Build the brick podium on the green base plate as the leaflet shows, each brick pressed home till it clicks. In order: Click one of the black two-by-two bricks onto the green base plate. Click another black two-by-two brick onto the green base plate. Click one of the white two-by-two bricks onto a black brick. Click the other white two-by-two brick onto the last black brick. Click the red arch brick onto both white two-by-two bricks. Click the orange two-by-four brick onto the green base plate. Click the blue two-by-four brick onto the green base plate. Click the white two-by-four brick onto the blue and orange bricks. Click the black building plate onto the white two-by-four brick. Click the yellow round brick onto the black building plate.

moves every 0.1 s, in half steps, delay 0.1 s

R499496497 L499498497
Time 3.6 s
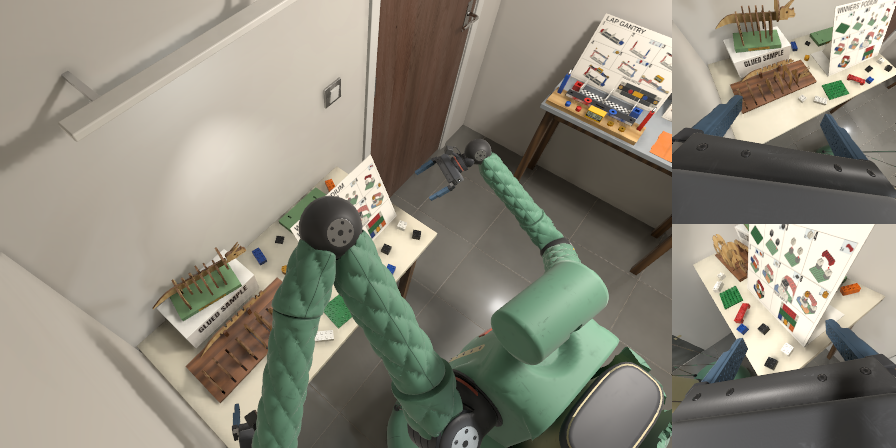C558 R567818485419552474469498595110e694863439 L444780297478563575597510521110e489672351

L504486491e522478489
L514464483e549448463
L528438470e566446470
L540418462e577456487
L546408461
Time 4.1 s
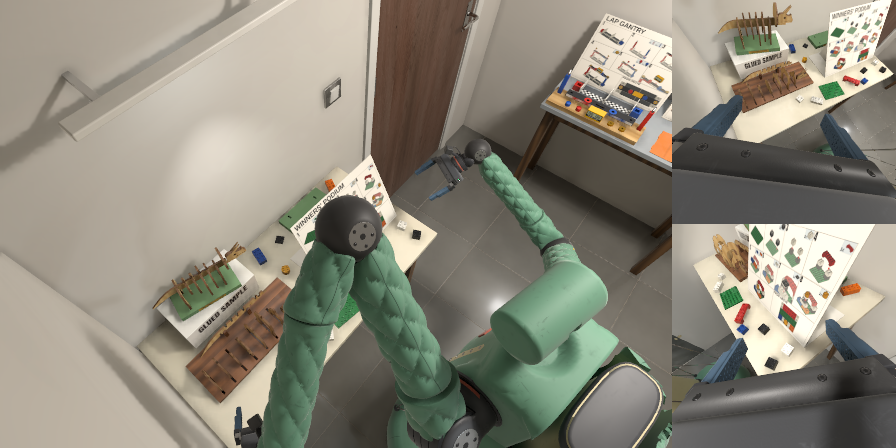C558 R567818485419552474468498595110e694863439 L448770293478563575597510521110e498663344

L547400460
L545400458
L545398456e584474494
L546396454e586476491
L547396452e558494511
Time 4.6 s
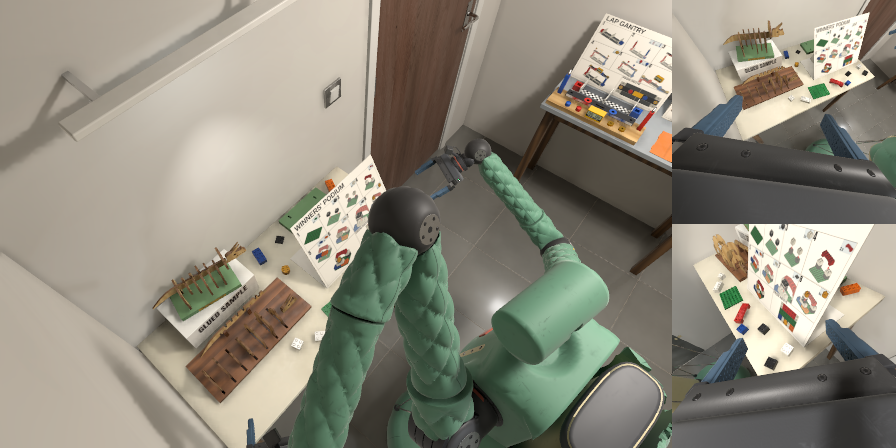C558 R567818485419552474468498595110e694863439 L461744283477563574597510521110e520653340

L544406457e506520541
L535418466e469536552
L526436476e474526538
L519450479e501508516
L515466481
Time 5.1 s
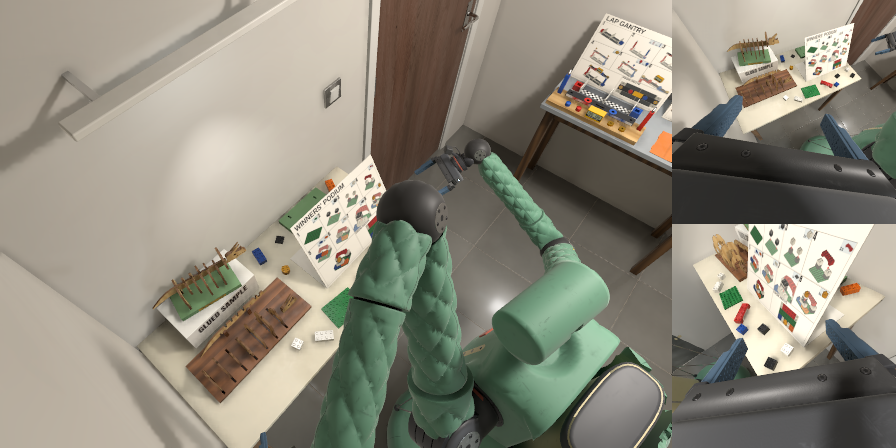C558 R566818485419553474468498595110e693863440 L471722274477563574597510521110e524654345

L511484488
hold
hold
hold
hold
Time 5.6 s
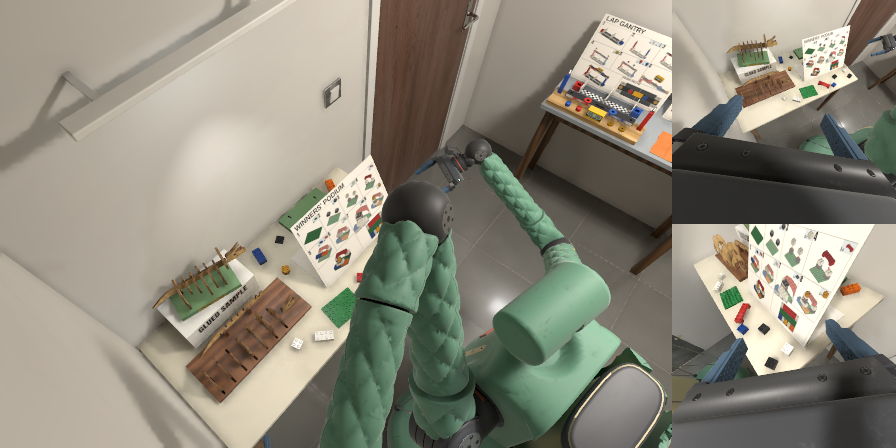C558 R567818485419552474468498595110e694863439 L473719273478563575597510521110e525654344

hold
L500498490
hold
hold
R499498497
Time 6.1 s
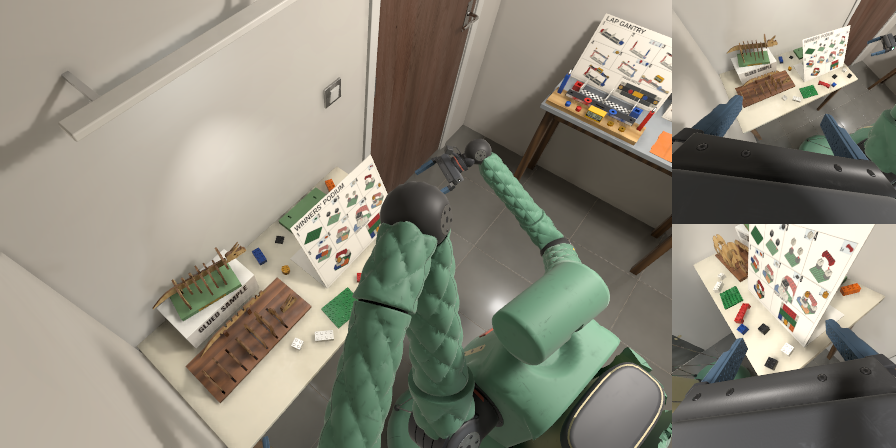C558 R567818485419552474468498595110e694863439 L472719272478563575597510521110e525653344

hold
hold
R499492497 L501494496
R499482497e496488502 L501486496e499494512
R501474496e497476501 L499476494e498482513
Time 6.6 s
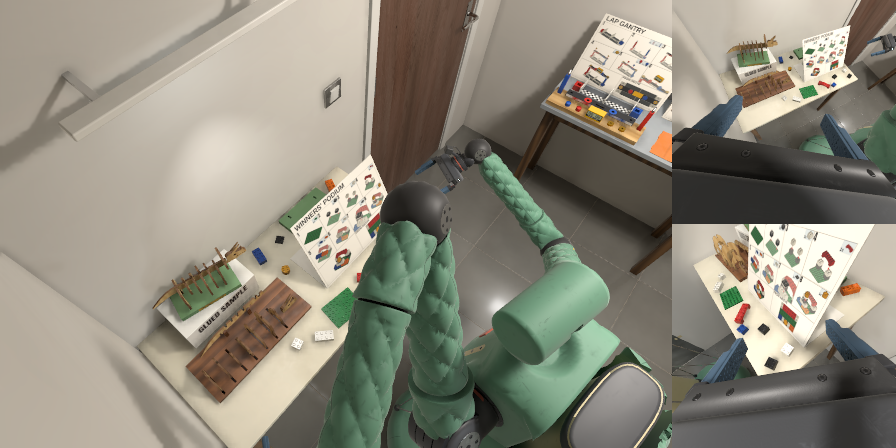C558 R567818485419552474468498595110e694863440 L472719273478563575597510521110e525653344

R501466496e497468501 L499468494e497474512
R499460497e496464502 L499462494e500470514
R499450497e494458505 L499454497e503468514
R499442497e494452508 L499444497e504464515
R501446498e495454507 L501448496e503466514
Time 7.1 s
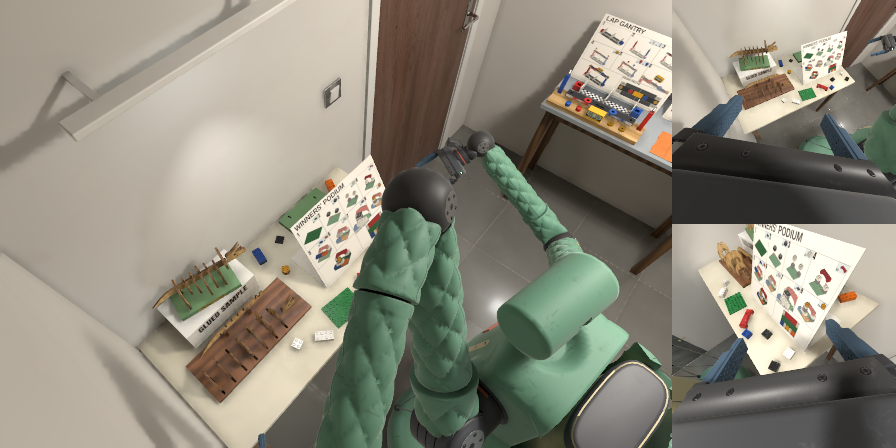C558 R567808485419552474468498595110e694854440 L472710272478563575597510521110e525645344

R501452498e498456503 L501454496e501466513
R499456497e497460501 L501460496e499466512
R499456494e496460502 L499458494e499466512
R501456496e496460502 L498460496e499466512
R499456497e496458502 L499458497e500466514
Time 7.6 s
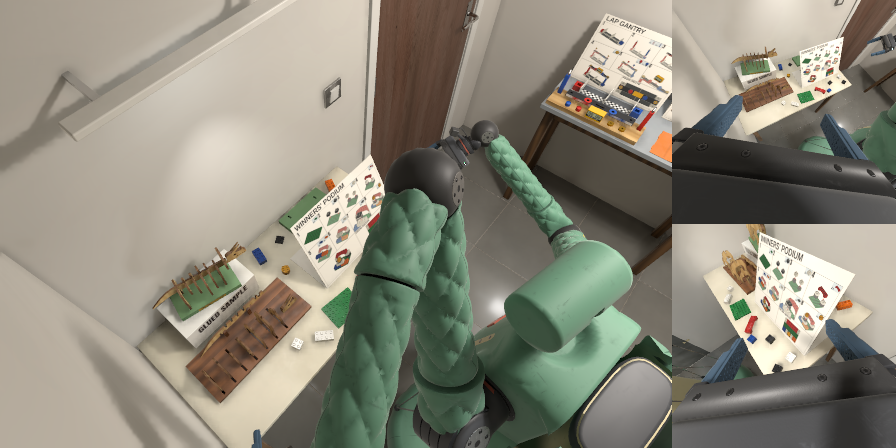C558 R567795485419552474468498595110e694842440 L472696272478563575597510521110e525633344

R499458497e496460499 L501460496e500466514
R499456497e496460502 L501458496e501466513
R499456497e496460502 L499458494e501466513
R499452497e495458504 L499454494e500466514
R501456496e496460502 L501458496e498468513
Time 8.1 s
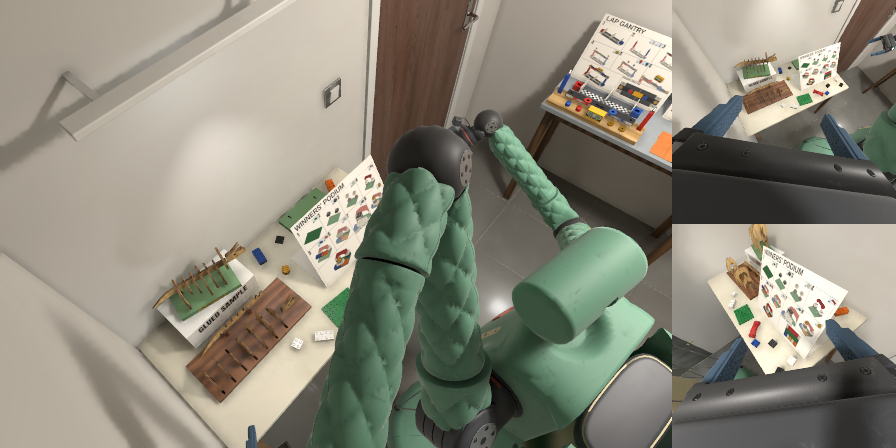C558 R567784485419552474469498595110e694831440 L472685273478563575597510521110e526622344

R501456496e497460501 L501460496e500466514
R499456497e496460502 L501460496e500466514
R499454497e495458504 L499456494e500466514
R499458497e496460502 L498458496e500466514
R501456496e496460502 L499458497e500466514
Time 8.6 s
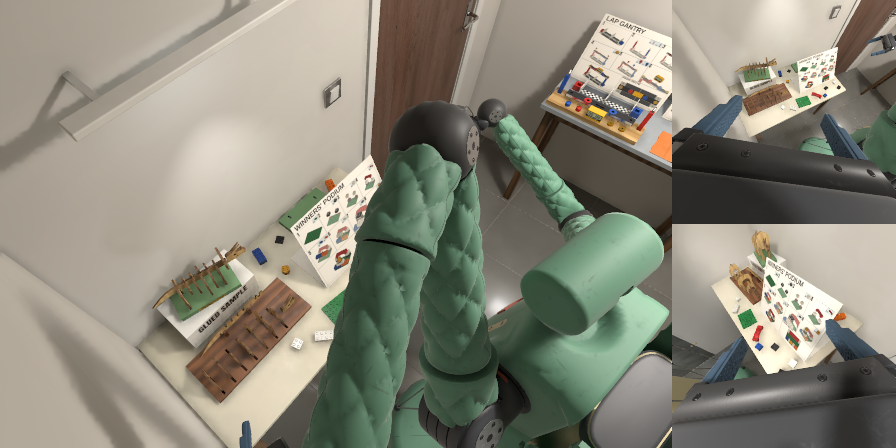C558 R567774485419552474468498595110e694819440 L472675273478563575597510521110e525611344

R501452496e496458502 L501456496e500464514
R501454496e496458502 L499456494e500464514
R499454497e495458504 L499456494e500466514
R499454497e495458504 L501458496e500466514
R499456497e496458502 L501460496e500466514
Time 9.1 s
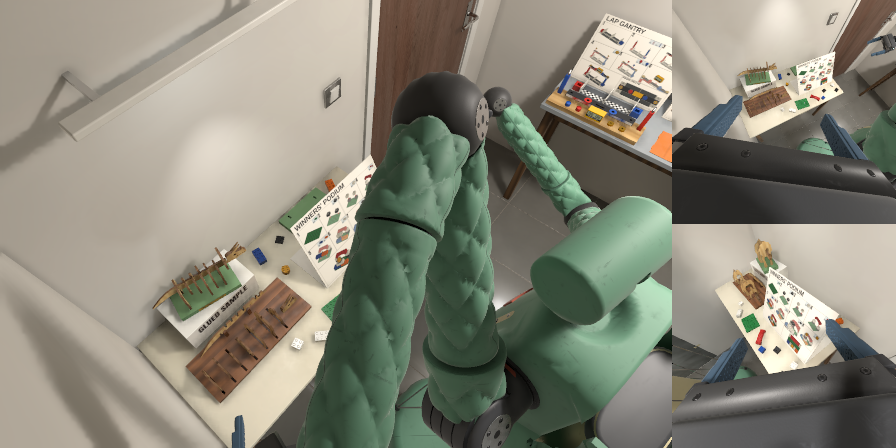C558 R567761485419552474468498595110e694808440 L472662273478563575597510521110e525599344

R501458496e494460501 L499460494e500466514
R501462496e496462499 L499462494e498466513
R499468497e497466498 L501470496e497470512
R499476497e496476499 L501480496e497482515
L499490494
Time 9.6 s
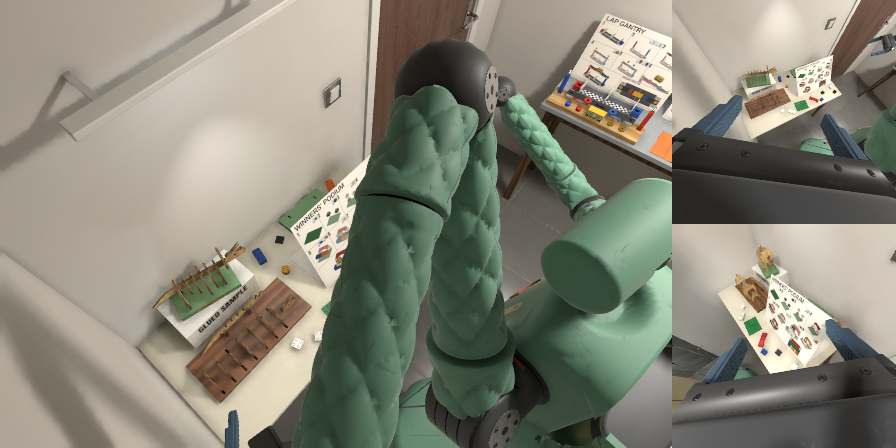C558 R567752485419552474469498595110e694798439 L472653273478563575597510521110e525588344

hold
R499494497
hold
hold
hold
R499496494
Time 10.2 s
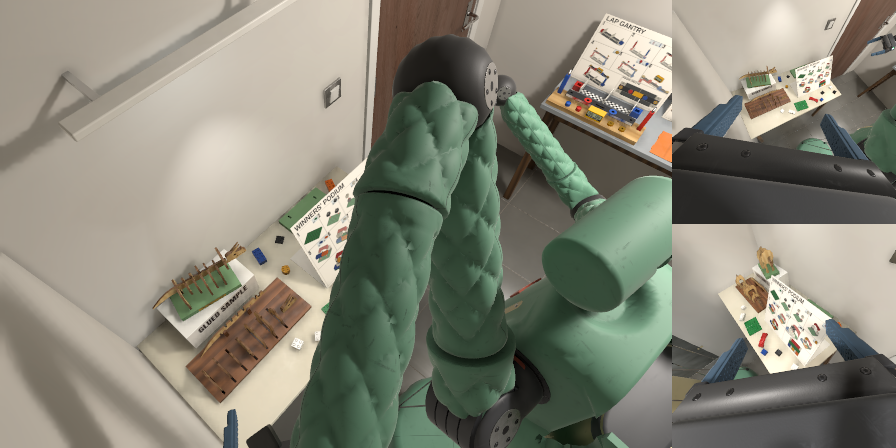C558 R567752485419552474468498595110e694797439 L472653273478563575597510521110e525587344

R495498494503498499500
R490502490506494499500
R482506488511492498500
R477510484514490497500
R472512481517486497500
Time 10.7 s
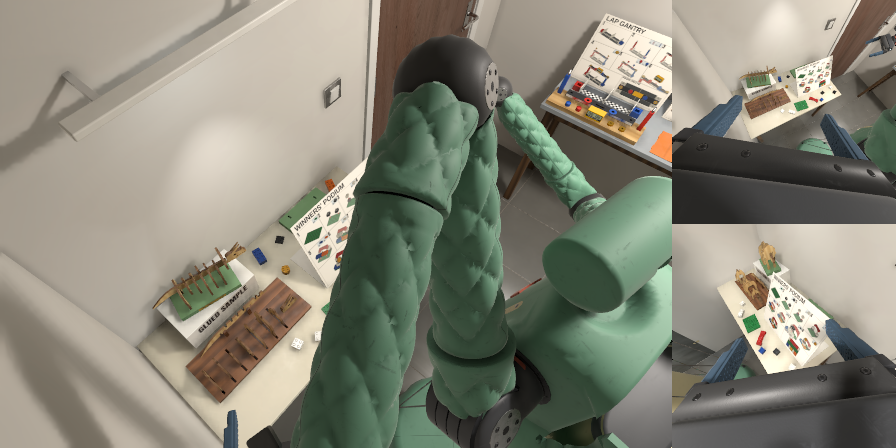C558 R564753484421555474464493593110e693796440 L472653273478563575597510521110e525587344

R466514475521480497500
R462518471524478497500
R458522469527476496500
R453524466531470494500
R451528462535466495500e466484532
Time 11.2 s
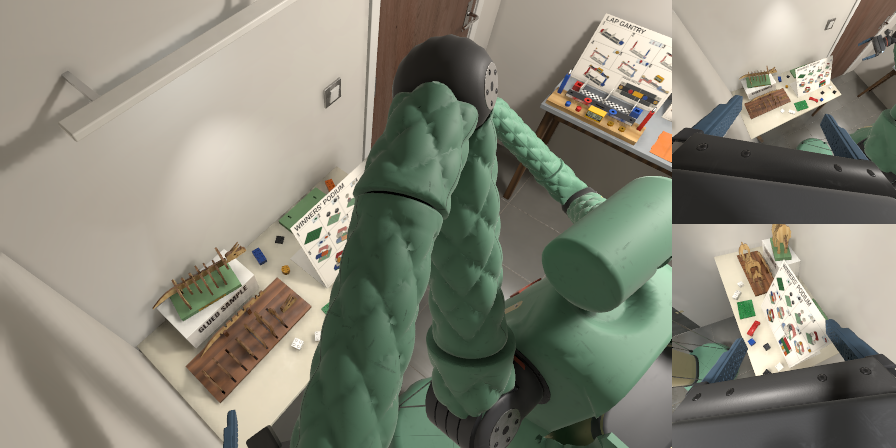C558 R556758478427562471449478583110e688795445 L472653273478563575597510521110e525587344

R452532460535464495500e469482532
R453536456537462496500e464480531 L501500496
R454536454539456496500e462480534
R457538453541454494500e459478535
R458542452542450492500e456476536
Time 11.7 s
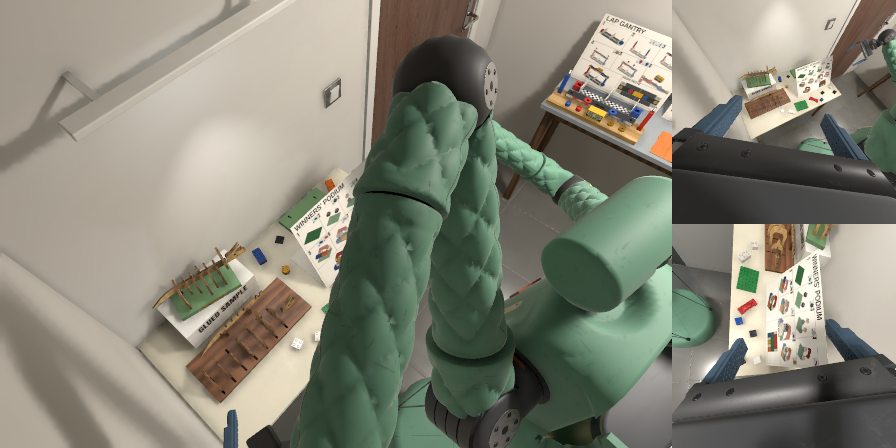C558 R541769467442576471421457543110e680790453 L472653273478563575597510521110e525587344

R461546451544446492500e456472536
R464548453544442492500e458470537
R472548456543442491500e458468537
R478550458542438488500e458466537
R484552460542436488500e459464535
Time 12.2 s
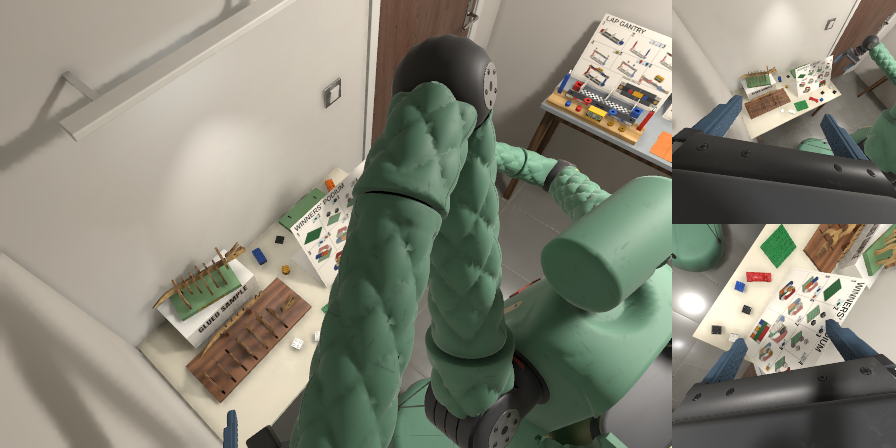C558 R532782456460589479411457486110e670782463 L472653273478563575597510521110e525587344

R489552463543432486500e459462535
R497552469540432484500e461462532
R503550475540432481500e461458532
R508550481539432478500e464456531
R516548487536430476500e467454531
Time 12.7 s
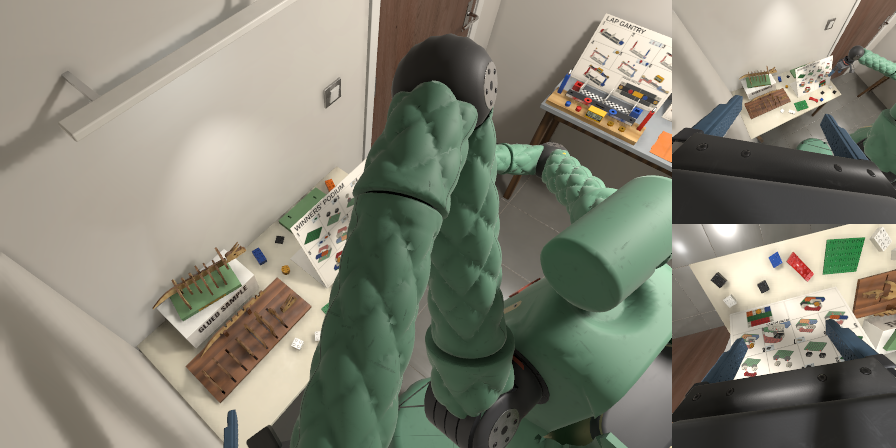C558 R530798448484599500441490420110e660772471 L472653273478563575597510521110e525587344

R520546492533430474500e468454529
R526542498531434473500e469452527 L501498496
R529540503530436470500e472452527
R535538509530436467500e474452524
R537534513527438465500e475454522
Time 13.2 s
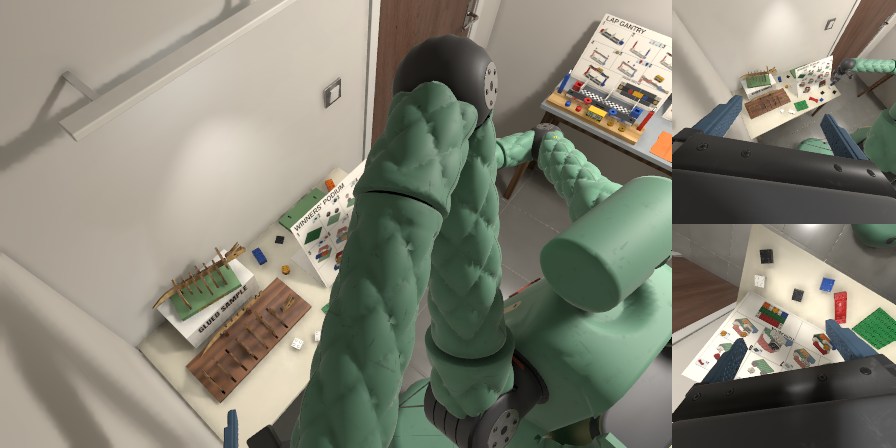C558 R537811448501597526502526403110e653759479 L472653273478563575597510521110e525587344

R539528517524442465500e479454520
R541524521522446464500e482454519
R542520524522450464500e483454518
R541518525520452463500e483458515
R542514527518456464500e487460513
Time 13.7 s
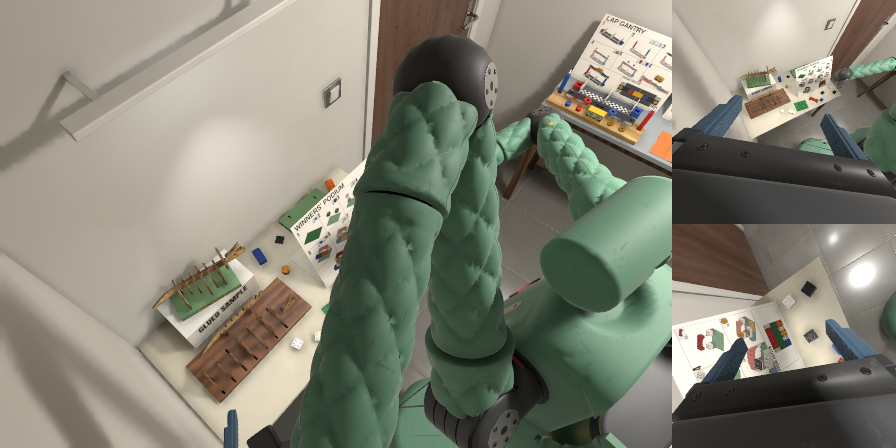C558 R548819454512586550558535426110e649746485 L472653273478563575597510521110e525587344

R541510525517462465500e489464512
R541506525515464467500e488462511
R538502526513468467500e493466510
R535500524510472471500e493470507
R531500521510476471500e490472508
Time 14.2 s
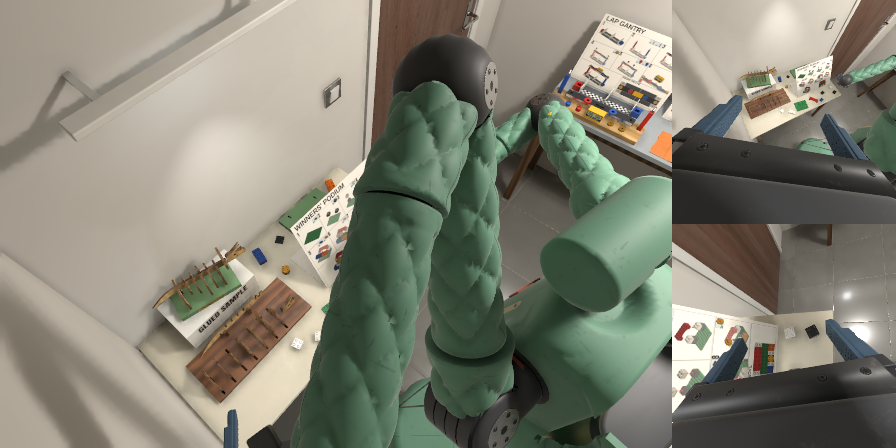C558 R558822462517574566588519456110e648736488 L472653273478563575597510521110e525587344

R528498519510480475500e491476506
R525498517507482478500e492478504
R521498512507486483500
R516496509505490486500
R514498505504492491500
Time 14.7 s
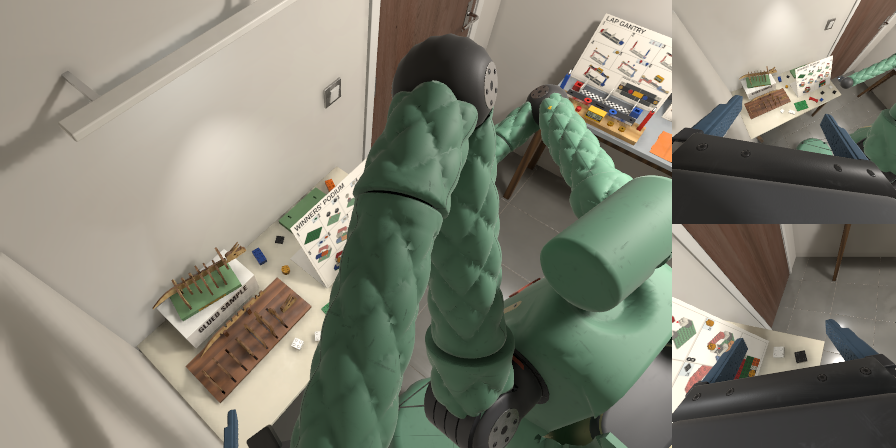C558 R565822467519565574596503473110e647729489 L472653273478563575597510521110e525587344

R508496503502496494500
R503496499502498497500
hold
R499498497500500500500
R499496497
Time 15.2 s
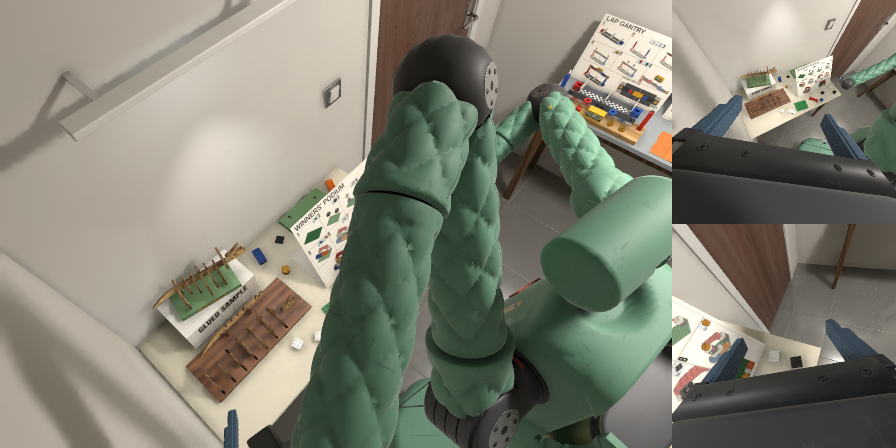C558 R567822468519563576597500476110e647728489 L472653273478563575597510521110e525587344

R499498497500500500491
R501516496
R501542496500500500460
R501574496500500500460e474540492
R499602497500500500466e465554488
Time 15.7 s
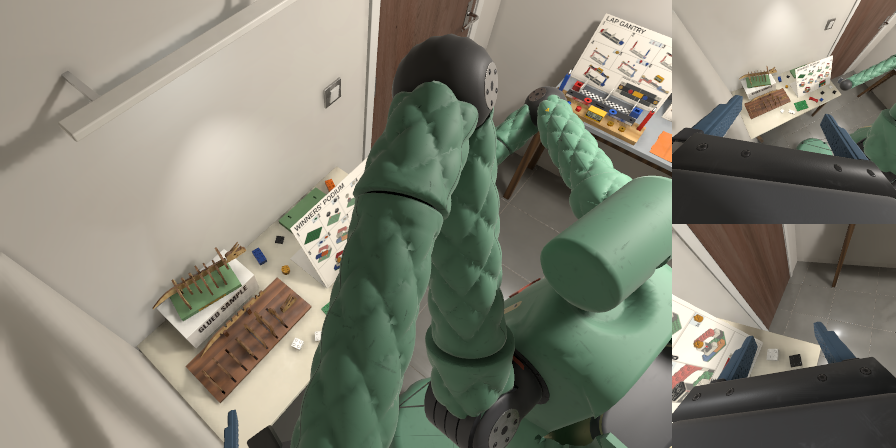C558 R567827468519563575597500476080e646731489 L472653273478563575597510521110e525587344

R499612497e465564483
R501606496e469562481
R499580494e477548484
R501548496e484532489
R501526496e489516495
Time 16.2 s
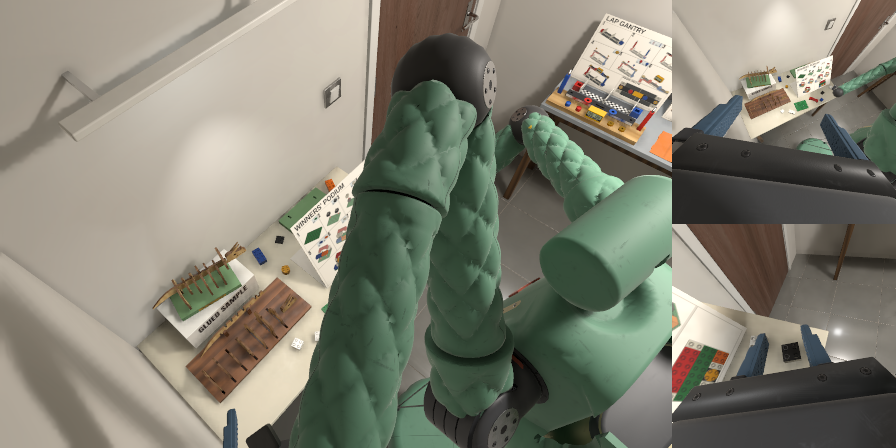C558 R567855468519563575597500476046e639745485 L472653273478563575597510521110e525587344

R501510496
R501502496
hold
hold
hold
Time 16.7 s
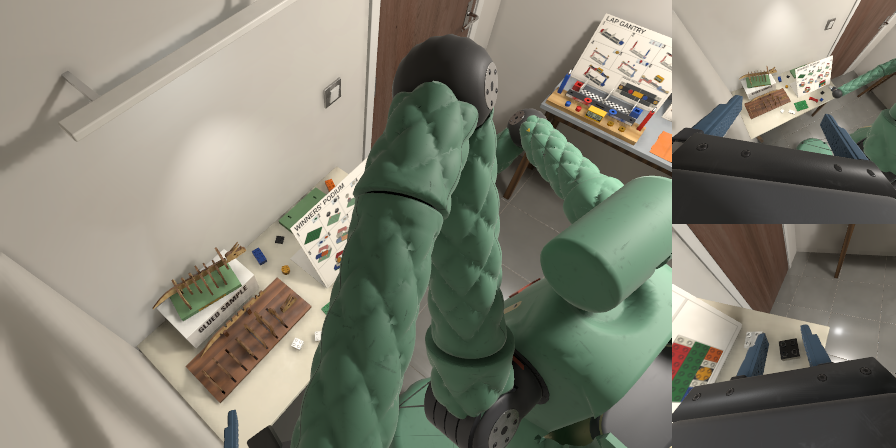C558 R567858467519563575597500476046e638747484 L472653273478563575597510521110e525587344

hold
hold
R501494496
hold
hold
R499496497
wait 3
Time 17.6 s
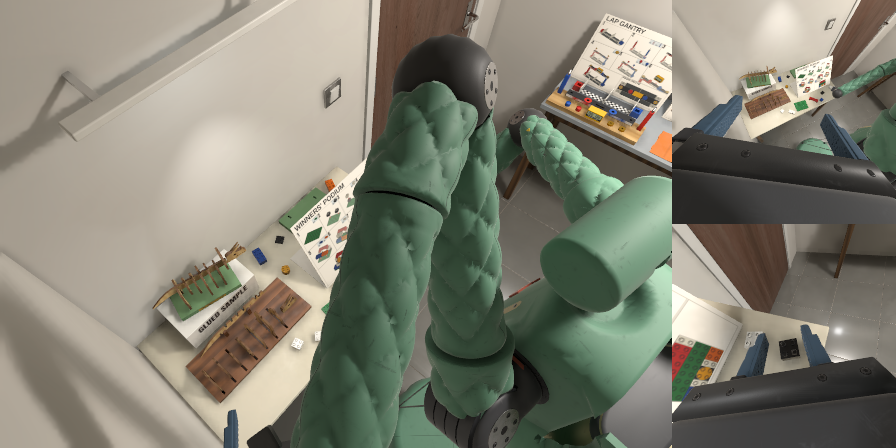C558 R567858467519563575597500476046e638747484 L472653273478563575597510521110e525587344

R499520497
R499542497
R501550498
R500540500502502501500
R499526497
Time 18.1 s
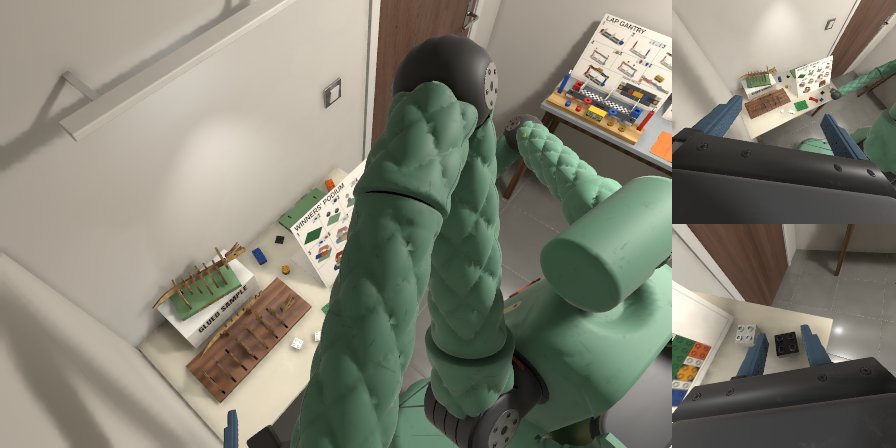C558 R567866467519563575597500475046e636752482 L472653273478563575597510521110e525587344

R499510497500500500460
R499500497500498500460
R501498496500500500460
R501496496500500500460
R501496498500500500490
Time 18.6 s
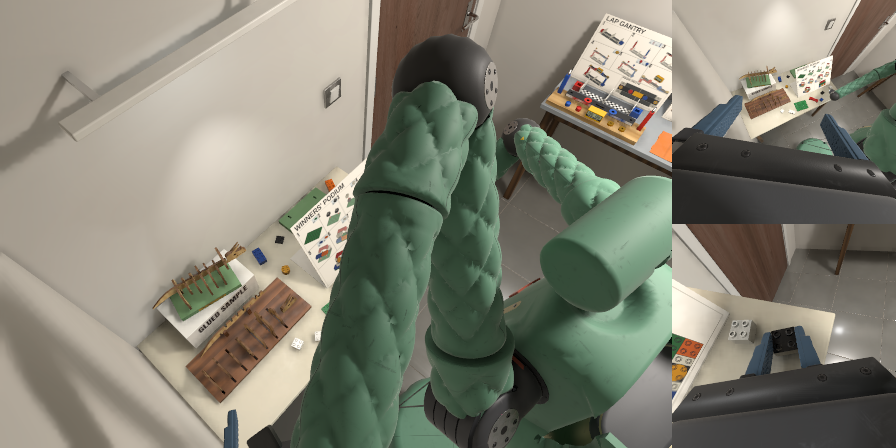C558 R567869467519563575597500475031e635754481 L472653273478563575597510521110e525587344

R500498500500500500490
R499494497500500500490
R496472495e494484505
R489450488500496500500
R459448465500488500500
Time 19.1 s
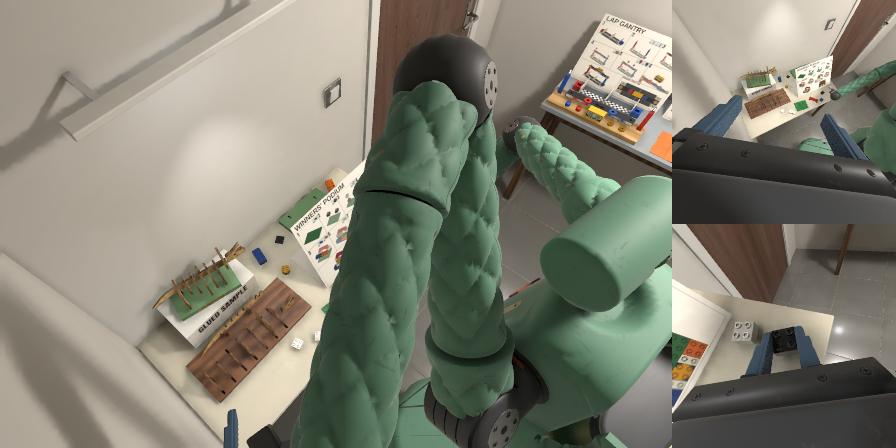C558 R566866467519563575597500476031e635753482 L472653273478563575597510521110e525587344

R426462437500478500500
R405476423503470499500e409506488
R400488419503464499500e399506484
R400492419500460500500e404504480
R402494416498456499500e408500478
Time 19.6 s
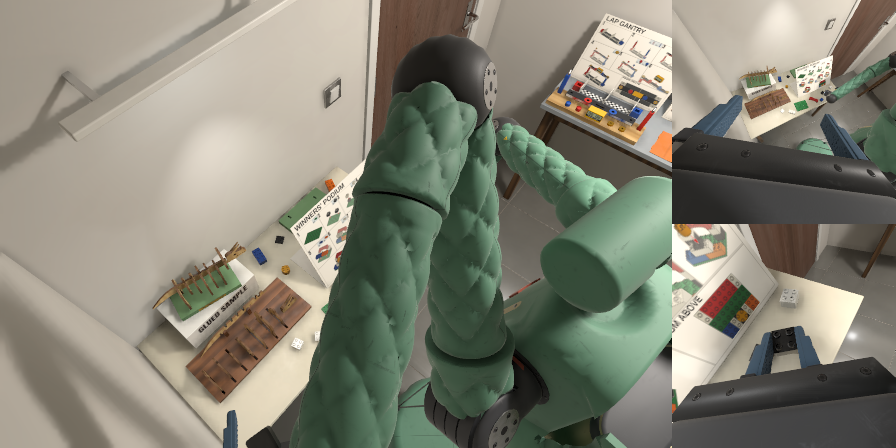C558 R545859450500563578600500500031e619752481 L472653273478563575597510521110e525587344

R401494415500456500500e409498477
R404494417499456502500e413496475
R404492417499456502500e440514474
R402492416500456500500e450522471
R403496415500460500500e438516467
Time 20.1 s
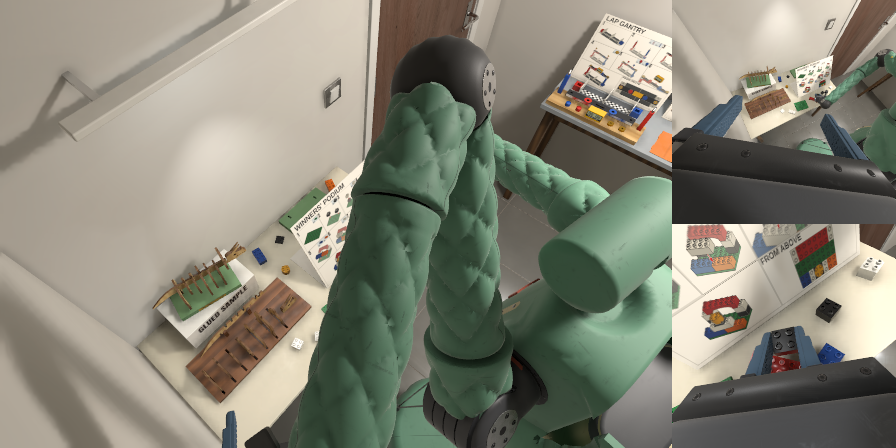C558 R521858430472563572593500536031e597752474 L472653272478563575597510521110e526587344

R404496417499462502500e423500464
R417506423499470502500e428502463
R429514434499476502500e443512463
R460522463500486500500e485532475
R487524487e519546486
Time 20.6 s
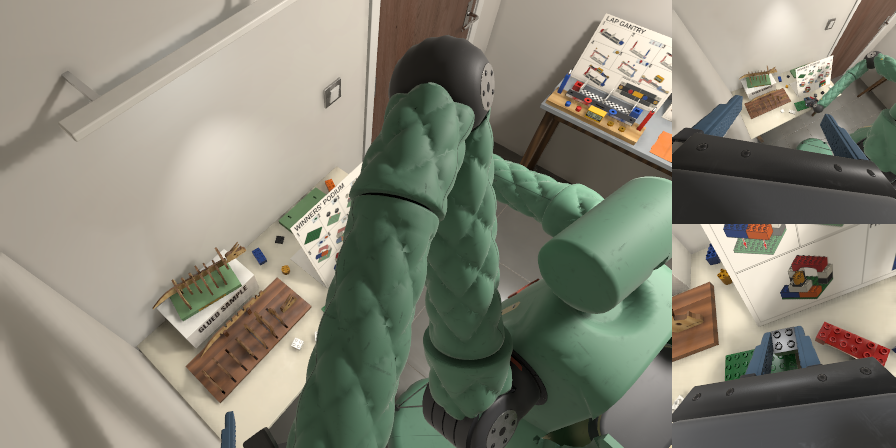C558 R496860408450563560577500564031e580755464 L471653272478563575597510521110e525587344

R504520498e525536495
R504510501
hold
hold
hold
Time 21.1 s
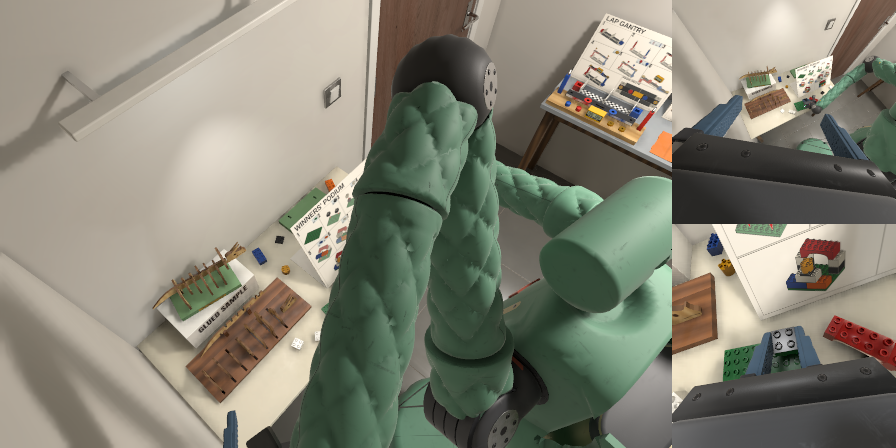C558 R495864408450563559576500565031e582762462 L472653272478563575597510521110e526587344

hold
hold
hold
R506498502
hold
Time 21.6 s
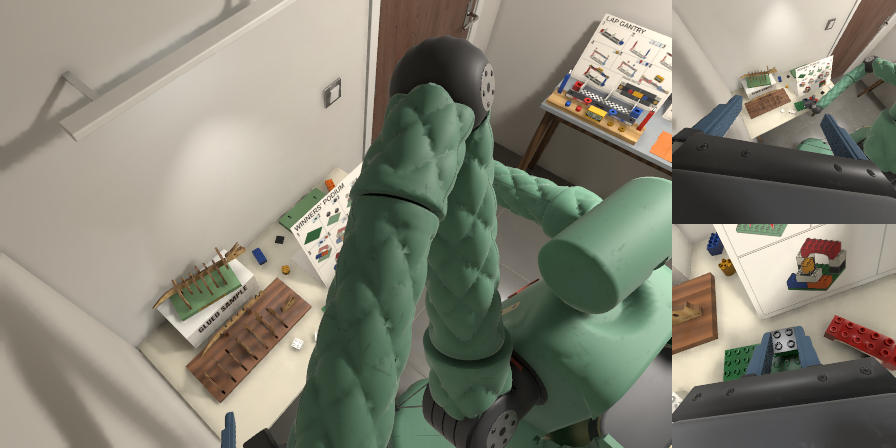C558 R495864407450563559576500565031e582762462 L472653272478563575597510521110e525587344

hold
R503496502
hold
hold
hold
hold
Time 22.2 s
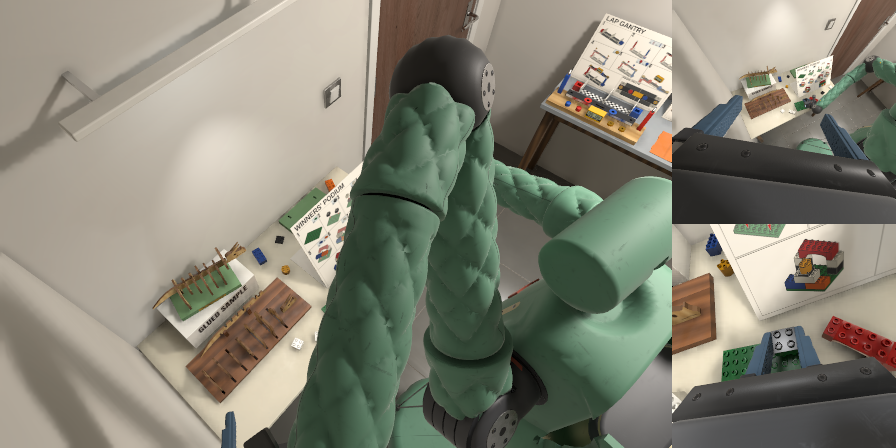C558 R496864408450563559576500565031e583762463 L472653272478563575597510521110e525587344

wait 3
R501498498
hold
R504500498
R504502498
R504504498
R504504498
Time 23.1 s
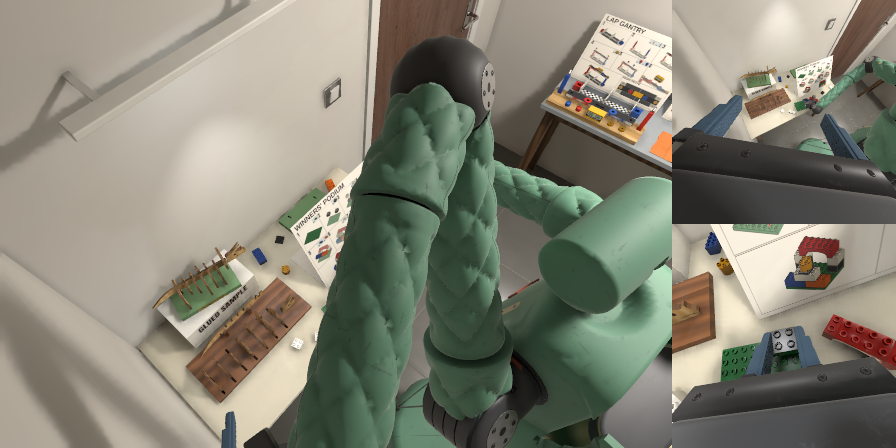C558 R496865408450563559576500565031e583763462 L472653272478563575597510521110e525587344

R504502498
R503502499
R503502499
R503502499
R503502499
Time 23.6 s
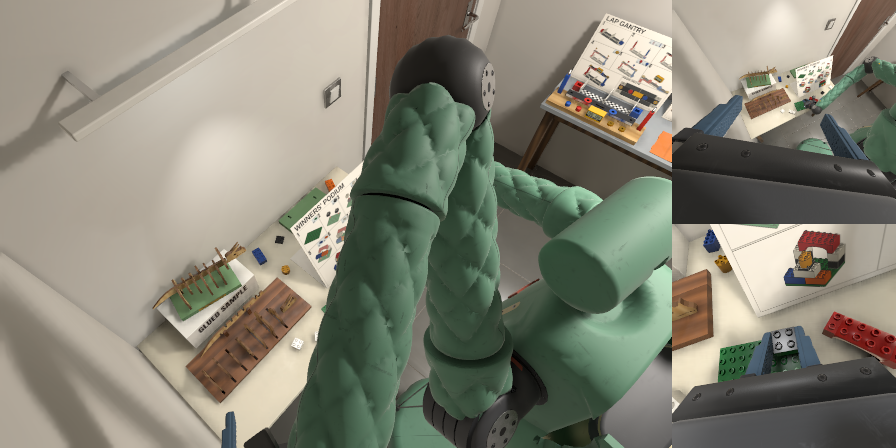C558 R496866408450563559576500565031e583763462 L472653272478563575597510521110e525587344

hold
R503502499
R503506499
R503512499
R503518499498500499500
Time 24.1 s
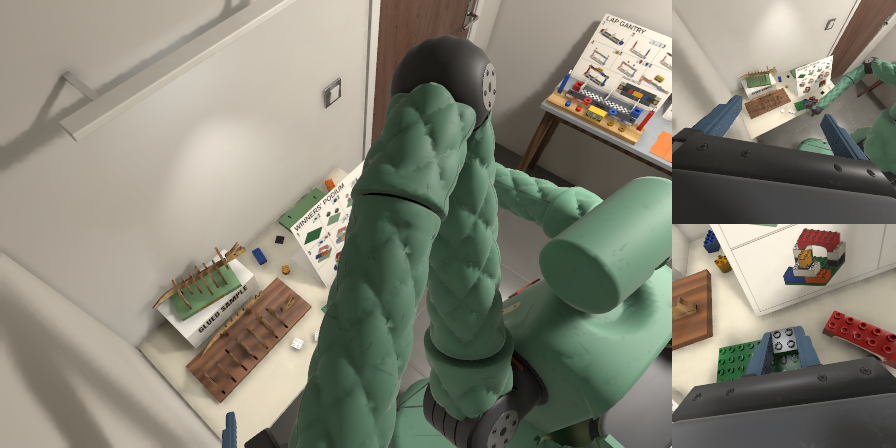C558 R496867407449562560576500564031e583764462 L472653272478563575597510521110e525586344

R503520499
hold
R502508501
R502500501
R502494501
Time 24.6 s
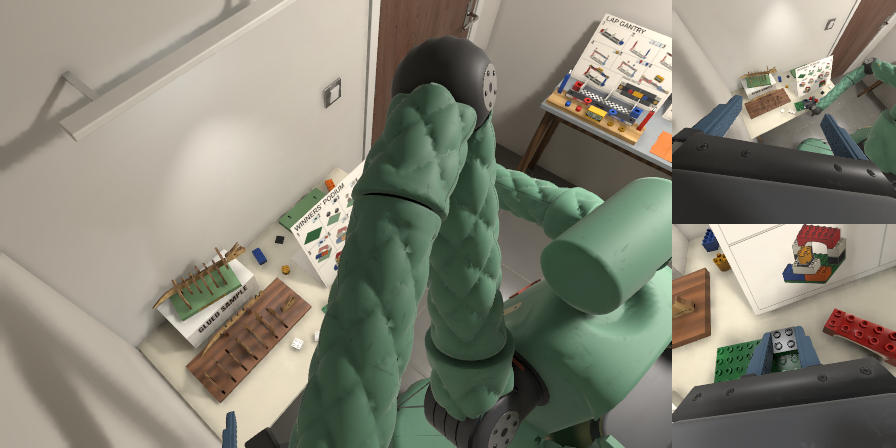C558 R496868407449562560576500564031e583765461 L472653272478563575597510521110e525587344

R500490500
R501488498
R504492498
hold
hold
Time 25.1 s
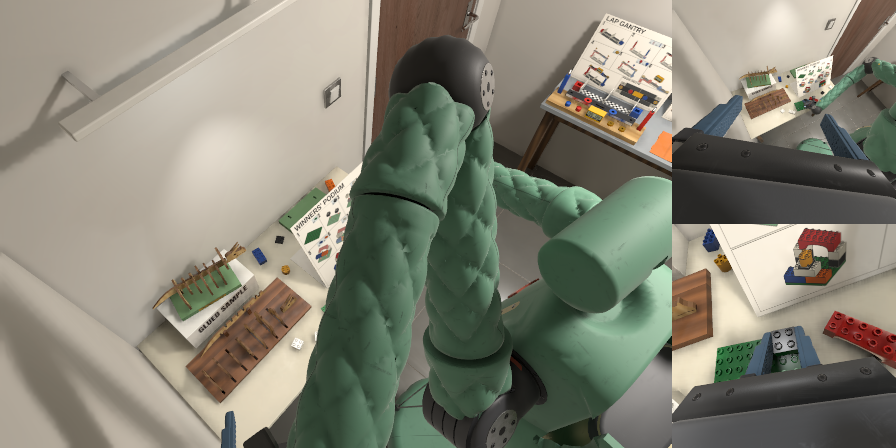C558 R496867407450563559576500564031e583764462 L472653272478563575597510521110e525587343

hold
hold
hold
hold
hold
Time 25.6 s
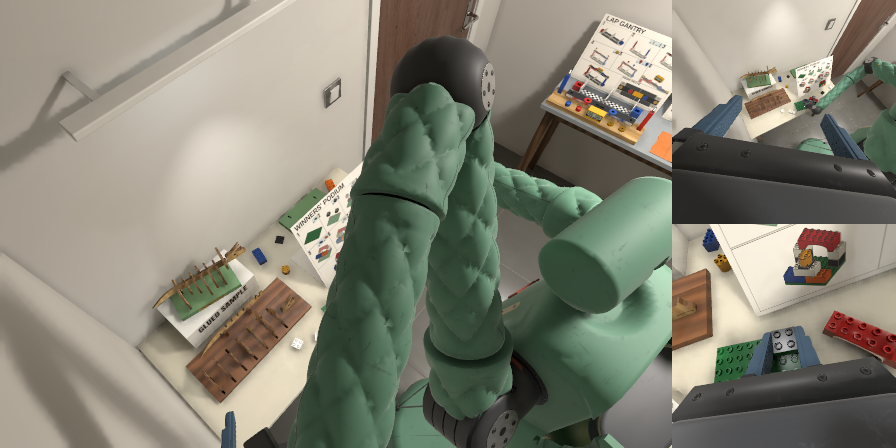C558 R496867408450563559576500564031e583764462 L472653272478563575597510521110e525587344

hold
R503500499
R503504499500500500511
R503504499
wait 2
R503494499
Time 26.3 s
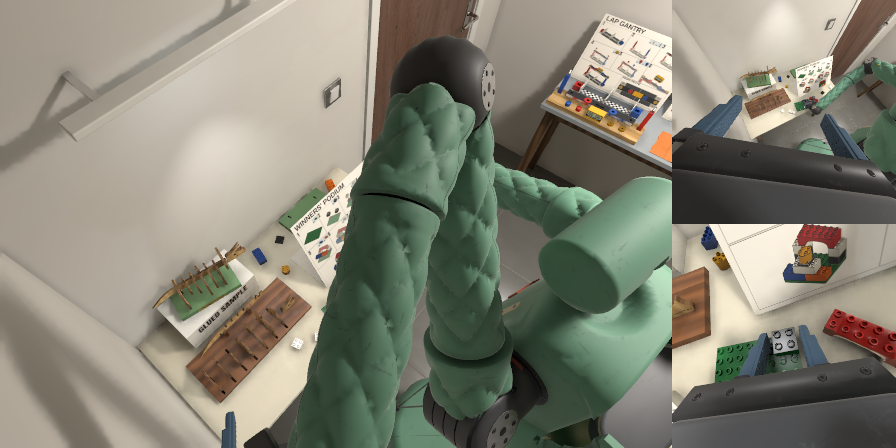C558 R496868407450563559576500564042e583765461 L472653272478563575597510521110e525587344

R503472499
R507450505e502470518
R527440528500496500500e523448540
R549446556500490500503e553436558
R566464577502484501500e579434566
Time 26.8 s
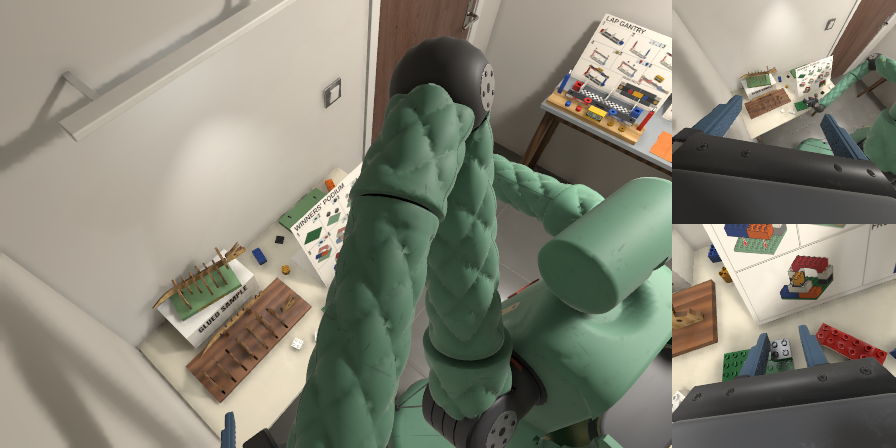C558 R498859410449563559576500565042e585759466 L471653272478563575597510521110e525587344

R577484586501480503505e592436563
R582496590499476502500e600434559
R580496589502474501500e605436552
R578496588502476501500e603438544
R576498584500478500500e609446536
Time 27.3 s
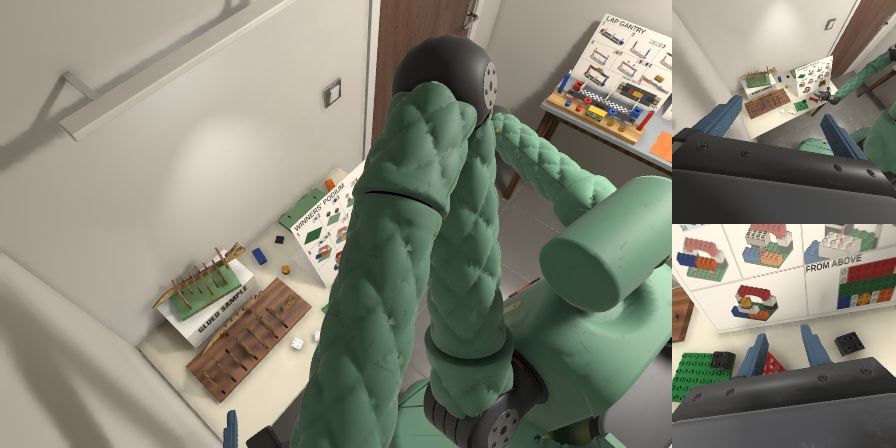C558 R519855434437562547560500580047e610741482 L472653273478563575597510521110e525587343

R569504576500482500500e634480524
R558512564500486500500e646522506
R537522538e611542494
R517524514502496501500e558546486
R502518501e530536489
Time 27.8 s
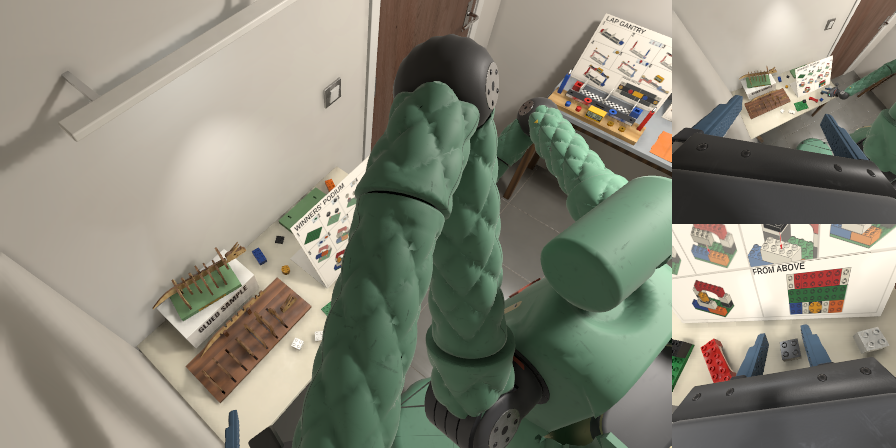C558 R534859451432562539549501587047e643739487 L473652273478563575597510521110e525587343

R498510499e518526491
Re509516494
hold
hold
hold
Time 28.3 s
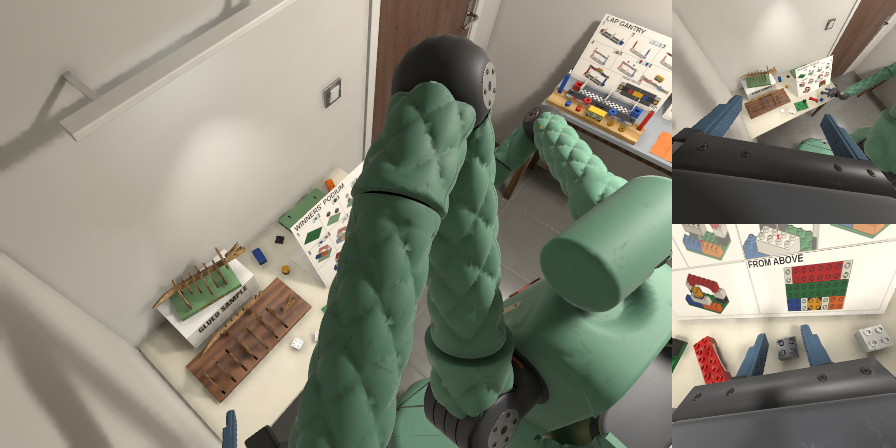C558 R534861451431561539549500587047e649745485 L472653273478563575597510521110e525587343

hold
hold
R496498495
hold
hold
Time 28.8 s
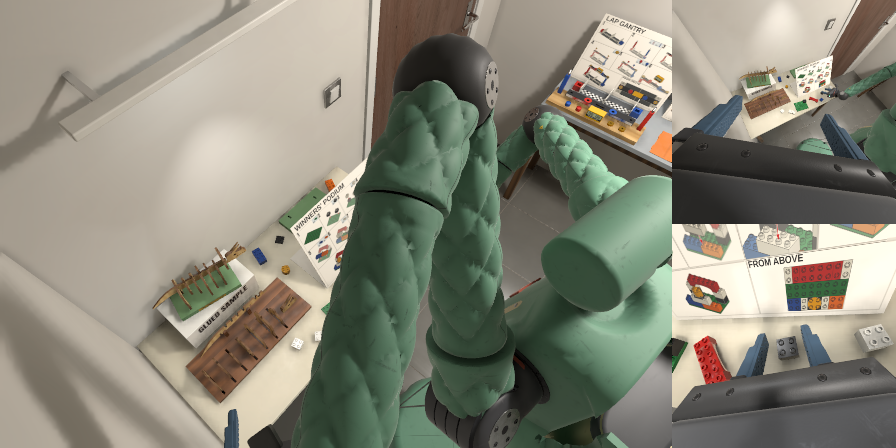C558 R534861451431561539549500587047e649745485 L472653273478563575597510521110e525587344

R499496497
hold
hold
hold
hold
hold
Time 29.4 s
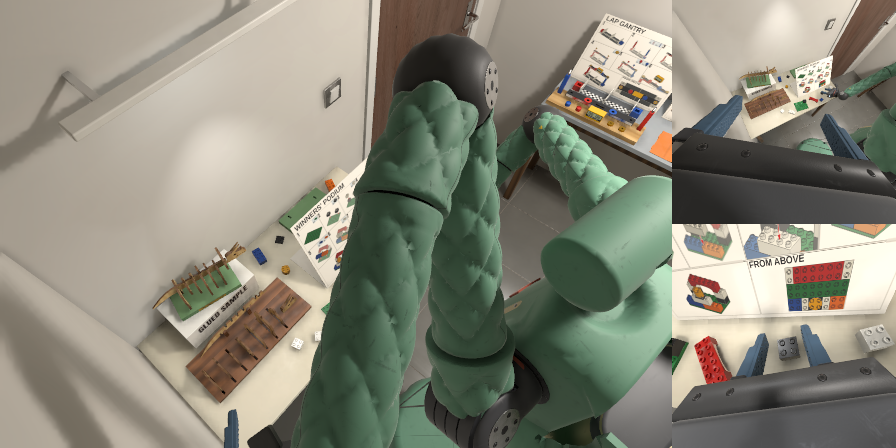C558 R534861451431561539549500587047e649745485 L472653273478563575597510521110e525587344

R499514497e507522493
R501530498e516542484
R504536498e510540485
R501526498500500500500e497526491
R499516497
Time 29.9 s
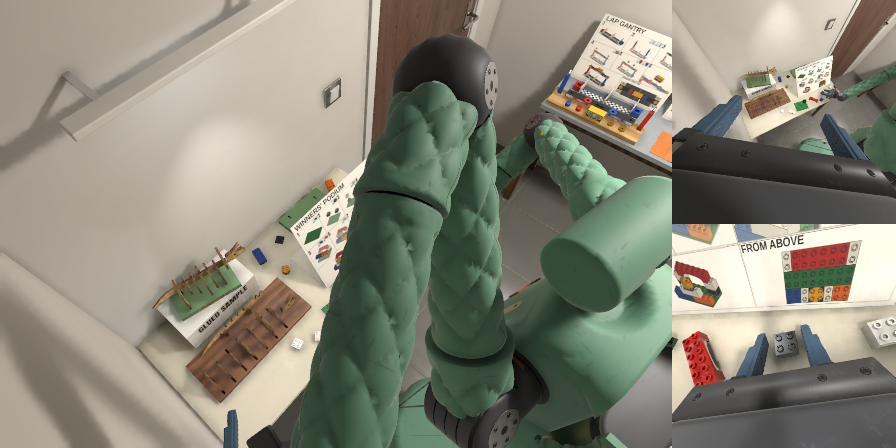C558 R534866451431561539549500587047e651751483 L472653273478563575597510521110e525587344

R499508497500500500460
R499500497501500498460
R499498497501500498460
R499496497500500500462
hold
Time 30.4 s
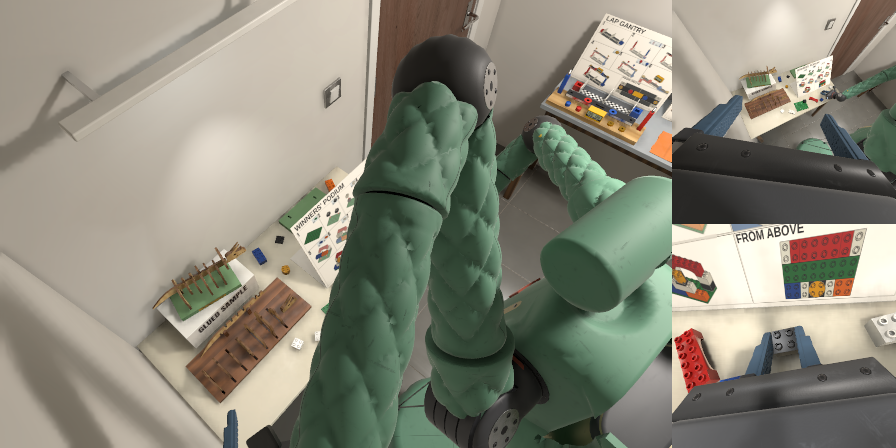C558 R534869451432562539549500587031e650753482 L472653273478563575597510521110e525587344

hold
R499494497
R496472495
R487448487500502500500
R460448456500506500500
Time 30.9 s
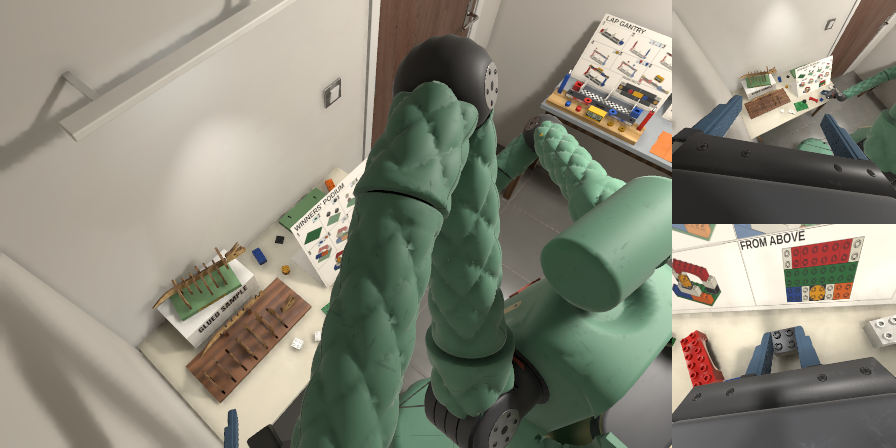C558 R533866450432562539549500587031e651752482 L472653273478563575597510521110e525587344

R431464424500510500500e412524493
R411478407502514501500e383546480
R406486404500518500500e376556468
R410494405500518500500e380562459
R410492402500520500500e377564450
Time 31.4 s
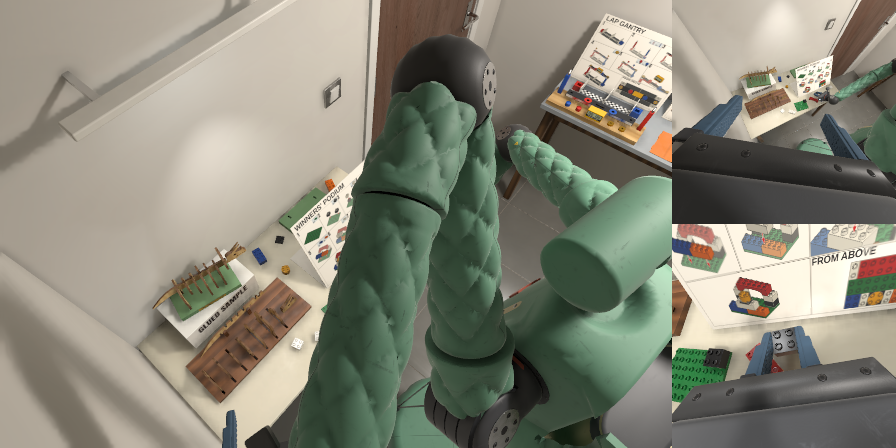C558 R513859430436562546559500581031e630758479 L472653273478563575597510521110e525587344

R415492405502520501500e383562441
R411490403502520501500e382560431
R411496403500518500500e385558424
R415500408500516500500
R422510415500514500500
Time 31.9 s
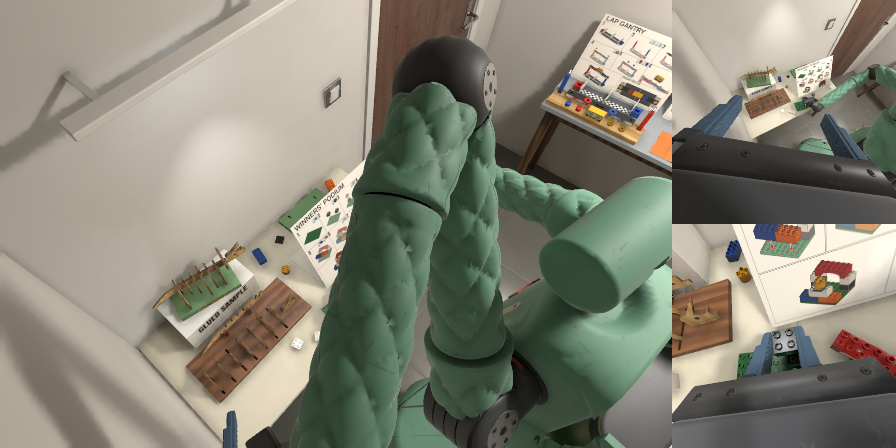C558 R489858405446562557572500569031e599775462 L472653272478563575597510521110e526587344

R435520429500510500500
R460526456
R487528484
R501520498500500500500
R504510501
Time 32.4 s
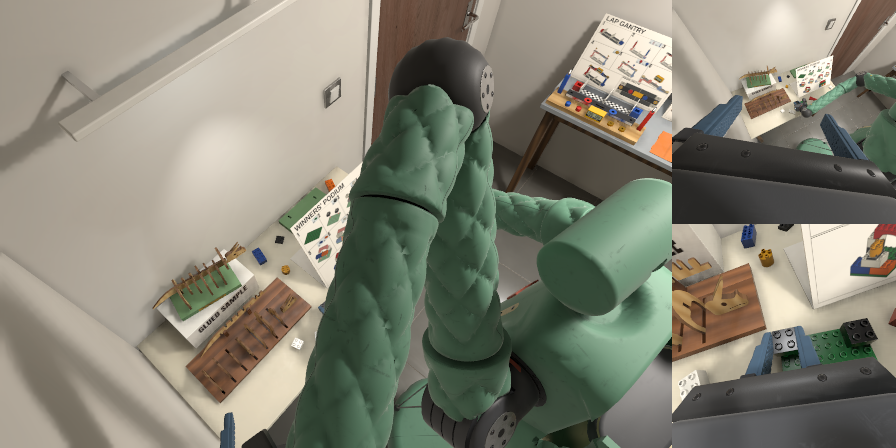C558 R477865392450562560577500564031e583785447 L471653272478563575597510521110e526587344

hold
hold
hold
hold
hold
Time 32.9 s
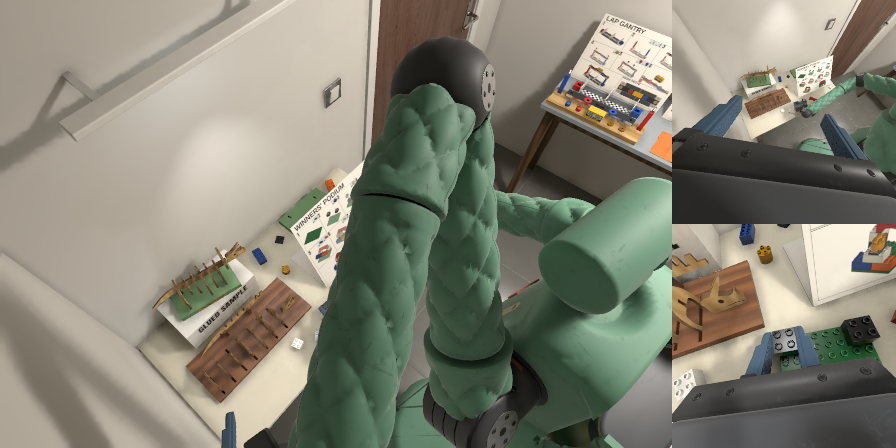C558 R477866392450562560577500564031e583786446 L471653272478563575597510521110e525587344

R506496502
hold
hold
hold
hold
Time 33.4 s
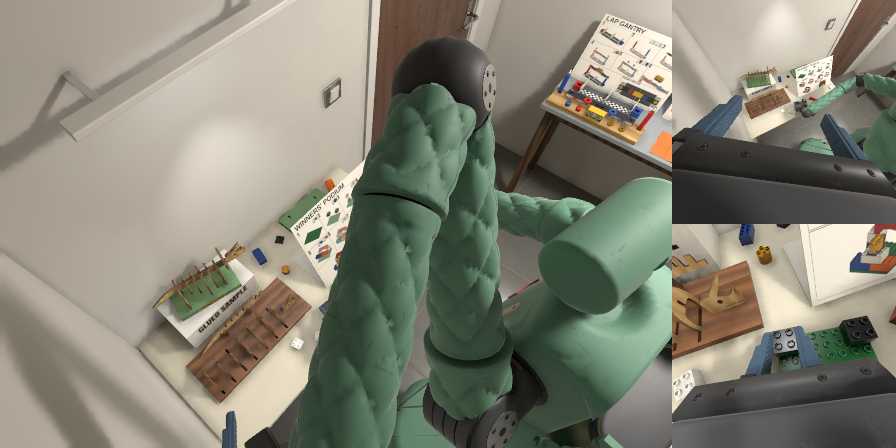C558 R477865392450562560577500564031e583786446 L472653272478563575597510521110e526587344

hold
hold
hold
hold
hold
hold
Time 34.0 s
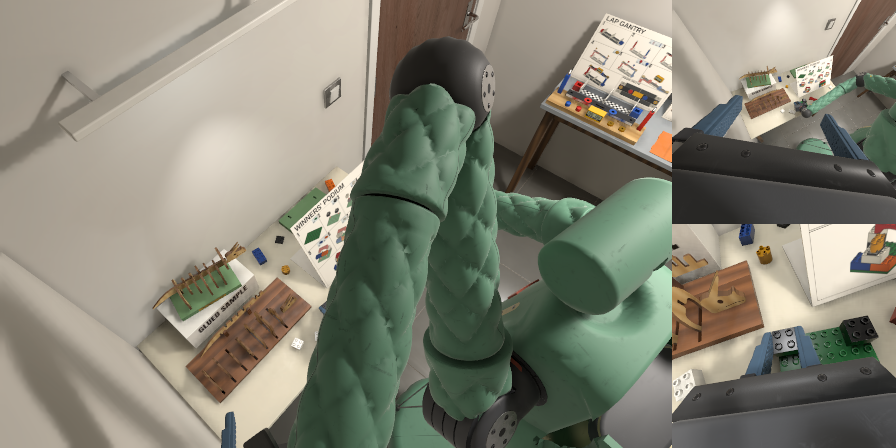C558 R477865392450562560577500564031e583786446 L472653272478563575597510521110e526587344

hold
R503500499
R504500498501500503500
R504500498
R504500501
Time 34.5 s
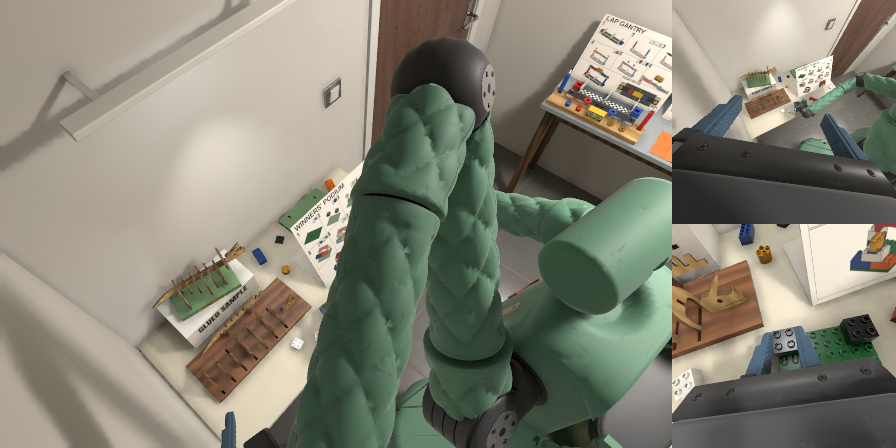C558 R478866392449561560577500564031e583786446 L472653272478563575597510521110e526587344

R503500499
R503502499
R503504499
R503506499
R503512499
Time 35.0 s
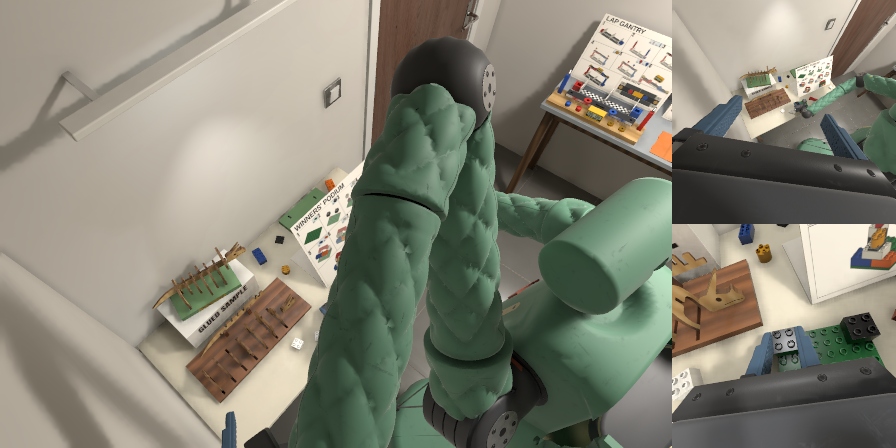C558 R478867392449561561576500564031e584787445 L472653272478563575597510521110e526587344

R503516499e495500497
R503512499
hold
R503506499
R503498499
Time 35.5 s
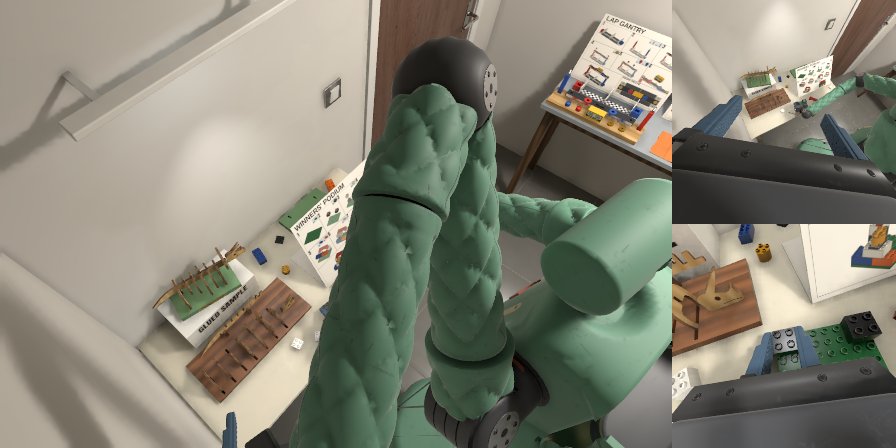C558 R478867392449560561577500564031e583786445 L472653272478563575597510521110e525587344

R503492499
R503488499
hold
hold
hold
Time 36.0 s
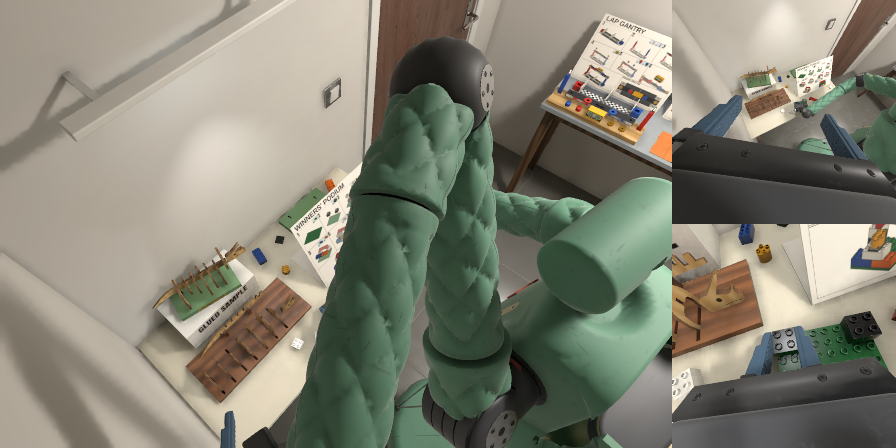C558 R478866392449561560577500564031e583786446 L471653272478563575597510521110e526587344

hold
R502498501
hold
hold
hold
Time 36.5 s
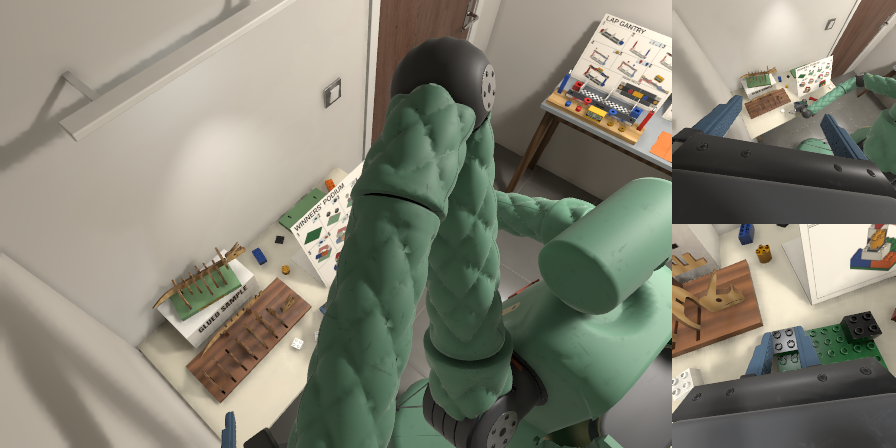C558 R478866392449561560577500564031e583786446 L472653272478563575597510521110e526587344

hold
R503500499
R503504499500500500511
hold
hold
hold
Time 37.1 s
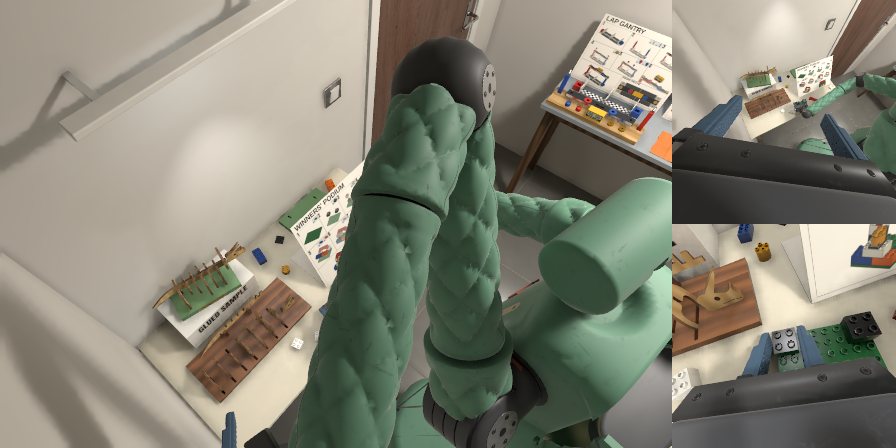C558 R478867392449561560577500564036e583786446 L472653272478563575597510521110e526587344

R503494499
R501468498
R496444492500498500500
R470438462500486500503
R443450427502472501505
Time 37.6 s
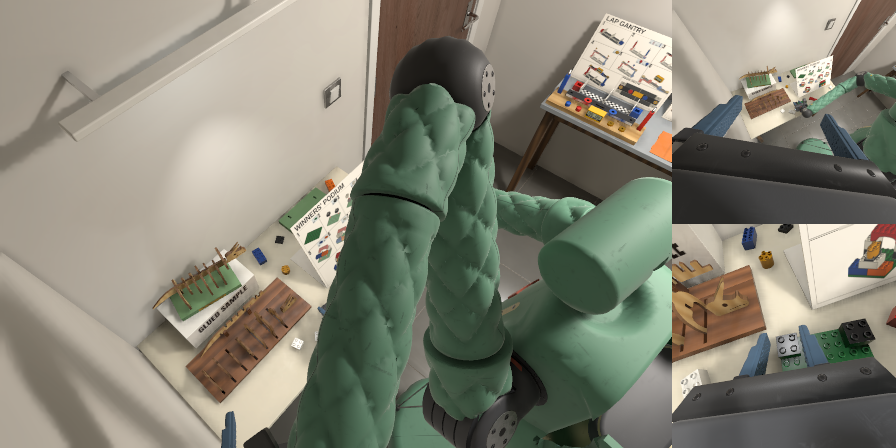C558 R477861391449561560576500565042e583784447 L472653272478563575597510521110e526587344

R421468402503460502500e427472472
R417488395503454502500e426472466
R422500401501456503500e434480462
R433510413501464503500e445488460
R461520447499480502500
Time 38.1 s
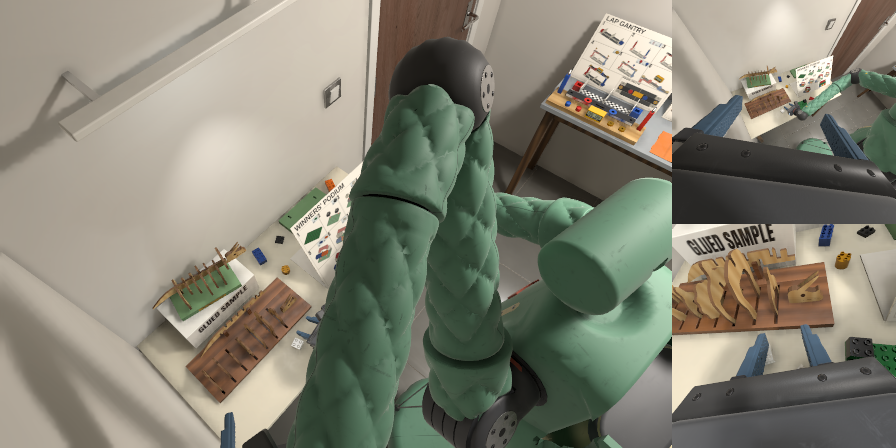C558 R457855368430559540550500587047e566778440 L471653272478563575597510521110e526587344

R487526477499490502500
R501520496
R502510501
R501502498
hold
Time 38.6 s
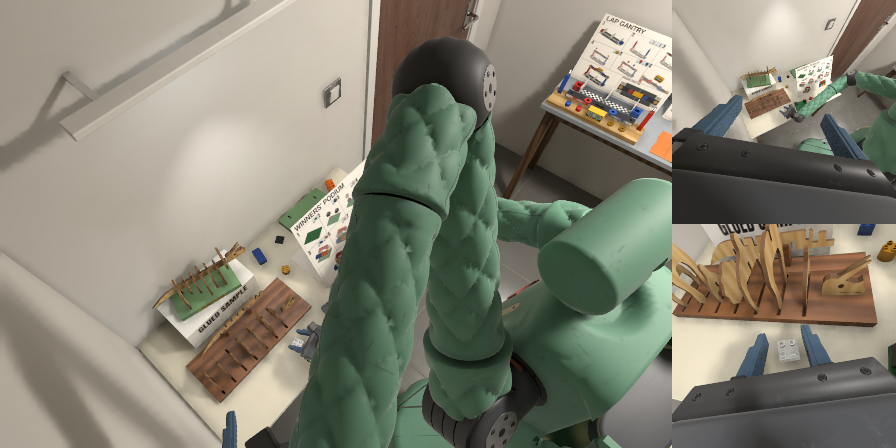C558 R452861360426559533541500591047e562779435 L472653272478563575597510521110e526587344

hold
hold
hold
hold
hold
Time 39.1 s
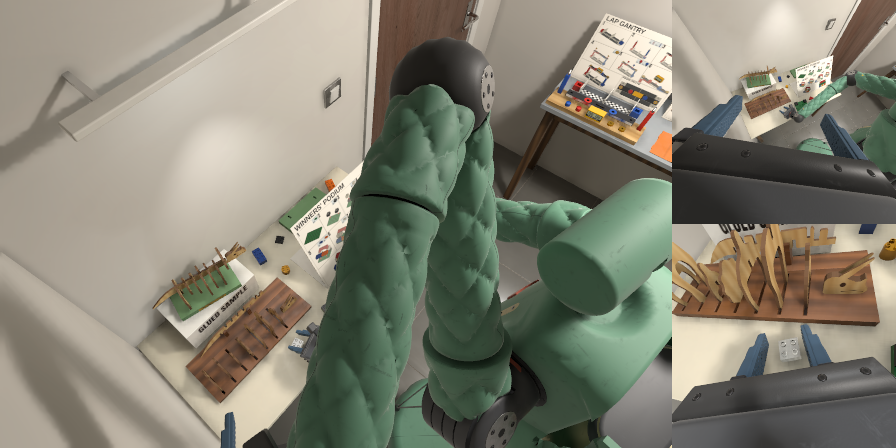C558 R452861360426559533541500591047e561779434 L471653272478563575597510521110e526587344

hold
hold
hold
R503514499
R504530501501500498500
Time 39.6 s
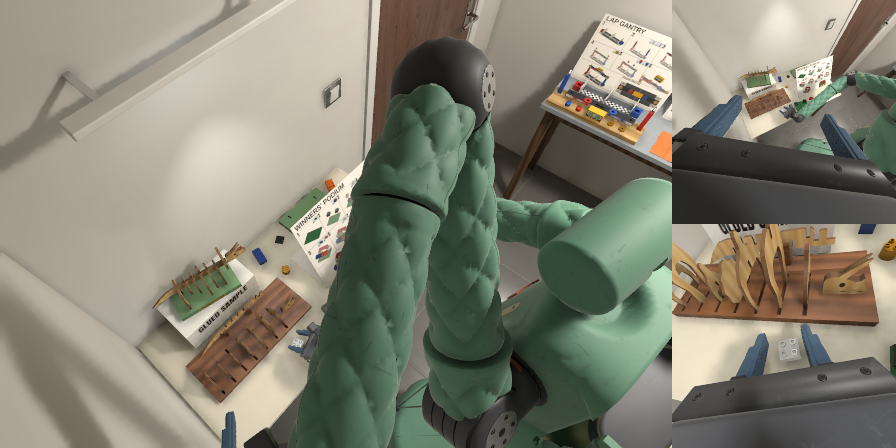C558 R452861360426559533541500591047e562779434 L472653272478563575597510521110e526587344

R504534501
R503526502
R504518501
R503508499500500500460
R502500497500500500460
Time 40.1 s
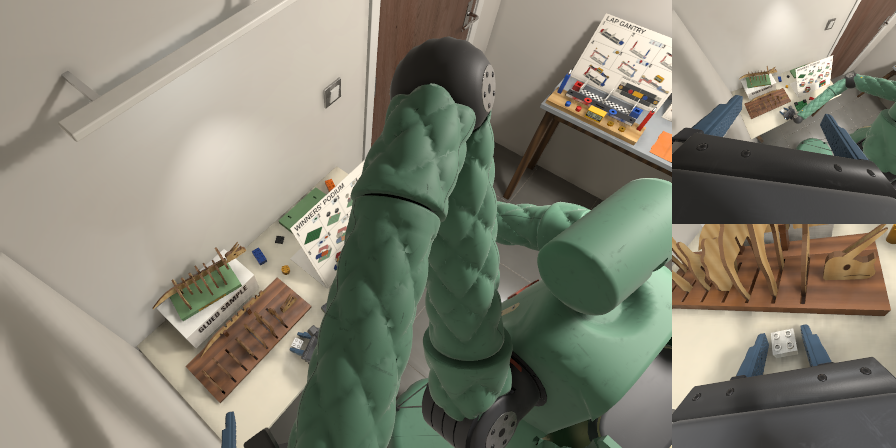C558 R452869361427559533541499591047e562783432 L472653272478563575597510521110e526587344

R504498498500500500460
R503498499500500500469
R502492501
R505470503499502502500
R513448513499504502500
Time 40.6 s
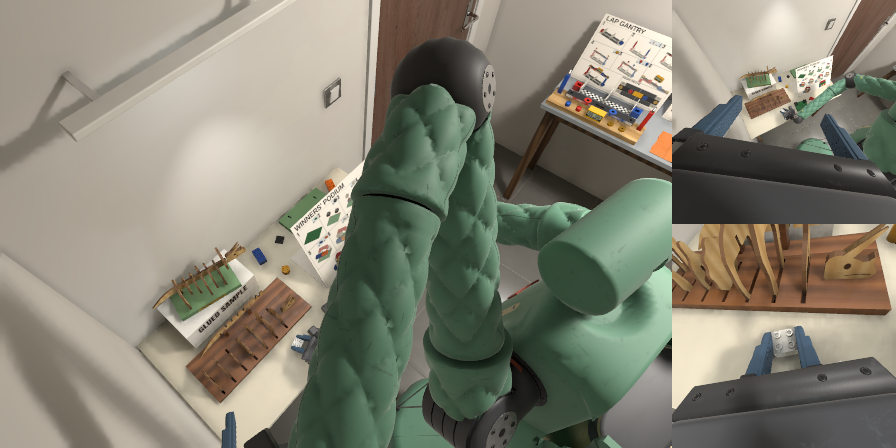C558 R452868360427559534541499591031e562783432 L472653272478563575597510521110e526587344

R539444546500516500500e522480539
R564450580502532501500e542488548
R580462599502542501500e558504547
R585476602500546500500e562514540
R581488597500542500500e561514535
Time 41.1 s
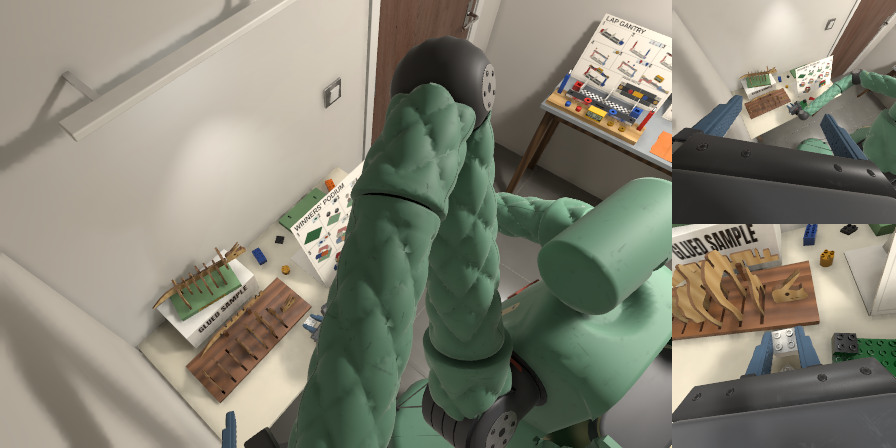C558 R466856378436559550562500579031e571780442 L472653272478563575597510521110e526587344

R568500581502534501500e551512525
R542516548502520501500
R520528521
R505522503
R503508499500502500500
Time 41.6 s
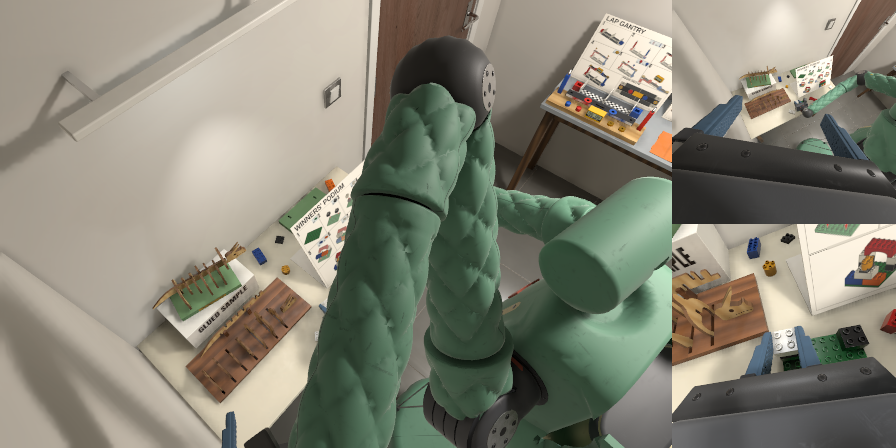C558 R478860392447559562576500565031e582783448 L472653272478563575597510521110e525587344

R503500499
R504498501
hold
hold
hold
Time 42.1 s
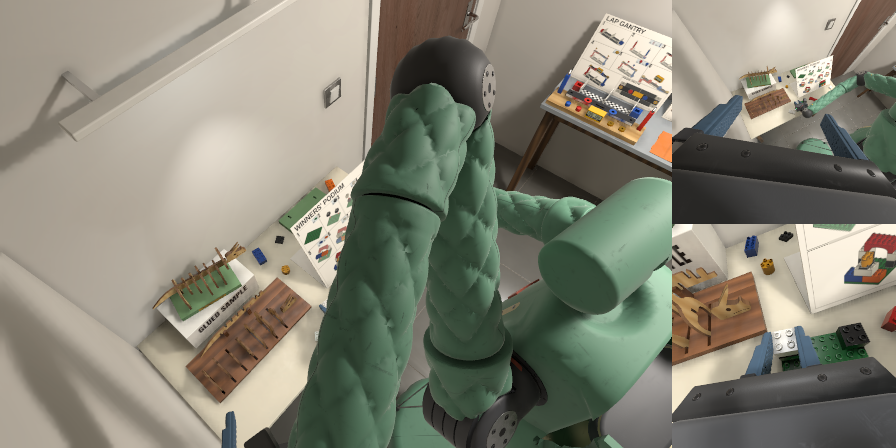C558 R478861392448559562577500564031e583784447 L472653272478563575597510521110e526587344

hold
hold
hold
hold
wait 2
R503500499
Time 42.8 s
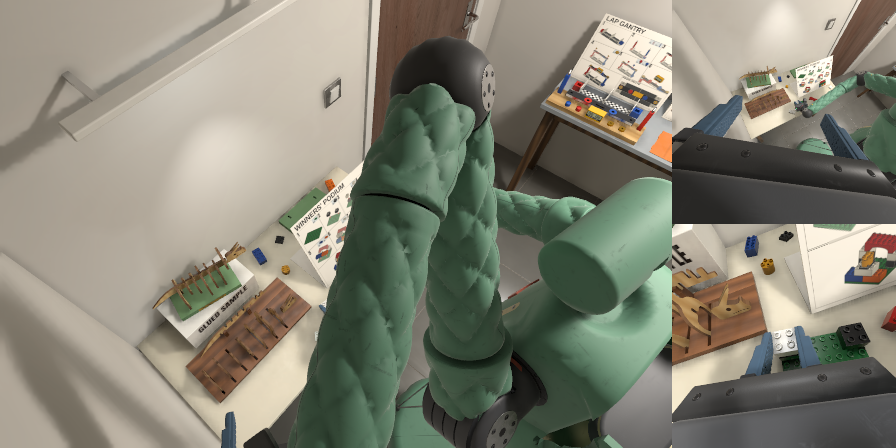C558 R478861392448559562577500564031e583784447 L472653272478563575597510521110e526587344

hold
R503502499502498501500
hold
R502500501500500500500
R502500501
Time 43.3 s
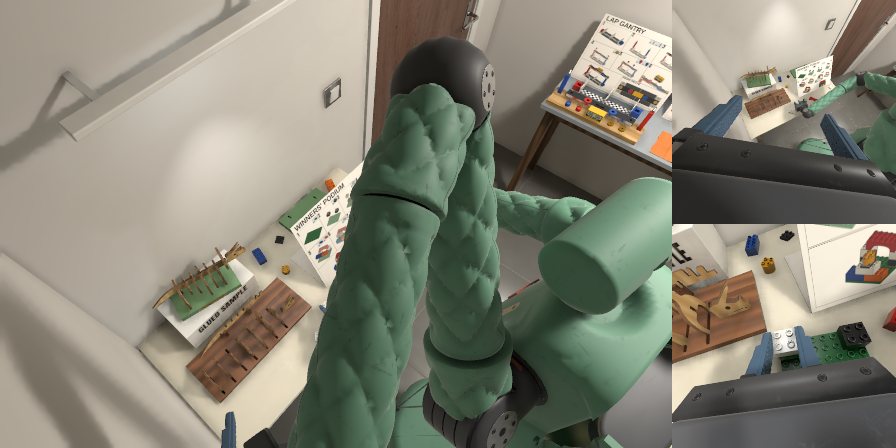C558 R478861392447558562576500565031e583784447 L472653272478563575597510521110e526587344

R503504499
R503508499
R503512499
R503516499
hold
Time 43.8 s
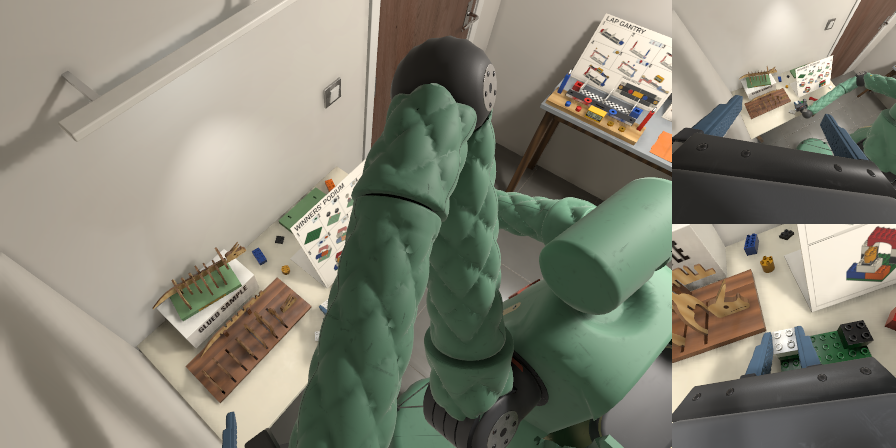C558 R478863392447558562576500565031e583785446 L472653272478563575597510521110e526587344

hold
R504504501
R504498501
R503492499
R503488499
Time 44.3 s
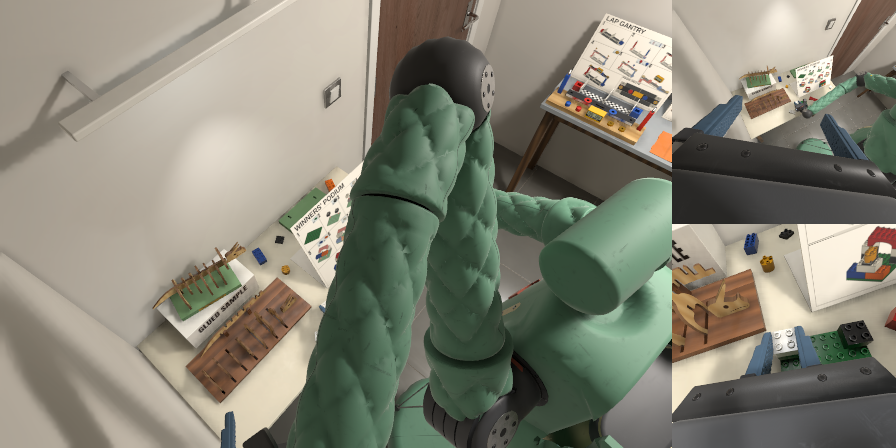C558 R478863392448558562576500565031e583785447 L471653272478563575597510521110e525587344

hold
hold
hold
hold
hold
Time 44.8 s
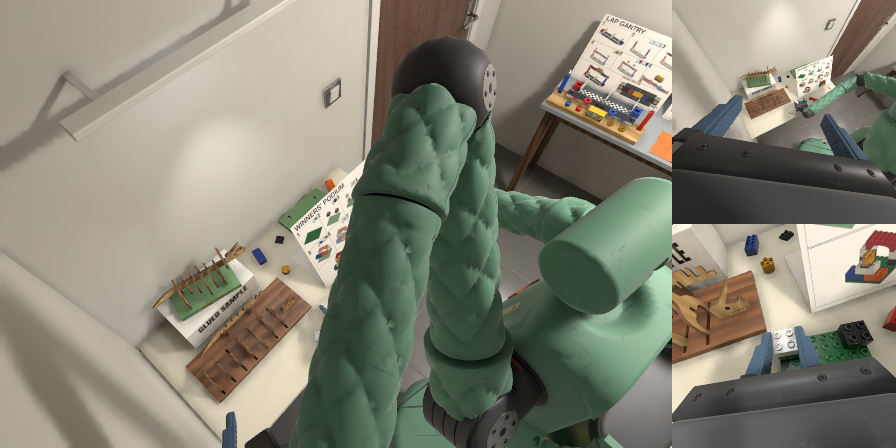C558 R478861392448559562576500565031e583784447 L472653272478563575597510521110e526587344

hold
hold
hold
hold
R503500499
R503504499500500500511
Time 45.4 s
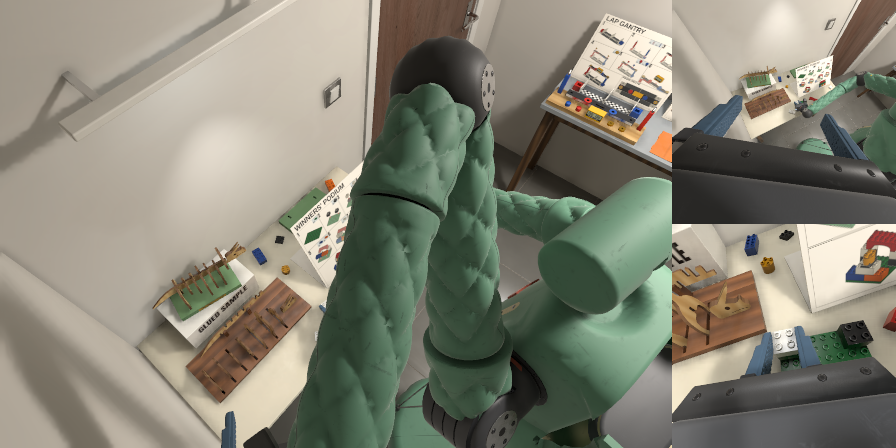C558 R478862392448559562576500565031e583784447 L472653272478563575597510521110e526587344

hold
R503500499
hold
R503494499
R503472499
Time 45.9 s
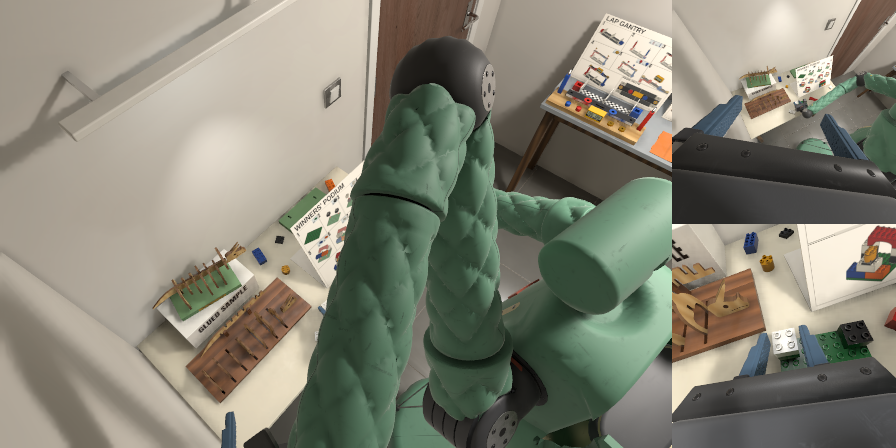C558 R478863392448559562576500565042e583785447 L472653272478563575597510521110e526587344

R508448506
R528442529500496500500
R551450559500494500500e551452567
R570468582500492500500e575446578
R579490590500490500503e590452574
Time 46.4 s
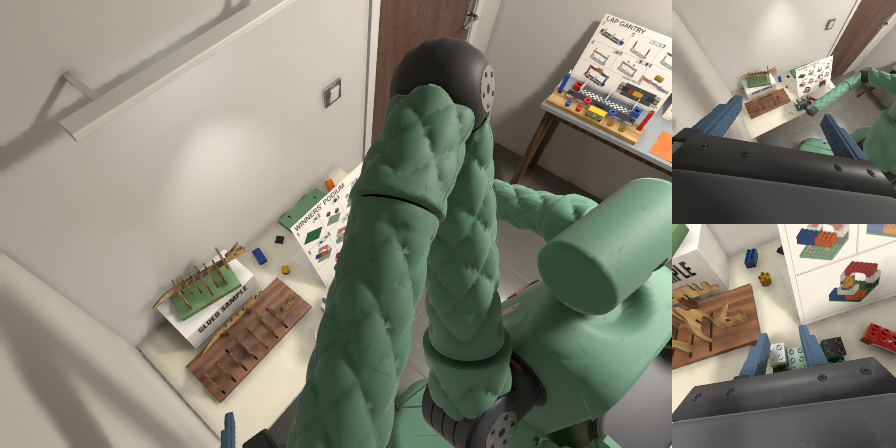C558 R481853396447559561575500566042e589778456 L471653272478563575597510521110e526587344

R584502594500488500500e600452571
R580502591498486499500e601448565
R580502589498486499500e606444558
R582502590498484499500e609440553
R582504593500484500500e611438547
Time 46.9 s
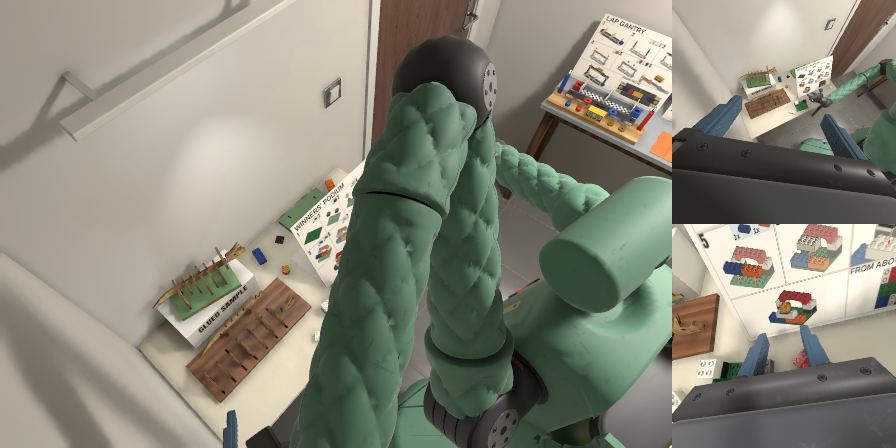C558 R504852423440560553567500575045e616764474 L472653273478563575597510521110e525587344

R580504591500484500500
R580502591499486497503
R582502593499486497500
R582502590498484499500e605442516
R580502589500486500500e600444510
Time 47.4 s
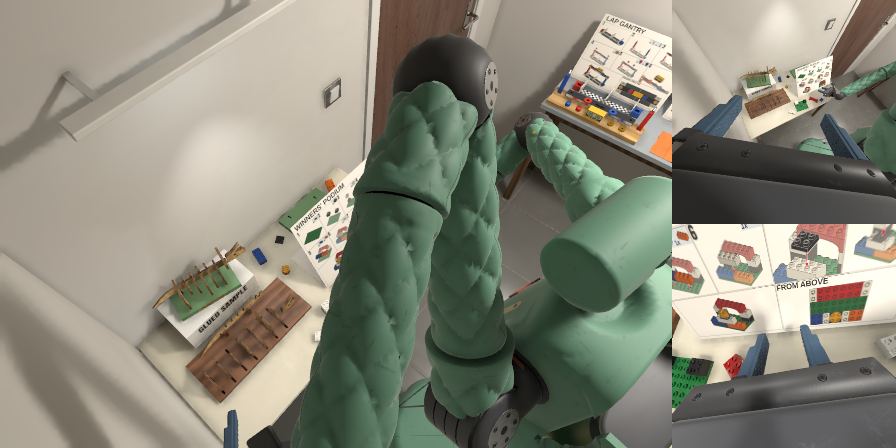C558 R526853448434561544556500583048e647748484 L472653273478563575597510521110e525587344

R579502590500488500500e594450504
R575504585498488499500
R571508577499490497500
R561514566501492498500
R534522538
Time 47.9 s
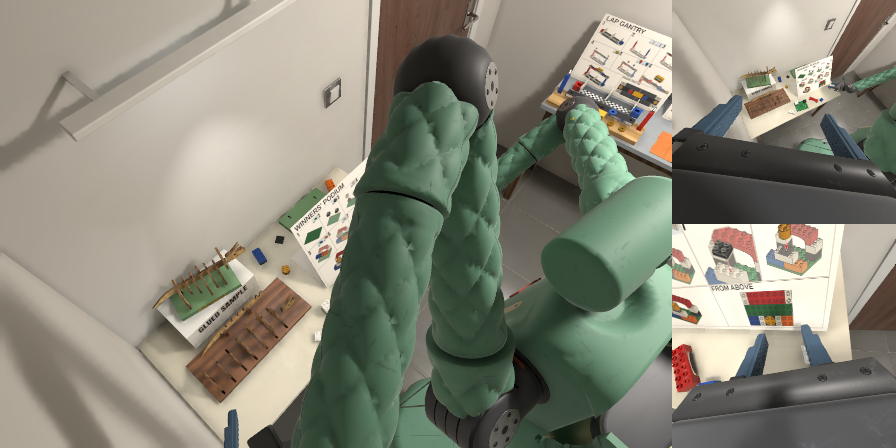C558 R545855470430561536546500589048e673736484 L472653273478563575597510521110e525587343

R514526515
R502518501
R501510498500500500500
hold
hold
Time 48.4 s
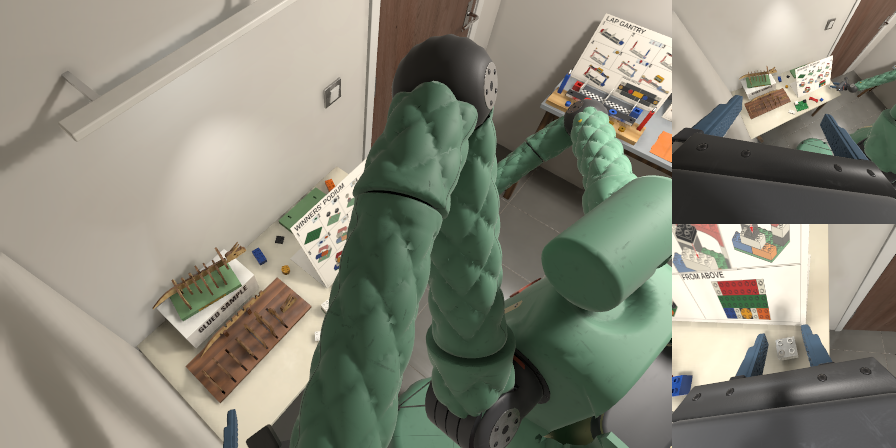C558 R552861478429562534544500590048e677738482 L472653273478563575597510521110e525587343

hold
R499496497
hold
R495496497
R496496495
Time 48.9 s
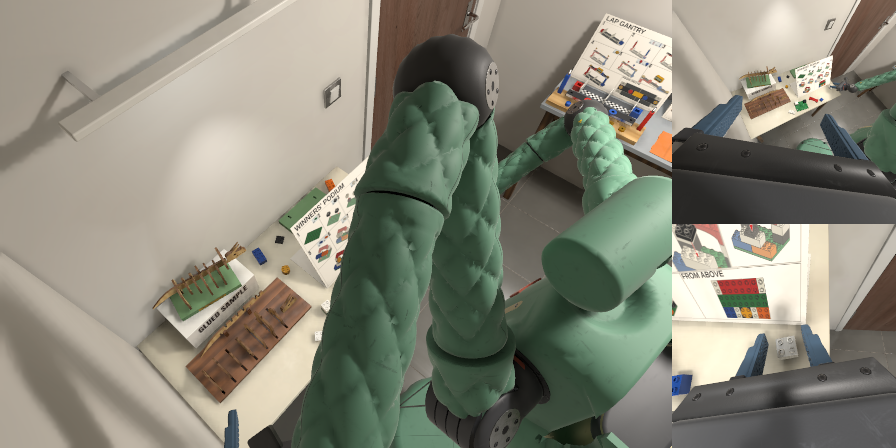C558 R552861477429561534544500590048e677738482 L472653273478563575597510521110e525587343

hold
hold
R499496497
hold
hold
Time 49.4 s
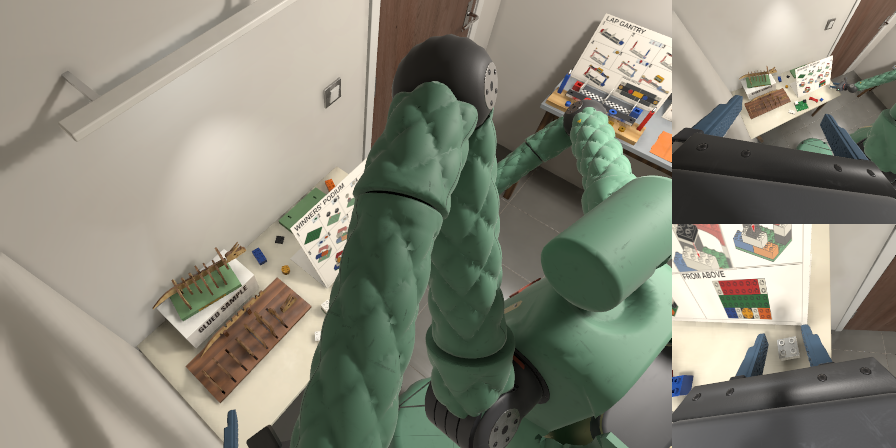C558 R551861477429561534544500590048e677738482 L472653273478563575597510521110e525587343

hold
hold
R499514497e482508502
R499530497e478520500
R499534497
R501530498
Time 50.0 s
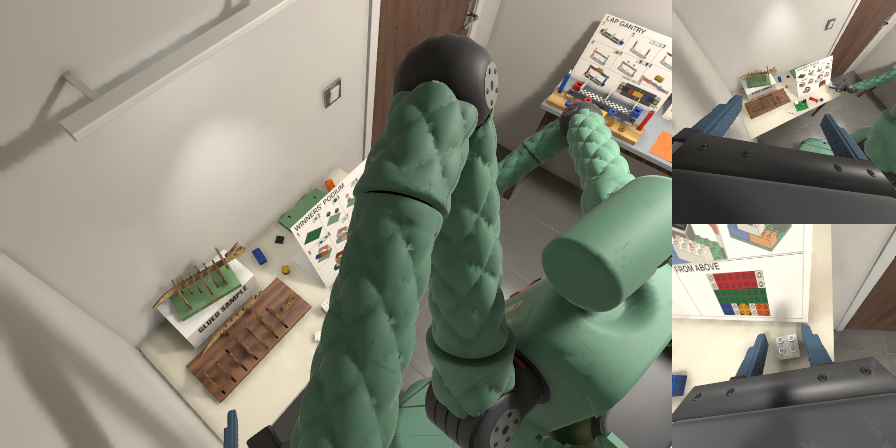C558 R551865477429561534544500590048e674740482 L472653273478563575597510521110e525587343

R501518496
R499506497500500500460
R499500497500500500460
R499498497500500500460
R499496497500500500467
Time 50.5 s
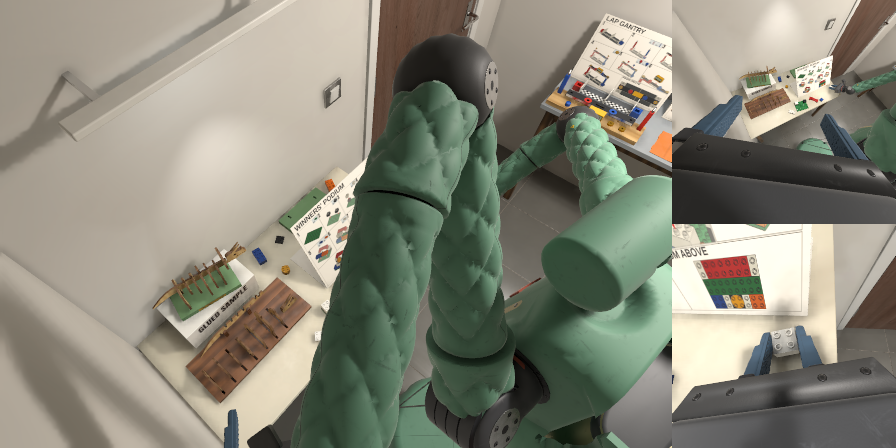C558 R551869477429561534544500590031e673744482 L472653273478563575597510521110e525587343

R499492497
R499472494
R492452487
R468448459500506500500
R442458426500510500500e432504514
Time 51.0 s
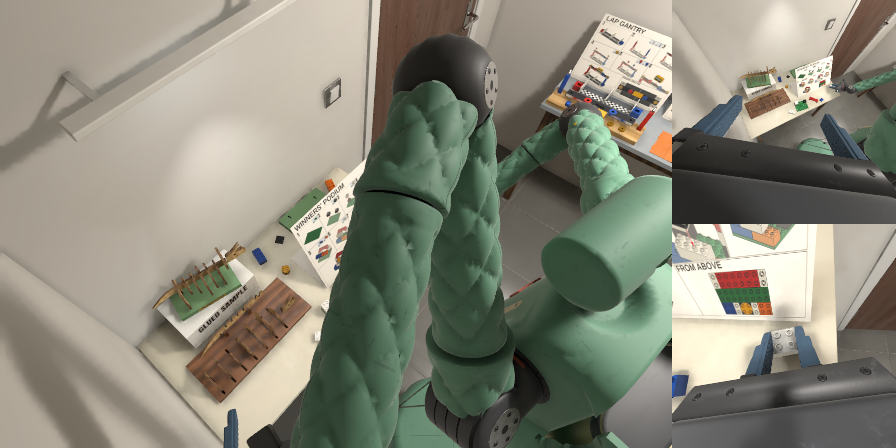C558 R550863475429562535544500590031e674741482 L472653273478563575597510521110e525587343

R425472407501514498500e406526510
R420482401501516498500e396542504
R423490401500518500500e392552494
R426490403502520501500e391556489
R425488400502520501500e387560481
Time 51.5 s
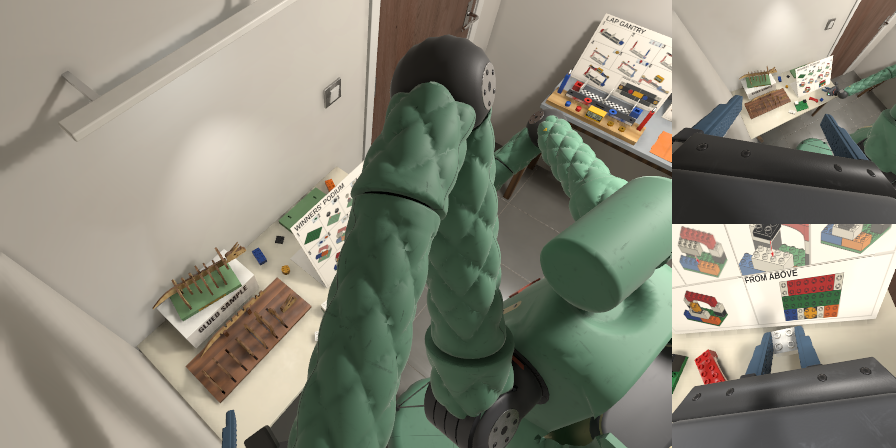C558 R530858451435562544556500583031e653748484 L472653273478563575597510521110e525587344

R427488401500520500500e386562472
R424488402500520500500e384562464
R426490403500518500500e388564455
R425490400500518500500e388564448
R424490402500516500500e389558443
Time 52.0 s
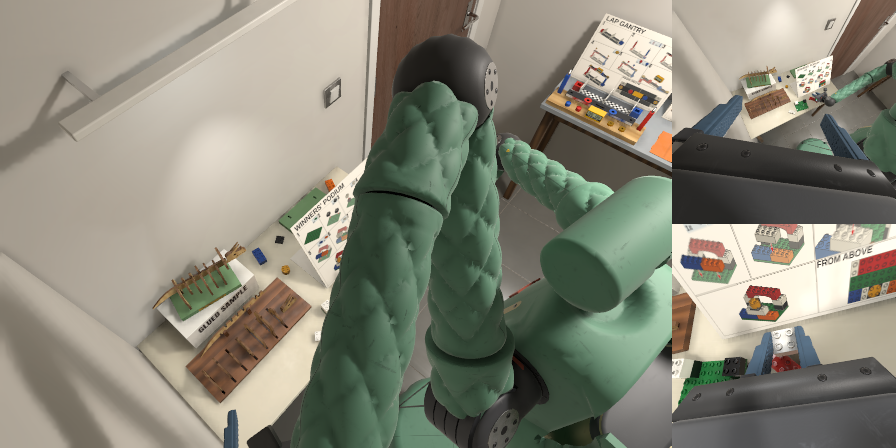C558 R510855425444562555570500571031e623764476 L472653273478563575597510521110e525587344

R432500412502514501500
R447512429502510501500
R469520457
R489524480
R501518498
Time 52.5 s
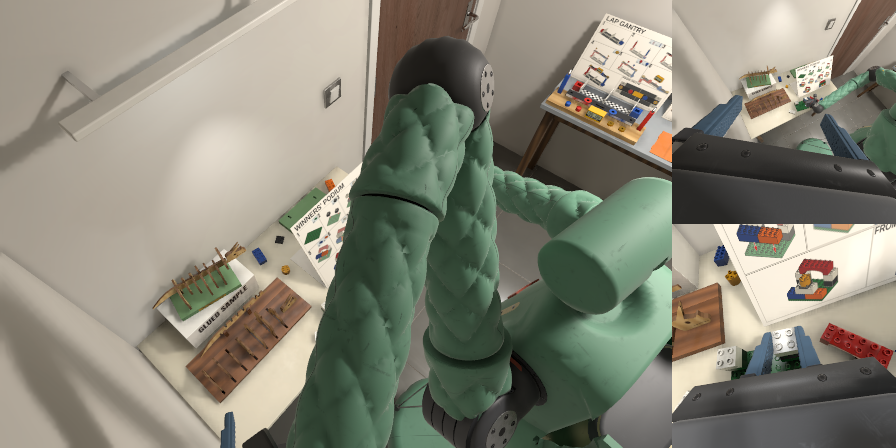C558 R496858408449561561577500564031e601778462 L471653272478563575597510521110e525587344

R504510501
hold
hold
hold
hold
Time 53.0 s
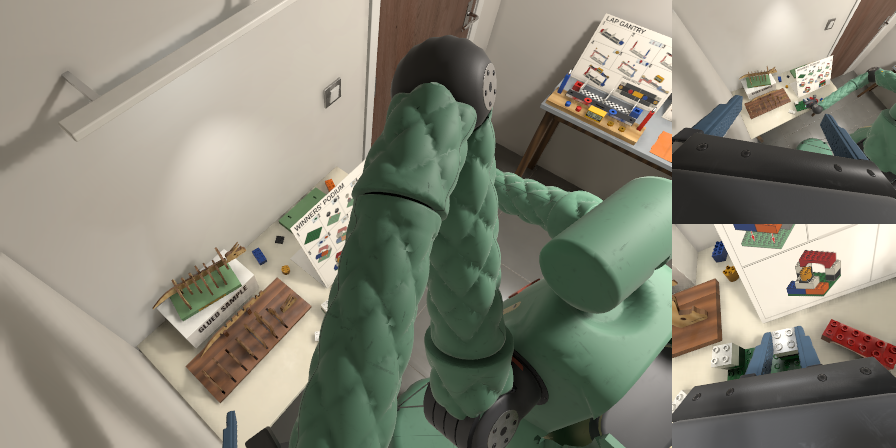C558 R496861407449561560576500565031e601779461 L472653272478563575597510521110e525587344

hold
R504498501
hold
R504498501
hold
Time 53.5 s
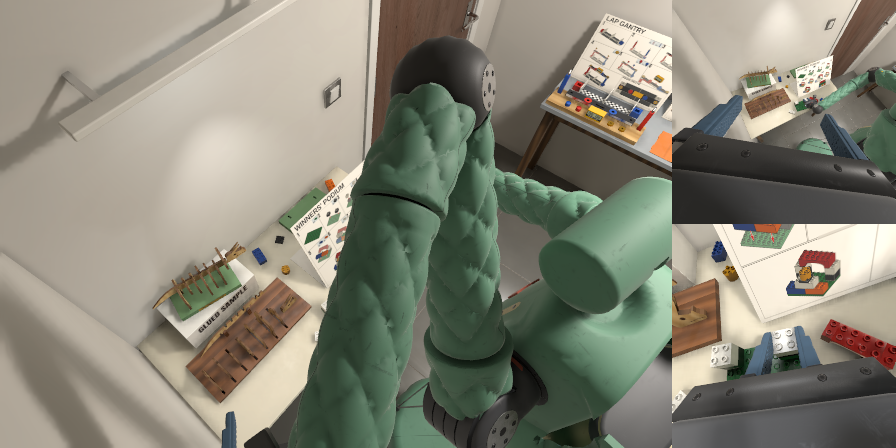C558 R496861407449561560576500565031e601779461 L472653272478563575597510521110e525587344

hold
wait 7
R501498498500502500500
R501500498
hold
R503500499
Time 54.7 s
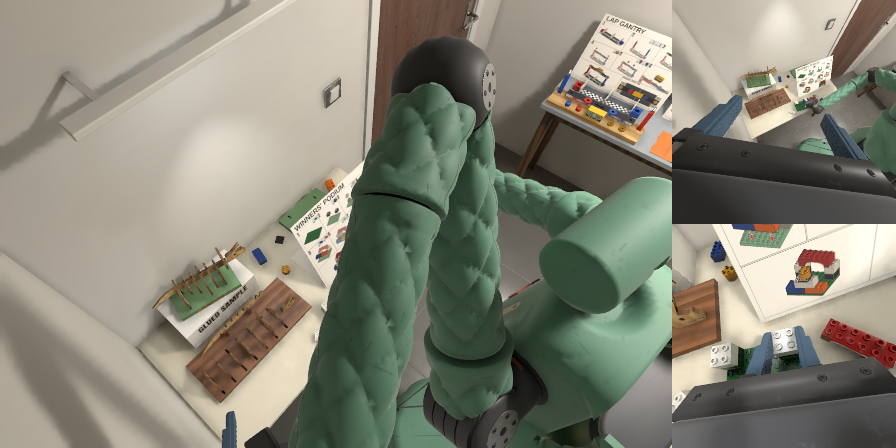C558 R496861407449561561577500564031e601779460 L472653272478563575597510521110e525587344

R503502499
R502502501
R502504501
R503506499
R503510499498500499500
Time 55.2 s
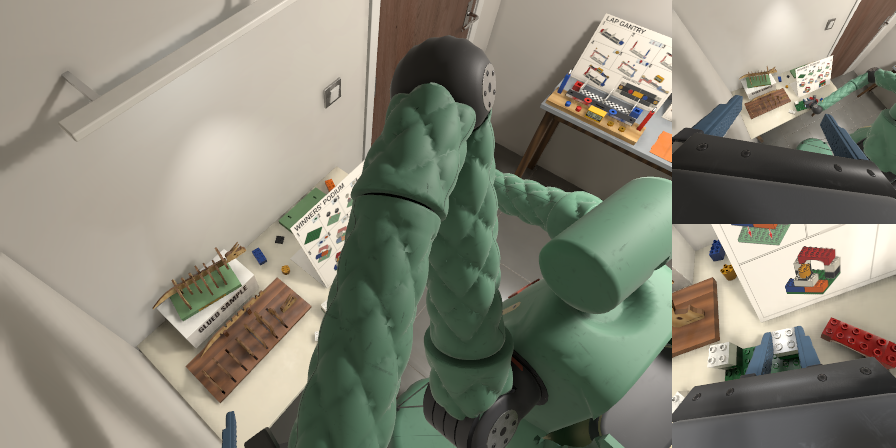C558 R496862408449561561577500564031e601780460 L472653272478563575597510521110e525587344

R503516499
hold
hold
R503504499
R503496499
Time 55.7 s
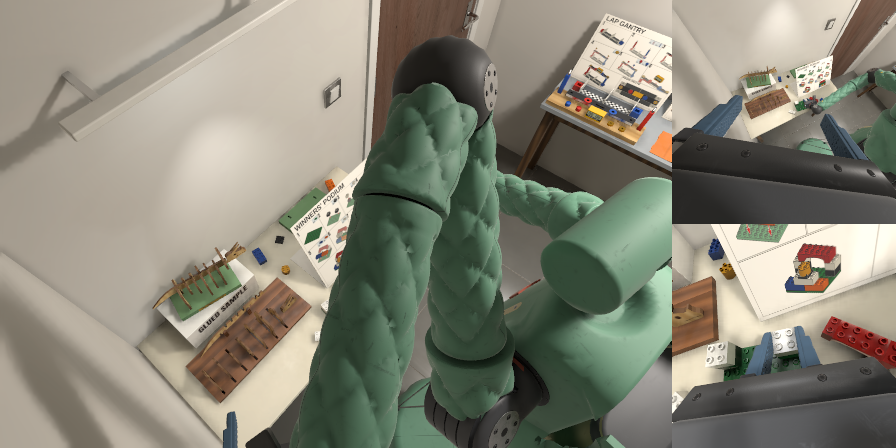C558 R496863408449561561577500564031e601780460 L472653272478563575597510521110e525587344

R503492499
R503488499
hold
hold
hold
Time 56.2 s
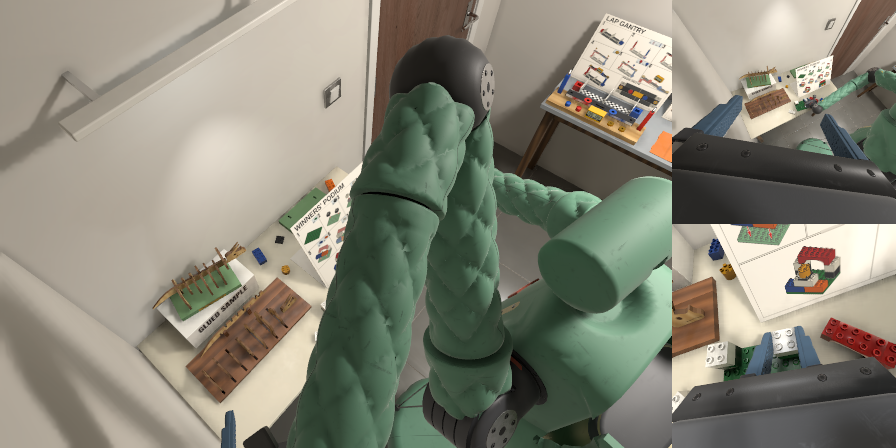C558 R496862408450562560577500564031e602780460 L472653272478563575597510521110e525587344

R501496498
hold
hold
hold
hold
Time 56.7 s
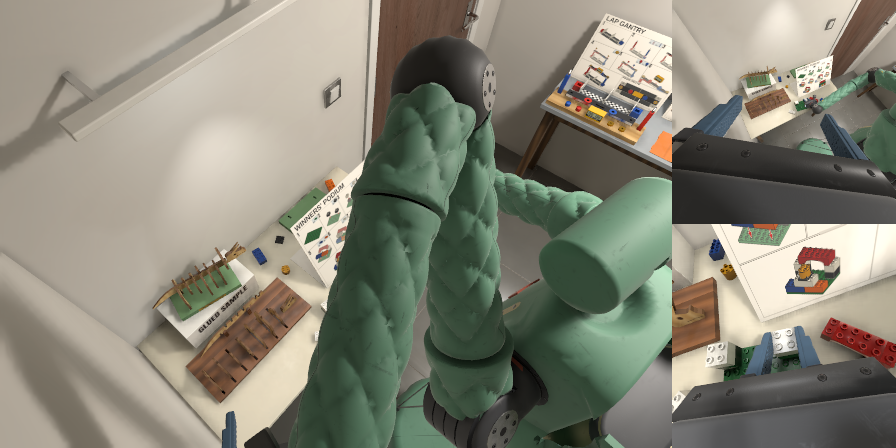C558 R496861407450562560577500564031e602780460 L472653272478563575597510521110e525587344

hold
R503502499
R503504499500500500511
R503504499
Re493496500
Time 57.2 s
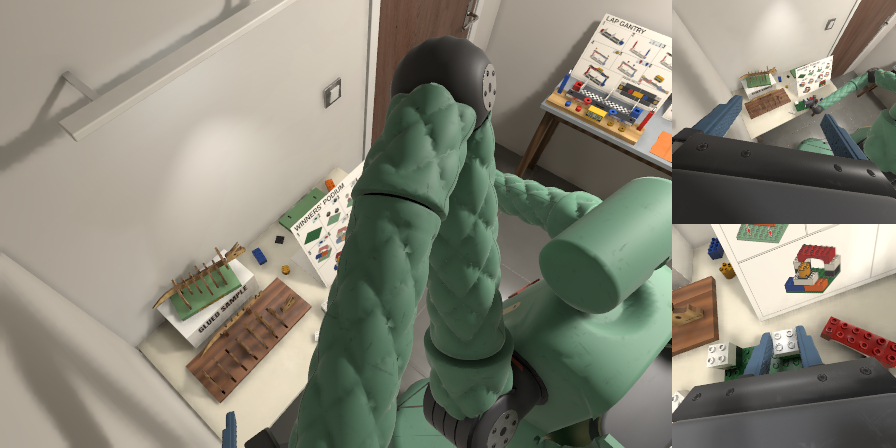C558 R496862407450562560577500564042e602780460 L472653272478563575597510521110e525587344

hold
R500492500
R503476499
R506454502500504500519
R524446514498518499500
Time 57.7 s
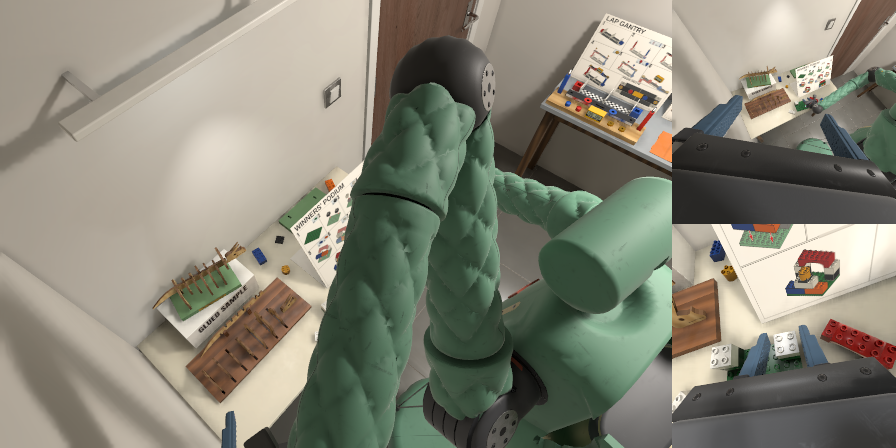C558 R496859408450562561577500564042e601779461 L472653272478563575597510521110e525587344

R542452527497534498540
R552474533493546495534
R554496535492554497529
R555508533492556497500e524538480
R555512530492556497500
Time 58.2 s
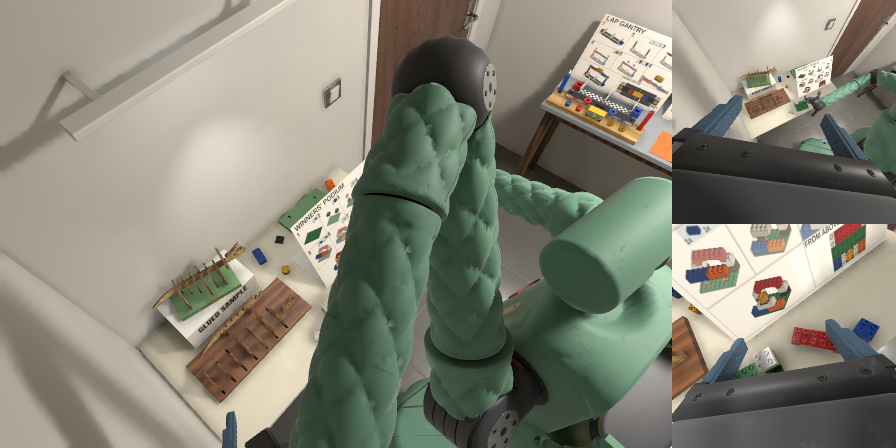C558 R508853415477567571595500531110e607782461 L472653272478563575597510521110e525587344

R550518529494548498500
R546524524494540498500
R530526516497524501500
R517526507
R506518502500502500500
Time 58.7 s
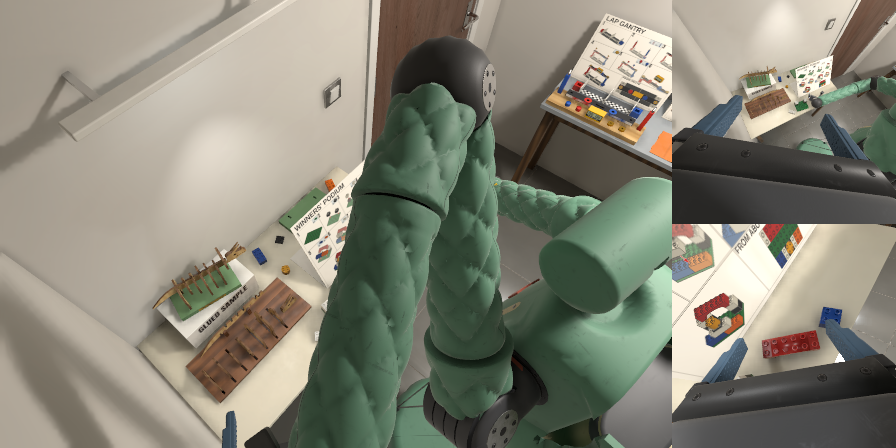C558 R518859422502571571600500497110e615791456 L472653272478563575597510521110e525587344

R503508499
R500502500
hold
R501498498
hold
hold
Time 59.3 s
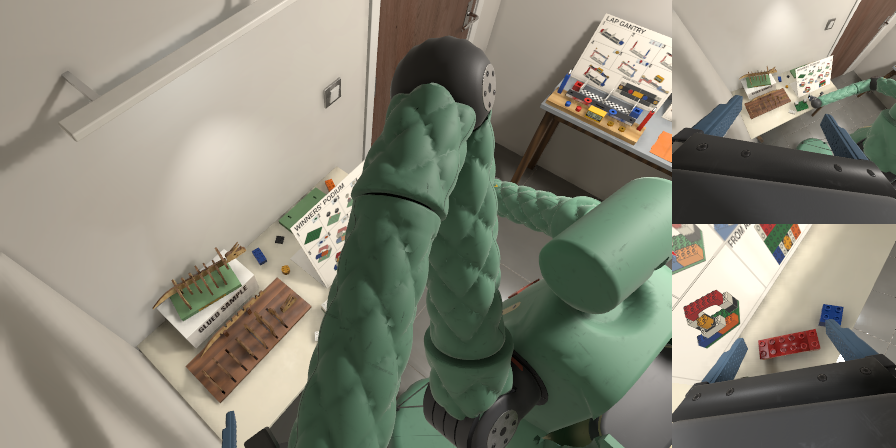C558 R518861422502571571600500497110e615792455 L472653272478563575597510521110e525587344

hold
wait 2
R503514499
R503530499
R503534499
R500528500
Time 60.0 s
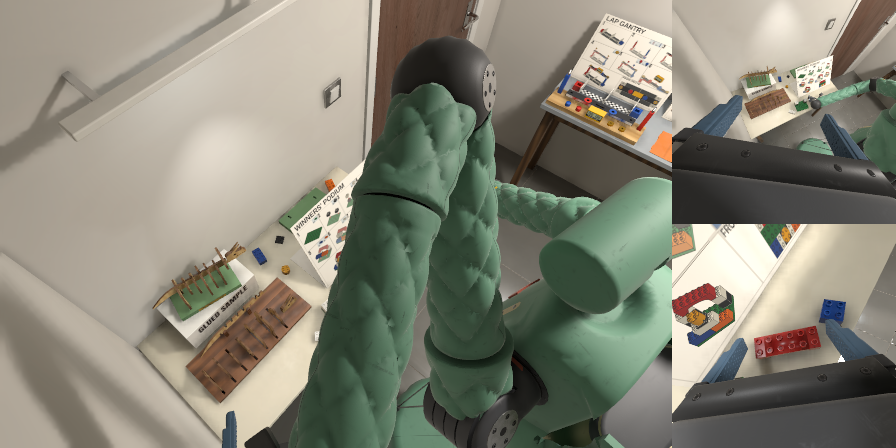C558 R519864422503571571600500497110e615793454 L472653272478563575597510521110e525587344

R501518498
R503508499499500502460
R503500499499500502460
R501498498500500500460
R501498498500500500460
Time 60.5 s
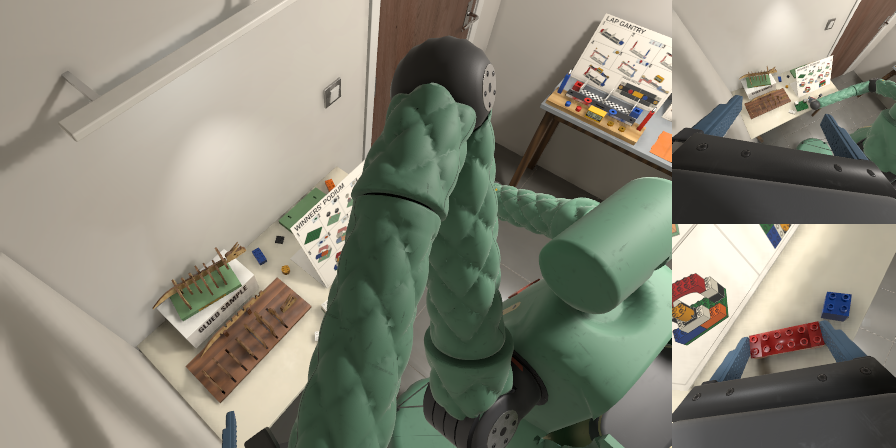C558 R518869422502571570600500497095e616794453 L472653272478563575597510521110e525587344

R501494498500500500490
R501474498500500500490
R496450495500498500490
R474432482500484500500
R449428465502468501500e452460520
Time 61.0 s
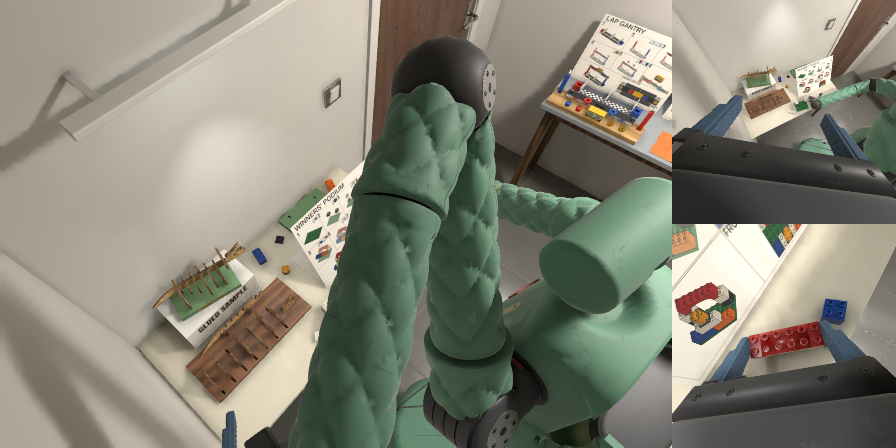C558 R517862421501571570600500499095e615793454 L472653272478563575597510521110e525587344

R432442451502454501500
R422464444500446500500
R422478444500442500500
R425482444500442500500
R429492444500448500500
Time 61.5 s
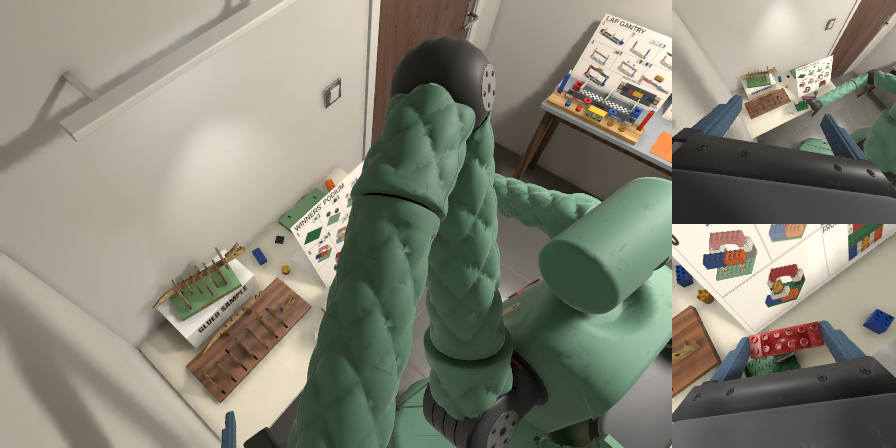C558 R498852408470570564590500543095e602783458 L471653272478563575597510521110e525587344

R441504452497460501500
R464516471497478501500
R486524488499490502500
R499520497
R503508499
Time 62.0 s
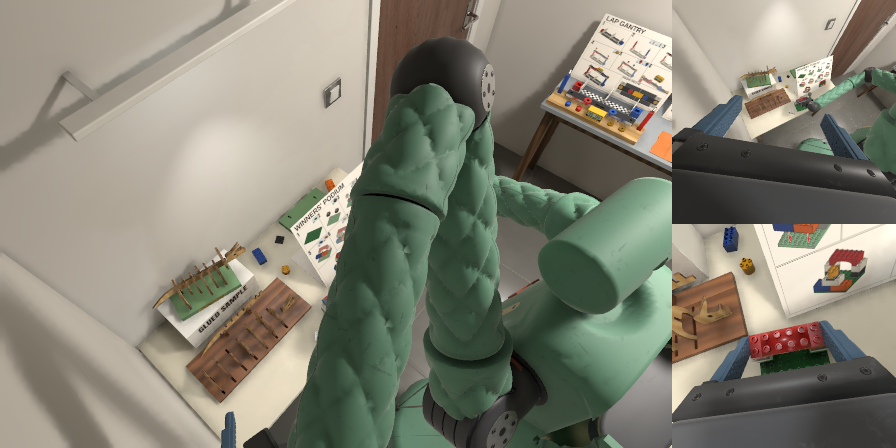C558 R487855400455571554577500564095e594779457 L471653272478563575597510521110e526587344

R503502499
hold
hold
hold
hold
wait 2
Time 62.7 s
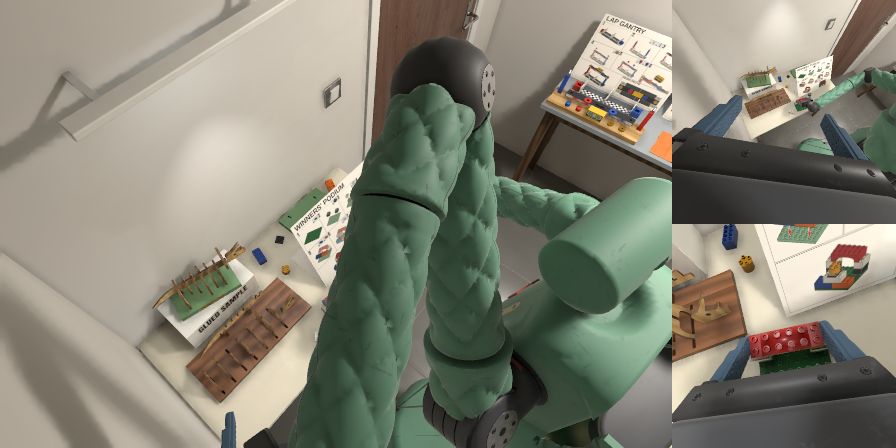C558 R487856399455571554577500564095e594780457 L472653272478563575597510521110e525587344

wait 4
R506498499
R506500499501500498500
R504502501
Re494494501
R503500499
R503500499
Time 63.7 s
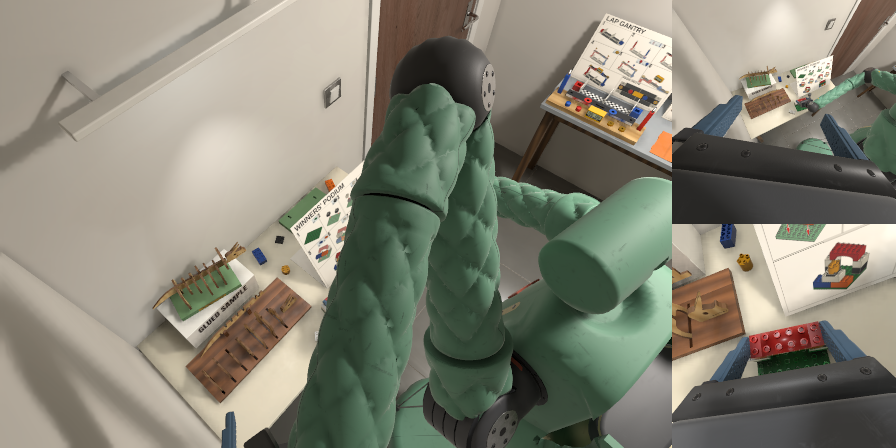C558 R487857400455571555577499564095e594780457 L472653272478563575597510521110e525587344

R503504499
R503508499
R503514499
R503518499
hold
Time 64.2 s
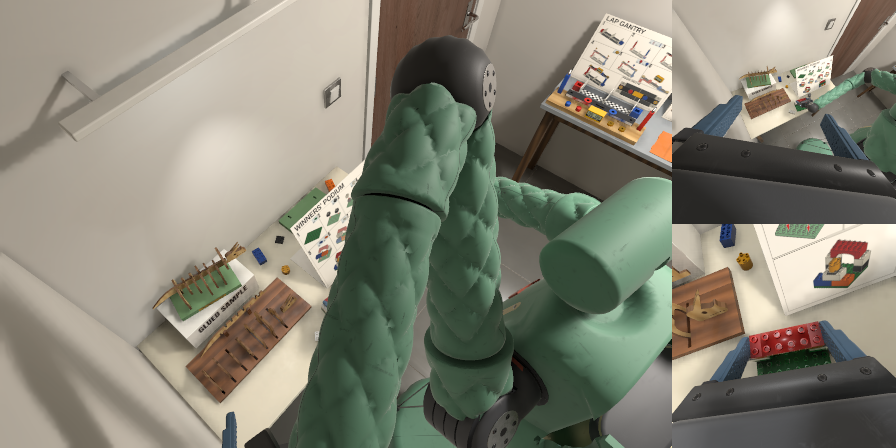C558 R487858399455570555577500564095e593780456 L472653272478563575597510521110e525587344

hold
R504506501
R504498501
R504494501
R503490499
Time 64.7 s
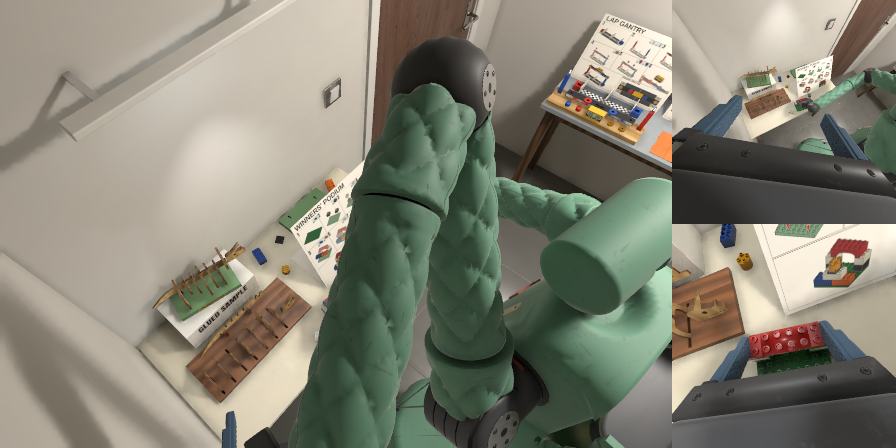C558 R487858399455570555577500564095e594780456 L471653272478563575597510521110e525587344

R503488499
hold
hold
hold
hold
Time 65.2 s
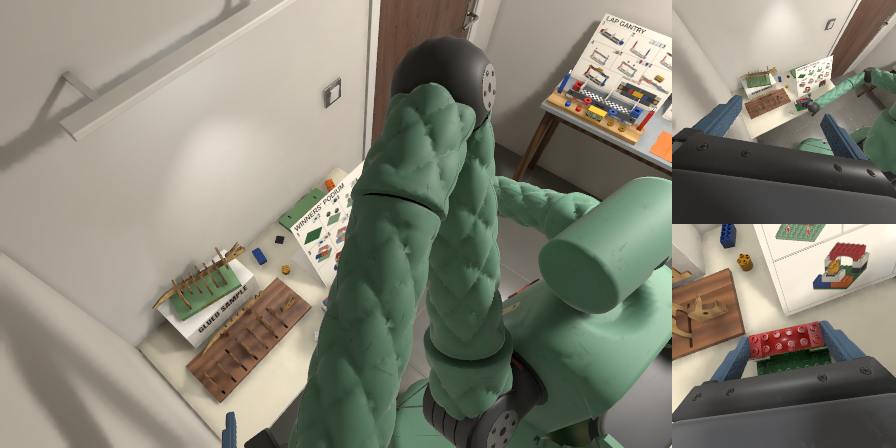C558 R487857400455571555577499564095e594780457 L472653272478563575597510521110e526587344

hold
hold
hold
hold
R503502499
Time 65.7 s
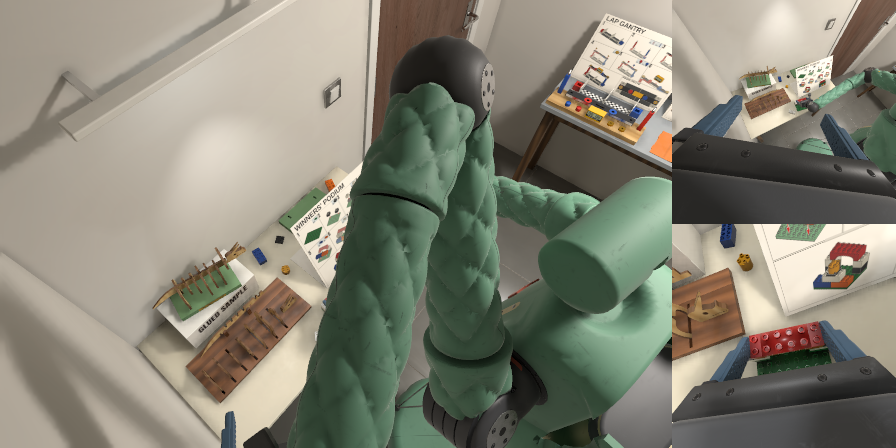C558 R487857400455571555577499564095e594780457 L471653272478563575597510521110e525587344

R503504499500500500511
R503502499
hold
R503498499
R503494499
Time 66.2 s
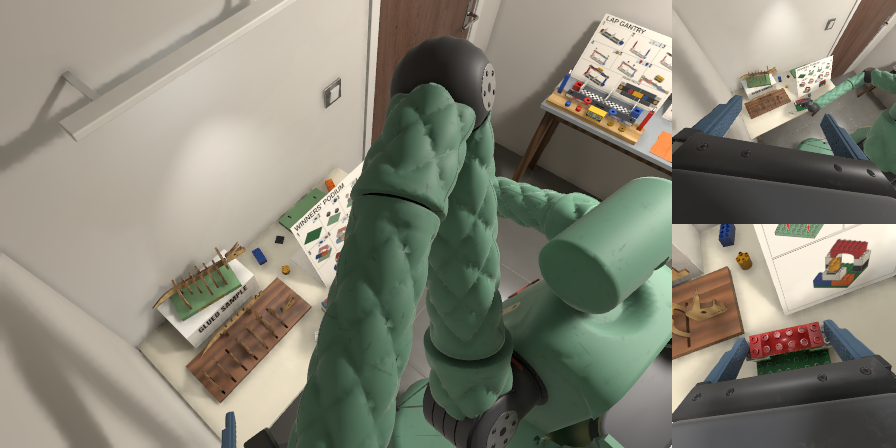C558 R487858400455571555577499564106e594780457 L472653272478563575597510521110e525587344

R503472499
R501446506
R501420527501494503500
R500406553501488503500
R497408578502484501500
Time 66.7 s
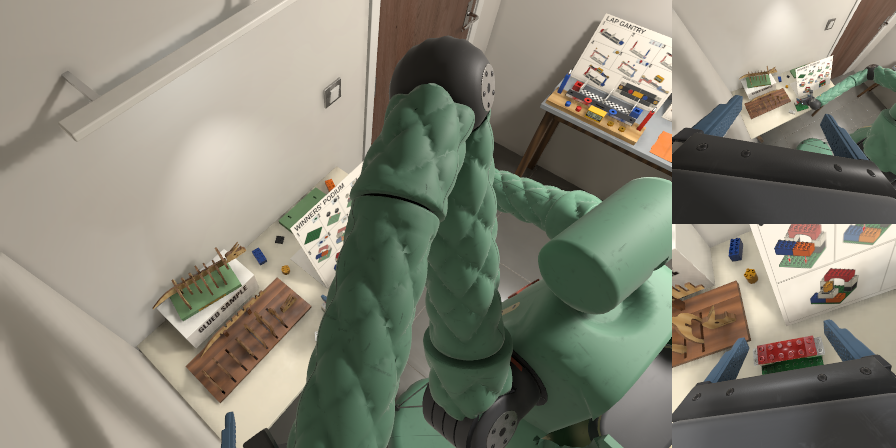C558 R487848402454571554576500565106e595775461 L471653272478563575597510521110e525587344

R496416594502480501494e548406572
R495422599502474504500
R494422600502472504490
R495422596502470504500
R496424594502470504495
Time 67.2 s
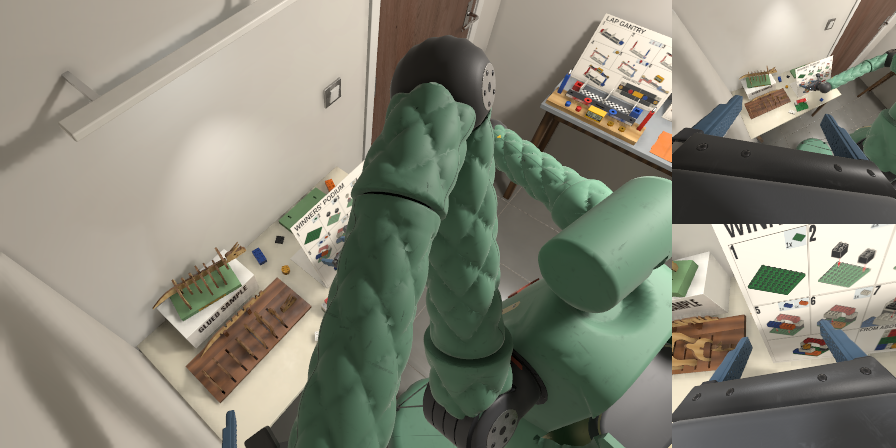C558 R485824428441568543559500581096e609751478 L472653273478563575597510521110e525587344

R496424594502468504500
R495422596502466504495
R494424593502466504500
R494430593501466506495
R495442603501464506500
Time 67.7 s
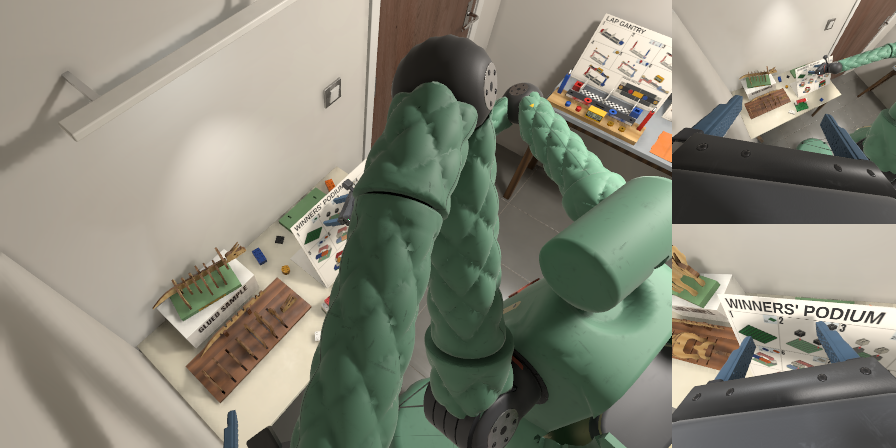C558 R484807451429566527535500594086e628727489 L472653272478563575597510521110e526587343

R495462603501462506500e524398511
R495482606499460504500e491390506
R494496608499460504500e455386498
R494510612501462506500
R495524610501464506500
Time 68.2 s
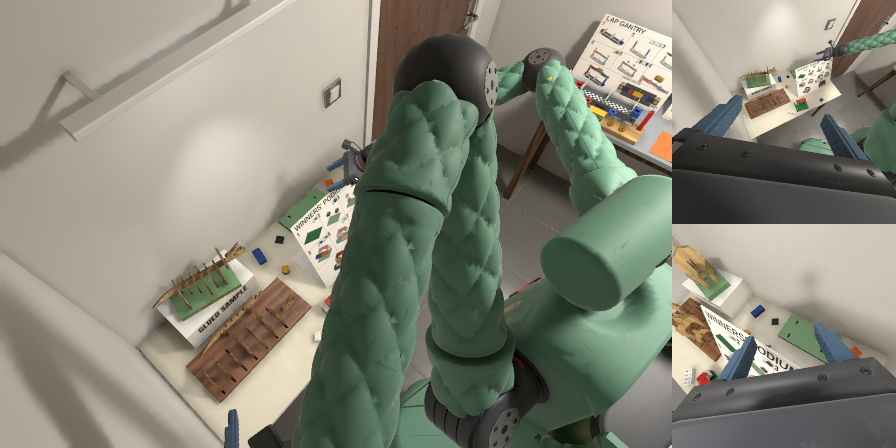C558 R482799483421561497497500600081e634700491 L472653273478563575597510521110e525586343

R497536607499468504500e400462483
R497544600499470504500e429534490
R501560598499472502500e452590496
R501570588499478502500e463626497 Le495510518
R504592566500486500500e474652492
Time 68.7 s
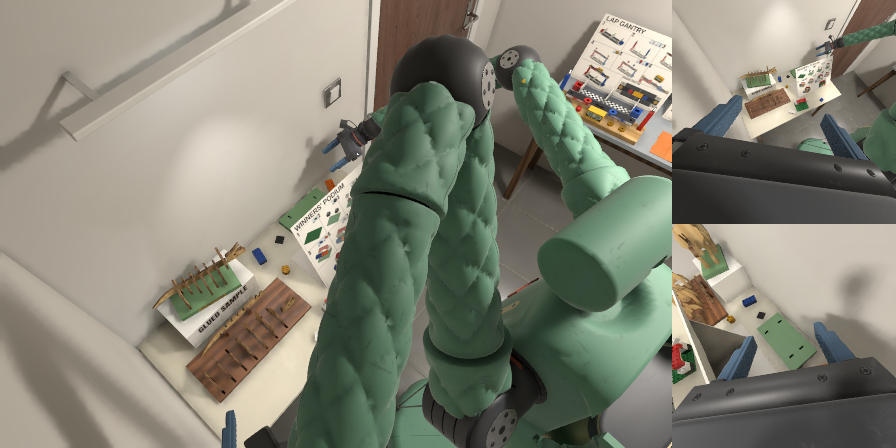C558 R481812512423558474469500595081e616696489 L472653273478563575597510521110e526586343

R503610534500494500500
R504620512
R498620499
R496602495e452608464
R498590499e448598462
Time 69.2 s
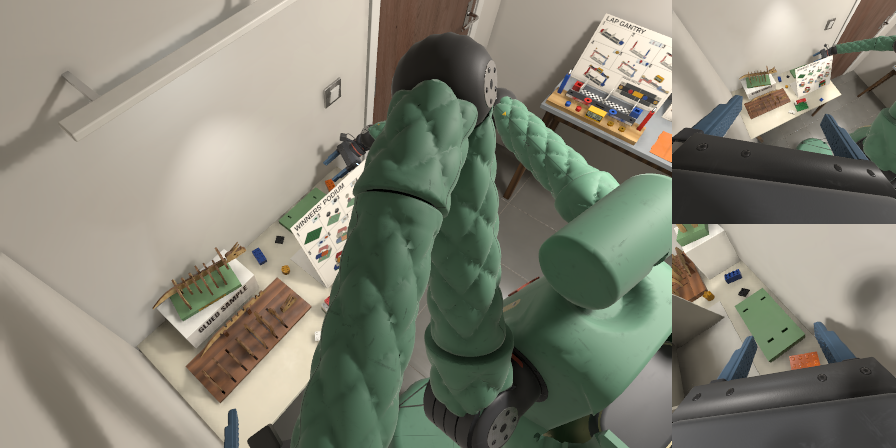C558 R481842520424558470463501593081e610728486 L472653273478563575597510521110e525586343

R495568514e443588459
R497558525e437586454
R496540524
R496528517
R497514508
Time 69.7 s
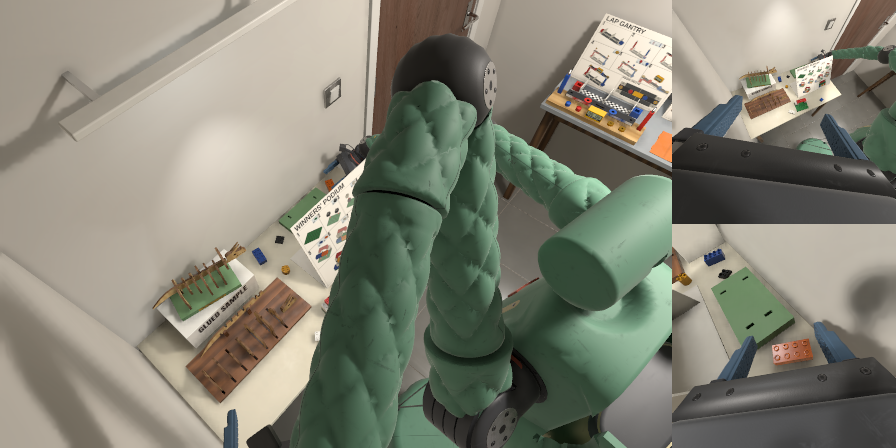C558 R480859525424557470464501593081e600747477 L472653273478563575597510521110e526586343

R501506503
hold
R501498496
hold
hold
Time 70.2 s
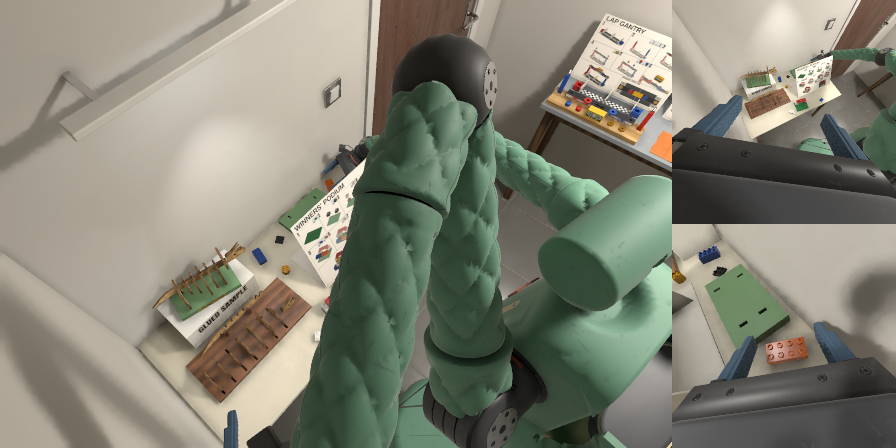C558 R480861526424558471464500593081e598751475 L472653272478563575597510521110e526586343

hold
hold
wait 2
R506510492502500501500
R507524490
R507532490
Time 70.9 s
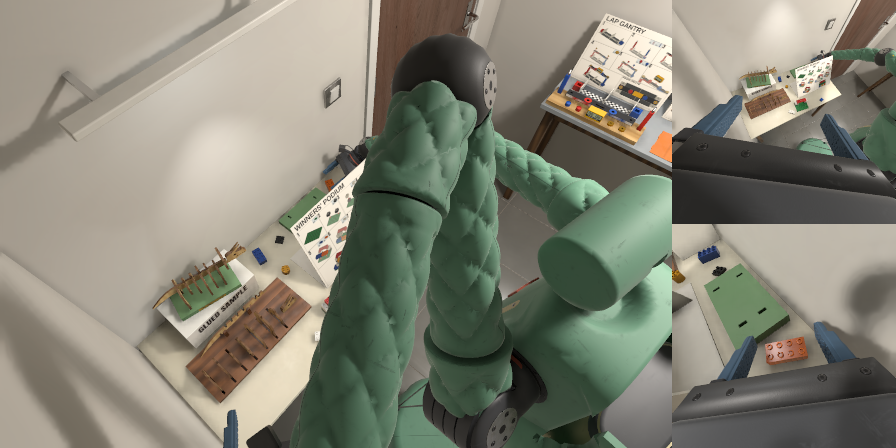C558 R480862526424557471464500593081e597752475 L472653273478563575597510521110e526586343

R502526494
R502518497
R501504496500500500460
R503498495500500500460
R503496495500500500460
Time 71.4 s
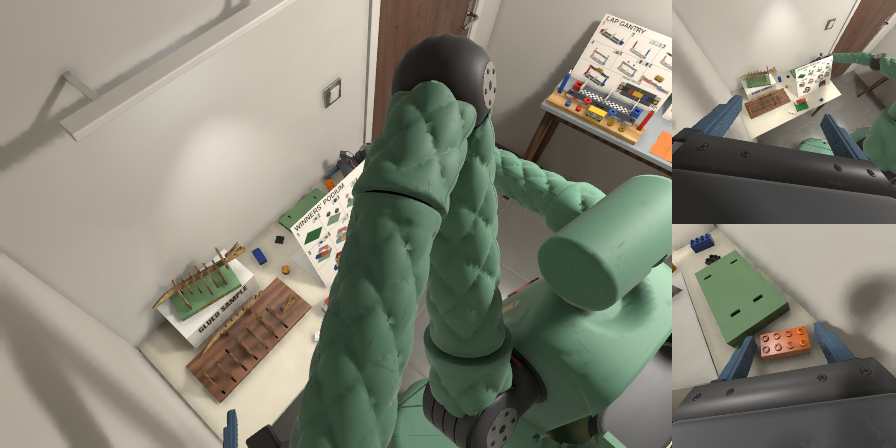C558 R481869526423557471464500593075e594759470 L472653273478563575597510521110e526586343

R503494495500500500490
R503490495500500500490
R503468495500500500490
R503440495
R505402493501502498500e532416546
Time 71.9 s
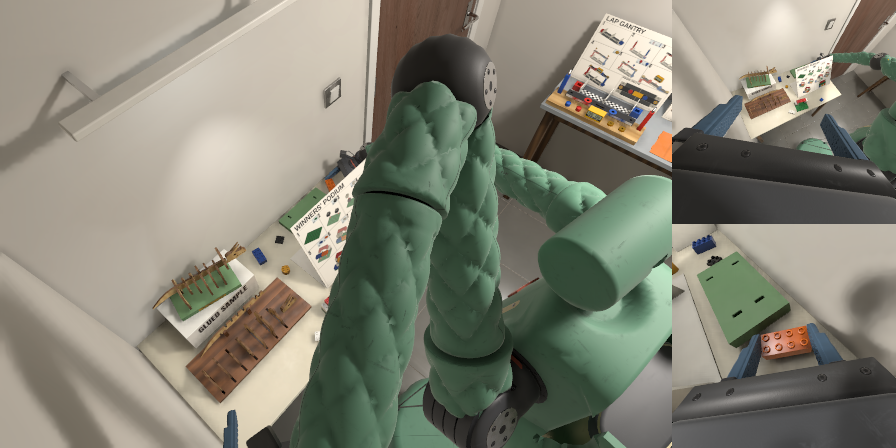C558 R481867525423557470464500593063e596757472 L472653273478563575597510521110e526586343

R507378486e541394550
R509360484500502500500e543390547
R511362481e540398534
R509364480500502500500e532402527
R510366475500504500500e537402520
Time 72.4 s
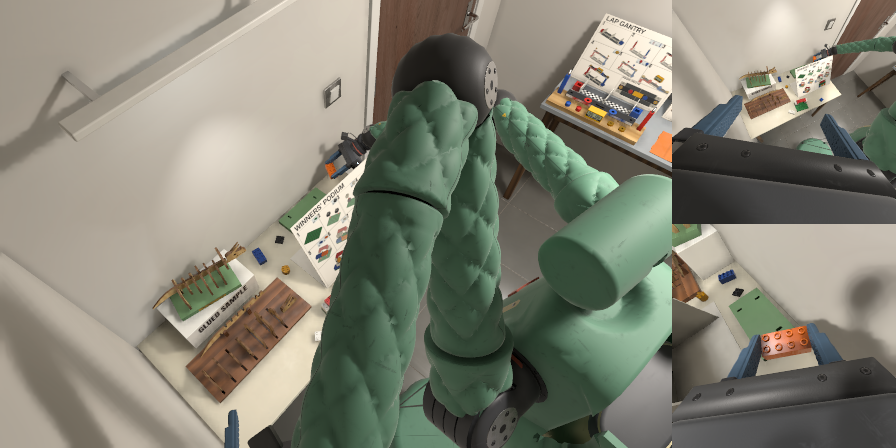C558 R482836522423557473466500594063e612726486 L473653273478563575597510521110e526586343

R519374455500508500500e551404518
R531388434498512499500e560408515
R537406414497516501500e568422507
R539420403499522502500
R541436395500526500500
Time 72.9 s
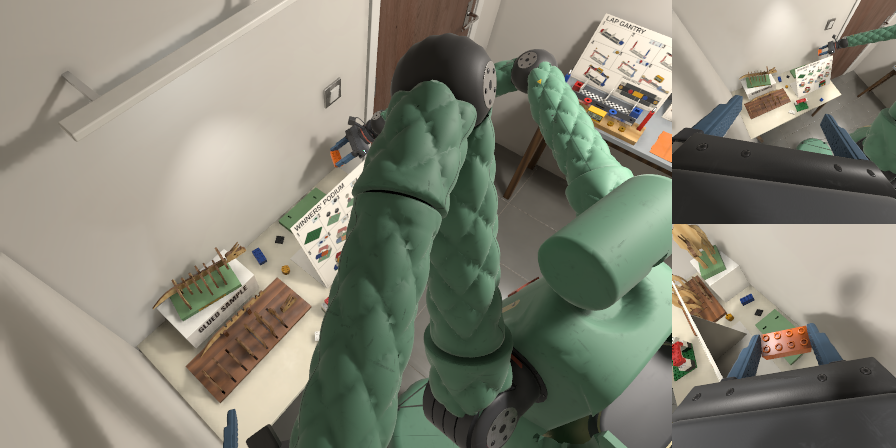C558 R489806509421557480476500597063e631699491 L472653273478563575597510521110e526586343

R539454391500528500500
R535480386500532500500
R533508382500534500500
R529538387500534500500e532604500 Le496514519
R525558393500534500500
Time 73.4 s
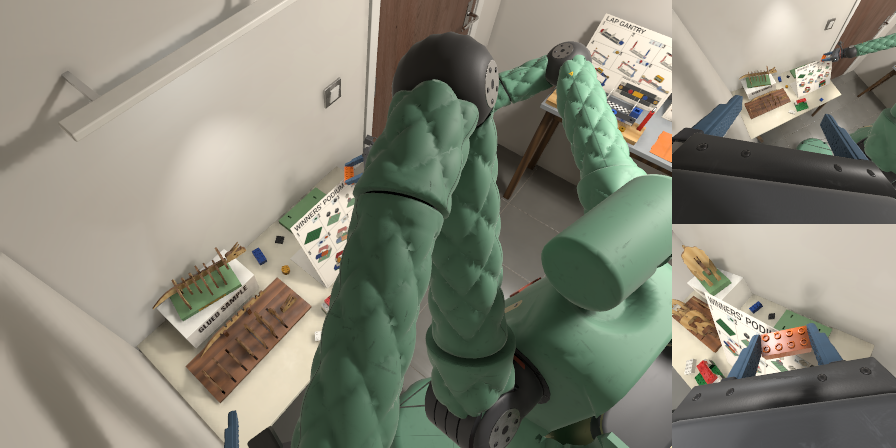C558 R499798480418558503504500600063e650698491 L472653272478563575597510521110e525586343

R521568395499534502500
R517566398501532503500
R517568393502532501500
R514568391500534500500e438608481
R509568395500532500500
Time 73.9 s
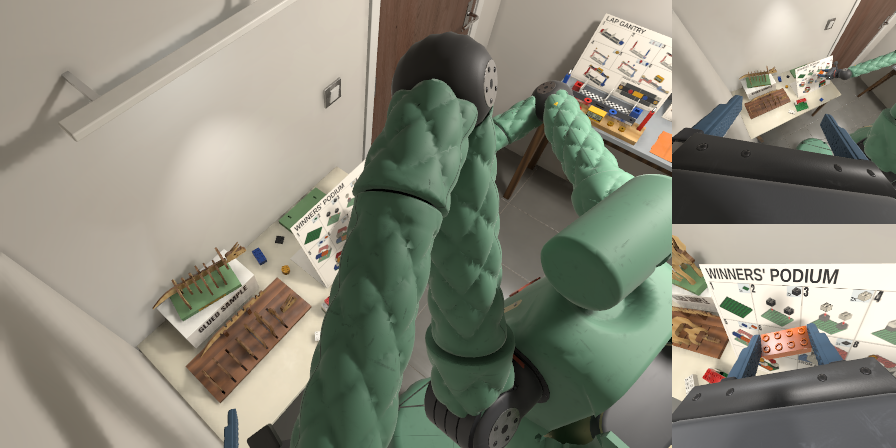C558 R505815453423557528534500594063e648729489 L472653273478563575597510521110e525586343

R506572392500532500500
R502568395502530501500
R501568392503530499500
R499570388501528498500e410612436
R496570388500528500500e413608428
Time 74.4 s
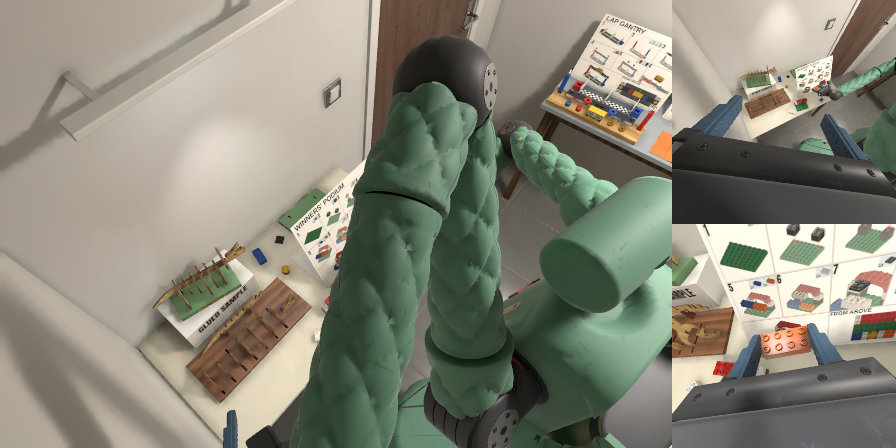C558 R506832428432557547557500582063e628759479 L472653273478563575597510521110e526587344

R492572391500524500500
R492572398500520500500
R491576411500516500500
R493576429500512500500
R495562458500508500500
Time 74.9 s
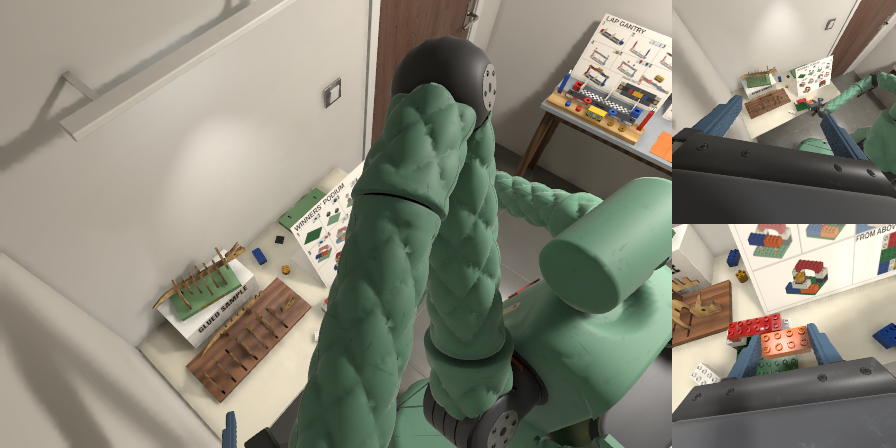C558 R505852400445558560574500567063e609786458 L472653272478563575597510521110e525587344

R500542486e489518478
R503524499
R503508499
R503502499
R501498498
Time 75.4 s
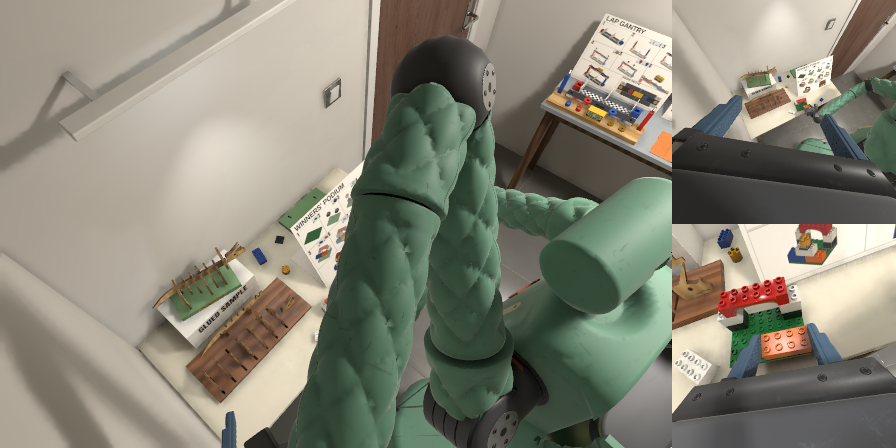C558 R504865392448558563577500564063e606793450 L472653272478563575597510521110e525587344

hold
hold
hold
hold
hold
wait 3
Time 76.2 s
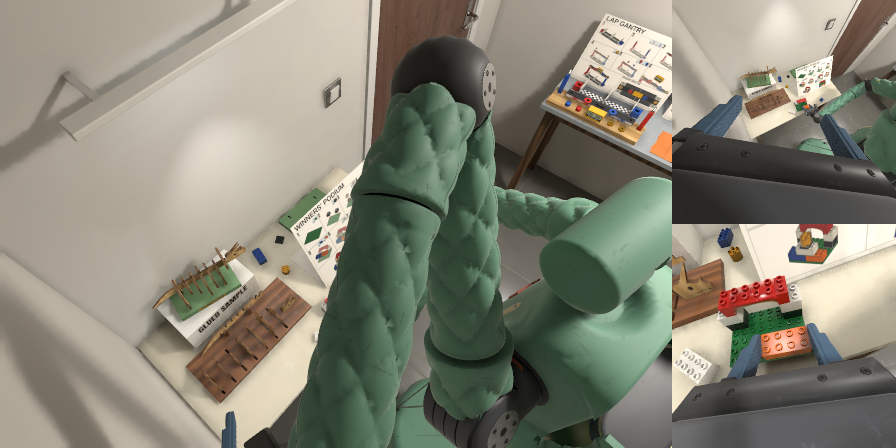C558 R503865392448558563577500564063e606793450 L472653272478563575597510521110e525587344

hold
R503498502
R502500504502498501500
R502502504
R502502501
hold
R501500498
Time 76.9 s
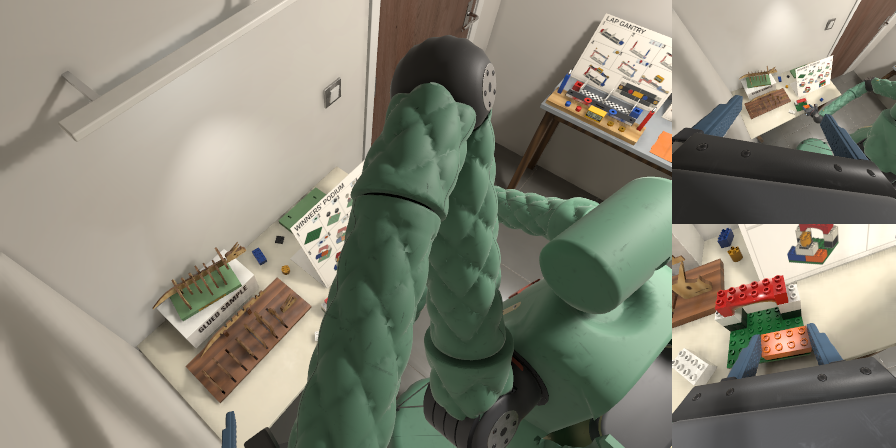C558 R503866393447557563576500564063e606793451 L472653272478563575597510521110e525587344

R503504499
R503510499
R503518499
R503526499
R502522501
R502518501
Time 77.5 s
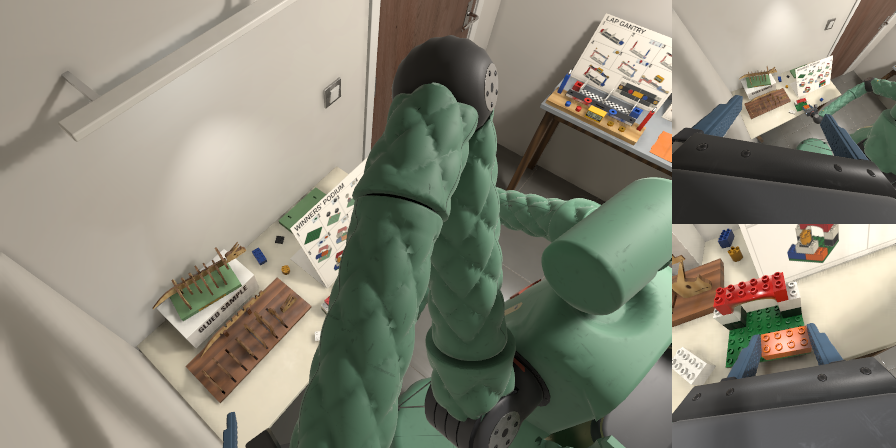C558 R503867393446556564577500564063e606794450 L472653272478563575597510521110e525587344

R503508499
R503500499
R503494499
R503490499
R503490499
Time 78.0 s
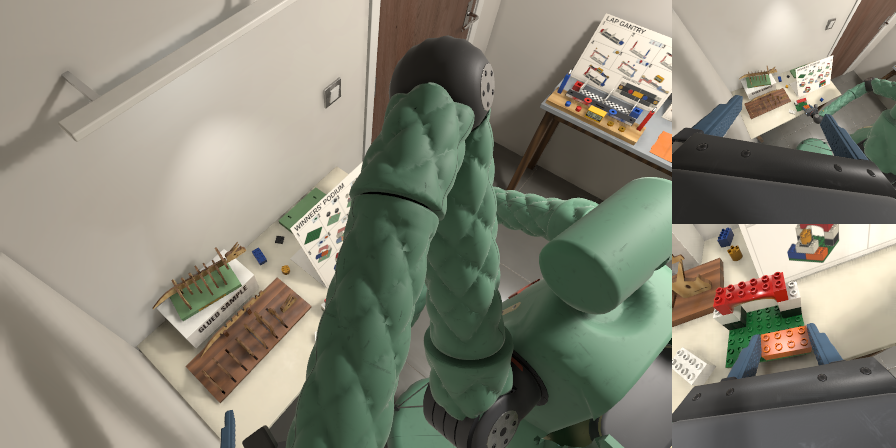C558 R503867393447556563576500564063e607794450 L471653273478563575597510521110e525587344

hold
hold
hold
hold
hold
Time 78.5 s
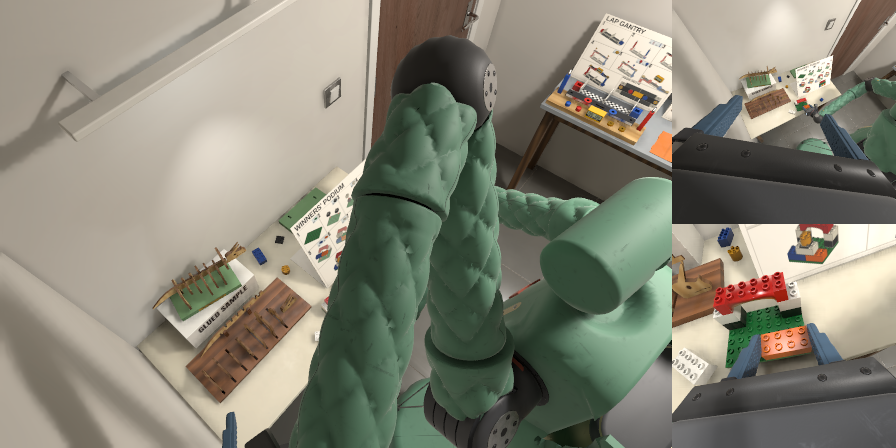C558 R504866393447557563576500564063e607793450 L472653272478563575597510521110e525587344

hold
hold
hold
R503500499
R503504499500500500511
hold
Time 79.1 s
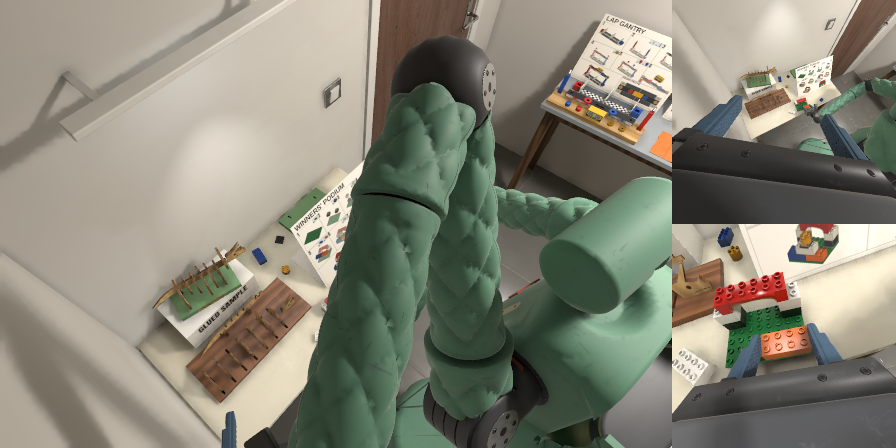C558 R504866393447557563576500564063e607793450 L472653272478563575597510521110e525587344

R501500498
hold
R503496499
R503480499
R504462498
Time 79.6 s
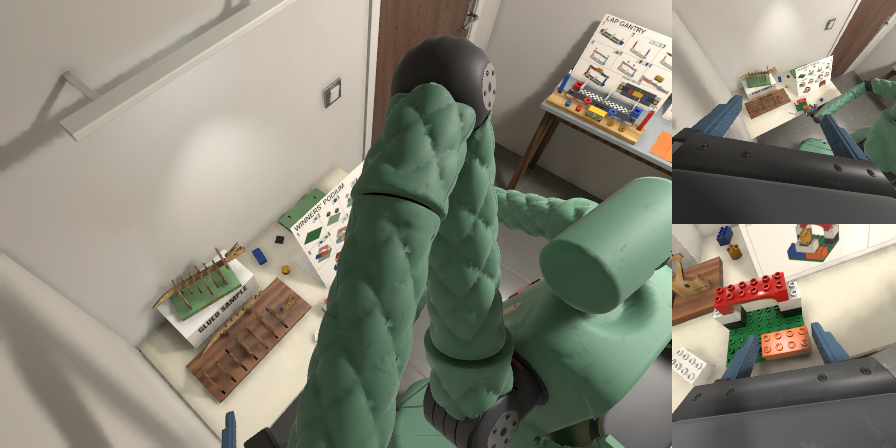C558 R504867393447557563576500564074e607794450 L472653272478563575597510521110e525587344

R511448488e495484514
R523442474e495488511
R543446452e501502498
R562458431e505518486
R568464423e503524478
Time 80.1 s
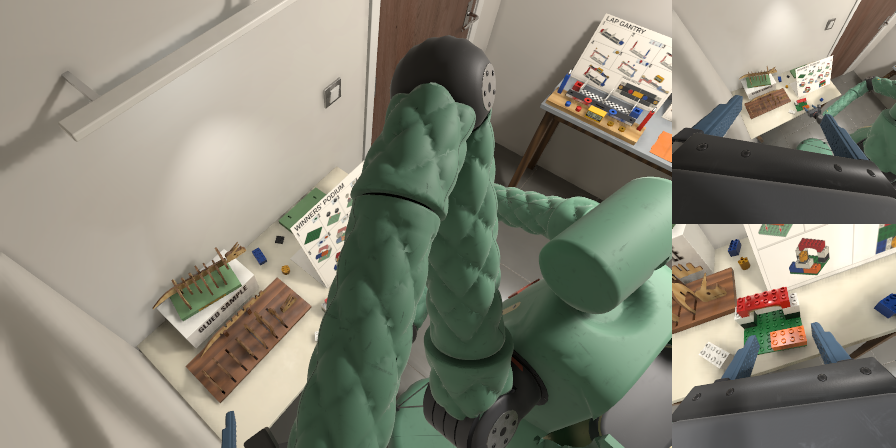C558 R510854385447557563576500565074e607792452 L472653272478563575597510521110e525587344

R564466425e503526475
R550472442e500520478
R533484462e497514486
R517490482
R506496495
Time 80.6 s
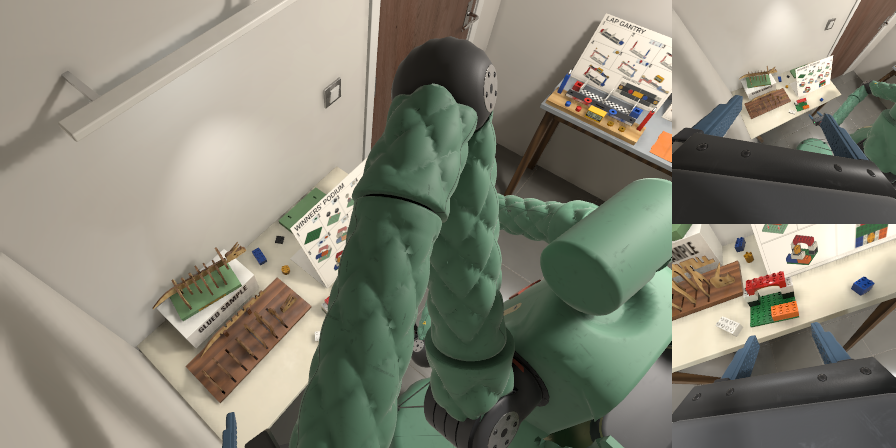C558 R522847371447557563576500565074e607798446 L472653272478563575597510521110e525587344

hold
hold
hold
hold
R504498498
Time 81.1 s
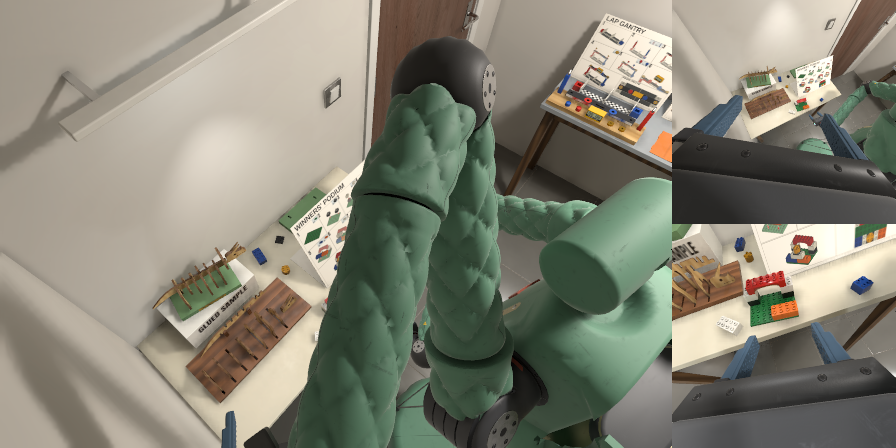C558 R523847370447557563576500564074e607798446 L472653272478563575597510521110e525587344

hold
hold
hold
B501500500
B505499500
B510497500
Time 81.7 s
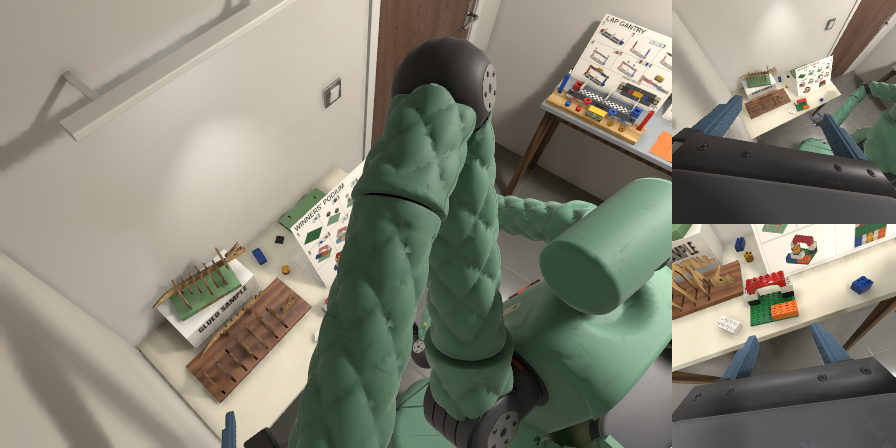C558 R523847370447557563576500564074e607798446 L472653272478563575597510521110e525587344

B515495500
B520494500
B525493500
B528492500
B532490500
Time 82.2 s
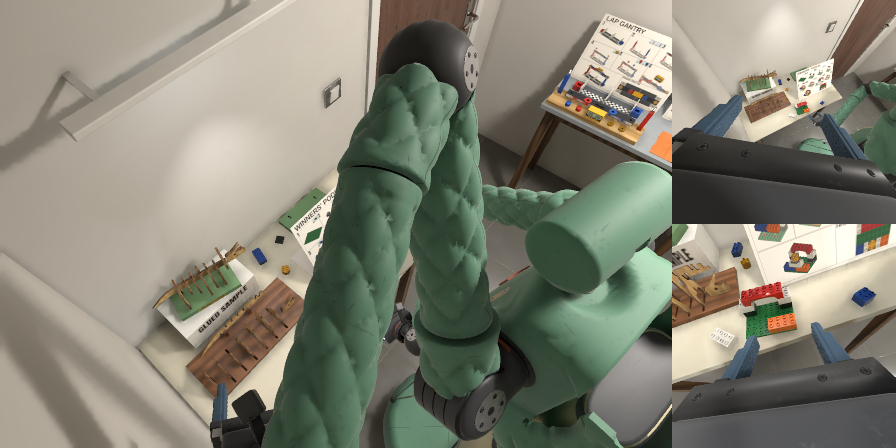C558 R518847380447557563576500564074e603798455 L467653283478563575597510521110e522588354

B536489501
B539489501
B540489500
B541488500
B542487500
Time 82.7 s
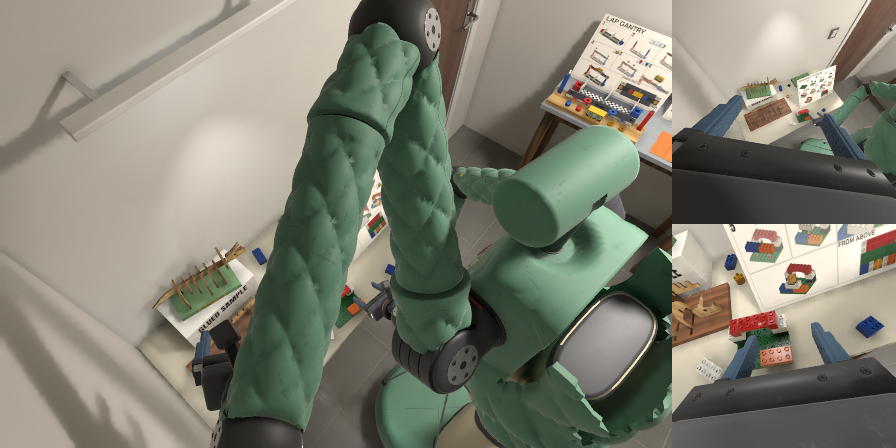C558 R510847399447557563576500565074e595798473 L459653301478563575597510521110e513587371

B541488500
B541488500
B539489500
B535490500
B532490500
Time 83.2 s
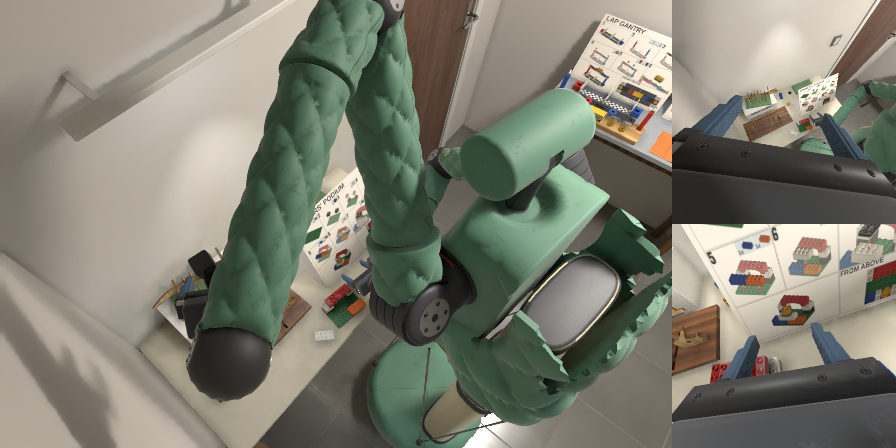C558 R501847419447557563576500565074e585798494 L450653322478563575597510521110e504587391

B530491501
B526493501
B521494500
B516495500
B511496500
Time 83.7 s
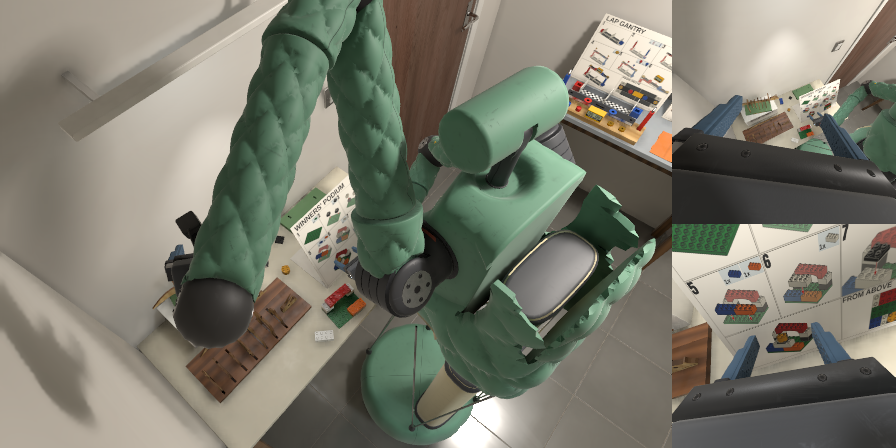C558 R495847432447557563576500565074e579798508 L444653334478563575597510521110e498587405

B506498500
hold
hold
hold
hold
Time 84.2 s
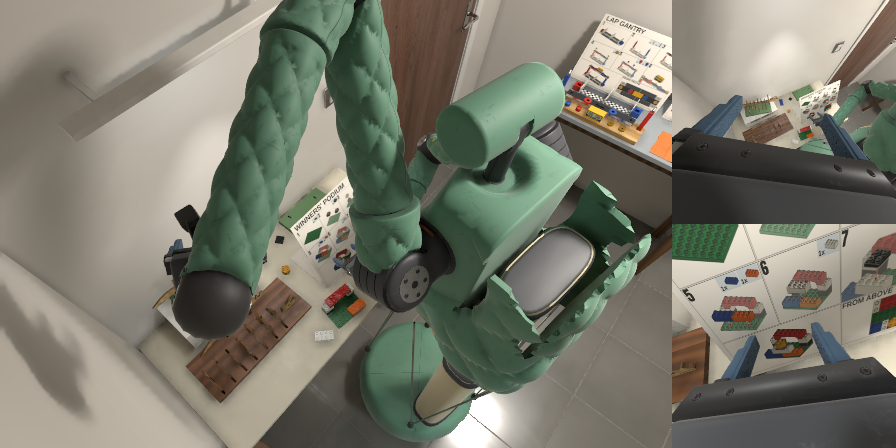C558 R494847434447557563576500565074e578798511 L444653336477563575597510521110e497587408

hold
hold
hold
hold
hold
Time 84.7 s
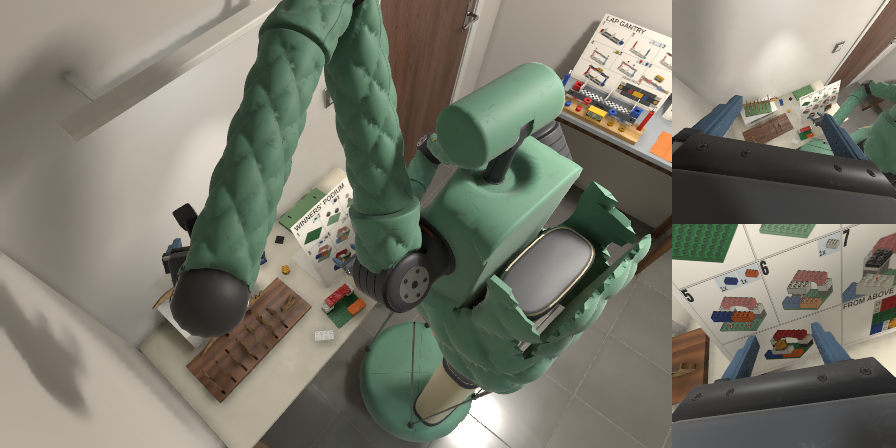C558 R494847435447557563576500565074e578798511 L443653337478563575597510521110e497587409

E503501
E521508
E551519
R502498501 E585531
E612540
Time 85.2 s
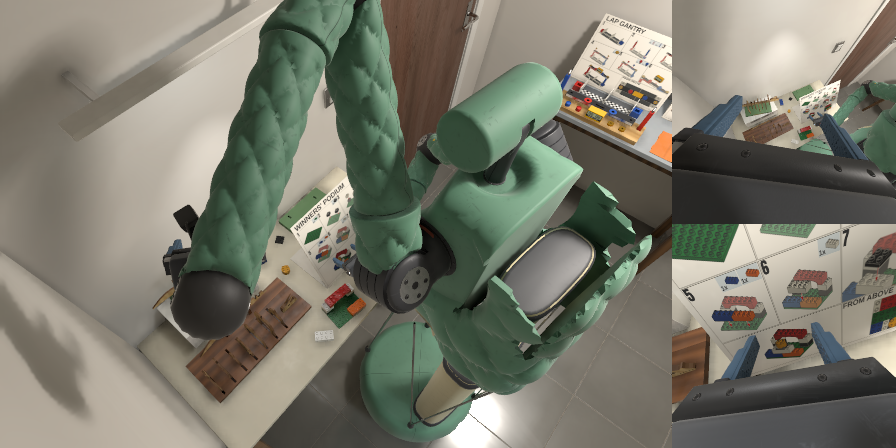C558 R494847434447557563576500565074e578798511 L443653336478563575597510521110e497587408

E623544
E615542
E589532
hold
hold
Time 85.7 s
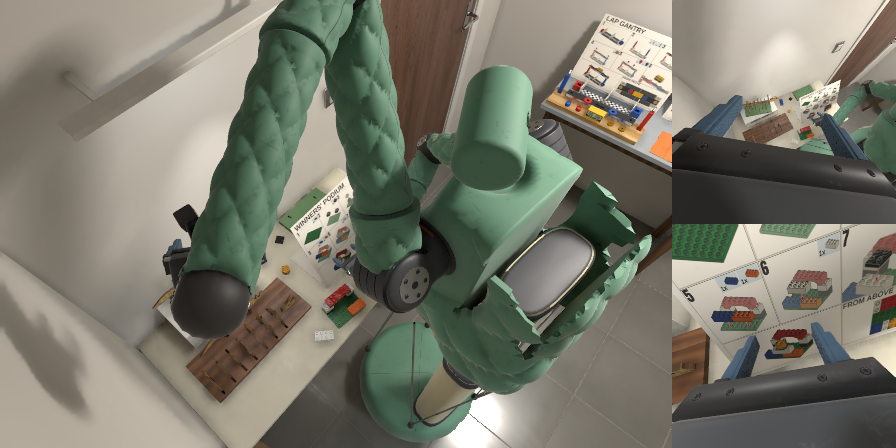C558 R494847434447557563576500565074e578798511 L443653336478563575597510521110e497587408

hold
hold
hold
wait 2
R502474500
R502448500
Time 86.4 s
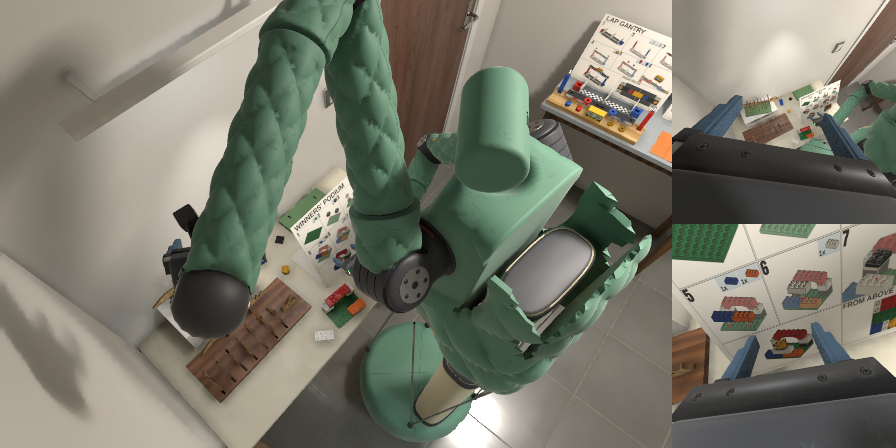C558 R494847434447557563576500565074e578798511 L443653337478563575597510521110e497587408

R502426500
R502414500
R502418500
R502434500e494490508
R502462500e503498503
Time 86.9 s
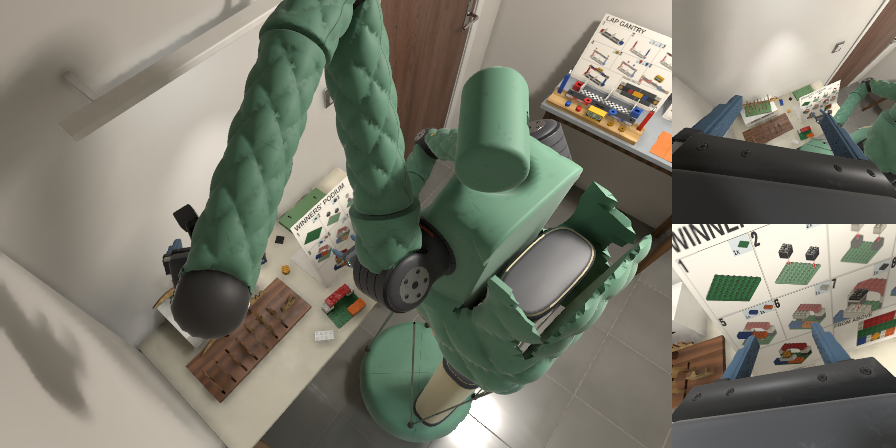C558 R494831434447557562576500565074e575794514 L443653336478563575597510521110e497587408

hold
hold
R504498499
hold
R502498500
R498502499498498499500e496490509
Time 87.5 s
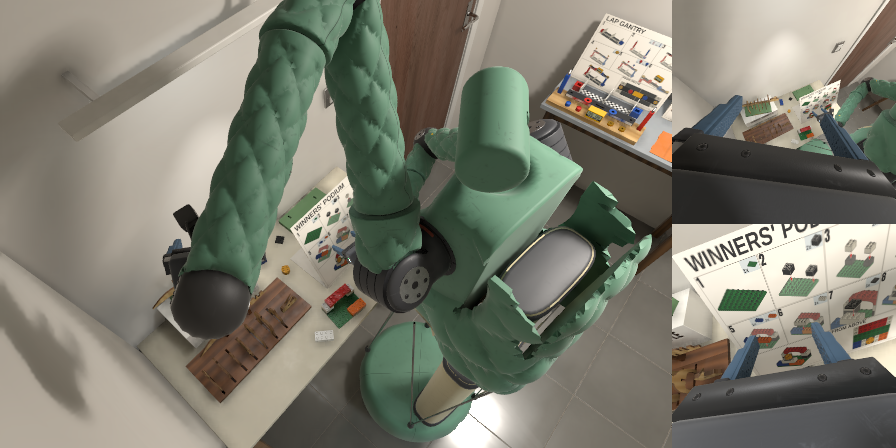C558 R494825434447557563576500565074e575794513 L443653336478563575597510521110e497587408

R492504494493496497500e487480513
R490508490491494496500e479472517
R487512489488492494500e474464520
R487516489486492493500e469458526 L504498499
R489518486483492490500e461448527
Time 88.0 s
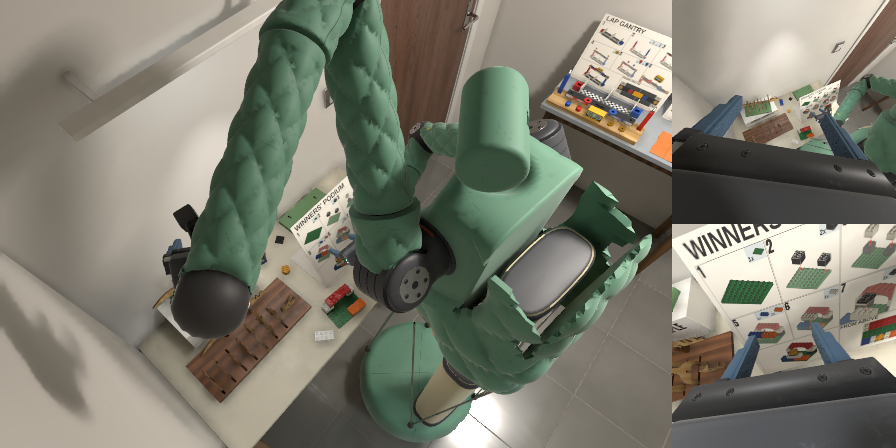C558 R491827432446563556573502568074e570789516 L443653336478563575597510521110e497587408

R491520486481492488500e458440530
R493520487478494487500e456432531
R499520488478496483500e454426531
R504518491477498481500e453420529
R509518494477502481500e455416529
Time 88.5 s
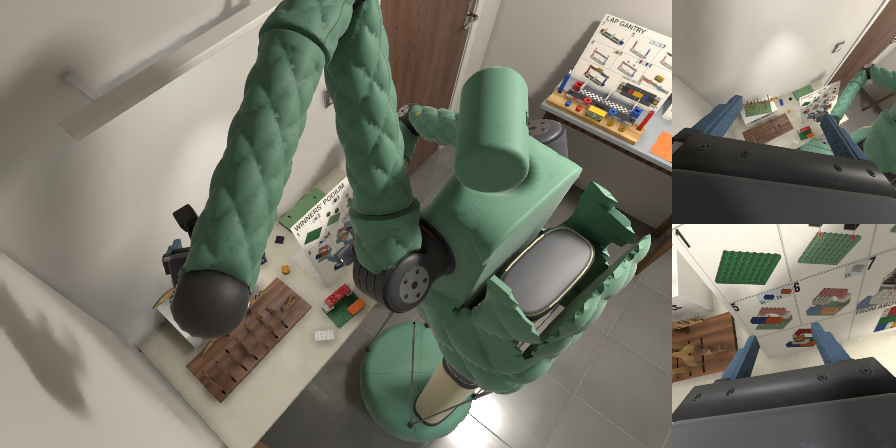C558 R489834429453579540570506572074e558774522 L443653337478563575597510521110e497587408

R514516497479506480500e458418524
R518512500479508478500e462416521
R522508505480512478500e466416520
R522504507483514479500e469422515
R522502507485514481500e472428513
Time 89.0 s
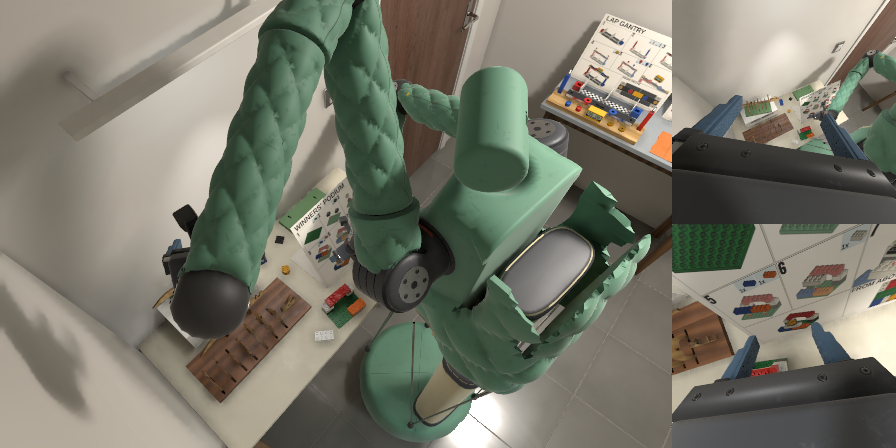C558 R492838429471592527576505565074e546753528 L443653336478563575597510521110e497587408

R520500506488512484500e478438509
R518496506491512488500e483446508
R514496507493510489500e489458507
R511496504494508491500e493468506
Re497480505
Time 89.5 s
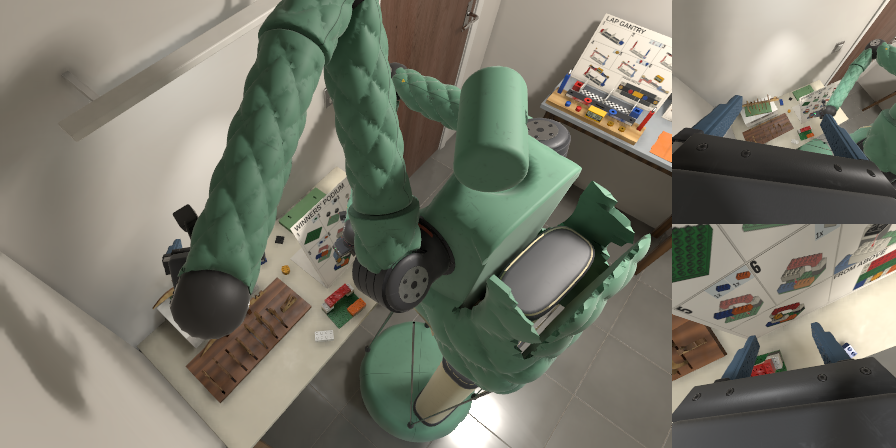C558 R496838431485597521583501556074e539738529 L443653336478563575597510521110e497587408

R506498501500502498500
R504498501
hold
hold
R484478502
R464458506
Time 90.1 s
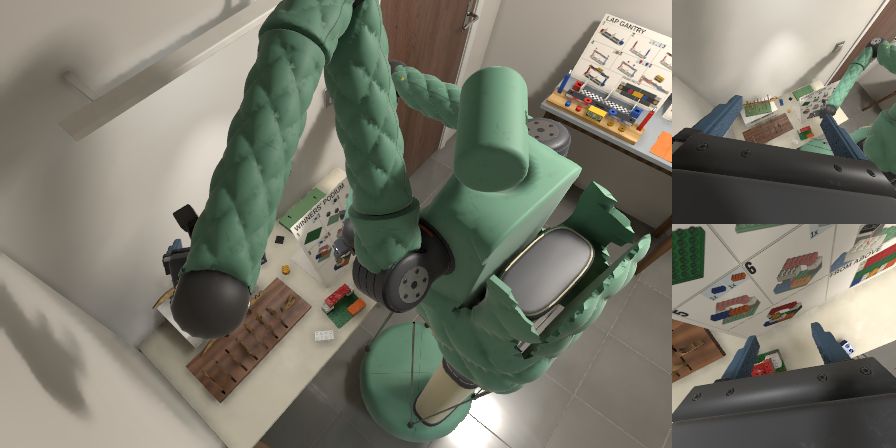C558 R497838431487597520584500555074e538735529 L443653337478563575597510521110e497587408

R443434511
R429418514500500500496
R418408517
R416406517500500500493
R418406519
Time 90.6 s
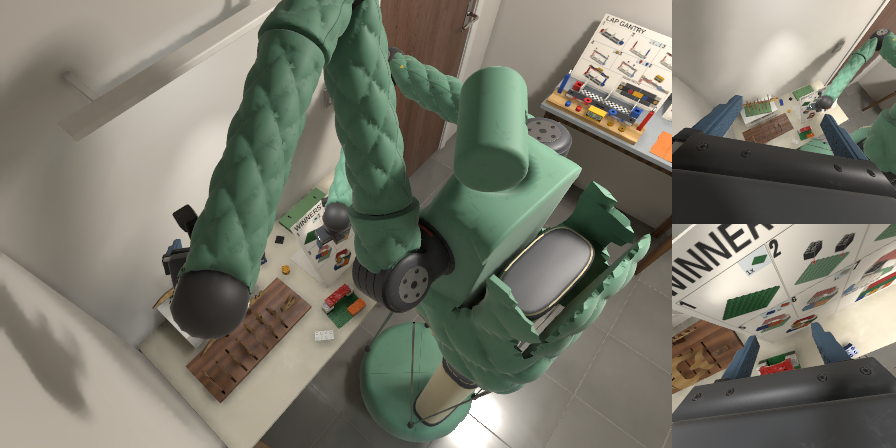C558 R481821434487597520584499555069e534722530 L443653336478563575597510521110e497587408

R416408519500500502497
R408428519
R398452520499500502497e476470483
R392492521
R388526524
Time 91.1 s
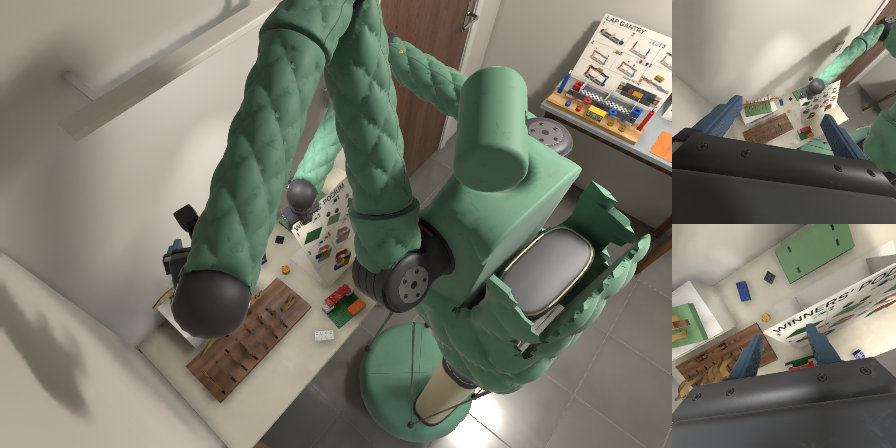C558 R456801439487597520584500555061e529707527 L443653336478563575597510521110e497587408

R396552522
R396564522
R408574519
R414584518e457560448
R431598514
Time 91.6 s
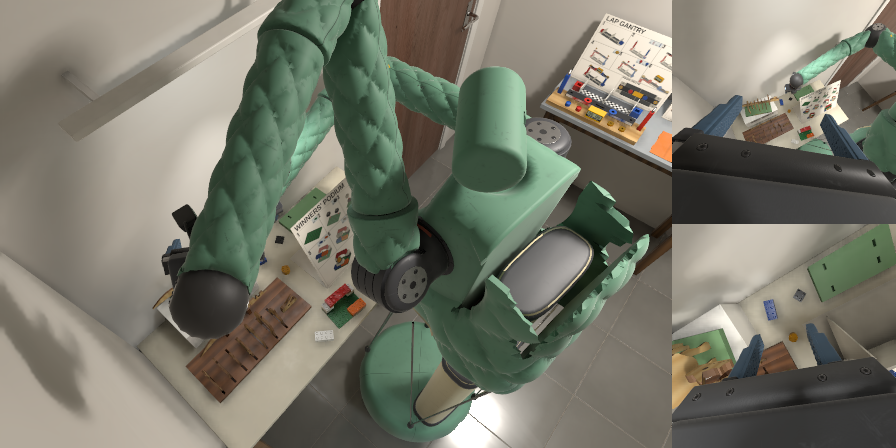C558 R427814445487597520584500555061e519717517 L443653337478563575597510521110e497587408

R451610509
R477622505
R492624502e488586458
R502614501e493576463
R506600499e496566466
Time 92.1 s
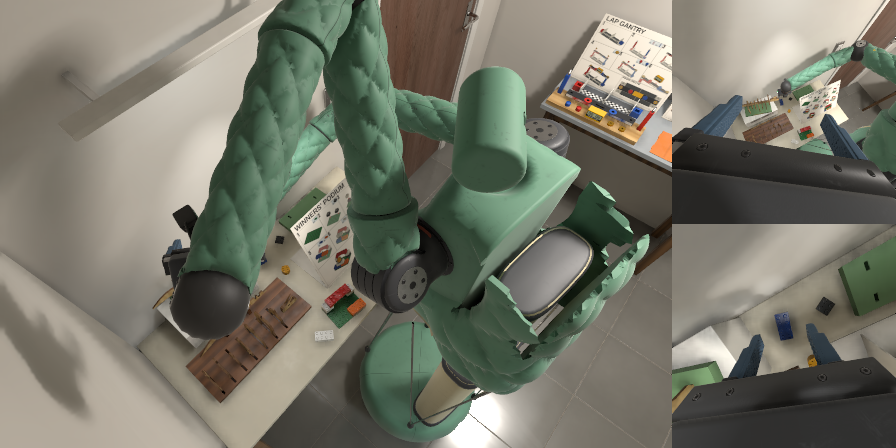C558 R415841448487597520584500555061e513736506 L443653336478563575597510521110e498587408

R506570499e498552472
R505544497
R503520497
R504510499
hold
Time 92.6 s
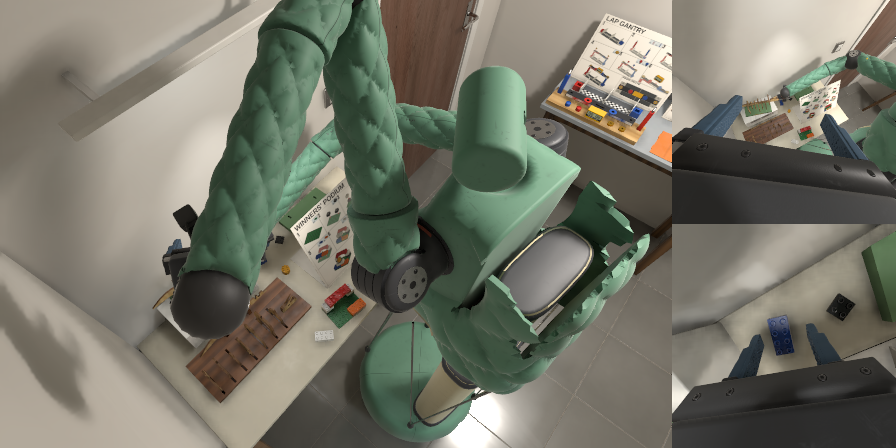C558 R415861448486597520584501555061e512746501 L443653336478563575597510521110e497587408

hold
hold
hold
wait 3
R504514501502500500500
R506530501
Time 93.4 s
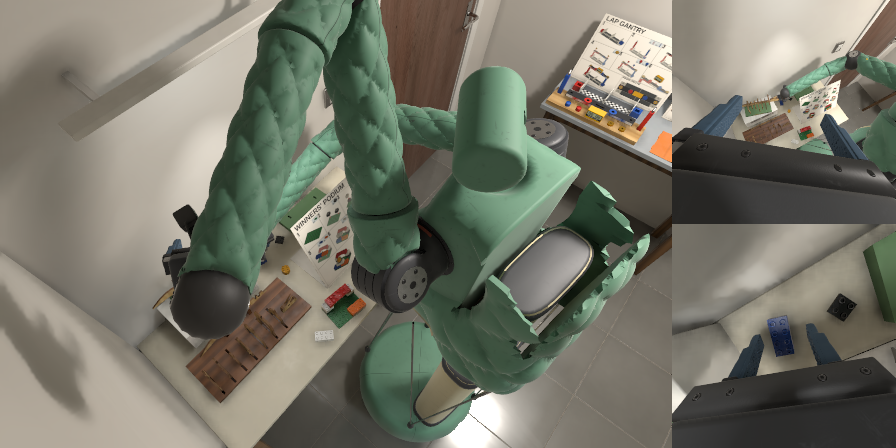C558 R415862448486597520584501555061e512747501 L443653336478563575597510521110e497587408

R506534499
R502528501500500500500
R502518501
R504508501500500500460
R504500499500500500460
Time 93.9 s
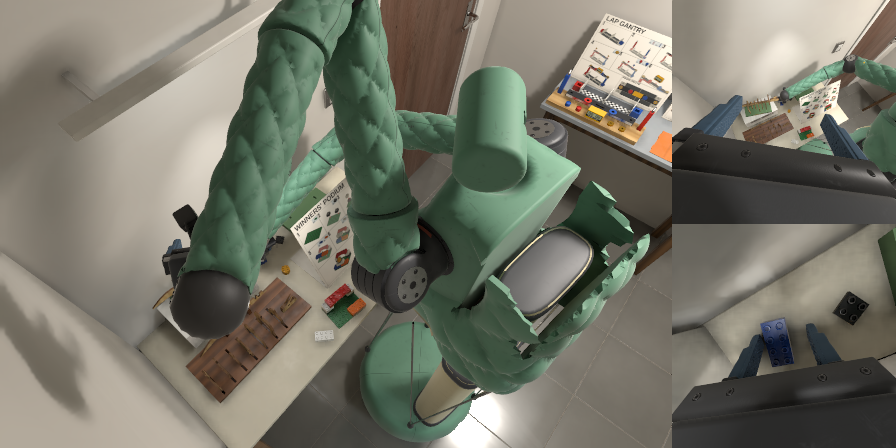C558 R415870448487597520584500555061e512752498 L443653336478563575597510521110e497587408

R504498499500500500460
R502496500500500500460
R502496501500500500463
hold
R502492500
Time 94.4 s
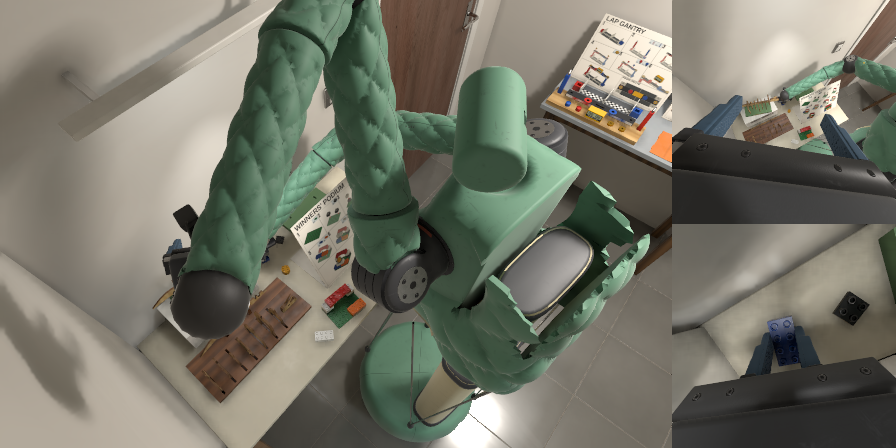C558 R415870448487597520584499555031e512752497 L443653336478563575597510521110e497587408

R502470500
R504442499e495470513
R504406499e496446526
R501382498e497434530
R502368500e499426531
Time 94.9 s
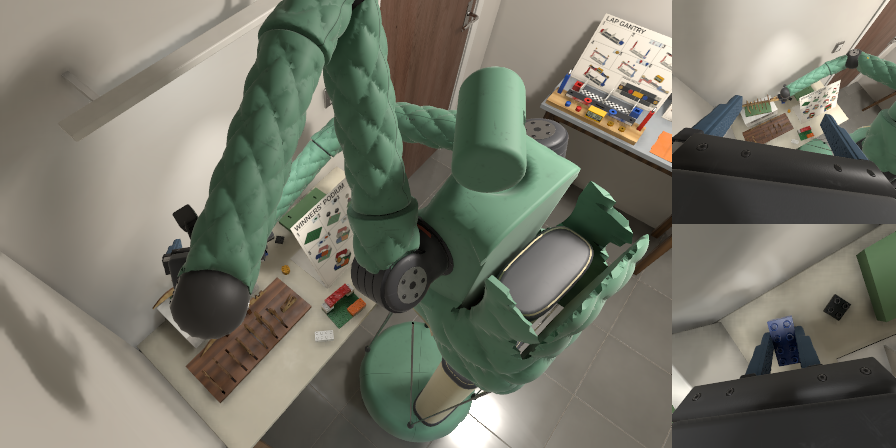C558 R415860448487597521584500555031e512745502 L443653337478563575597510521110e498587408

R504366499e500426529
R505364497e505424530
R512374489500496500500e503432524
R541414464500480500500e509450522
R571454436500464500500e513470520
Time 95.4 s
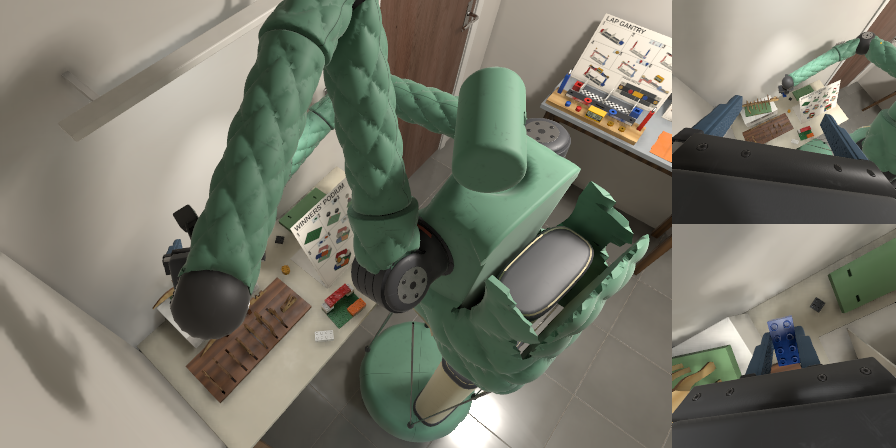C558 R417823446486597520582500557031e513724511 L443653336478563575597510521110e497587408

R590488420500452500500e509484512
R590502420500446498500
R588510420500442498500
R588514420500438498500
R586524420500438500500
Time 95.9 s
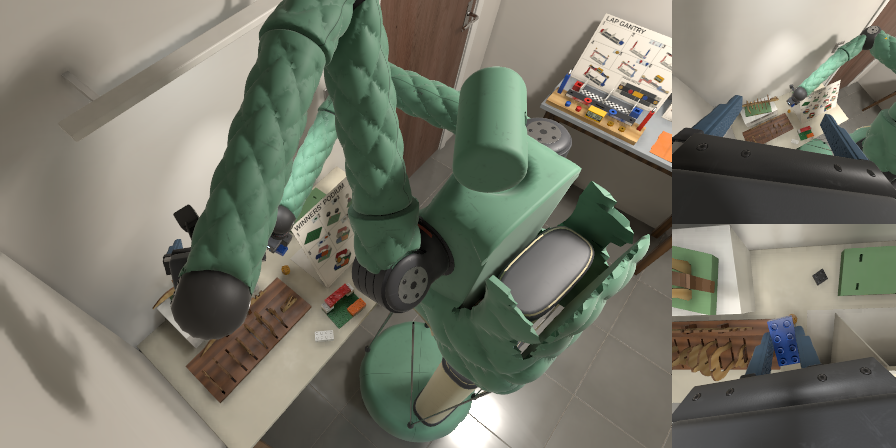C558 R437821428479597513551500586031e516717514 L443653336478563575597510521110e497587408

R583536425500440500500
R583546425500438498500
R581550426498438499500
R581550426498442500500
R585552425500442500500
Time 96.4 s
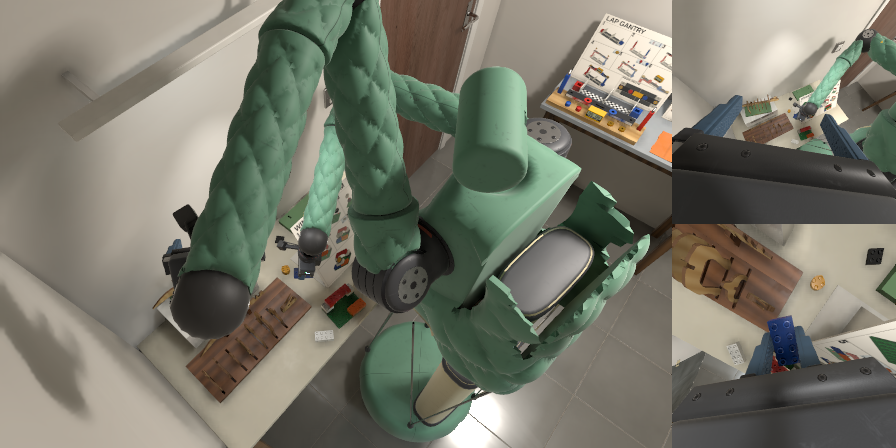C558 R461833405476597498491500600031e513720511 L443653336478563575597510521110e497587408

R586550427500444500500
R586552427500448498500e494562475
R584558429500454498500e500578475
R581564432500460500500e497576468
R564574446500468500500e520602481
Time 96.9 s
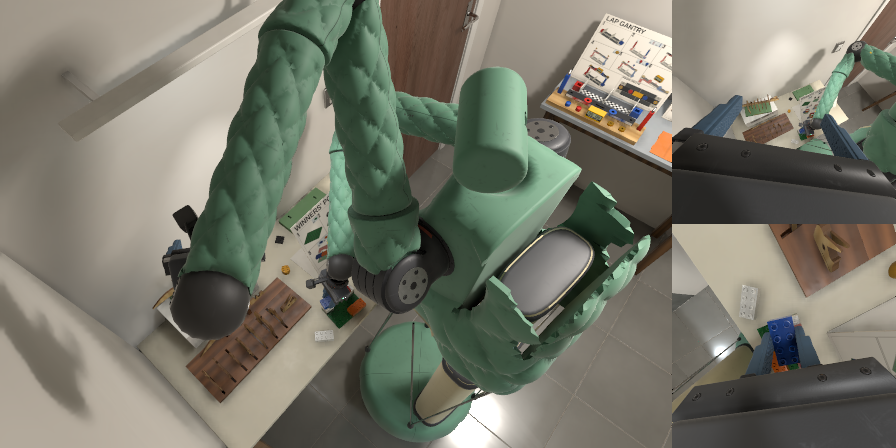C558 R481847388480597488449500586031e509733503 L443653336478563575597510521110e497587409

R543580465500482500500e555632500
R525566482498492500500e550600503
R513544493e526552498
R502522500e508516500
R502510500
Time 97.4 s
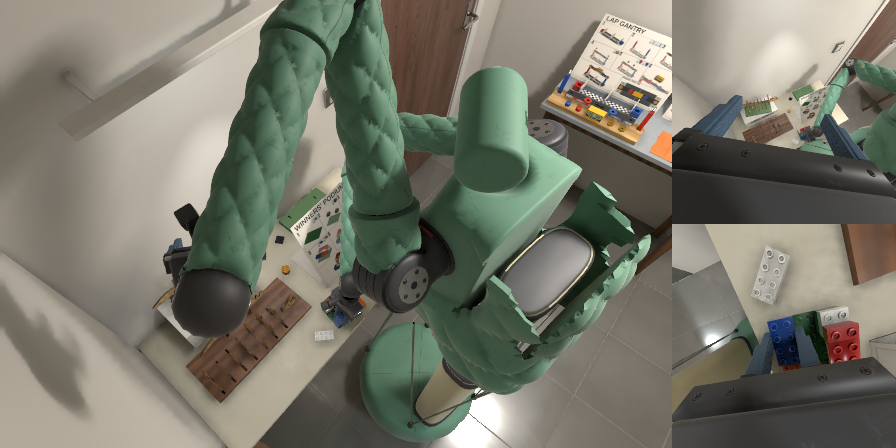C558 R491864379482597484436500576031e517757499 L443653337478563575597510521110e497587409

hold
hold
hold
hold
hold
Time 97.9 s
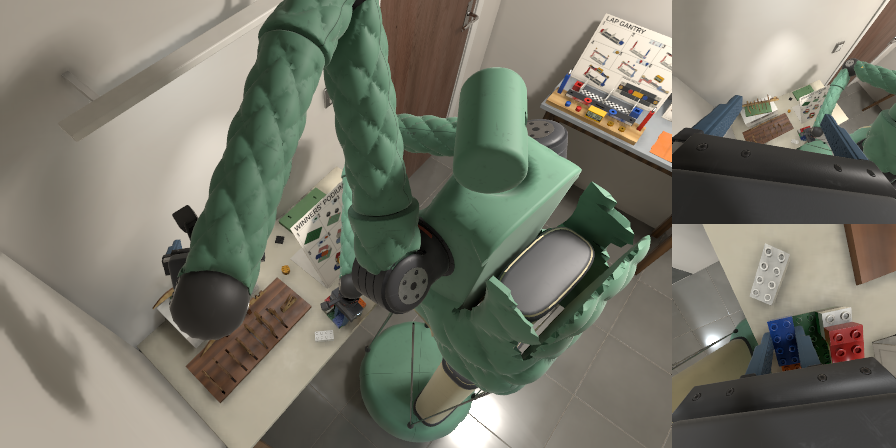C558 R491866379482597484436500577031e517759499 L443653336478563575597510521110e497587409

hold
R502498501
hold
hold
hold
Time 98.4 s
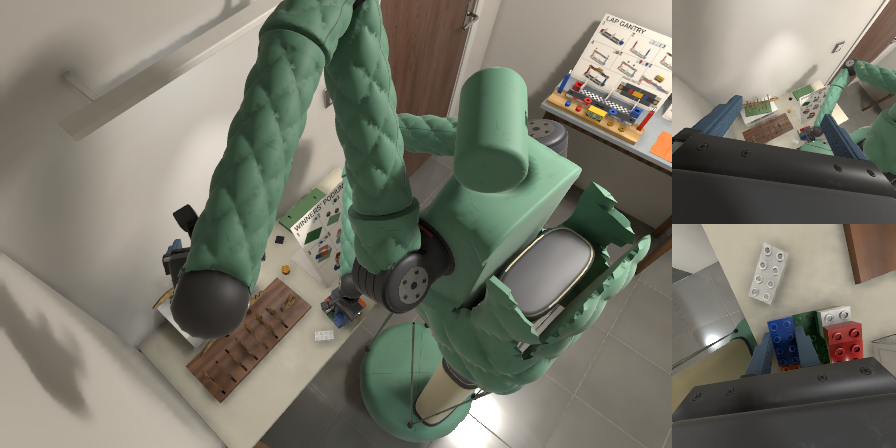C558 R491866379482597484436500577031e517758499 L443653336478563575597510521110e497587409

hold
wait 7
R504500501
R505502503
R504504501500500502500
R502504500
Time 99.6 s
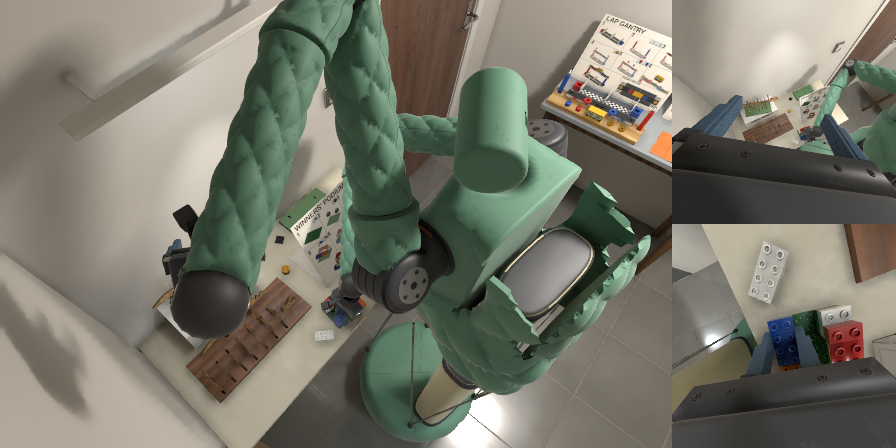C558 R491866380482597484436500577031e518759499 L443653336478563575597510521110e497587409

R502502500
R502500501
R502502501
R502502500
R504504499e509512502
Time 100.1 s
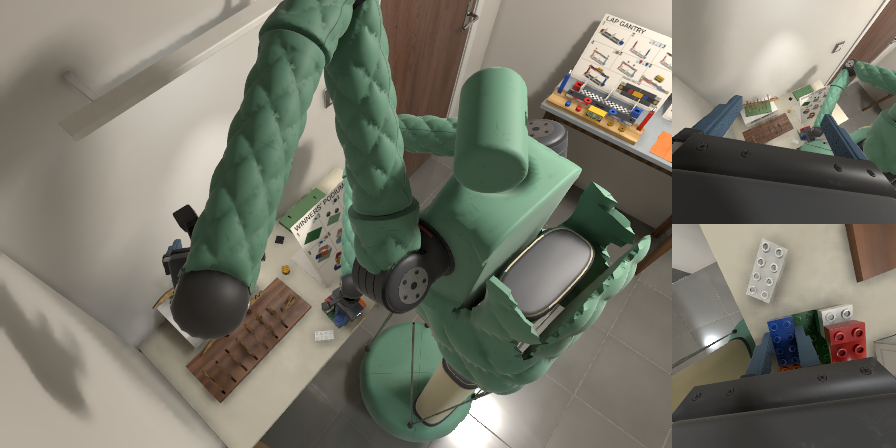C558 R491868380481597484436500577031e518759499 L443653336478563575597510521110e497587409

R504510499e522528505
R504522499e534544506
R504534499e531544501
R504538499e518532496
R502530500501500498500e505516495
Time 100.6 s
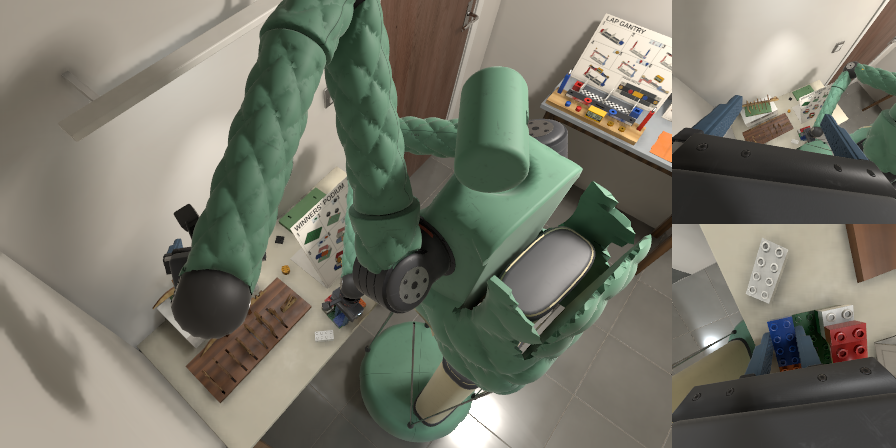C558 R491868380480597484436499576031e523765501 L443653337478563575597510521110e497587409

R498498499500500500500
hold
hold
R506498499 L508496500
hold
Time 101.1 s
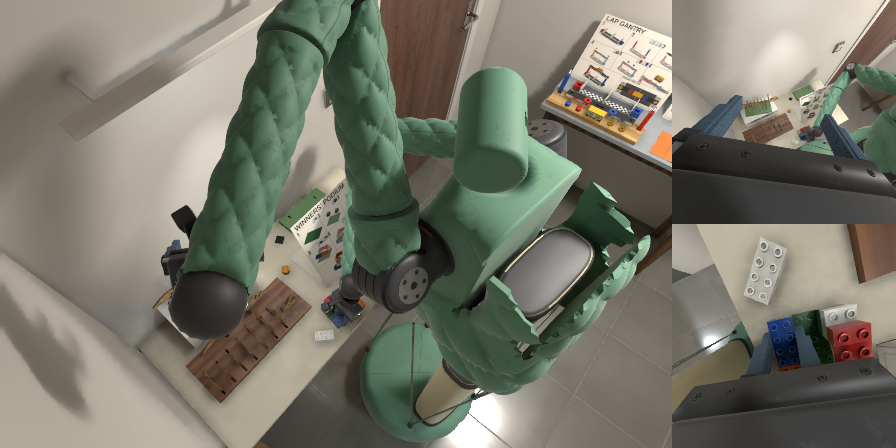C558 R491869380481597484436500576031e523765501 L442653336478563575597510521110e497587409

hold
R504494499
R502490500
hold
hold
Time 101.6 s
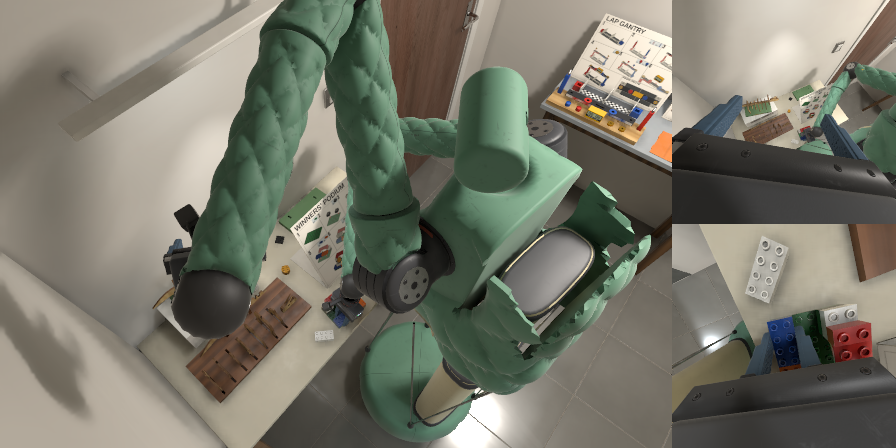C558 R491869380481597484436500576031e523765501 L443653337478563575597510521110e497587409

hold
hold
hold
hold
hold
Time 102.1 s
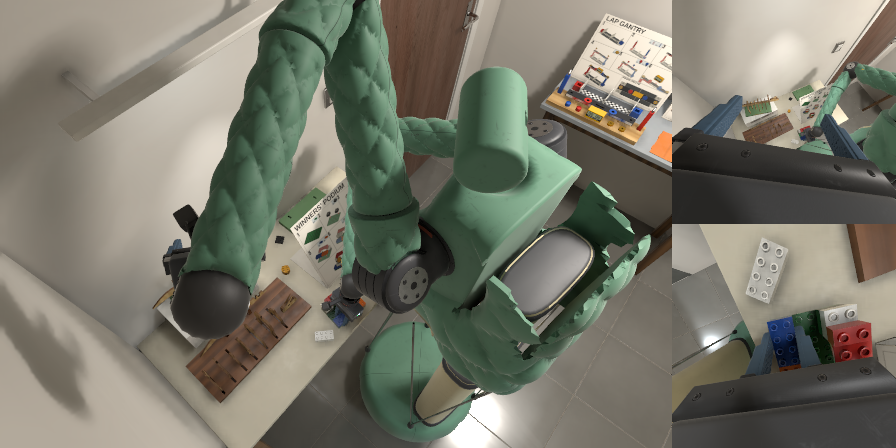C558 R491868380481597484435500576031e523765501 L443653336478563575597510521110e497587409

hold
R502500500
R502504500500500500511
hold
R504500499
hold
R502494500
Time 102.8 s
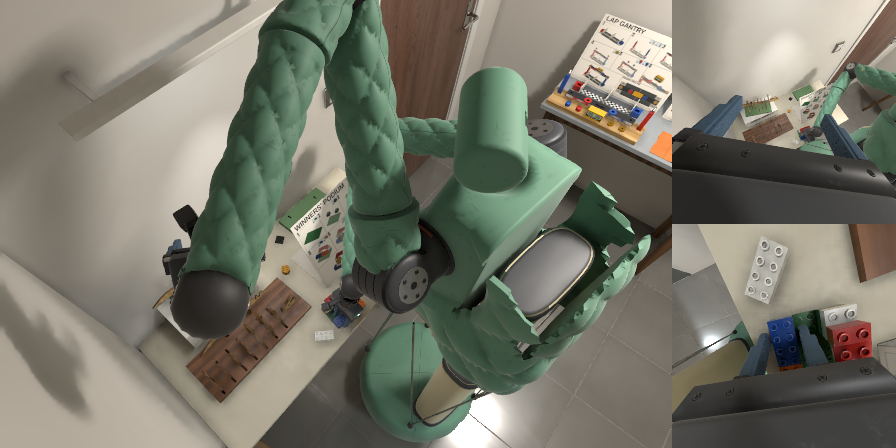C558 R491869380481597484436500576042e523765501 L443653336478563575597510521110e497587409

R502470500
R499446496499504504500
R484440483489518515500
R470446468480532527504e559558517
R467466463478540538500
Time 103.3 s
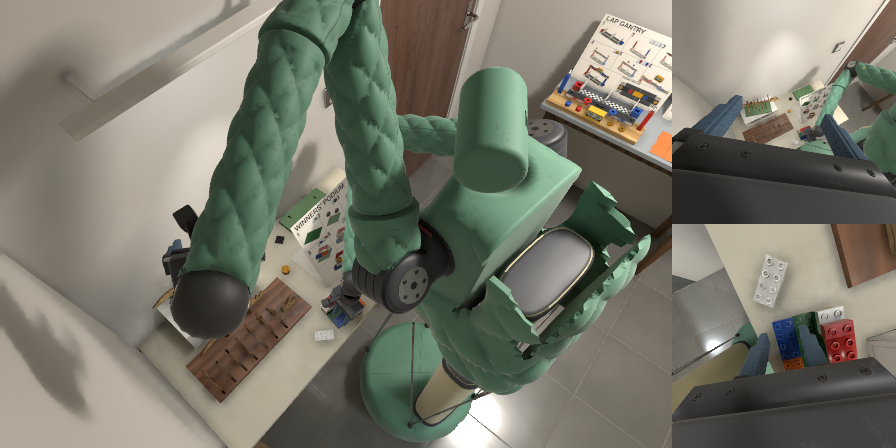C558 R490862379478596483438499578042e524764503 L443653336478563575597510521110e497587409

R465484465479544542505
R466492469481544543500
R467494473485542542500
R469498474491538541500
R474506475494532536500
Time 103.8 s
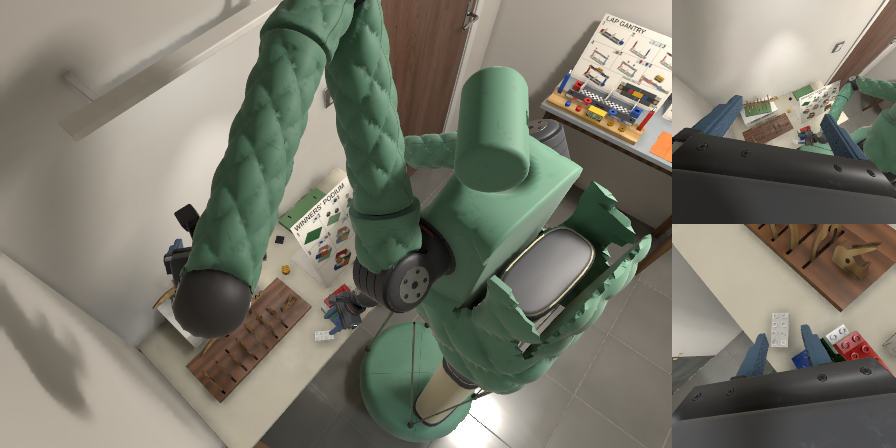C558 R481856370441579482470500596047e545791498 L443653337478563575597510521110e497587409

R484518483495522524500
R492528492499512513500
R498520499
R501510498
R502504500
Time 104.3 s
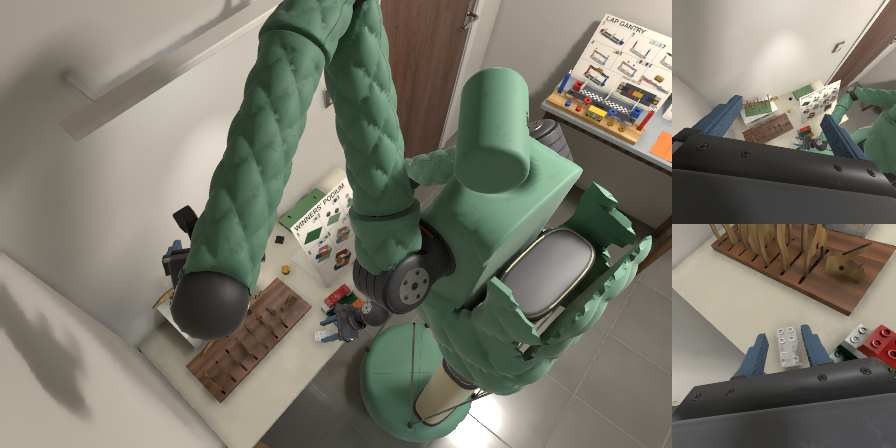C558 R475860366423563493491500600047e553804488 L443653336478563575597510521110e497587409

hold
hold
hold
hold
hold
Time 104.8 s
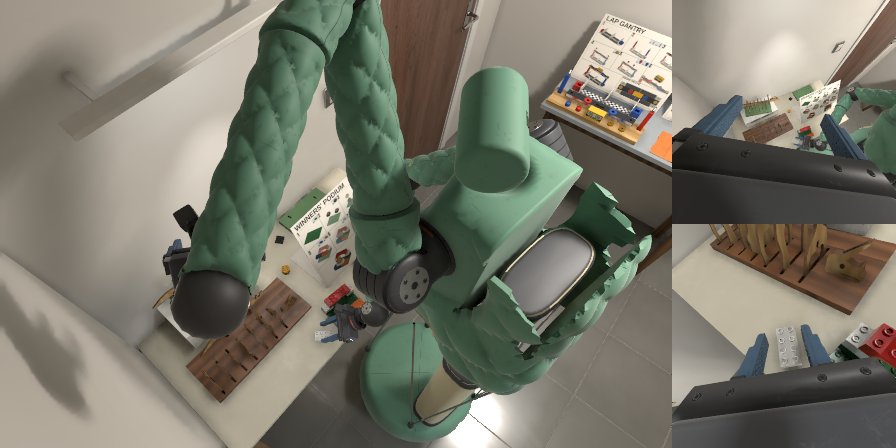C558 R475861366423563493491500600047e553805487 L443653336478563575597510521110e497587409

hold
hold
R500512500499500502500
R498528500
R500532500
R500530500
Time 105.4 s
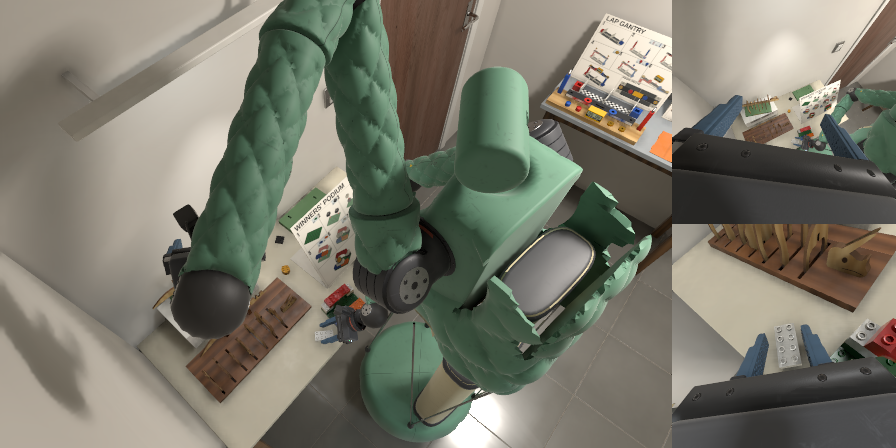C558 R475865366422563493491500600047e554806487 L443653337478563575597510521110e497587409

R502518500
R502508500500500500460
R502502500500500500460
R502498500500500500460
R504496499500500500469
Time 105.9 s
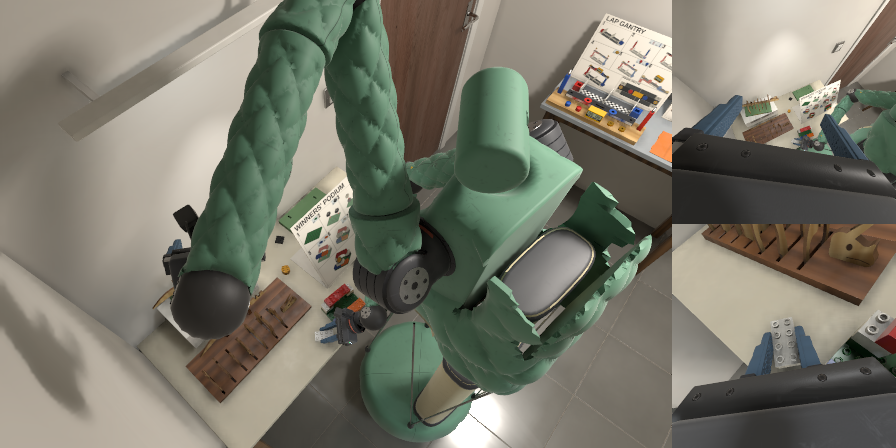C558 R474869366422563493491500600031e555807486 L443653336478563575597510521110e497587409

R502492500
R504470501
R510448506500496500500
R533444527500478500500
R556452549500458500500
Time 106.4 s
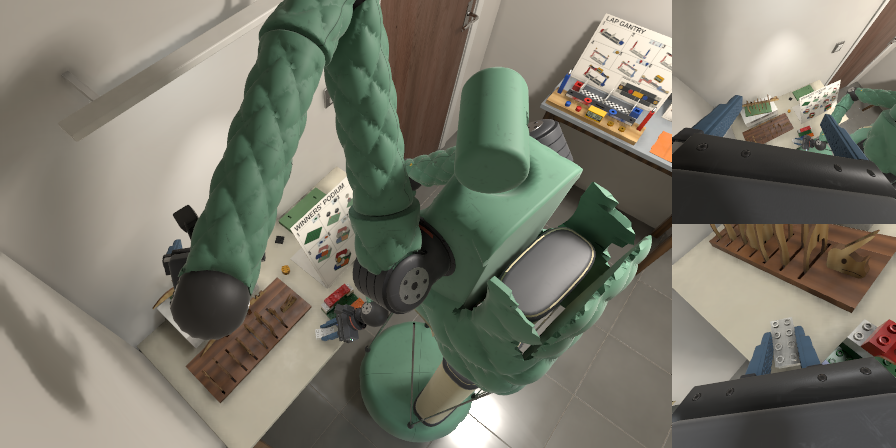C558 R476862367423563490488500599031e554805488 L443653336478563575597510521110e497587409

R569464558500444500500
R573476559500438500500
R570490556500442500500
R565502549500452500500
R542518531500470498500
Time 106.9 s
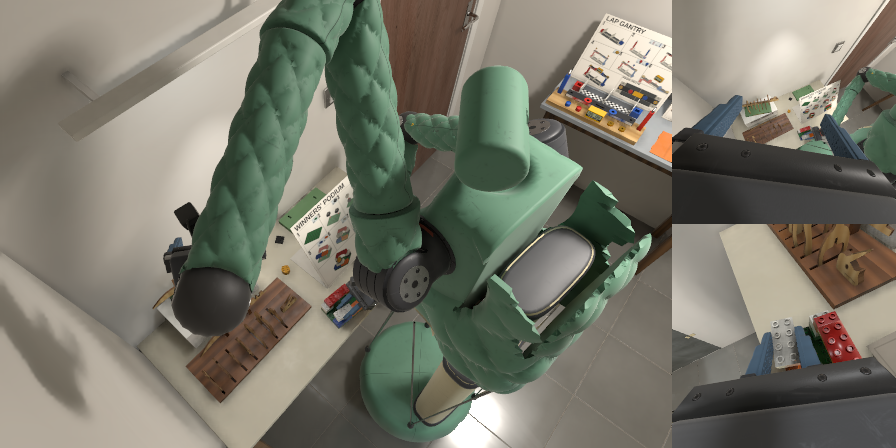C558 R493856382436563456443499582031e555779517 L443653337478563574597510521110e497587409

R522528513
R506522501500496500500
R502512501
R502504501
hold
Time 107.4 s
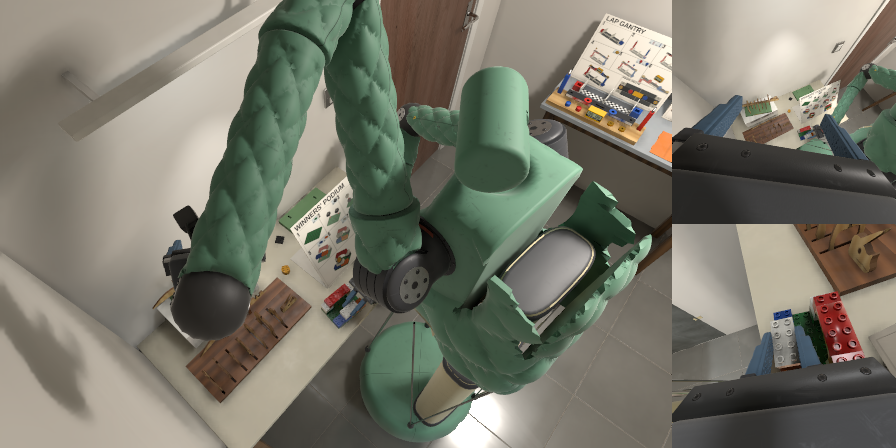C558 R497861385441563450435500576031e557773522 L443653336478563575597510521110e497587408

hold
hold
hold
hold
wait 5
R502498500
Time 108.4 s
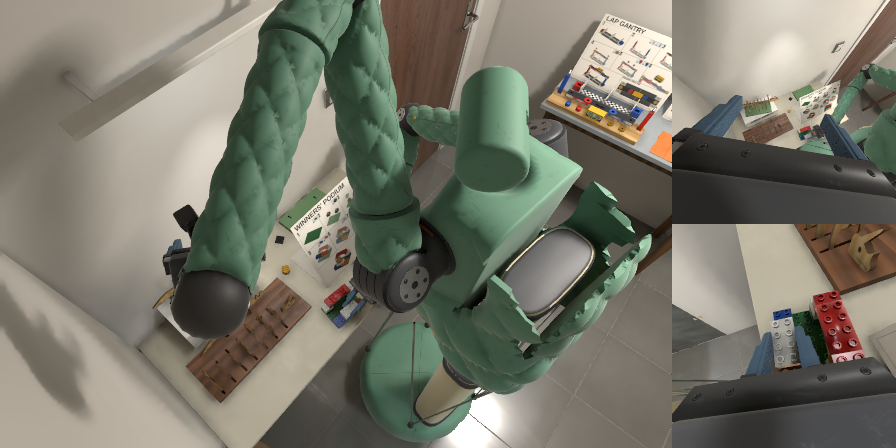C558 R497861385441563450435500576031e557774522 L443653337478563575597510521110e496587408

R500500498
R500502498
hold
R502500500
R502502500
R502504500
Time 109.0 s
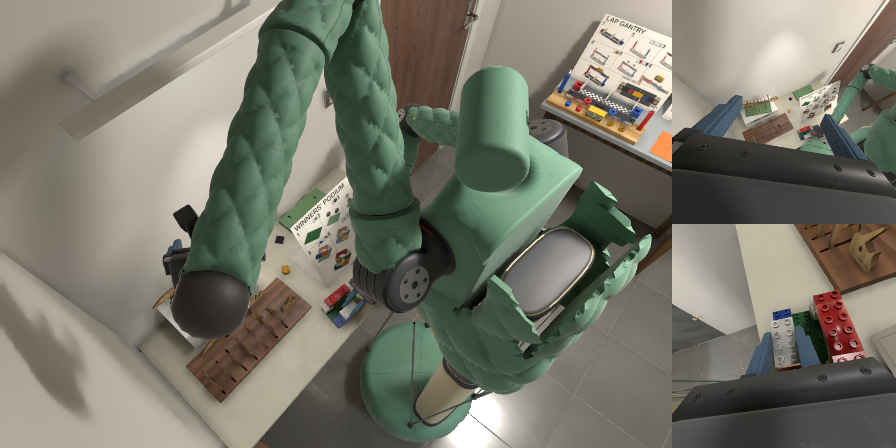C558 R497861385441563450435500576031e557774522 L443653336478563575597510521110e497587408

R502508500
R502516501
R502524501
R502524500
R504518501
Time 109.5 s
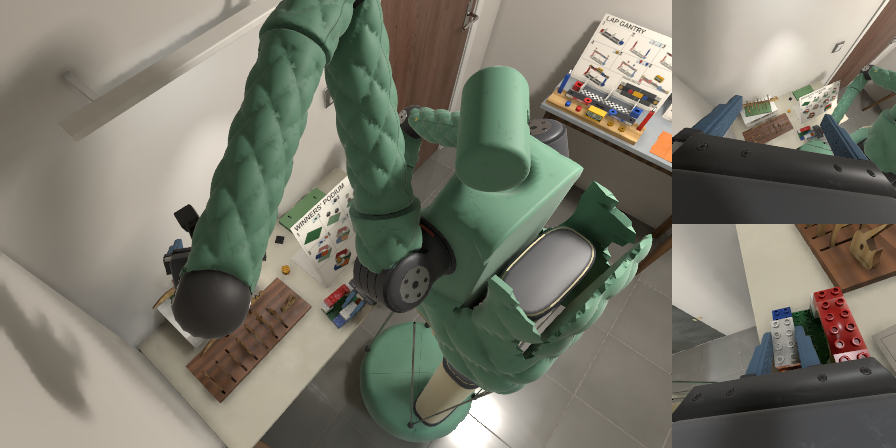C558 R497863385440562449435500576031e559776522 L443653337478563575597510521110e496587408

R504508501
R504498501
R504492501
R502488500
hold
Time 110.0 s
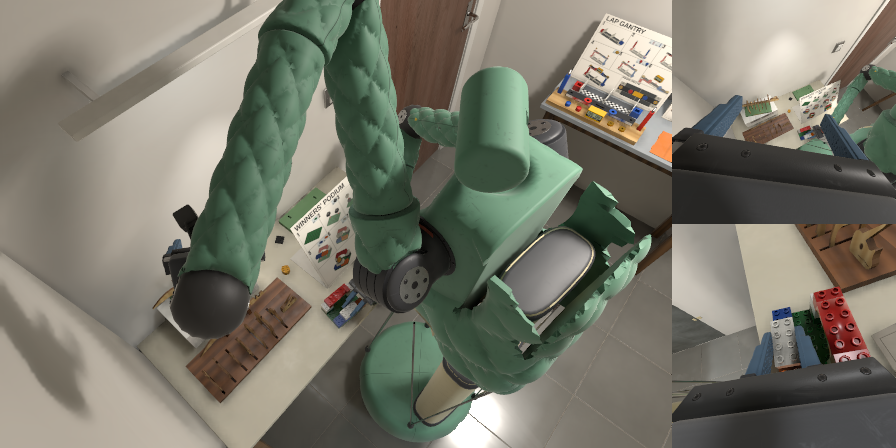C558 R497862385441563449435500576031e558775522 L443653337478563575597510521110e496587409

hold
hold
hold
hold
hold
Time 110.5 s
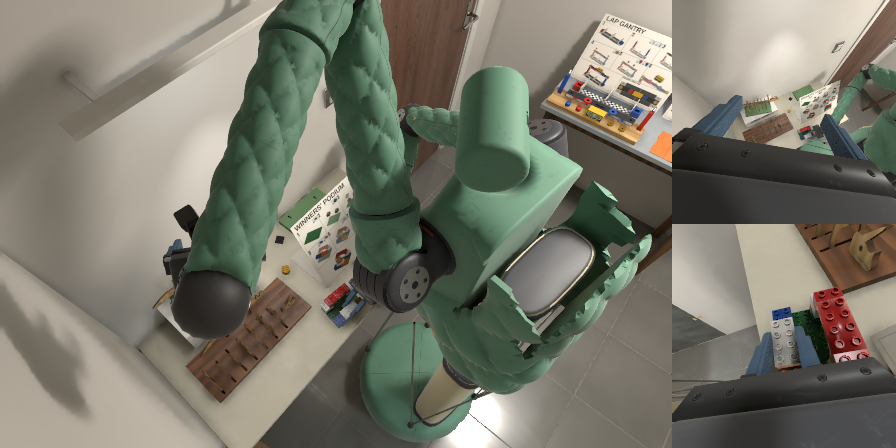C558 R497861385441563450435500576031e557774522 L443653336478563575597510521110e497587408

hold
hold
hold
R504502499
R504506499500500500511
hold
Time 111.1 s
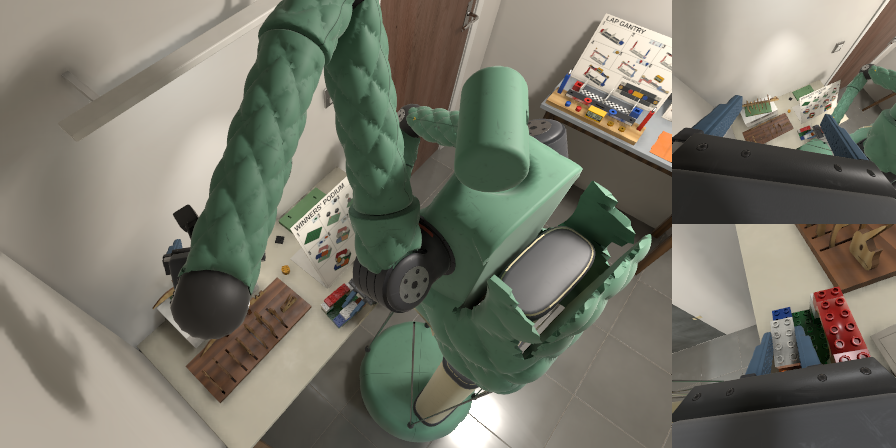C558 R497862385441563449435500576031e557774522 L443653336478563575597510521110e497587408

hold
hold
R502494500
R500470500
R497444503500502500500
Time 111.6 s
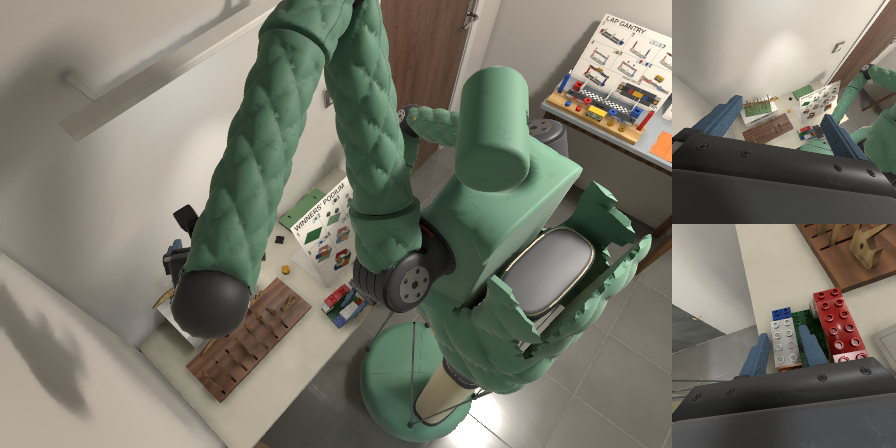C558 R497862385441563449435500576042e557774522 L443653337478563575597510521110e496587408

R476418512501506498500
R450404524503510495500
R429404537505514495500
R418412546506516492500
R417416550508520490500
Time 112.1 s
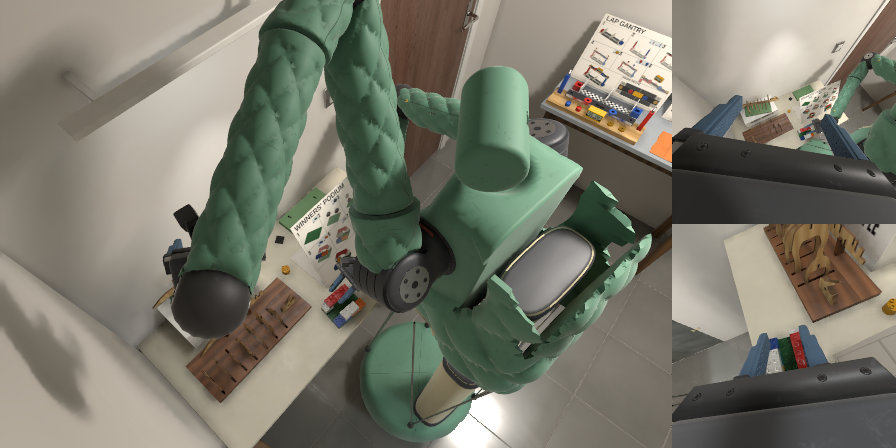C558 R487842390439566455441500581042e546756526 L443653337478563575597510521110e496587408

R418416556507524488503
R421414559507526486500
R425412565507526486504
R429414568507528486500
R436418570507528484500
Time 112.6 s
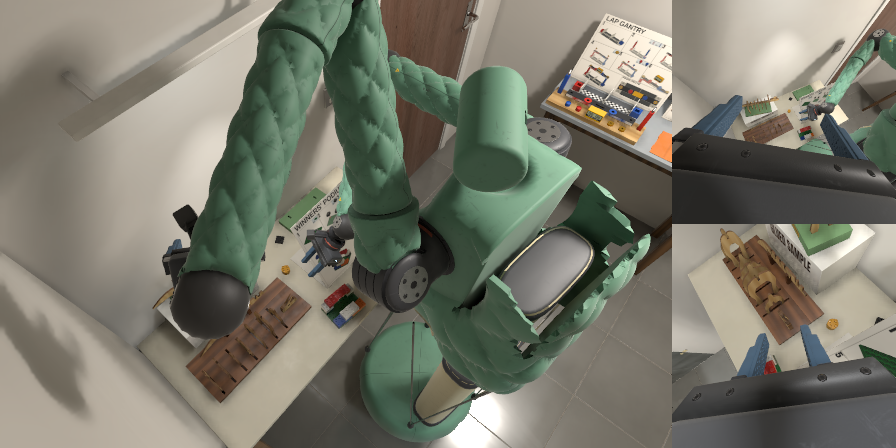C558 R463818407440576474461501592046e532724527 L443653337478563575597510521110e497587408

R438412576507530484500e488374501
R440420579505530485500
R442464587504530483500
R442514596504532481500
R447548599502530481500
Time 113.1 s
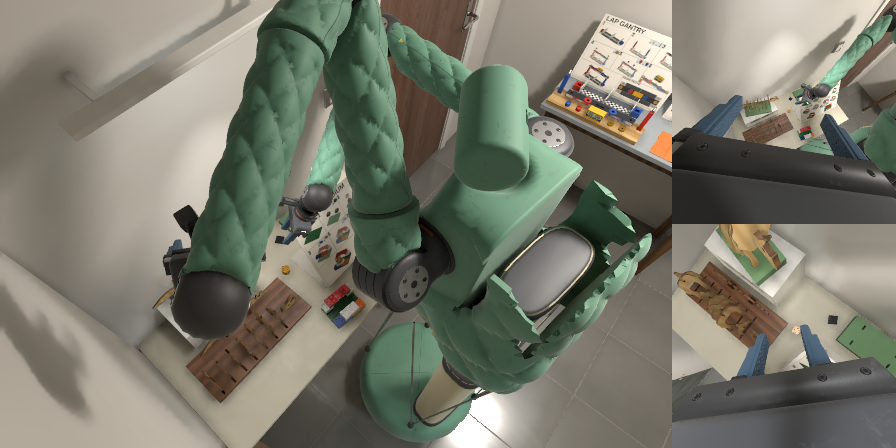C558 R446803428449586493488500599046e529695527 L443653336478563575597510521110e497586408

R453566599500528484500
R464578594501524485500
R469584589499522488500
R478594575500516492500
R486610563501512494500
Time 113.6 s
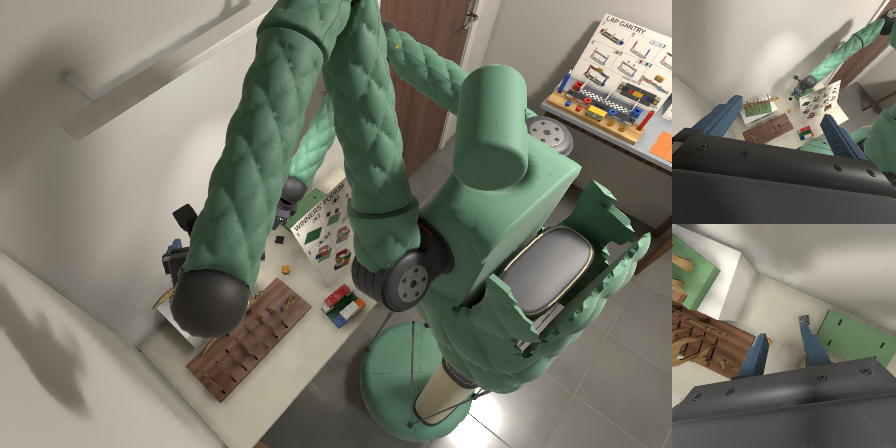C558 R434823454461592504512501599046e528699526 L443653337478563575597510521110e497586408

R491620543501508496500
R493622530500506498500
R498620519e498604484
R501606512e516618490
R503576503e519598492
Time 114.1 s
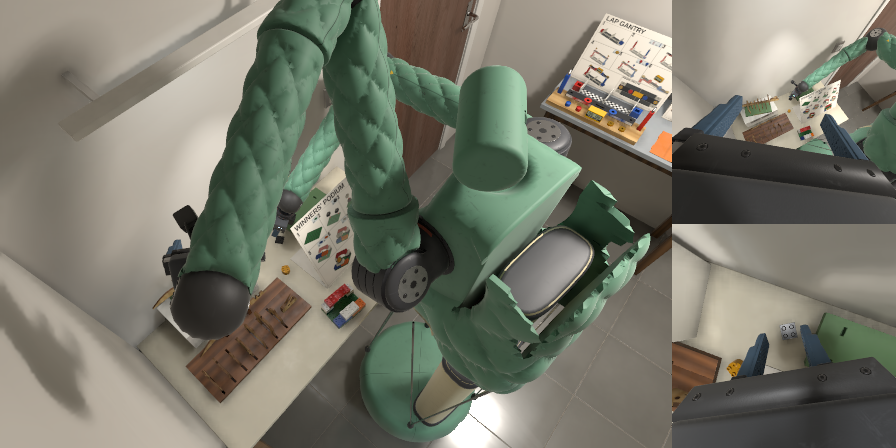C558 R431852463465593505517501599046e527722524 L443653336478563575597510521110e497586408

R504548501e507562488
R502522500e500530490
R503508497
hold
hold
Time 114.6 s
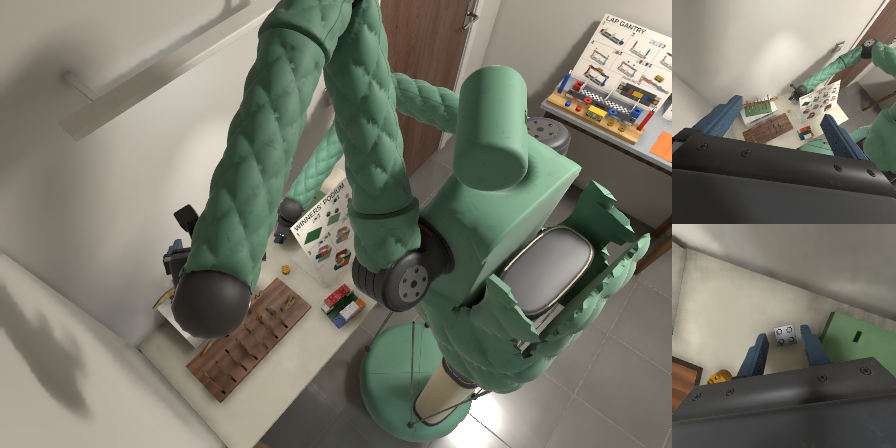C558 R431865464464593506517501599046e530736522 L443653336478563575597510521110e497586408

R502498500500502500500
hold
hold
hold
hold
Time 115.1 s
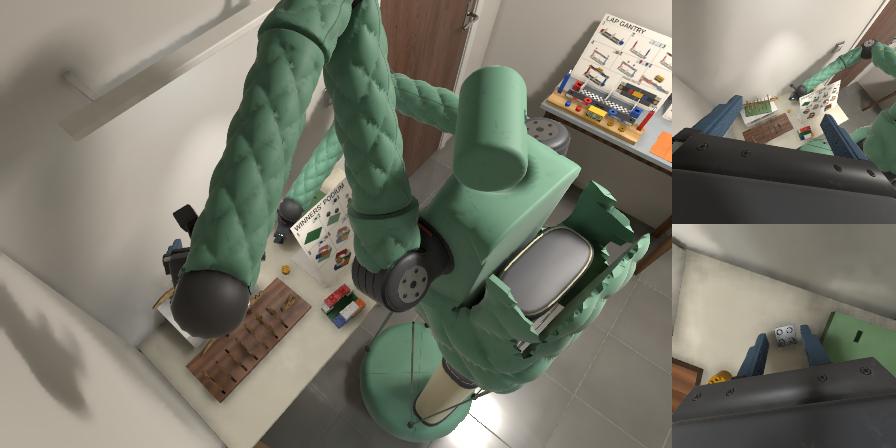C558 R431865464465593506518501598046e530736522 L443653337478563575597510521110e497587408

hold
R504498499
hold
R504498499
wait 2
R502508500502498500500
R502520500
R502526500
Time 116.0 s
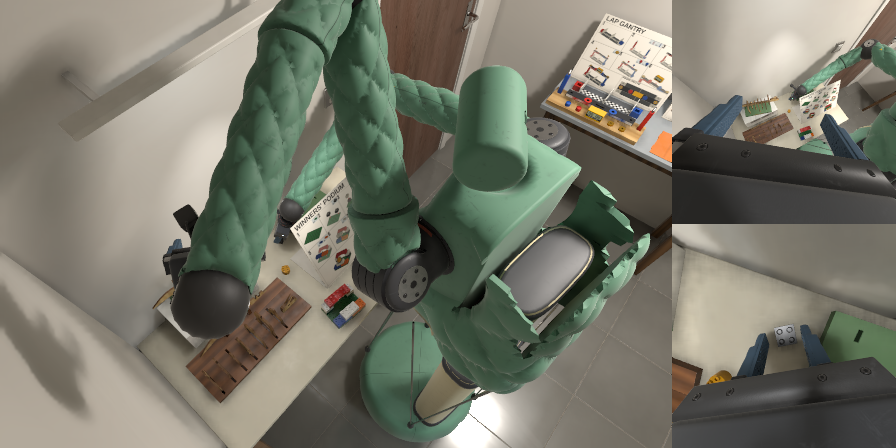C558 R431866464465593506517500598046e529737522 L443653337478563575597510521110e497586408

R502524500
R502514501
R502506500500498500460
R502500500500498500460
R504498499500500500460
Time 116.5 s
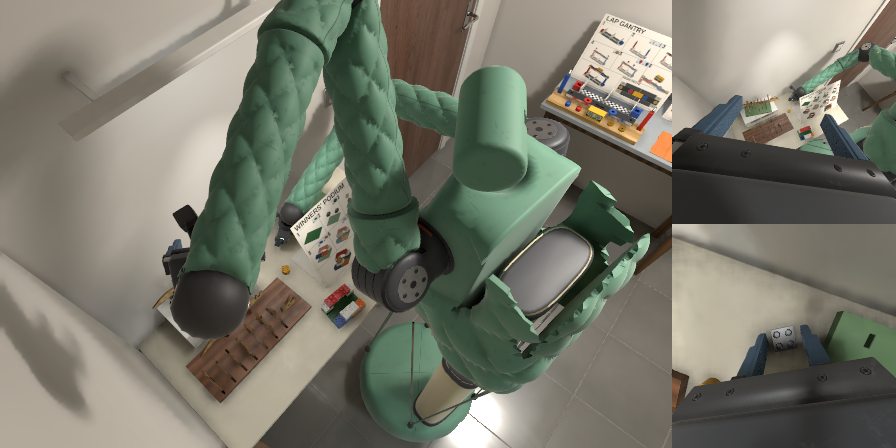C558 R431872464465593506516500599046e529741520 L443653337478563575597510521110e497586408

R504496499500500500460
R502496500500500500490
R502496500500500502490
R502492500500500502490
R504470499
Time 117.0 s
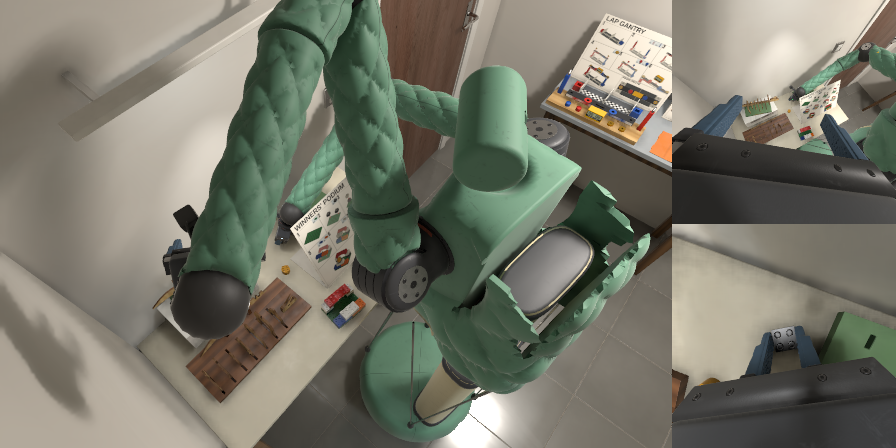C558 R431872464465593506516500599031e529741520 L443653336478563575597510521110e497586408

R504440499
R505406497
R508382492
R514370489500498498500
R518364481500496498500
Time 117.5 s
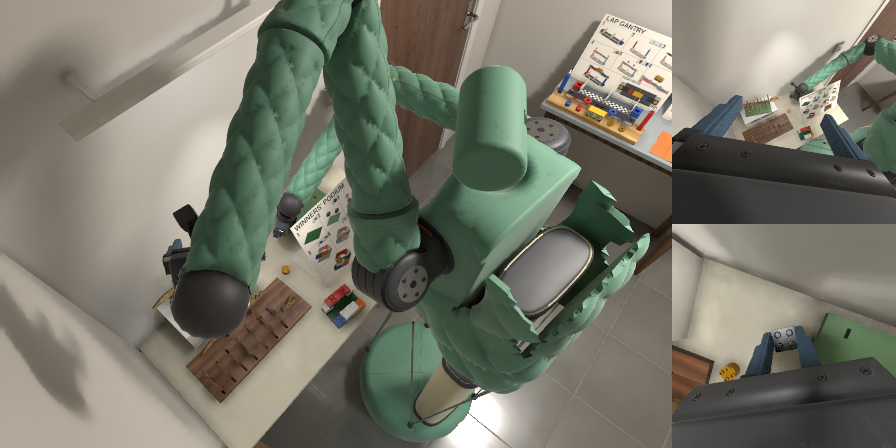C558 R432854463464593506516500599031e530728525 L443653337478563575597510521110e497586408

R526366471500494500500e506406517
R533374464500492500500e507410513
R541378454498488500500 Le494514518
R549388444498484499500
R553392438500482498500
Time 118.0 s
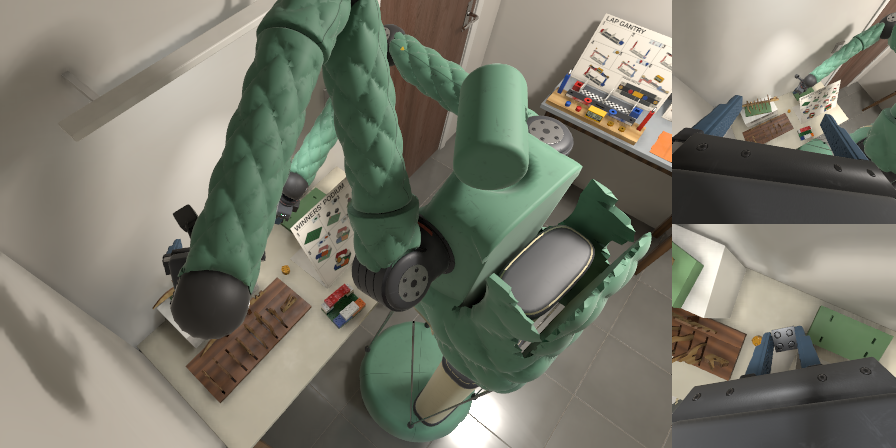C558 R437822457464593504511500599031e534703531 L443653336478563575597510521110e497586408

R558398433500478498500
R571434418500472500500
R579480406500468500500
R577526406500468500500
R572560413500468498500
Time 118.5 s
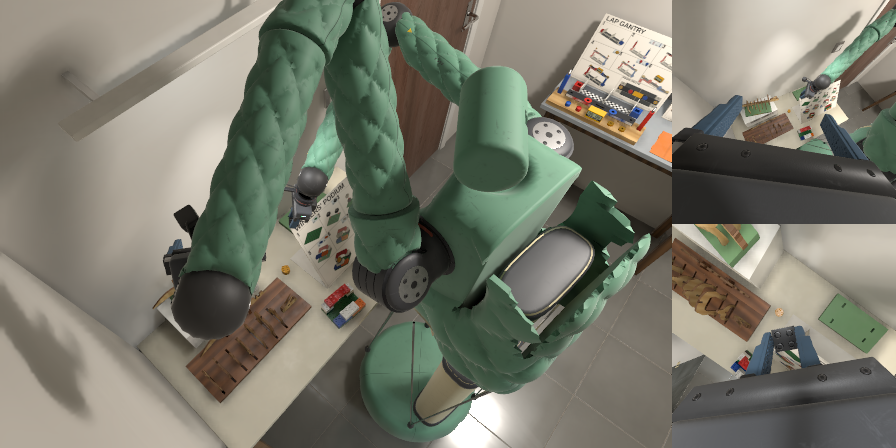C558 R455800435464593496487500599031e534689531 L443653336478563575597510521110e497587408

R571580418500468498500
R568582423500470500500
R570582422498472500500
R572584422498472500500
R570584422500472500500
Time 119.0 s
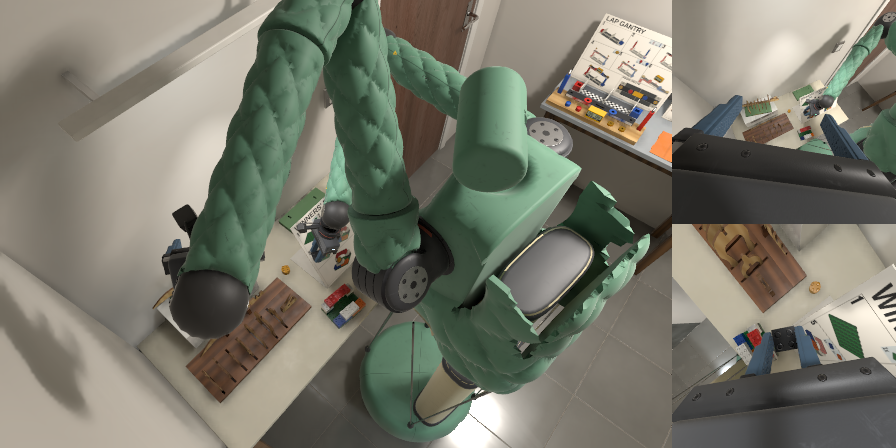C558 R471818416467593487462500593031e525706524 L443653337478563575597510521110e497587408

R568582423500474500500
R568584423500476500500e476592460
R567582425500480500500
R562584432500484500500
R547576448500488500500
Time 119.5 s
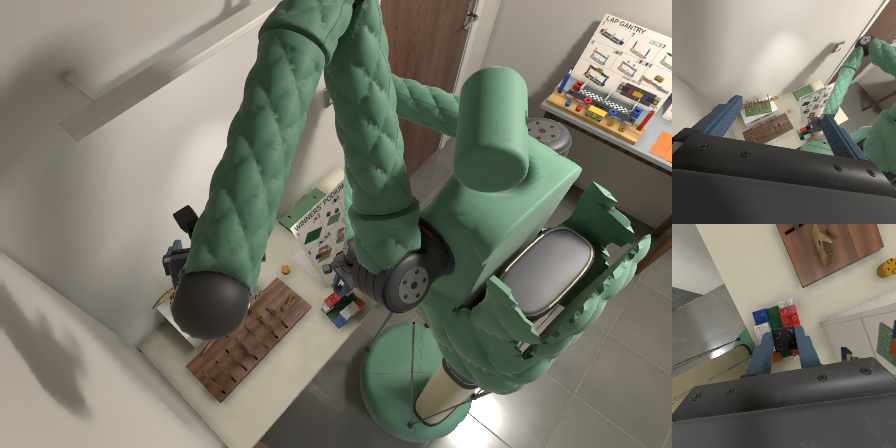C558 R489841395471593479441500581031e517731513 L443653336478563575597510521110e497587408

R530558470500492500500
R514540489
R505524497
R504510499
hold
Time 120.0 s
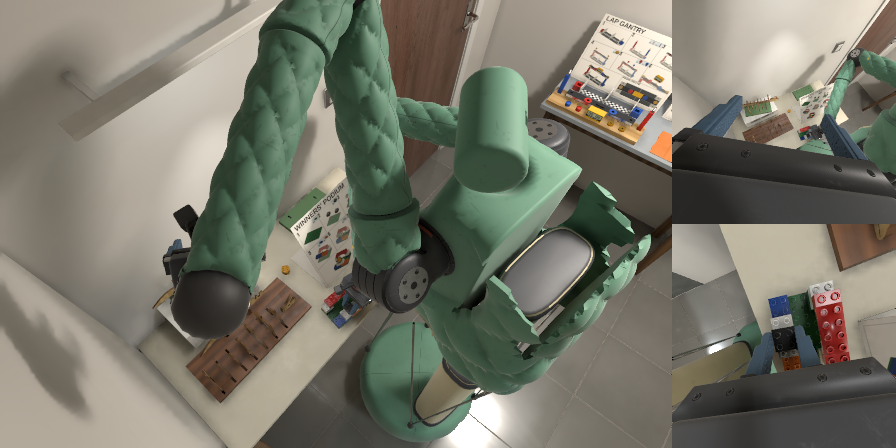C558 R498858385473593477435500576031e516745506 L443653337478563575597510521110e497587409

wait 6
R502498500
hold
hold
hold
R502500500500498500500
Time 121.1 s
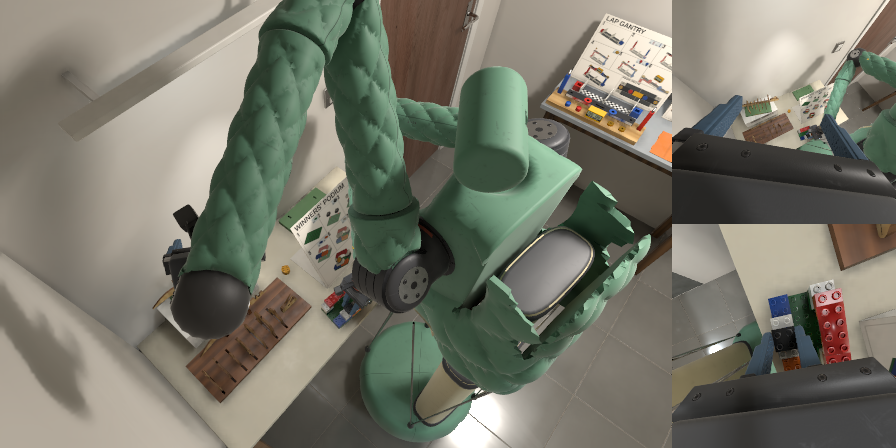C558 R498858385473593477435500576031e516745506 L443653336478563575597510521110e497587409

R502502500e505502505
Re512510507
R502500500e519518510
R504502499e522522513
R504504501e521522512
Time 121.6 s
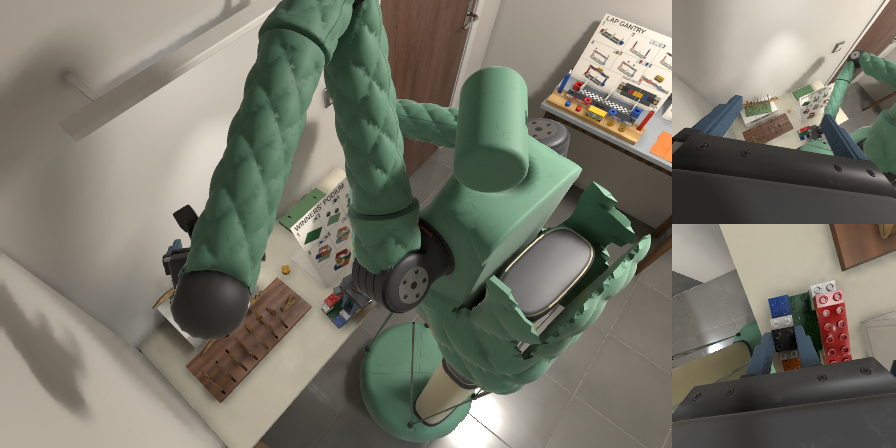C558 R498859385473593476434500576031e518747507 L443653336478563575597510521110e497587409

R502504500500500502500e514514507
R502508500e507508503
R502512500e504506499
R502516500e502506500
Re502504500
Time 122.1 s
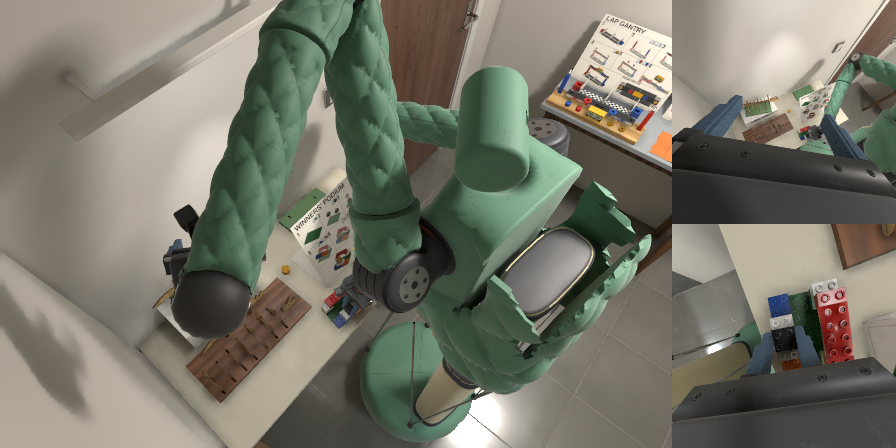C558 R498860385472593476434500575031e521752508 L443653336478563575597510521110e497587408

hold
R502506500
R502498500
R502494500
R502490500
hold
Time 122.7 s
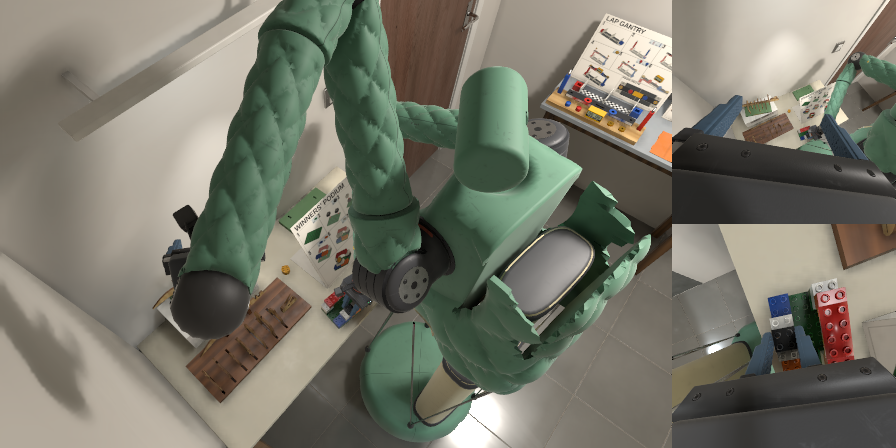C558 R498860385473593476434500576031e521751508 L443653337478563575597510521110e497587408

hold
R504496499
hold
hold
hold
R500496502
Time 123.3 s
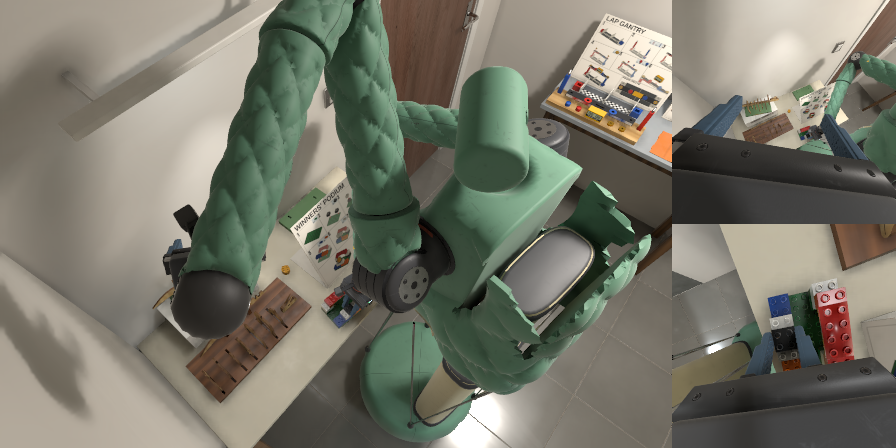C558 R498859385473593477434500576031e521751508 L443653337478563575597510521110e497587408

hold
hold
hold
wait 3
R502502500
R502506500500500500511
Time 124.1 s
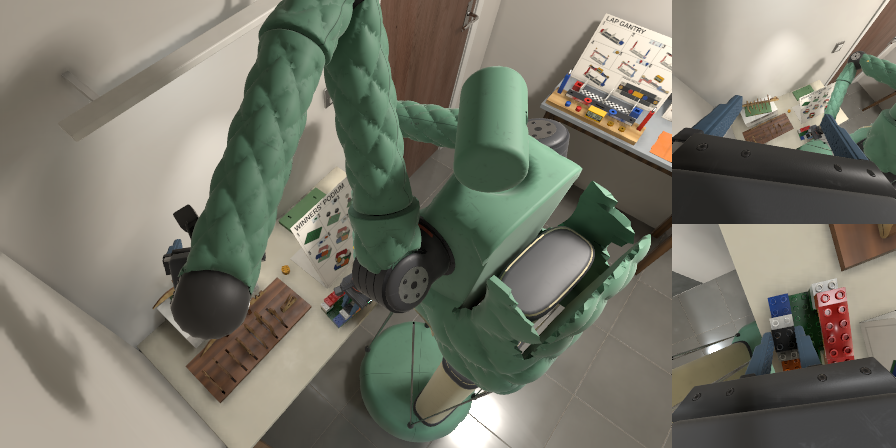C558 R498859385473593477434500576031e521750508 L443653336478563575597510521110e497587408

hold
hold
hold
R502494500
R502476500
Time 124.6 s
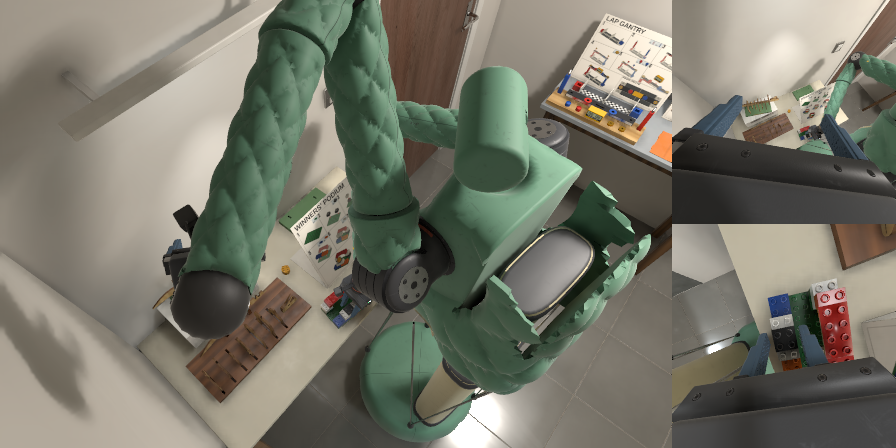C558 R497860385473593476434500576042e521751508 L443653336478563575597510521110e497587408

R502452500
R502428500e491450514
R504412499e489440515
R504420499e489440515
R504434499e493450514
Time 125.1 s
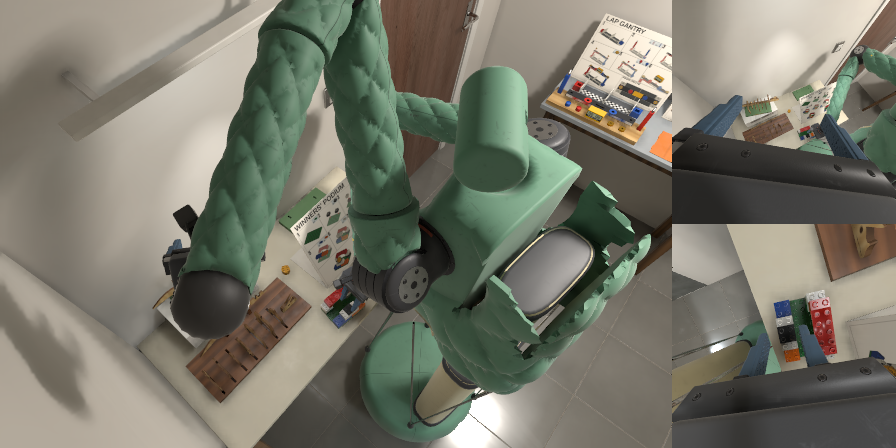C558 R497846385473593477435500576042e519742510 L443653336478563575597510521110e497587408

R502462500
hold
R502498500
hold
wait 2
R501496496
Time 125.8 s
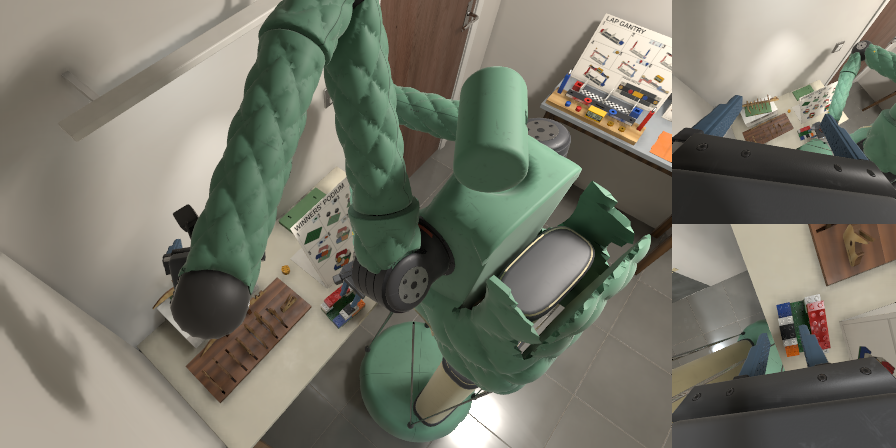C558 R497838385473593476434500576042e518736512 L443653337478563575597510521110e497587408

R498494490499502502500
R495492487497502505500e509514504
R492492483497504505500e513524505
R490490482497506505500e515532501
R487488478496506507500e517536502
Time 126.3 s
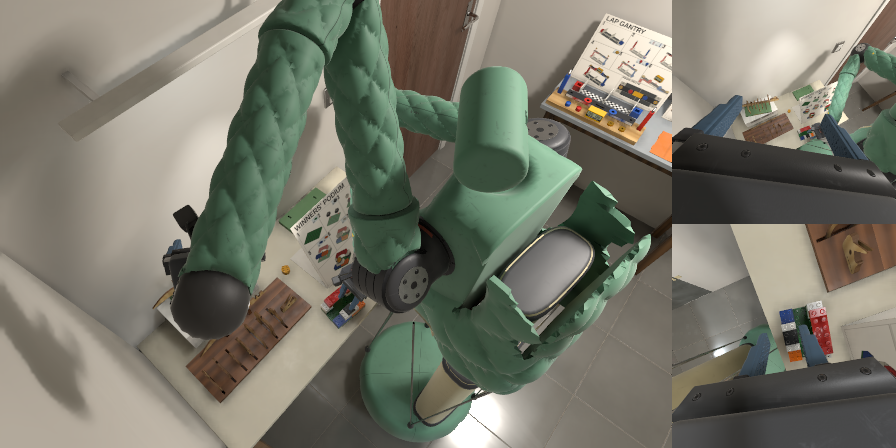C558 R496837383470592476436500577042e519739511 L443653336478563575597510521110e497587408

R484484475494508508500e519540502
R482482473494510508500e520544499
R480480474494510510500e524550498
R476478475494512510500e526552496
R472478476493516512500e530560495
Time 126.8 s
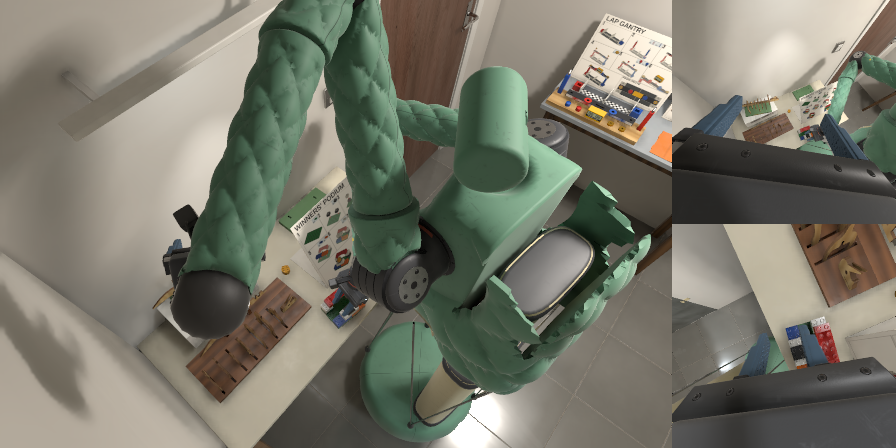C558 R490832376462588474443500582042e523751510 L443653336478563575597510521110e497587408

R473476480493518512500e534564494
R471474482492518510500e537566491
R470472486492520510500e540568489
R467474491493524512500e544572486
R469474497493526512500e545572483
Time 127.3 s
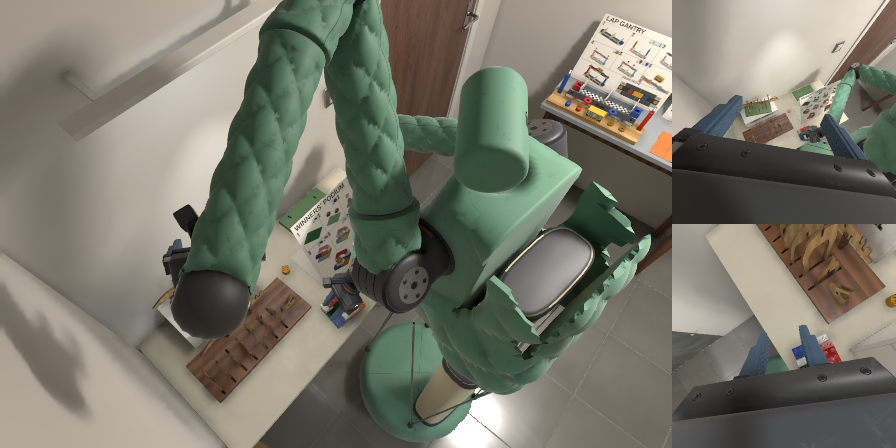C558 R481826371449583475458501591042e531769507 L443653337478563575597510521110e497587409

R470474503492528510500e551574480
R471476509492528508500e554574477
R473478517494530508500e556574475
R475484524496534507500e557572470
R478488530496534507500e558568468
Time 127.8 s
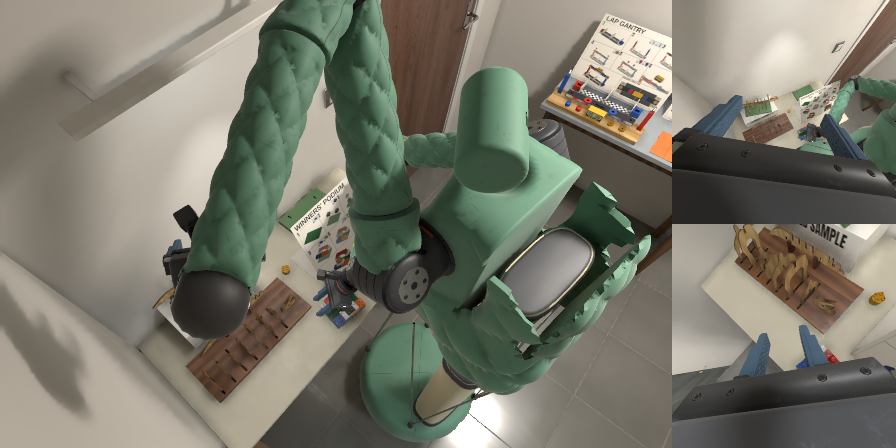C558 R473821373439578483480505598042e544789500 L443653336478563575597510521110e497587409

R482490537495536505500e562568467
R487494542495536503500e564564467
R492500547496538501500e566562464
R499504549498536500500e565556462
R506508552498536500500e565554462
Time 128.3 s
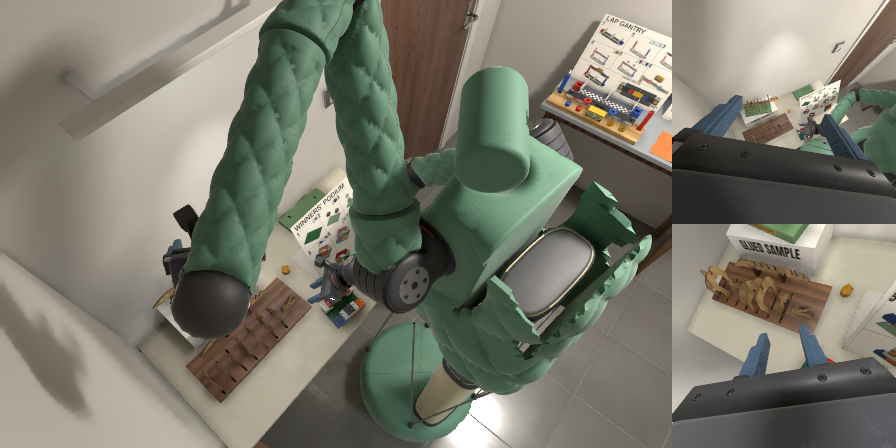C558 R468819383435576501513510599042e561807490 L443653336478563575597510521110e497587409

R511512557498538499500e567552460
R515516554499536496500e562546459
R521518555501536496500e560542459
R526520551501534496500e559536462
R530522550501532496500e557534462
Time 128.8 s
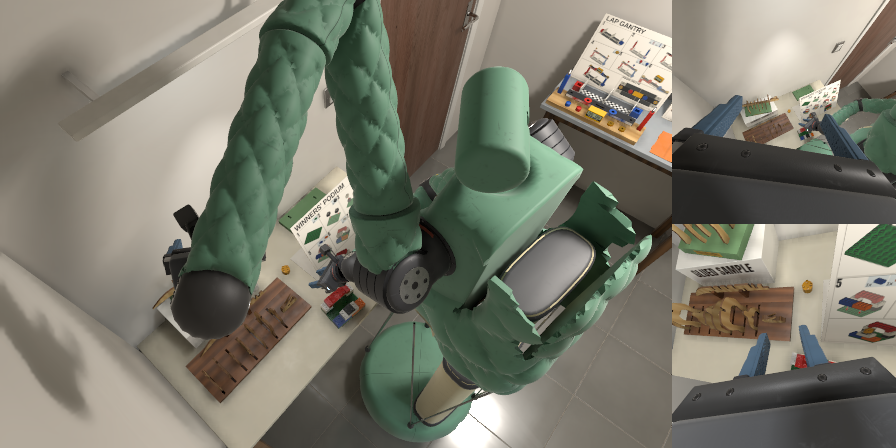C558 R471824399442578522547510588042e578820479 L443653336478563575597510521110e497587409

R532522548501530494500e555530463
R535522545503530493500e551526464
R536522541503528493500e548520466
R537522537503524493500e544518469
R534520533503522493500e539516473
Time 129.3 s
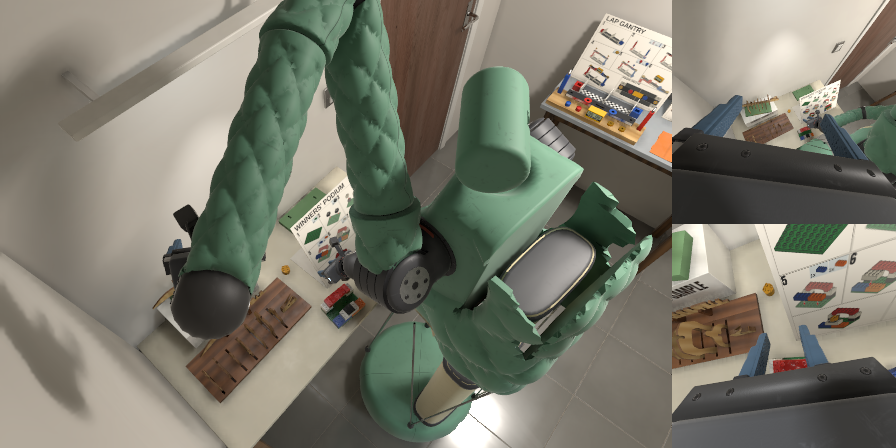C558 R480831412455581537569506572042e593828469 L443653336478563575597510521110e497587409

R533518527503520493500e535514473
R531516526501518496500e532512478
R529512520501516496500e527510482
R524510517501512496500e519506485
R519506512501508498500e514504489
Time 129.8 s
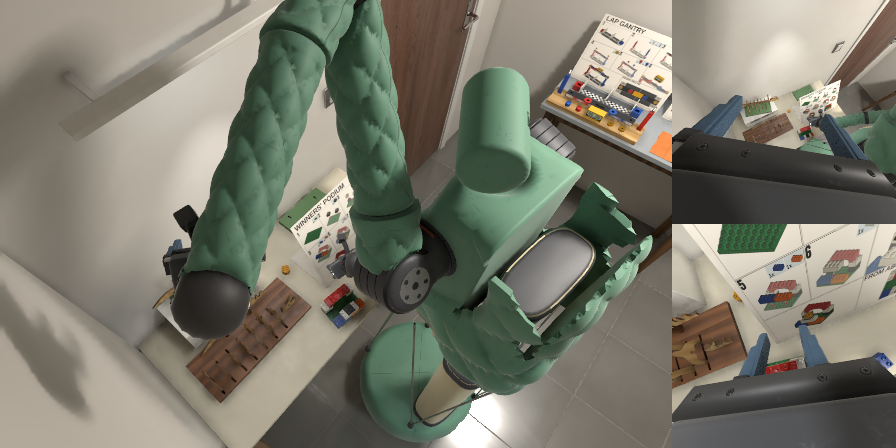C558 R487836418465583544580502560042e603831463 L443653336478563575597510521110e497587409

R514504509501506498500e511502493
R509502504e503502495
R504500501500502500500e500500498
hold
hold
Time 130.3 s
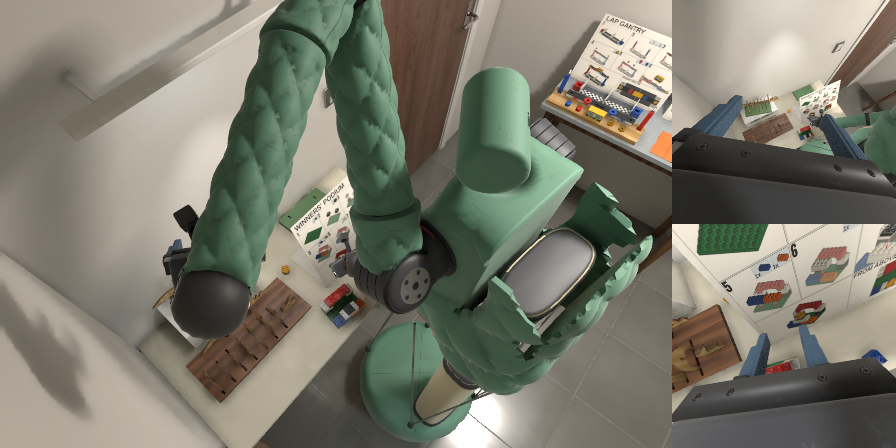C558 R489837420469583546583500556042e606832460 L443653336478563575597510521110e496587409

R485502487
R463508474
R433516460
R412522455502500500504
R398526466
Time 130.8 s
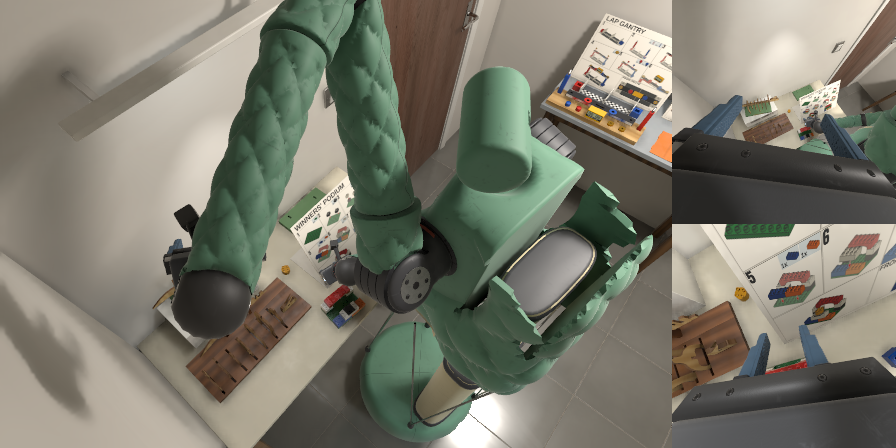C558 R479840414469583546583500556042e598833456 L443653337478563575597510521110e496587409

R392526484500500500505
R393528508
R398528528e432484491
R406524546
R420520553
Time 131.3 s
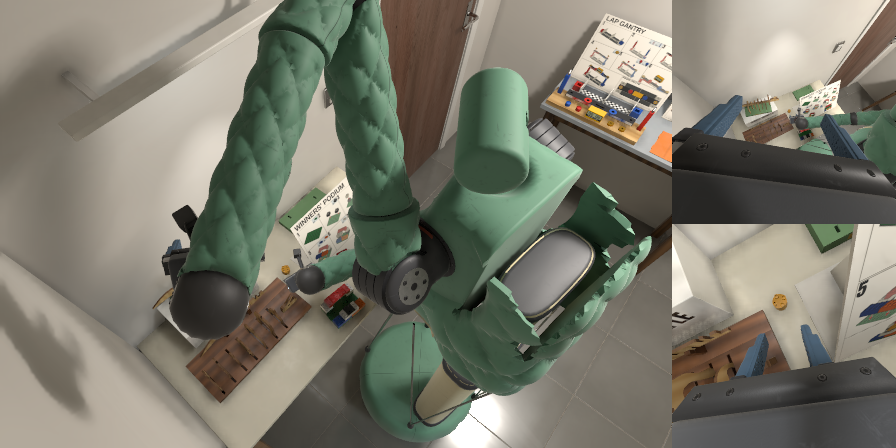C558 R450848414470583547583499556047e575830449 L443653337478563575597510521110e497587409

R439520555
R459522553
R484532547
R507540537
R513536530
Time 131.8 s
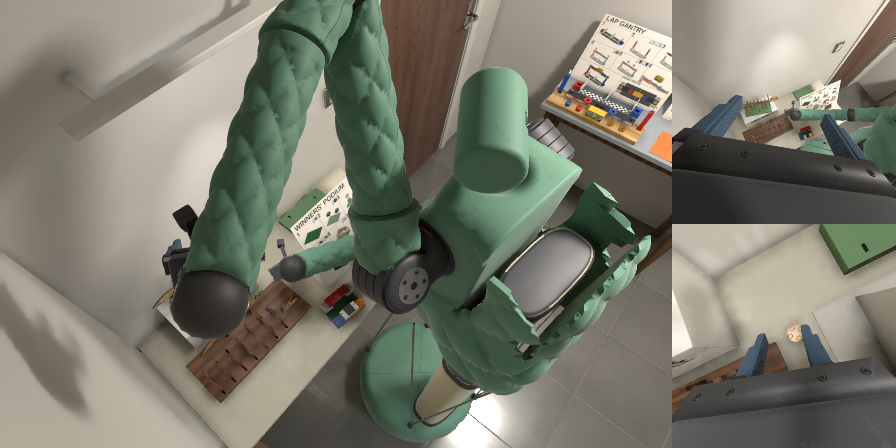C558 R438856427469583547583499556047e568826453 L443653336478563575597510521110e497587409

R510524518
R507516511
R503508503
hold
hold
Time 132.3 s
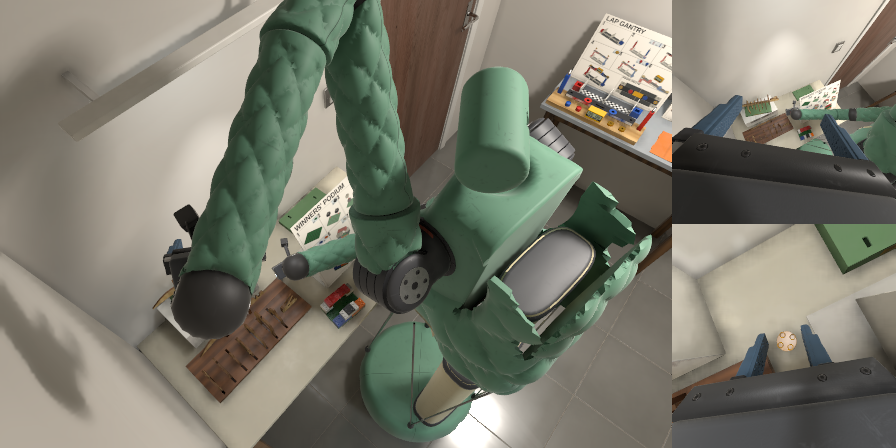C558 R439862431469583547583499556047e571827455 L443653336478563575597510521110e497587409

hold
R504496501
hold
hold
hold
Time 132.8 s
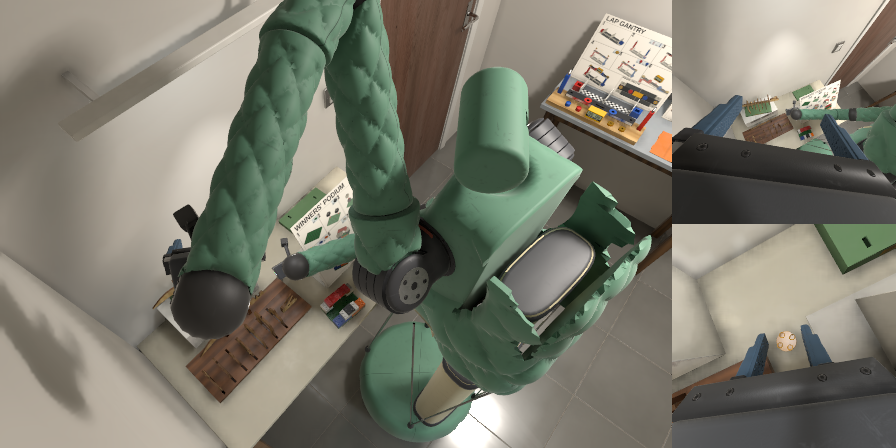C558 R439862431469583546583499556047e571827456 L443653337478563575597510521110e497587409

hold
hold
hold
hold
R504496499500500502500
hold
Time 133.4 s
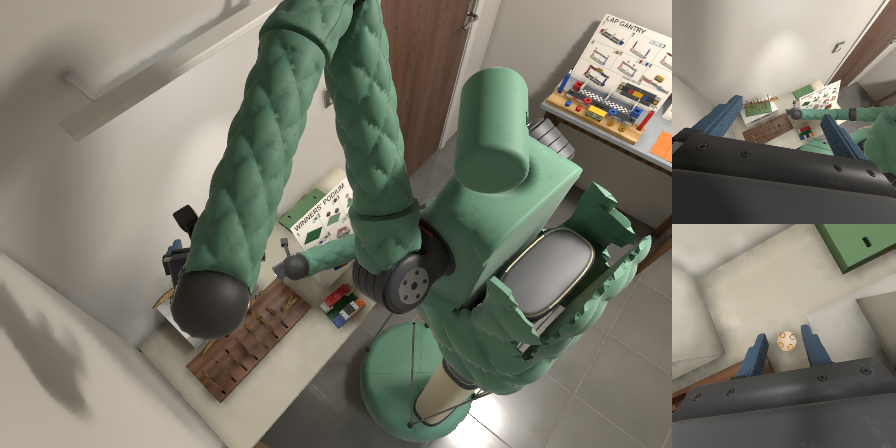C558 R439862431469583547583499556047e571827455 L443653336478563575597510521110e497587409

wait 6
R502498500
hold
hold
hold
R502514500
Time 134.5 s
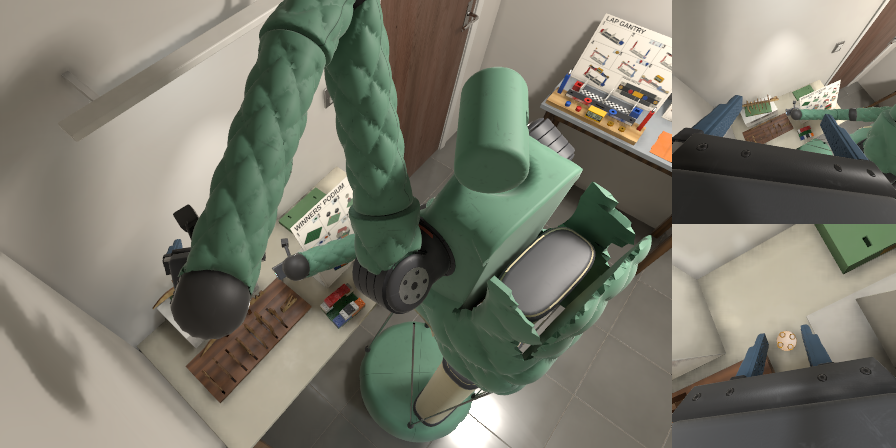C558 R439862431468583547583500556047e572827455 L443653336478563575597510521110e497587409

R502530501
R502534501498500500500
R502528500
R502518500500500500500
R502506500500500500460
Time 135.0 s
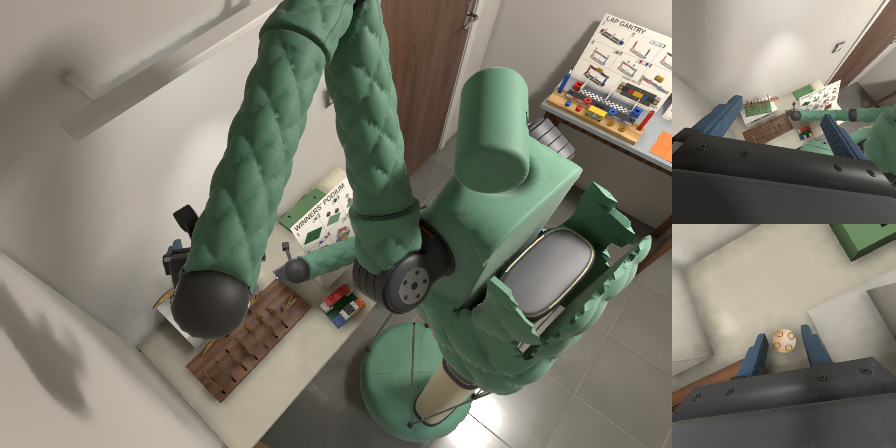C558 R439869431469583546583500556047e573828455 L443653336478563575597510521110e497587409

R502500500500500500460
R502498500500500500460
R502496500500500500469
R502494500
R500478490
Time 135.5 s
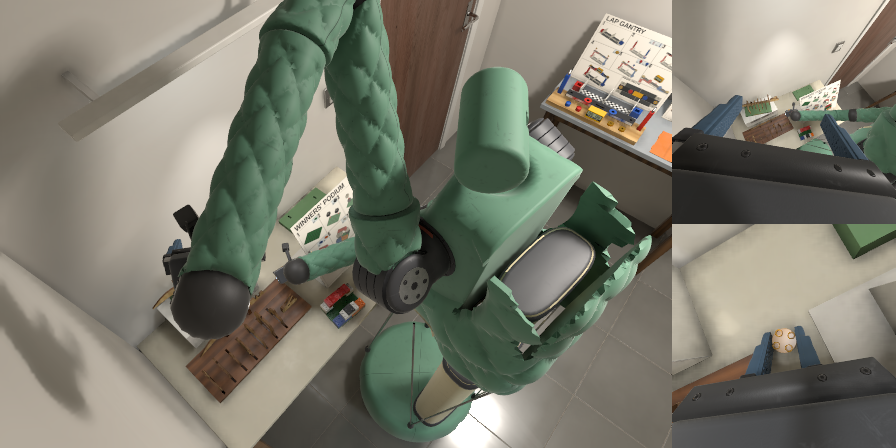C558 R439870431469583546583500556031e572828454 L443653336478563575597510521110e497587409

R495460481
R495448470e479498482
R500446463500498500500
R524442460500494500500
R548440460502492500500
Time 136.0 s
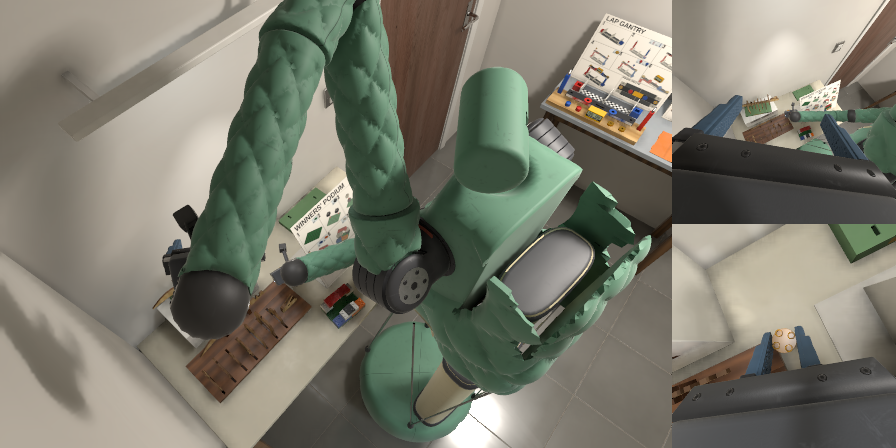C558 R438861425469583546582500557031e570828452 L443653336478563575597510521110e497587409

R572442455500486500500
R589446449500480500500
R599466442500476500500
R606488434500474500500e573512516
R606502434500472500500e575510515
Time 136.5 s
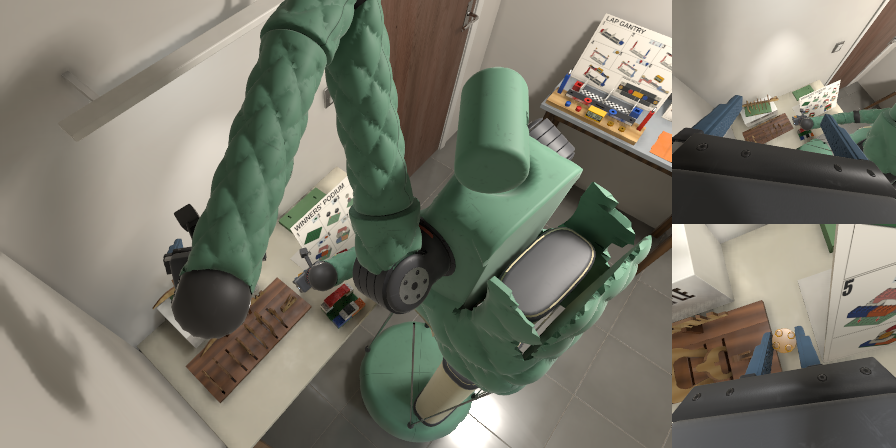C558 R460847410461583540571500570031e582830456 L443653337478563575597510521110e497587409

R607504432500470500500e572506520
R607504432500472500500e569504521
R608504434500474500500e566502518
R595512441500478500500e560502513
R584522448500482498500
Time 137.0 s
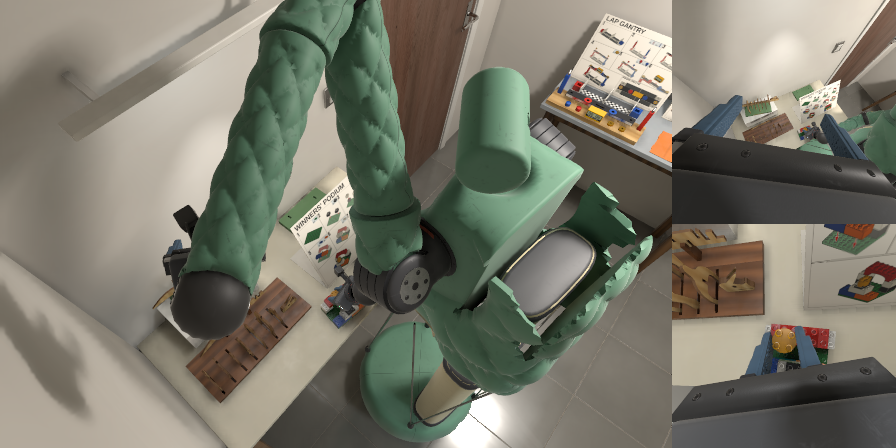C558 R488848393452583529551500586031e601832460 L443653336478563575597510521110e497587409

R551528472
R522530487500496500500
R505522497
R502510500
hold
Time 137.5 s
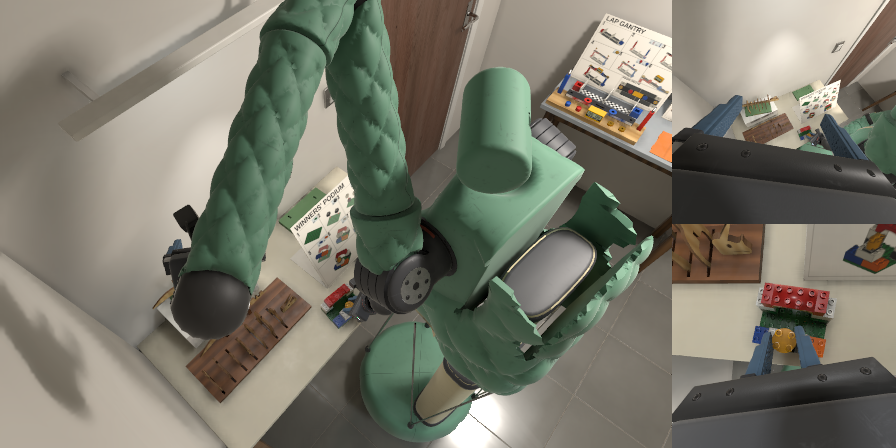C558 R497855387450583526545500589031e610832461 L443653336478563575597510521110e496587409

hold
hold
hold
hold
hold
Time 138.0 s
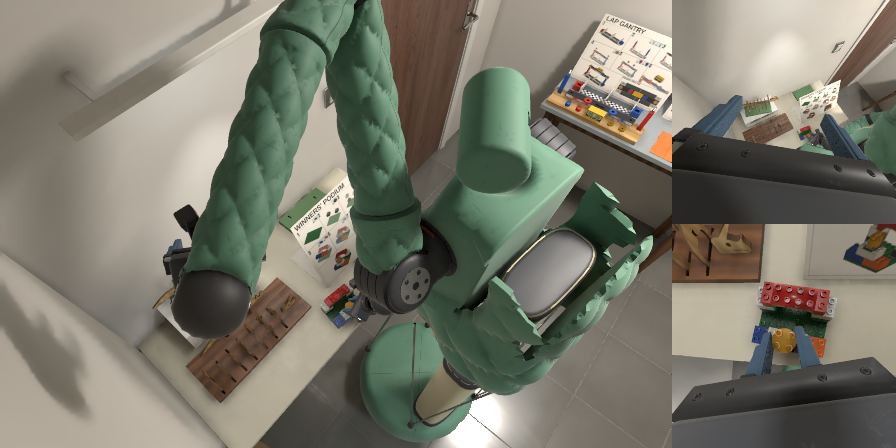C558 R497855387450583526545500589031e610832461 L443653336478563575597510521110e497587409

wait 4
R502500500500502500500
R500502500
R500502500
R502502501
R502502501
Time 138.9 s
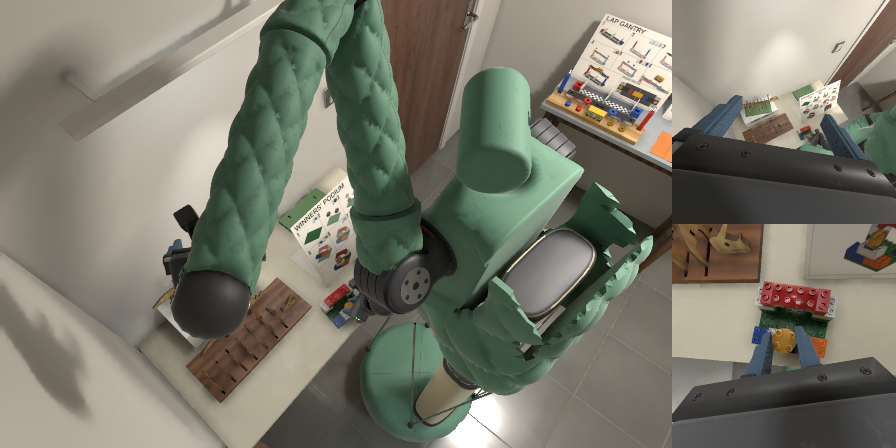C558 R497856387451583526546500589031e610832461 L443653336478563575597510521110e496587409

R502502500
R502504500
R502508500
R504514499
R504520499
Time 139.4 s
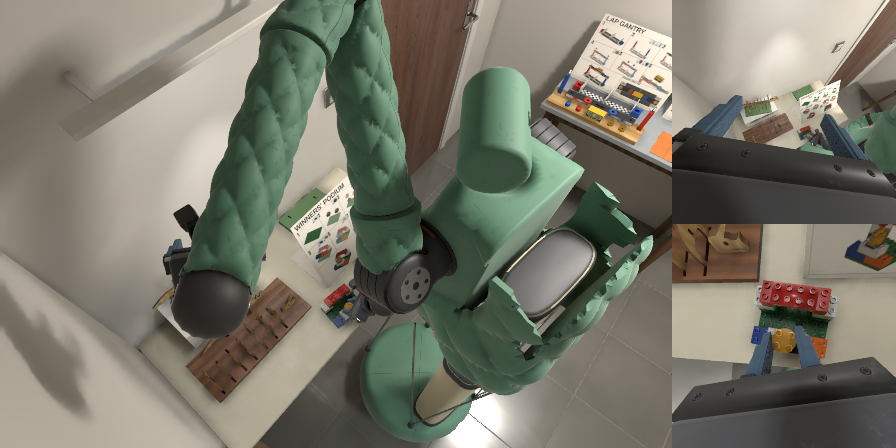C558 R497857387450583526546500589031e610832461 L443653337478563575597510521110e496587409

hold
hold
R502508500
R502500500
R504494499
R504490499
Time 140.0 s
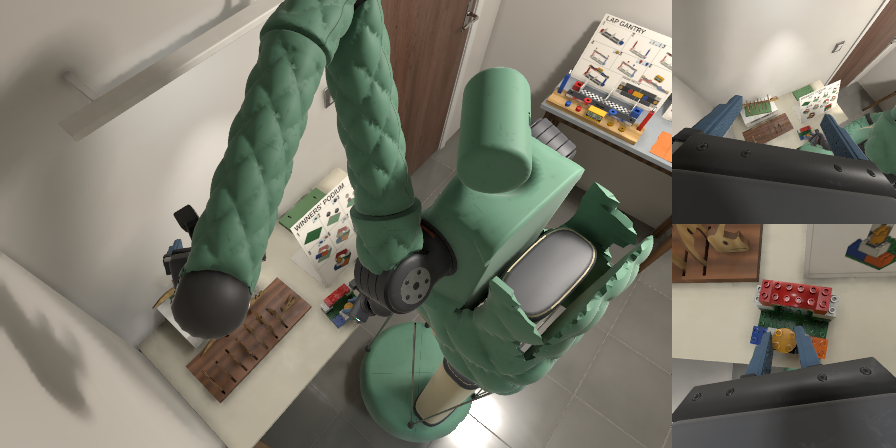C558 R497858387450582526546500589031e610832461 L443653337478563575597510521110e496587409

R502490500
hold
hold
hold
hold
hold
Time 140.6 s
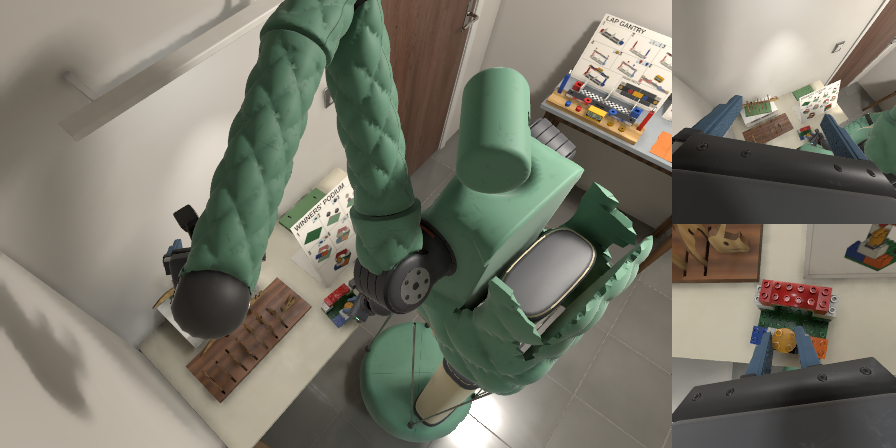C558 R497857387451583526546500589031e610832461 L443653336478563575597510521110e497587409

hold
R502500500
R504504499500500500511
R504504499
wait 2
R502492501
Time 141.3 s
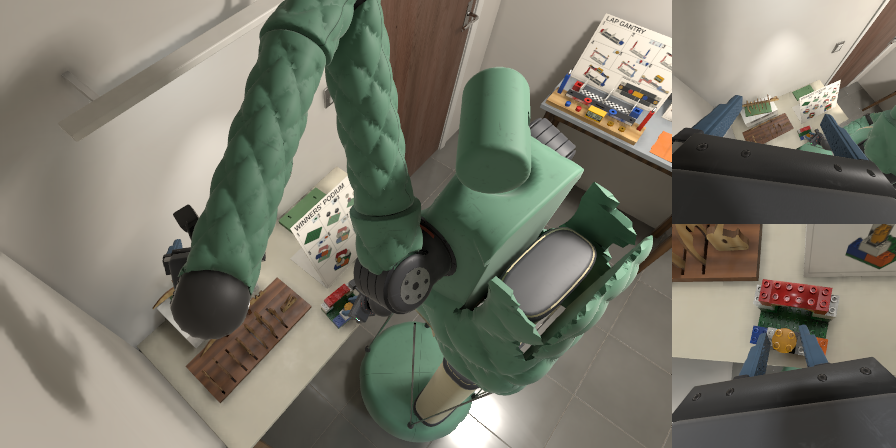C558 R497858387451583526546500589042e610832461 L443653336478563575597510521110e497587409

R502470501
R509442502500500502514
R533418509
R562404519500500500514
R582412524
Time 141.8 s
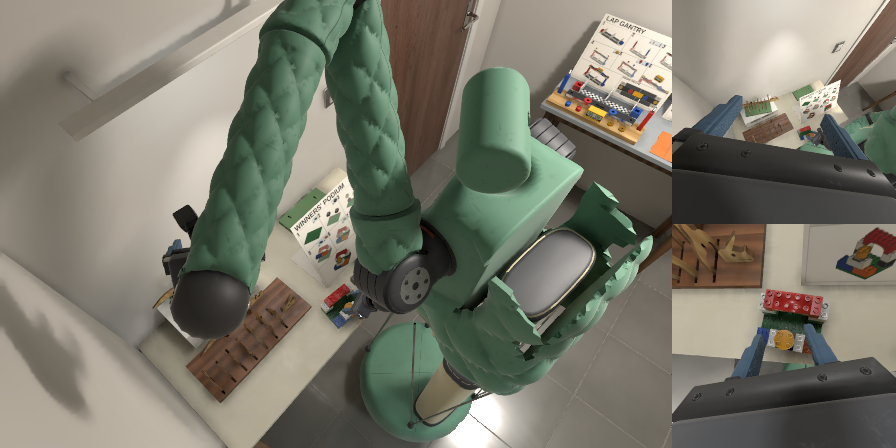C558 R498849388450583526546500589056e610832462 L443653336478563575597510521110e496587409

R588430527
R573452522
R546470514
R522484507
hold
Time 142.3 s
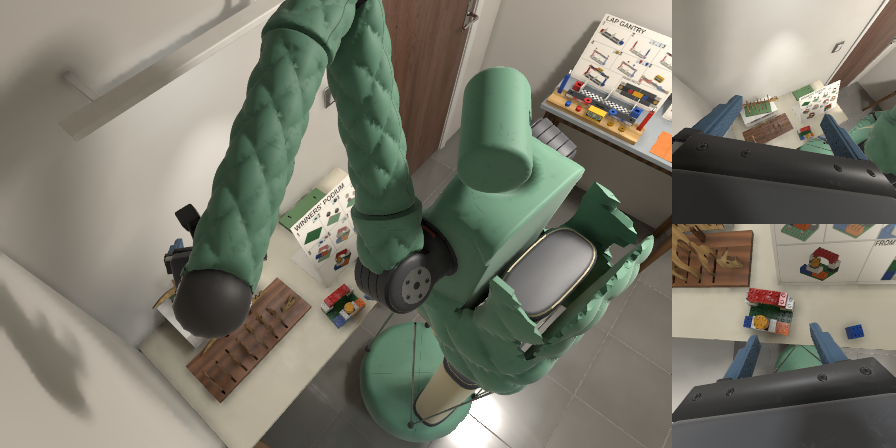C558 R517830394450583525546500589070e620829469 L444653337478563575597510521110e496587409

R501498498
hold
hold
hold
R504500499
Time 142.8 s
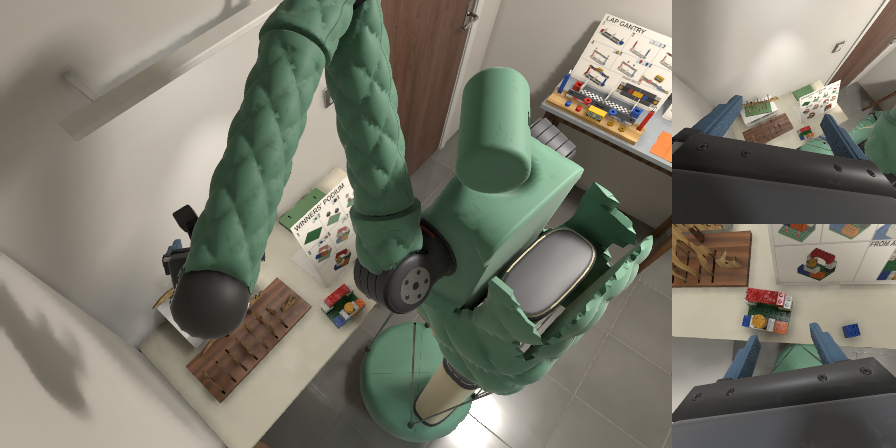C558 R518830394450583526546500589070e621829469 L443653336478563575597510521110e496587409

hold
hold
hold
hold
hold
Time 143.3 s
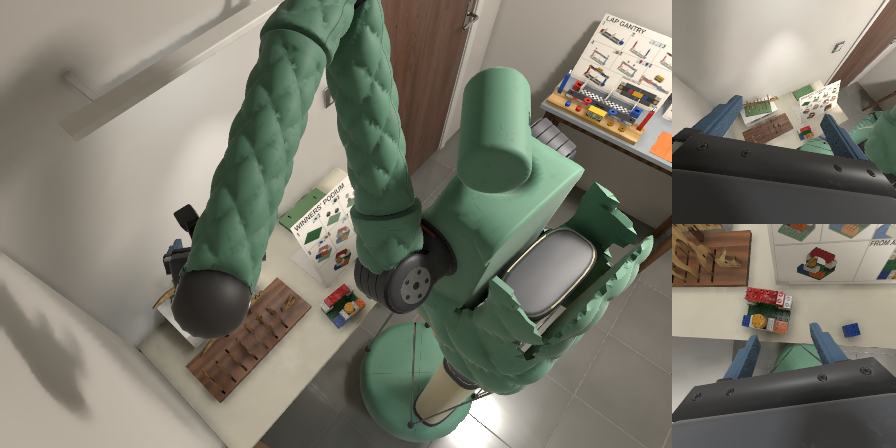C558 R518830394450583526546500589070e621829469 L443653337478563575597510521110e496587409

hold
R504498499
hold
hold
hold
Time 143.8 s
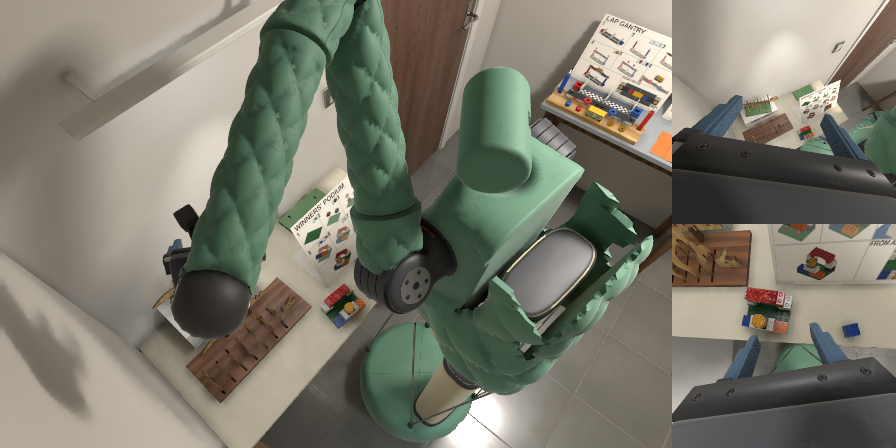C558 R518830394450583526546500589070e621829469 L443653337478563575597510521110e496587409

done
